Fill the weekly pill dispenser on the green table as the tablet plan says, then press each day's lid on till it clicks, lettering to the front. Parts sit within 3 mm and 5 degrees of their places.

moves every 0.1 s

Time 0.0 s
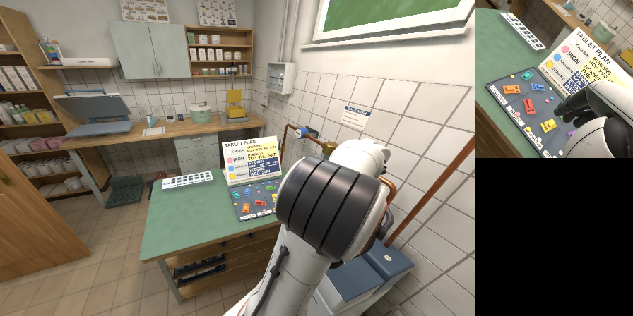C531 R574628381500600500444500583136t521485675i530648677m506649678r482650673l460647646e525539287

R499499500
B502501496
B506505485
B512510471
R498500499 B517514458
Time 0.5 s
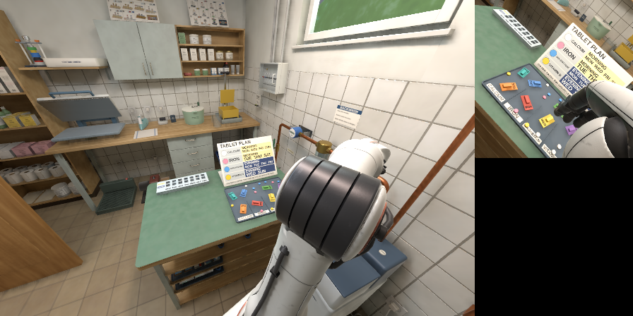C531 R574628382499600500444500583136t521485675i530648677m506649678r482650673l460647646e525539287

B522517448
B526520438
B529522430
B530522429
B530522428
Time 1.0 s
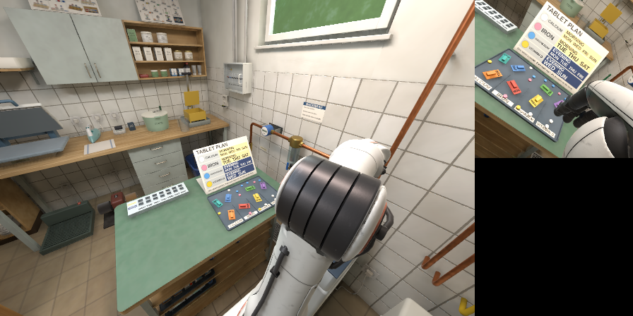C531 R574628381499600500444500583136t521484675i530648677m506649678r482650673l460647646e526539287

B529522432
B526520437
B522517446
B517513457
B512510470
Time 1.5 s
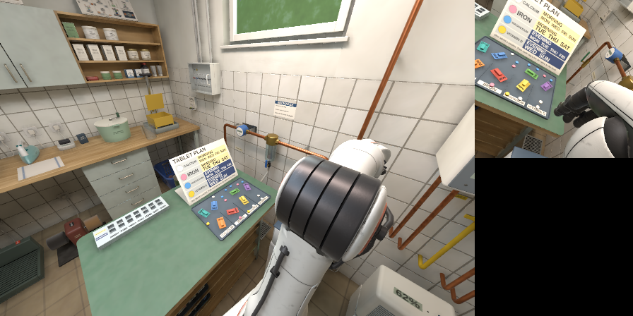C531 R574628381499600500444500583136t521484675i530648677m506649678r482650673l460647646e526539287

B506505485
hold
hold
hold
hold
hold
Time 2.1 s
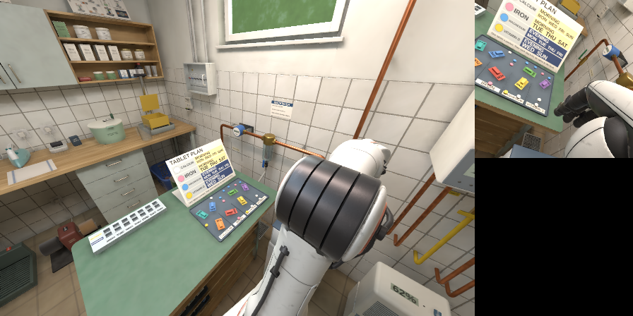C531 R574628381500600500444500583136t521484675i530648677m506649678r482650673l460647646e525539287

Ri499500500m500497500
Ri497500500m500473498r500485502l500497502
Ri494500500m501438479r501441491l502469509
Ri493500499m502425446r502417458l509424494
Rm503447440r503432425l510415454
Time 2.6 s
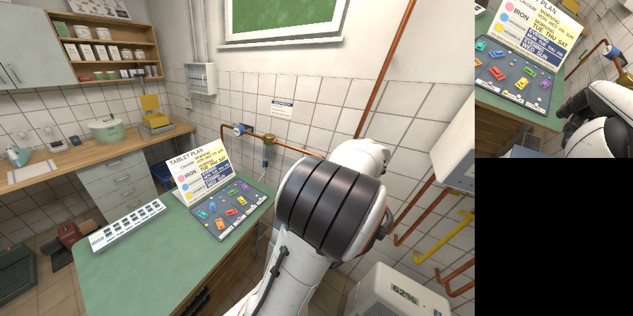C531 R574628381500600500444500583103t521484675i523645677m507572638r484571644l467585648e525539287

Rm502479459r502471436l506448436
Rm501496485l501487452
Rm500499491l500502483
Ri500501500r501500498l501502492
R498498501t500506501i500496500
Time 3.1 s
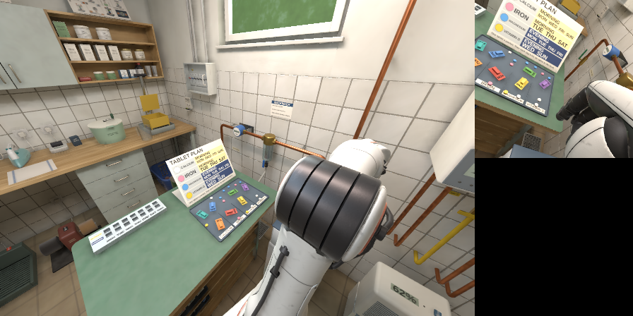C531 R574628381500600500444500583097t521485675i522643678m509562606r486557595l470555586e525539287

R496495504500499500500t500511501i500490500r500500499
R494493507500498500500t500514501i500488500
R493491509500497500500t500513500i500489500
R493490510500497500500t500512500i500488500
R492489510500497500500t500512500i500488500
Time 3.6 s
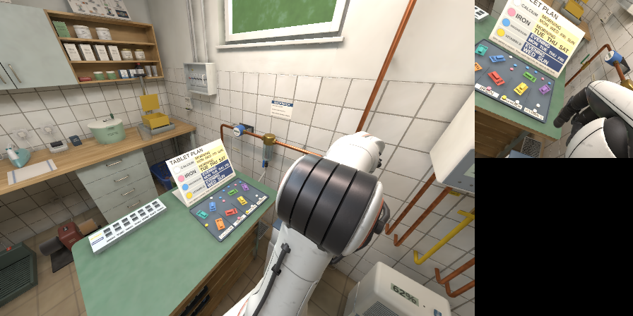C531 R571624386500600500441500580066t522506677i522623678m509562606r486557594l470555585e525540289

R492489510500497500500t500513500i500489500
R492490510501498500500t500511500i500488494
R492490510501498500500t500509498i500488487
R492490510500497500500t500509493i501488480
R492490509500497500500t500510484i501490485
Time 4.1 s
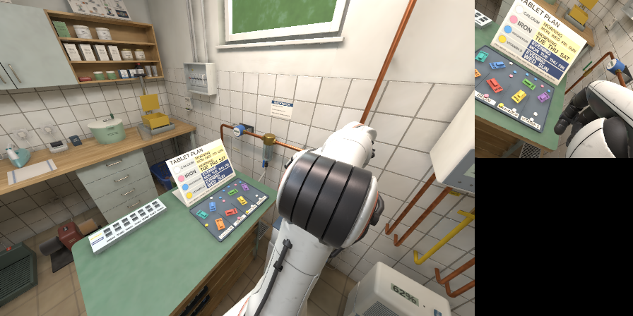C531 R567619392500600500436500577037t522524672i523602660m509562606r486557594l470555585e526540291

R492490510500497500500t501508485i502490492
R492489510500497500500t500503491i501490499
R493489510501498500500t501506493i501495500
R492490510501498500500t502511495i501495500
R491490510500497500500t502511496
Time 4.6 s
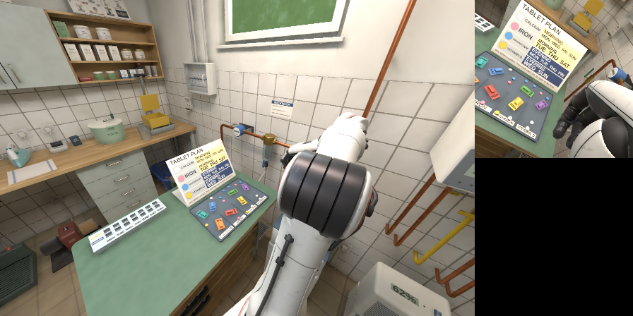C531 R563613398500600500433500574018t524537655i525591657m509561606r486557594l470555585e527541294

R493491508500497500500t501508499
R495492507t500503500
R496495504t500501500
R498498501t500502500
Rt500500499i500497499m500501499
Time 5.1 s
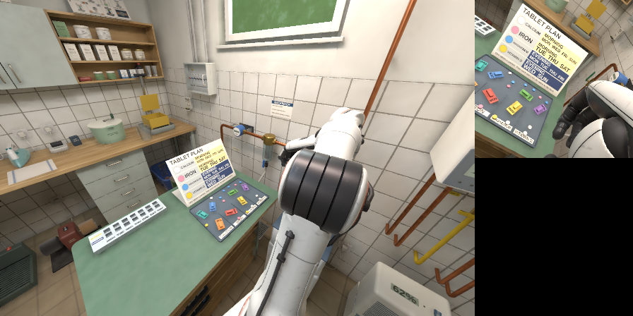C531 R561611400500600500431500572011t524543655i525590657m509561606r486557594l470555585e528541296

Rt501503498i501494498m500500497r500501497l500501497
Rt500501499i500499499m500501500r500500499l500500499
R500499499500499500500t500501501i499502501m500500501r500500501l500500501
R499500499
R499505499m500500501e500505500
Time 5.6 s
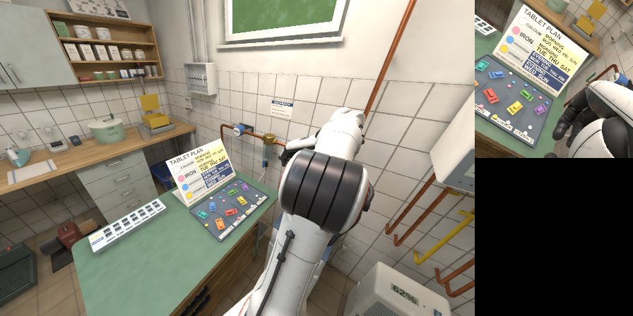C531 R561611400500600500430500572010t524544655i525589657m509562605r486557594l469556585e528541296

R499513499e500514499
R500520500e500520500
R500524500e500521500
R499524499e500520499
R499521499e499520499
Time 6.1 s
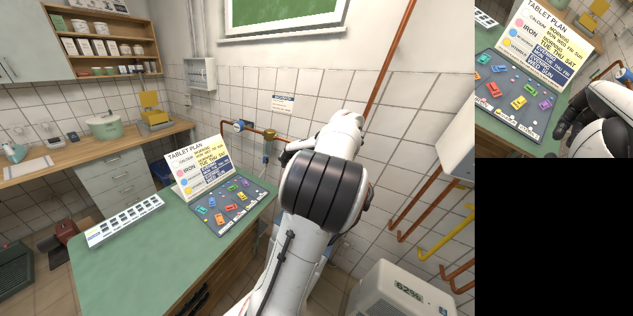C531 R562612400500600500431500572010t524544655i525589657m509562605r486557594l469556585e528540296

R499518499e499520499
R499515499e500520499
R499509499e500516499
hold
hold
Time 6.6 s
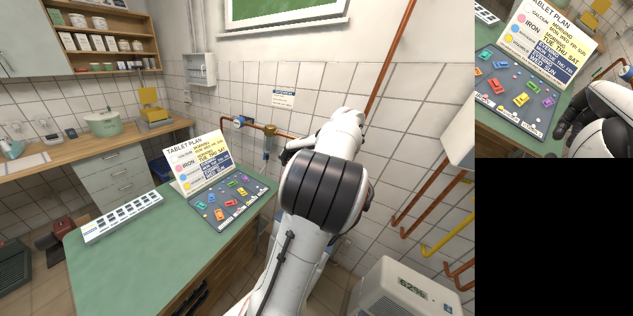C531 R561610400500600500431500572010t524544655i525589657m509562605r486557594l469556585e528542296

hold
hold
R499502500
R497511503500497500500
R493522508500494500500
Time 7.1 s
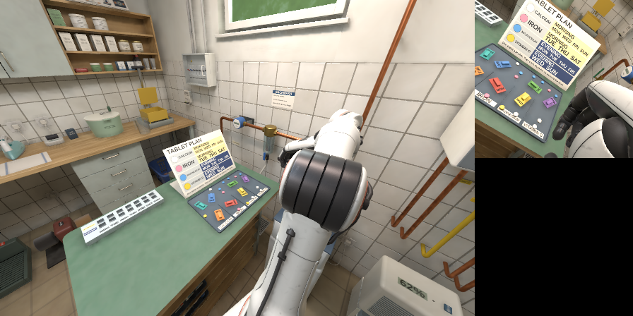C531 R561614402500600500428500570010t524544655i525589657m509562605r486557594l469556585e528542297

R489528513500492500500
R486529517500490500500
R483527520501489500500
R481527523501489500500
R480527524501489500500
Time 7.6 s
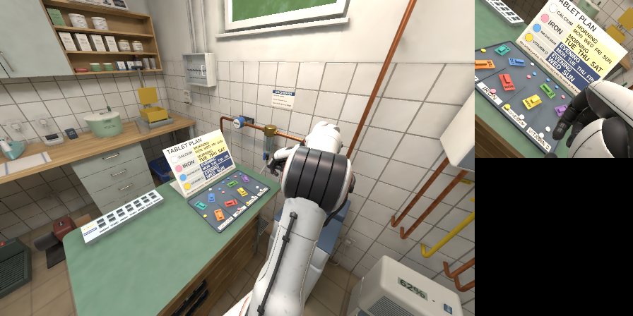C531 R552630412500600499416500554010t524544655i525589657m509562605r486557594l469556585e532546309

R480528524501489500500
R480528524501489500500
R480528524501489500500
R480527524501490500500
R480527524501490500500
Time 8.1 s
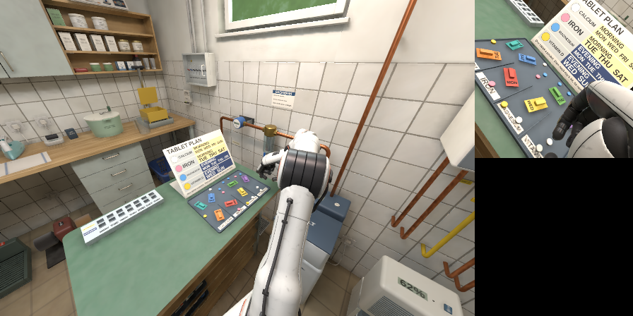C531 R541645426501600499407501536010t524544655i525589657m509562605r486557594l469556585e534556325

R480527524501489500500
R481527523501489501500
R483526521501490501500
R485524518501490500500
R488520513501491500500
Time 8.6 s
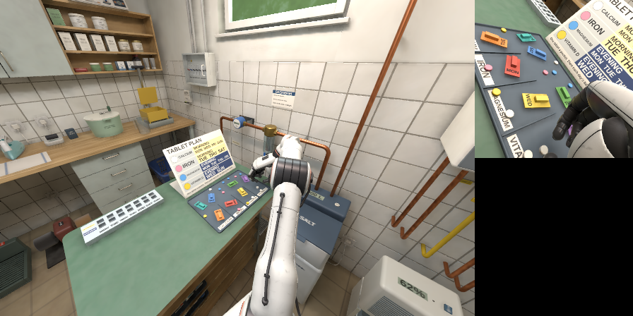C531 R532660438500600499401500516010t524544655i525589657m509562605r486557594l469556585e535571341

R492517508501493500500
R496513503
R499509500
R500504499
R500501499501500500500
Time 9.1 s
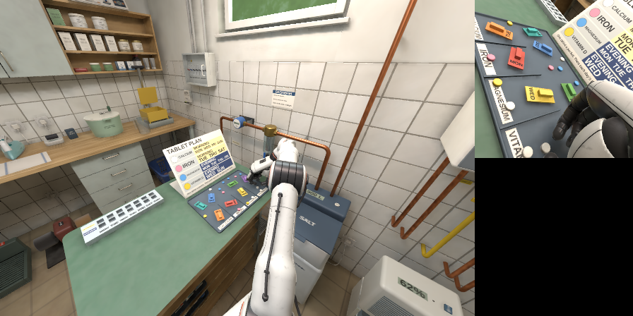C531 R531666440500600500401500511010t524544655i525589657m509562605r486557594l469556585e534576345

hold
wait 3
R500497498
R500497497
hold
hold
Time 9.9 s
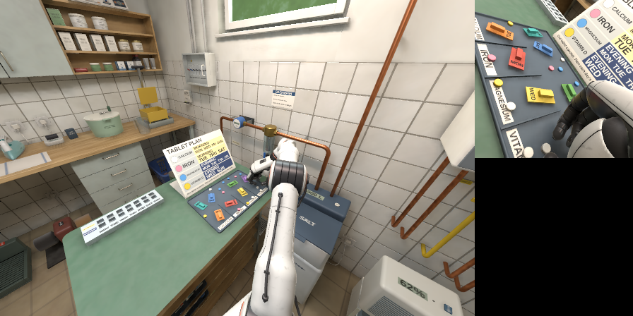C531 R531666439500600500401500511010t524544655i525589657m509562605r486557594l469556585e534576345

hold
R498499499
R496500499
R495501499
R496502499
R497502499
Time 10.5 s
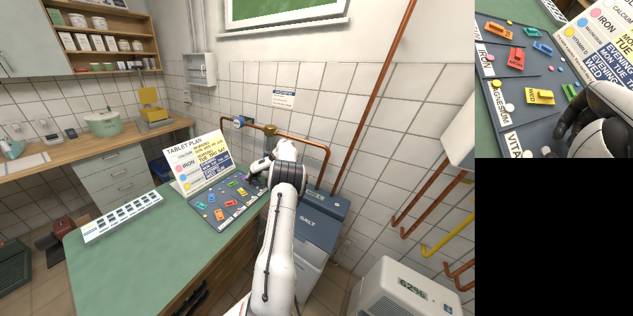C531 R529667440500600500401500511010t524544655i525589657m509562605r486557594l469556585e534576345

R499503499
R500503499
R500504499
R500504499
R500504498
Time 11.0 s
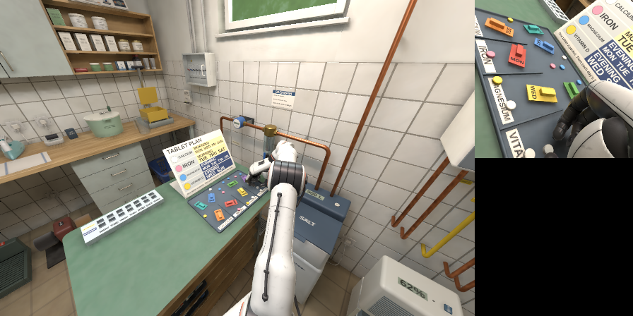C531 R529669440500600500401500511010t524544655i525589657m509562605r486557594l469556585e534577346

R500503498
R499503499
R499503499
R500503499
R500503499
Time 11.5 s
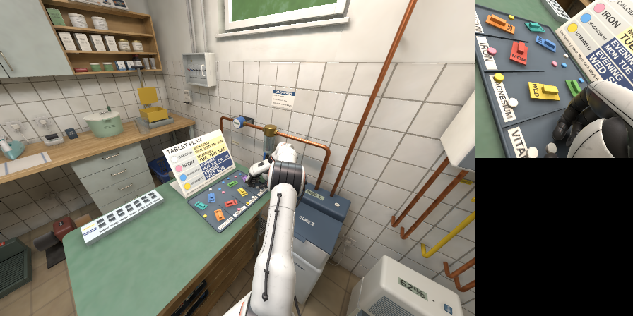C531 R529671440500600500401500511010t524544655i525589656m509562605r486557594l469556585e534577346

R500498499
hold
hold
hold
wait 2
R501498497t500503500i501497500
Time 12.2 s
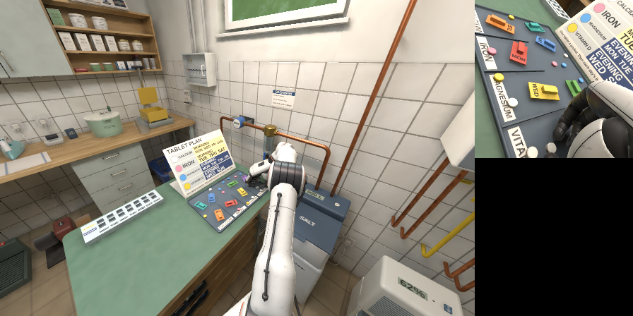C531 R529671440500600500401500511010t524544655i525589657m509562605r486557594l469556585e534577346

R501497496t500505500i501495500
Rt500505500i501495500
Ri500495500
Rt500502500i500495500
Rt500503500i500494500
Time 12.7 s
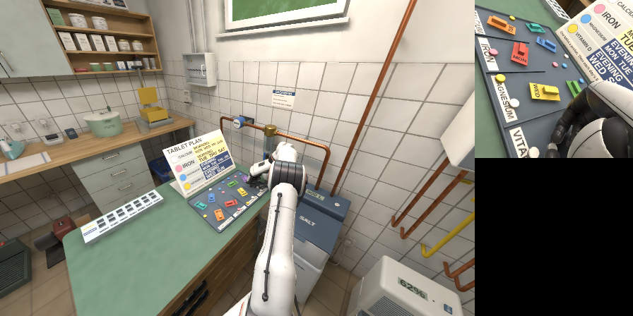C531 R529671439500600500401500511000t525550655i526582657m509562605r486557594l469556585e534576346

Rt500503500i501494500
Rt500500499i500498499r500500499
Rt501503498i501497497m500500496r500501496l501500497
Rt500503497r500500496l501501496
Rt500505498i500496498m500500495r500500496
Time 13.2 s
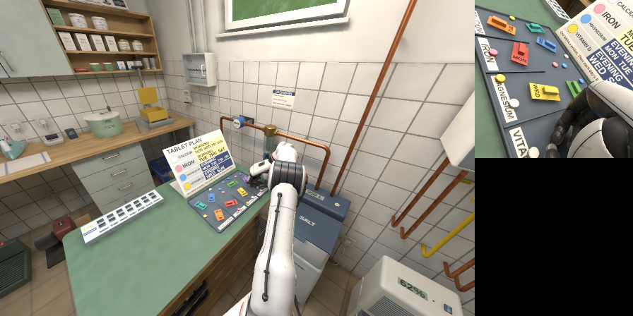C531 R529671439500600500401500511000t524550655i526580657m509562602r486557590l470556582e534576346

Rt500504499i500497499m500500495r500500496l501501496
R500498499t500503499r500500496
R500493499m500500497r500501497l500500497
R498486498
R493479494500501500500
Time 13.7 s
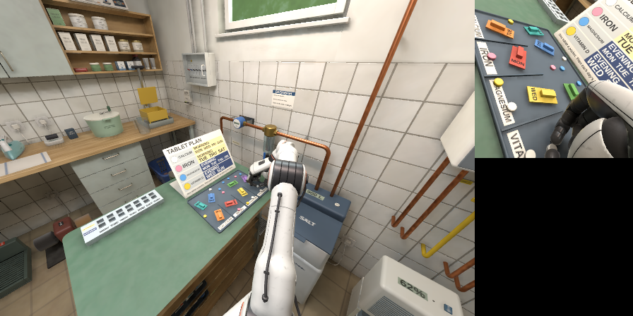C531 R529667439500600500401500511000t524550655i526580657m509562596r486558586l469557577e534575345

R485476489
R476481483500502500500
R468490479500503500500
R460496475500503500500
R455497473500502500500
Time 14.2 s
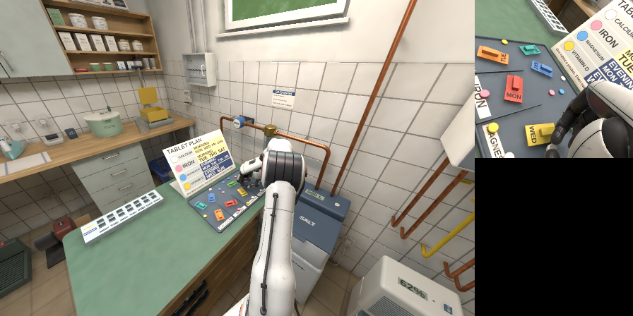C531 R512661429501600500401501516000t524550655i526580657m509562596r486558586l469557577e526562335

R452498472500502501500t501504499
R452498474500503501500t501504498m500500499r500501499
R451498475500503501500i501496498m500501498l501501499
R451498476500502501500t501505498m500501497r499501498l500501498
R450499477500502501500m500501497r499501497l500501498
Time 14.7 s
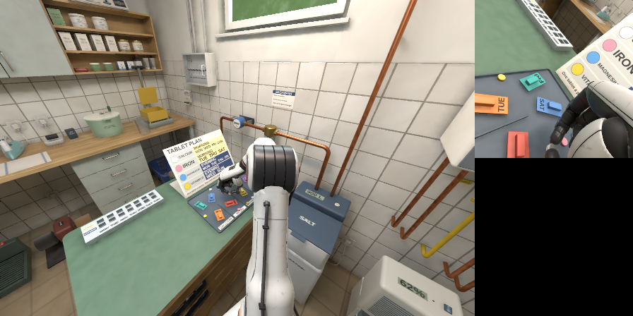C531 R485661416501600500402501521000t525550655i526580657m509563594r486559584l469558576e516551322

R450498480500503501500l500501498
R449498481500503501500r500501498
R449498481500502501500
R449498482501502501500
R448499483501503501500
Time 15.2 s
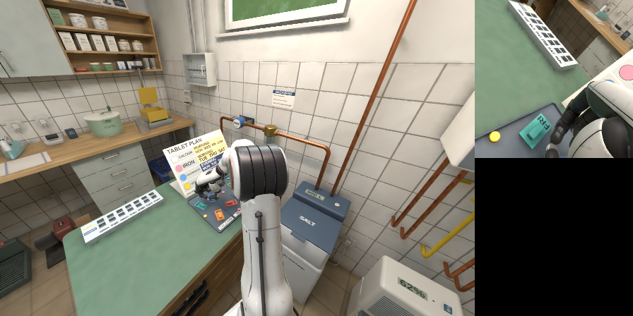C531 R457660406501600500403501526000t525550655i526581657m509563592r486560582l469559574e507546313

R447498485501503501500
R448498486500502501500
R447498487500502501500
R447498489501503501500
R447498490501503502500
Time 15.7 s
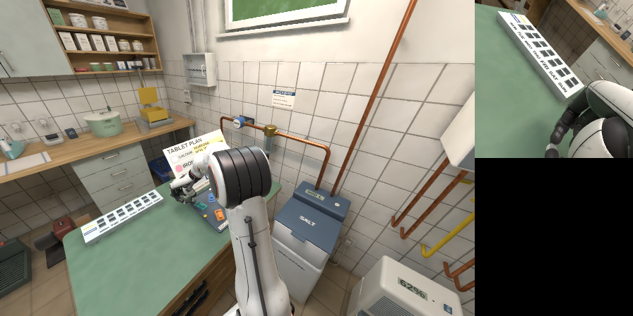C531 R428660399502600500405502531000t525550655i526581657m509563592r486560582l469559574e499546311

R446498490501503502500
R445498492501503501500
R446498493501502501500
R446498494501502502500
R446498495501503502500
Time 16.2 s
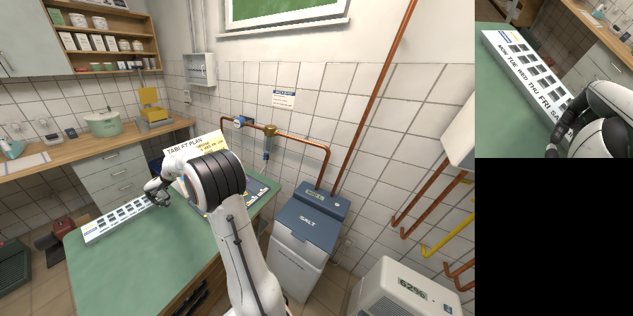C531 R398660395501600500407501536000t525550655i526580657m509563592r486560582l469559574e487550313

R447498496501503502500
R447498496501503501500
R446498498501503501500
R445498499501503502500
R452498500501503502500
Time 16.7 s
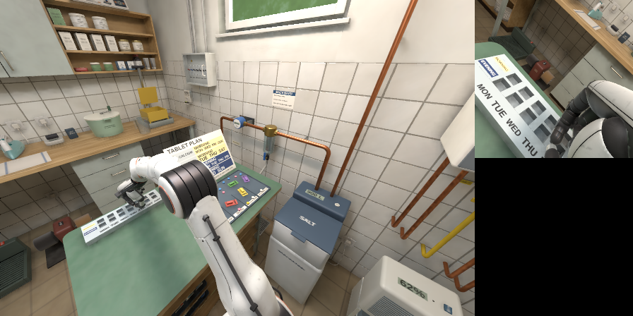C531 R369660394501600499409501541000t525550655i526581657m509563592r486560582l469559574e472559317

R460498500
R469498500501502501500
R478499501501502501500
R489499501
Rt501504498
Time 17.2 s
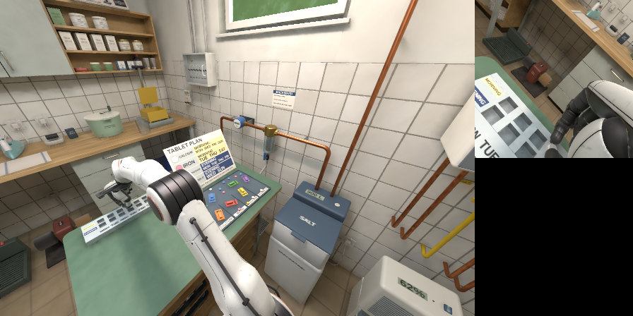C531 R356660394501600500410501544000t525550655i526581657m509563592r486560582l469559574e464567319

Ri500496499
Rt500503498i500497499m500499501r500500502l501499501
Rm500499503r500499503l501499502
Rl501499503
hold
hold
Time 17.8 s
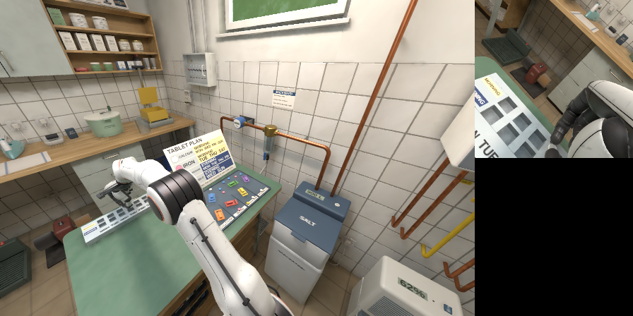C531 R356660394501600500410500544000t525550655i526581658m509562595r486559585l470557577e464567319

R502498501
hold
hold
hold
R496500494
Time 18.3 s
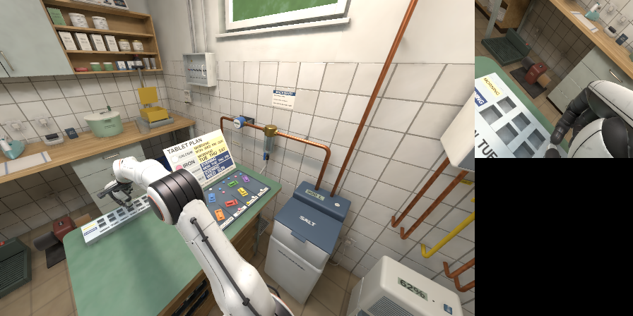C531 R356660394500600500410500544000t525550655i526581658m509562595r486559585l470557577e464567319

R488500488
R480500480
R475501475500499500500
R472502472t501503499m500500502r500500501
R473502474500499501500
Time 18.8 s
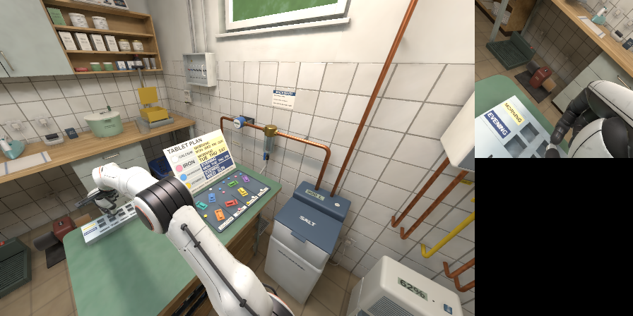C531 R343661382501600500410501543000t525550655i526581658m509562596r486559586l470557577e458570315

R478504478
R485507484500499501500
R493508492
R499508498
R501505500
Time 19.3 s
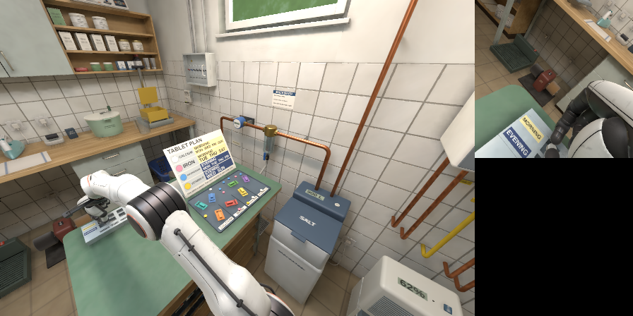C531 R337665377500600500409500542000t525550655i526581658m509562597r486559586l470557578e454573314

hold
hold
hold
R502498500500501500500t500501499i500498499
R502498500500502500500t500499500i500499500
R501498500500503500500i500501500
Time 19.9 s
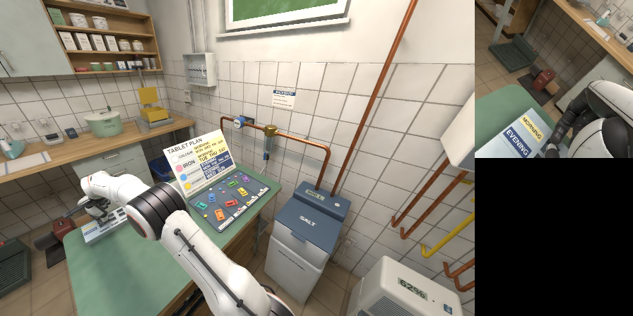C531 R337665377500600500410500543000t525550655i526580657m509562597r486559586l470557578e454573313

R501497500t500498500i500502500
R501492500501501500500t500495500i499507500m500500503r500499502l500499502
R503487500500501500500t500494500i499508499r500500503
R510488501500503500500t499497500m500500503r500500503l500500502
R519493504500505500500m500500503r500500503l500500502
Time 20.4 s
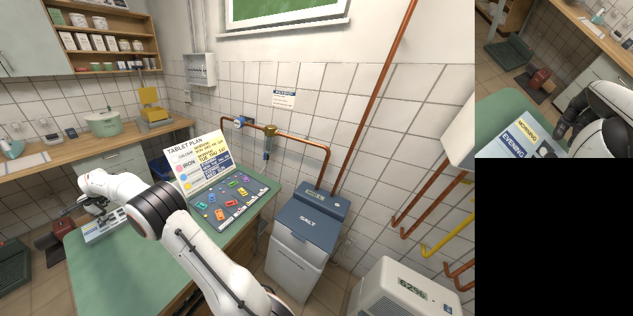C531 R339662377500600500412500547010t525544655i525589657m509562600r486559588l469557580e455571312

R529496506500508500500m500500503r500500503l500500502
R539498509500510500500m499500503r500500503l500500502
R546499511500510500500m499500503r500499502l501500502
R553499513500510499500m500500503r500499502l501500502
R555499514500510499500
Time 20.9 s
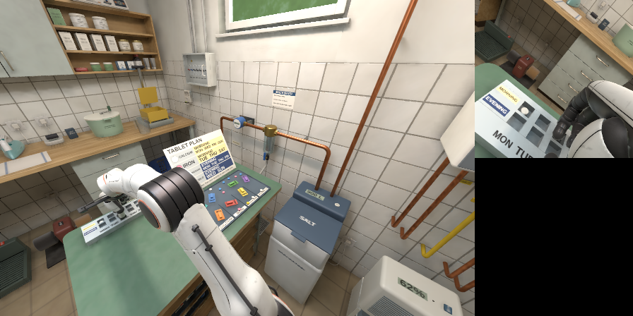C531 R360661382499600500421499562010t524545655i525590657m509561604r486558593l469556583e468558309

R555499516500510499500l500499501
R554500516500510499500
R554500517500510498500l501499501
R554499518500510498500
R554499520500510498500
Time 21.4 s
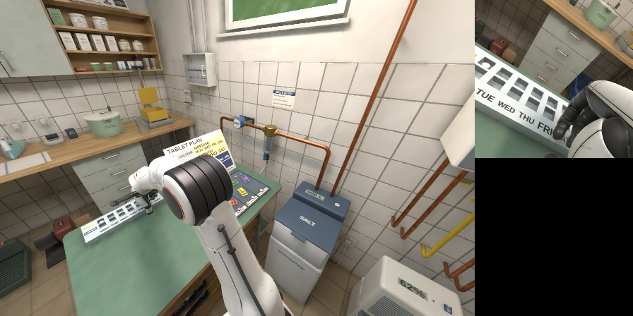C531 R389661391499600501435499576010t524545655i525590657m509562605r486558593l470555585e482549306

R554500520499510499500
R553500521499510499500
R553499522500510498500
R552499522500510498500
R551499523500510499500
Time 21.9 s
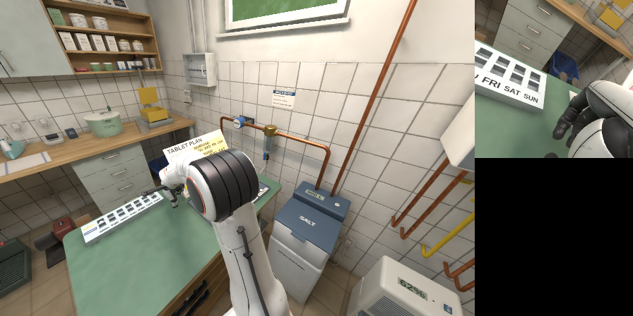C531 R418661402499600500450500587010t524545655i525590657m509562605r486558593l470555585e493545304

R551499524501510499500
R552499525501511498500
R551499525500511498500
R551499527500510499500
R551499528500510499500
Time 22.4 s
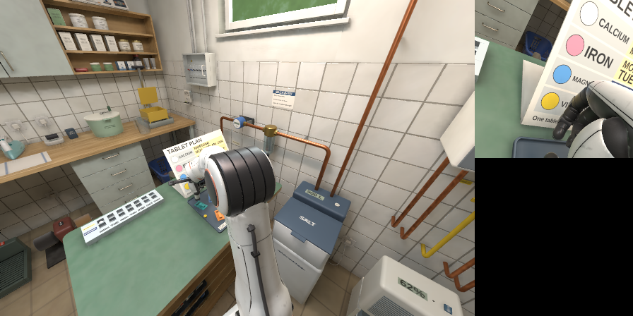C531 R445661416499600500468500595010t524545655i525590657m509562605r486558593l470555585e499544305

R550499528500510499500
R547499528501510499500
R544499527501511499500
R537500523501510499500
R527505518501508499500
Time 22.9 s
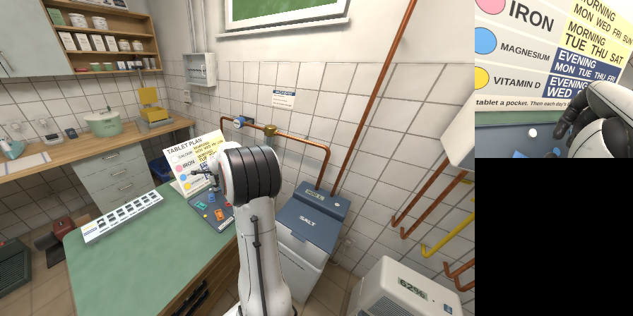C531 R469661430499600499487500599010t524545655i525590657m509562605r486558593l470555585e503546311

R520509513501507498500
R510511506
R503509502501501499500
hold
R500501499
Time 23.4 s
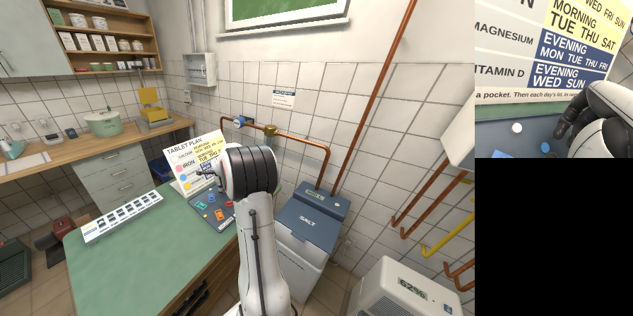C531 R474666434500600500493500600010t524545655i525590657m509562605r486558593l470555585e503548315

hold
hold
hold
hold
R500499499
R499499499
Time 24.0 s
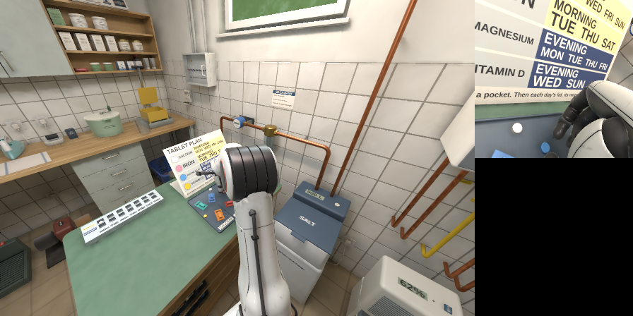C531 R474666434500600500493500600010t524545655i525590657m509562605r486558593l470555585e503548315

hold
hold
hold
R499504501t500505500i500495500
R498509503
R499511503i501495500
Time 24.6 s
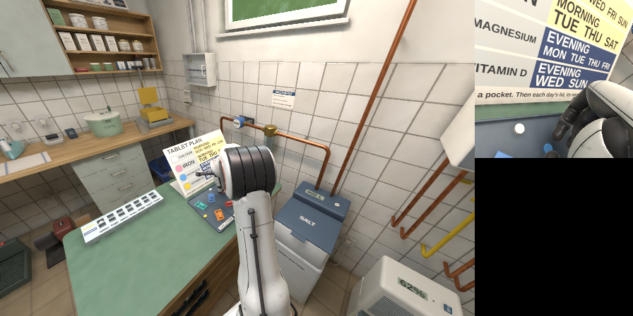C531 R473668435500600500493500600005t524548655i525586657m509562605r486558593l470555585e502549317

R500509501t501502500i501495500
R501505499t500502500i500495500
Rt500503500i500495500
Rt500499499i500499499
Rt501501498i501497498m500500498r500500498l500501498
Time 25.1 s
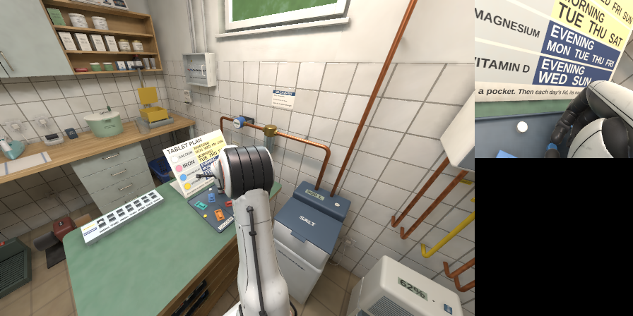C531 R473671435500600500493500600000t524550655i526581657m509562605r486558593l470555585e502550318

Rt501502498m500499495r500500496l501500496
Rt500504499i500497499r500500496l501500496
Ri500497499m500500495r500500496l501501496
Rm500500495r500500496l500501496
R500498499r500501496
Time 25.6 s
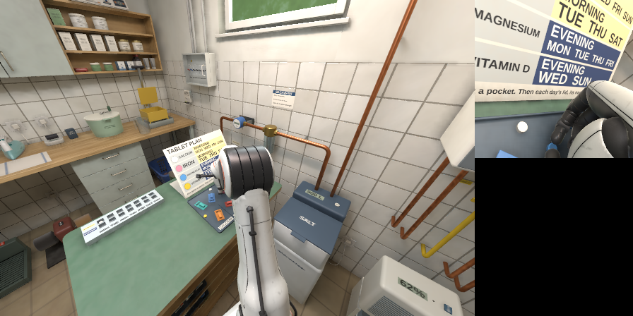C531 R473671435500600500493500600000t524550654i526581657m509561598r486557587l470557579e502550318

R500493499m500500496r500501496l500501497
R499486499
R494479495500498500500m500501497r499501497l500501498
R486477490500495500500
R476483484500493500500m500502498r499502498l500501499
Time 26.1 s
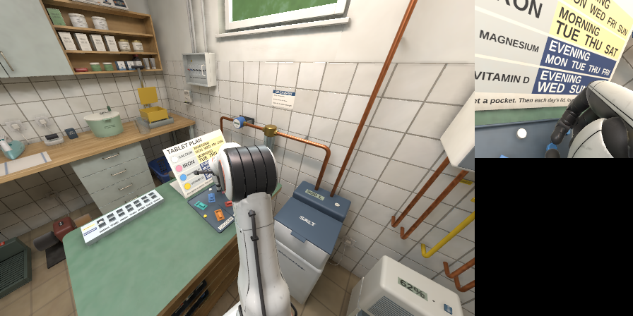C531 R470663433500600501490499599000t524550655i526581657m509562593r486559583l469558575e502547314

R468491479499492500500
R460496474499491500500
R455499471500490500500
R454500470500490501500
R455499470499491501500
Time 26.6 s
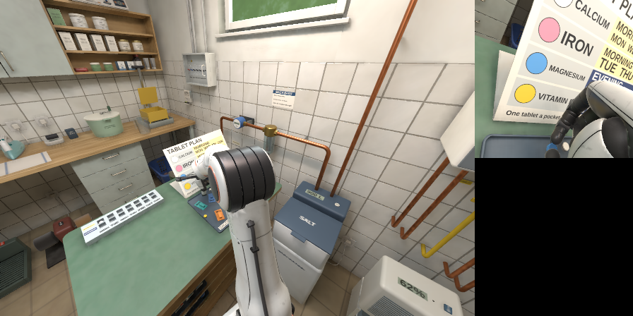C531 R449661420501600501473499596001t524550655i526581657m509563592r485560582l469559574e499545307

R454500469499491501500
R454500470499490501500
R454499470499490501500
R454499471499491501500
R453499470500491501500
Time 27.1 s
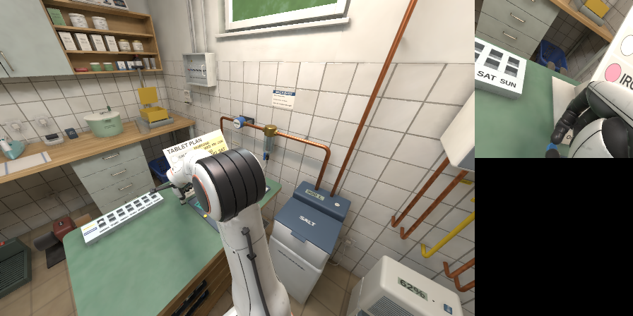C531 R423661404501600500456500590001t524550655i526581657m509563592r485560582l469559574e494544303

R454500471500491501500
R453499471499490501500
R453499472499490501500
R453499473499491502500
R454500474499491502500
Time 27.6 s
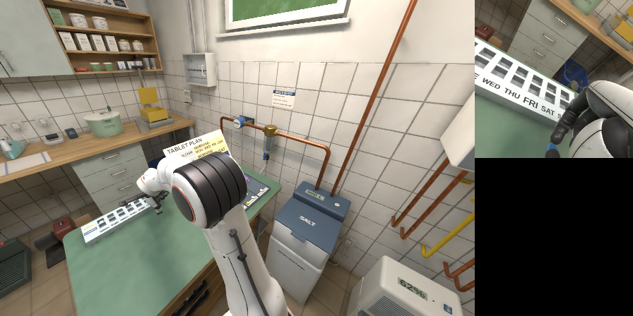C531 R397661389501600500441500581000t524550655i526581657m509563592r485560582l469559574e486546302

R452500474500490501500
R450499475500490501500
R451499477499491501500
R450499479499491502500
R449499482500491502500
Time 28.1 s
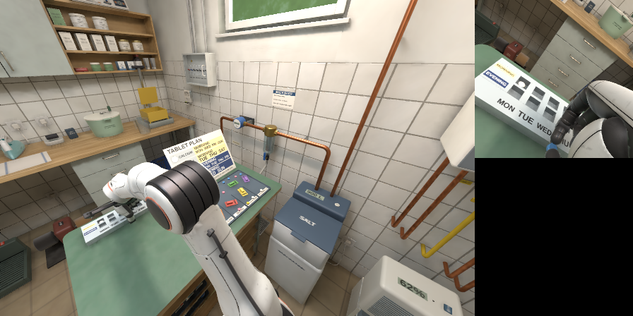C531 R370661376502600500428501569000t524550654i526581657m509563592r485560582l469559574e473552303

R450498485500491502500
R454498490500491501500
R460499494500491501500
R469503497500492502500
R480506500500494502500
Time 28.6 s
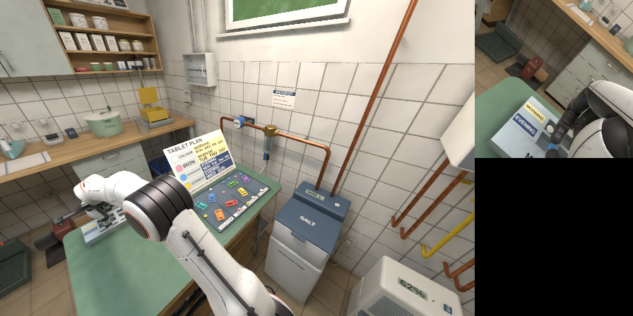C531 R346662371502600501417501556000t524550654i526581657m509563592r485560582l469559574e460563307

R490508502
R498508502500499502500
R501505501
hold
hold
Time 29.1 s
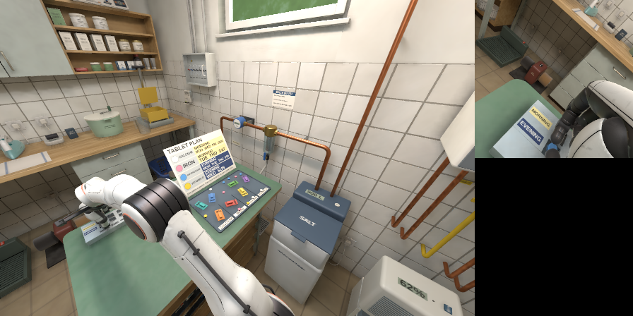C531 R343665371501600500415500553000t524550654i526581657m509563592r485560582l469559574e458566308

hold
hold
hold
R502498501
hold
R502499500
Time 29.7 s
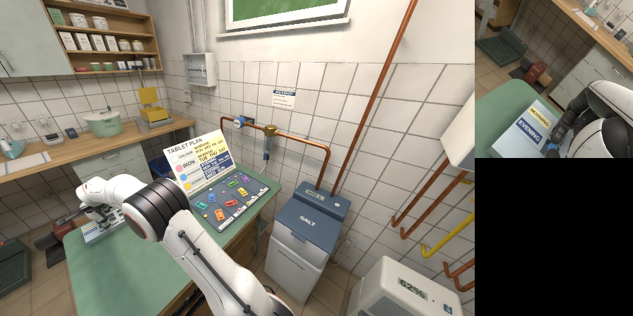C531 R343665372500600500415500553000t524550654i526581657m509563592r485560582l469559574e458566308

hold
hold
R501498500500501500500t501503499i500498499
R501498500500502500500t500501500i500499500
R501498499500503500500t500499500i500501500
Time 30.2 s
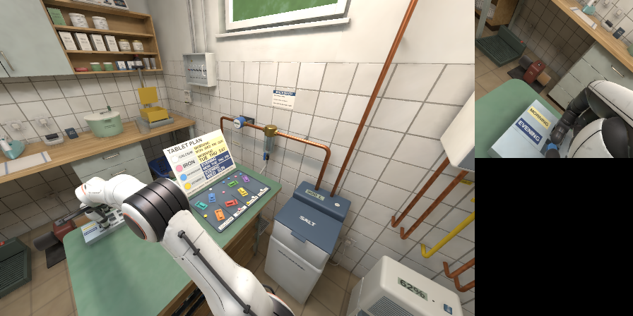C531 R343665372500600500416500555001t524550655i526581657m509563592r485560582l469559574e458566308

R502497499500503500500t500498500
R502492500t500497500i500502500
R502487500t500495500i499506500m500500503r500499502l500499502
R508488503500502500500i499507500m500499508r500500505
R517492506500504500500m499500508r500499506l501497505
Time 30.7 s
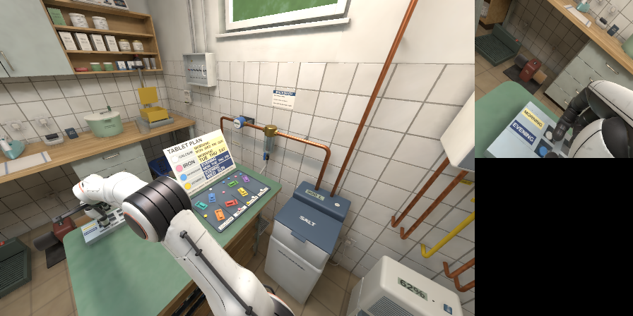C531 R345661372500600500419500559009t524545655i525588657m509562598r486559585l469558576e460564307

R528496511500505500500m499499508r500500505l501498505
R537498515500506500500m500499505l500500503
R544499518500507500500m500499504r500500503l500500502
R549499520500508500500r500500503l501500502
R552499521500507499500l501500502
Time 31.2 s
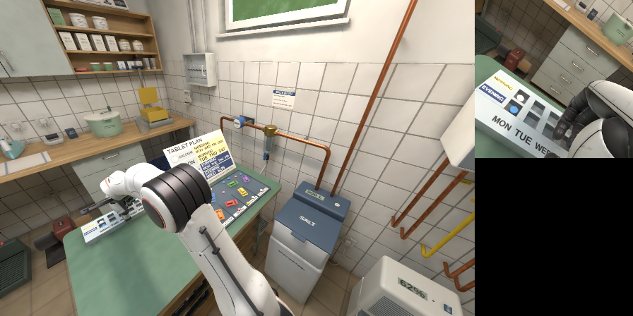C531 R368661382499600500427499569010t524544655i525589657m509561604r486559591l469556582e471555306

R552499521500507499500m500501501r500499502l501500503
R551499520500507499500
R552500521500507499500r500499501
R552500521500507499500r500499501
R551499521500507499500
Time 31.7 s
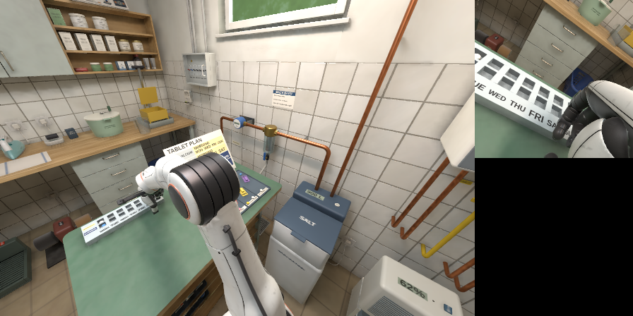C531 R395661393499600500437499578010t524544655i525589657m509562605r486557593l470556584e484548305

R552499521500507499500
R552499521499507499500
R552499521500507499500
R551499521500507498500
R552499521500508498500
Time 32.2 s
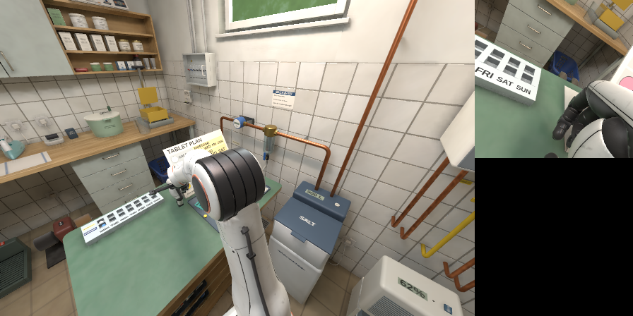C531 R423661404500600500448500585010t524544655i525589657m509562605r486557594l470556585e494545304

R551499521500508499500
R552499521500507499500
R552500521500507499500
R552499521501507499500
R552499521501507499500
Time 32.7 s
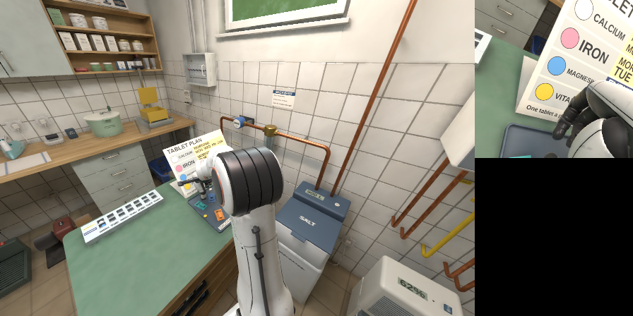C531 R451661416499600500460500592010t524544655i525589657m509562605r486557594l470556585e501543304

R551499521500507499500
R552499521500507499500
R546499518500507499500
R540500515500507499500
R530505512501506498500
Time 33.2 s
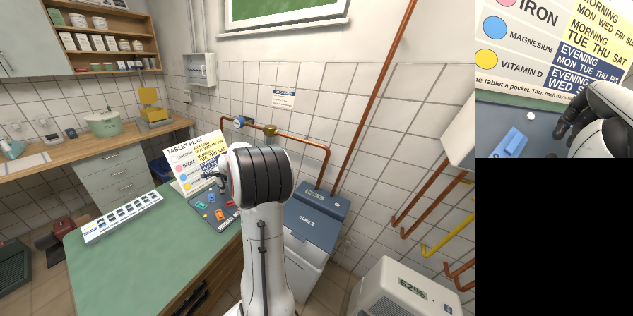C531 R476661426499600499473500596010t524544655i525589657m509562605r486557594l470556585e507544307

R521510508501505498500
R510512504
R503510501
R500505499
hold
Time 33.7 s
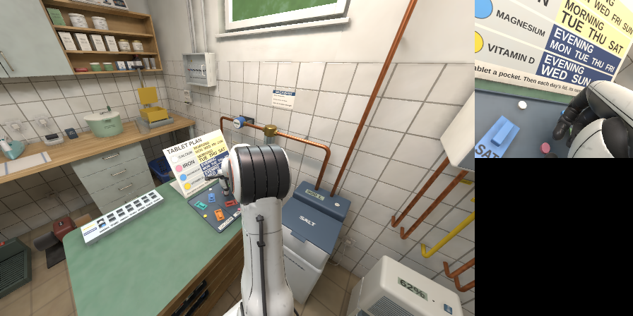C531 R480666427500600500476500597010t524544655i525589657m509562605r486557594l470556585e507545311

R500499499
hold
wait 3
R499499499
hold
hold
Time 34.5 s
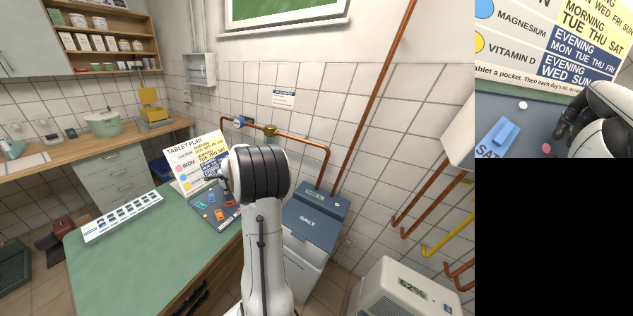C531 R479666427501600500476500597010t524544655i525589657m509562605r486557594l470556585e507545311

hold
R499505501t500505500i500495500
R498510504
R498511503i501494500
R499508500t500502500i501494500
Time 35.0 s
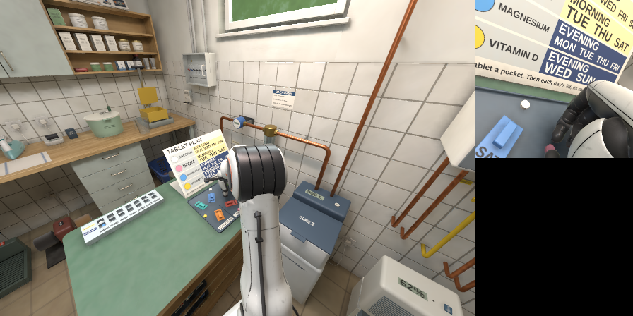C531 R479670428501600500476501597003t524549655i525584657m509562605r486557594l470556585e506547313

Rt500502500i501494500
R501500499t500503500i500494500
Rt500500499i500498498
Rt501502498i501497497m500500497r500500497l500500497
Ri501497497m500500495r500500496l501500496
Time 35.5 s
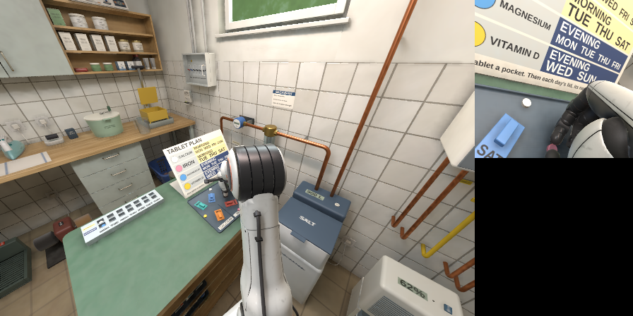C531 R479671428501600500476500597001t524549654i526580656m509562603r486557592l470556583e506547314

Rt501504499i501496499r500500496
Rm500500495r500500496l501501496
Rt500503499i500498500m500500496r500500496
R500499499m500500496r500501496l500501497
R500494499r500502498
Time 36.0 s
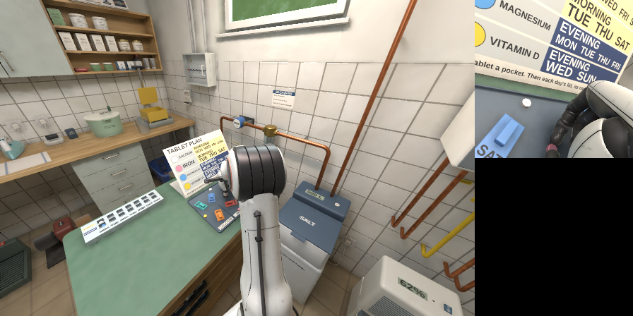C531 R479671428501600500476500597000t524549655i526580657m509562596r486558586l470557577e506547314

R499487499
R493479496500498500500m500500501
R485477491500496500500
R475482487500494500500
R467491483500493500500
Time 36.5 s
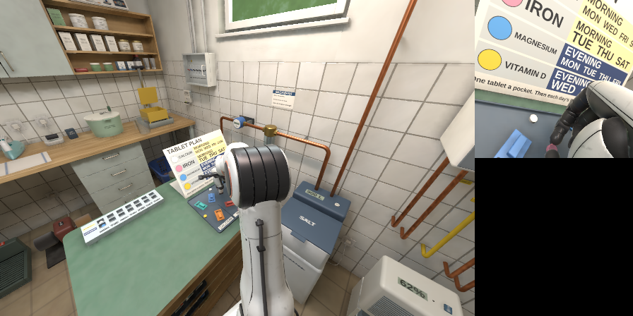C531 R470661424501600500469500595000t524549655i526580657m509562596r486559585l470557577e506544308

R459497479500492500500
R455499476499492501500
R452499475499492501500
R453499475500493501500m500500499
R452499474500493501500t501505498i500496498r499500499
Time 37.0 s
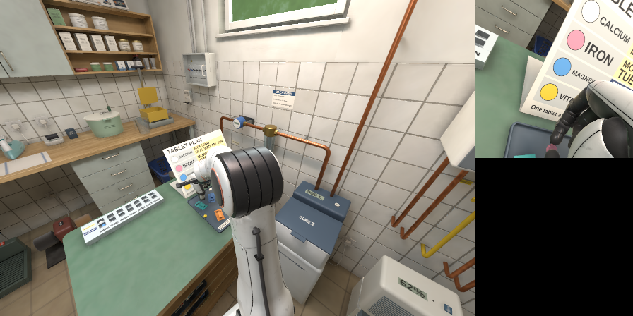C531 R445661412501600501456500590000t524549655i526580657m509562596r486559585l470557577e501543303

R451499475499492501500m500501498r499501498l500501499
R451499475499492501500m500501497r500501497l500501498
R451499475500492501500m500501497
R452499475500493501500r500501498l501500498
R452500476499493501500m500500499
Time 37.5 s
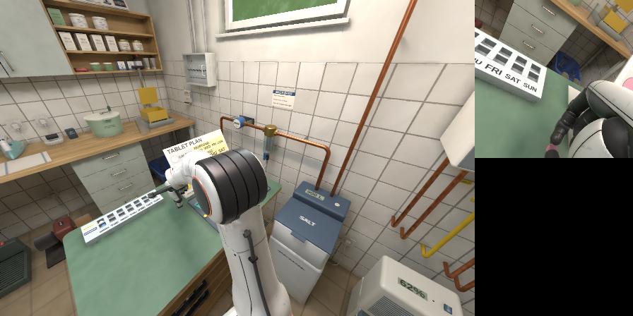C531 R418661399502600501444500583001t524549655i526580657m509563592r486560582l469558574e495544302

R451500477499492501500
R450499478500492502500
R450498480500492502500
R451499481499492501500
R449499482499492501500
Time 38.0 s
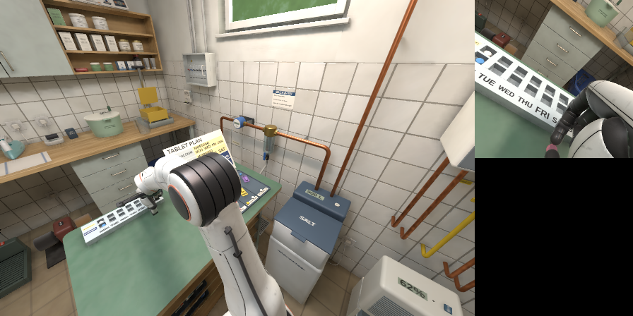C531 R391661388502600500432501573001t524549655i526580657m509563592r486560582l470558574e484548304

R449499484500493501500
R448499487500493502500
R448499489500492502500
R448498493500492502500
R448498496500492502500
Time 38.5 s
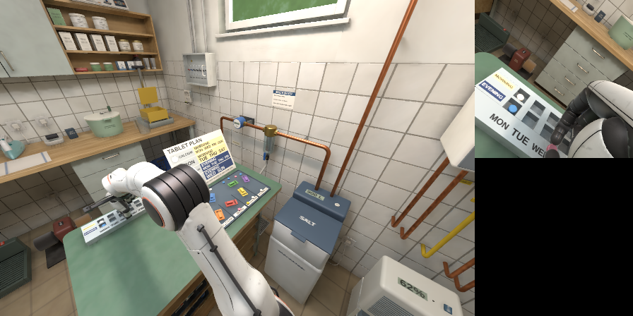C531 R361661382502600500422501562001t524549655i526580657m509563592r486560582l470558574e469557308

R455499501500493502500
R462499504500493502500
R470502505500494502500
R480506504501495502500
R491508503
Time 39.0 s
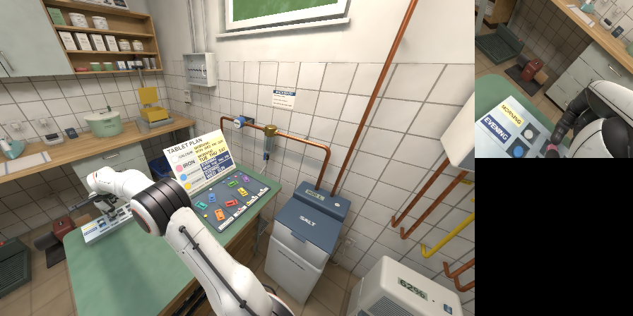C531 R344663383501600500415501553001t524549655i526580657m509563592r486560582l470558574e457570314

R498507502
R502504502i501497499
Rt500503498i500498499m500500501r500500501l500500501
Rm500499503r500499502l500499502
Rr500499503l501499503
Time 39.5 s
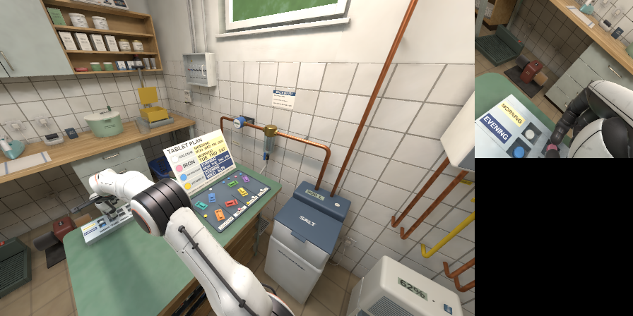C531 R344665384500600501415500553000t524549654i526580657m509562594r486559583l469558576e457571314

R501499500m500500503
hold
R502499500
hold
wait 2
R502498500500501500500t500502500i500499500
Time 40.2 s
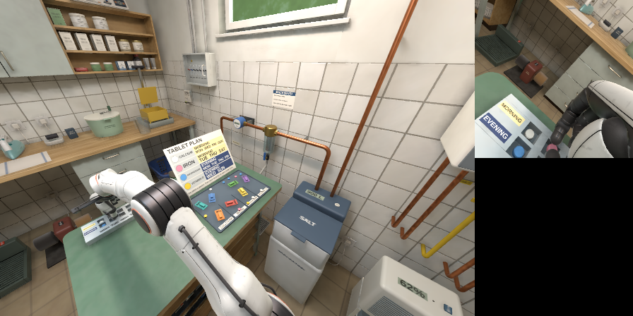C531 R344665384500600501415500553001t524549654i526580657m509563596r486559585l470557577e457570314

R502498501500502500500t499500500i500499500
R501498500500503500500t500499500i500501500
R501498500500503500500t500498500i500502500
R501492500t501497500i500503500
R503487500500501500500t501494500i499508500m500500503r500499503l500499502
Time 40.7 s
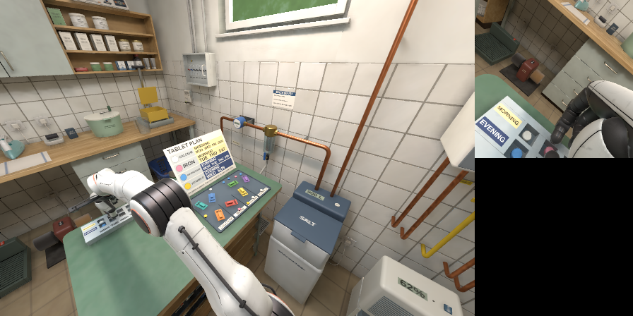C531 R344663384500600500418500557005t524547655i526583657m509563596r486559585l470557577e457570314

R510488499500503500500t500496500i499507499l500498504
R519493498500506500500t500498500m500500503r500501504l501498504
R529496498500509500500m499500503r500500503l501499503
R539498498500511500500m499500503r500500503l501500503
R547499499500512500500m500500503r499500503l500500502
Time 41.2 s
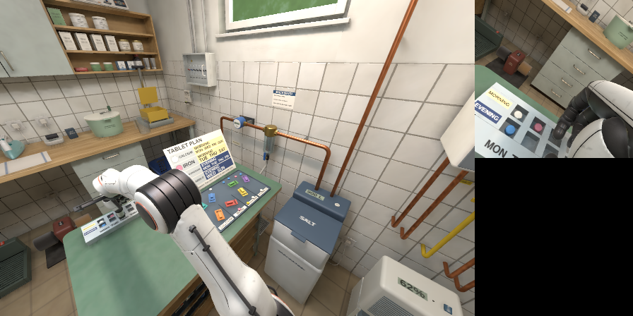C531 R358661384499600500427499569011t524544655i525589657m509562601r486558591l470555583e465561309

R553499500500513499500m500500503r500499502l500501502
R556499502499513499500m500500503r500499502
R555500504499512498500
R555500506500512498500m500500502
R555500508500512498500
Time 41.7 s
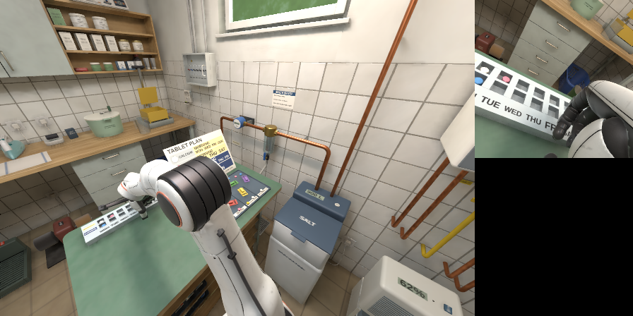C531 R388661385499600500446499584011t524544655i525590657m509562605r486558593l470556585e480549303

R556499510500512498500
R555499512500512498500
R553500515499512499500
R553500517499513499500
R552499520500513498500
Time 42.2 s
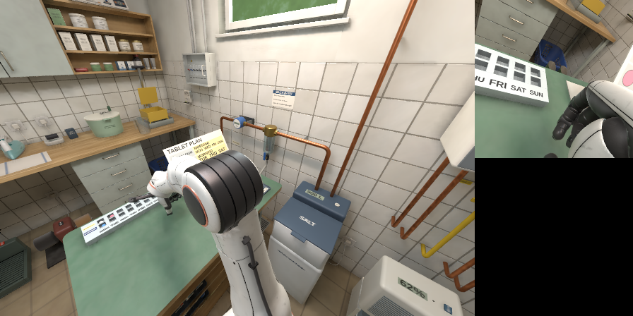C531 R417661393499600500467500594011t524544655i525590657m509562605r486558593l470556585e492543298

R551499523500512498500
R549500525500512498500
R549499528500513499500
R547498530501513499500
R545499532501512499500
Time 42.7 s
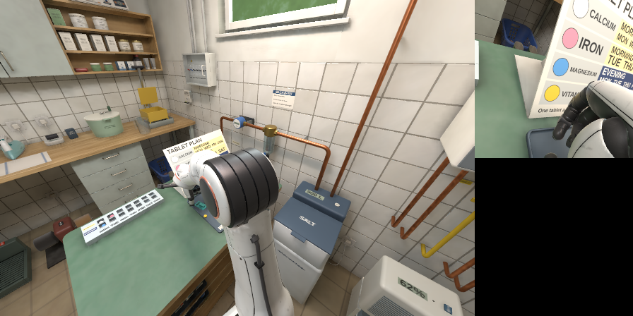C531 R443661408499600500489500599011t524544655i525590657m509562605r486558593l470556585e498542299

R543499535500512498500
R542499538500513498500
R539499539501513499500
R538499541501513499500
R535499543501513499500
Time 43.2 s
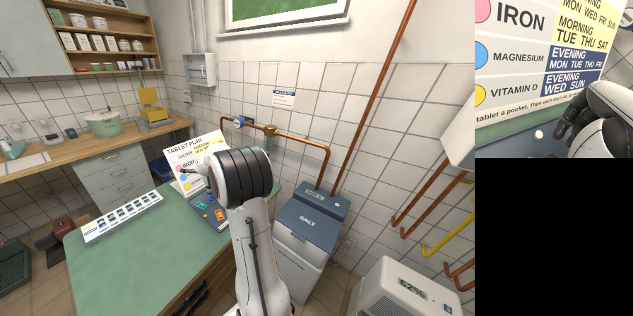C531 R464661428499600498513502599011t524544655i525590657m509562605r486558593l470556585e499546310

R532499543502512499500
R529498541502512499500
R523499535501512499500
R517504527501511499500
R511510519501508499500
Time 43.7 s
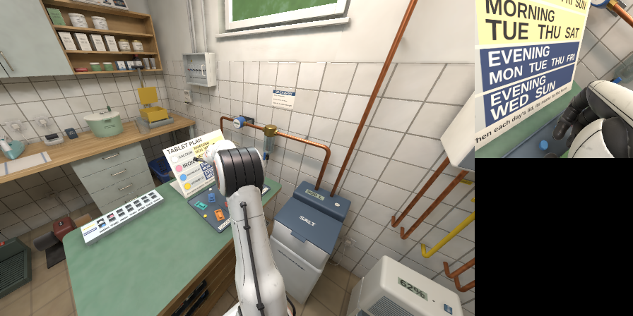C531 R477663447499600498534502594011t524544655i525590657m509562605r486558593l470556585e498553324

R505511510502504499500
R501509503
R500505499
hold
hold
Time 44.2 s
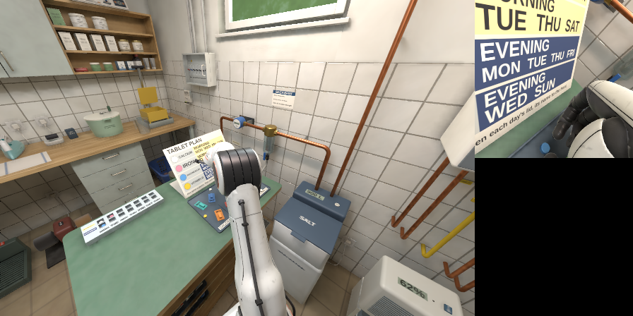C531 R478666449500600500536500593011t524544655i525590657m509562605r486558593l470556585e498556327

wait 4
R499499499
hold
hold
hold
R501504502t500505500i500495500
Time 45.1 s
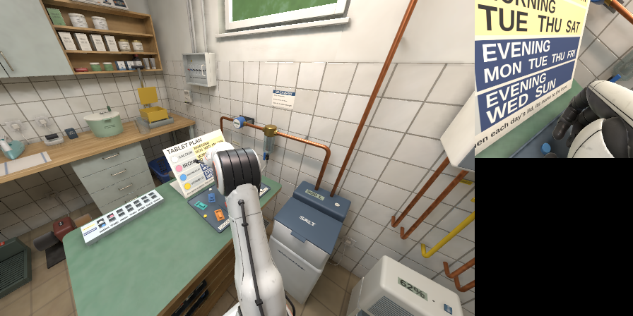C531 R477666449500600500536500593011t524544655i525590657m509562605r486558593l470556585e497556327

R501509505
R501511503i501495500
R501509500t500503500i501495500
R501504499i501495500
Rt500503500i500495500
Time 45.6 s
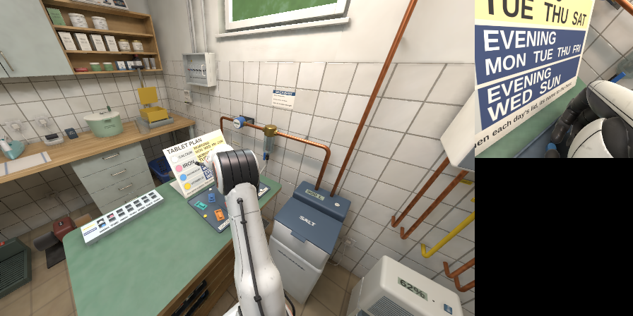C531 R478671450500600500536500593001t524550655i526582657m509562605r486558593l470556585e497558329

Rt500503500i500495500
Rt500500499i500498499m500500499
Rt501502498i501496497m500500496r500500496l500500497
R500500499i501497497m500499495l501500496
Rt501505498i501496498m500500495r500500496l501501496
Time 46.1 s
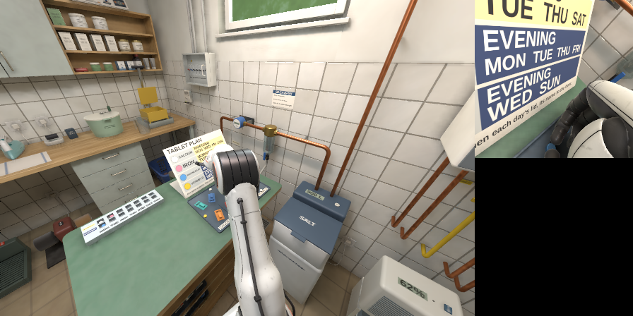C531 R478671450500600500536500593000t524550654i526580656m509562602r486557590l470556582e497558329

Ri500497499m500500495r500500496l501501496
R500498499m500500496r500500496
R500493499m500500496r500501496l500501497
R499487499m500500496r500501496l500501497
R495479494500497500500
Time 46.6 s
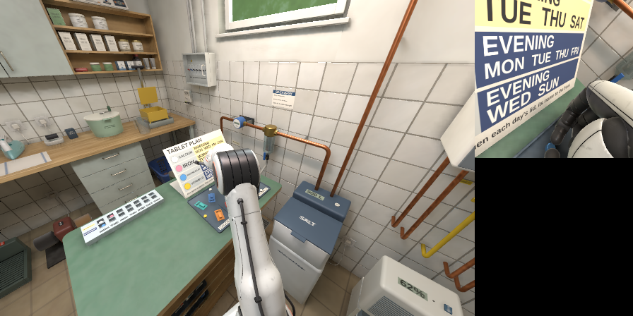C531 R477668450500600500536500593000t525550654i526580657m509562595r486558584l470558576e497557328

R489476488500494500500i501496498m500501497r499501498l500501498
R481482480500492500500
R474491474499490500500r499502498
R469497469499489500500
R464498466500489500500
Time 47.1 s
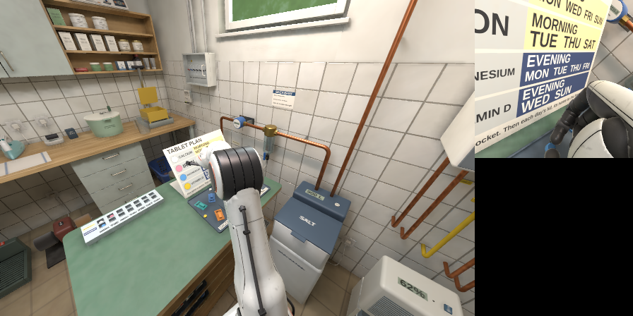C531 R466661439501600500520500598000t525550654i526580657m509563592r485560581l469559574e497551318

R462499464500489500500
R461500463499489501500
R462500465499489501500
R461500465499489501500
R460499466499488501500
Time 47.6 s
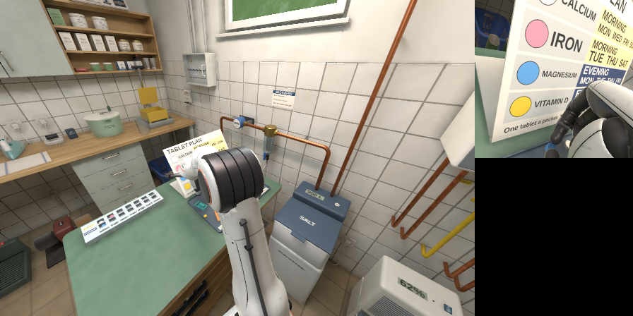C531 R444661420501600501500499600000t525550654i526580657m509563592r485560581l469559574e495546308

R460499466499488500500
R459499466499489500500
R459500467499489501500
R459500469499489501500
R458500469499489501500
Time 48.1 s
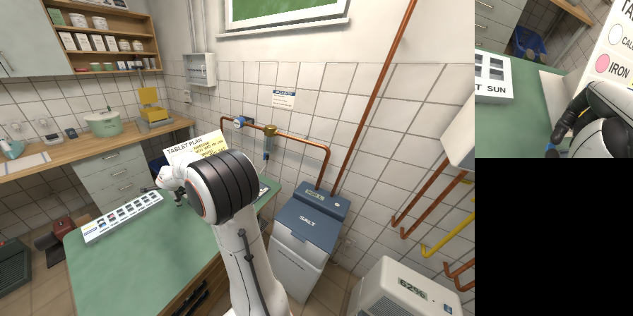C531 R422661402501600501478499598000t525550654i526580657m509563592r485560581l469559574e491545302

R458499471499489501500
R457499472499488501500
R456499473499489501500
R454500474499489501500
R454499477499489501500
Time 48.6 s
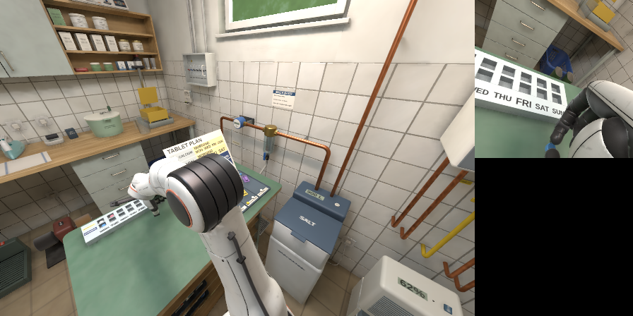C531 R397661388502600501458500591000t525550654i526580657m509563592r485560581l469559574e484546300

R453499479499488501500
R452499481499488501500
R452499485500489502500
R451499489500489502500
R451498492500489502500
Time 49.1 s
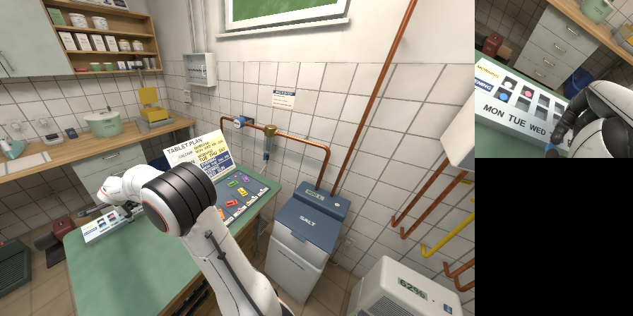C531 R370661378502600500439501580000t525550654i526580657m509563592r485560581l469559574e472553303

R455498497500489502500
R462499501500490502500
R471502504500491502500
R481506505500493502500
R491508504500496502500
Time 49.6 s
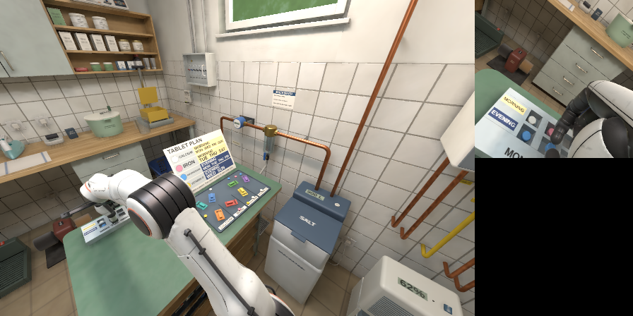C531 R351663378501600501426501567000t525550654i526580657m509563592r485560581l469559574e461563308

R498508502
R501504501
hold
hold
hold
hold
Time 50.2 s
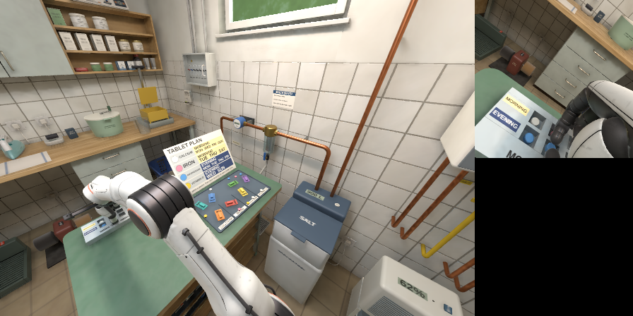C531 R350665379500600501425500567000t525550654i526580657m509563592r485560581l469559574e460564309

R502499500
R503499500
hold
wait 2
R501499501500501500500t500502499i500498499
R500499501500502500500t499500500i500499500
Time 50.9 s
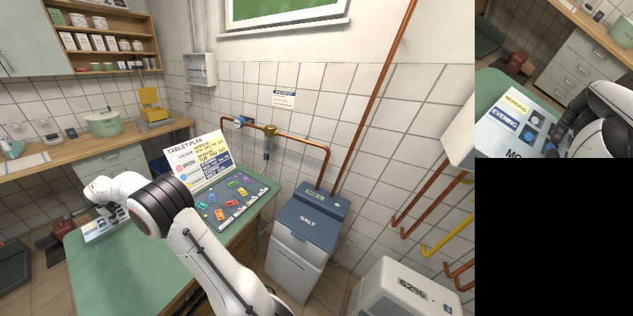C531 R350665379500600500426500567000t525550654i526580657m509563592r485560581l469559574e461563309

R500498500500503500500t500499500i500501500
R501497500500503500500t500498500i500502500
R502492500t501497500i500504500m500500501r500500501
R503487500t500494500i499508500m500499507r500499502l501497504
R509488502500502500500t500496500m500500509r501496505l500499504
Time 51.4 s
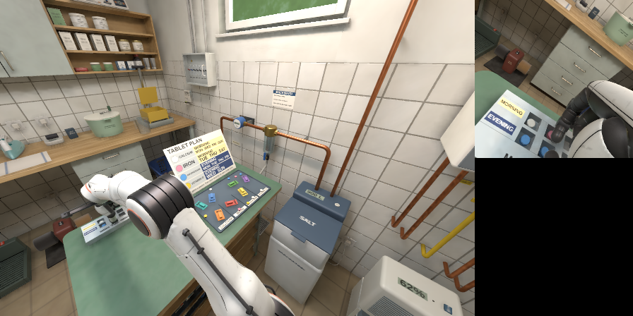C531 R350663379500600500428500570006t525547655i526585657m509562594r486560582l469558575e461563308

R517493504500505500500m500500509r500498508l500499503
R528497507500508500500m500500506r500499507l500500502
R537498510500510500500r500501505l501500502
R545498513500510500500m499500502r500500503l501500502
R550499514500510499500m499500502r500500503l500500502
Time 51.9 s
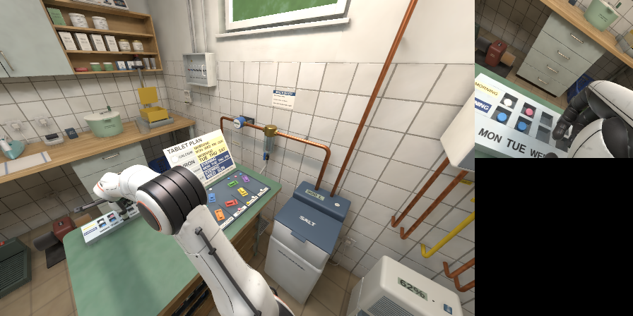C531 R367661384499600500440499580010t524544655i525589657m509562604r486557592l469557580e470555306

R553499514500510499500l500500502
R553499514500510499500m500500501l500500502
R554499515500510499500l501500502
R552499515500510499500
R553500515500511498500l501499501
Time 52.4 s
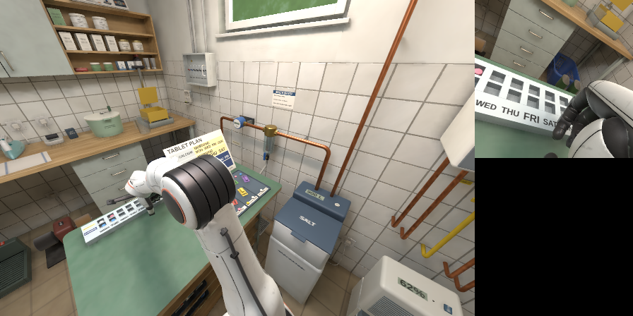C531 R395661392499600500456499590010t524544655i525589657m509562605r486557594l470557583e483548303

R552500514500510498500l500499501
R553499515500510499500l500499501
R553499515500510499500
R553499514500510499500
R552499514500510499500
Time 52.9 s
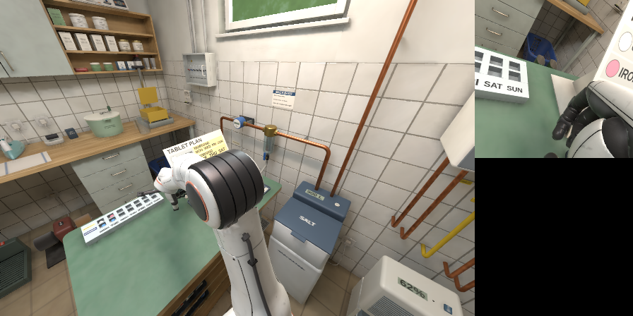C531 R424661399499600500474499597010t524544655i525589657m509562605r486557594l470555584e494543300

R553499515500511499500
R553500515500511498500
R552499514500510498500
R552499514500510499500
R553499515500510499500
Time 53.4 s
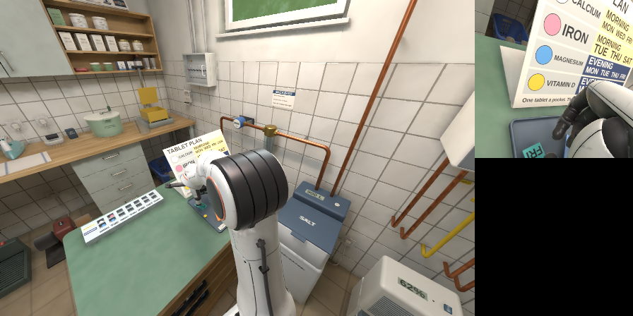C531 R452661407499600500494500600010t524544655i525589657m509562605r486557594l470555584e502541297

R552500515500510499500
R552499515500511499500
R553498514500511499500
R552498514501510499500
R552499515501510498500
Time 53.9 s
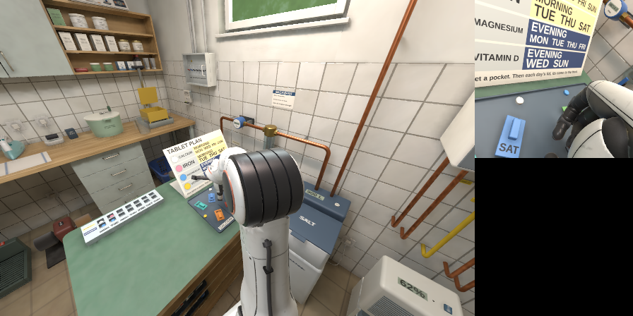C531 R481661415499600500513501599010t524544655i525589657m509562605r486557594l470555584e507541298

R552499515500510498500
R552499514500510499500
R552499514501510499500
R552499515501510498500
R553499515500511498500
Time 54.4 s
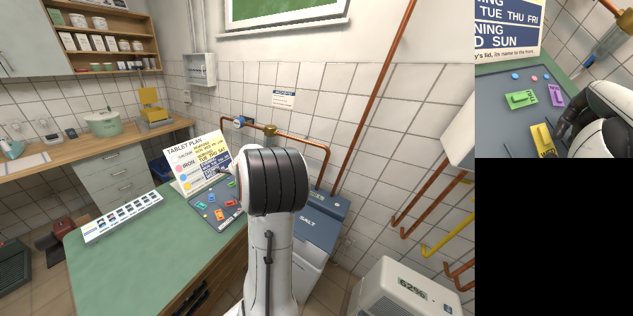C531 R509661423499600500532501595010t524544655i525589657m509562605r486557594l470555584e511542302

R552498515500511499500
R546499513501510499500
R540500511501510499500
R531504509501509498500
R521509506501507498500
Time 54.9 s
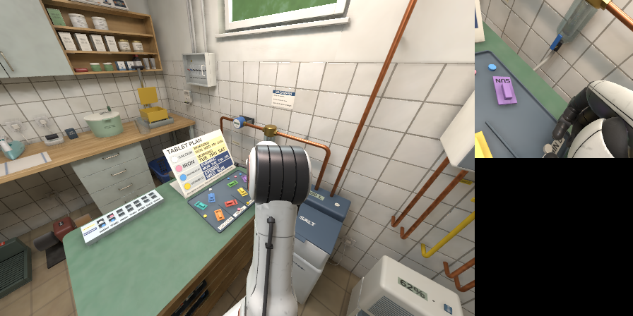C531 R532662429499600500549501587010t524544655i525589657m509562605r486557594l470555584e515544309

R510511503
R502509501
R499505500500500499500
hold
hold
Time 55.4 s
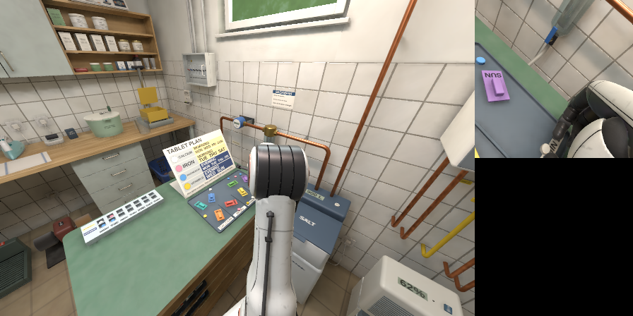C531 R535666430500600499552500586010t524544655i525589657m509562605r486557594l470555584e516546312

hold
hold
hold
R499499499
hold
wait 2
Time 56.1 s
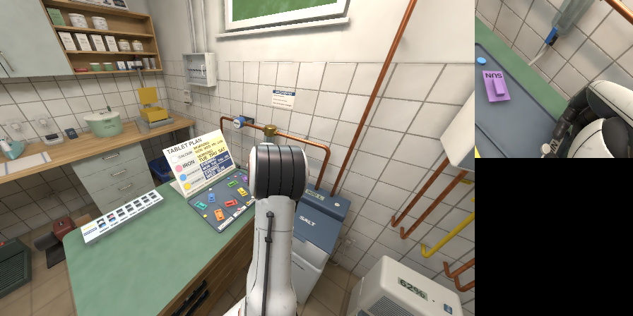C531 R535666430500600500552500586010t524544655i525589657m509562605r486557594l470555584e516546312

R500505501t500505500i500494500
R501510503
R501511503i501494499
R500508501t500502500i501494499
R500504499t500502500i501494500
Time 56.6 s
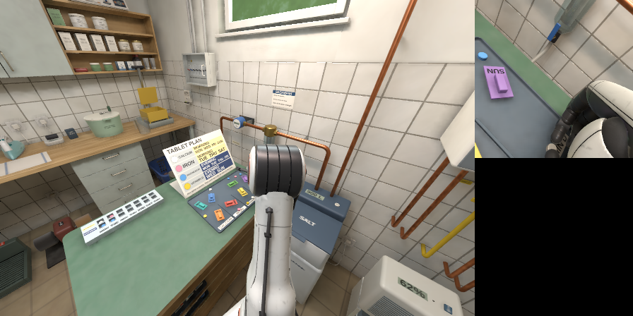C531 R535671431500600499552500586001t524550655i526581657m509562605r486557594l470555584e516547315

Rt500503500i500495500
Rt500499500i500499500
Rt500502498i500498498m500500498r500500498l501500499
Rt500503498i500497498m500499495r500500496l501501496
Rt501504498i501496498r500500496
Rm500500495r500500496l501501496
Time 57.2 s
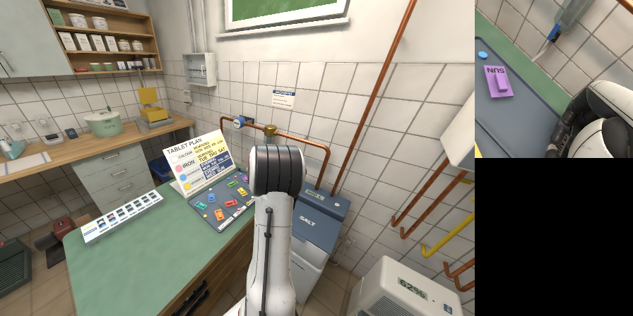C531 R535671431500600500552500586000t524549654i526580657m509561601r486557590l470556581e516547316

Rt501504499m500500495r500500496l500501497
R500498499t500503499i500498499r500500496l500501497
R500493499m500501497r500501497
R498487499m500501499r500502498
R492479497500497500500m500501500
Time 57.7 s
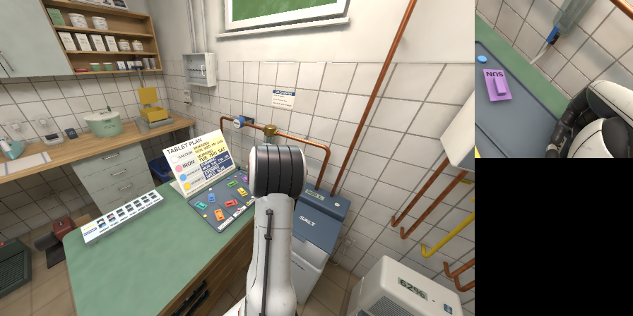C531 R534667431500600500551500586000t524549655i526580657m509562595r486558585l470558577e516547314

R484477494500495500500
R473482491500492500500
R465492488500490500500
R457497485500489501500
R451499483499490501500i500497499r499500500
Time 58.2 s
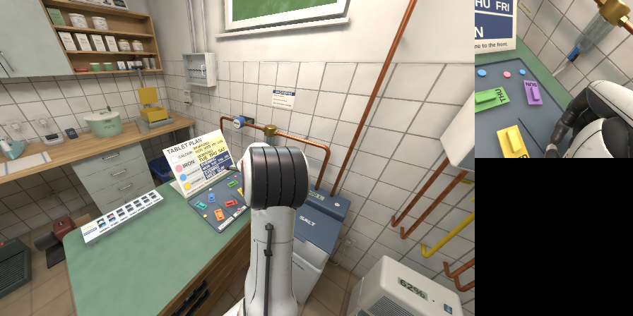C531 R516661425501600500536499593000t524549655i526580657m509562596r486559585l470558577e512543305

R449500483499490501500m500500501
R449500483500489501500
R449500481500489501500t501504499m500500499
R448500482499489501500i501496498r500501499l500500499
R448500482499489501500m500501497r500501498l500500498
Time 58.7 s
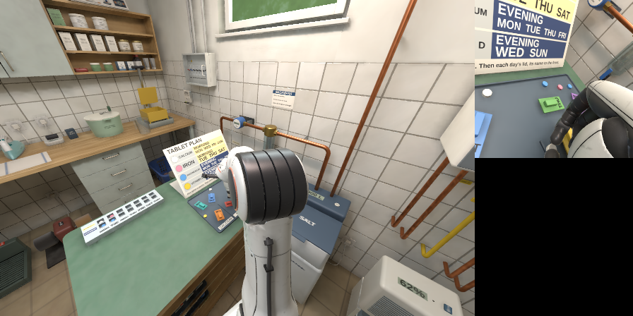C531 R488661416501600500517499599000t525550655i526580657m509562595r486559585l469558577e508541298

R449500482499490501500t500504498r500501497
R448500482499490501500m500501498l501501498
R448501483499489502500
R449501483500489502500
R450500483500489501500
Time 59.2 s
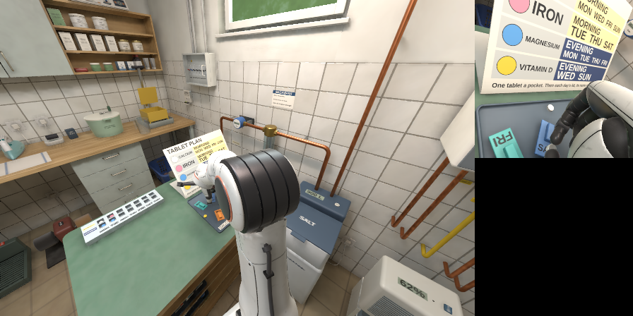C531 R460661407501600501497499600001t524550655i526580657m509563592r486560582l469559574e504541296

R448500483499489501500
R448500484499489501500
R449500484499490502500
R448499484500490502500
R449500485500489501500
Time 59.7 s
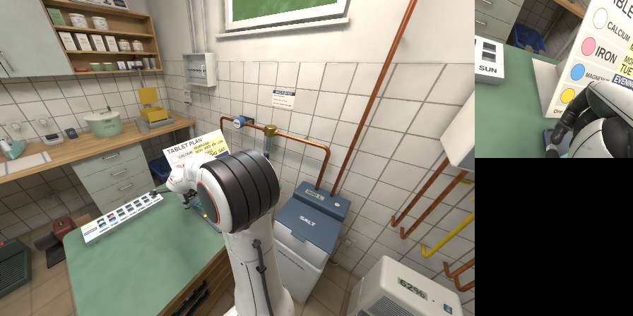C531 R432661399501600501477500597001t524550655i526580657m509563592r486560582l469559574e498542297

R448499486499489501500
R449500487499490501500
R447499487500489502500
R449499488500489502500
R450499490500489501500
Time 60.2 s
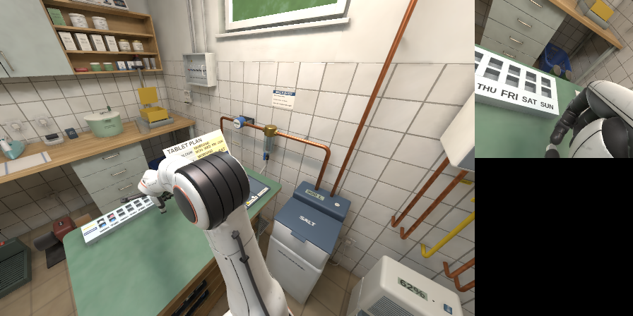C531 R403661392502600500458500591001t524550655i526580657m509563592r486560582l469559574e488545301

R448499491500489501500
R448499492500490502500
R448499494500490502500
R447499496500489502500
R448499499500490502500
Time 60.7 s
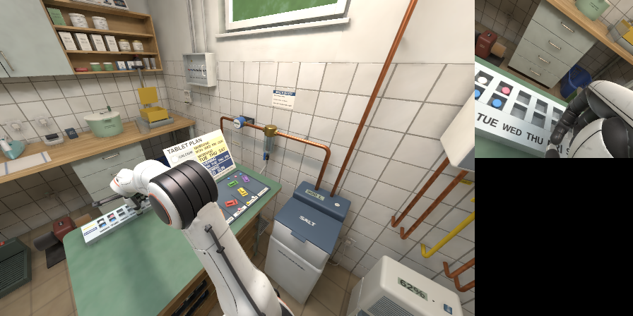C531 R374661389502600500441501580001t524550655i526580657m509563592r486560582l469559574e474554307

R449498501500490502500
R454498503500490501500
R461499504500490502500
R470503505500491502500
R480506505501493502500
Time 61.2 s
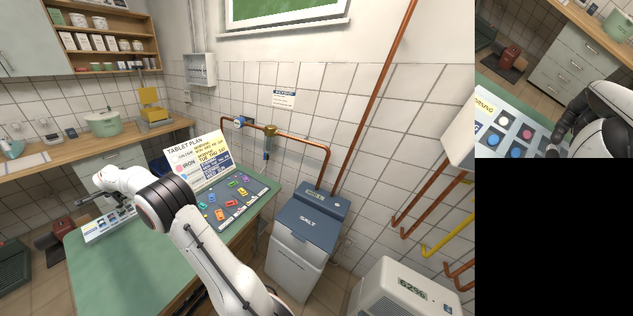C531 R352662391502600500427502568001t524550655i526580657m509563592r486560582l469559574e460566313

R490508504
R499508502
R502505501m500500499r500501499
Rt500503499i500497499m500499501r500500501l500499501
R502499501500500501500m500499502r500499502l501499502
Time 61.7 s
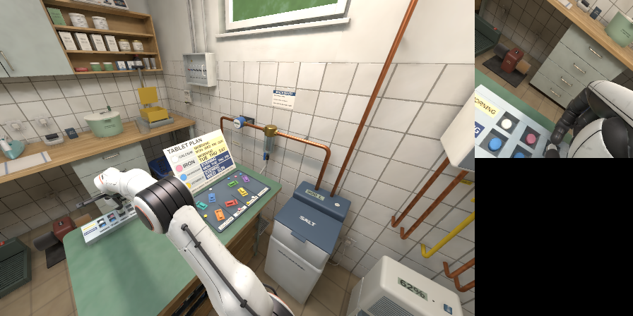C531 R350666391501600500426500567000t524550655i526580657m509563593r486560583l469558575e458569315

Rm500499503r500499503
R501498500t501503499m500500503l501500502
hold
hold
R502498500
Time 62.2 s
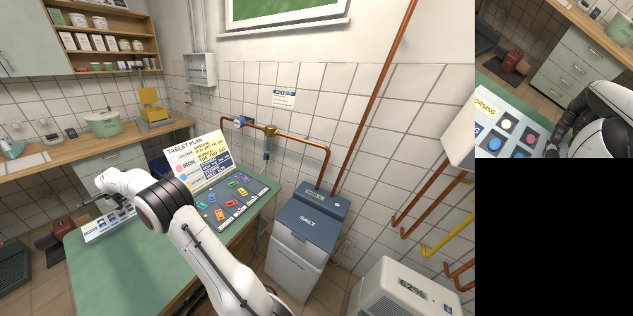C531 R350665391500600500426500567000t525550655i526580657m509562596r486559585l470558577e459569315

R503498501
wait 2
R501499499
hold
Rt500501499i500498499
R501498500500502500500t499500500i500499500
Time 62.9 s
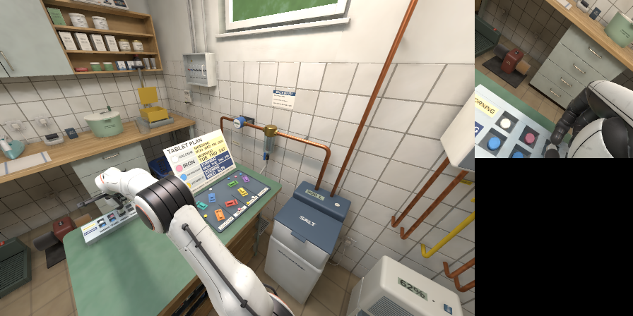C531 R351665391500600500426500567000t525550655i526580657m509562596r486559585l470558577e459569315

R501498500500503500500t500499500i500501500
R501498500500503500500t500498500i500502500
R502495500t500497500i499505500m500500501r500500501l500500501
R502489499t500494500i499508500m500500503r500498504l500498503
R506487499t500496500i499507499r500498506l500498505
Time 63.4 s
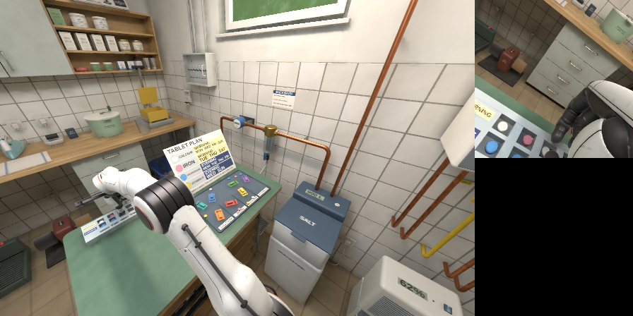C531 R351663391500600500429500570006t524546655i525585657m509562597r486558587l469557578e459568314

R513490499m500500503r500498504l501498504
R524495499m500500503r500500503l501500502
R534497498m500500503r500500503l501500502
R543499498500501500500m500500503l500500502
R550499497m500500503
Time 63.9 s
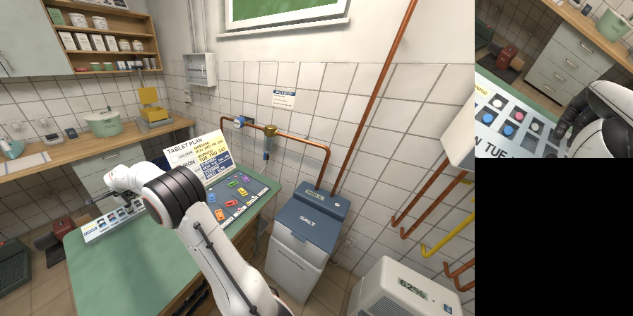C531 R365661391500600501429499570011t524544655i525590656m509562602r486557593l470555584e469559311

R555499497m499500503l500500501
R555499498i500499500
R555500498
R554500497m500500501
R555500497499501499500
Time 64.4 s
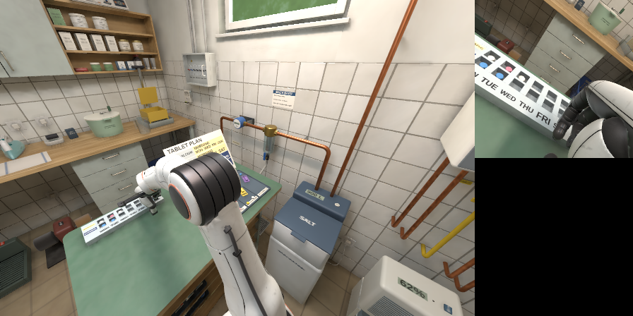C531 R394661389499600501429498571011t524544655i525590657m509562605r486557594l470555585e486547304

R556499498
R556499498
R555500498
R555500497
R555500497
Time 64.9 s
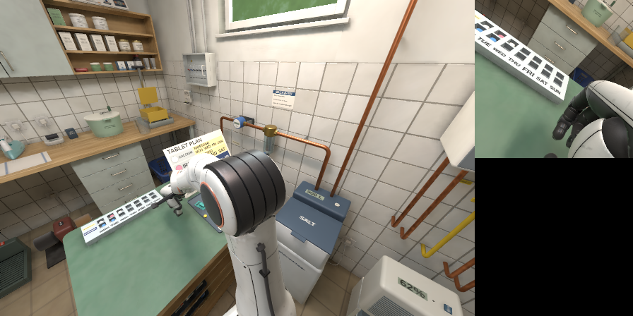C531 R424661388499600501430498571011t524544655i525590657m509561605r486557594l470555585e501541294

R555500497
R556500498499501498500
R553500498
R547500498
R538504499
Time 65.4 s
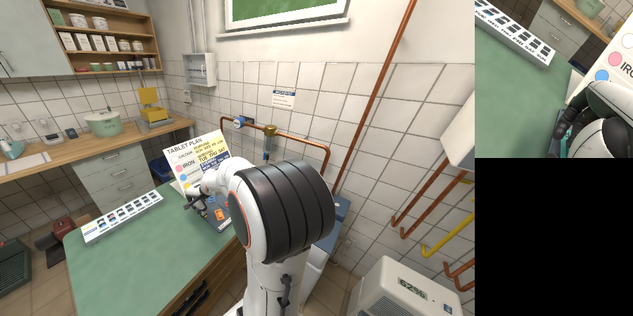C531 R452660386499600501431499572011t524544655i525589657m509561605r486557594l470555585e510538285

R527509500
R517512500
R507512500
R502509499
hold
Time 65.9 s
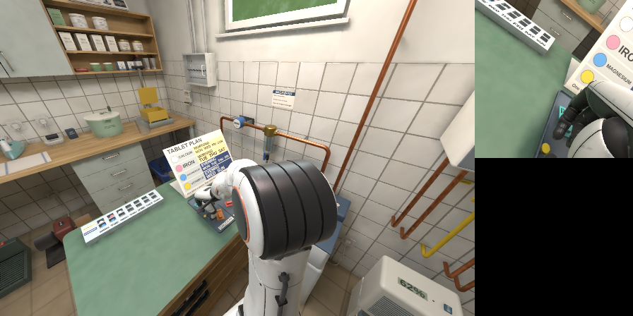C531 R460666385500600500431500572011t524544655i525589657m509561605r486557594l470555585e510538286

hold
hold
hold
R500500500
R499500500
hold
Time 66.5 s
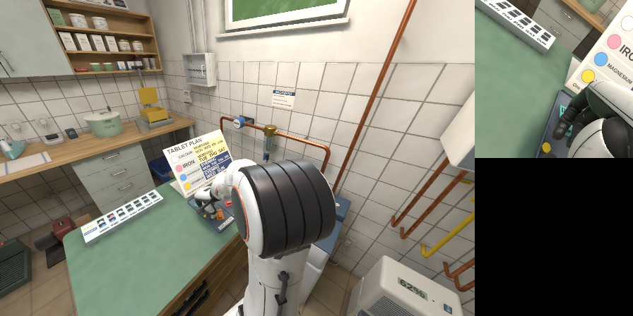C531 R460666386500600500431500572011t524544655i525589657m509561605r486557594l470555585e510538287

R500500500
hold
hold
R499504502t500503500i500497500
R498509503t500505500i500495500
R498510502i501495500
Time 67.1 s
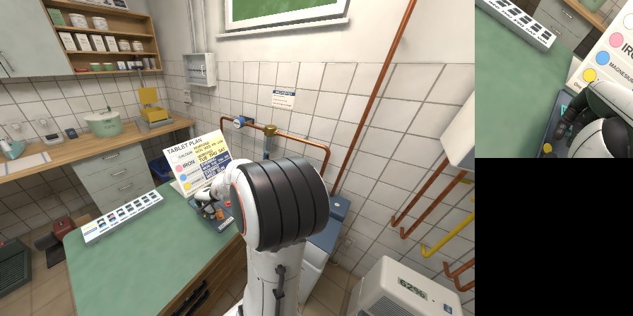C531 R459668386501600500431500572007t524546655i525587657m509561605r486557594l470555585e509539289

R499508501t500503500i501494500
R500504500t500502500i501494500
R501501499t500503500i500494500
Rt500503500i500494500
Rt500500499i500498499
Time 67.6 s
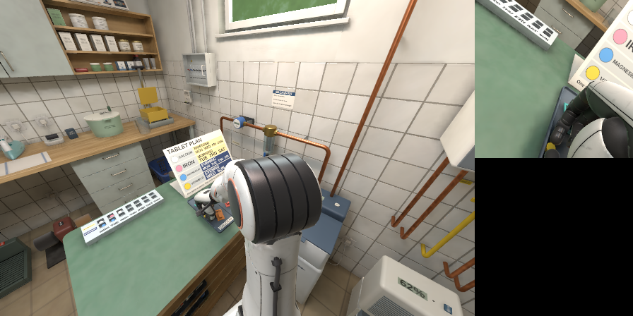C531 R459671387500600500431500572000t524550655i526580658m509561605r486557594l470555585e509539291

Rt501502498i501497497m500500498r500501498l500501498
Rt501503498i501496497m500500495r500500496l501501496
Rt501504498r500500496
Rm500500495r500500496l501501496
R500499500m500500496r500500496l501501497
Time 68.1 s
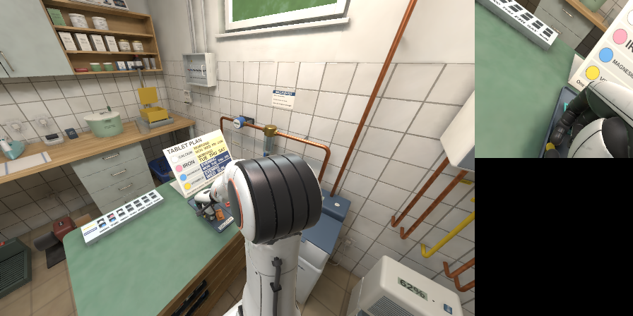C531 R459671387500600500431500572000t524550654i526579656m509562600r486557589l470556580e509539291

R500493500m500500496r500500496l500501497
R499487499m500500496r500501496l500501497
R493480498500499500500m500500496r499501496l500501497
R484478498500498500500
R473483497500497500500t500504499m500501498r499502498l500501498
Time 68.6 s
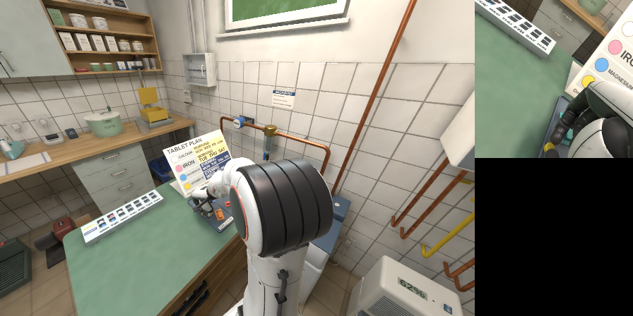C531 R456663386500600500430500571000t525550654i526579657m509562593r486558583l470558575e510539287

R465492496500497500500
R458498495500496500500
R452499494500496501500
R449498493500496501500
R449498493500496501500
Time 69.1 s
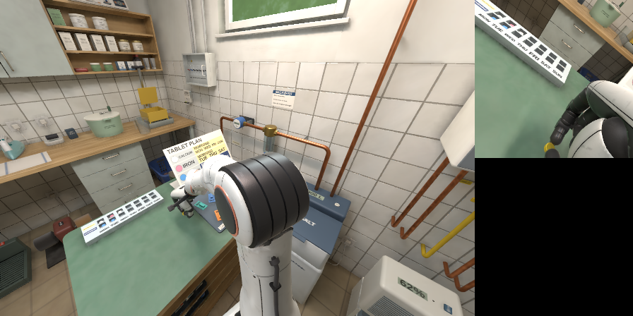C531 R432661384501600500425501566000t524550655i526579657m509563592r485560582l469559574e504540291

R449498494500497501500
R449499494500497502500
R448499494500496502500
R449499495500496501500
R449498496500496501500
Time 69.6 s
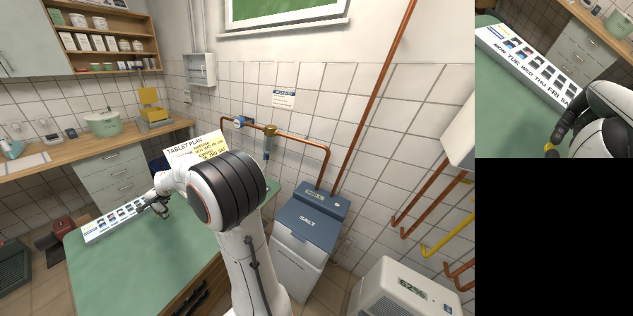C531 R404661381502600500420502561000t524550655i526579657m509563592r485560582l469559574e492544299

R450498498501496502500
R449498500501497502500
R449499501500497502500
R451499504500496502500
R451498506501496502500
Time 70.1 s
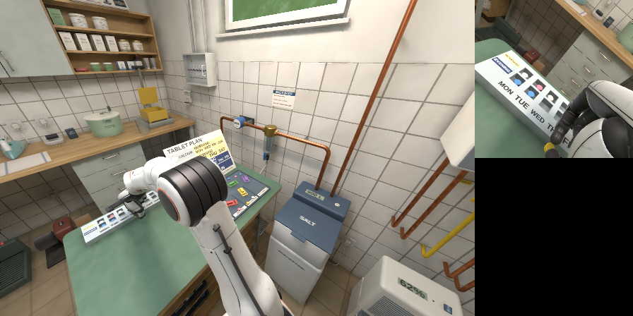C531 R376661382502600500416502555000t524550655i526579657m509563592r485560582l469559574e477552307

R457498508501496502500
R463499509500496502500
R473503509500497502500
R482506507
R492508504501499502500
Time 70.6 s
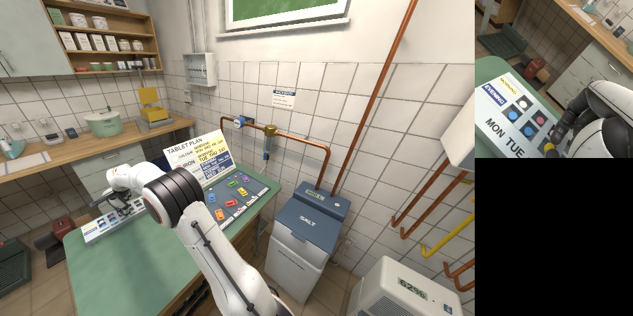C531 R357663386501600500413501550000t524550655i526579657m509563592r485560582l469559574e465563314

R499507501
R502505500
hold
hold
hold
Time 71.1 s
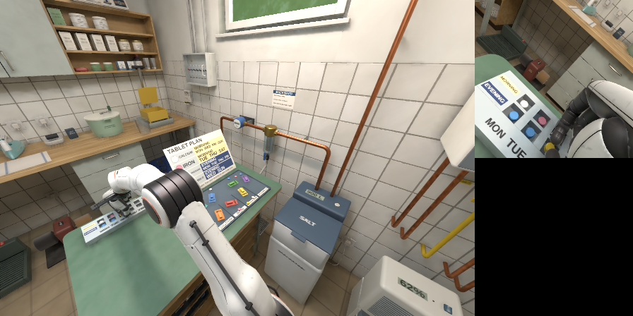C531 R357666387500600500413500549000t524550655i526579657m509563592r485560582l469559574e464564314

hold
hold
R502498500
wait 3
R501499500500501500500t500502499i500498499
R501499500500502500500t500499500i500499500
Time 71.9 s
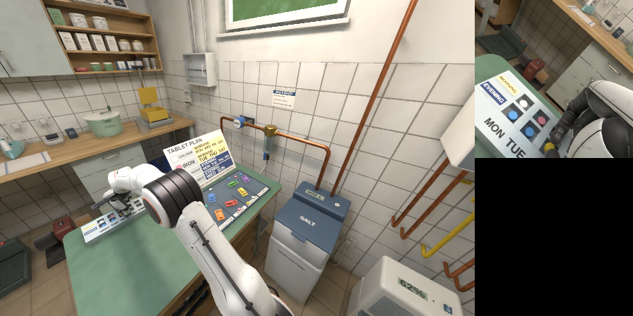C531 R357665387500600500414500550000t524550655i526579657m509563592r485560582l469559574e464564314

R501498500500503500500i500501500
R502497500500503500500t500498500i500502500
R502492500t500497500i499506500m500500502r500499502l500499502
R503488500t500494500i499509500m500501505r500498506l501498505
R509488500500502500500t500496500i499507500m500500506r500499506l500499505
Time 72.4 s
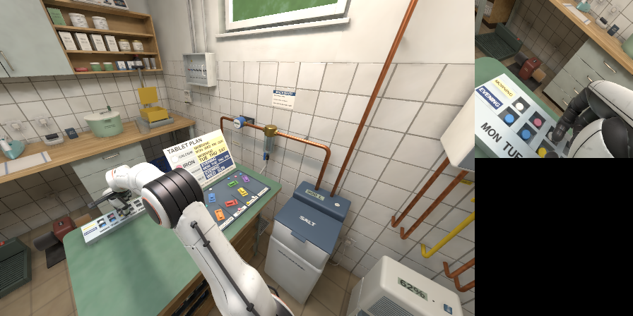C531 R357662387500600500415500553009t524545655i525587657m509563596r486558586l469557578e465563313

R519493500500504500500m500500506r500500505l501498506
R530497500500505500500m500500503r500501504l501498504
R538498501500506500500m500500503r500500503l501498504
R547498502500506500500m500500503r500500503l500500502
R553499504500506499500m500500503r500499502l500500502
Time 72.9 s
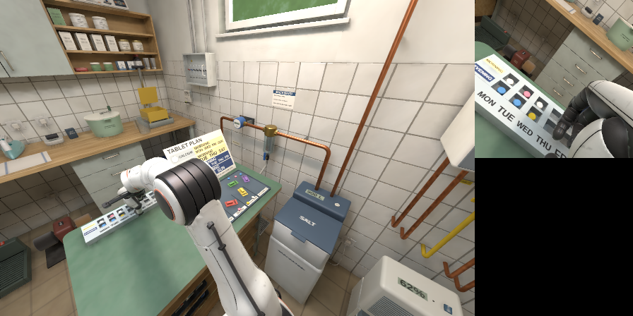C531 R377661387499600501421499562011t524544655i525589657m509563602r486558592l469555584e475554309

R556499505499507499500m500500503r500499502
R555500507499507499500
R555500509500506499500m500500502
R554500511500506499500
R554499513499506498500
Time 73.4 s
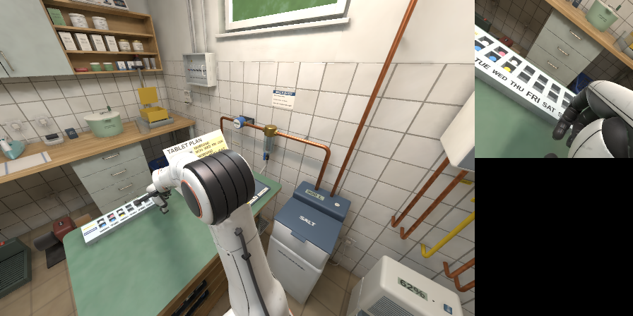C531 R406661392499600501430499571011t524544655i525589657m509562605r486557594l469555585e490545303

R554499515499507498500m500500501
R552499517500507499500
R552500519500506499500
R552500522500506499500
R551500524500507498500
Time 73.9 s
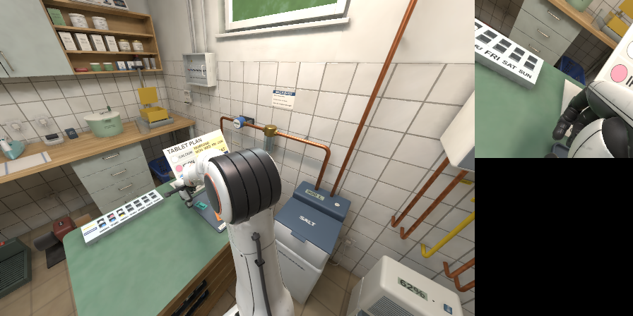C531 R434661402499600500440499580011t524544655i525589657m509562605r486557594l469555585e499542301

R550499526500507498500
R549499528500506499500
R547499530500506499500
R546499532500507499500
R544500534500507499500
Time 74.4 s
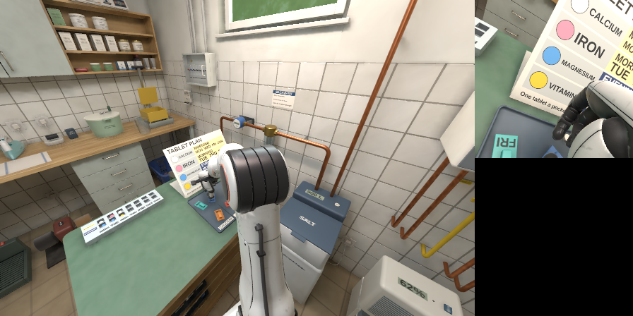C531 R460661418499600499450500587011t524544655i525589657m509562605r486557594l469555585e504543305

R542500535501507499500
R541499537501507499500
R539499539501507499500
R536499540501507499500
R535499542501507499500
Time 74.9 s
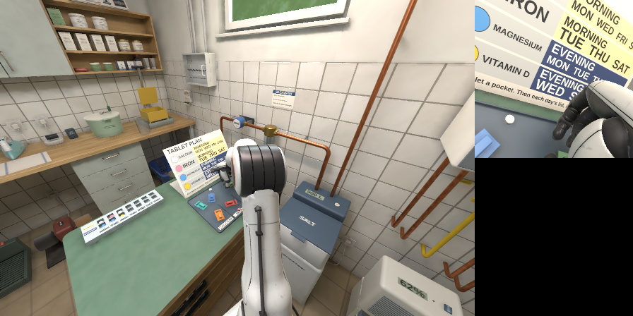C531 R481661439500600499462501592011t524544655i525589657m509562605r486557594l469555585e508549318

R533499543501507499500
R531499542501506499500
R527498540502507500500
R522499534502507500500
R515504526502506499500
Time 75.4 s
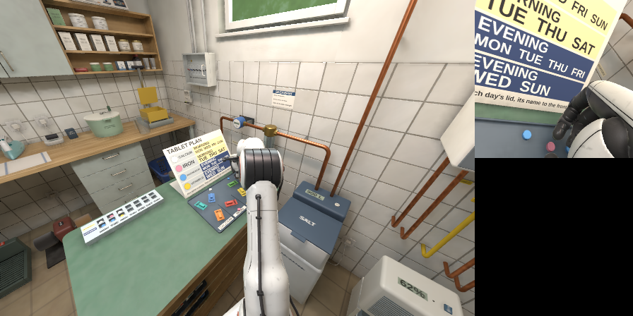C531 R496662460500600499473501596011t524544655i525589657m509562605r486557594l469555585e512559333

R510510519502504499500
R504511509
R501509502
R499504499
hold
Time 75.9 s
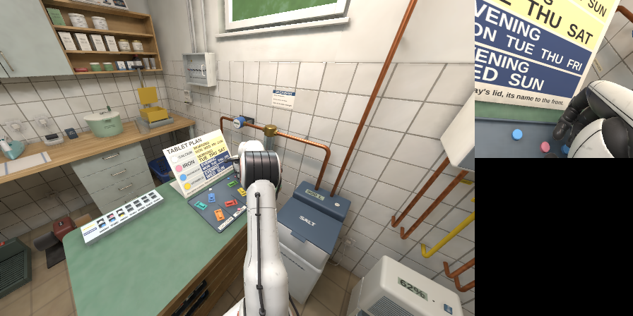C531 R498667464500600500476500597011t524544655i525589657m509562605r486557594l469555585e512563337

R499499499500501500500
hold
hold
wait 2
R499498498
R498498498
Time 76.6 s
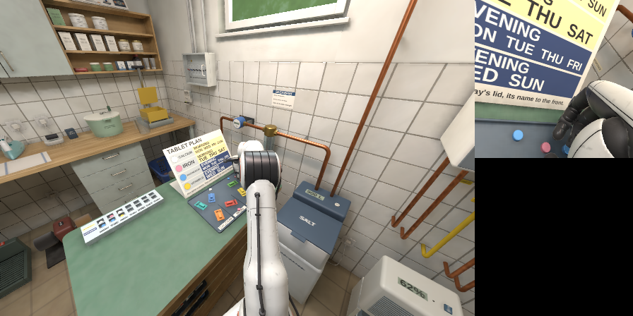C531 R498666464500600500476500597011t524544655i525589657m509562605r486557594l469555585e512563337

hold
hold
hold
R499504502t500505500i500495500
R498509504
R498511503i500495500
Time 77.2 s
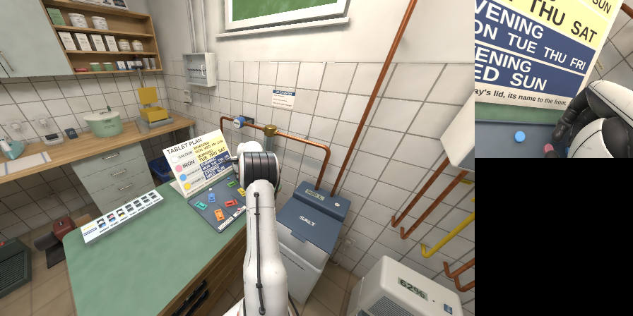C531 R497669465500600499476501597004t524548655i525585657m509562605r486557594l469555585e512564338

R499508501t500503500i501495500
R500503499i501495500
Rt500503500i501494500
R500499499t500499499i500499499
Rt501501498i500498498m500500498r500500499l501500499
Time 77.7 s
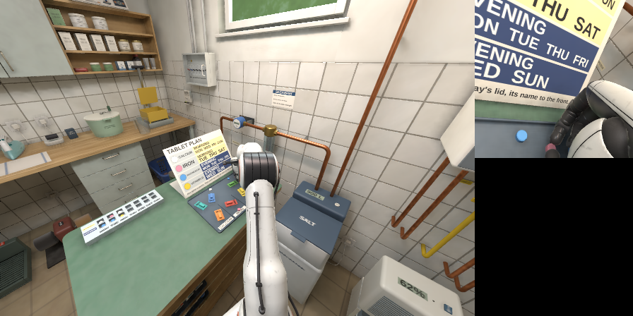C531 R497671466500600500476500597000t524550655i526580657m509562605r486557594l469555585e512565339

Rt501503498i500498498m500499495r500500496l501501496
hold
Rt500504499i500497499m500500495r500500496l501501496
Rm500500495r500500496l501501496
R500498499r500501496
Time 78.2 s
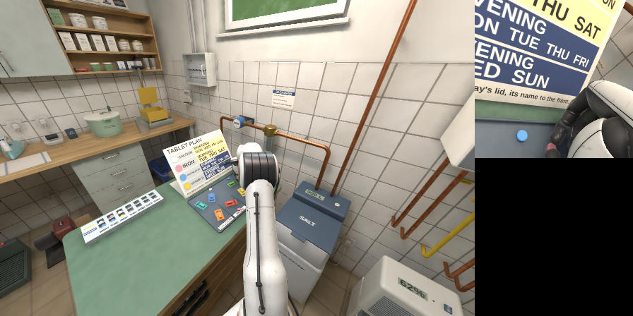C531 R497671466500600500476500597000t524550654i526580656m509562597r486557587l470557578e512565340

R500493499m500500496r500501496l500501497
R499486498m500500496r500501496l500501497
R495479492500498500500
R489477485500496500500m500501497r500502498l500501498
R482482477500495500500
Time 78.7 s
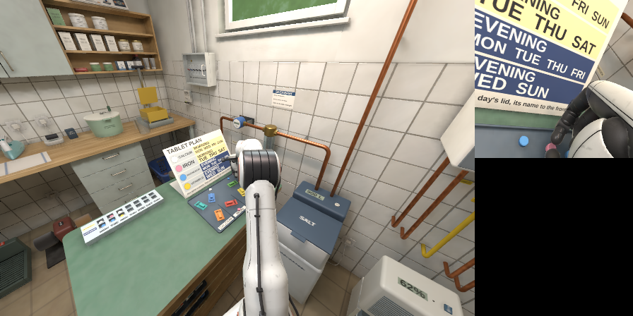C531 R493662461500600500473500596000t524550654i526580657m510562592r486559582l469558575e511561335

R477491471500494500500
R470497465500494500500
R466498461499494500500
R464499459499494500500
R464499460499494500500
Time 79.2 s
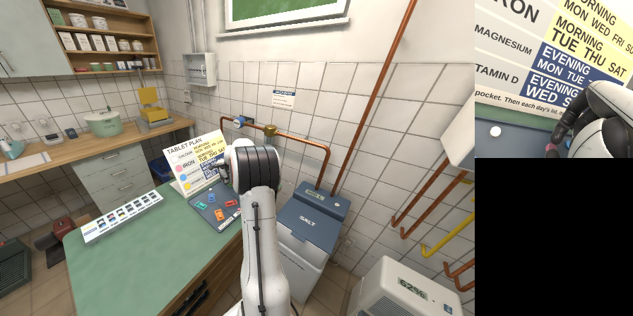C531 R476661442501600501462499593000t524550654i526580657m510563591r486560582l469559574e507551322

R463500462499494500500
R461500462499493501500
R462499463499493501500
R461499463499494500500
R459499464499494500500
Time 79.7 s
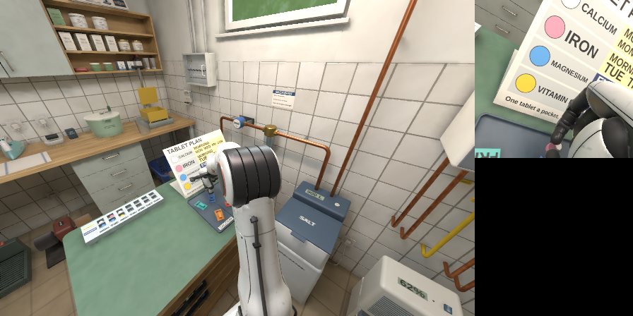C531 R454661422501600501452499588000t524550654i526580657m510563591r486560582l469559574e503545310

R458499466499494501500
R458499467499494501500
R457499469499493501500
R455500471499493501500
R453499472499494501500
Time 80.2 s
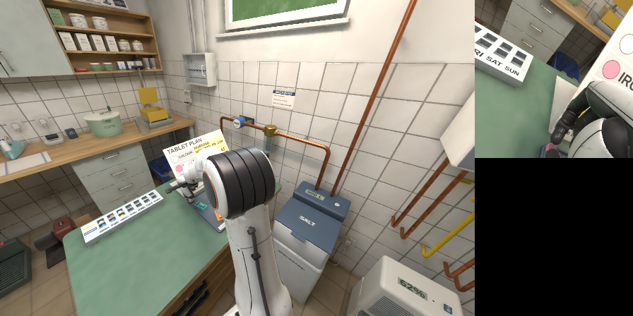C531 R430661405501600501441500581000t524550654i526580657m510563591r486560582l469559574e498544304

R453499474499494501500
R451499476499494501500
R450499480499494501500
R450499483500494501500
R450498486500494501500
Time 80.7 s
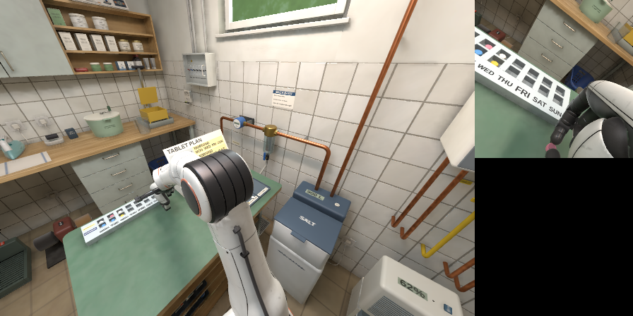C531 R403661394501600500433500574000t524550654i526580657m510563591r486560582l469559574e489546304

R449498489500494501500
R447499494500493501500
R447499498500493501500
R449499504500494502500
R449498507500494502500
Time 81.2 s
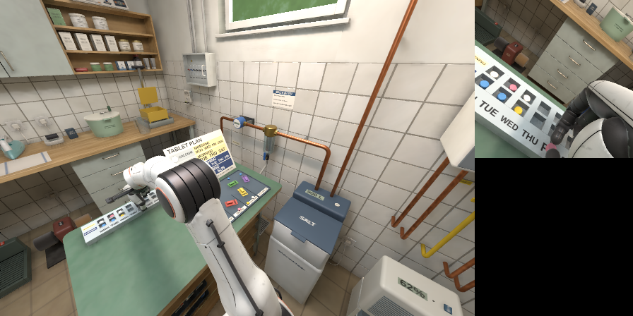C531 R374661393502600500424501565000t524550654i526580657m510563591r486560582l469559574e475555311

R455498510500494502500
R461499512500494502500
R473502511500495502500
R481506509501496502500
R491508505
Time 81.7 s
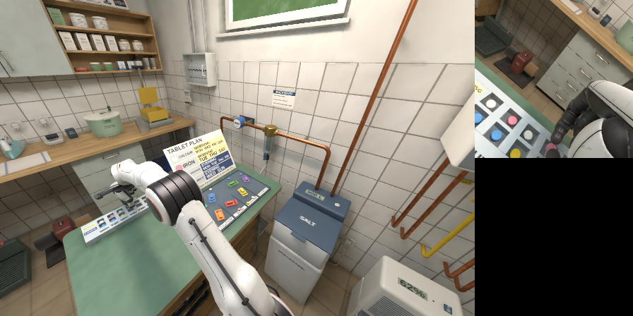C531 R357663398502600500418501558000t524550654i526580657m510563591r486560582l469559574e463568319

R498508503
R502504501
hold
hold
hold
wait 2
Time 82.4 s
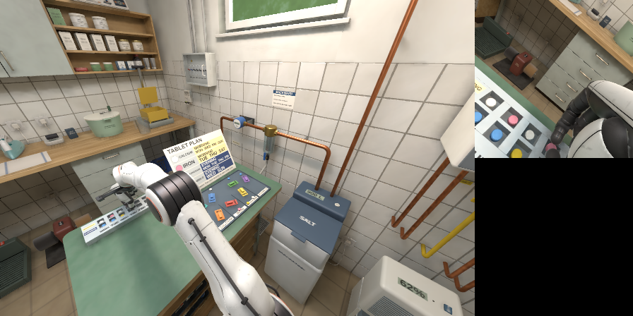C531 R357665398500600500418500558000t524550654i526580657m510563591r486560582l469559574e462569319

R502499501
R503499501
hold
hold
hold
R501499500500501500500t501502499r499501499
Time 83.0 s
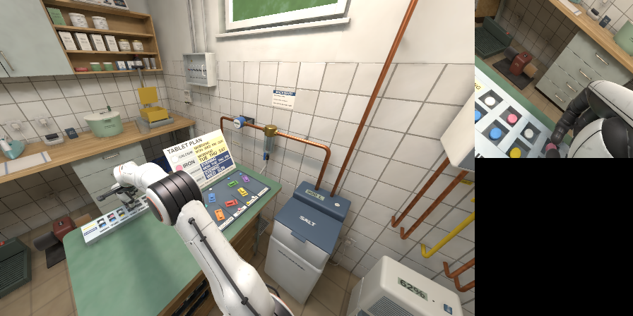C531 R358665399500600500418500558000t524550654i526580657m510563591r486560582l469559574e462569319

R500498500500502500500t500501500i500499500r500500499
R500498500500503500500t500499500i500501500r500499500
R501497500500503500500i500502500
R502492500t500497500i500503500
R503487499500501500500t500493500i499508500m500499506r500499505l500499502
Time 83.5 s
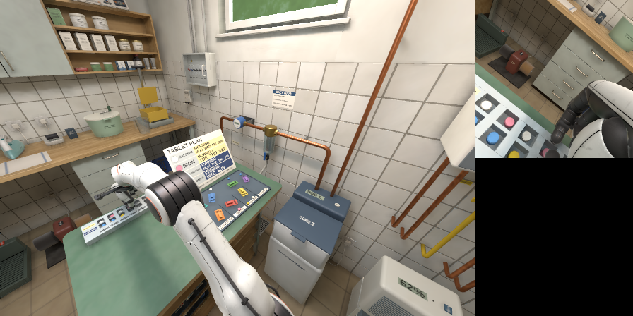C531 R357663399500600500421500561004t524548654i526583657m510563591r486559582l469559574e462568319

R509488499500504500500t500495500m499500509r500499506l501496505
R517493498500507500500m499500509r500499504l501496505
R528497497500510500500m500500507r500500503l501497504
R537498497500513500500m500500503r500500503l500500502
R545499498500514500500m500500503l501500503
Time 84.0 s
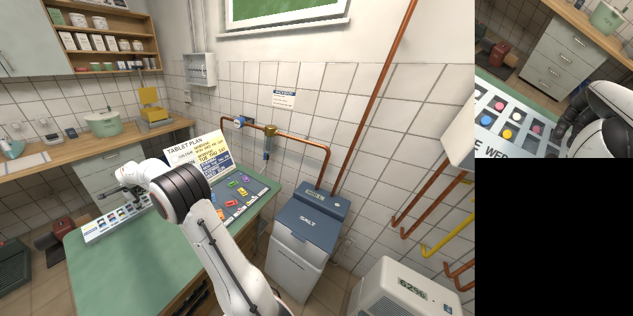C531 R371661398499600500433499575011t524544654i525589657m509562603r486558590l470554581e469560314

R550499499500514499500m500500502r499500503
R553500500500514499500m500500502r499500503l501500502
R554500502500514499500r500500503l500501502
R553499504500514498500r500499502
R553499506499514498500l500501501
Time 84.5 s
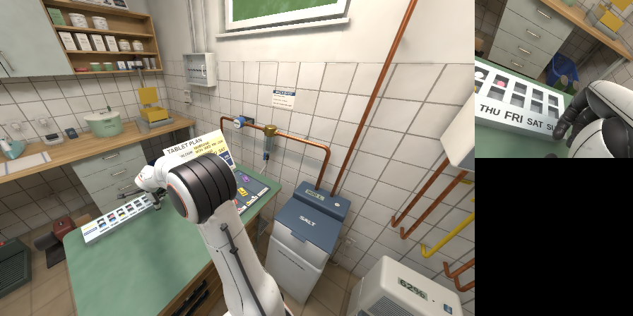C531 R399661399499600500455499590011t524544654i525589657m509562605r486557594l470555584e483549306

R554500508499514498500
R553500511500515498500
R552500513500515499500
R551499515500514499500
R551499518500514498500
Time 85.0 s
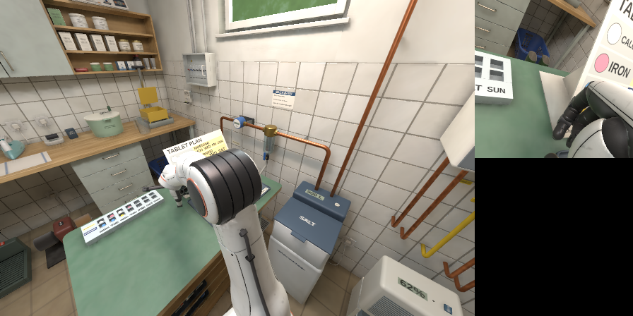C531 R427661405499600500481500598011t524544654i525589657m509562605r486557594l470555584e492544302

R548499520500514498500
R548500523500515499500
R547500526500515499500
R545499528500514499500
R543499531500514498500
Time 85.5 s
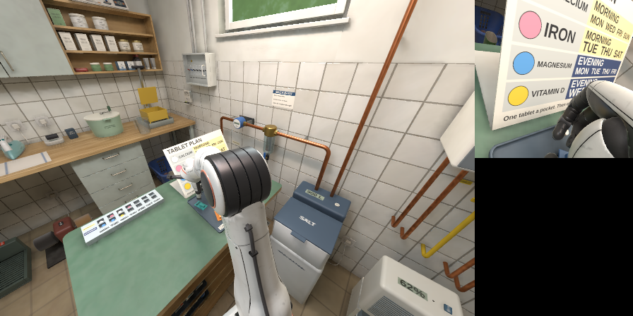C531 R452661419499600499508501600011t524544654i525589657m509562605r486557594l470555584e497544305

R542499534500515498500
R540499536501515499500
R538499537501514499500
R536499539501514499500
R533499541501514499500
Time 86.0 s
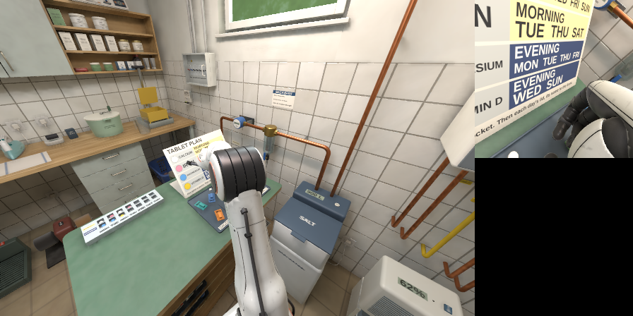C531 R472661439499600499535501594011t524544654i525589657m509562605r486557594l470555584e498550317

R531499541501515499500
R527499538501515499500
R522500534501514499500
R515505527501512499500
R511510519501509499500
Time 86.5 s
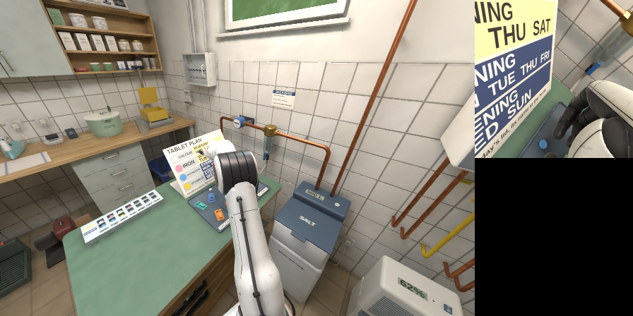C531 R484663457499600499557502582011t524544654i525589657m509562605r486557594l470555584e497561332

R506511509501505499500
R502509503
R499505500m500500501
hold
hold
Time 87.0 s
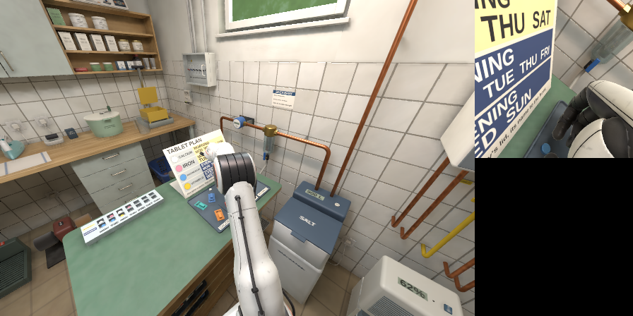C531 R485666458500600499559501581011t524544654i525589657m509562605r486557594l470555584e496564336

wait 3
R500499498
hold
R500499499
hold
hold
R501504502t500503500i500497500
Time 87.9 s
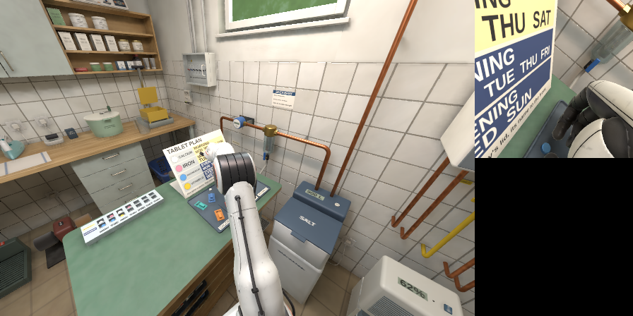C531 R485666458500600499559500581010t524544654i525589657m509562605r486557594l470555584e496564336

R502509505t500505500i500495500
R501511503i500495500
R500508500t501503500i501494499
R500504499t500502500i501494499
Rt500502500i501495500
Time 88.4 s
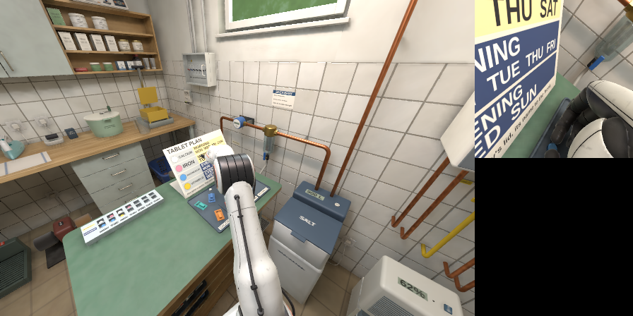C531 R485671460500600499559501581001t524549655i526581656m509562605r486557594l470555584e495566338

Rt500503500i500495500
Rt500500499i500499499
Rt501502498i501498497m500500496r500501496l500501497
Rm500499495r500500496l501501496
Rt500504499i500497499m500500495r500500496
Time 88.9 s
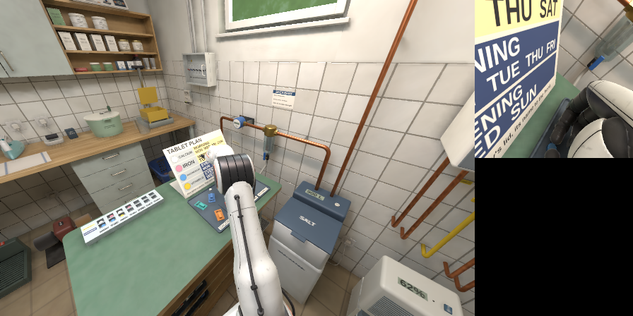C531 R485671460500600499559501581000t525550654i527580655m509561601r486557590l470556581e495566338

Rt500504499m500500495r500500496l501501497
R500498499m500500495r500500496l501501497
R500493499m500500496r500501496l500501497
R500486498501499500500m500500496r500501496l500501497
R496479492501496500500
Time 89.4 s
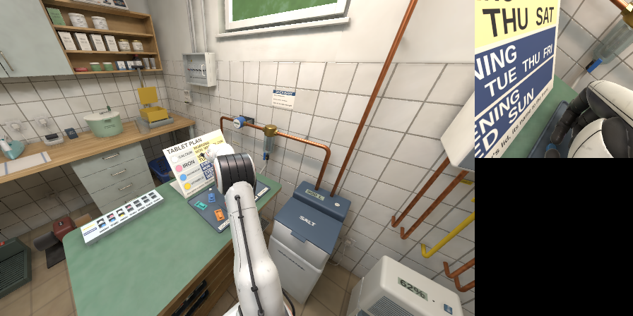C531 R485667459500600500558500581000t524550654i526580656m509562594r486558584l469558576e496565337

R490477484500493500500m500501497r500501497l500501497
R482482476500490500500
R477490469499488500500m500502498r499502498
R471496462499488500500
R467498459500488500500
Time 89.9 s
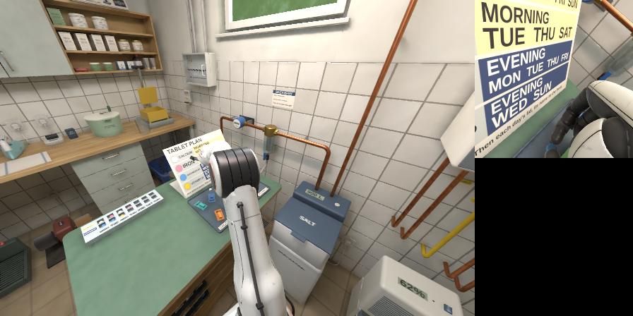C531 R472661443500600500540500592001t524550654i526580656m509564591r485560582l469559574e496554324

R464500457500487500500
R464500458499487500500
R462500458499487501500
R461499460499487501500
R460499461498487501500
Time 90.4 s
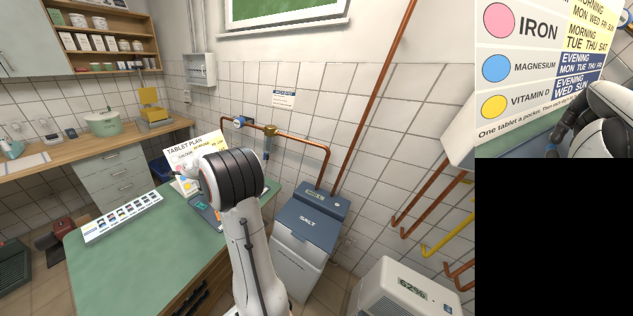C531 R451661421501600501516499599001t524550654i526580656m509564591r485560582l469559574e495547309

R459499462498487500500
R458500463499487500500
R456499465499487501500
R455499467499487501500
R453499468499487501500
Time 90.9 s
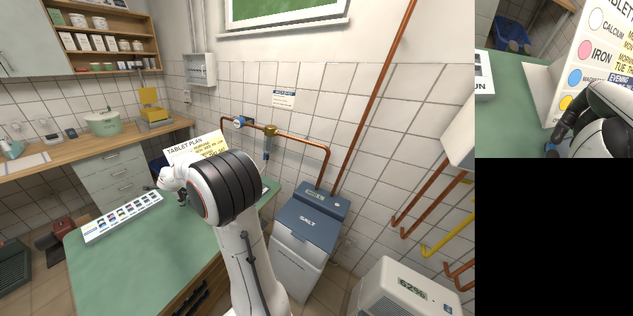C531 R428661403501600501492499600001t524550654i526580656m509564591r485560582l469559574e493544301

R453500472499487501500
R450500474498487501500
R448499478499487501500
R448499482499487501500
R447499486499487501500
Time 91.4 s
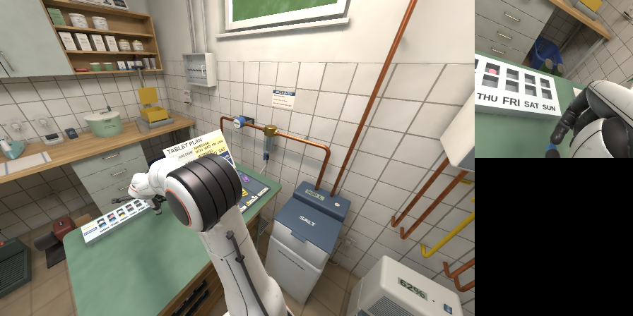C531 R400661390502600500468500595001t524550654i526580656m509564591r485560582l469559574e485546301

R445499491499487502500
R444499497500486502500
R447499502500487501500
R451498506500487502500
R459499509500487502500
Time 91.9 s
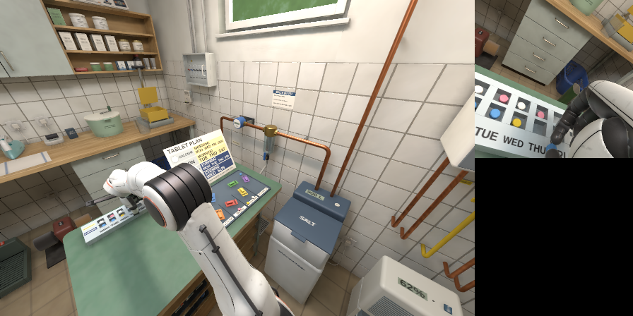C531 R371661390502600500446501584001t524550654i526580656m509564591r485560582l469559574e471556307

R470502510500489502500
R479505509500492502500
R490507506500496502500
R498508503
R501505501
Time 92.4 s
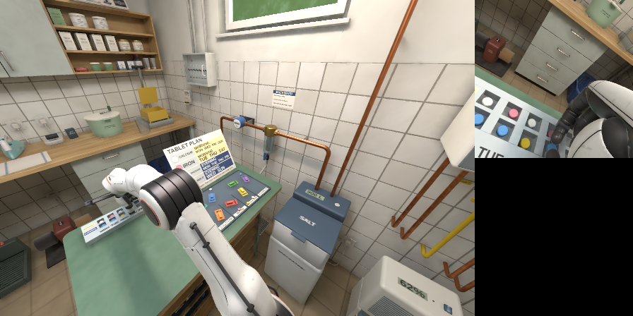C531 R363665393501600500437501578001t524550654i526580656m509564591r485560582l469559574e465562312

hold
hold
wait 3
R502499500
R502499501
hold
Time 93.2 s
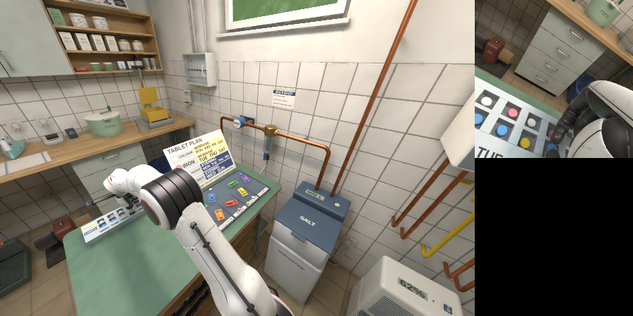C531 R363665394501600500437500578001t524550654i526580656m509564591r485560582l469559574e465562313

hold
hold
R502499499500501500500t500502499i500498499
R502499499500502501500t500501500i500499500
R502498500500503501500t500499500i500501500
R501497500t500498500i500502500
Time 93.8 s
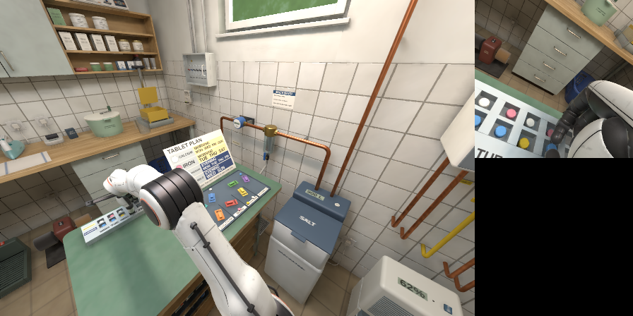C531 R364665394500600500440500580001t524550654i526581656m509564591r485560582l469559574e465562312

R501492500500501500500t500497500i500503500
R502487499501501500500t500494500i499508500m500499506r500499503l501498503
R509488499501505500500t500496500m500499508l500499505
R518493498500509499500m499500509r500498508l500499505
R529496499500513500500m499499508l500500505
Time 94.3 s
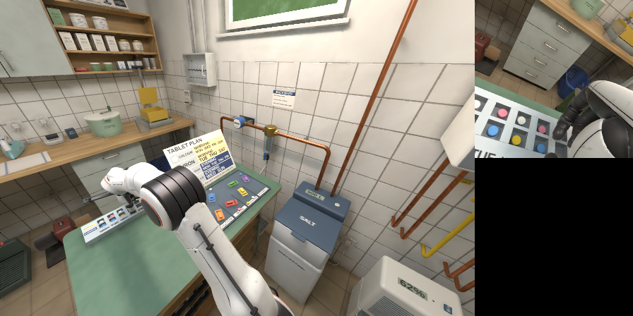C531 R369661393500600500448500586011t524544654i525589657m509563600r486558588l469557579e467559310

R538498499500516500500m500500503r500499507l501499503
R547499500500517500500m500500503r500500503l500500502
R552500502500517499500m500500502r500500503l501500502
R555500505499518499500l501500502
R555499507499518499500
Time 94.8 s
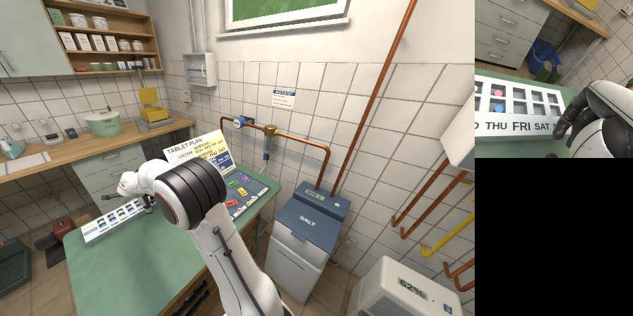C531 R395661394499600500479500598010t524544654i525590657m509562604r486557594l470557583e478550304

R555499510500518498500m500500501l500499501
R554499513500517498500
R553500516499517498500
R552500518499518499500l501499501
R550500522500518499500
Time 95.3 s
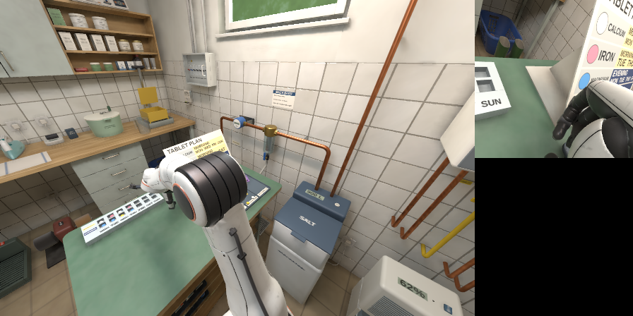C531 R423661402499600500512501599010t524544654i525590657m509561605r486557594l470555584e487546303

R550500525500518498500
R547499528500517498500
R545499532500517499500
R543500535500518499500
R541500536501518499500
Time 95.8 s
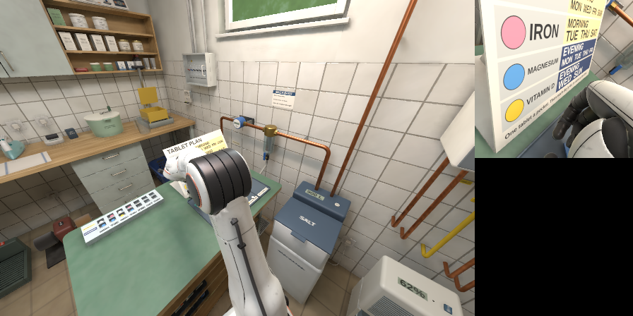C531 R447661419499600499543501590010t524544654i525590657m509561605r486557594l470555585e489548310

R535499534501518499500
R527500531501517499500
R520505525501515499500
R514511517500511499500
R508512509
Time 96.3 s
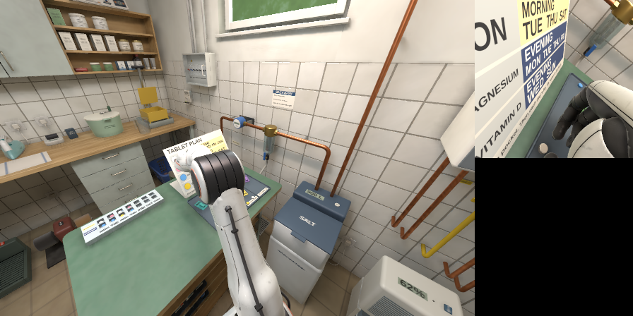C531 R459664432499600499565501576010t524544654i525590657m509561605r486557594l470555585e487555321

R502509502501501499500
R500504499
hold
R501500500
hold
R501500500t500503500i500497500
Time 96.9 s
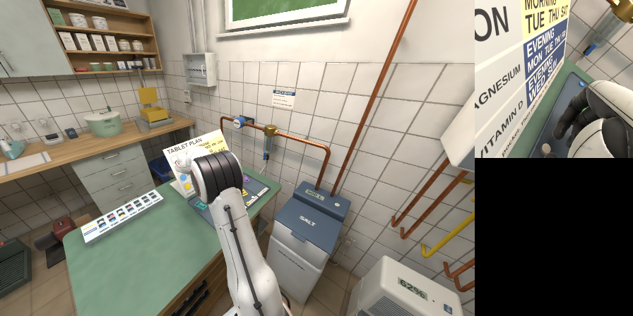C531 R459666433500600500565500576010t524544654i525590657m509561605r486557594l470555585e487556323

R501504502t500505500i500495500
R502509504i500495500
R502510503i501495500
R501508501t501502500i501495500
R501504499t500502500i500495500
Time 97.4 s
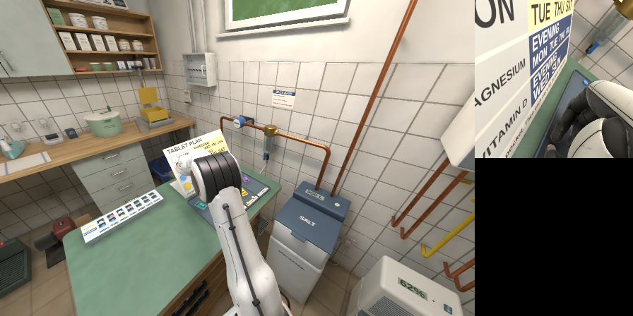C531 R459671434500600500565500576002t524549654i526583657m509561605r486557594l470555585e486558325

Rt500503500i500495500
Rt500499500i500499499
Rt501501499i501497498m500500498r500500498l500501498
Rt501503498i501497497m500499495r500500496l501500496
Ri500496499r500500496l501501496
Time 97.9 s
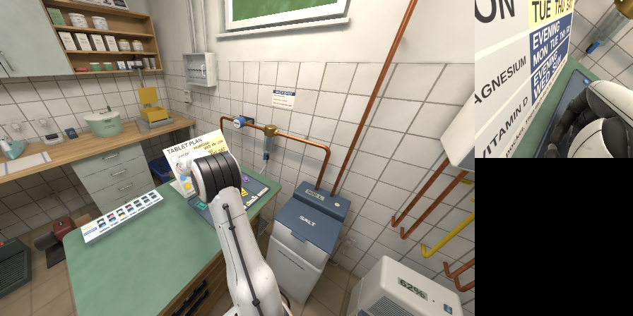C531 R459671434500600500565500576000t525549654i526580656m509561603r486557592l470556583e486558325

Ri500497499m500500495r500500496l501501496
Rt500502499i500498499m500500496r500500496l500501497
Ri500498499m500501497r500501496l500501497
Rt500503499m500501498
Rr500502499
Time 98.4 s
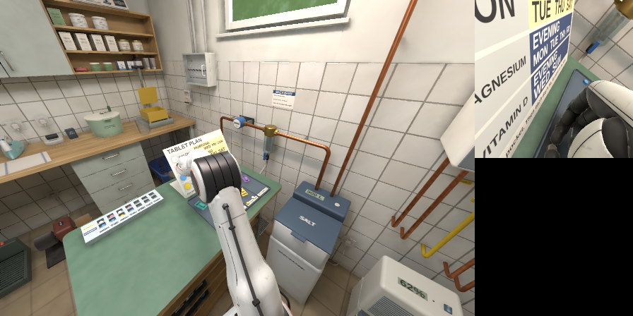C531 R459671434500600500565500576000t525549655i526580656m509562596r486558586l469557577e486558325

R500500499
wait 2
R501494499
R500487498
R496479493500497500500
R491476486500493500500
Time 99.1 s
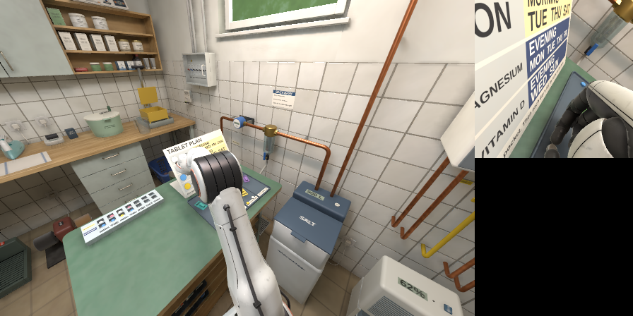C531 R458666433500600500564500577000t525550655i526580657m509562596r486559586l469557577e487556322

R485482477500489500500
R480491471500486500500
R475497466500485500500
R470498462499485500500
R466499462499486500500t500504498i500497499m500500499r500500499
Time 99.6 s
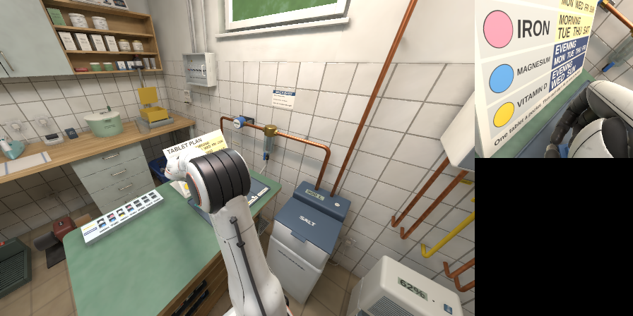C531 R446661417501600500542499591000t525550655i526580657m509562596r486559586l469557577e489548309

R465500465499486501500m500501498r500501498l500500499
R462500466499485501500t500505498m500501497r499501497l500501498
R460499468499485501500i501496498m500501497r499501497
R458499472499486501500l501501498
R456499476499485501500
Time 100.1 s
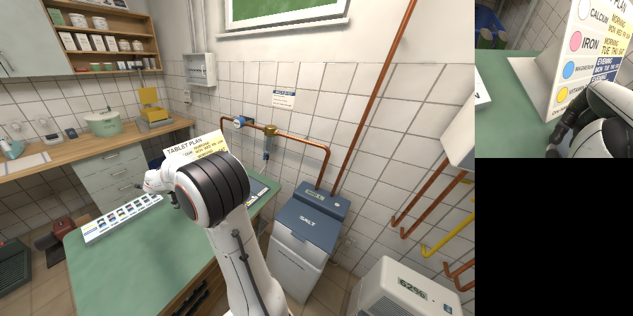C531 R424661399501600500516499599001t524550654i526580657m509563592r485560582l469559575e487546302

R454499482499485501500
R452499487499485501500
R450499493500485501500
R450499498500485501500
R451499504500486501500
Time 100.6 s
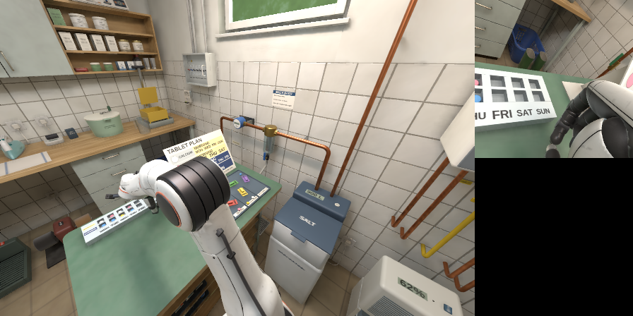C531 R398661393502600500488500599000t524550654i526580657m509563592r485560582l469559574e478550303

R452499509500486502500
R453499514500485502500
R454498519500485502500
R460498520500485502500
R468499519500486502500
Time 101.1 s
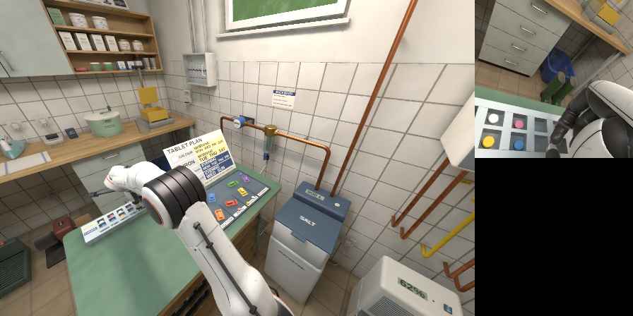C531 R372662401502600500461501592000t524550654i526580657m509563592r485560582l469559574e466561312

R477502516501488502500
R484505513501491502500
R492508508
R498508504500499502500
R501505501
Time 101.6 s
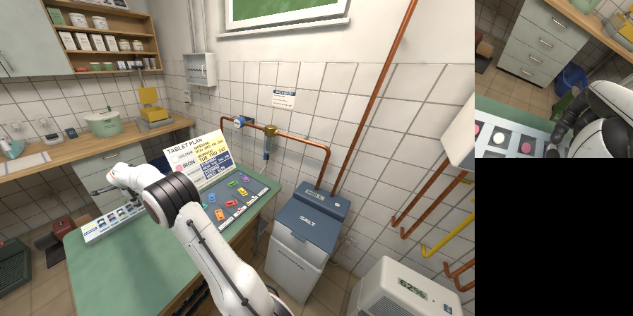C531 R364665406501600500448501586000t524550654i526580657m509563592r485560582l469559574e462568318

Rt501503499i500497499
Rm500499502r500500501l501499502
Rm500499503r500499502
Rm500499503r500499503l501499502
Rm500500502l501499502
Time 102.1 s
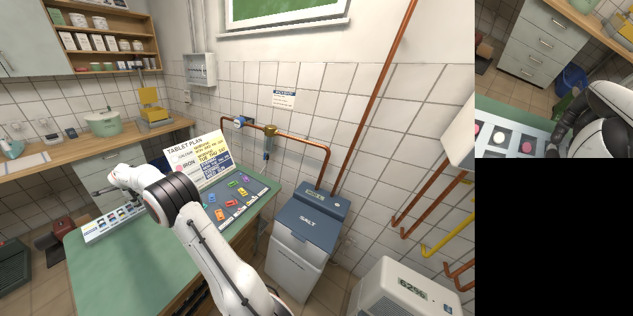C531 R364666406501600500449500586000t524550655i526580657m509562595r486559584l470558576e462568318

R502499500
R502498501
hold
hold
hold
R502499499500501500500t500501499i500499499
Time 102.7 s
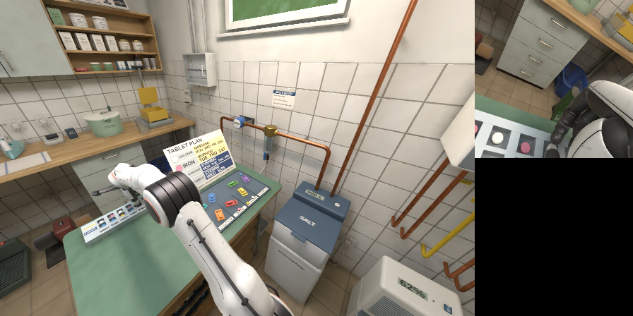C531 R364665406501600500449500586000t524550655i526580657m509562596r486559586l470557578e462568318

R502499499500502500500t500499500i500499500l500500501
R502499500500502500500i500501500l500500501
R501497500500502500500t500498500i500502500l501500500
R501492500500502500500t500495500i499507499m500500503r500499503l501499502
R503487499t500494500i499508499r500500503l501499503
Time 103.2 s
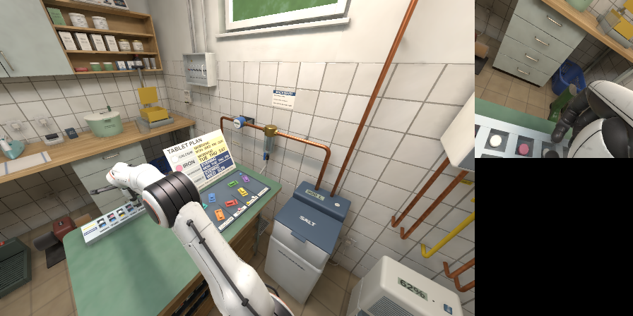C531 R365663406501600500452500588006t524546654i525585657m509562597r486558587l470556579e462568317

R509488496501499500500t500497500m500500503r500500503l501498504
R517493493500497500500t500499500m500500503r500500503l500500502
R527496490500496500500m499500503r500500503l500500503
R537498488500495500500m499500503r500500503
R546499488500495500500m500500503
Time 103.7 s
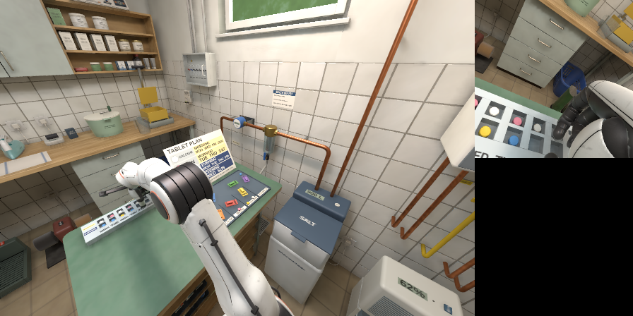C531 R378661401500600501446499584011t524544654i525590657m509562602r486558592l469555584e470559313

R553499490499494500500m500500503r500499502l501500501
R555499494499494500500m500500503
R555499498499495500500
R556500503499495499500
R555500507499495499500
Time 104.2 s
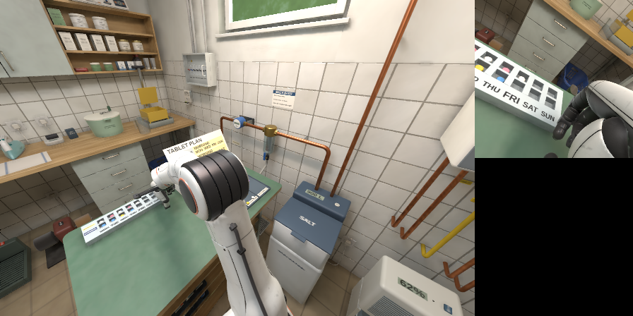C531 R407661400500600501438499578010t524544654i525590657m509562605r486557594l470555585e488547306

R554500511498495499500
R553499515499495499500
R552499519499495499500
R550500521499495499500
R550499524500495499500
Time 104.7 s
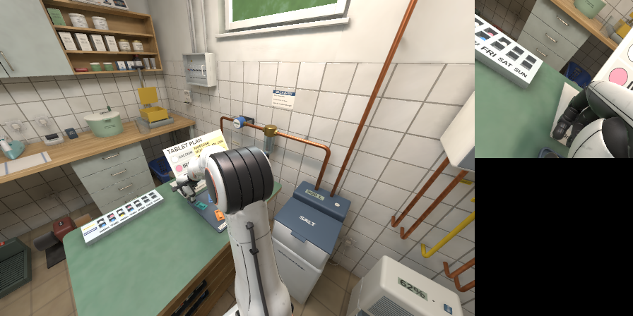C531 R435661409500600500430500572010t524544654i525590657m509562605r486557594l470555585e498545307

R549499526500495499500
R548500528500494500500
R546501530500494500500
R545499532500495499500
R544499533500495499500
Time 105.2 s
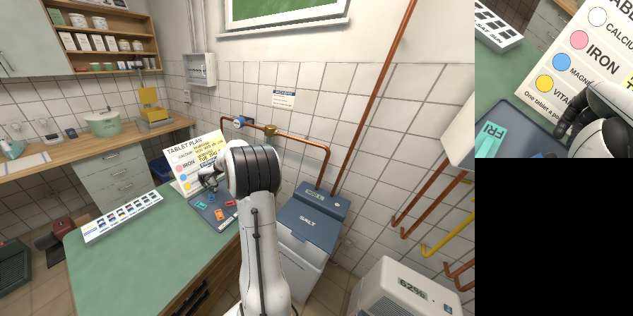C531 R460661426500600500423500564010t524544654i525590657m509562605r486557594l470555585e505548316

R542499534500495499500
R541500535500495499500
R540500536500495500500
R540499537500496500500
R539499538500496500500
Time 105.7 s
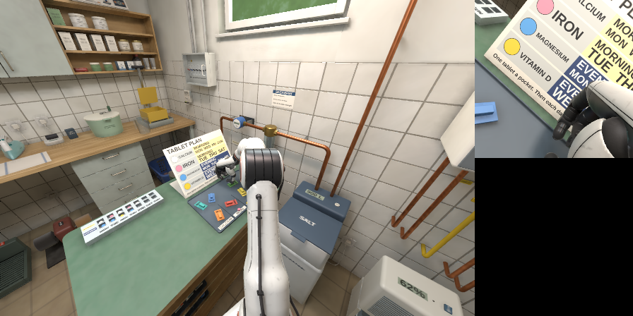C531 R482661446500600500417500556010t524544654i525590657m509562605r486557594l470555585e512559333

R537499538501495499500
R535499537501495499500
R532499536501496500500
R528499532501496500500
R522499526501496500500
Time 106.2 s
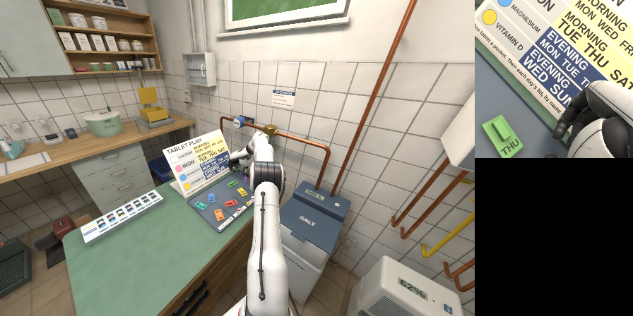C531 R500661465500600500412500548010t524544654i525590657m509562605r486557594l470555585e520579350

R518500522501497500500
R514505518500497500500
R511510514500497499500
R506511508
R501509502501500500500
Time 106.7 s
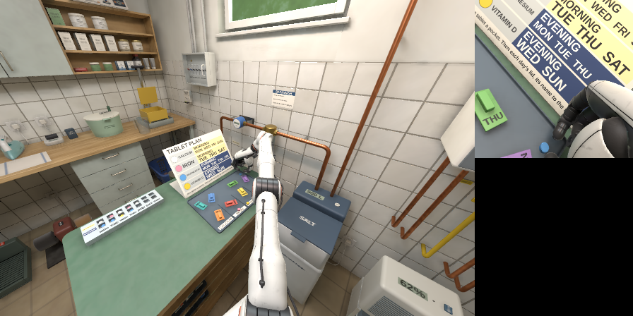C531 R506665473500600500410500544010t524544654i525590657m509562605r486557594l470555585e524604360

R499504499
hold
hold
hold
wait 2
R498498497
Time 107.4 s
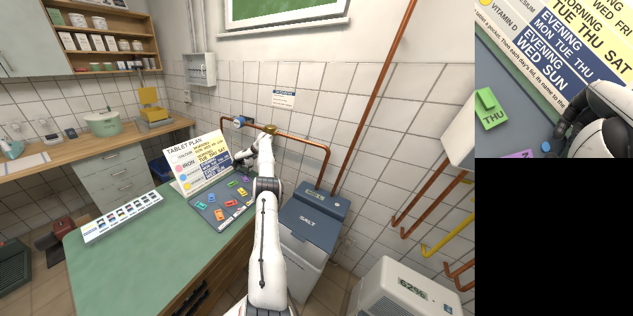C531 R506666473500600500410500544010t524544654i525590657m509562605r486557594l470555585e524603360

hold
hold
hold
R500499499
R499500499t500504500i500496500
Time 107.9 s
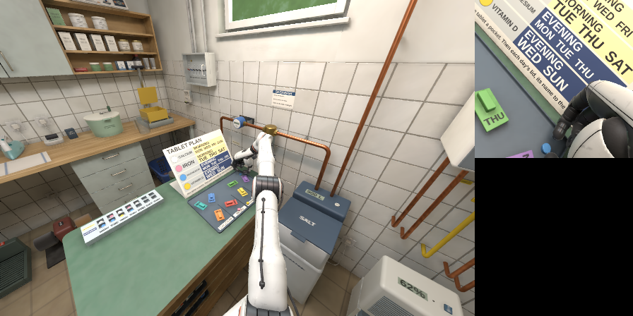C531 R506666472500600500410500544010t524544654i525590657m509562605r486557594l470555585e524601360

R497505501t500505500i500495500
R496509502i501495500
R497510501t500503500i501495500
R499507499i501495500
Rt500502500i500495500
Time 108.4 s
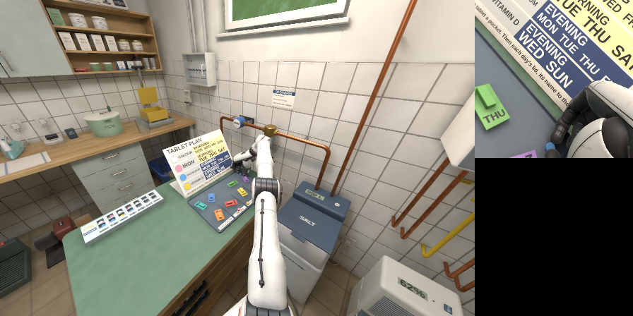C531 R504671473500600500410500544000t524550655i526582657m509562605r486557594l470555585e523604361

Rt500503500i500495500
Rt500499500i500499499
R500499499t500502499i500497498m500500498r500500498l500501498
Rt501502498m500500495r500500496l501500496
Rt501504499i501496499r500500496l501501496
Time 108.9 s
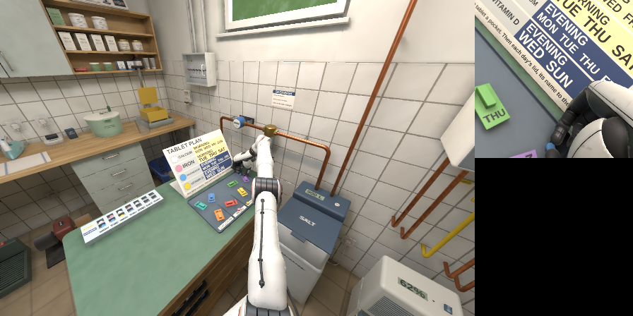C531 R504671473500600500410500544000t524550654i526580656m509562601r486557591l470556582e524604361

Rm500500495r500500496l501501496
Rm500500496r500500496l501501496
R500497499t500504498m500500496r500501496l500501497
R500492499m500500496r500501496l500501497
R498485496m500500496r500501496l500501497
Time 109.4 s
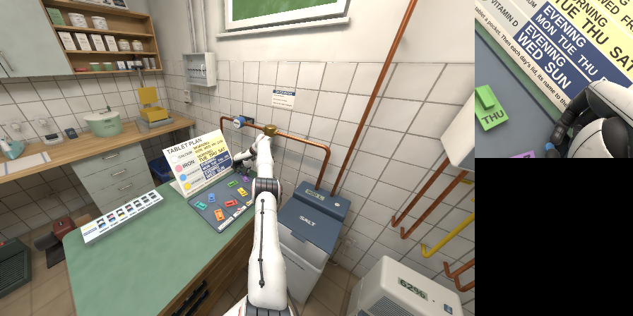C531 R504669473500600500410500544000t524550655i526580657m509562595r486558584l470558576e524604361

R495478490
R491477483m500501497r499502498l500501498
R487484476
R484492471
R480496466
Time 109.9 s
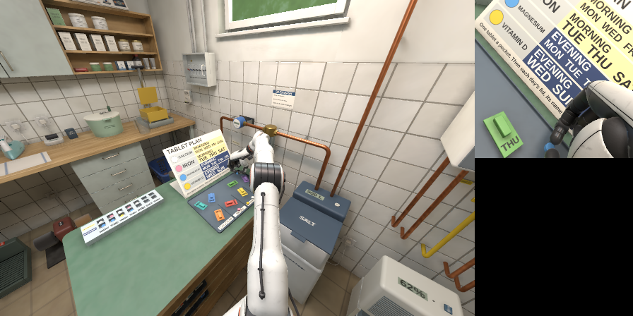C531 R498661462500600501410500544000t524550655i526580657m509563591r486560582l469559574e521582352

R477497462
R473498458499499500500
R470499456
R468500455
R467499456
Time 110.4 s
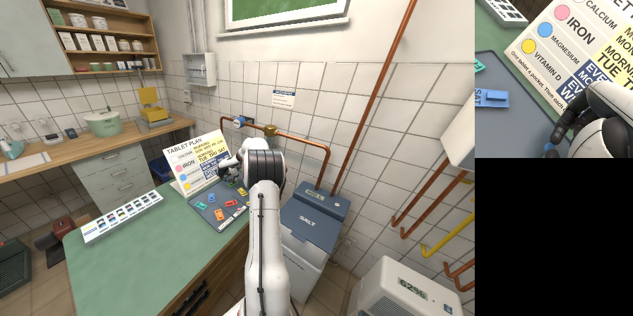C531 R482661439500600501410500544000t524550655i526580657m509563591r486560582l469559574e514560335

R465499457
R464499458
R463499459
R461499460
R460499462
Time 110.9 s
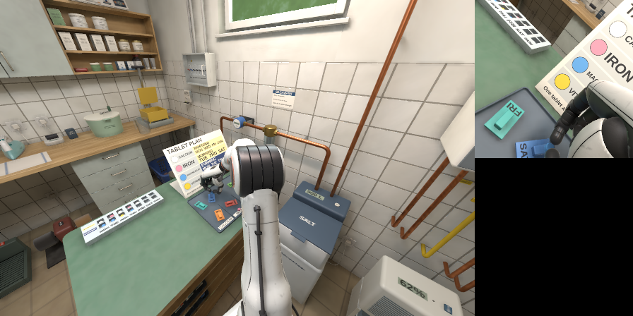C531 R461661418501600500410500544000t524550655i526580657m509563591r486560582l469559574e507549318

R458499464500499501500
R456499466
R456499469
R454499471
R452498474
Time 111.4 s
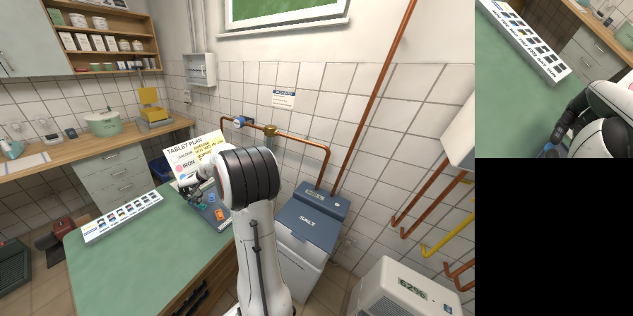C531 R437661401501600500410501543000t524550655i526580657m509563591r486560582l469559574e502545308

R451498477
R449498481500499501500
R448499485
R447499489
R446499493
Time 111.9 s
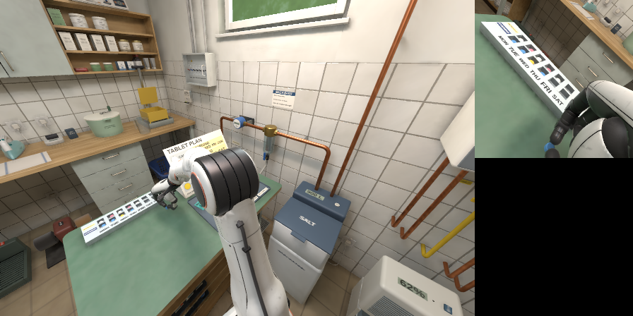C531 R408661393501600500409501542000t524550655i526580657m509563591r486560582l469559574e492546308

R447498499
R447498504
R447498509
R450499512
R456499514
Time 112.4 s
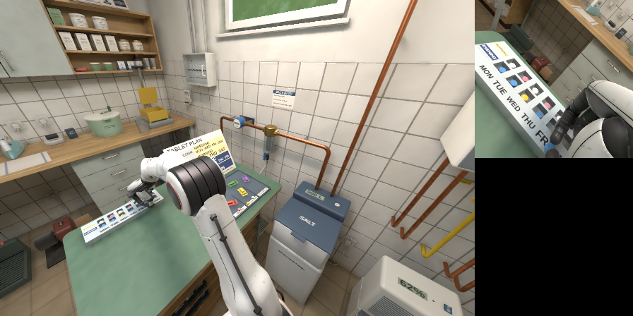C531 R379661396502600500409502542000t524550655i526580657m509563591r486560582l469559574e477556316

R467500514
R477503512501499502500
R486507509
R494509505
R500507503
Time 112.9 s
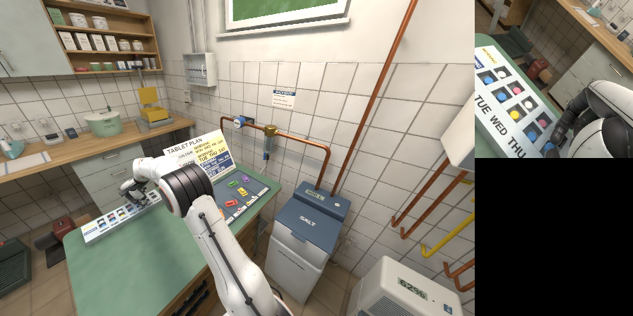C531 R369665401501600500409501541000t524550655i526580657m509563591r486560582l469559574e469565321

Rt501503499
Rt501502499i500497498m500500502r500500501l501499501
Rm500500503r500500502l501499502
Rt500502499m500500504r500499503l501499503
hold
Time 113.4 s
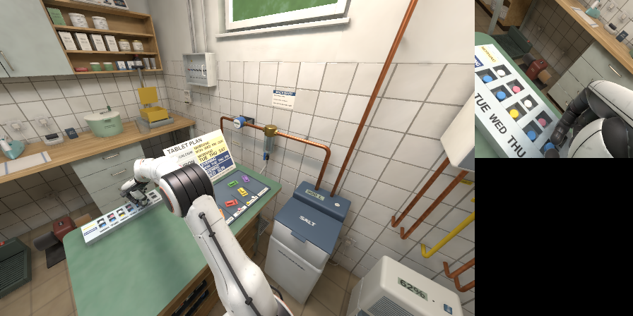C531 R370665401500600500409500541000t525550655i526580657m509563595r486559584l470558576e469565322

hold
R503499500
hold
R502499500
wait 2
R501499500500501500500t500501499i500499499m500500501
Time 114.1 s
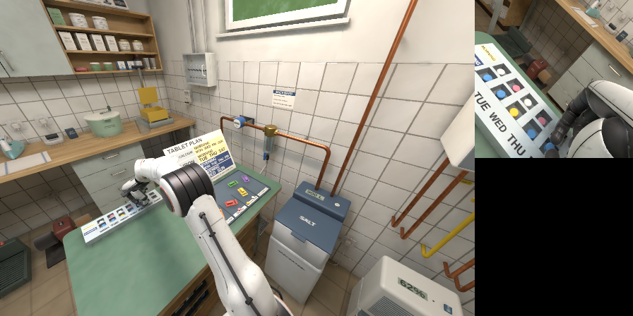C531 R370665401500600500409500542000t525550655i526580657m509563595r486559585l470558577e470565322

R501499500500503500500t500501500i500499500m500500501
R501499500500503500500t500499500i500501500m500500499
R501497500500502500500t500498500i500502500m500500499
R501492499t500497500i500503500
R502487499t500493500i499509500m500499504r500500503l500499502
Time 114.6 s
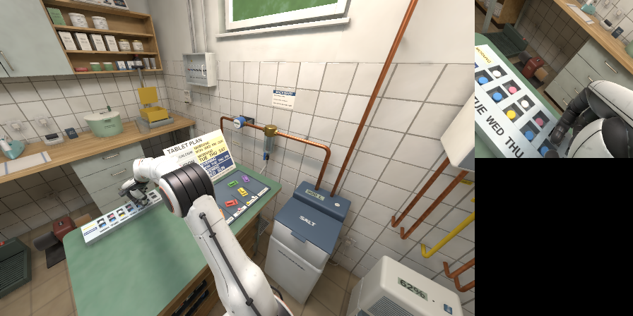C531 R370663401500600500411500545004t525548655i526582657m509563595r486559585l470557577e470564321

R509488499500498500500t500496500m500499508l500498505
R518492500500496500500i499505500r500500503l500499506
R529496500500493500500m500500505r500500503l501499504
R539498499499491500500m500500503r500500503l501500502
R547499499499490500500r500500503l501500502
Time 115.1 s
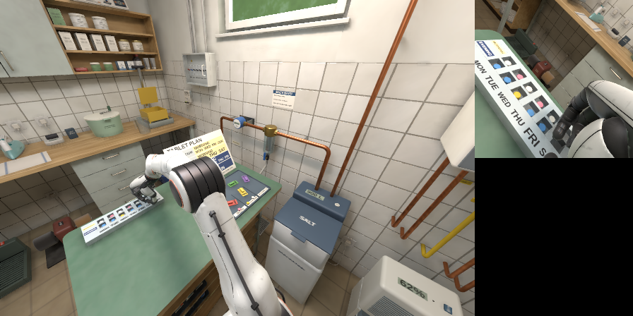C531 R384661401500600501406500534010t525544655i525589657m509561604r486559591l470556584e477559319

R552499499499490500500
R554500499499491500500m499501501r500499502
R555500499499491499500
R556500499499490499500r500499501
R555500498498490499500
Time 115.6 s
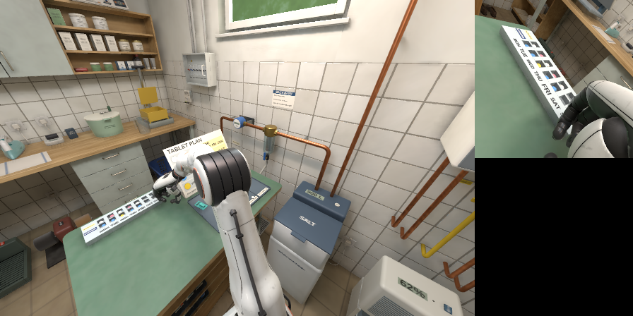C531 R413660400499600502401499517010t525544655i525590657m508562605r486557593l470556585e490551317

R555500499498491499500
R555500499499491498500
R555500499499490498500
R555500498498490498500
R555500499498490499500
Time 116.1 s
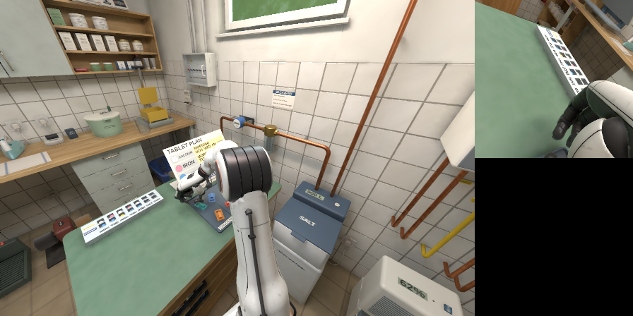C531 R442660400499600501400499499010t525544655i525590657m508562605r486557593l470556585e501549316

R555500499499490499500
R555500498499491498500
R554500498498491498500
R555500499498490498500
R555500499499490498500
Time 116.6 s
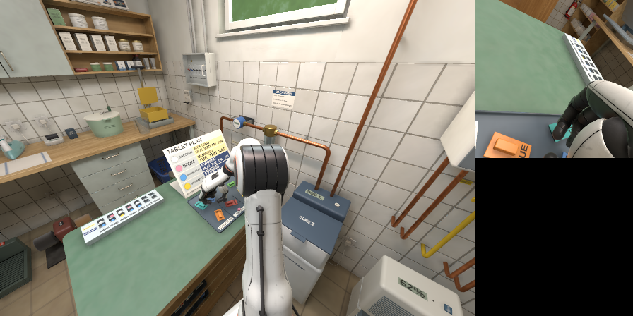C531 R472660399498600502402499481010t525544655i525590657m508562605r486557593l470556585e509548318

R555500499499490498500
R554500499498490498500
R550501498498491498500
R542502498499491498500
R532506499499492498500
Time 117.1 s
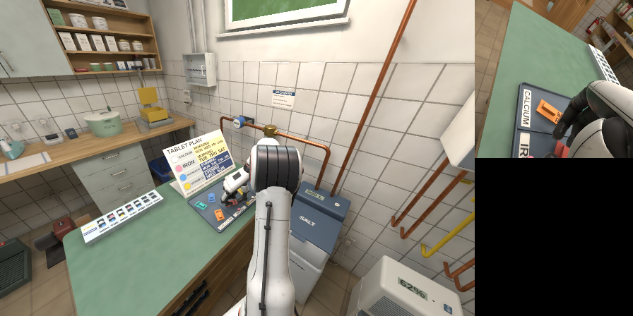C531 R497661398498600502407499464010t525544655i525590657m508562605r486557593l470556585e517551321

R523511500498494498500
R512512500499496498500
R504510499
R500505499
R500502499
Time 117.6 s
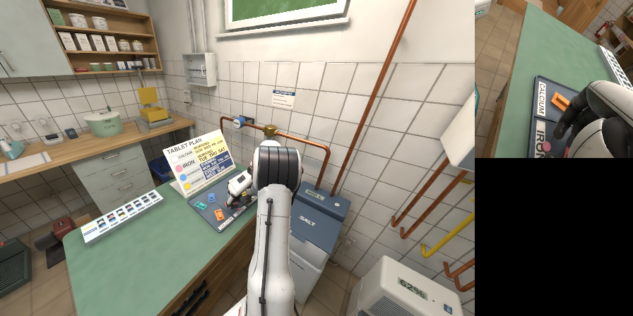C531 R501666398500600501409500459010t525544655i525590657m508562605r486557593l470556585e519553325

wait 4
R499499499
R499499498
hold
hold
hold
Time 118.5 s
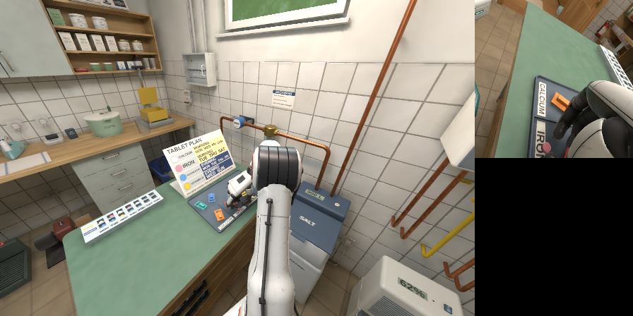C531 R501666398500600501409500459010t525544655i525590657m508562605r486557593l470556585e519553325

R497504497t500505500i501495500
R494509495
R495511496i501495500
R499508498t500502500i500495500
R501504499t500502500i500495500
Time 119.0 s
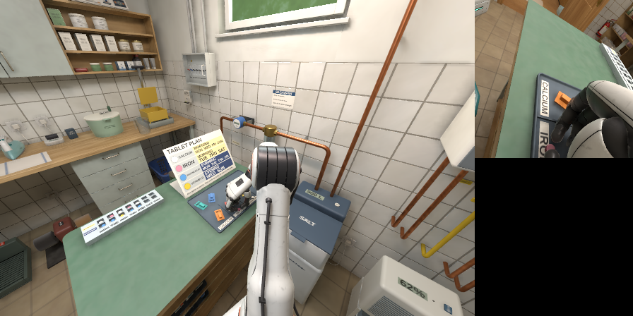C531 R500670397500600500409500459003t525549655i526584657m508562605r486557593l470556585e518554326

R500501500t500503500i500494500
Rt500504500i501494500
R500499499t500501499i500498498l500500499
Rt500503498i500497497m500500496r500500496l500500496
Rl501500496
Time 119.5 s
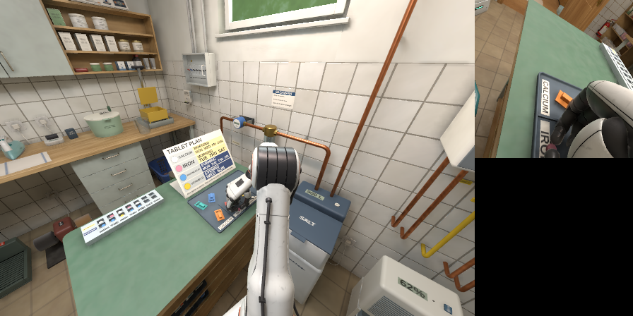C531 R500670397500600501409500459000t524550655i526580657m509562604r486557592l470556583e518554326

Rt501505498i501496499m500500495r500500496l501501496
Rm500500495r500500496l501501496
R500499499
R500494499m500500496r500501496l500501497
R499487499500501500500i500496498m500500496r500501496l500501497
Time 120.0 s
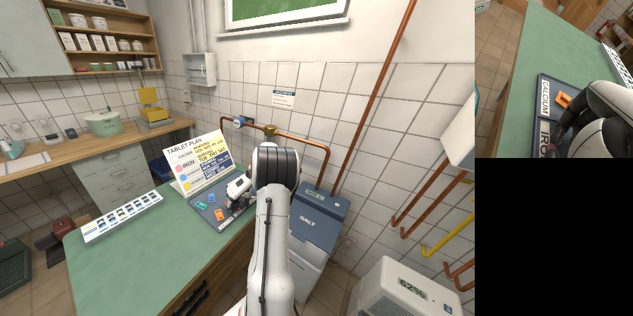C531 R500670397500600500409500459000t525550655i526580657m509562597r486557586l470557577e518553326

R492480500500503500500
R483478500500505500500m500501497r499502498l500501498
R472483500500506500500
R463492499500508500500
R454497499500509500500
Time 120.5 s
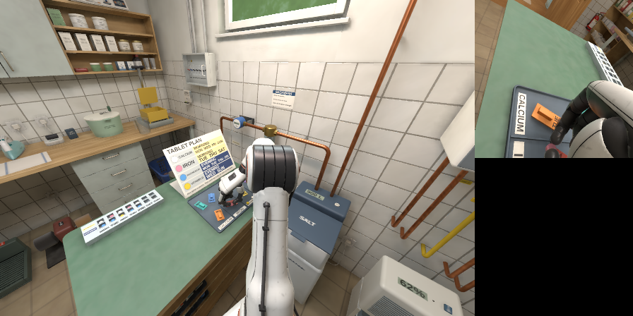C531 R488661397500600500405500469000t525550655i526580657m509563592r486559582l469559574e515550320

R448499499500509501500
R446499500501509501500
R448499500501509501500
R448499499501509502500
R447499499502509502500
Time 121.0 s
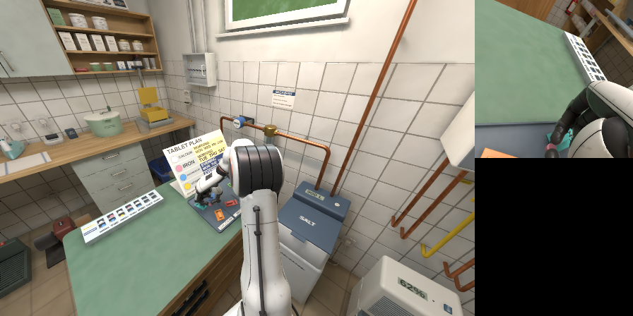C531 R460661398501600499401501485000t525550655i526580657m509563592r486560582l469559574e506549318

R446499500502509502500
R446498501502509502500
R446499502501510502500
R447499502501509501500
R447499503502509501500
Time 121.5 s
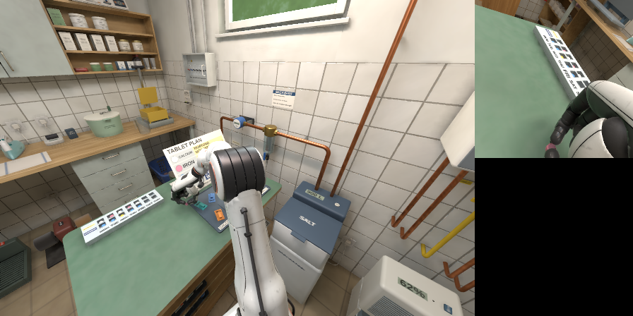C531 R430661399502600499400502503000t525550655i526580657m509563592r486560582l469559574e497550318

R447498504502509502500
R447498506502509502500
R448499508502509502500
R447499509502509502500
R447499511501510502500
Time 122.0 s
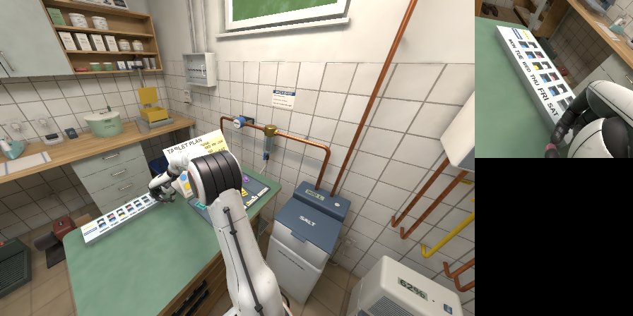C531 R401661403502600499402502520000t525550655i526580657m509563592r486560582l469559574e485556321

R448499513501510502500
R450499515502509502500
R456498515502509501500
R462499514502509501500
R472503512502507502500
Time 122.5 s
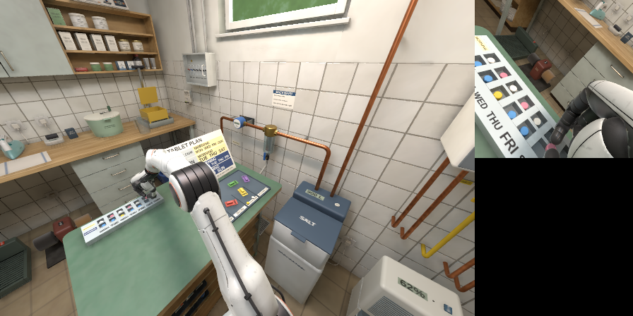C531 R376661411502600499407502537000t525550655i526580657m509563592r486560582l469559574e471568327

R481506509502506502500
R491508506
R497508502
R501506501t500504498r500501499
Rt500503499i501497499m500500501r500500501l501499501
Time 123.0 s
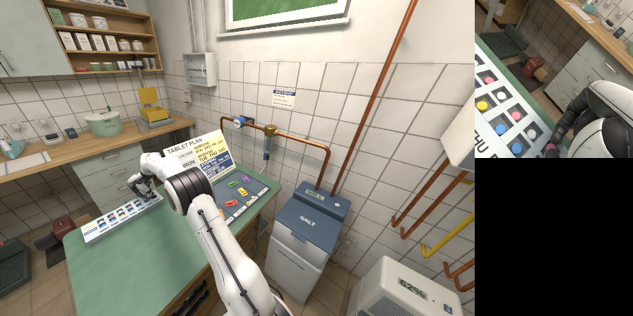C531 R370665413500600500409500542000t525550655i526580657m509563592r486560582l469559574e468572329

Rm500499502r500499502l501499502
Rt500503498m500499503r500499503
Rl501499502
hold
R502499500
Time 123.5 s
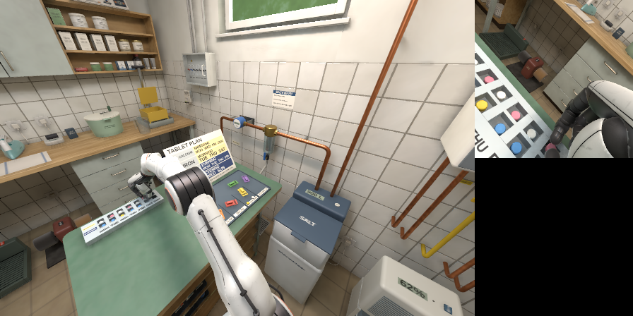C531 R370665414500600500409500542000t524550655i526580658m509562595r486559585l470557577e468572329

hold
R502499500m500500502r500500501
hold
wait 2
R501498500500501500500t500501499i500499499
R501498500500502500500t500501500i500499500
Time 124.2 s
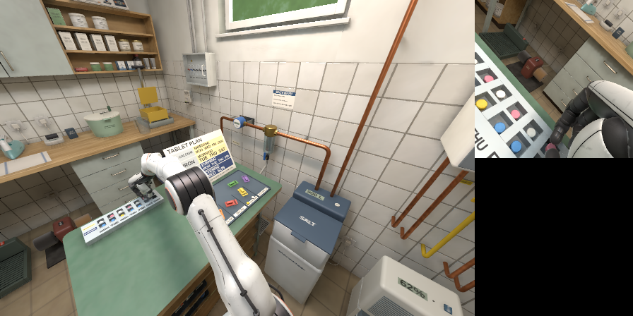C531 R371665414500600500409500542000t524550654i526580658m509562597r486559586l470557578e468572329

R501498499500503500500t500499500i500501500
R501498499500503500500t500498500i500502500
R501492499t500497500i500503500
R502487499500501500500t500493500i499509499m500500503r500500503l500499502
R507487494500503500500t500495500i499507499m500499505l500498504
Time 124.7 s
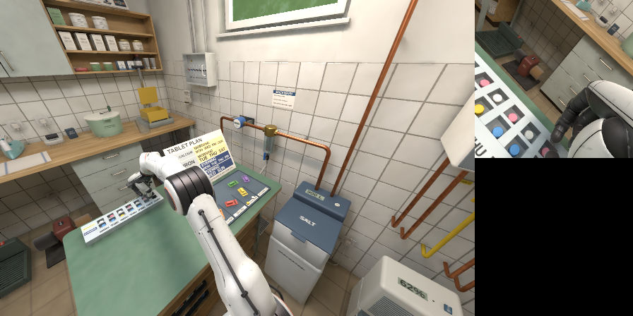C531 R371663413500600500411500546006t524546655i526585657m509562598r486558587l470556578e468570327

R514492489500506500500t500498500m500500506r500500503
R523496482500510500500i499501500m500500505r500500503l501500502
R530498477500512500500r500500503l501500502
R537499472500512500500m500500502r500500503l501500502
R543499470500512499500r500499502l500500502
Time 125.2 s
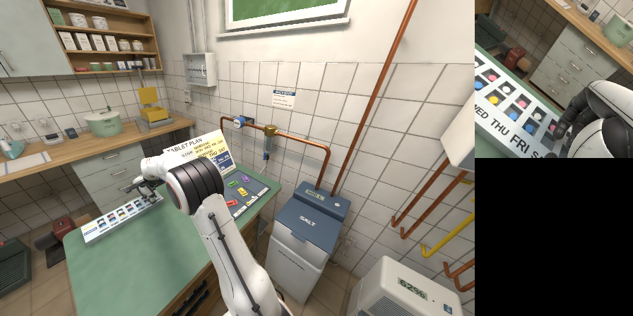C531 R384661403499600500421499562010t524544655i525590657m509561605r486558592l470555583e478556316

R546500471500512499500r500499502
R547500473500512498500i500499500
R549500476499512498500
R551499479499513498500
R552500482499512498500
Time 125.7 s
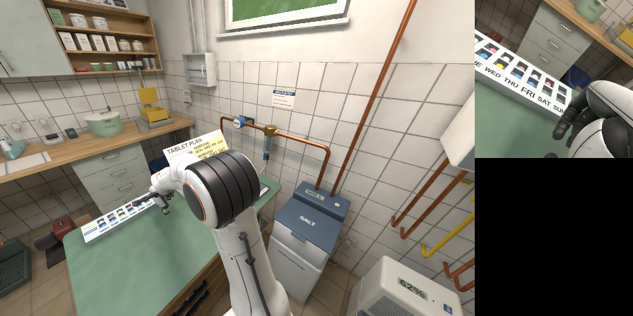C531 R409661389499600501438498578010t524544655i525589657m509561605r486557594l470555584e493543299

R553500484499512498500
R553500489499512498500
R554500492499513498500
R555500495499513498500
R555500499499513498500
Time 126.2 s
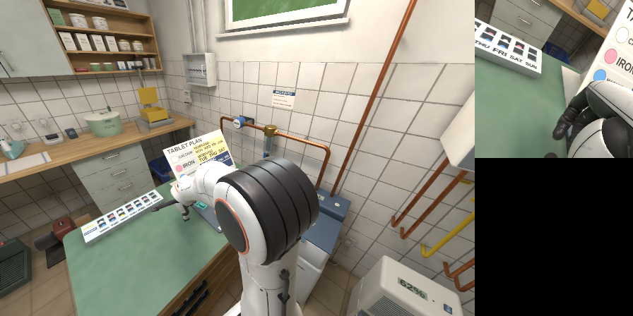C531 R438661383499600501458499591010t524544655i525589657m509561605r486557594l470555584e507538285

R556500503499513498500
R554500506500512498500
R554499510500512498500
R553499513500513498500
R554499516500513498500
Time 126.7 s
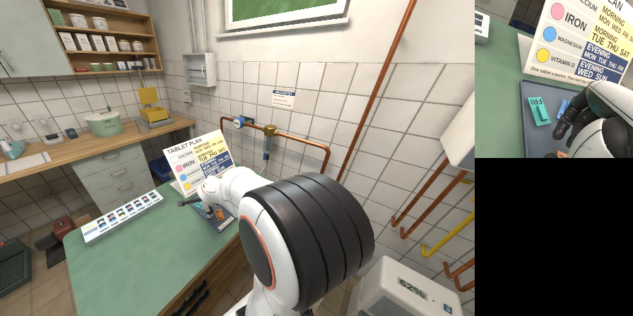C531 R467661387499600500481499598010t524544655i525589657m509561605r486557594l470555584e513538277

R553499518500513498500
R552499521500513498500
R551499523500513498500
R551498526500513498500
R550498527500513498500
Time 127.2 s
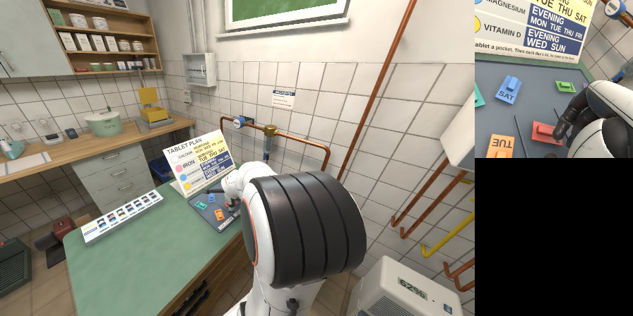C531 R494661398499600500505500600010t524544655i525589657m509561605r486557594l470555584e512538281

R548498528500513498500
R546498529501513498500
R541498528501513498500
R536499525501513498500
R528504520501511498500
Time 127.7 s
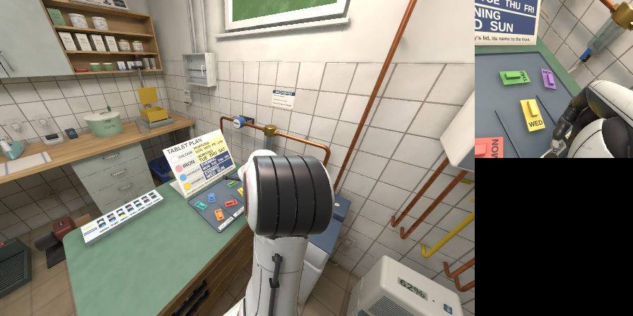C531 R516661412499600499528501596010t524544655i525589657m509561605r486557594l470555584e513539293

R520509514501508499500
R511511508501505499500
R504509503
hold
R500500500
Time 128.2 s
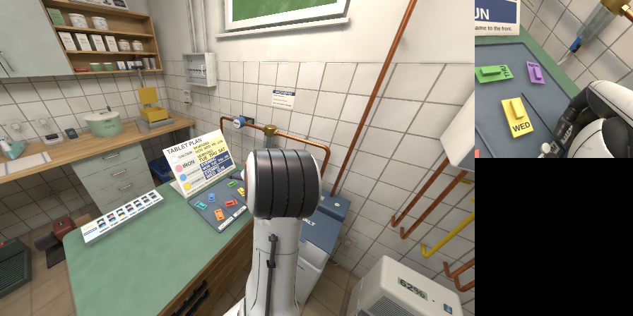C531 R521666416500600500536500593010t524544655i525589657m509561605r486557594l470555584e513541299

hold
hold
hold
hold
hold
R499500499
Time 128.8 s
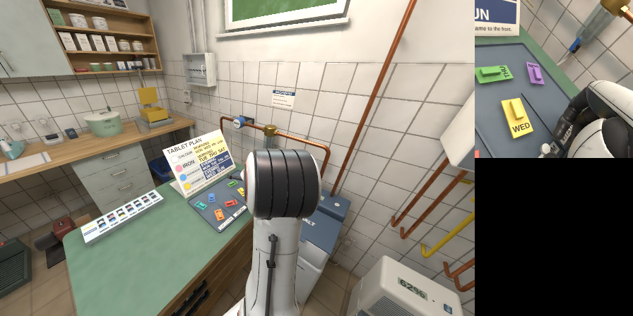C531 R521666416500600500536500593010t524544655i525589657m509561605r486557594l470555584e513541299

hold
hold
hold
R501504502t500505500i501495500
R501509504
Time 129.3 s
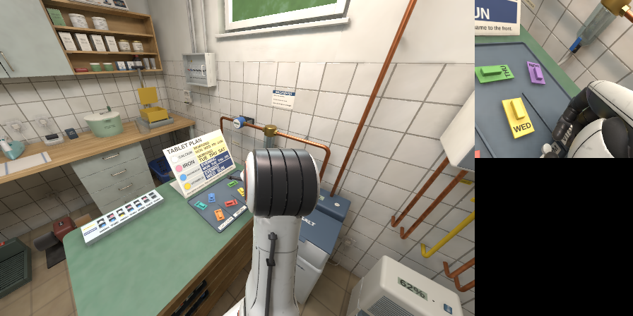C531 R521668417500600500536500593006t524547655i525587657m509561605r486557594l470555584e513541300

R501510504i500494500
R500508501t500502500i500494500
R500504499t500502500i500494500
Rt500503500i501494499
Rt500499500i500499499
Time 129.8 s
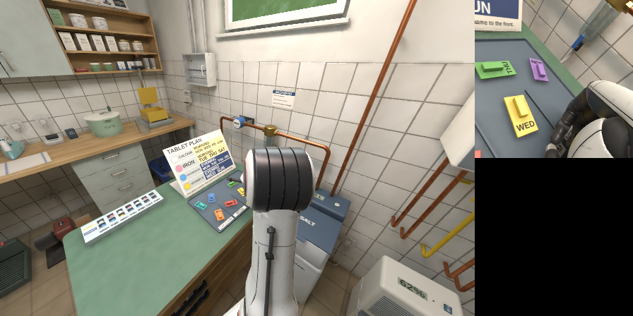C531 R521671417500600500536500593000t524550655i526580658m509561605r486557594l470555584e513542303

Rt501502499i501497498m500500498r500500498l500501499
Rt501503498i501497498m500499495r500500496l501501496
Rt500504498i500496498r500500496
Rt500504498m500500495r500500496l501501496
Rm500500495r500500496l501501497
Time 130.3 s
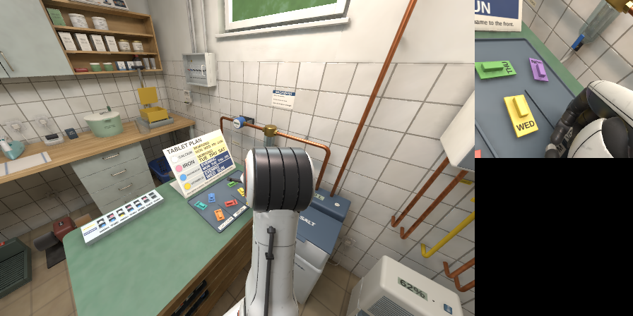C531 R521671417500600500536500593000t524550655i526580657m509561599r486557588l470557579e513542303

R500498500i501496499r500500496l500501497
R500493500m500500496r500501496l500501497
R499487499
R492480496500498500500m500501497r499501497l500501497
R484477494500495500500
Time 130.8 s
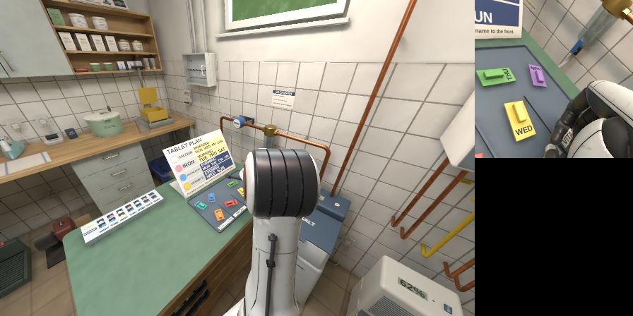C531 R519664416500600500534500594000t524550655i526580657m509562593r486558583l469558575e513541299

R474483491500492500500m500502498r499502498
R465492488499491500500
R456497485499491500500
R451500484500491500500
R449500484500490501500
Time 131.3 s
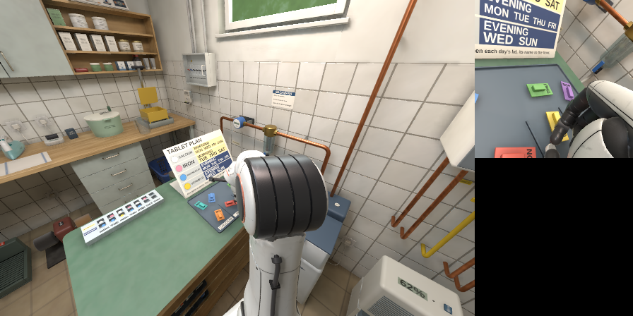C531 R497661410501600501518499598000t524550655i526580657m509563592r485560582l469558574e511539291

R448501484499490501500
R447500485499490501500
R448501485499490501500
R447501486499490502500
R447501487499490502500
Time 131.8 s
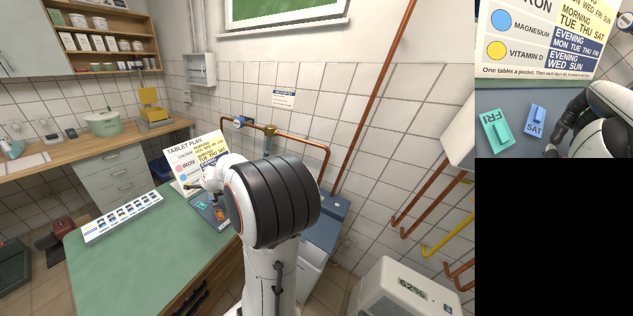C531 R469661402501600500500500600000t524550655i526580657m509563592r485560582l469558574e508539290

R448500488500490501500
R447500489500490501500
R447501490499491501500
R446500492499490502500
R448500493500490502500
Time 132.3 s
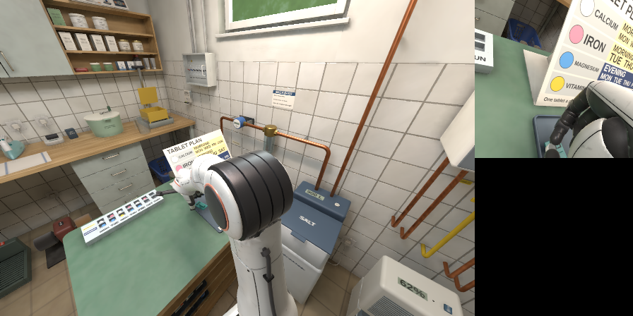C531 R440661398501600500481500598000t524550655i526580657m509563592r485560582l469558574e501540294

R448500495500490502500
R447500498499490501500
R446499501500490501500
R447499505500491501500
R449499509500491502500
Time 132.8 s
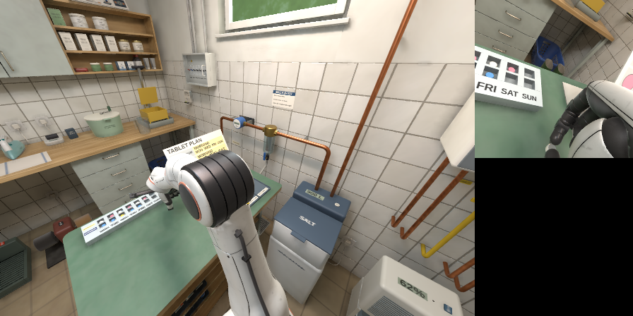C531 R411661398502600500464501593000t524550655i526580657m509563592r485560582l469558574e489545302

R449499514500490502500
R451499519500490502500
R455499525501491502500
R459499530501491502500
R466499532501490502500
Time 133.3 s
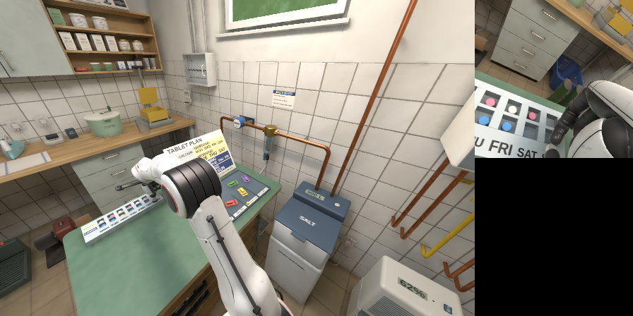C531 R385661411502600499447501585000t524550655i526580657m509563592r485560582l469558574e475557315

R474499531501491502500
R483502525501493502500
R489506520501494502500
R496509511
R500508505
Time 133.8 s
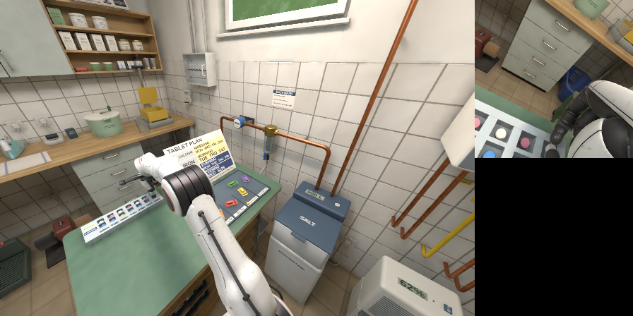C531 R378664421501600500438501579000t524550655i526580657m509563592r485560582l469558574e468568325

R502505501
Rt501503499i500497499m500500501l501500501
Rm500499502r500500502l501499502
Rm500499503r500499503l501499503
R501499500i500498498m500499503
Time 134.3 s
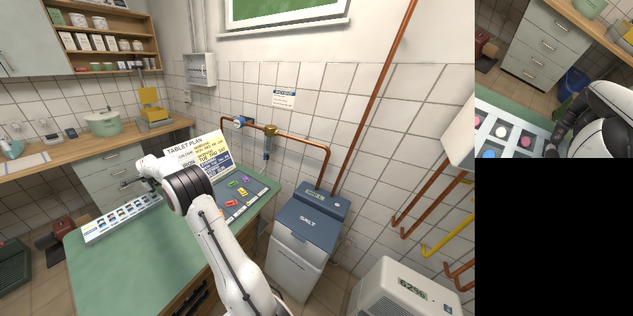C531 R378665421500600500439500579000t525550655i526580658m509562594r486559584l470558576e468568325

Rm500500503
Rt500501499i500499499m500500501
R501499500500501500500t500499500i500500501m500500498r500500499l500500499
R501499500500502500500i500501501
R501498500500503500500t500498500i500502500
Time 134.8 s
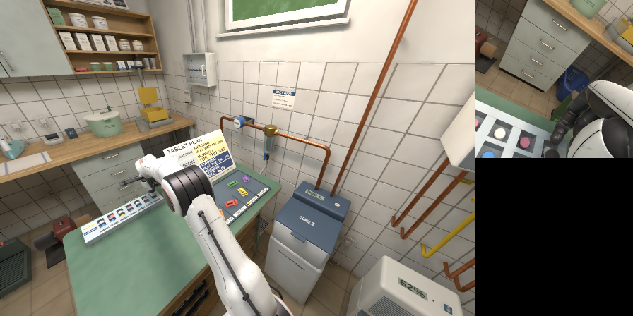C531 R378665421500600500440500580000t525549655i526580658m509562594r486559584l469557576e468568325

R501495499t500495500i499507499m500500502r500500502l501500502
R501489499500501500500t500493500i499508499m500500503l500500502
R504487496500502500500t500496500m500500507r500499506l501499505
R509490491500503500500t500499500m500500508r500497505l501498506
R516495483500505500500m499500507r500498505l501498504
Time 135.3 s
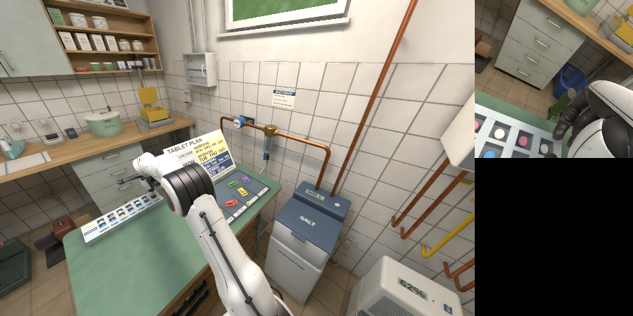C531 R380661418500600500444500583011t525544654i525589657m509562602r486557591l470556582e470565322

R523497477500507500500r500500503l500500503
R530498471500508500500m500500502r500501502l500500502
R536499466500508499500
R541499464500508499500r500500501
R542500466499508499500
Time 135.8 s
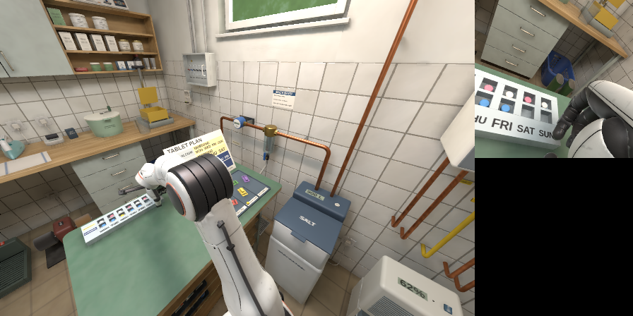C531 R398661401499600501458498591010t525544655i525589657m509561605r486557593l469555585e481551309

R544500468499508499500
R546500471499509499500
R547500474499509498500
R549500476498508498500
R550500479498508498500
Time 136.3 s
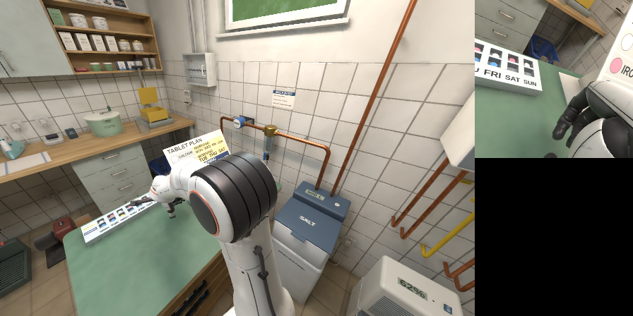C531 R423661387499600501472499596010t525544655i525589657m509561605r486557594l469555585e496541294

R553500482499509499500
R554500487499509499500
R554500491499508498500
R554500496499508498500
R555500500499509498500
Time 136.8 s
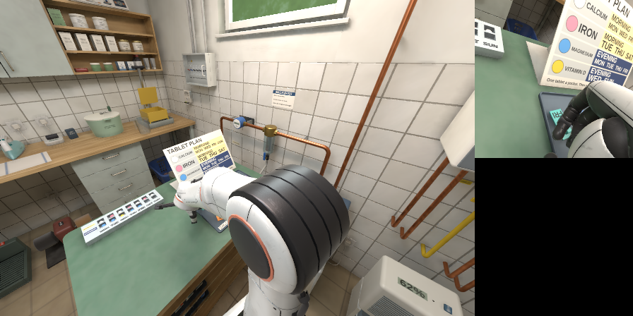C531 R452661381499600500488499599010t525544655i525589657m509561605r486557594l469555585e510538280

R555500504499509499500
R553500508500508499500
R553500512500508498500
R552499515500509498500
R552499518500509499500
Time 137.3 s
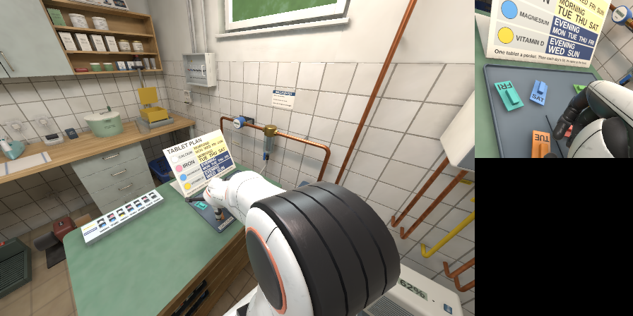C531 R480661386499600500504500600010t525544655i525589657m509561605r486557594l469555585e514538273

R552499521500509499500
R550499525500509498500
R549498527500509498500
R545498526501509498500
R540498525501509498500
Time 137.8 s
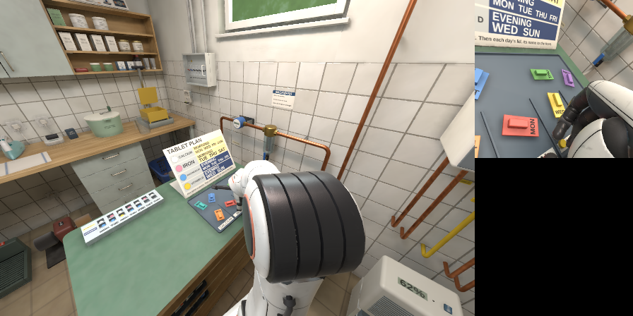C531 R505661399499600499520501598010t525544655i525589657m509561605r486557594l469555585e513538280

R532501521501508498500
R524507517501506498500
R515510511501504499500
R506509505
R502506501
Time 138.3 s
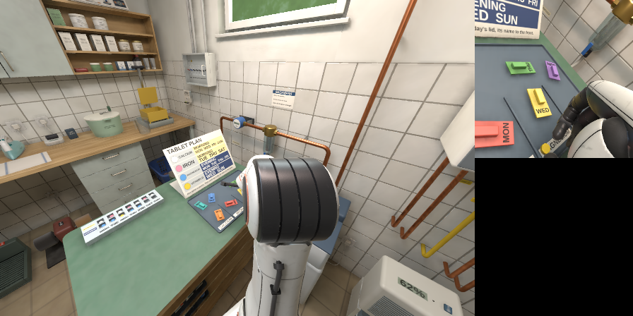C531 R513666405499600500527501596010t525544655i525589657m509561605r486557594l469555585e513539289

hold
R501500500
hold
hold
R500504503t500505500i501495500
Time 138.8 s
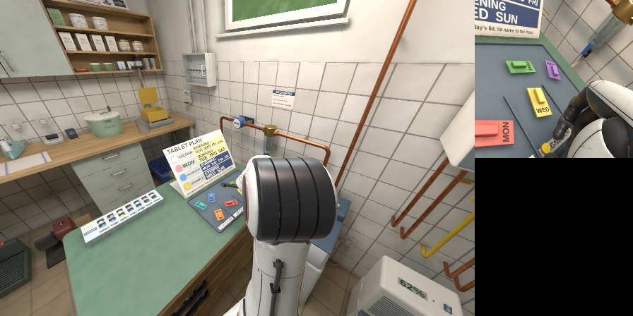C531 R514666406500600500527500596010t525544655i525589657m509561605r486557594l469555585e513539290

R500509505
R500511504i501495500
R500508502t500502500i500495500m500500501
R500504500t500502500i500495500
Rt500503500i500494500
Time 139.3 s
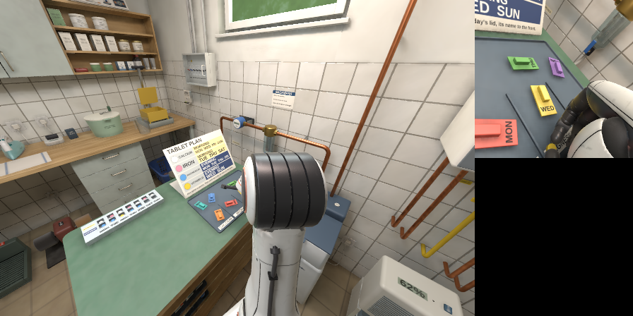C531 R514671407500600500527500596000t525550654i526581657m509561605r486557594l469555585e512540294

Rt500503500i501494499
Rt500500499i500498498
Rt500503498i501496497m500500496r500500497l501501497
Rm500499495r500500496l501501496
Rr500500496
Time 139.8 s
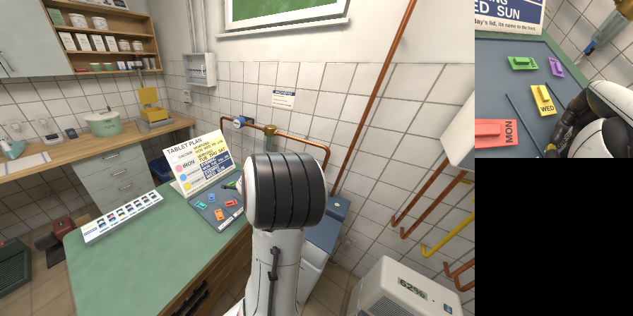C531 R514671407500600500527500596000t524549654i526580657m509561601r486557590l470556581e512540294

Rm500500495r500500496l501501496
Rm500500495r500500496
R501494500m500500495r500501496l500501497
R499487499m500500496r500501496l500501497
R492479497500498500500
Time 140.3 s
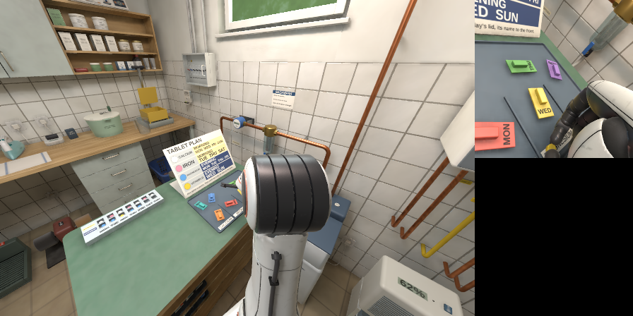C531 R513667407500600500527500596000t524549654i526580657m509561594r486558584l470558576e512539292

R484477495500495500500i500497499m500502498r499502498l500501498
R474483492500493500500t501503499i500498499m500502500r499501500l501500500
R465492490500491500500i500497499m500501502
R456498488499491500500l501499501
R450500487499490500500t501504498i501496498m499500500r500501500
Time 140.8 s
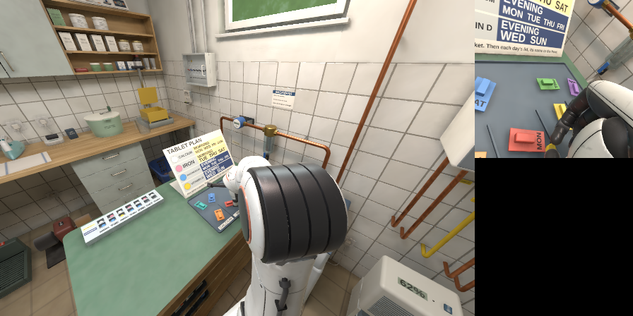C531 R495661402501600500513500599000t525550654i526580657m509562595r486559584l470558576e512538285

R448501486500490501500r500501499l500500499
R448501486500490501500m500501498r500501498
R448501488499491501500l500501498
R447501489499490502500m500500498
R448501489499490502500
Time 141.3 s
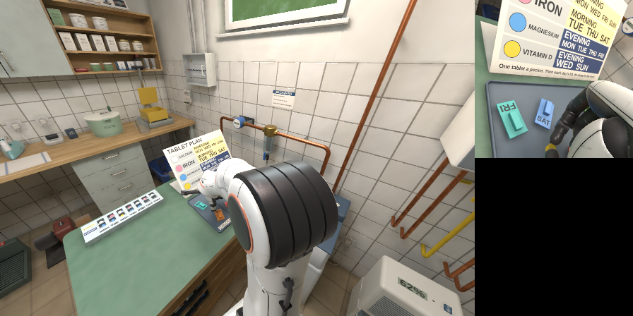C531 R467661396501600500494500600000t525550654i526580657m509563592r486560582l469559574e509538285

R448500490499490501500
R447500491499490501500
R447501492500490502500
R447500494500491502500
R448499496500491501500
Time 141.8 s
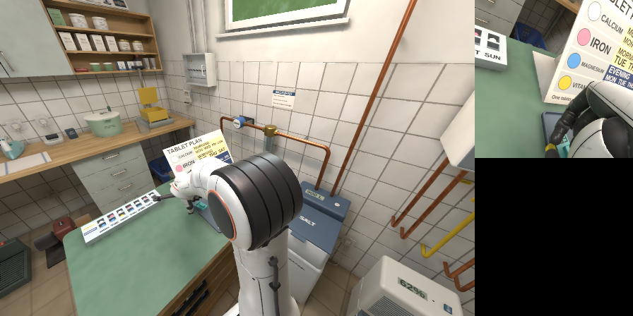C531 R438661392502600500477500597000t525550654i526580657m509563592r486560582l469559574e503540290

R447500498499490501500
R447500501499490502500
R448499504500491502500
R449499507500491502500
R450499512500490502500
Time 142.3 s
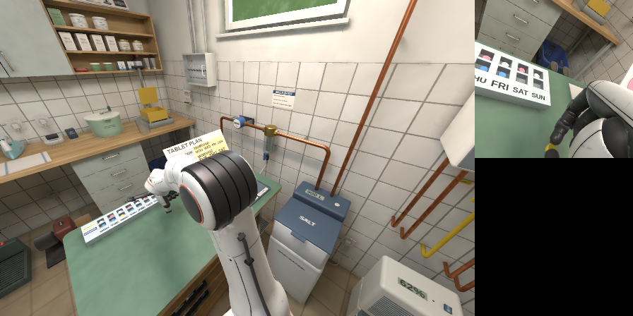C531 R409661394502600499460501592000t525550654i526580657m509563592r486560582l469559574e490544300

R452499518501490502500
R455499524501491502500
R459499529500491501500
R467499532500491501500
R476499532501491502500
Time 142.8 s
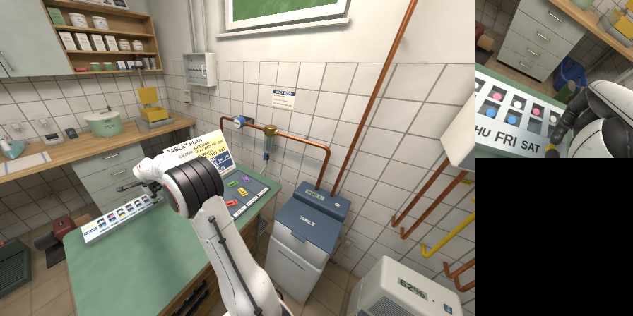C531 R387661408503600499444502583000t525550654i526580657m509563592r486560582l469559574e476556314

R486502526501492503500
R492505520501494502500
R497508512502497502500
R500508504
R502505500
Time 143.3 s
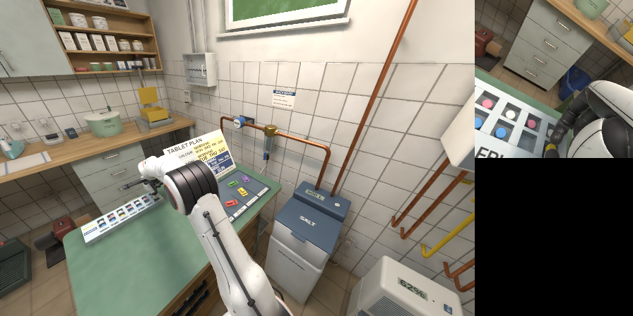C531 R383665415501600500438500578000t525550654i526580657m509563592r486560582l469559574e472562321

hold
hold
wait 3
R502499500
hold
hold
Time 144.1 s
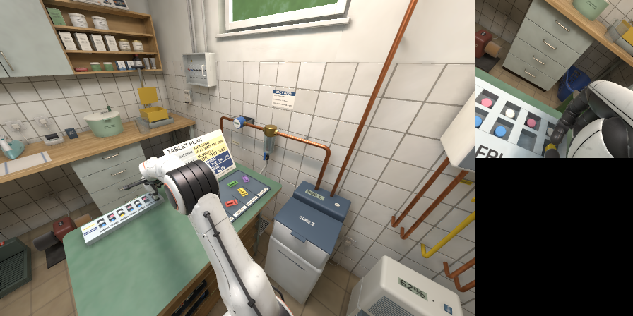C531 R384665416500600501438500578000t525550654i526580657m509563592r486560582l469559574e473562321

hold
R501499500500501500500t500502499i500498499
R500499500500502500500t500499500i500499500
R500498500500503500500i500501500
R501497499500503500500t500498500i500502500
R501495499t500496500i499507500m500500503r500499502l500499502
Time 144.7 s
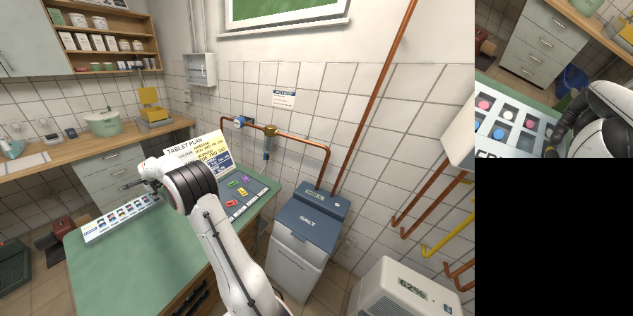C531 R384665416500600500441500581002t525548654i526581657m509563592r486560582l469559574e472562320

R503491499t500494500i499509499m500499507r500499503
R511484497500499500500t500497500m500499510r500496505l501497505
R521478494500497500500m500500508r500497505l501498505
R533473491500496500500m500499505r500498505l501500503
R544473489499495500500m500500503l501500502
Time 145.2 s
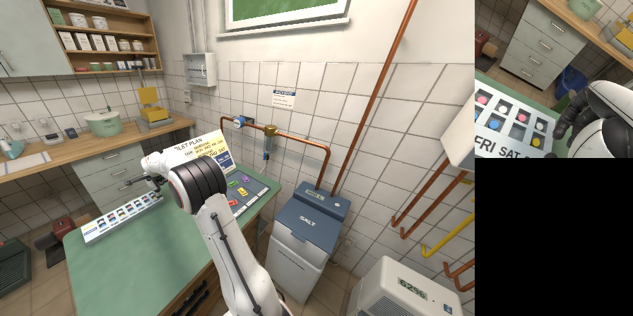C531 R392656413500600501438499579010t525544654i525590656m509561603r486556589l469556580e479555316

R548481488499495500500i500499500m500500503r500500503l501500502
R546491488499495500500m500501502l501499503
R538498490499496499500r500501502
R527499493499497499500r500501502l500500502
R514500496r500501502
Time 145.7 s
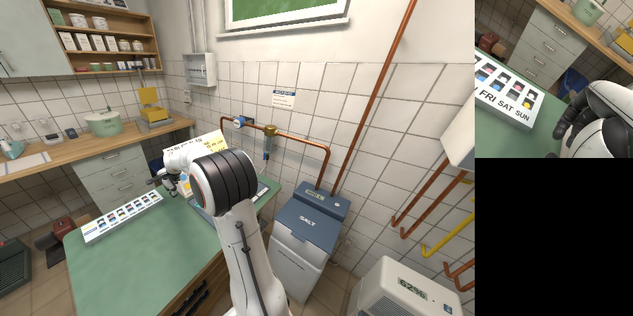C531 R412651408499600501432499574010t525544654i525589656m509562605r486556593l470555584e492546307

R506499499499499499500l500500501
hold
R501499499
Ri500501501
Rt518506504i498514507m500499506r500500502
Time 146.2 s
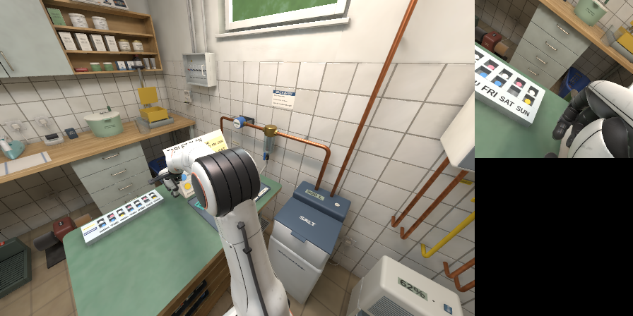C531 R414651407500600500432500573010t525544654i525589657m509562605r486557594l470555585e493546307

Rt549531498i497546513m498513543r499501524l500499505
Rt563556482i503586498m495573572r494539568l495511541
Rt546573462i512589477m497636542r490612564l482559563
Rt509572451i513553476m500631494r491637518l468606534
Rt487548466i509518487r492603472l479598495
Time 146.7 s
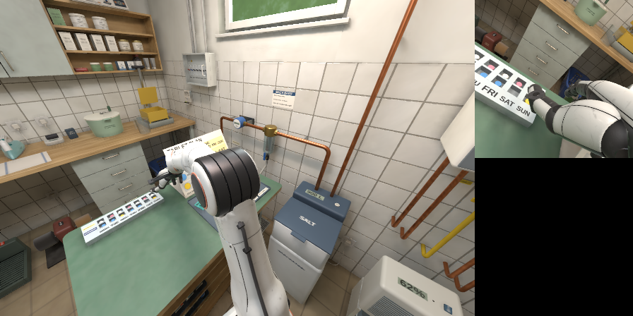C531 R414651407500600500432500573047t597624621i533693648m505690668r476663668l448615650e493546307

Rt487521486i505509491m501521484r499527485l492545484
Rt492502503i503502499m500497502r500501499l498512491
Rt494489515i503488512m500430529r503458523l501491506
Rt485479522i503466526m501363499r508390509l512440517
Rt473472521i502463525m501367438r510366452l525395485
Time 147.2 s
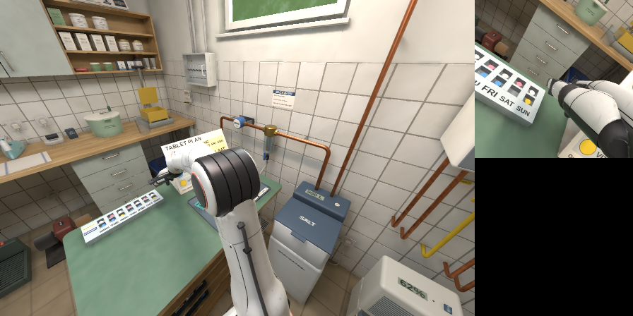C531 R414651407500600500432500573001t575634623i540683657m507629679r479641671l445642643e493546307

Rt473479511i501475514m501427418r507411416l523409441
Rt481489504i500488506r503475432l521461434
Rt493497500l506495467
Rt498497500m500501491r500501494l501501490
R500500499r500500497l500501496
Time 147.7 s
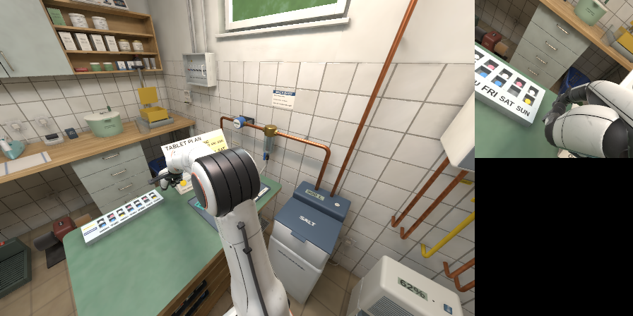C531 R414651407500600501432500573000t547613633i541656672m508556595r486553585l470552581e493546307

R495500495500499500500
R489501489500497500500
R482502482500496500500l500500499
R476504477500496500500
R471505472500495500500
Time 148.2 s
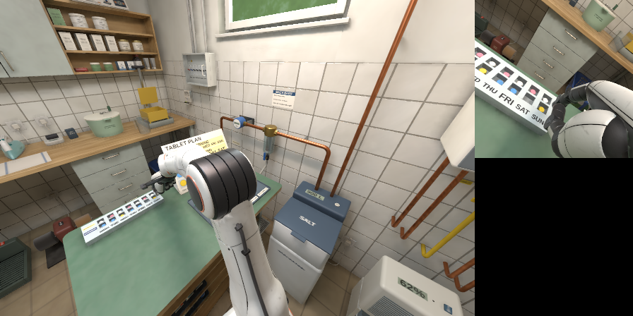C531 R406652401501600501428500569000t547611634i541656672m508557591r486553583l469553578e491546305

R467505468500495501500
R465505467500495501500
R465505467499495500500
R465506467499495500500
R465505467500495501500
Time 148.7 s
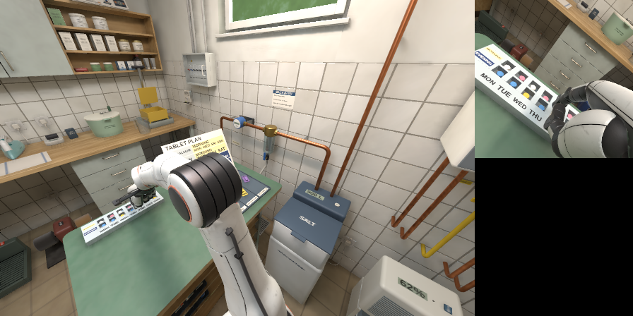C531 R386656383501600500422501562000t547611634i541656672m508557591r486553583l469553577e484547303

R466505467500495501500
R466505467500495501500
R469504471500496501500
R474503475499496501500
R481505481499496501500
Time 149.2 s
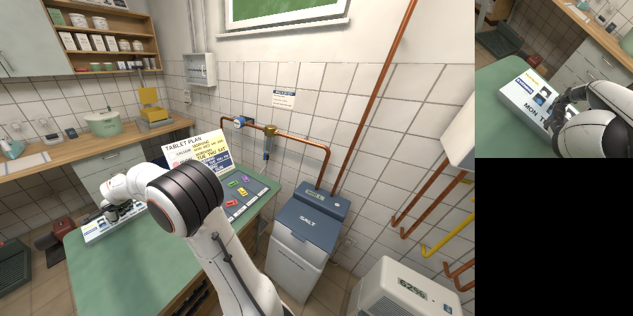C531 R369659367502600500417501555000t547611634i541656672m508557591r486553583l469553577e476550301

R487506487500497502500
R494508493500498502500
R499508498
R502506500
R502503500
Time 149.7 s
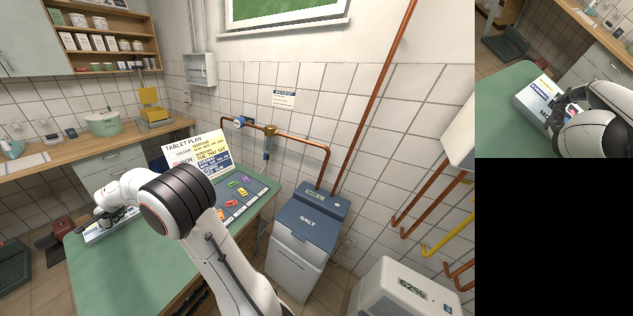C531 R365664363500600501415500552000t547611634i541656672m508557591r486553583l469553577e474551301

R501501498
R501500497
hold
Ri500499500
hold
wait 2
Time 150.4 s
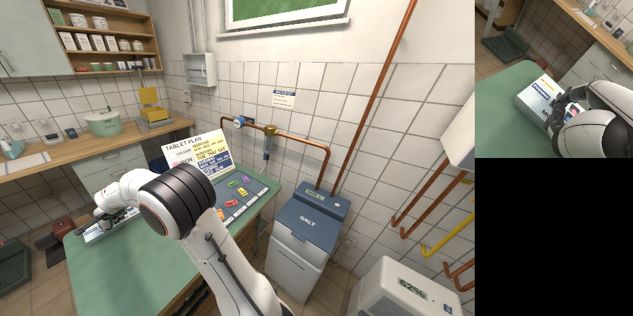C531 R364664363500600501415499552000t547611634i541656672m508557591r486553583l469553577e474551301

R502494500
R502489501
R502488506
R502490513
R502494522500501500500
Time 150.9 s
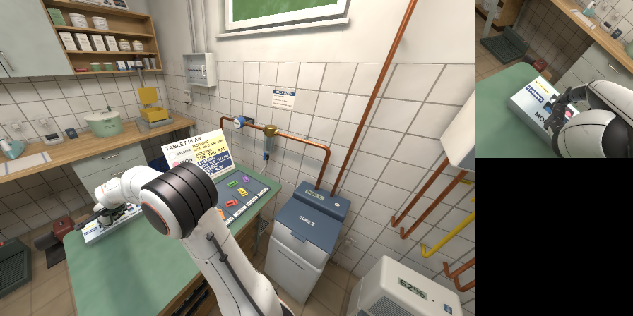C531 R365660366500600501415500553000t547611634i541656672m508557591r486553583l469553577e474551301

R502498527
R502502523500501500500
R502503516
R502506508
R502508503
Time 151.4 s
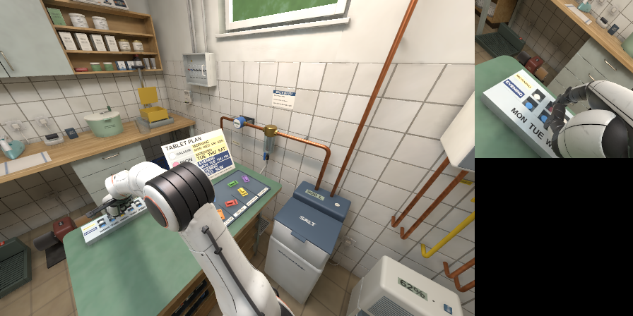C531 R365662376500600500416500554000t547611634i541656672m508557591r486553583l469553577e472554306

R502507500
R501503499
R501500497
R501500496
hold
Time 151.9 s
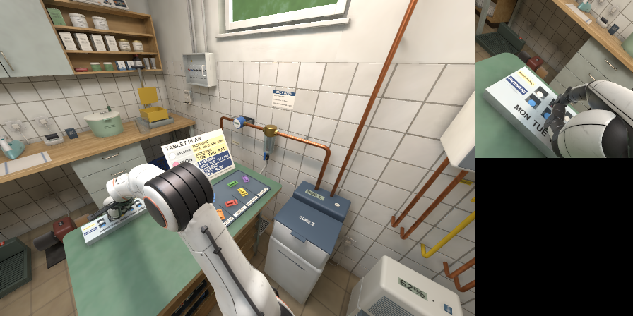C531 R365664375500600501416500554000t547611634i541656672m508557591r486553583l469553577e472555306

hold
hold
hold
R502494499i501500500
R503489500
R510488504500501500500
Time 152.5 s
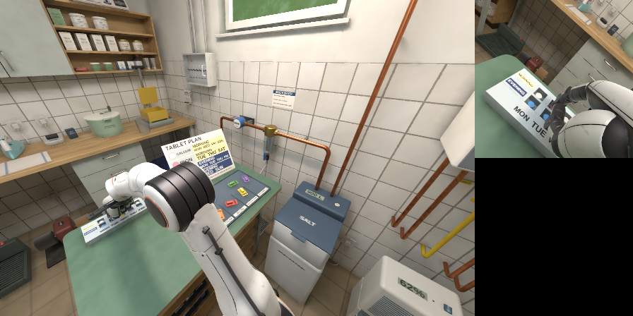C531 R366662375500600501416500554000t547611634i541656672m508557591r486553583l469553577e473554306

R520490508500503500500
R532494513499504500500i499500500
R539498516500505500500
R534502514500505500500
R525504510500504499500
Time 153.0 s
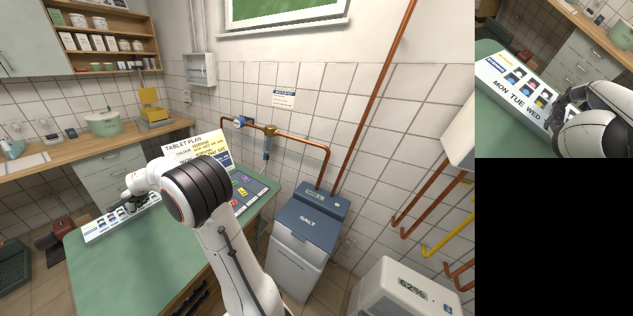C531 R382661382499600500420499561000t547611634i541656672m508557591r486553583l469553577e481549304

R514507506
R505508501
R501507499
R500503499500500500500
R499501499
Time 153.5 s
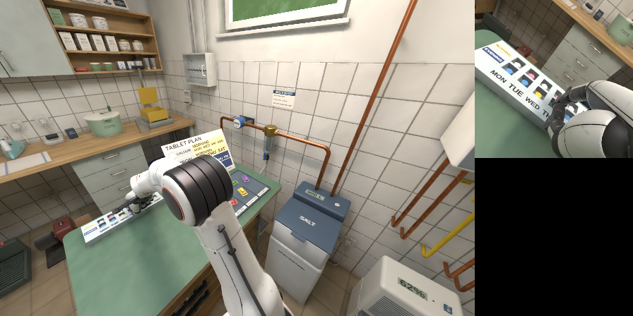C531 R384664383500600500421500561000t547611634i541656672m508557591r486553583l469553577e481550305

R498500499
hold
R500499499
Ri501499500
hold
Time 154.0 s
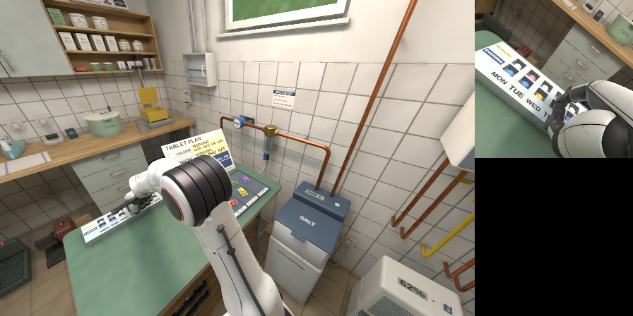C531 R383664383500600500421500561000t547611634i541656672m508557591r486553583l469553577e480550305

hold
Ri500500501
hold
R501495500
R501490500
R501488500
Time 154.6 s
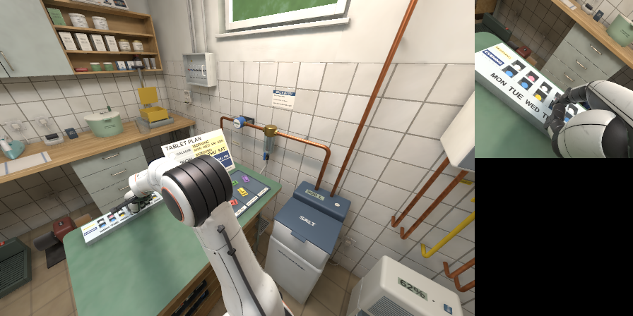C531 R383662383500600500421500561000t547611634i541656673m508557591r486553583l469553577e481549305

R502488500
R504488504i500500499
R506486511
R509490518
R512495524
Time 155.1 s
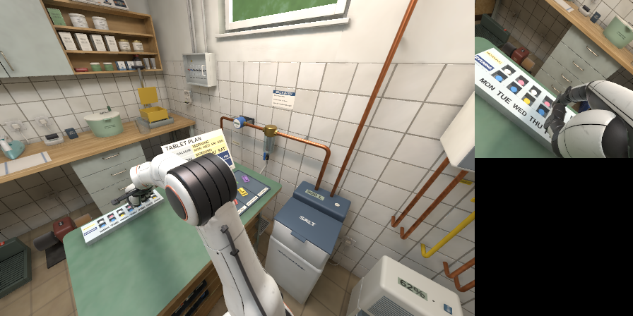C531 R385656387500600500421500561000t547611634i541656672m508557591r486553583l469553577e483549305

R512499523
R509499517
R505499509
hold
hold
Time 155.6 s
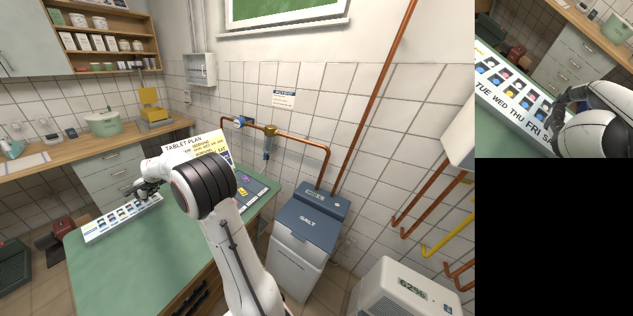C531 R389656395500600500421500561000t547611634i541656672m508557591r486553583l469553577e483550309

hold
R501495499
R501490499
R501487500
R501488500
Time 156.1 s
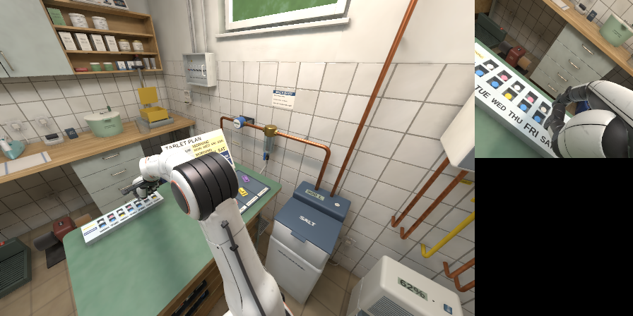C531 R389653395500600500421500561000t547611634i541656672m508557591r486553583l469553577e483550308

R501492499
hold
R501499500
hold
Rt500500501
Rt499491512i496499502m500500501
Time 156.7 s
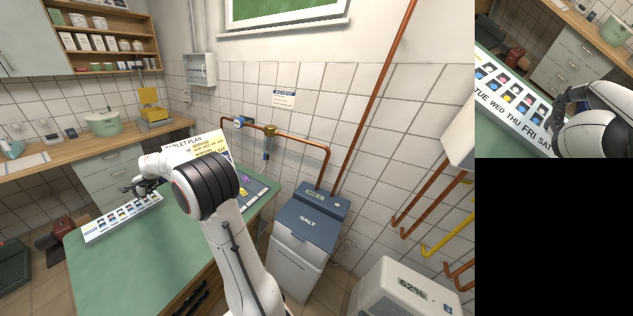C531 R389651395500600500421500561000t547611634i541656672m508557591r486553583l469553577e484549308

Rt495463533i490497503m501501505r500501502
Rt486410544i488494504m501501508r500500502l501500502
Rt481397529i489493503m501504511r500502506l501501504
Rt482425508i490495501m500504509r500504509
Rt488458494m500503506l501500502
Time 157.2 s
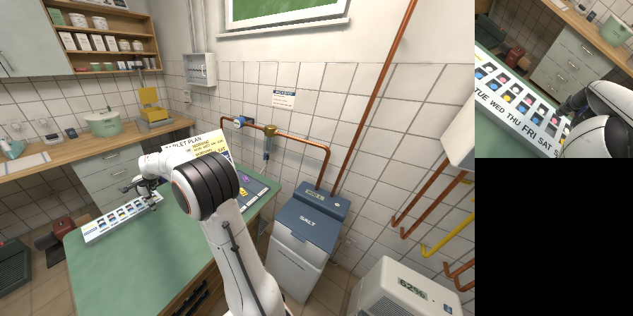C531 R389651395500600500421500561080t528504680i525649677m509561603r486555590l470554581e484549308

Rt494481496l501500502
Rt497490497l501501502
Rt499496499
Rt500501501i500501500l500501502
R506499499500502500500t500512501i500495500
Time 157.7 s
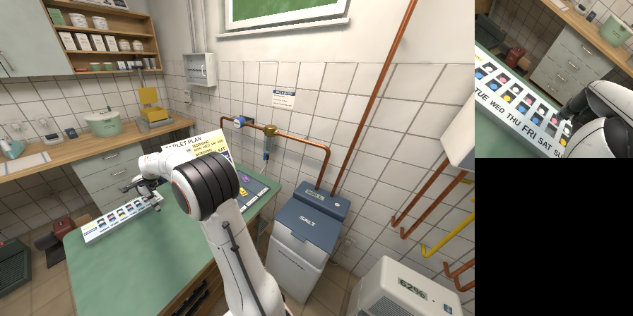C531 R389651395500600500421500561097t521485675i522644678m509562605r486557594l470555583e484549308

R512499499500505500500t500517501i500489500l500501501
R521500500500507500500t500512501i500488500
R528501501500509500500t500506501i500488500
R535501502500510500500i500487500
R540501503500511500500t500501498i500488500
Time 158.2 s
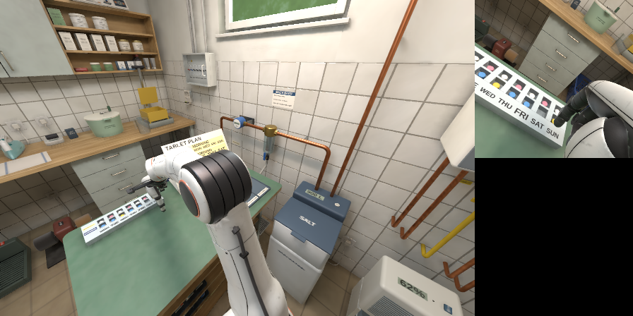C531 R401652395500600500431500572071t522501678i522625678m509562605r486557594l470556584e490546303

R544501505500511499500t500507499i500488499
R546501506500511499500t500510499i500488491
R546502508500511499500t500511500i500488485
R546502511500511499500t499512500i501490481
R545501513500510499500t500511497i501497491
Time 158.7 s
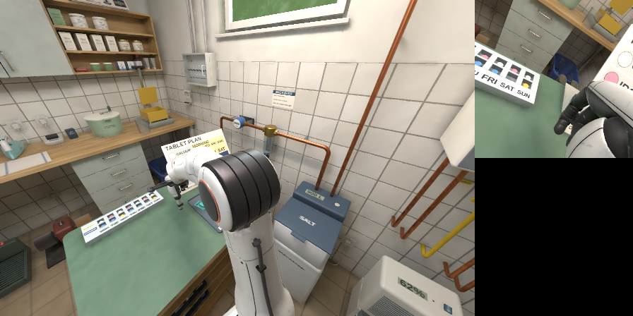C531 R425653399499600500447499585047t521515677i522603662m509562605r486557594l470556584e499542297

R544501514500511498500t500510491i501498494
R544502516500511498500t501511483
R543502519500511499500t501510481
R541502521500511499500t500504490
R539503522500511499500t500501498i500499500
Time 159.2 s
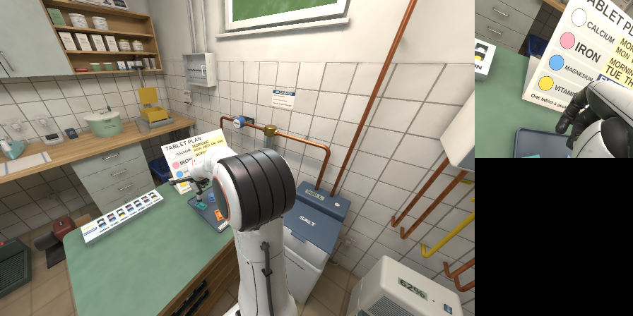C531 R448654409499600500466500594028t523532656i523601656m509562605r486557594l470556584e503541297

R534506521500511499500t499500504i500497500m500500498r500500498l500500498
R529510519501511499500t501501499i500500501m500500501r499500500l501500500
R522513516501509498500t501502498i500499500m500501500
R516514512501507498500t501501497i500501500m500500501r500500501l500500501
R510513507501505499500t500500498i500501500
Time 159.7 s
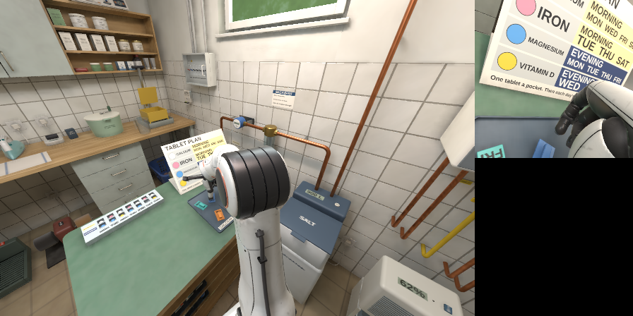C531 R462660418500600499483500599027t523533656i523600656m509562605r486557594l470555584e503543303

R505511503
R502507500
hold
hold
R500499500t501502500i500499500
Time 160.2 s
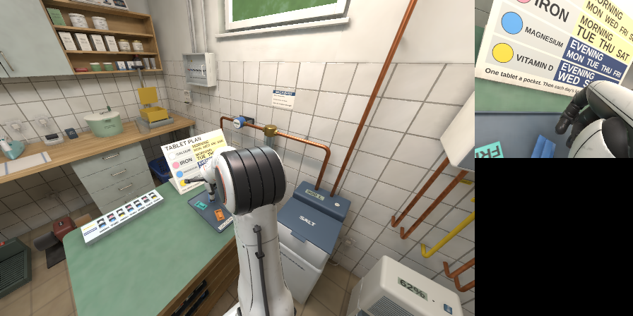C531 R463664419500600500485500599028t523532655i523601656m509562605r486557594l469555584e503543305

R500504501t501507500i500495500
R500509501
R501509500i501495500
R501505499500499500500t500502500i500495500
R501502499i500495500
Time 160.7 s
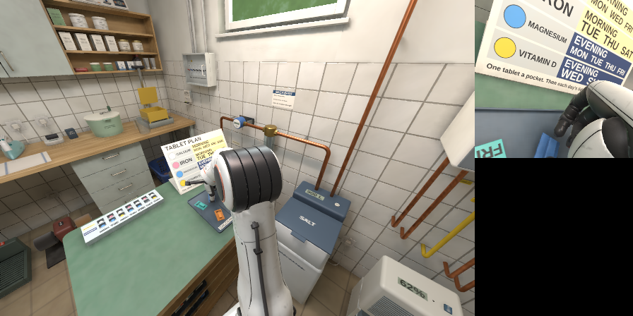C531 R463667419500600500485500599017t524539655i524594657m509562605r486557594l469555584e502544307

Rt501502500i501495500
Rt501502500i501495500
Rt500503500i500495500
Rt500500499i500498499
Rt500502498i501497498m500500498r500500498l501500498
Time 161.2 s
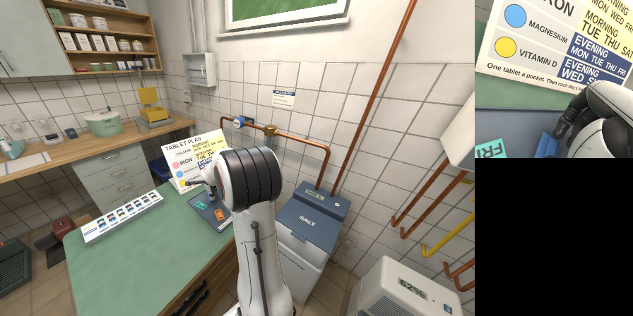C531 R463668419500600500484500599014t524541655i525590657m509561605r486557593l469555584e502544307

Rt500504498i501495498m500500496r500500496l501501497
Rt500505499m500500496r500500496l501501497
Ri500495498m500500496r500501496l500501497
Rt501507498i501494498m500500496r500501497l500501497
Rm500501496r500501497l500501497
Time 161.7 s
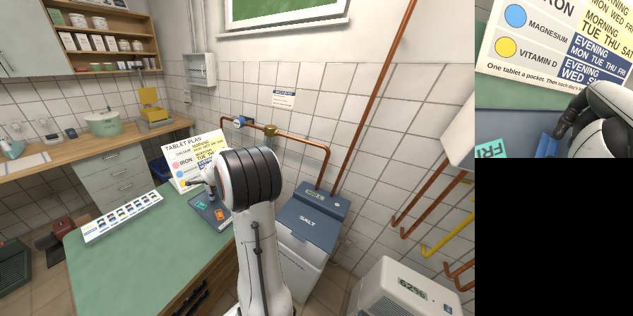C531 R463668419500600500484500599014t524541655i525589657m509562598r486558588l470557579e502544307

Rt501508497i501493497m500501497r499501497
hold
R500500499t501509497i501491496m500500498r500501497l500500498
hold
Rt501510497i502490496m500501497r500501497l501500498
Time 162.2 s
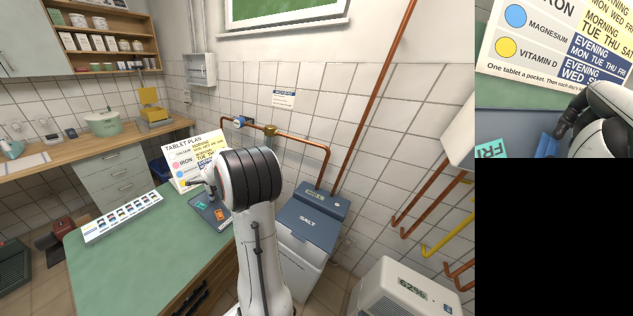C531 R463668419500600500484500599014t524541655i525589657m509562595r486559584l469558576e502544307

hold
Rt501511496i502489495m500501497r499501498l500501498
R500497499
R500491499t501513495i502488494m500500498r500501498l500501498
R499483496500499500500
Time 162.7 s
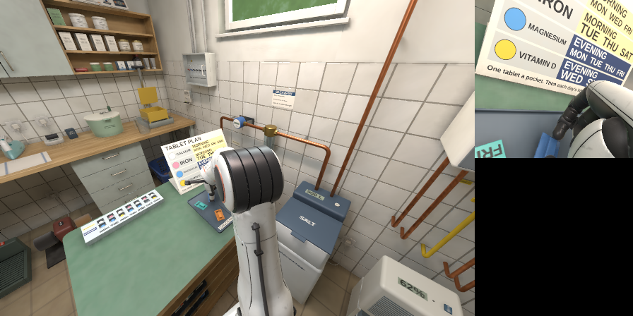C531 R463665419500600500484500599015t524541655i525589657m509564591r486560581l469559573e502544306

R496477489500497500500
R490476480500495500500i502488495m500500499r500501499
R484479472500493500500
R477486468500492500500
R469494465499492500500
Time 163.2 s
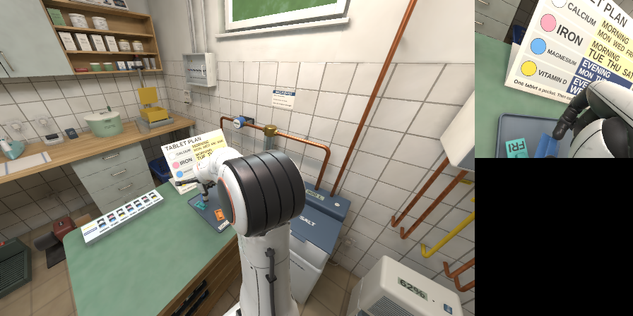C531 R454655406501600501473499596015t524541655i525589657m509564590r486561580l469559573e505540294

R461499468499492500500
R455500474499492501500
R452500481499492501500
R450500488499491501500
R449500495499491501500
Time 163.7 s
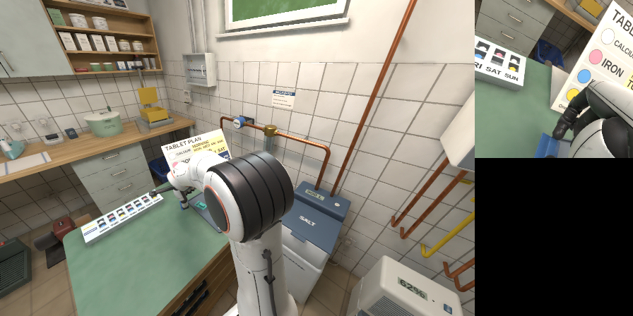C531 R429655396501600501458500591014t524541655i525589657m509564590r486561580l469559573e501540293

R448500500499492501500
R449500505499492501500
R450499509500492501500
R451499512500491501500
R452499514500491502500
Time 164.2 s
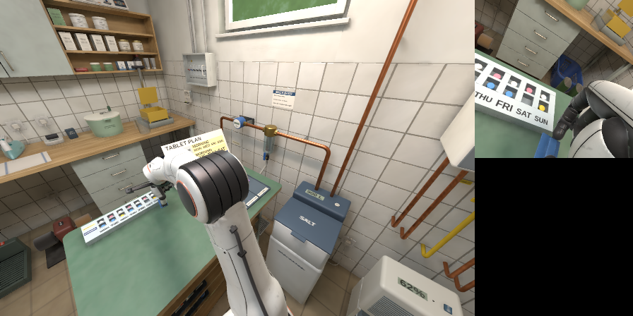C531 R401655400502600500444502583014t524541655i525589657m509564590r486561580l469559573e488547304

R452499516500492502500
R452499518501492502500
R455499519501492502500
R463499518501492502500
R470501514501493502500
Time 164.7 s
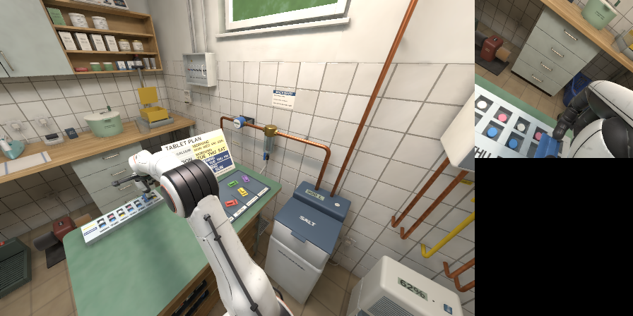C531 R378655410502600500432502573014t524541655i525589657m509564590r486561580l469559573e473559317

R478506511501494502500
R486509507501496502500
R495510504
R500508501
hold
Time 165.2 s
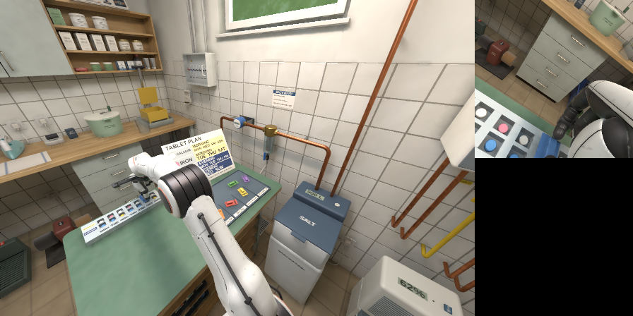C531 R372660412501600500429500570014t524541655i525589657m509564590r486561580l469559573e469565321

hold
hold
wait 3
R501498500
hold
hold
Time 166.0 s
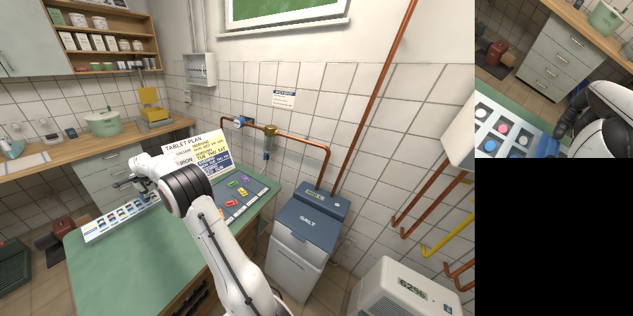C531 R372660412500600500429500570014t524541655i525589657m509564590r486561580l469559573e469565321

hold
R502500500
R502501500500499500500
R502503500
R501505500
R501506500
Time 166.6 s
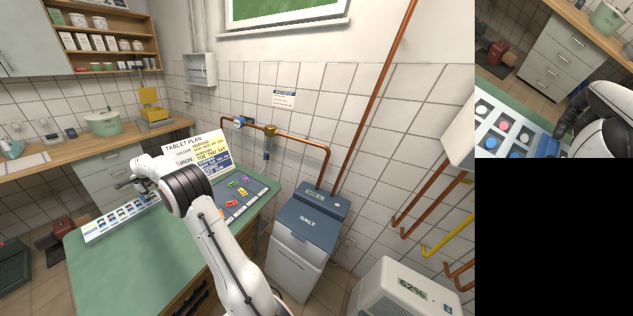C531 R372662413500600501428500570014t524541655i525589657m509564590r486561580l469559573e469566322

R501505500
R501504500
R501506499t502512496i502488494m500501499l500500499
R501507499
R501508499
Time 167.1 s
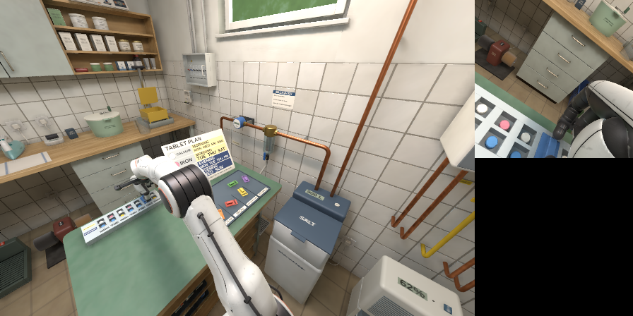C531 R372663413500600501428499570015t524540654i525589657m509564589r486561580l468559572e468566322

hold
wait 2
R502503499t501506499i501494498
R502500499t500501500i500499500
R502498499t500499500i500501500
R502496499t500498500i500502500
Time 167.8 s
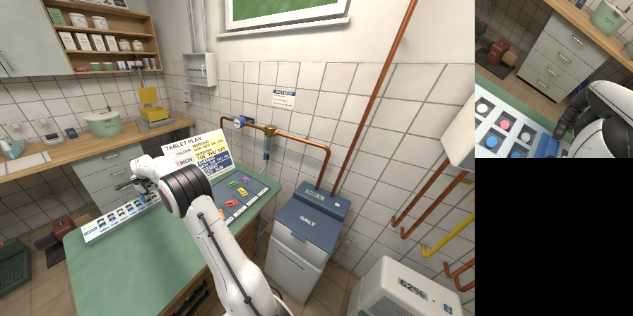C531 R372663413500600500428500570016t524540654i525590657m509565589r486561580l468559572e468566322

R501491500t500497500i500503500
R501486500500501500500t499495500i499506500m500499503r500499502l500499502
R504481499500505500500t499492502i499510500m500499508r500500505
R507480497500510500500t499495500m500499508r500499506l501498507
R511486495500515500500m500500509r500499504l501499505
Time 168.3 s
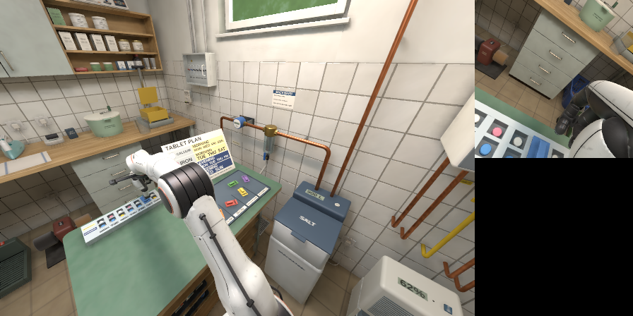C531 R374655412500600500436500577029t523532655i524600657m509563597r486560585l469557577e470563320

R514496494500519500500m500499507r500495506l502497505
R517500494500520500500m500499507r500497507l502498504
R519499494500520499500r500499506l501498504
R521499493500520499500r500500503
R520499493500520499500r500500502l500500502
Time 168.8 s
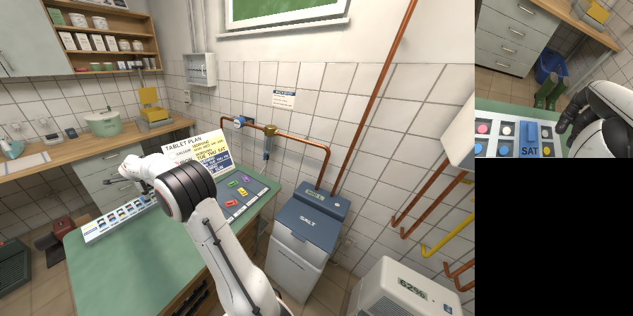C531 R384655409499600500470500595028t523532655i524601657m509562605r486557593l470554583e472557313

R520500493500520499500l500501502
R520499494500520498500
R521500494500520498500
R521500494500521499500
R520499494500521499500
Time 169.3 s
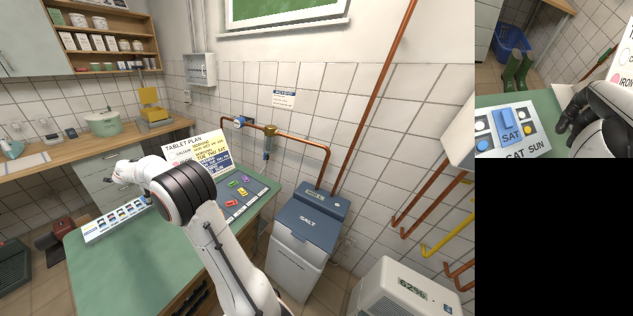C531 R394655405499600500508500600028t523532655i524601657m509562605r486557594l470555585e473555309

R520499494500520498500
R521500495499520498500
R521501495499520499500
R521500495499520499500
R521499495500520499500
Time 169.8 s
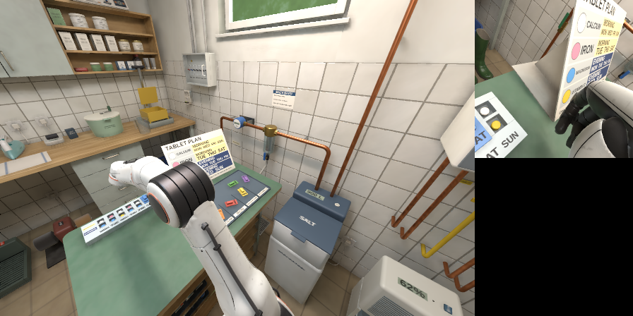C531 R405655402499600500545500589028t523532655i524601657m509562605r486557594l470555585e472556309

R521500495500521499500
R521500496499520499500
R521500496499520499500
R522500496499520499500
R521500497499520499500
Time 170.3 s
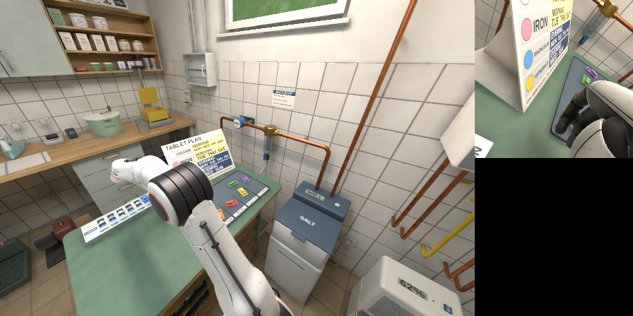C531 R416655400499600501575500566028t523532655i524601657m509562605r486557594l470555585e471557311

R521500497499520499500
R521501497499520499500
R522501498499521499500
R522500498499520499500
R521500499499520500500
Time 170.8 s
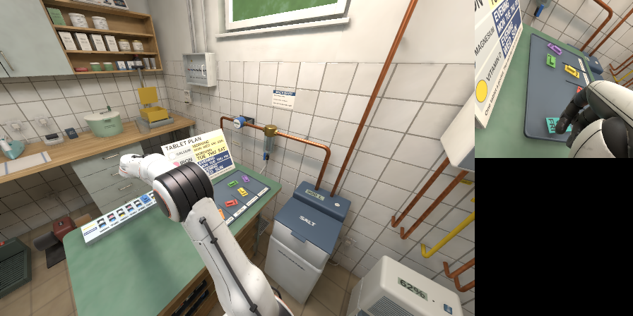C531 R427655399500600501595500532028t523532655i524601657m509562605r486557594l470555585e470560315

R521500499499520500500
R522500499499520499500
R522500499499520499500
R522500500499520500500
R522500501499521500500
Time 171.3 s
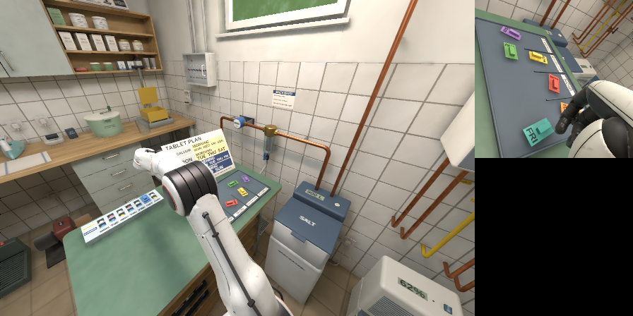C531 R438655399500600500600500494028t523532655i524601657m509562605r486557594l470555585e472562320

R522500502499521500500
R521500502499520500500
R521501501500519500500
R519505501500520500500
R517509502499520500500
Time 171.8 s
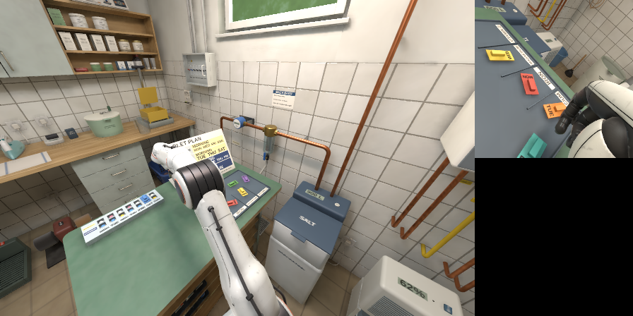C531 R449656400499600500590501456028t523532655i524601657m509562605r486557594l470555585e475565327

R512514502499516500500
R509516501499513500500
R505513500500507500500
R502510500
R501505499
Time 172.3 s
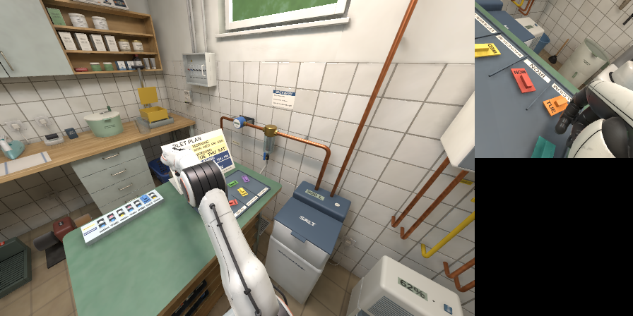C531 R452664400500600500582500443028t523532655i524601657m509562605r486557594l470555585e476569332

hold
hold
hold
R500505500t501505500i500498500
R499510500t501508500i500496500
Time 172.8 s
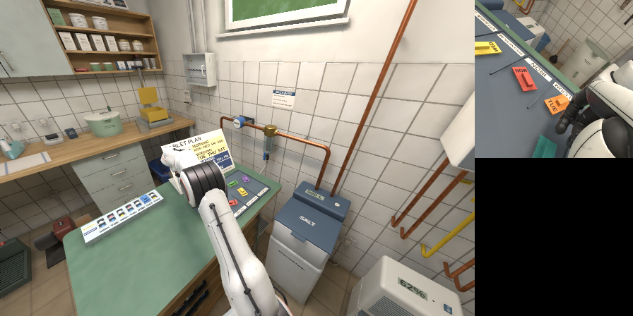C531 R452665400500600500582500443025t524535655i524600657m509562605r486557594l470555585e476569332

R499509499i500495500
R500505499i500495500
R501501499500499500500i501495500
Rt500501500i501495500
Rt500501500i500495500
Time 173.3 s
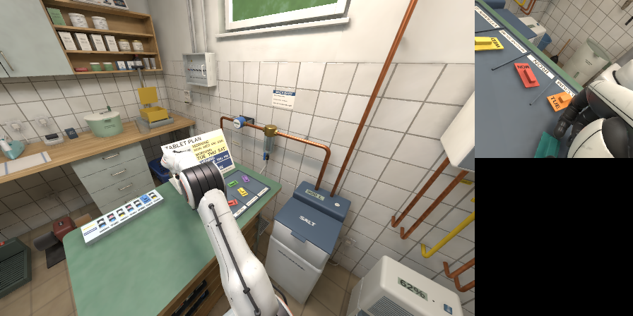C531 R451667400500600500583500444015t524540655i525592657m509562605r486557594l470555585e475570333

Rt500502500i500495500
Rt500503500i500494500
Rt500500499i500498499
Rt501504498i501494497m500500497r500501497l501501497
Rt501509496i502491495m500500495r500500496l501501496
Rt501511496i502490495r500500496
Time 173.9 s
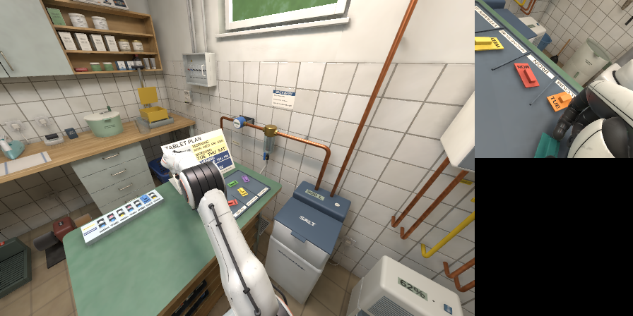C531 R451667400500600500582500443014t524540655i525589657m509562602r486557591l470556582e475570333

Rt501513496i502488495m500500495r500500496l501501496
Rm500500496r500500496
R501494499m500500496r500500496l500501497
R500487499m500500496r499501496l500501497
R498479500500495500500
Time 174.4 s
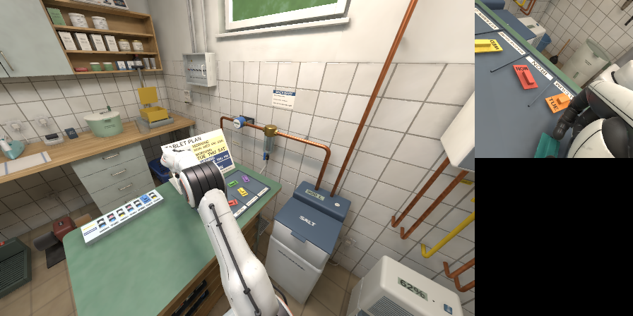C531 R451665400500600500583500444014t524541655i525589657m509562595r486557585l470558577e476570332

R494477500500490500500t502513495m500500496r500501496l500501497
R490478500500486500500m500501496r500501496l500501497
R487483500500483499500
R483491500501481499500m500502498r499502498l500501498
R481497500501481500500
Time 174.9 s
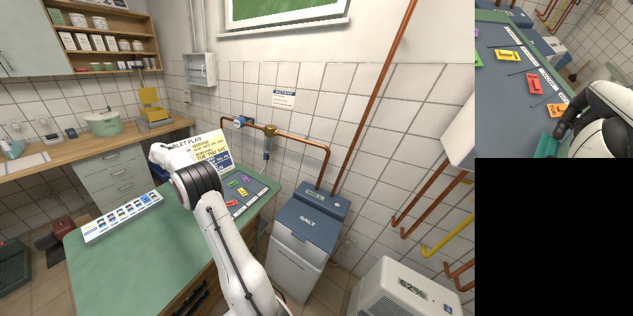C531 R445655401500600499595500469015t524541655i525589657m509564590r486559580l469559573e473566327

R480499500500481500500
R481499501500481500500r500502499
R480499501501481500500
R481499500501482500500
R481499500501481501500
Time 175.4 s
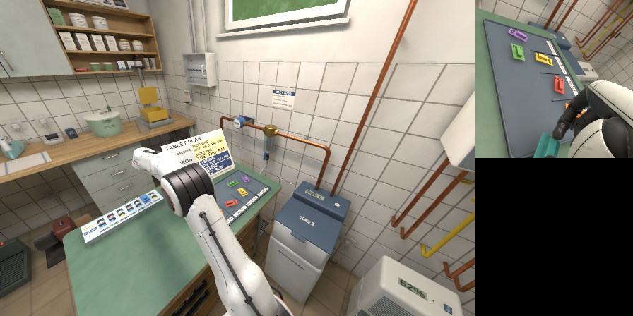C531 R434655401501600499600499505015t524541655i525589657m509564589r486561579l469560572e469565322

R481498501501481501500
R480498500501481501500
R480499500501481500500
R481499500500482500500
R481499501500482501500
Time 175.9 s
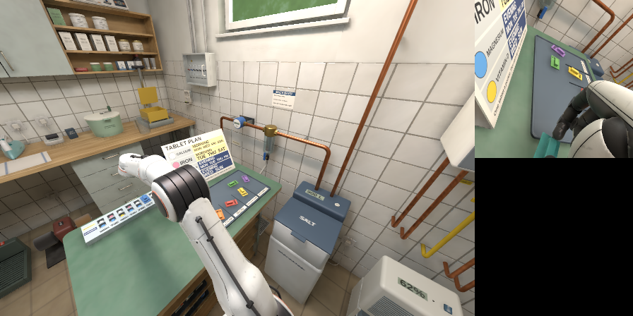C531 R423655402501600499592499540015t524541655i525589657m509564589r486561579l469560572e467563317

R481498501501481501500
R481498500501481501500
R481498500501481501500
R481499500500481501500
R481498501500481501500
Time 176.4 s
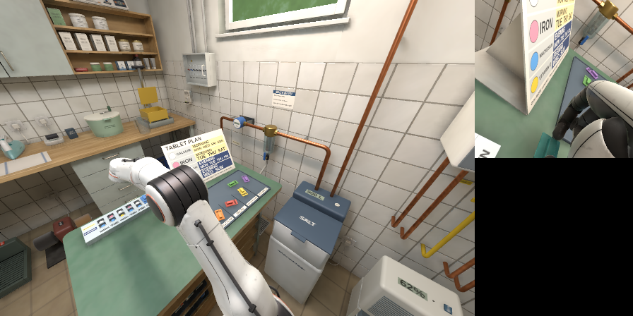C531 R411655402501600499571500570015t524541655i525589657m509564589r486561579l469560572e467561313

R481498501501481501500
R481498500501481501500
R481499500500481501500
R481499501500481502500
R481498501501481502500
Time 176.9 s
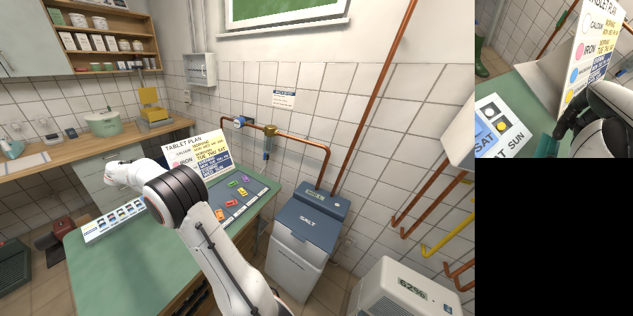C531 R400656403501600499541500591015t524541655i525589657m509564589r486561579l469560572e468559311

R482498501501482501500
R482498501500482501500
R481499501500481502500
R481498501500481502500
R482498501500481501500
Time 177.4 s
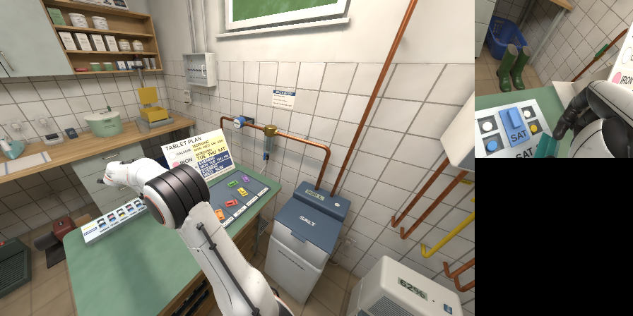C531 R389655404502600499506500600015t524541655i525589657m509564589r486561579l469560572e469558310

R482498502501481501500
R482499502501481502500
R481499501500481502500
R482498501500482502500
R481498501500482502500
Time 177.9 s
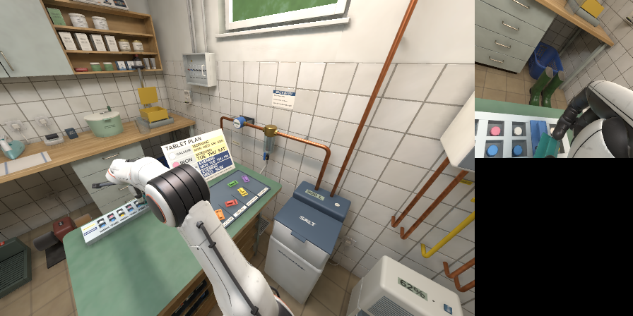C531 R378655404502600500470500595015t524541655i525589657m509564589r486561579l469560572e469559312

R481498501500481501500
R482498502500481501500
R484499502499481502500
R487499502499482502500
R490503501500485502500
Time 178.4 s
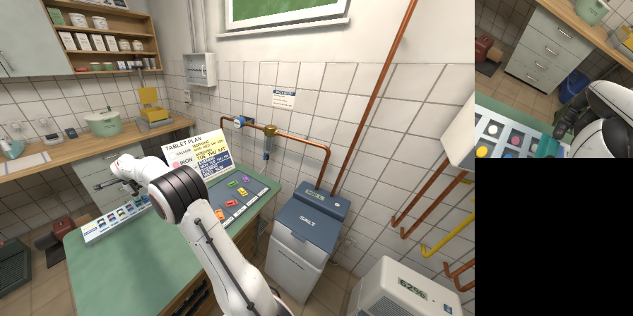C531 R368655405502600500438501578015t524541655i525589657m509564589r486561579l469560572e467563316

R494508501500488502500
R498510501
R501510501499498501500
R501505500
hold
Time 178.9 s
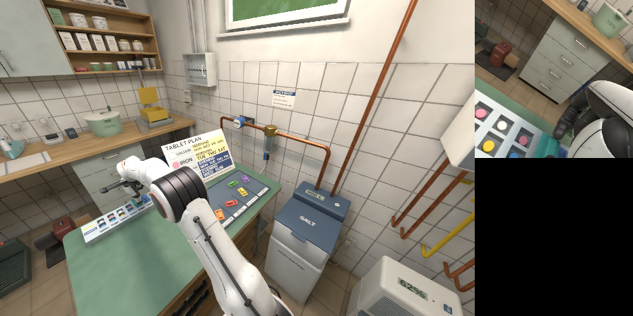C531 R366660405501600500429500570015t524541655i525589657m509564589r486561579l469560572e466565319

R502499499
hold
hold
R501499500
R501501500
R501503500500499500500
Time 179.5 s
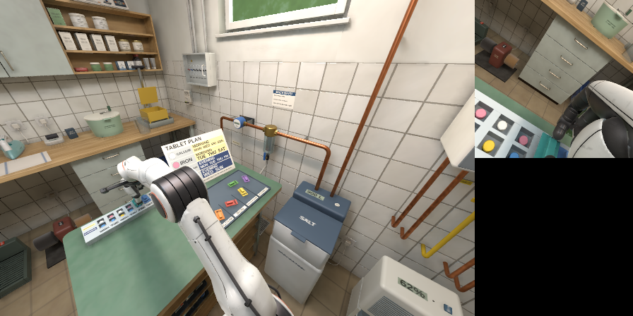C531 R366661405501600500429500571015t524541655i525589657m509564589r486561579l469560572e466565319

R501505500
R501505500
R502505500
R502505500
R502507500
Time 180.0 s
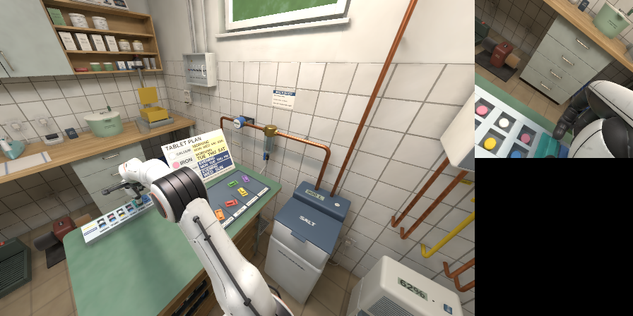C531 R365663405500600500429500570015t524541655i525589657m509564589r486561579l469560572e465566319

R502508499
R501509499
hold
hold
Ri502489496
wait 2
R502504499t500507498i501495498
R502500499t499500500i500499500
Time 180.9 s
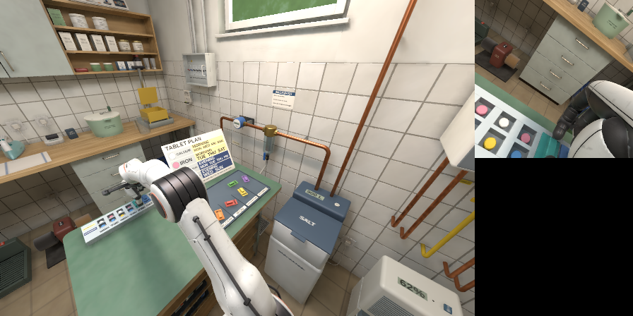C531 R365663406500600500429500570015t524540654i525589657m509564589r486561579l469560572e465566319

R502499499t500499500i500501500
R501497499t500498500i500502500
R501491499t500497500i500503500
R503485499t499496500i499504500m500500501r500500501l500500501
R510481499500501501500t499492502i499510500m500498507r500499502l500499502
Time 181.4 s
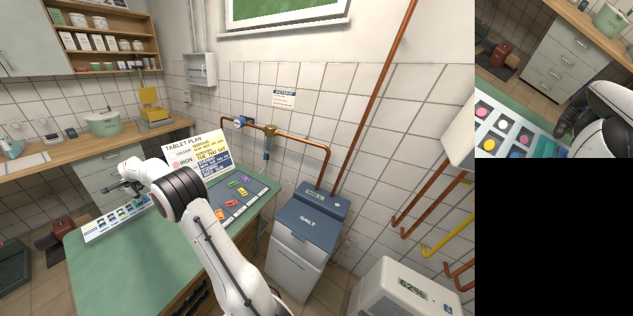C531 R366660405501600500429500570020t524537654i525592657m509564589r486561579l469560572e466565318

R519482498500502500500t499494500m500499508r500497508l501497507
R529487497500502500500t500498500i499506500m500500508r500498505l502495507
R538495496500503500500m500500508r500498509l501498507
R548499496500503500500m500499507r500499507
R553499495499503500500m500499505r500499506l500501504
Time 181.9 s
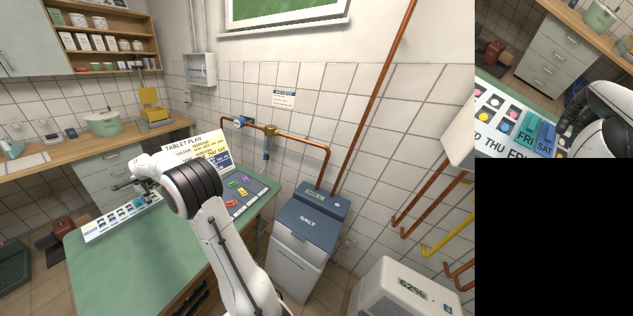C531 R383655403500600501432499573028t524532655i523601657m509563603r486557591l469556582e478554312

R556499497499503499500
R556500498499503499500l501500502
R556500499499503499500
R555500501499503499500
R555500502499503498500
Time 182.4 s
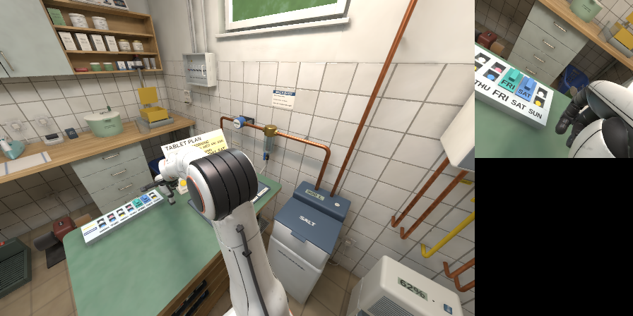C531 R412655402499600501437499577028t524532655i523601657m509562605r486557593l470556584e493545304

R556499503500503498500
R554499505500503499500
R555500507499503499500
R555500508499503499500
R555499510499503499500
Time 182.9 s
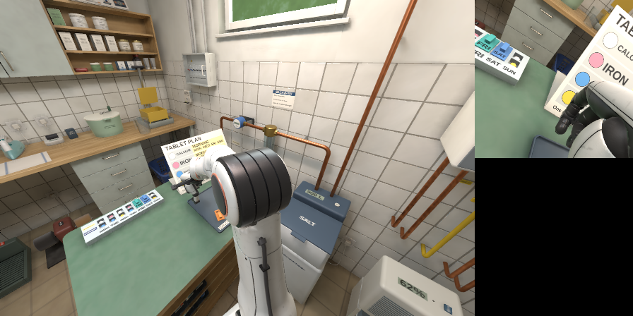C531 R442655405499600501441499581028t524532655i523601657m509562605r486557594l470556584e503541298

R555499512499503499500
R554500514500503499500
R554500515500503499500
R553500517500503498500
R552500519500503498500
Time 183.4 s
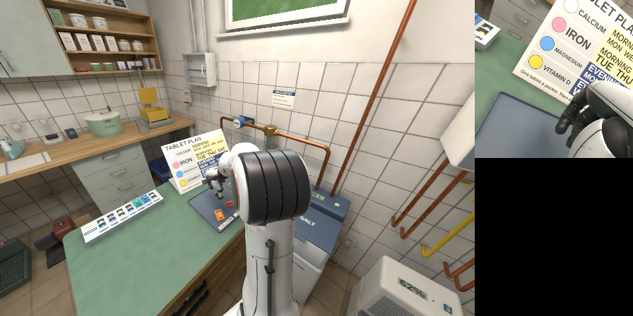C531 R471655413499600500446499584028t524532655i523601657m509562605r486557594l470556584e509541298

R551500521500503499500
R550499523500503499500
R549500524500503499500
R542504523500503499500
R536509521500503499500
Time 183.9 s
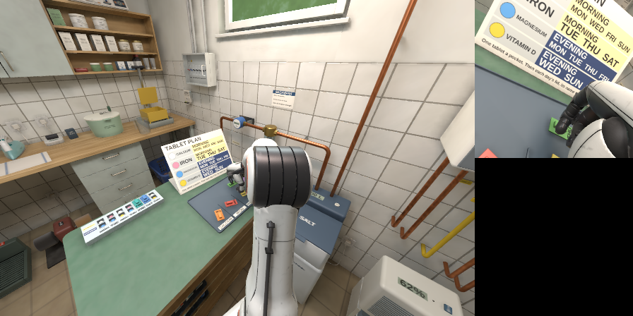C531 R497656425500600500450500587028t524532655i523601657m509562605r486557594l470556584e514544307

R526514516500503499500
R518516511501503499500
R509514506
R502510501
R499505499
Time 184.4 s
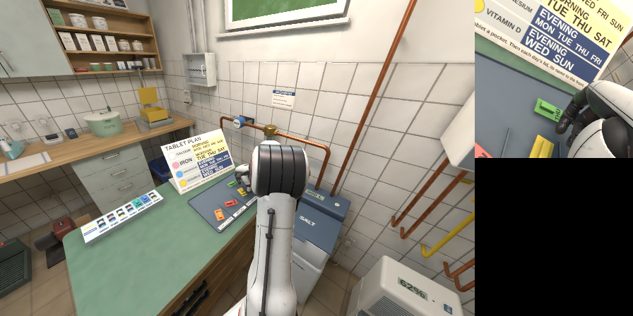C531 R506664430500600500453500588028t524532655i523601657m509562605r486557594l470556584e517547315

hold
hold
hold
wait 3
R499499499
hold
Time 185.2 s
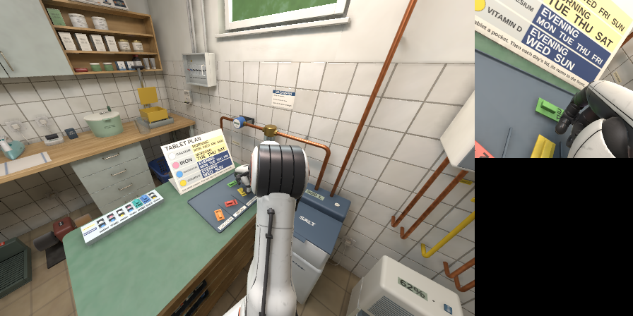C531 R506664430500600500453500589028t524532655i523601657m509562605r486557594l470556584e517547314

hold
hold
R501505499t501507500i501495500
R501510499
R500509499i500495500
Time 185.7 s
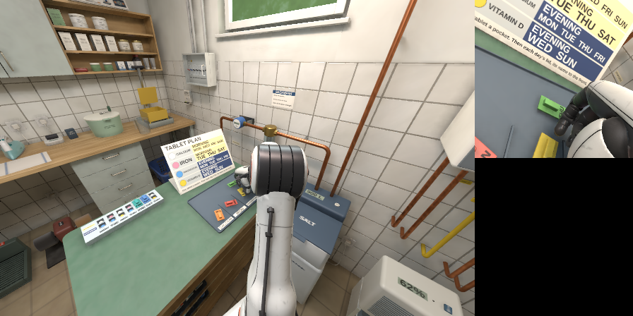C531 R506667430500600500453500589020t525538655i524597657m509562605r486557594l470556584e517547315

R500505499t500503500i501495500
R500502499i501495500
Ri501495500
Rt500502500i500495500
Rt500503500i500499500
Rt500501499i500498499
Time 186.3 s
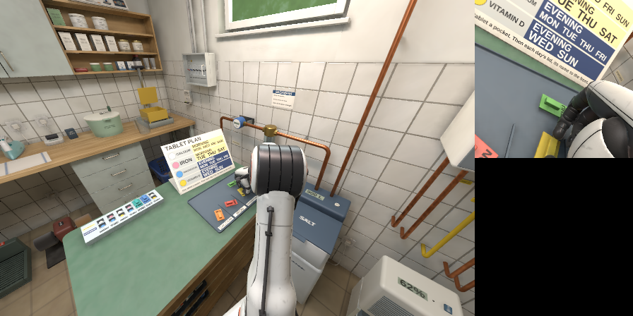C531 R506668430500600500453500589014t524541655i525591657m509562605r486557594l470556584e517548316

Rt500502498i501496498m500500497r500500498l500500498
Rt500503498i501494498m500500496r500500496l500500497
Rm500500496l500500497
Rt500505499m500500497r500501497l500500497
Ri500495498m500500497r500501497l501501497
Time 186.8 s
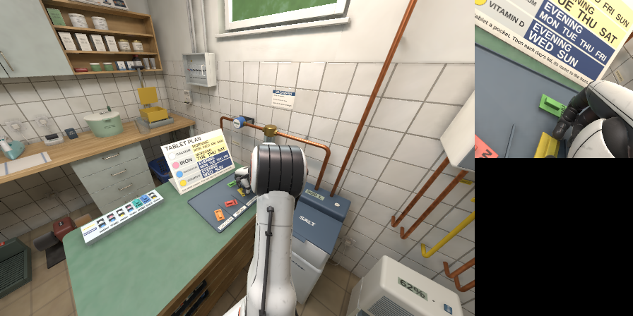C531 R506668430500600500453500589014t524541655i525589657m509562600r486558589l469556580e517548316

R500498499t501506498i501494498m500500497r500501497
R500493499t501507497i501493497m500500497r499501497l500501498
R499487499
R492480495500499500500t501509497i501492497m500500497r500501497l500500498
R484476491500498500500
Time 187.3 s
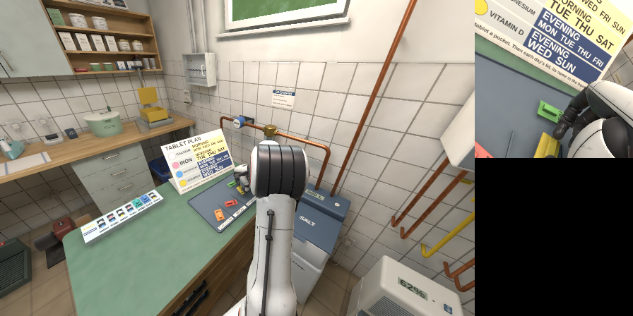C531 R503661429500600500453500588014t525541655i525589657m509562595r486559585l469557577e516546313

R474477487500498500500t501510497i502491496m500501497r500501497l501501498
R465483483499497500500
R458490481499497500500t501511496i502489495m500501498r499501498l500501498
R452496479500497500500
R449499479500497500500t501512495i502488494m500500498r500501498l500500498
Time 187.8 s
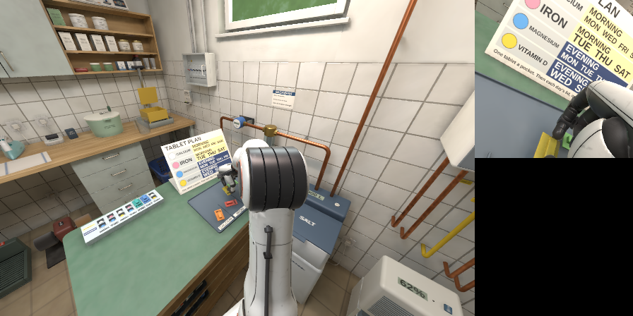C531 R482655420501600500448500586014t525541655i525589657m509564592r485560582l469559574e511542304

R448499479500497501500
R448499480500497501500m500500498r500501498l500501499
R449499481500497501500
R449499481500497501500
R448499482499497501500
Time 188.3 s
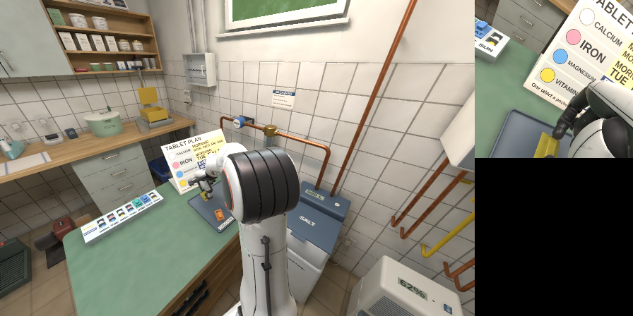C531 R453655410501600500444500583014t525541655i525589657m509563590r486561580l468559573e506541299

R448499483500497501500
R447499484500497501500
R447499484
R447498485500498501500
R447499486500497501500
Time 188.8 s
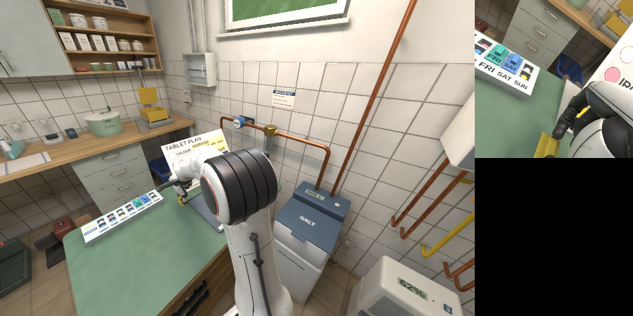C531 R424655402502600500440501580014t525541655i525589657m509563590r486561580l468559573e498543301

R447499487500497502500
R447499487500497502500
R447498488500497501500
R447499489500497501500
R448499490500497501500
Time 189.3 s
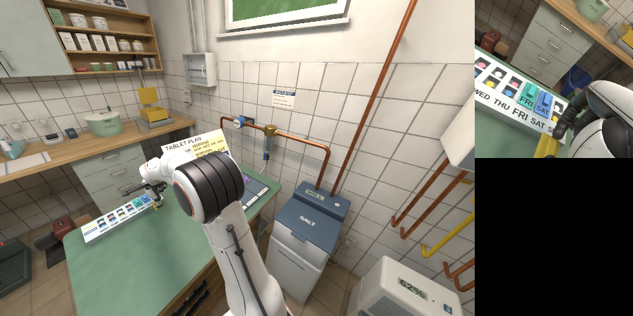C531 R394656396502600500436501577014t525541655i525589657m509563590r486561580l468559573e486548305

R448499490500497501500
R447498491501497502500
R446499492501497502500
R447498493
R453499494500497501500
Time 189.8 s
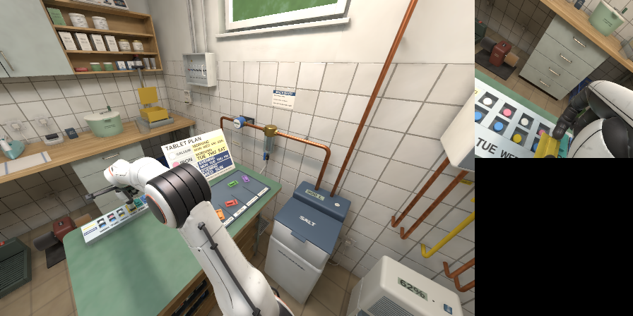C531 R365655391502600500432501574014t525541655i525589657m509563590r486561580l468559573e470557310

R461499495
R470503497501498502500
R480508498501498502500
R491510499
R498509500
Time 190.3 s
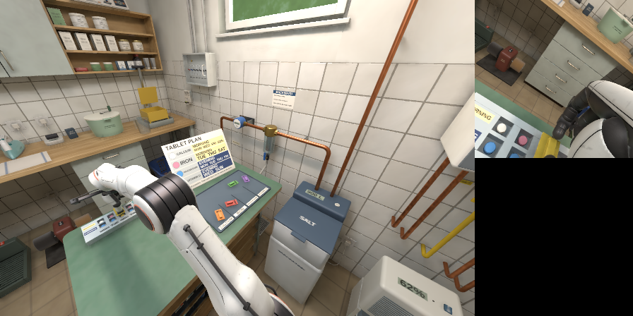C531 R352659390501600500430501571014t525541655i525589657m509563590r486561580l468559573e461566313

hold
R502502500
R502499500
hold
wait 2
R502498500
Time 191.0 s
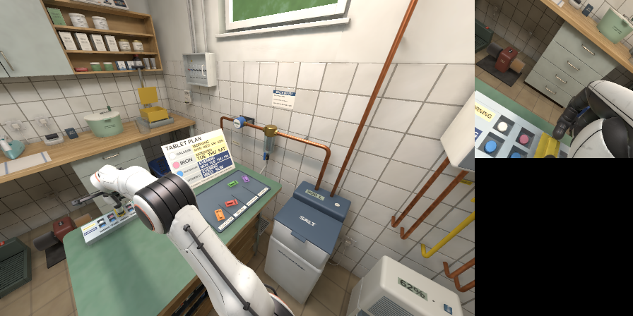C531 R352661390500600500430500571014t525541655i525589657m509563590r486561580l468559573e460566313

R503498501
hold
hold
hold
R500500500500499500500
R500501500500498500500
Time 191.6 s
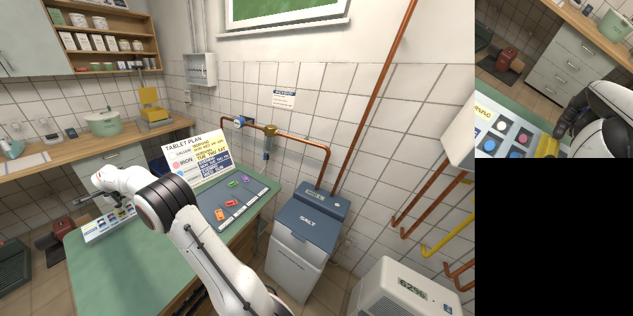C531 R352661391500600500429500571014t525541655i525589657m509563590r486561580l468559573e460566313

R501503500
R501504500
R501505500
R501505500
R501506499
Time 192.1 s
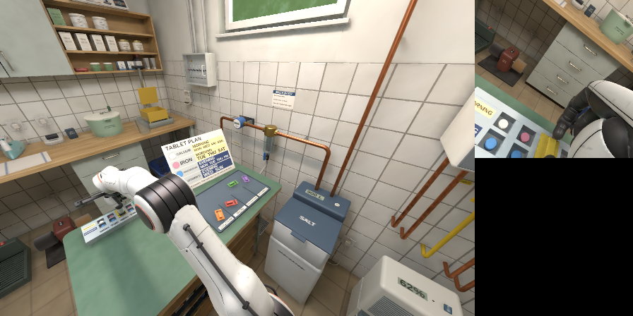C531 R352663391500600500429500570015t525541655i525589657m509563590r486561580l468559573e460567314

R501507499
R501508499
R501508499
R501508499
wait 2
R501504499t500507498i500495498
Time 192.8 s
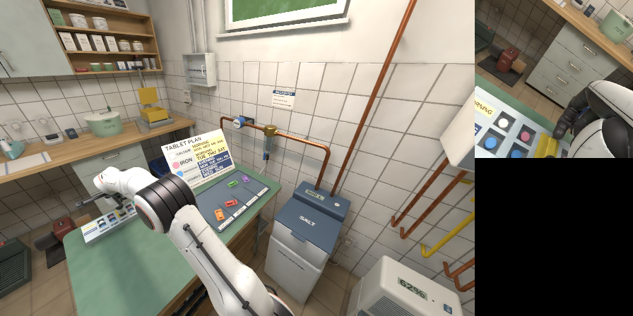C531 R352663391500600500429500570015t525540654i525589656m509563590r486561580l468559573e460567314

R501500498t500500501i500499500
R501498499t500499500i500501500
R501497499500499500500t500498500i500502500
R501491499t500497500i500503500
R503485500t499495500i499506500m500499503r500499502l500499502
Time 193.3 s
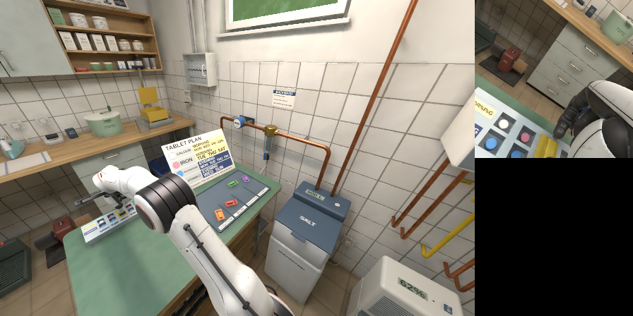C531 R352661391500600500428500569019t525537655i525591656m509563590r486561580l468559573e460566313

R510480501500497500500t499493501i499510500m500499508l501497504
R519481502500494500500t499496500i499508500m500500508r500497509l501497508
R530486503500492500500m500500509r500499506l501499505
R539495504499490500500m500499507r500499503l501500504
R549499506499489500500m500499506r500500503l501500502
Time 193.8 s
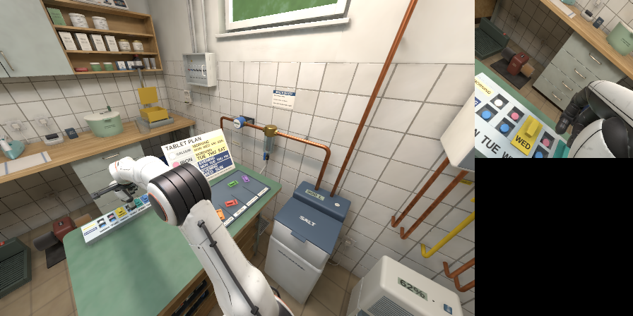C531 R366655392500600501419500559028t523532655i524600656m509562603r486558588l469556581e470559312

R554500507499488500500l501500502
R557499507499488500500r500500503l500500502
R557500507499489499500r500500503l500500502
R556500507499489499500
R557500507499489499500r500499502l501499501
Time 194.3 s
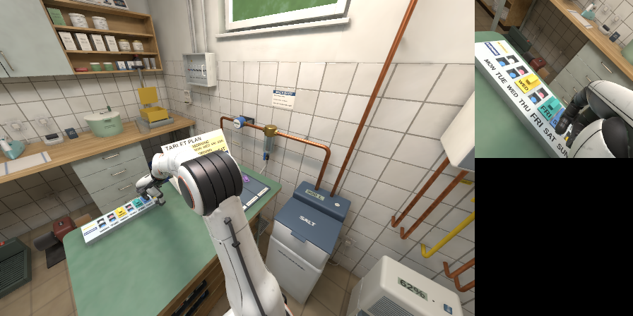C531 R396655396500600502408499540028t523532655i524600656m509562605r486558593l469556584e486550311

R557500507498489499500l501499501
R557500506498488499500
R556500506499488499500
R556500507499489499500
R557501507498489499500
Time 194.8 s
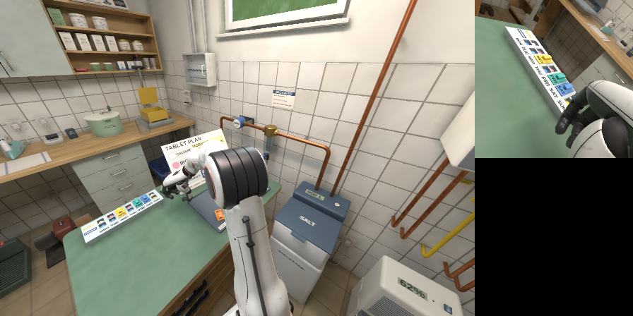C531 R426655399499600502402498519028t523532655i524600656m509562605r486557593l470555585e497547311

R556500506498489498500
R557500506499489498500
R557500506499488498500
R556501506498488498500
R557501507498489498500
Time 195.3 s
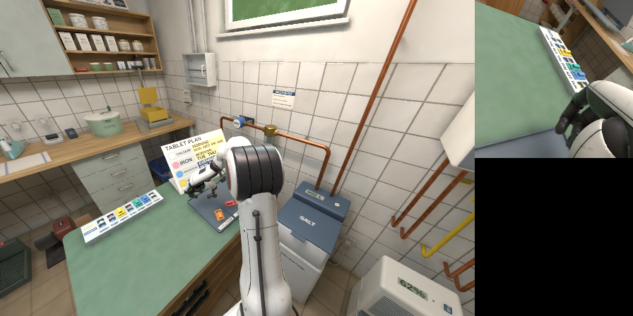C531 R457655403499600502400499497028t523532655i524600656m509562605r486557593l470555585e506547314

R557500507498489499500
R556501506498488498500
R552505505499488498500
R543510504499489498500
R533515504498491498500
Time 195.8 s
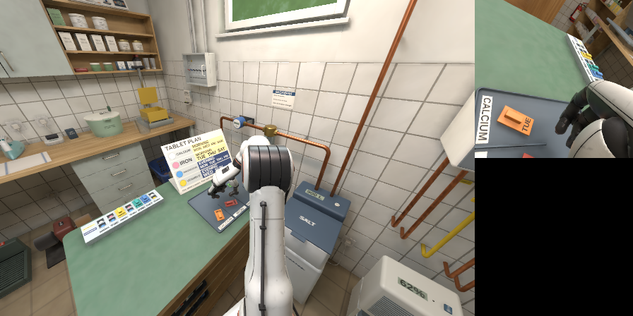C531 R483657406499600502403499476028t523532655i524600656m509562605r486557593l470555585e513551322

R523517503498493498500
R512516501499496498500
R504511499
R501505499
hold
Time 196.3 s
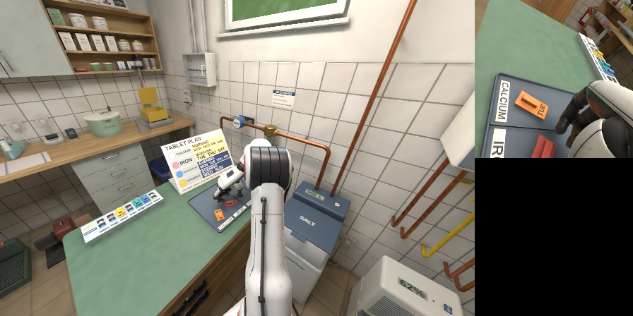C531 R487664406500600500404500472028t523532655i524600656m509562605r486557593l470555585e515554327

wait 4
R499500498
hold
hold
hold
R500504499t501507500i500496500
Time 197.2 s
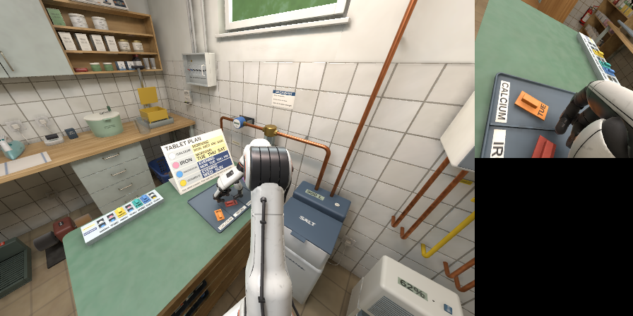C531 R487664406500600500404500472028t523532655i524600656m509562605r486557593l470555585e515554327

R500509500
R501509500i500496500
R501505499t500503500i501496500
Ri501496500
R500500499i500496500
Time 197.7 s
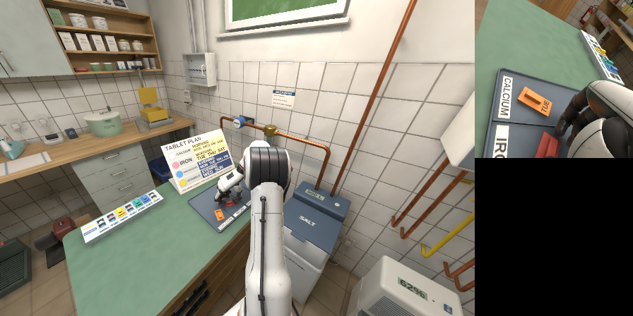C531 R487667406500600500404500472016t524540655i525594656m509562605r486557593l470555585e515555329

Rt500502500i500496501
Rt500502500i500496501
Rt500499500i501495500
Rt500502499i501497498m500500499r500500499l500500499
Rm500500497r500500497l500501497
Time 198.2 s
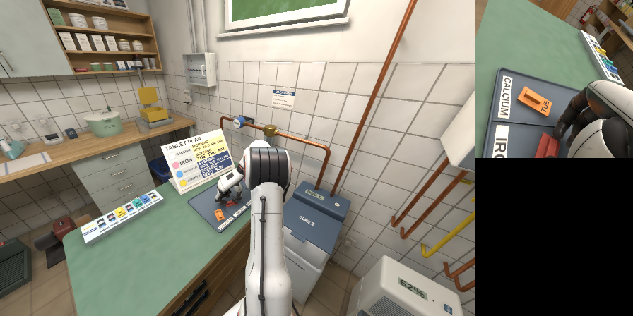C531 R487667406500600500404500472014t524540655i525589657m509562605r486557593l470555584e515555329

Rt501506498i500497498m500500496r500501496
Ri500495499m500500496r500501496l501501497
Rt501506498m500500496r500501497l501501497
R500498499t501507498i501494498m500500496r500501497l500501497
R500493499m500500496r500501497l500500497
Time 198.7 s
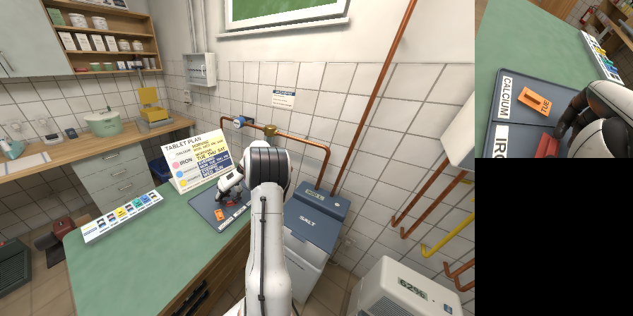C531 R487667406500600500404500472014t525541655i525590657m509562598r486558588l470557579e515555329

R499487499t500508497i501493497m500501497r500501497l500500498
R492480497500502500500
R484477495500505500500t501509497i502491497m500501498r499501498l500501498
R474478493500508500500
R464483491500509500500t501511496i502490495m500500497r500501497l500501498
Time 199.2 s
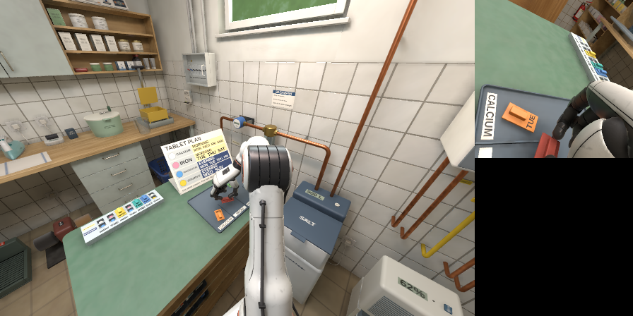C531 R480658405500600500402500479014t525541655i525589657m509563594r486560584l469558576e512551322

R457491490500509500500
R452496489500510501500t501513496i501489495m500500497r500501498l501501498
R449498488501510501500
R448499488501510501500t501514495i502488495m500501498r499501498l500500498
R449499488501510501500
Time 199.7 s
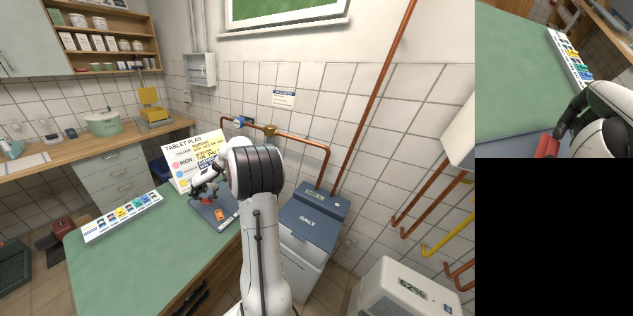C531 R454655400501600499400501497014t525541656i525590657m509563591r486561581l469559573e505547314

R450499488501510502500
R449498488502510502500
R449499488501510502500
R449499488501510502500
R450499488501510501500
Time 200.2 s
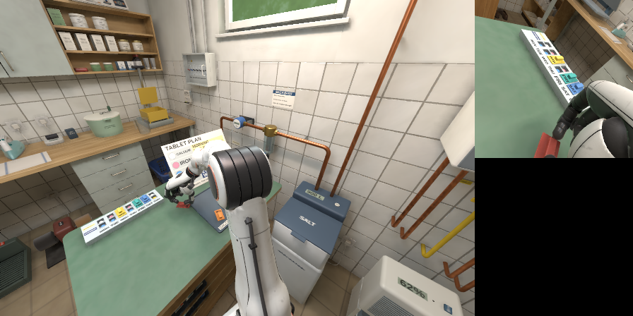C531 R426656394501600499401501516014t525541656i525590657m509564590r485561580l469559573e498546309

R449498488502510501500
R449498488502510502500
R448499488501510502500
R449499488501510501500
R449499488501510501500
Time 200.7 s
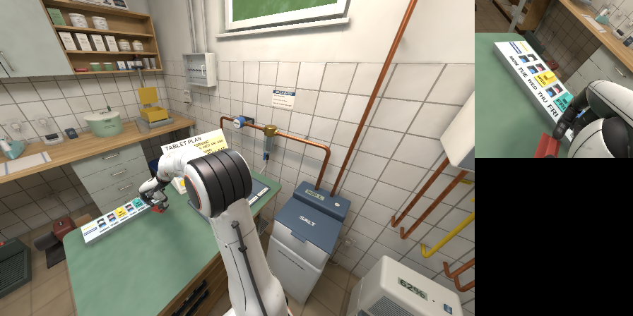C531 R398656388502600499406502535014t525541656i525590657m509564590r485561580l469559573e488548307

R450498488502509502500
R448498489502510502500
R449499489501510501500
R448499488501510501500
R448499488501510501500
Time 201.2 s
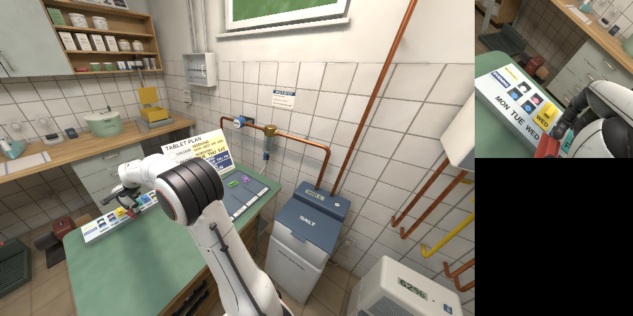C531 R370656382501600499415502552014t525541656i525590657m509564590r485561580l469559573e475553308

R449498489501510502500
R450499489502510501500
R455499490502510501500
R461500491501510501500
R471504494501508501500
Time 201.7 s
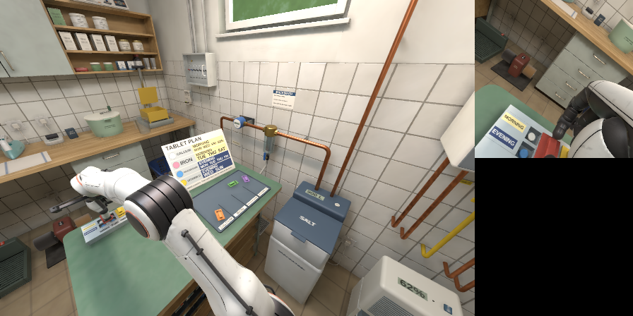C531 R345655376501600499426502568014t525541656i525590657m509564590r485561580l469559573e459565308

R480509496501506501500
R491511498501503501500
R498509500
R501504500
hold
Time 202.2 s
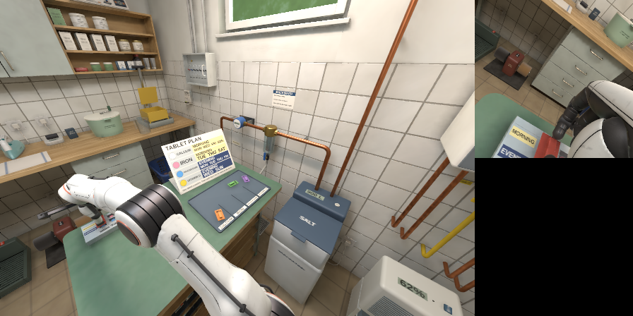C531 R339661375501600500430501572014t525541656i525590657m509564590r485561580l469559573e454569308

R501499500
hold
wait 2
R502498500
R503498501
hold
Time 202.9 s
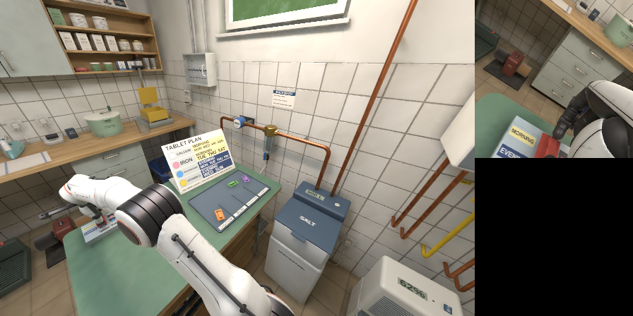C531 R339660376500600500430500571014t525541656i525590657m509564590r485561580l469559573e454569308

hold
hold
R501500499
R501501499500499500500
R501503500
R502504500
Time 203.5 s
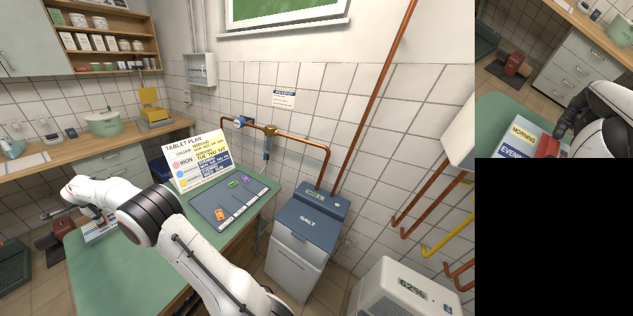C531 R339662376501600500429500571014t525541656i525590657m509564590r485561580l469559573e454569308

R501505500
R501505500
R501505500
R502507500
R502509500
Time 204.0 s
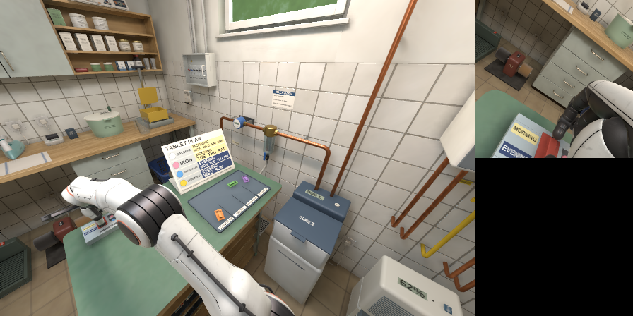C531 R339663376500600500429500571015t524541655i525590657m509564590r485561580l469559573e453570308

R502509500
R501509500
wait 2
R502504500t501507498i501494498
R502500500t500500501i500499500
R501498500t500499500i500501500
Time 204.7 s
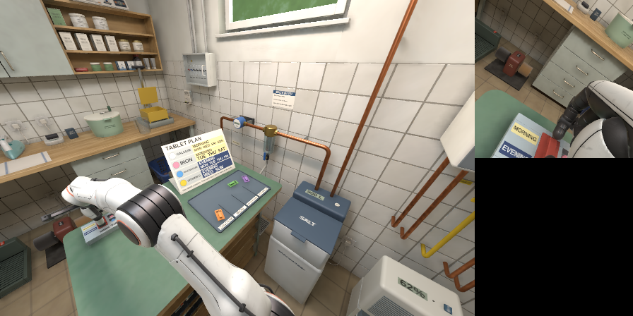C531 R339663376500600500429500571015t524540655i525589657m509564590r485561580l469559573e454570308

R501497500t500498500i500502500
R502492499t500497500i500503500
R503485499t500498500i500505500m500499503r500499502l500499502
R509480500500504500500t500500499i499503500m500499508l500499504
R517480501500510500500t500501500m500498510r500497509l501499504
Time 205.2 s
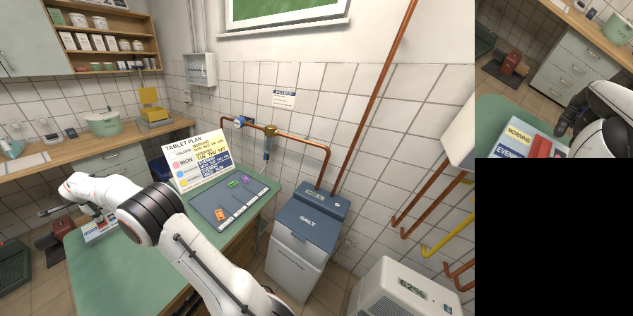C531 R341657376500600500433500574019t524538654i524594657m509563596r485560582l468558575e455568307

R526487502500514500500t500501500m499499510r500499506l502498508
R534495503500517500500m499500507r500499504
R541499503500519500500r500500503l501499505
R547499503500519499500m500500502r500500503
R549499504500518499500r500500503l500500502
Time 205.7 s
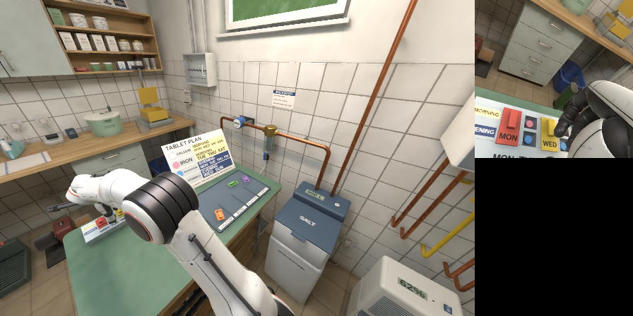C531 R362655377499600500460500592018t524539655i524595657m509562605r486558591l470556583e465557302

R550500504500519498500r500500503
R550500504500519498500r500499502
R548500503500518498500r500499502
R549500504500519498500
R550499504500519499500
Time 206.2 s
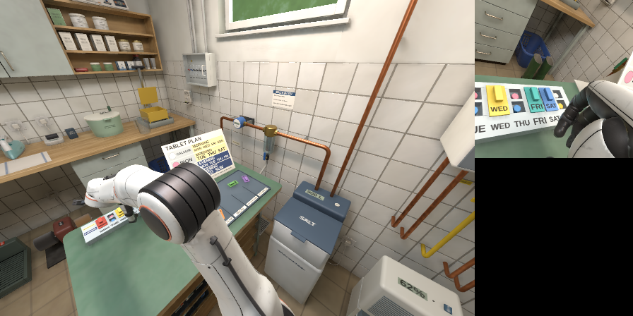C531 R388655379499600500494500600018t524539655i524595657m509561605r486557594l469556584e476549298

R550499504500519499500
R550500504500519498500
R549500504499519498500
R549500504499519498500
R549500503500519499500
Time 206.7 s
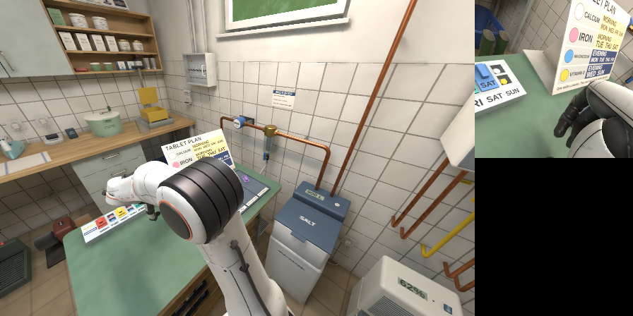C531 R414655381499600500530500595018t524539655i524595657m509561605r486557594l469556584e485545295

R550500503500519499500
R549499504499518498500
R550499504499519498500
R550500504500519499500
R548500504500518499500
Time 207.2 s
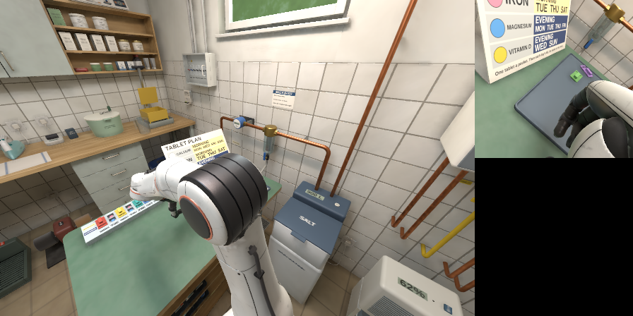C531 R440655383499600500560501580018t524539655i524595657m509561605r486557594l469556584e493542293

R549500504499519498500
R549500503499519498500
R550500503500519499500
R549501503500519499500
R544504504500519499500
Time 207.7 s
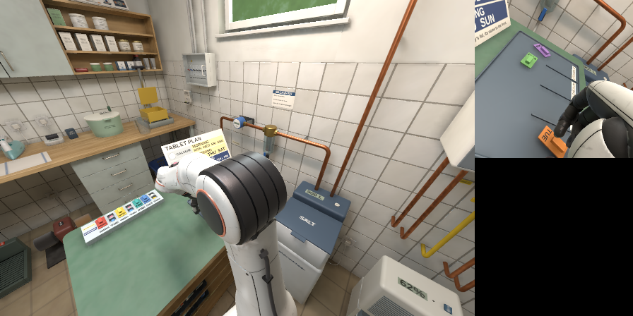C531 R466655385499600500584501554018t524539655i524595657m509561605r486557594l469556584e499541293

R538510503500519498500
R529515502500516498500
R521516502500512499500
R511514501500507499500
R504511500
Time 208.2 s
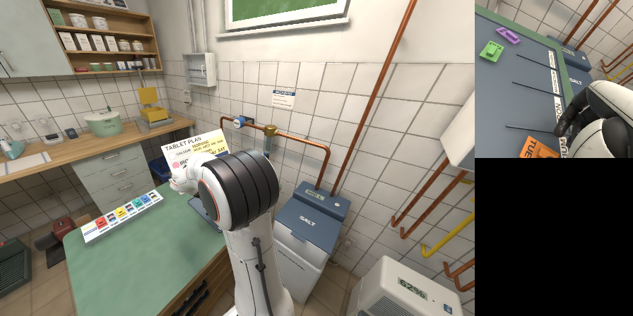C531 R477663386499600500594500534018t524539655i524595657m509561605r486557594l469556584e498542298

R500506499
hold
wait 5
R500500499
hold
hold
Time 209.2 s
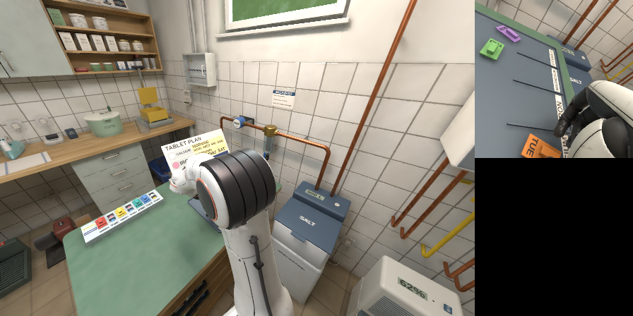C531 R477664386500600500594500534018t524539655i524595657m509561605r486557594l469556584e497542299

hold
R501503500t500505500i501494500
R501507500
R500508499i501494500
R500507499t500502500i500494500
Ri500494500
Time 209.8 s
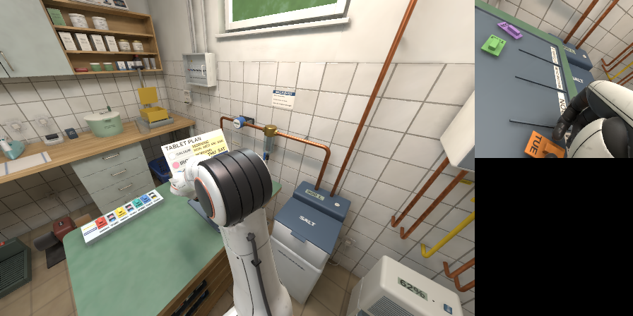C531 R477667386500600500594500534009t524544655i525588657m509561605r486557594l469556584e496543300

Rt500502500i501494499
Rt500503500i501494499
Rt500504500i501494500
Rt500504500i500495500
Rt500504500i500495500
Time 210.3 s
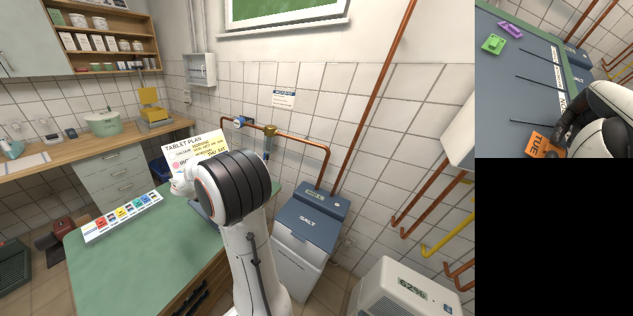C531 R477667386500600500594500534001t524548655i526579657m509561605r486557594l469556584e496543301

Rt500504500i500495500
Rt500502499i500497498l501500500
Rt501506496i502493495m500501497r500500497l501500497
Rt501510494i502490493m500500495r500500496l501501496
Rt501511494i502489493r500500496
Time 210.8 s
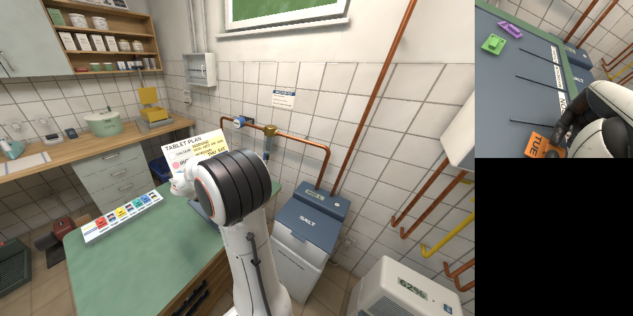C531 R477667386500600500594500534000t524549655i526578657m509562602r486557591l470556582e496543301

Rt501513495i502488494m500500495r500500496l501501496
R501499500m500500496r500500496
R501494500m500500496r500501496l501501497
R501488500500499500500m500500496r500501496l500501497
R506484501500494500500
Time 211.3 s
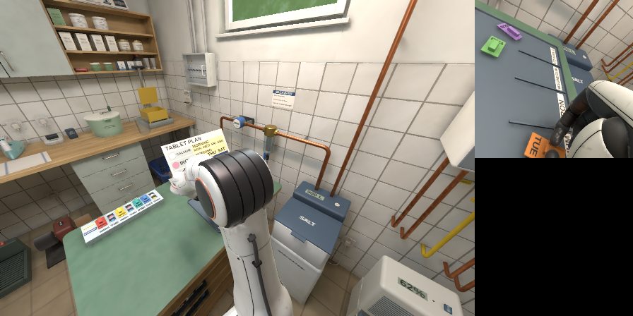C531 R477665386500600500594500534000t524549655i526578658m509562595r486558585l470558577e497543299

R511486503500488500500m500500496r500501496l500501497
R513498505500485500500
R512510505500485500500m500501497r500501497l500501497
R508514502500491500500
R503511500t502512494m500502498r499502498
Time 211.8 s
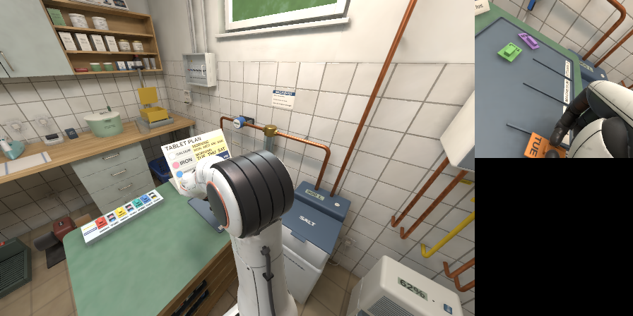C531 R482666388500600499584501555000t524549655i526578658m509563590r486559580l469559572e502541295

hold
R500501499
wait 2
Rt502509496i502491495r500501500
Rt501503499i501497499
Rt500499500i500501500r500499500
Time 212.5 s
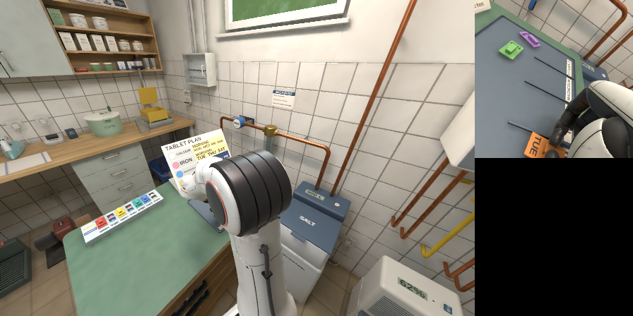C531 R482667388500600500584500555001t524549655i526578658m509564589r486561580l469559572e501541295

Ri499502500r500499500
Rt500497500i499503500
Rt500495500i499507500m500499504r500499502l500499502
Rt500491500i499511499m500498510r500496504l501497507
Rt499488500i498515499m500497511r500498508l501498505
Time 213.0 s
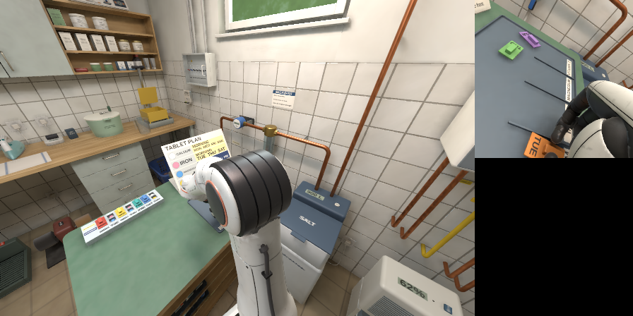C531 R482667388500600500584500555010t524543655i525586657m509563594r486558582l469558575e501541295

Rt498486503i498515499m500499510l501497505
Rt499492501m500500506r500499505l501499506
Rt500498499m500501504r500500503
Rr500500503l500501504
Rr500500503l500500502
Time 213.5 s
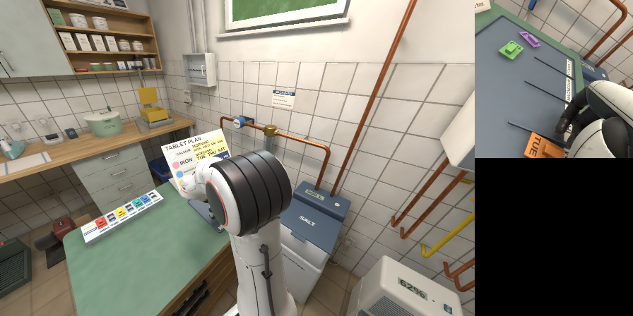C531 R482667388500600500584500555028t523532655i523601656m509562605r486556591l470556583e501541295

R501499500t500500499r500500503
R501497500r500501502
R500492500
R500487500
R500488499500504500500
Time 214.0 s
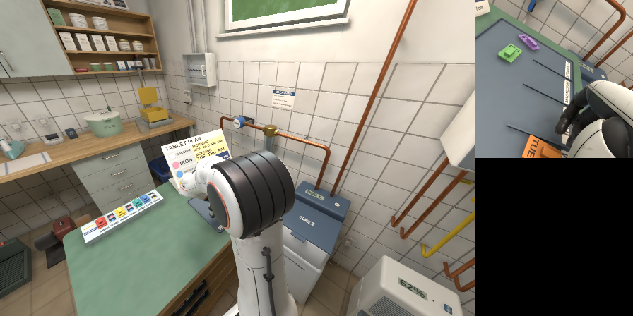C531 R482664388500600500584500555028t523532655i523601656m509562605r486557594l469555584e502540294

R501491499500509500500
R500495499500514500500
R500499499500517500500
R500501499499517500500
R500500499499517500500
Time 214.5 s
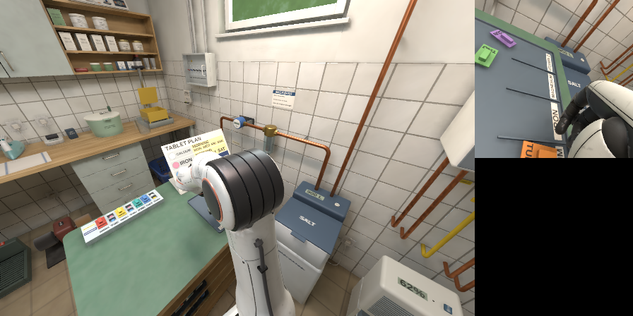C531 R482662388500600500595500531028t523532655i523601656m509562605r486557594l469555584e499542298

R501500499500518500500
R501500499500518500500
R500500499499517500500
R500500499499518500500
R500500499500518500500
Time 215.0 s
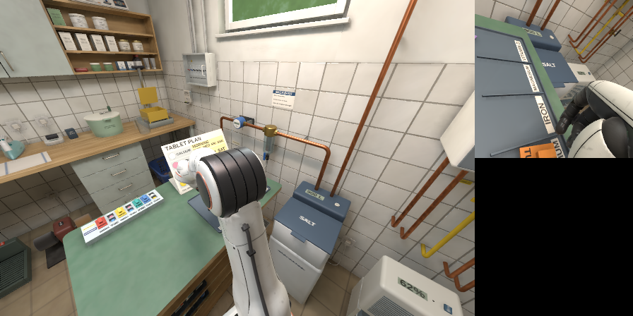C531 R482662387500600500600500497028t523532655i523601656m509562605r486557594l469555584e495545306

R500500498500517500500
R501500498499517500500
R501500499499518501500
R500500499500518501500
R500499499500517500500
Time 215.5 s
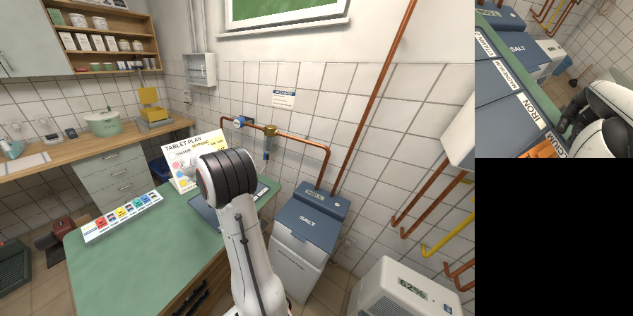C531 R482662387500600500593500463028t523532655i523601656m509562605r486557594l469555584e493549314

R501499499500517500500
R501500499500518501500
R501500498500518501500
R500499498500517500500
R500499499499517500500
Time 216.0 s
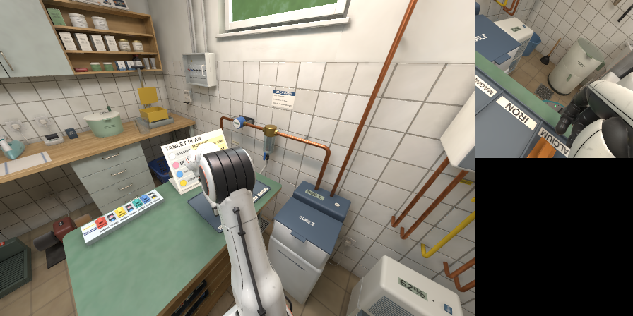C531 R481662386500600500575500434028t523532655i523601656m509562605r486557594l469555584e492552320

R501500499499517501500
R501500499500514501500
R501500498500511500500
R501503499500506500500
R500506499500502501500
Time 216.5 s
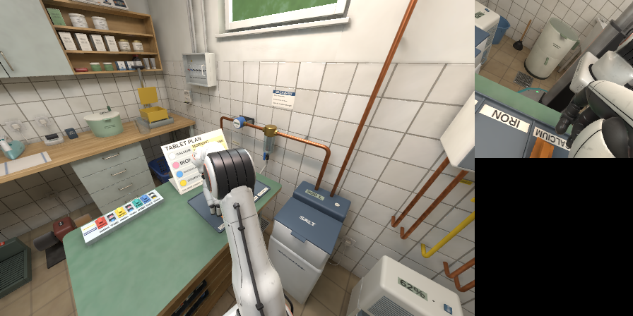C531 R481662386500600500558499418028t523532655i523601656m509562605r486557594l469555584e493555324

R500505499
hold
hold
hold
R501504500t501507500i501495500
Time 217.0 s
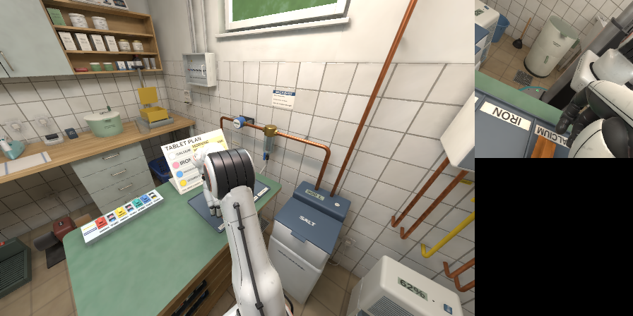C531 R481664386500600500557500418028t523532655i523601656m509562605r486557594l469555584e493555324

R501509500
R501508499t501506500i501495500
R501504499t500503500i500495500
Ri500495500
Rt500502500i500495500
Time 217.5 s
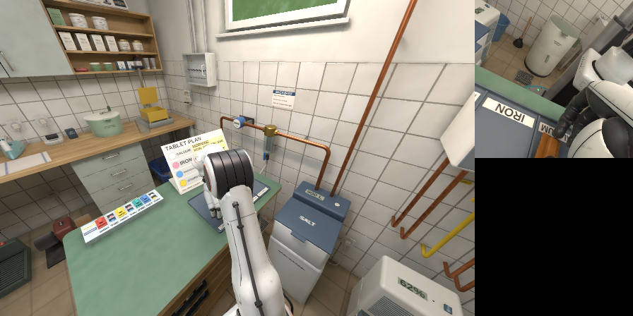C531 R481667386500600500557500418016t524540655i524592657m509562605r486557594l469555584e493556325

Rt500502500i500495500
Rt500503500i500495500
Rt500500499i500498499
Rt500505498i501494497m500500497r500500497l501501498
Rt501509496i502491495m500499495r500500496l501501496
Rt501511496i502490495r500500496
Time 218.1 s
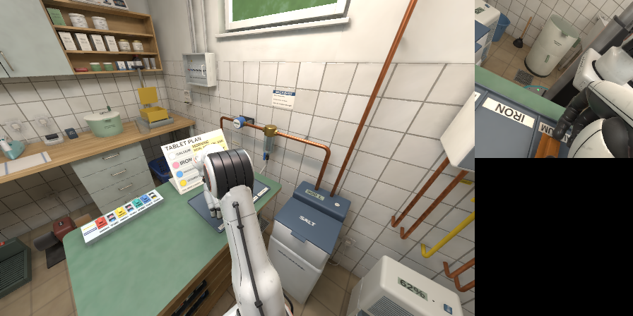C531 R481667386500600500557500418014t524540655i525589657m509562602r486557591l470556582e493556325

Rt502513496i502488495m500500495r500500496l501501496
Rm500500495r500500496l501501497
R500499499m500500496r500501496l501501497
R500494499m500500496r500501496l500501497
R500487499500499500500t501512495m500500496r499501496l500501497
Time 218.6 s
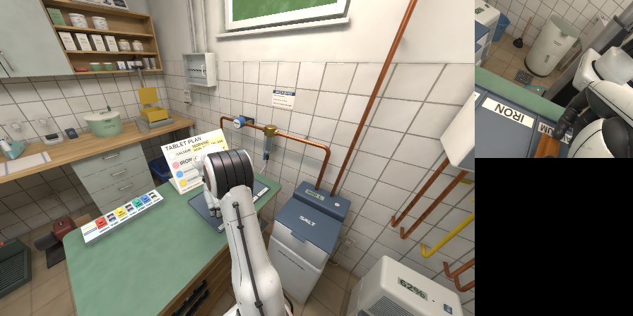C531 R481666386500600500557500418014t525541655i525589657m509561595r486558585l470558577e493555325

R496480499500495500500m500500496r499501496l500501497
R491476499500490500500m500501497l500501497
R484479499500484499500m500502498r500502498
R479484499500481499500
R474492498500480499500m500501499r500502498l500500499
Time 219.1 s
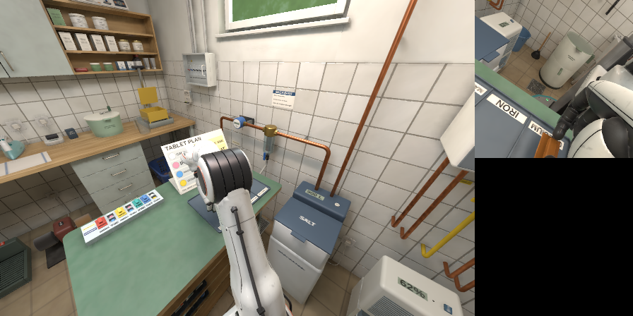C531 R475656386500600500574500433014t524541655i525589657m509563590r486560580l469559573e491553319

R471497498500480500500
R470500498500480500500
R470500499501480500500
R470499499501480500500
R471499498500481500500
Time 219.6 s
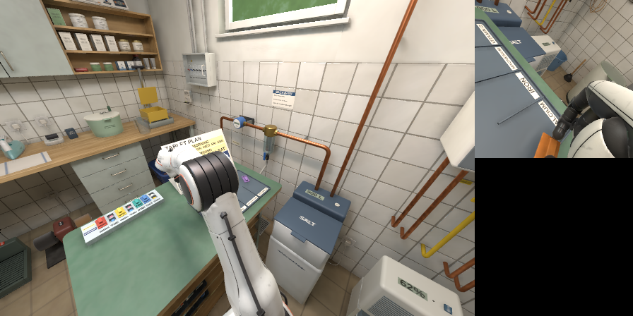C531 R458655386501600499594499467015t524541655i525589657m509564589r486561579l469559572e483553315

R471499498500480501500
R471499498501480501500
R471498498501480501500
R470499498500480501500
R470499499501480501500
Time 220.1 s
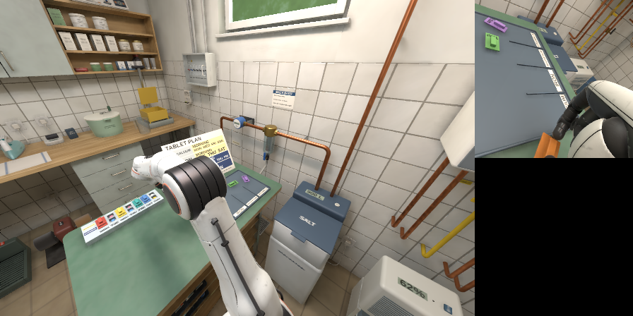C531 R441655385501600499600499505015t524541655i525589657m509564589r486561579l469559572e477554311

R470499499501480501500
R470498498501480501500
R470498499500480501500
R470499499500480501500
R471499499501480501500
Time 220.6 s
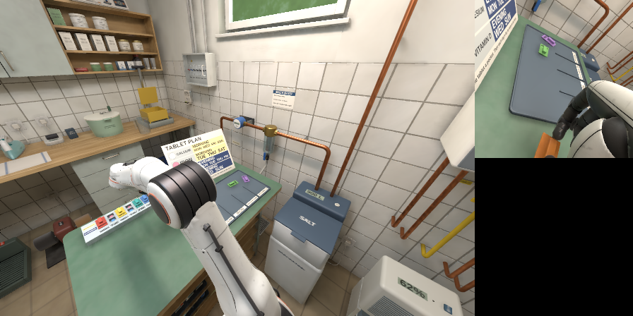C531 R424655385501600499591500542015t524541655i525589657m509564589r486561579l469559572e472554307

R471499498501480501500
R471498498500480501500
R472499499500480501500
R471499499501480501500
R471499499501480502500
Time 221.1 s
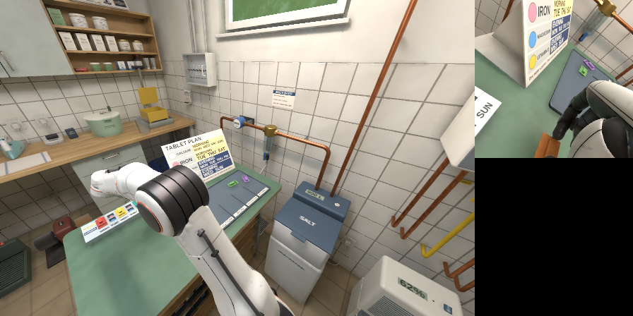C531 R408655384502600499568499573015t524541655i525589657m509564589r486561579l469559572e469555304

R470498499500480502500
R471498499500480501500
R471499499501480501500
R471499499501480502500
R472498499500480502500
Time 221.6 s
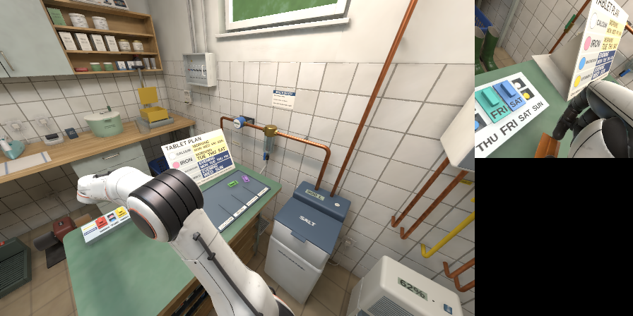C531 R391656384502600500535500594015t524541655i525589657m509564589r486561579l469559572e467556302

R471498499500480502500
R471498499500480502500
R471498499500480501500
R472499499501480501500
R471499499500480502500
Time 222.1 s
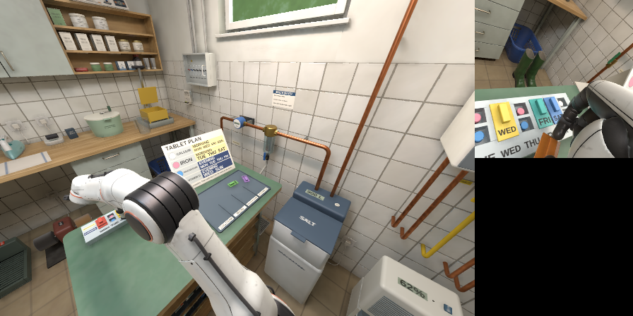C531 R374656383502600500497500600015t524541655i525589657m509564589r486561579l469559572e465558303

R471498500500480502500
R472498501500480502500
R472498500500480502500
R471498500500480502500
R471498499500480502500
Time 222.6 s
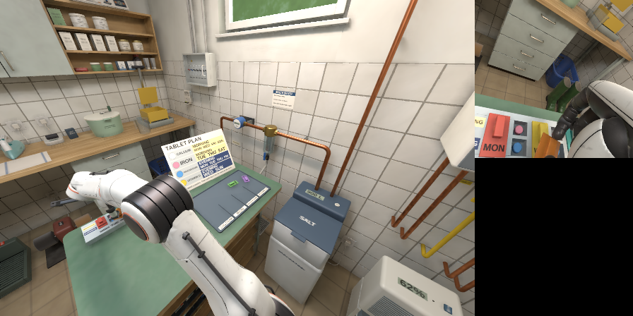C531 R357656383502600500459501591015t524541655i525589657m509564589r486561579l469559572e461562305

R474498500500480502500
R479499500500481502500
R485503501499484502500
R490507501499488502500
R496510501499494502500
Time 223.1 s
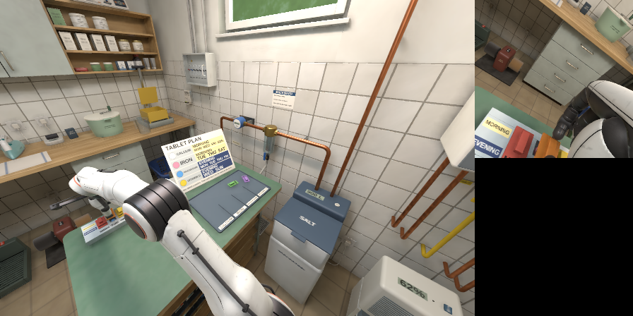C531 R346658383502600501432501573015t524541655i525589657m509564589r486561579l469559572e457567310

R500509501
R502505501500500502500
hold
hold
hold
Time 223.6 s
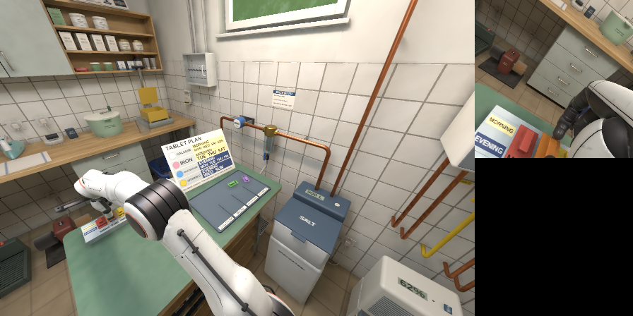C531 R345660383500600500431500572015t524541655i525589657m509564589r486561579l469559572e457567310

hold
R502498500
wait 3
R502500500500498500500
R503501500500497500500
R502503501
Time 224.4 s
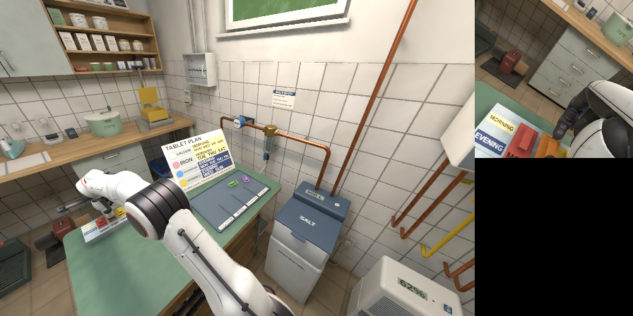C531 R346661383500600500429500570015t524541655i525589657m509564589r486561579l469559572e457567310

R501504500
R501505500
R502504500
R502505500
R502506500
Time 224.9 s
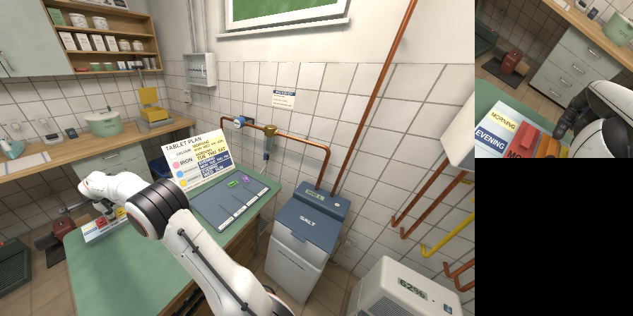C531 R345663383500600500429500570015t524541654i525589657m509564589r486561579l469559572e457568311

R502507500
R502508500
R502508500
hold
hold
R502503500t500507498i501494498
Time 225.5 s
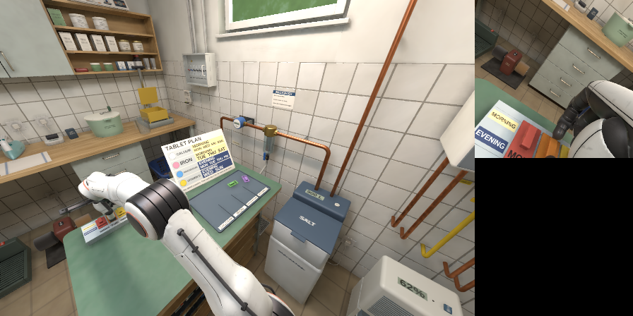C531 R345663383500600501429500570015t524540654i525589657m509564589r486561579l469559572e457568311

R502499500t500500501i500499500
R502498500t500499500i500501500
R502496500t500498500i500502500
R502491500t500497500i500503500
R503485499t500498500i500505500m500499504r500499502l500499502
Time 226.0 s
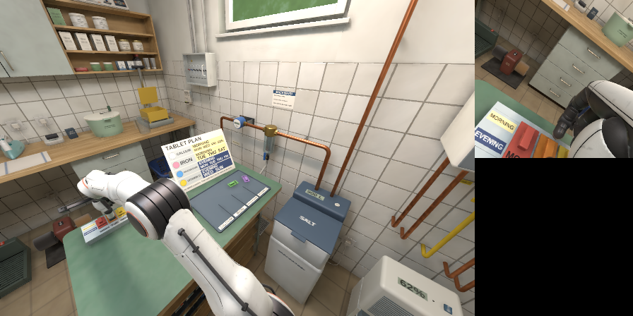C531 R346661383500600500429500570019t524538654i525591657m509564590r486561579l469559572e457567311

R509482500t500501500m500499508r500495505l501496504
R518481501m500499508r500498509l500499506
R528488503500501500500m500500509r500499506l501499504
R537495504m500499508r500500503l500501505
R545499505499501500500r500500503l500501504
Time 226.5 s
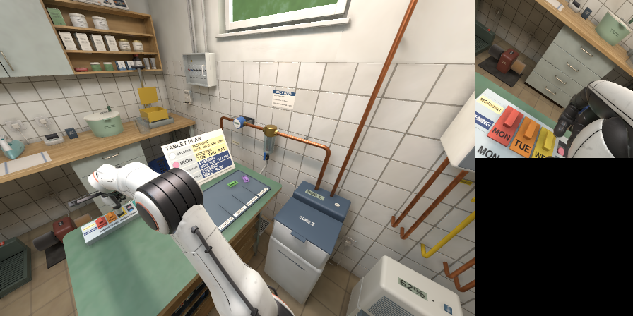C531 R359655384500600501430499571018t524539654i525595657m509562604r486557588l469557580e466559308

R550499507499502499500r500500503l500500504
R553499508499502499500r500500503
R552500509m499501501r500500503l501499501
R552499511500502499500r500500503l501499501
R551499512l501499501
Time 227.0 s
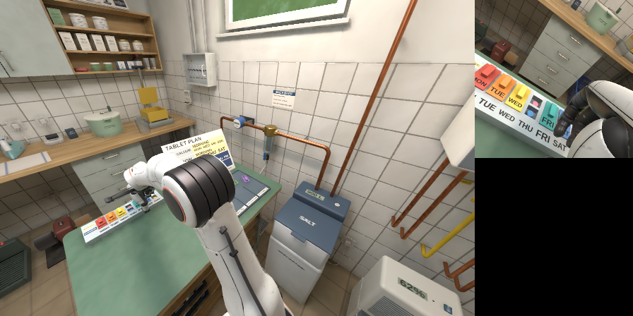C531 R387655389499600501432499573018t524539654i525595657m508562605r486557593l469556584e482549304

R551499513l501499501
R552500514499501499500i499499500
R551500515499502499500
R550499516500502499500
R549499518500502499500
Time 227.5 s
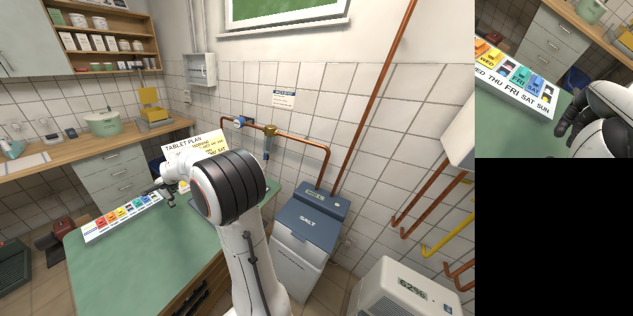C531 R415655398499600501434499575018t524539654i524595657m508562605r486557594l470555584e494544301

R550499519
R549499520499501499500
R549499521500502499500
R547500522500502499500
R547500523
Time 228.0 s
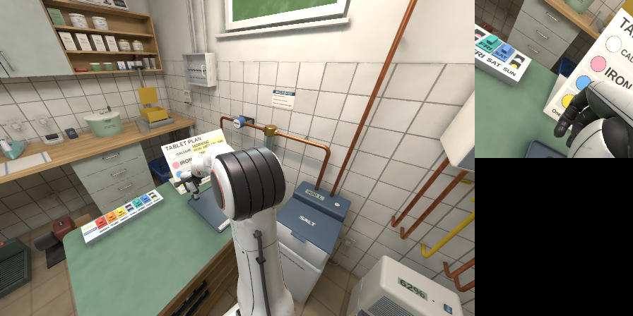C531 R441655409499600500436500577018t524539654i524595657m508562605r486557594l470555584e502543302

R546500525500502499500
R546500526
R544499528500502499500
R543499529
R543499530
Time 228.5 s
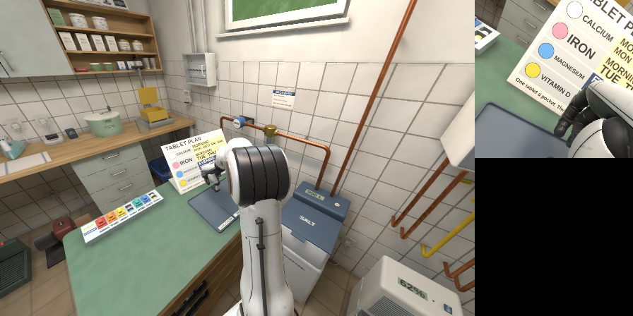C531 R465655424500600500438500578018t524539654i524595657m508562605r486557594l470555584e506545309

R543500531501502499500
R541499531
R539500531500502500500
R535504530500502500500
R530509526501502499500
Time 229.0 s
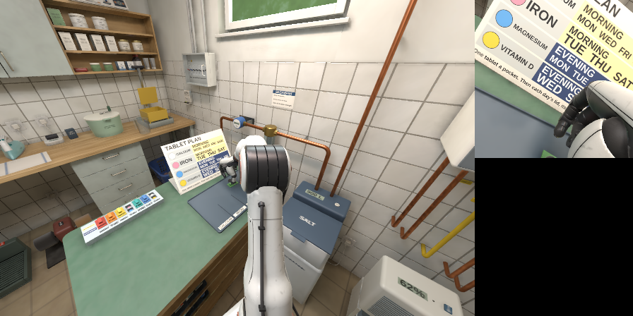C531 R486657441500600499440501580018t524539654i524595657m508562605r486557594l470555584e512551322

R522513520
R514515513501501500500
R507514506
R502509501
R500504499
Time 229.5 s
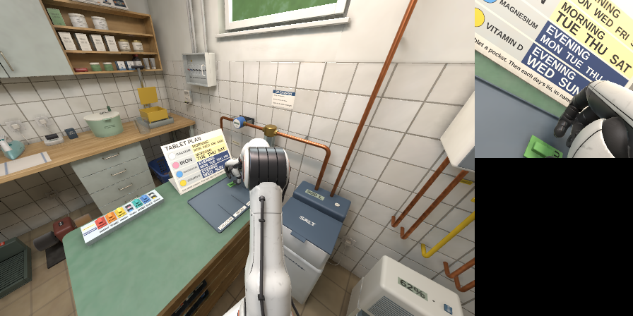C531 R492664447500600499441500581018t524539654i524595657m508562605r486557594l470555584e514556329

hold
R499499499
hold
hold
hold
R499499498
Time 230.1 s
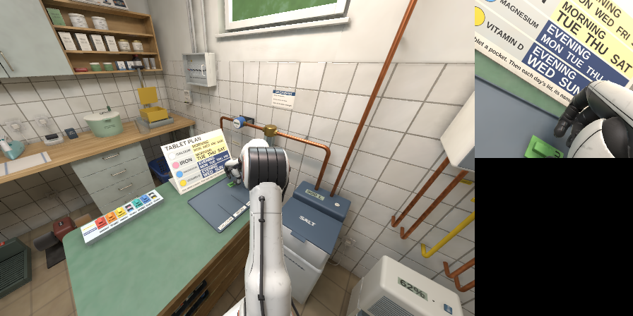C531 R491664447500600500441500581018t524539654i524595657m508562605r486557594l470555584e514556329

hold
hold
hold
R500502499t500505500i501495499
R500506499
R500508499i501495500
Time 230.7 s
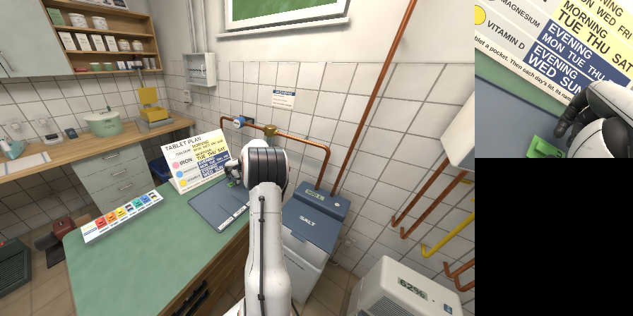C531 R491665447500600500441500581013t524543654i525591656m508562605r486557594l470555584e514556329

R501507499i500495500
Rt500501500i500495500
R500500498t500502500i500495500
Rt500503500i501495500
Rt500504500i501495500
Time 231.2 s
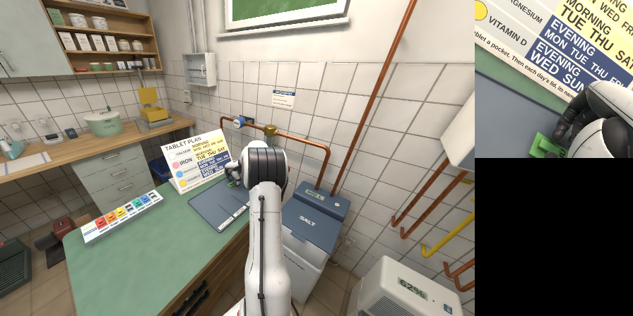C531 R491667446500600500441500581007t525546654i525585657m508562605r486557594l470555584e514556330

Rt500504500i501495500
Rt500503500i500495500
Rt500503500i500495500
Rt500504500i500494500
Rt500499500i500499499
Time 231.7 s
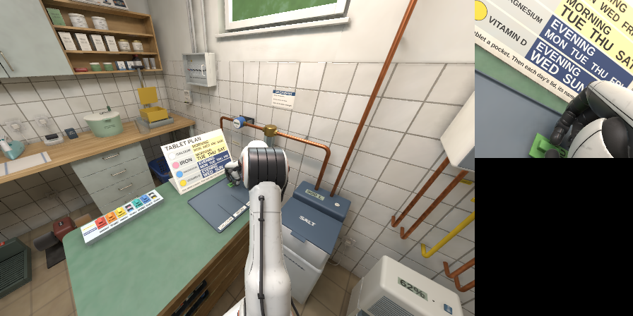C531 R491667446500600500441500581000t524550655i526579658m508562605r486557594l470555584e514556330

Rt501504498i501495497m500500499r500500499l500500499
Rt501508496i502492495m500500495r500500496l500500496
Rt501512495i502489494l501500496
Rm500500495r500500496l501501496
R500493499i501488494m501500496r500500496l501501496
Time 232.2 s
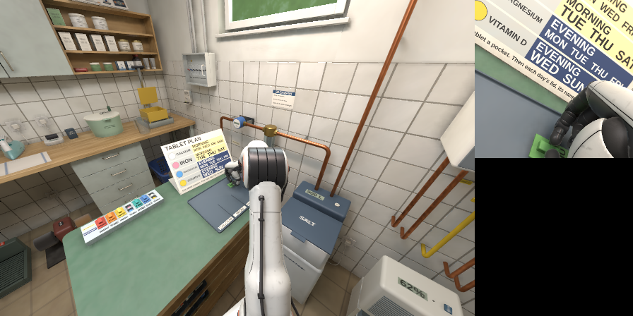C531 R491667446500600500441500581000t524550655i527578657m509562600r486557589l470556580e514556330

R501487499500502500500t502512494i502488494m501500496r500500496
R504483497500508500500m500500496r499501496l500501497
R508485495500515500500t502513494m500500496r499501496l500501497
R510497495500518499500m500500496r500501496l500501497
R509510496500516499500m500500496r500501497l500501497
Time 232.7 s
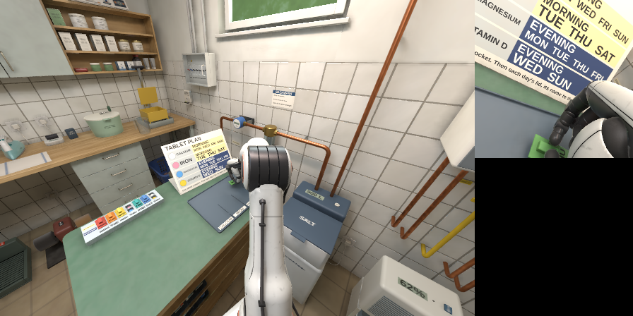C531 R494662445500600500458500591000t524550655i527578658m509562593r486558583l470558575e513552324

R505514497501510499500
R502510498m500501497r499502498l500501498
R500505499
R500501499
R500499499500500500500m500501500r500502499
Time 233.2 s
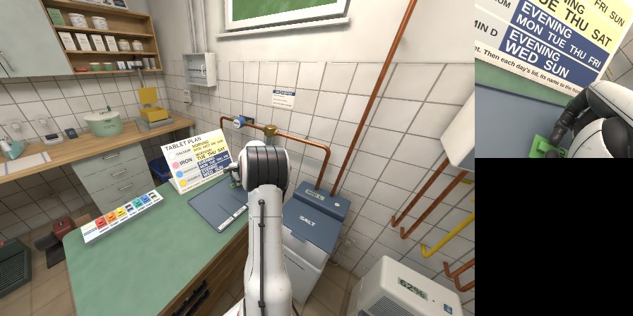C531 R495667445501600500466500594000t524550655i527578658m509563589r486559580l469559572e512552324

hold
Rt502510495i501491495
Rt500503499i500497499r500499500
Rt500499500i500501500m500499500
Rt500498500
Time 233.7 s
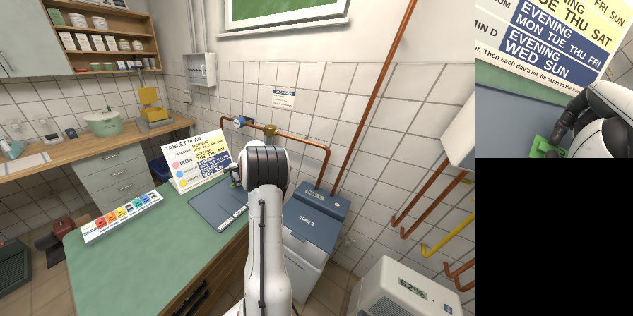C531 R495667445500600500466500594000t524549655i527579658m509563589r486560580l469559572e512552324

Rt500497500i500503500
Rt500495500i499508500m500499504r500499502l501498503
Rt500491500i498512499m500499508r500499505l501497507
Rt500487501i498515499m500499508r500499505l500498505
Rt499486502i498514499m500500509r500498509l501499508
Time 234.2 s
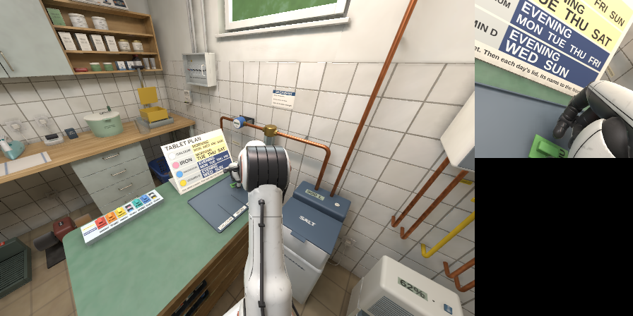C531 R495667445500600500466500594020t524536656i525594657m509562598r486558585l469556578e512552324

Rt499492501m500500508r500499507
Rt499498499i499504500r500499506l501500505
Rt500501498
Rm499500501r500500502
R500498499l500500501
R500496499m500500501
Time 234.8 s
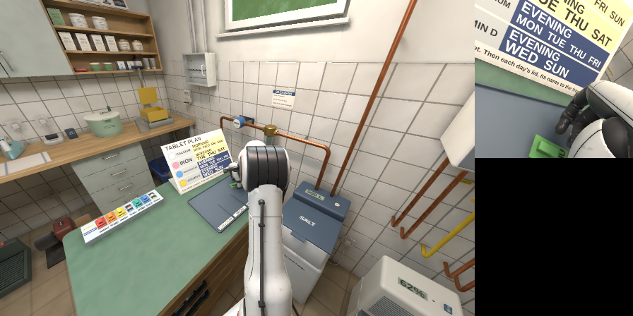C531 R495667445500600500466500594028t523532655i523601657m508562605r486557593l470556584e512552324

R500491499
R500486499500499500500
R500487499500495500500
R500491499500491500500
R500496499500486500500
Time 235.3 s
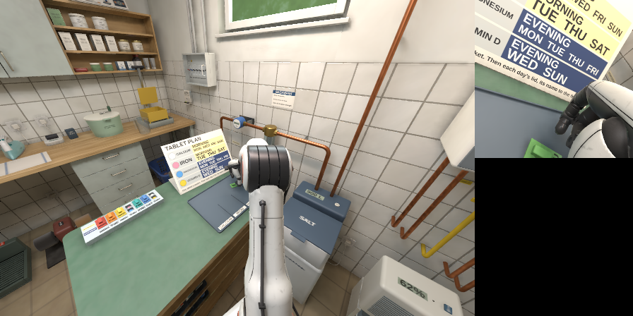C531 R495662445501600500460500591028t523532655i523601657m509562606r486557593l470556585e513552323

R500498498500482500500
R500499499500481501500
R500499499499482501500
R500500499499482500500
R500499499500481501500
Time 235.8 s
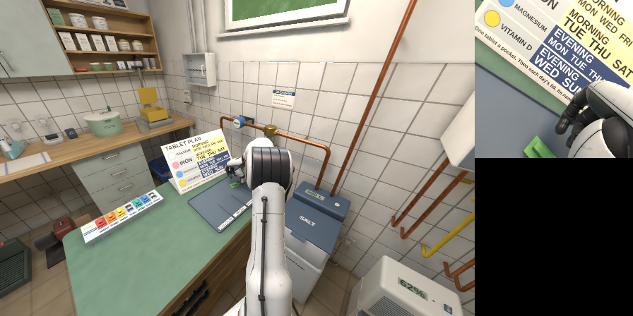C531 R495662444501600500431500572028t523532655i523601657m509562606r486557593l470556585e516556329

R500499498500481501500
R500500498499481500500
R499500498499481500500
R499500499499482501500
R500499499499482501500
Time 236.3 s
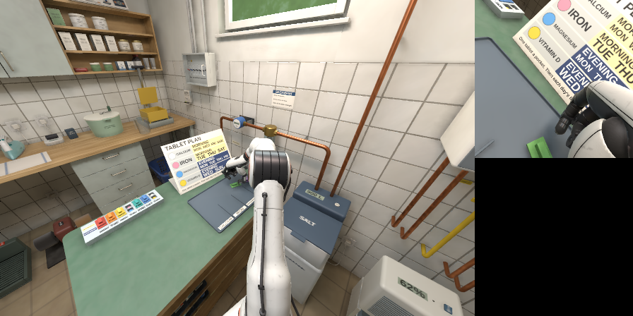C531 R494662444500600501410500543028t523532655i523601657m509562606r486557593l470556585e518563337

R500499499499481500500
R500499498499481500500
R499500498499482500500
R499500499499482500500
R499500499499481500500
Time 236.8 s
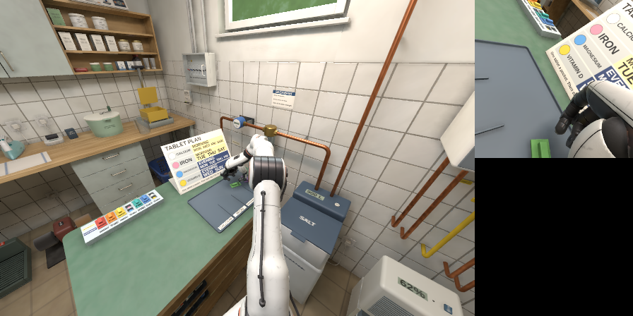C531 R494662444500600501400500508028t523532655i523601657m509562606r486557593l470556585e519573346

R499500499499481500500
R499500498499481500500
R499500498499481499500
R499500498499482499500
R499500499499485499500
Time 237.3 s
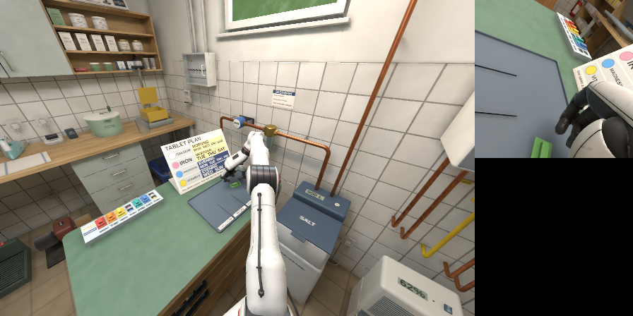C531 R493662444500600501404500472028t523532655i523601657m509562606r486557593l470556585e518587355

R499500499499489499500
R499504498499494500500
R500507498499498500500
hold
hold
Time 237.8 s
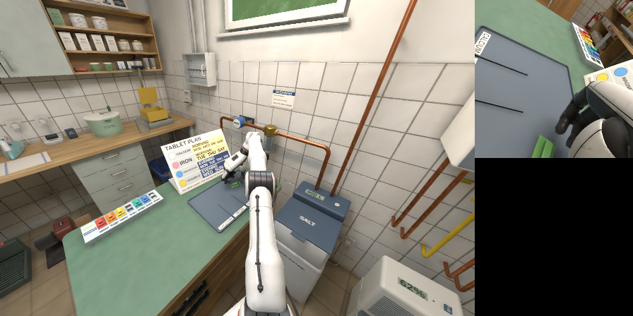C531 R493664444499600500408500461028t523532655i523601657m509562606r486557593l470556585e517594358

hold
R499505499t501507500i501495500
R499510499
R499510499500499500500i500495500
R499505499t500503500i500495500
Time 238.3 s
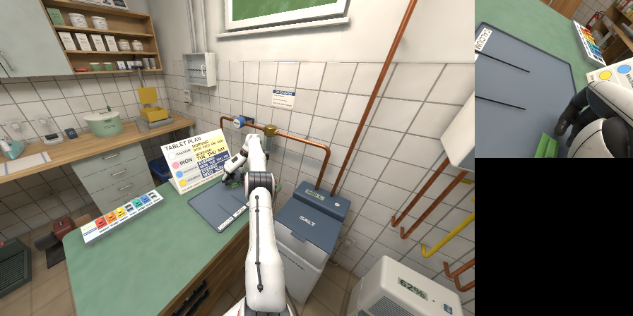C531 R493667444500600500408500461019t524539655i524596657m509562606r486557593l470556585e517595358

Ri500495500
Rt500502500i501495500
Rt500502500i501495500
Rt500500499i500499500
Rt500502498i500497498m500500499r500500499l500500499
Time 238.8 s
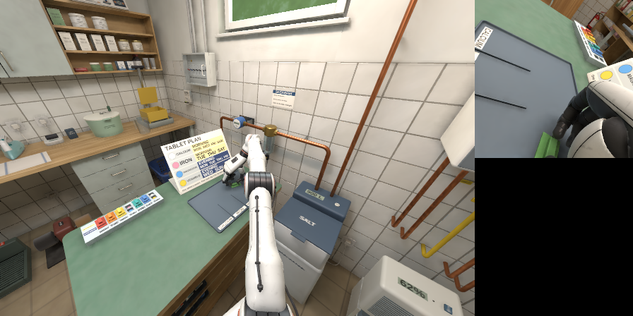C531 R493668444500600500408500461014t524540655i525590657m509562605r486557593l470556585e517595358

Rm500500496r500500497l500500497
Rt501504499i501495498r500500496l501500496
Rm500500496r500501496
Rt501505499m500500496r499501497l500501497
Rt501506498i501494498m500500496r499501497
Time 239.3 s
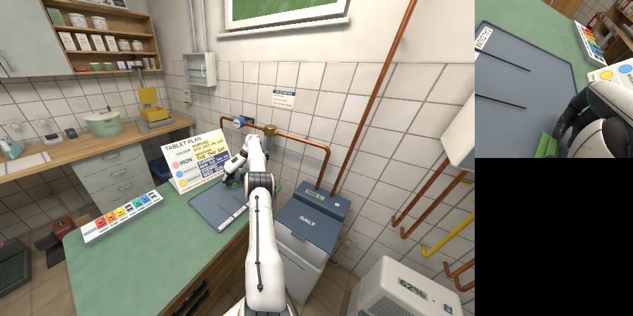C531 R493668444500600500408500461014t524541654i525590656m509562599r486558588l470557580e517595358

R500498499t501507498m500501496r500501497l500501497
R500493499i501493497r500501497
R499486497500501500500
R496479491500503500500t501509497i501491497m500500498r500501498l501501498
R491476485500505500500
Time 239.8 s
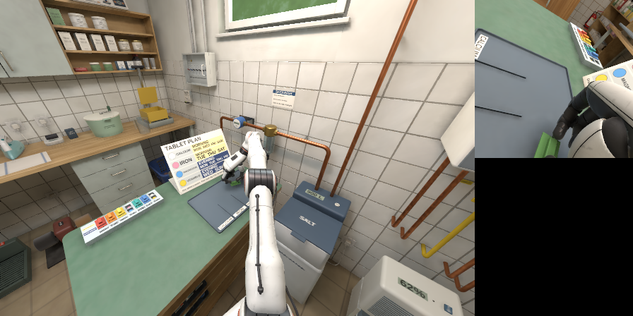C531 R492661442500600500407500464014t524541655i525589657m509563595r486559584l470558576e517591356

R485478478500508500500t501510496i502490496m500500497r500501498l500501498
R480482473500509500500
R476488468500510500500t501512496i502489495m500501497r499501498l500500498
R471495464500510500500
R467498463500510501500i502488495m500501498r499501498l500501498
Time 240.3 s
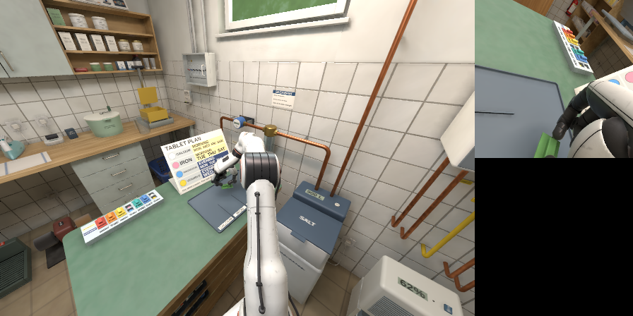C531 R479656426501600500402501481015t524541655i525589657m509564591r486560582l469559574e512565340

R464498463500510501500
R461498465501511501500
R459499467501511501500t501513495m500500499r500501499
R457498469500510501500
R456498472500510501500
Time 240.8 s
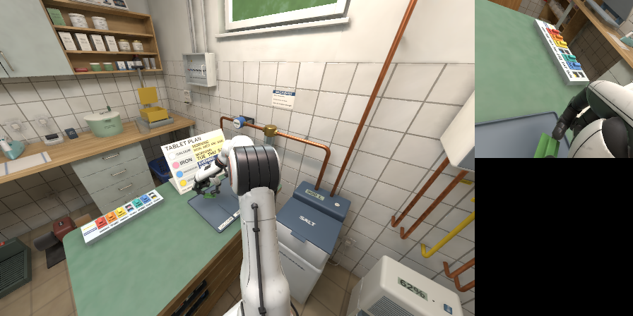C531 R456655408501600500400501502015t524541655i525589657m509564589r485561580l468560573e506551321

R454499475500511501500
R453498478501511501500
R452498480501510501500
R450498482501510501500
R449499486501511501500
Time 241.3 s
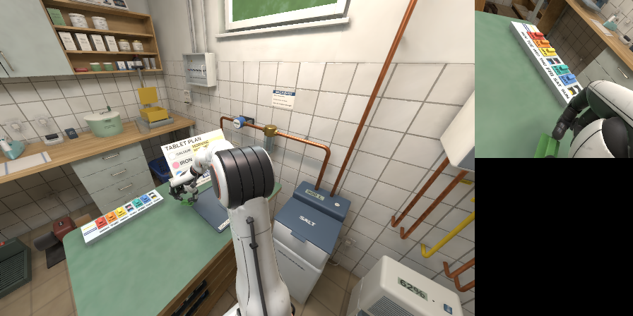C531 R430656398501600500403501523015t524541655i525589657m509564589r485561580l468560573e500546310

R449498488501511501500
R448498490501511502500
R448498493501510502500
R448498496501510501500
R447498497501511501500
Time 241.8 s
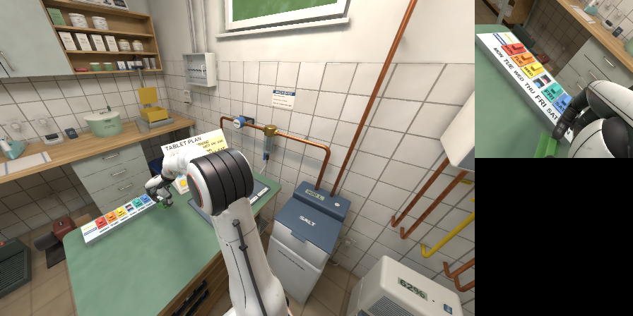C531 R402656394502600499410502543015t524541655i525589657m509564589r485561580l468560573e490547309

R447498499501511502500
R447498501501510502500
R446498503502511501500
R447498505502511501500
R451498506502511501500
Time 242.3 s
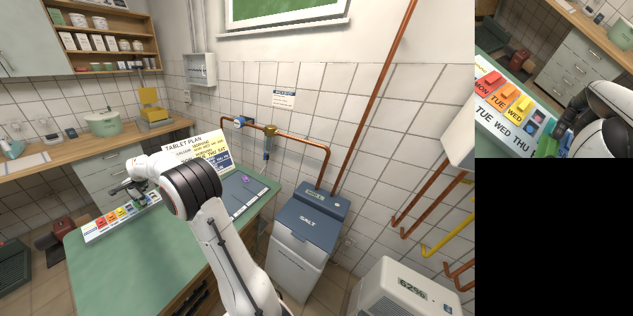C531 R373655395501600499421501561015t524541655i525589657m509564589r485561580l468560573e475555312

R457499506501511501500
R466502505501510501500
R476507505502508501500
R486510504502505501500
R495510503
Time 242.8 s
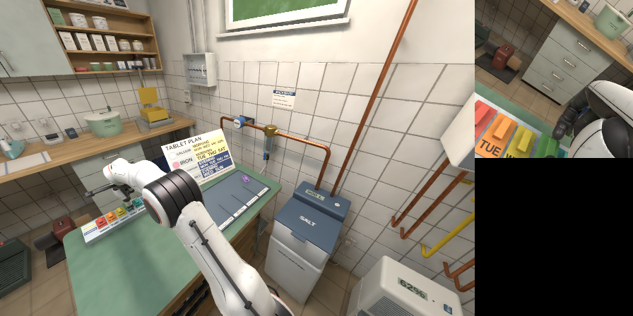C531 R359659397501600499430501572015t524541655i525589657m509564589r485561580l468560573e464565315

R500507501
hold
hold
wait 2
R502499500
R503499501
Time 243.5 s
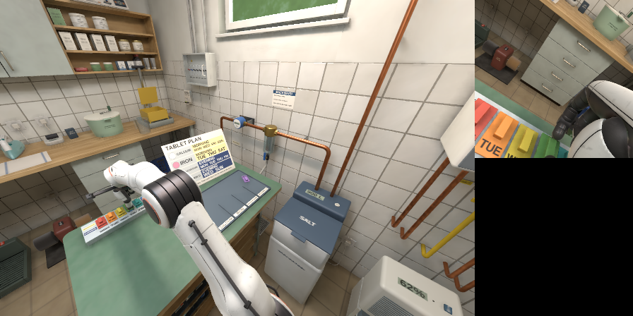C531 R359660398500600500430500572015t524541655i525589657m509564589r485561580l468560573e463565315

hold
hold
R501499500
R501500500
R501501500
R501503500500499500500
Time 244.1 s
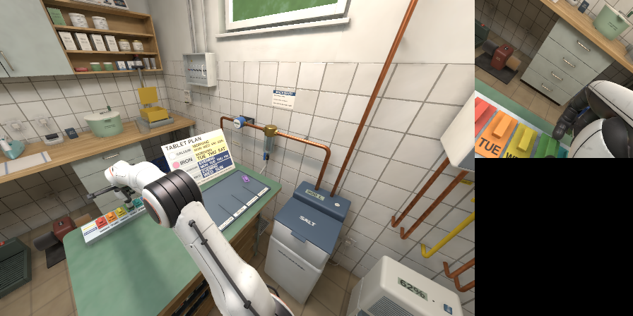C531 R359661398500600500430500572015t524541655i525589657m509564589r485561580l468560573e463565316

R501505500
R501505500
R501505500
R501506500t502512495r500500499
R501507500
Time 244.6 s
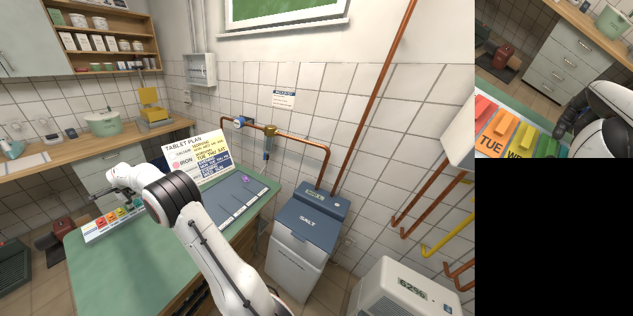C531 R359663398500600500430500571015t524540654i525589657m509564589r485561580l468560573e463566316

R501508500
R501509500
hold
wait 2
R501504499t501507499i500495498
R501500499t500500501i500499500
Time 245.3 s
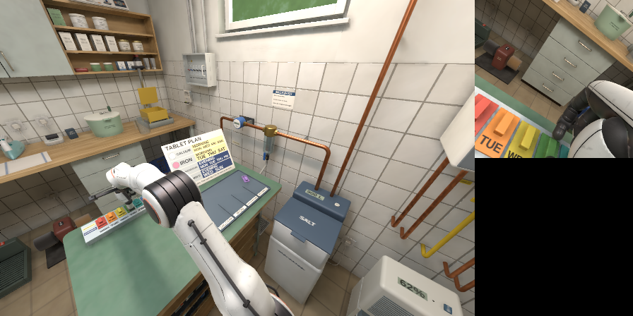C531 R359663398500600500430500571016t524539654i525588657m509564589r486561580l469560572e462566317

R502499500t500499500i500501500
R502497500t500498500i500502500
R502492499t500497500i500503500
R503486499500501500500i500504500m500499502r500499501l500499501
R510481499500505500500t500501500i499504500m500499507r500496504l501497504
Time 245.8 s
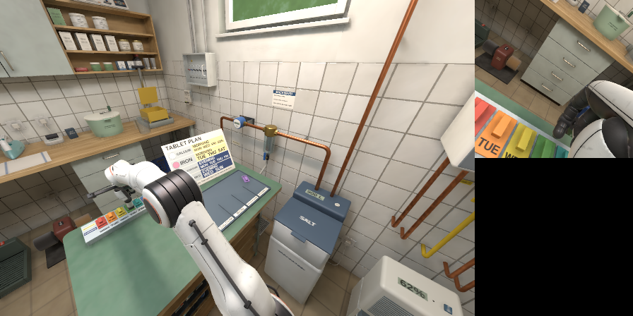C531 R360659398500600500431500572020t524536654i525592657m509563591r486560580l468559573e464565316

R519481498500509500500i499503500m500499508r500497509l502496506
R530487498500513500500m500500509r500500507l501498507
R539495497500517500500m500500508r500500504
R548499498500518500500m500499507r500500503l500500502
R554499498500518499500r500500503l501500502
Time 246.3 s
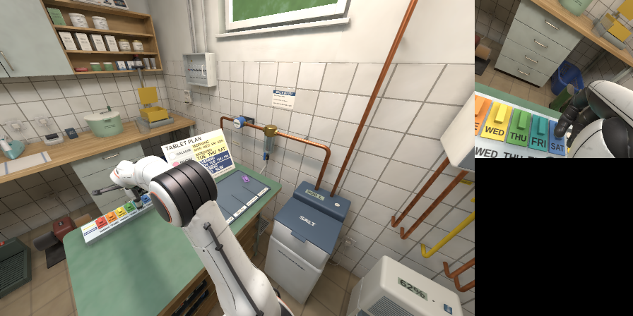C531 R379655397499600500454499589019t524538654i524594657m509562604r486558590l469556581e473555309

R558499500500518498500r500500503l501500502
R558500502500518498500r500500503l501500503
R558500503499518499500
R557500505499518499500r500499502
R557499506500518498500l500500501
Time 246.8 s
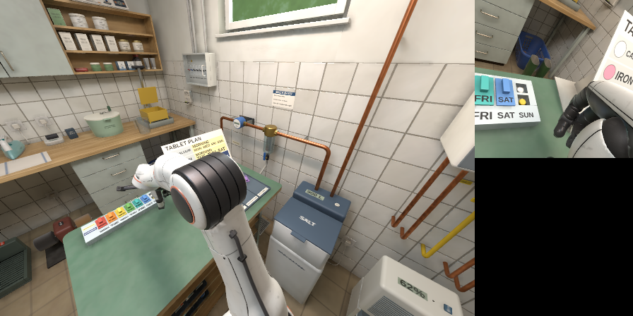C531 R410655398498600500486500599019t524538654i524594657m509562605r486557594l470556584e486546301

R556499508500518498500
R556500510500519498500
R557500512499519498500
R556500514499518498500
R555499516500518499500
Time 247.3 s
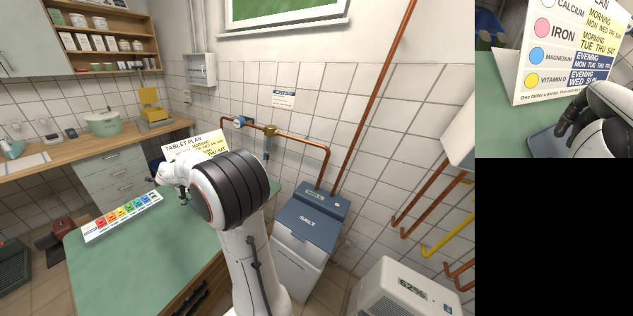C531 R440655404499600500520501598019t524538654i524594657m509562605r486557594l470556585e495543299

R555499519500519499500
R554499521500518498500
R552500523500518498500
R551500525500519499500
R550499527500518499500
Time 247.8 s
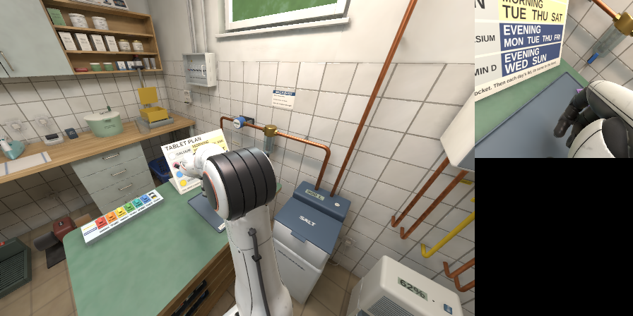C531 R468655416499600499552501585019t524538654i524594657m509562605r486557594l470556585e498543303

R549499529501518498500
R548499531501518498500
R546500533500518499500
R545500536500519499500
R542500537501518499500
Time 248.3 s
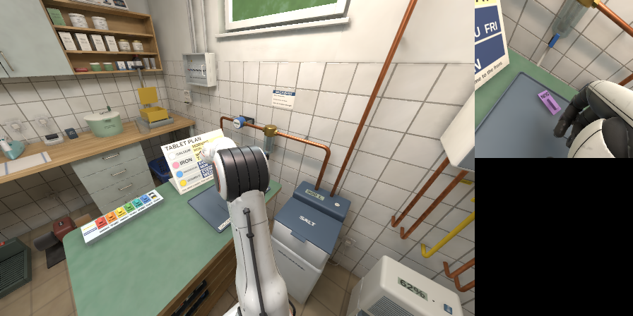C531 R493655434499600499578502563019t524538654i524594657m509562605r486557594l470556585e499549317

R540499539501518499500
R538500539501518499500
R534505537501518499500
R528510532501517499500
R521514525501515499500
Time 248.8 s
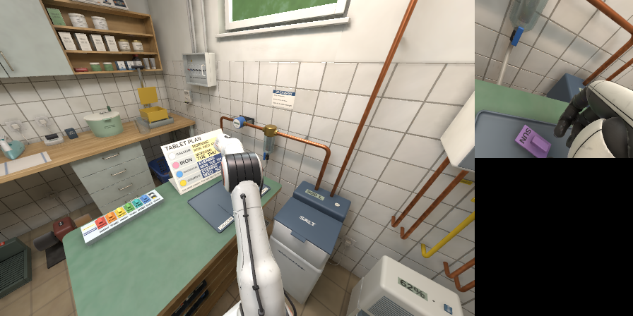C531 R511658454499600499594501533019t524538654i524594657m509562605r486557594l470556585e500565338

R514516517501511499500
R507514509501506499500
R502510502
hold
R499500499
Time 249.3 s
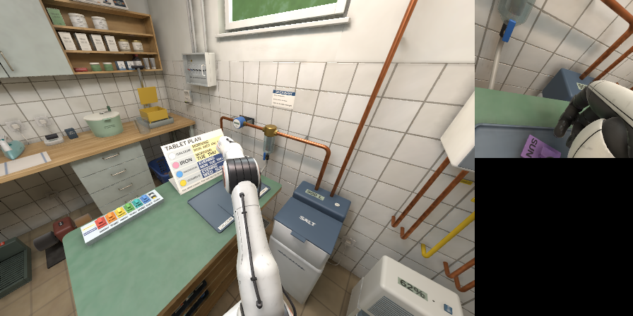C531 R513664457500600500597500526019t524538654i524594657m509562605r486557594l470556585e500573345

hold
hold
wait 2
R500498498
R499498498
hold
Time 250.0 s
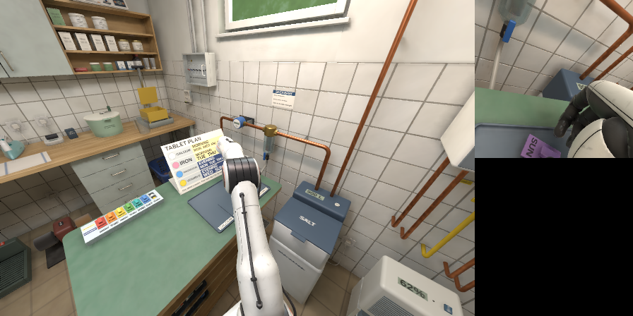C531 R513664457500600500597500526019t524538654i524594657m509562605r486557594l470556585e500573345

hold
hold
R500503499t500505500i500495500
R500507498
R500509498i501495500
R500506499500500500500i501495500
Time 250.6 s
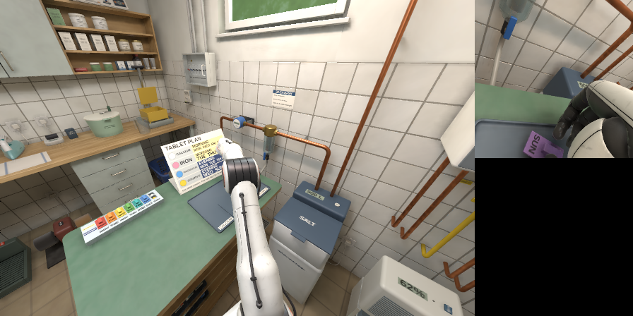C531 R513667457500600500597500526012t524543654i525590657m509562605r486557594l470556585e500573345

R500503499t500502501i501495500
Ri500495500
R501499499t500503500i500495500
Rt500504500i500495500
Rt500505500i501494500
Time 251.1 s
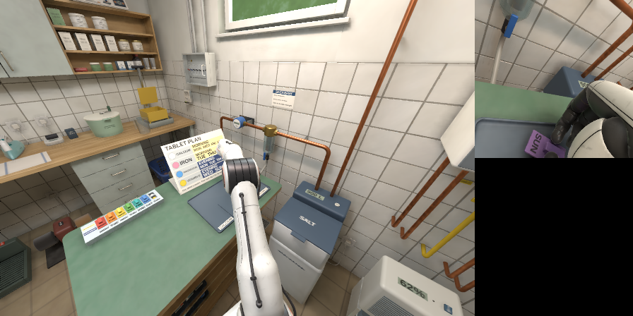C531 R513668457500600500597500526004t524546655i525582657m509562605r486557594l470556585e500574346

Rt500504500i501494500
Rt500504500i501494500
Rt500501498i500498498
Rt501503497i501496497m500500498r500501497l501500498
Rt501505498i501495497m500500496r500500496l501501497
Rt501506498m500500496r500500496l501500496
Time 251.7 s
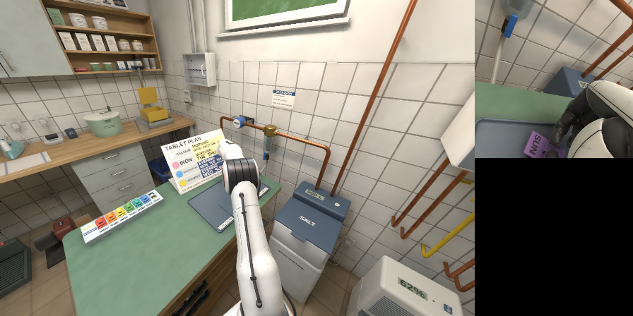C531 R513668457500600500597500526000t525549654i527578657m509562603r486557592l470556583e500574346

Rt501507498i501494498m500500496r500501496l500500497
R500499499i501493497m500500496l500501497
R500493499t501508497m500500496r500501497l500501497
R500487499i501492496m500501496r500501497l500501497
R500483499500495500500
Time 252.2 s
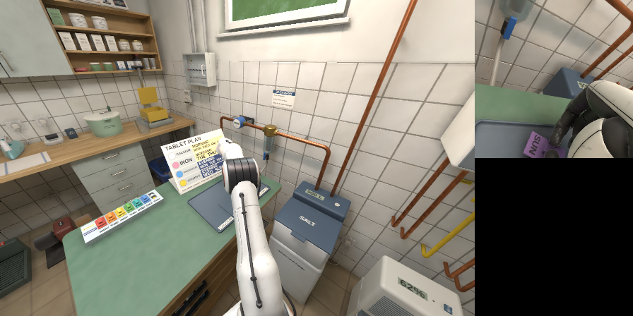C531 R513665457500600500597500526000t525549655i526578658m509562596r486558586l470557578e500573345

R501483499500490500500t501510496i502491495m500501498r499501497l500501498
R501489498500486500500
R501496497500483500500t501511495i501490494m500500498r500501498l501501498
R502499497500482500500
R502499497501481500500t502512495i502489494m500500497r500501498l500500498
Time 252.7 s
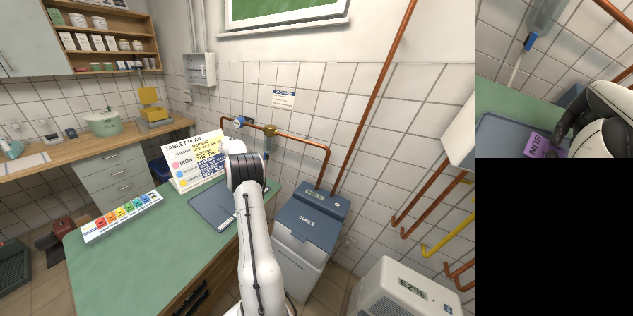C531 R514661456500600499586500551000t524549655i526578658m510563593r486560583l470559575e503565338

R502498496501481500500
R502498496501482501500t502513494i503488493m500501497r499501497l500501498
R502499497501482501500
R503499497500481500500
R503498496500481500500
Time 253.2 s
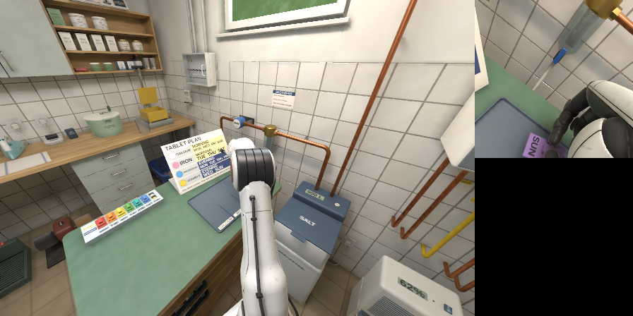C531 R515661455501600499562500578000t525549655i528578658m510564590r485561580l469559572e507558331

R502498496501481501500
R502499497501482501500
R502501498501482500500
R502508498500484500500
R502513498500488501500
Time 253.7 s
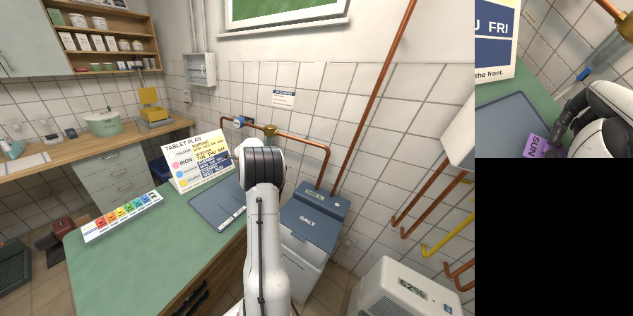C531 R515663454502600499532500595000t525549655i528578658m510564590r485561580l469559572e511555328

R501514498
R500511498
R500506499501500501500
hold
hold
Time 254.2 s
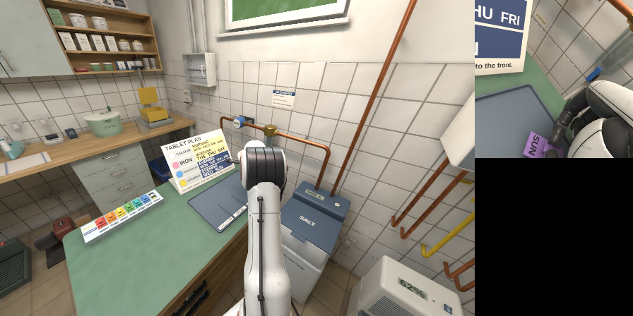C531 R516668454500600500527500596000t525549655i528578658m510564590r485561580l469559572e512555329

R500499498
Rt501509496i500491495m500500499
Rt501503499i500497499m500500499
Rt500499500i500501500m500500501
Rm500500501
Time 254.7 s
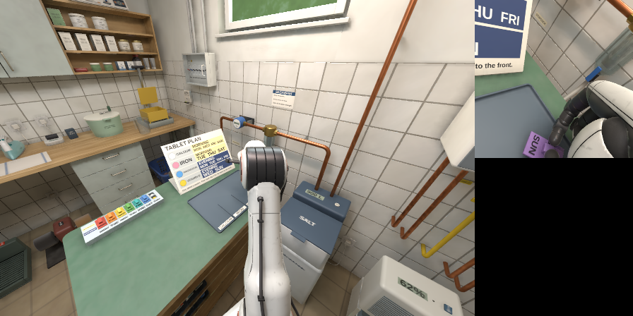C531 R516667454500600500527500596001t525549655i528578658m510564590r485561580l469559572e512555328

Rt500498500i500503500
Rt500497500i500503500
R500499499t500494500i500507500m500499502r500499502l500499502
Rt499490499i498512499m500499507r500498506l500500504
Rt499487500i497516499m499499508r500499505l500499505
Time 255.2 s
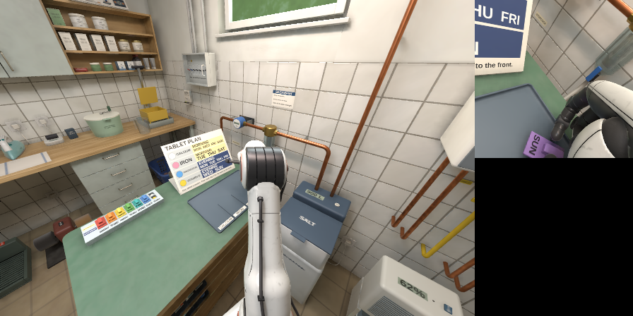C531 R516668454500600500527500596015t524540655i527589657m509563595r485559584l468559575e512555329

Rt498488503i496514499m499500509r500498509l501497508
Rt499494501m500499508
Rt500499499m500499506r500499506l501499503
Rl501500502
R500498499r500500502l501500502
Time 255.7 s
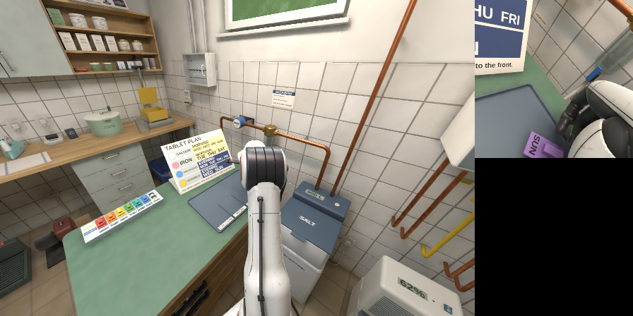C531 R516668454500600500527500596028t523532655i523600656m509562605r486557593l469556583e512555329

R500496499m500500501
R500491499
R500486499
R500486499500504500500
R500490499500509500500
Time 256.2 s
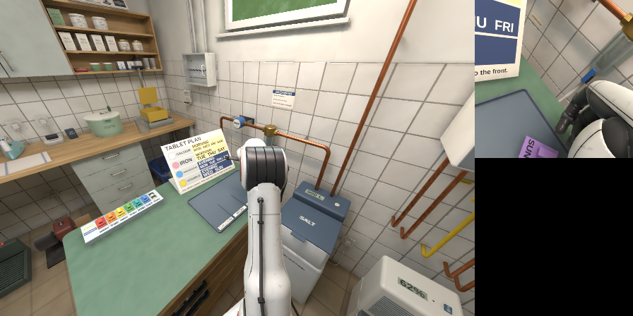C531 R516663454500600500532500595027t524532655i523601656m509562606r486557594l470556584e512554327

R500495499500514500500
R500497498500517500500
R500499498499518500500
R500499498499517499500
R500500499500518499500
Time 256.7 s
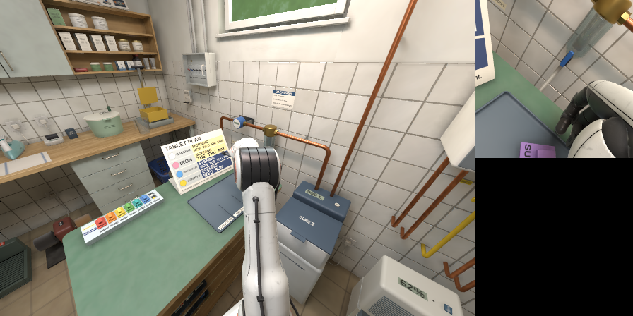C531 R516662454500600500560501580027t524532655i523601656m509562606r486557594l470556584e509556329

R500499499500518499500
R500499498500517499500
R500500498500518500500
R500500498500518500500
R500500498499517499500
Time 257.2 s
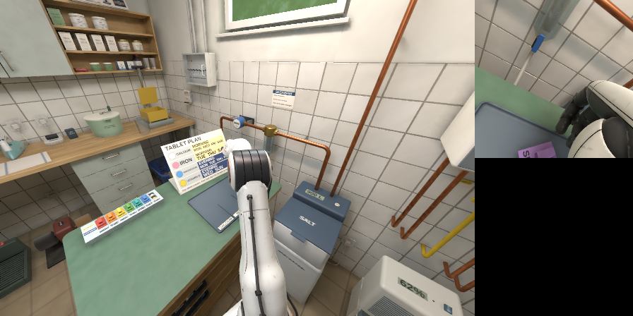C531 R516662453500600501583500556027t524532655i523601656m509562606r486557594l470556584e505560333

R500499498499517499500
R500500499499518500500
R500500499499518500500
R500500498500517500500
R500500498500517500500
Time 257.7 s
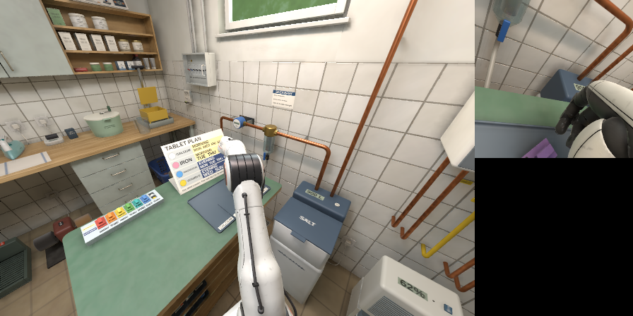C531 R516662453500600501597500525027t524532655i523601656m509562606r486557594l470556584e502567340

R500500498499518500500
R500500499499518500500
R500500499499517500500
R501500498499517500500
R500500498499517500500
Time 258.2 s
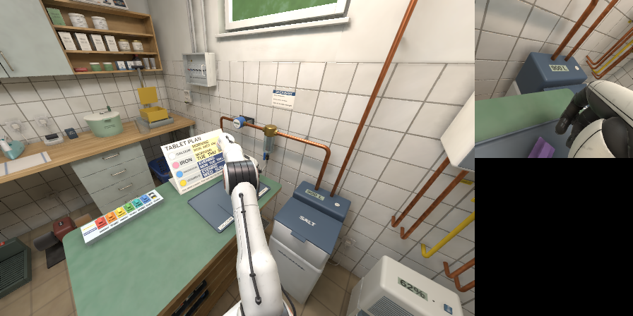C531 R516662452500600500600500491027t524532655i523601656m509562606r486557594l470556584e500578349

R500500498500514500500
R500501498500511500500
R500504499499506500500
R500507499499502500500
hold
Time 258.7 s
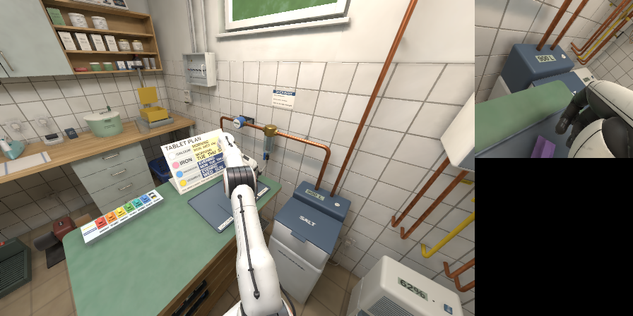C531 R516664452500600500597500477027t524532655i523601656m509562606r486557594l470556584e499586353

hold
hold
R500505500t501507500i501495500
R500510500
R500509500i500495500
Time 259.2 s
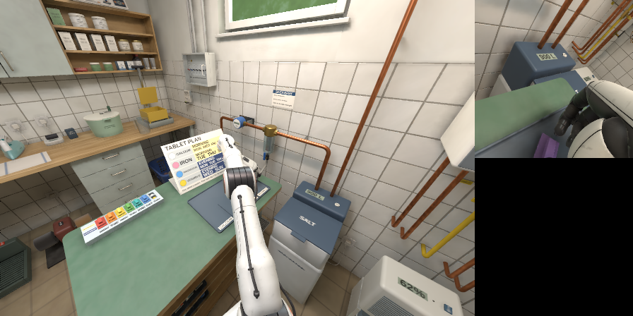C531 R516667452500600499597500477019t524538655i524596656m509562606r486557594l470556584e499588354

R500503499t500503500i500495500
Ri501495500
Ri501495500
R500499499t500502500i501495500
Rt500503500i500495500
Rt500500499i500498499
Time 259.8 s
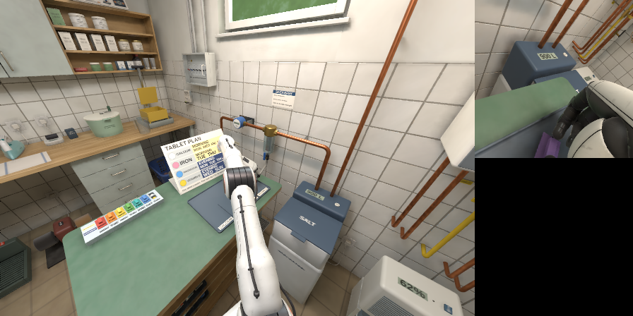C531 R516668452500600500597500477014t524541655i525590657m509561605r486557594l470556584e499588354

Rt500502498i500497498m500500497r500500498l501500499
Rt501504498i501495498m500500496r500500496l501500497
Rm500500496r500500496
Rt501506499m500500496r500501496l500501497
Rt500506498i500495498m500500496r500501497l500501497
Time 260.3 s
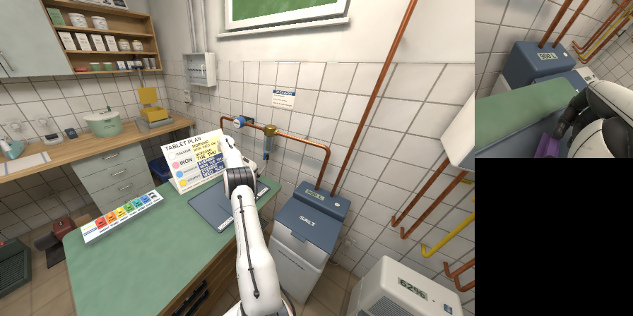C531 R516668452500600499597500477014t525540655i525589657m509562600r486558589l470557580e499588354

R500498499t500507498i501494498m500501496r500501497
R500493499i501493497r500501497l500500498
R500486498500499500500
R496479494500495500500t501509497i501492497m500500498r500501497l501501498
R491476489500490500500i502491496m500500497l501501498
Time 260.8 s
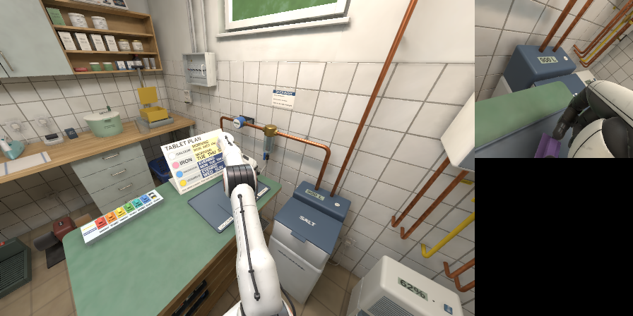C531 R515661451500600499598500483014t524541655i525589657m509563595r486559585l470558577e499584352

R485477483501486500500t501510496i502490496m500500497r500501497
R480481478500483500500
R475489474500482499500t501511496i502489495m500501498r499501498l500501498
R471496471500482499500
R469499470500482500500t501513495i502488494m500501498r500501498l500501498
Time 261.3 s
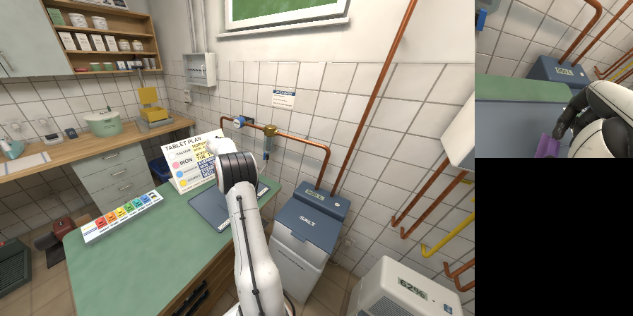C531 R502656438500600500599500516015t524540655i526589657m509564592r485560582l469559574e497562335

R469499471500482500500
R470499472500482500500m500500498r500501498
R468499472499482501500
R468498473499482501500
R468498474500482500500
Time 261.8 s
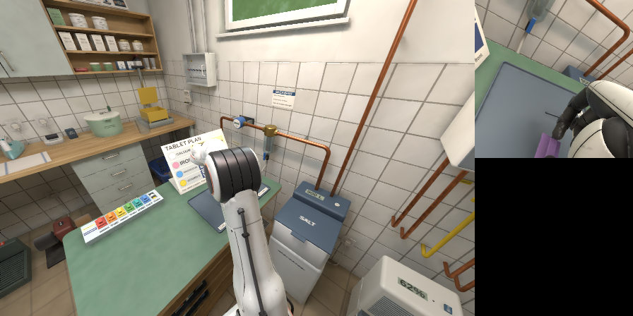C531 R484655424501600500587500549015t524541655i525589657m509564590r486561580l469559573e495550317

R467499475500482500500
R466499477500482501500
R466499478499482501500
R465498478499481501500
R464499480500481501500
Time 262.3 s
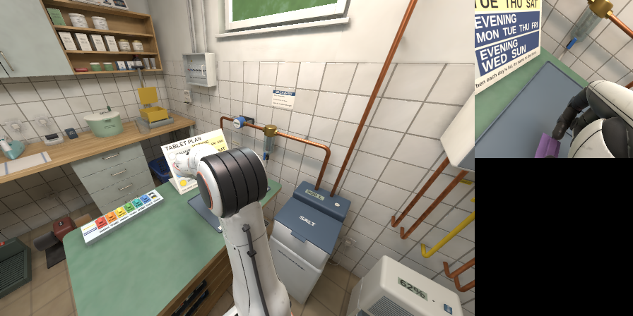C531 R465655412501600500564499577015t524541655i525589657m509564590r486561580l469559573e495545305

R463499482500482501500
R462499484499482501500
R462499485499482501500
R461499487500481501500
R461498490500482501500
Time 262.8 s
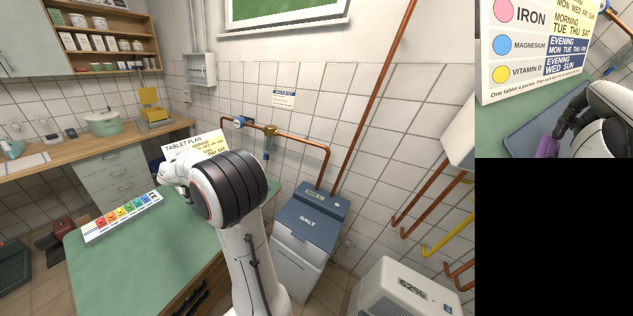C531 R443655404502600500534499594015t524541655i525589657m509564590r486561580l469559573e494543300

R460498492500482501500
R460499495500481502500
R459499497499481502500
R460498500499482501500
R460498503500482501500
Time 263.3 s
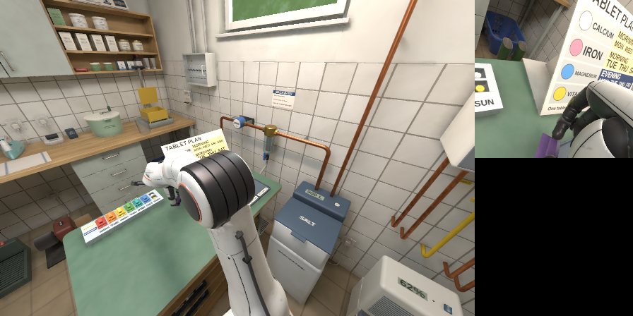C531 R420655402502600500499500600015t524541655i525589657m509564590r486561580l469559573e490545301

R460499506500481502500
R461499509500481502500
R461498512501482502500
R461498514501482502500
R462498516500482502500
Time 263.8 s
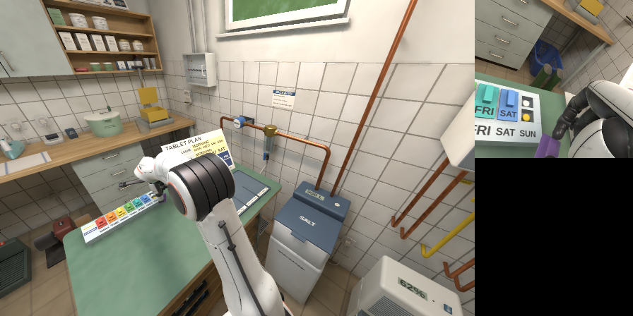C531 R398656408502600500464501593015t524541655i525589657m509564590r486561580l469559573e482550308

R464498519500481502500
R466498520500481502500
R470498520500482502500
R475499519501483502500
R481504516501485502500
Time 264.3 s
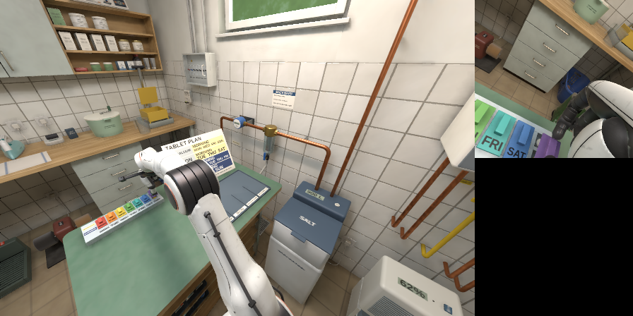C531 R381656417502600500434501575015t524541655i525589657m509564590r486561580l469559573e473561320

R488508511500488502500
R495510506500494502500
R500509503
R502506501500500502500
hold
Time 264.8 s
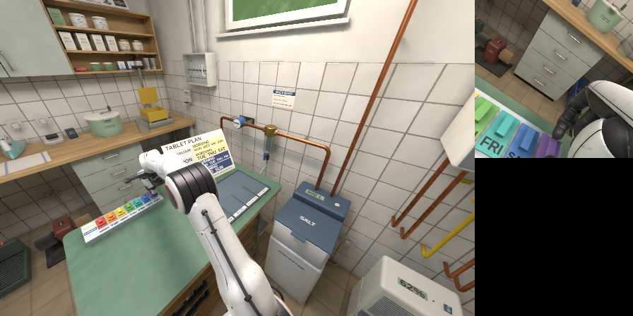C531 R379660419501600500428500570015t524541655i525589657m509564590r486561580l469559573e471566325

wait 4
R501499500
hold
R502499500
hold
R501499500
hold
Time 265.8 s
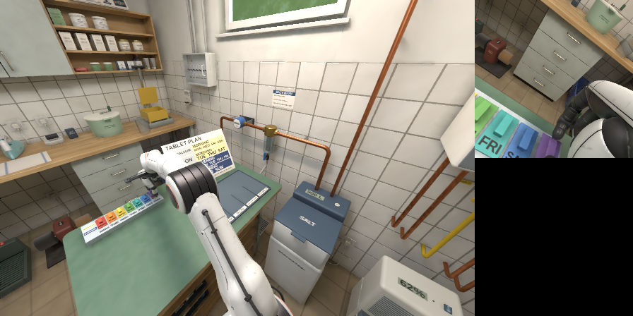C531 R379661420500600500428500570015t524541655i525589657m509564590r486561580l469559573e471566325

hold
R500500500
R500502500
R500504500
R501505500
R501505500
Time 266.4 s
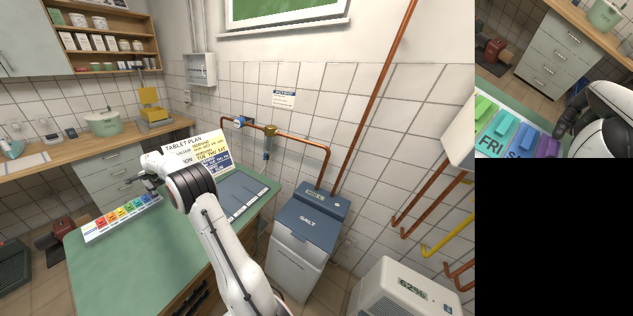C531 R379662420500600500428500570015t524540655i525589657m509564590r486561580l469559573e470567325

R501504500
R501506500
R501508500
R501509500
hold
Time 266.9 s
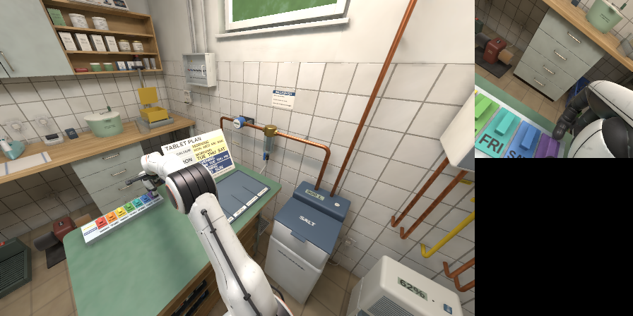C531 R378663420500600500428500570016t524539654i526588656m509564590r486561580l469559573e470567326

R501508499
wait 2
R501504499t501507498i501494498
R501500499t500501500i500499500
R501499499t500499500i500501500
R501497499t500498500i500502500
R501490499t500497500i500503500
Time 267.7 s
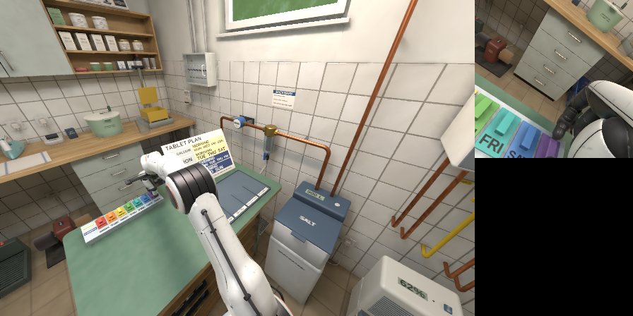C531 R379663420500600500428500570017t524538654i526589656m509564590r486561580l469559573e471567325

R501483499t499495500i499507500m500499504r500499502l500499502
R504476496t498491505i498512502m500499508r500498506
R507473491500498500500t499494502i498510502m500500508r500499504l501496505
R511470485500496500500t499498501m500500509r500498509l501499504
R513470481500496500500m500499507l502497505
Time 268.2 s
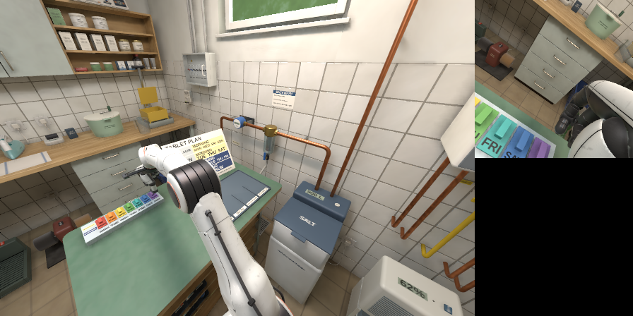C531 R381651416500600501426499568031t523530657i523602658m509563600r486558587l469556578e475561321

R516471477500495499500m500499505r500499507l501498504
R518471474499495499500m500500503l501498504
R517471475499495500500l500500502
R515472479499495500500l500501502
R512479484499496499500
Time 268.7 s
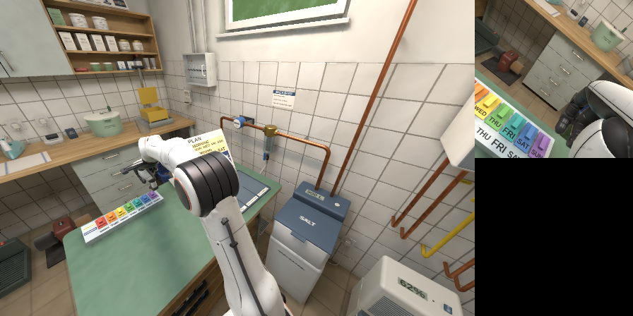C531 R389635404499600501421499561030t523531657i523602658m509562605r486557594l470555583e485550310

R509487489499497499500
R505494494
Rl500500501
hold
R501499500
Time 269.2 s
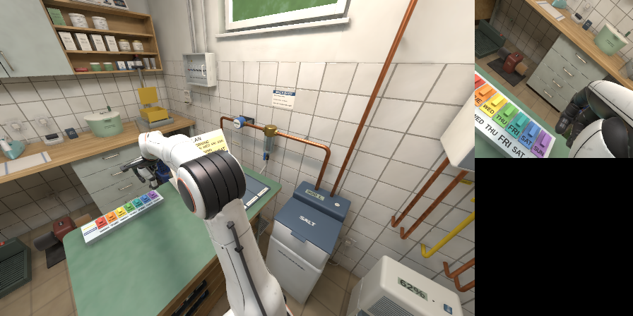C531 R391632401500600501419500559030t523531657i523602658m509562605r486557594l469555585e487548307

hold
hold
hold
hold
hold
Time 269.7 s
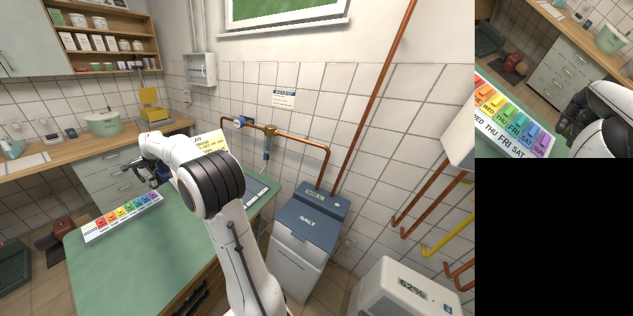C531 R391632401500600501419500559030t523531657i523602658m509562605r486557594l469555585e487548308

hold
hold
hold
hold
hold
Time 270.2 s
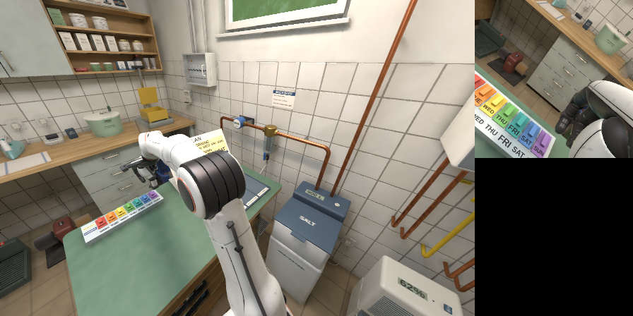C531 R391632401500600501419500559030t523531657i523602658m509562605r486557594l469555585e487548308

done
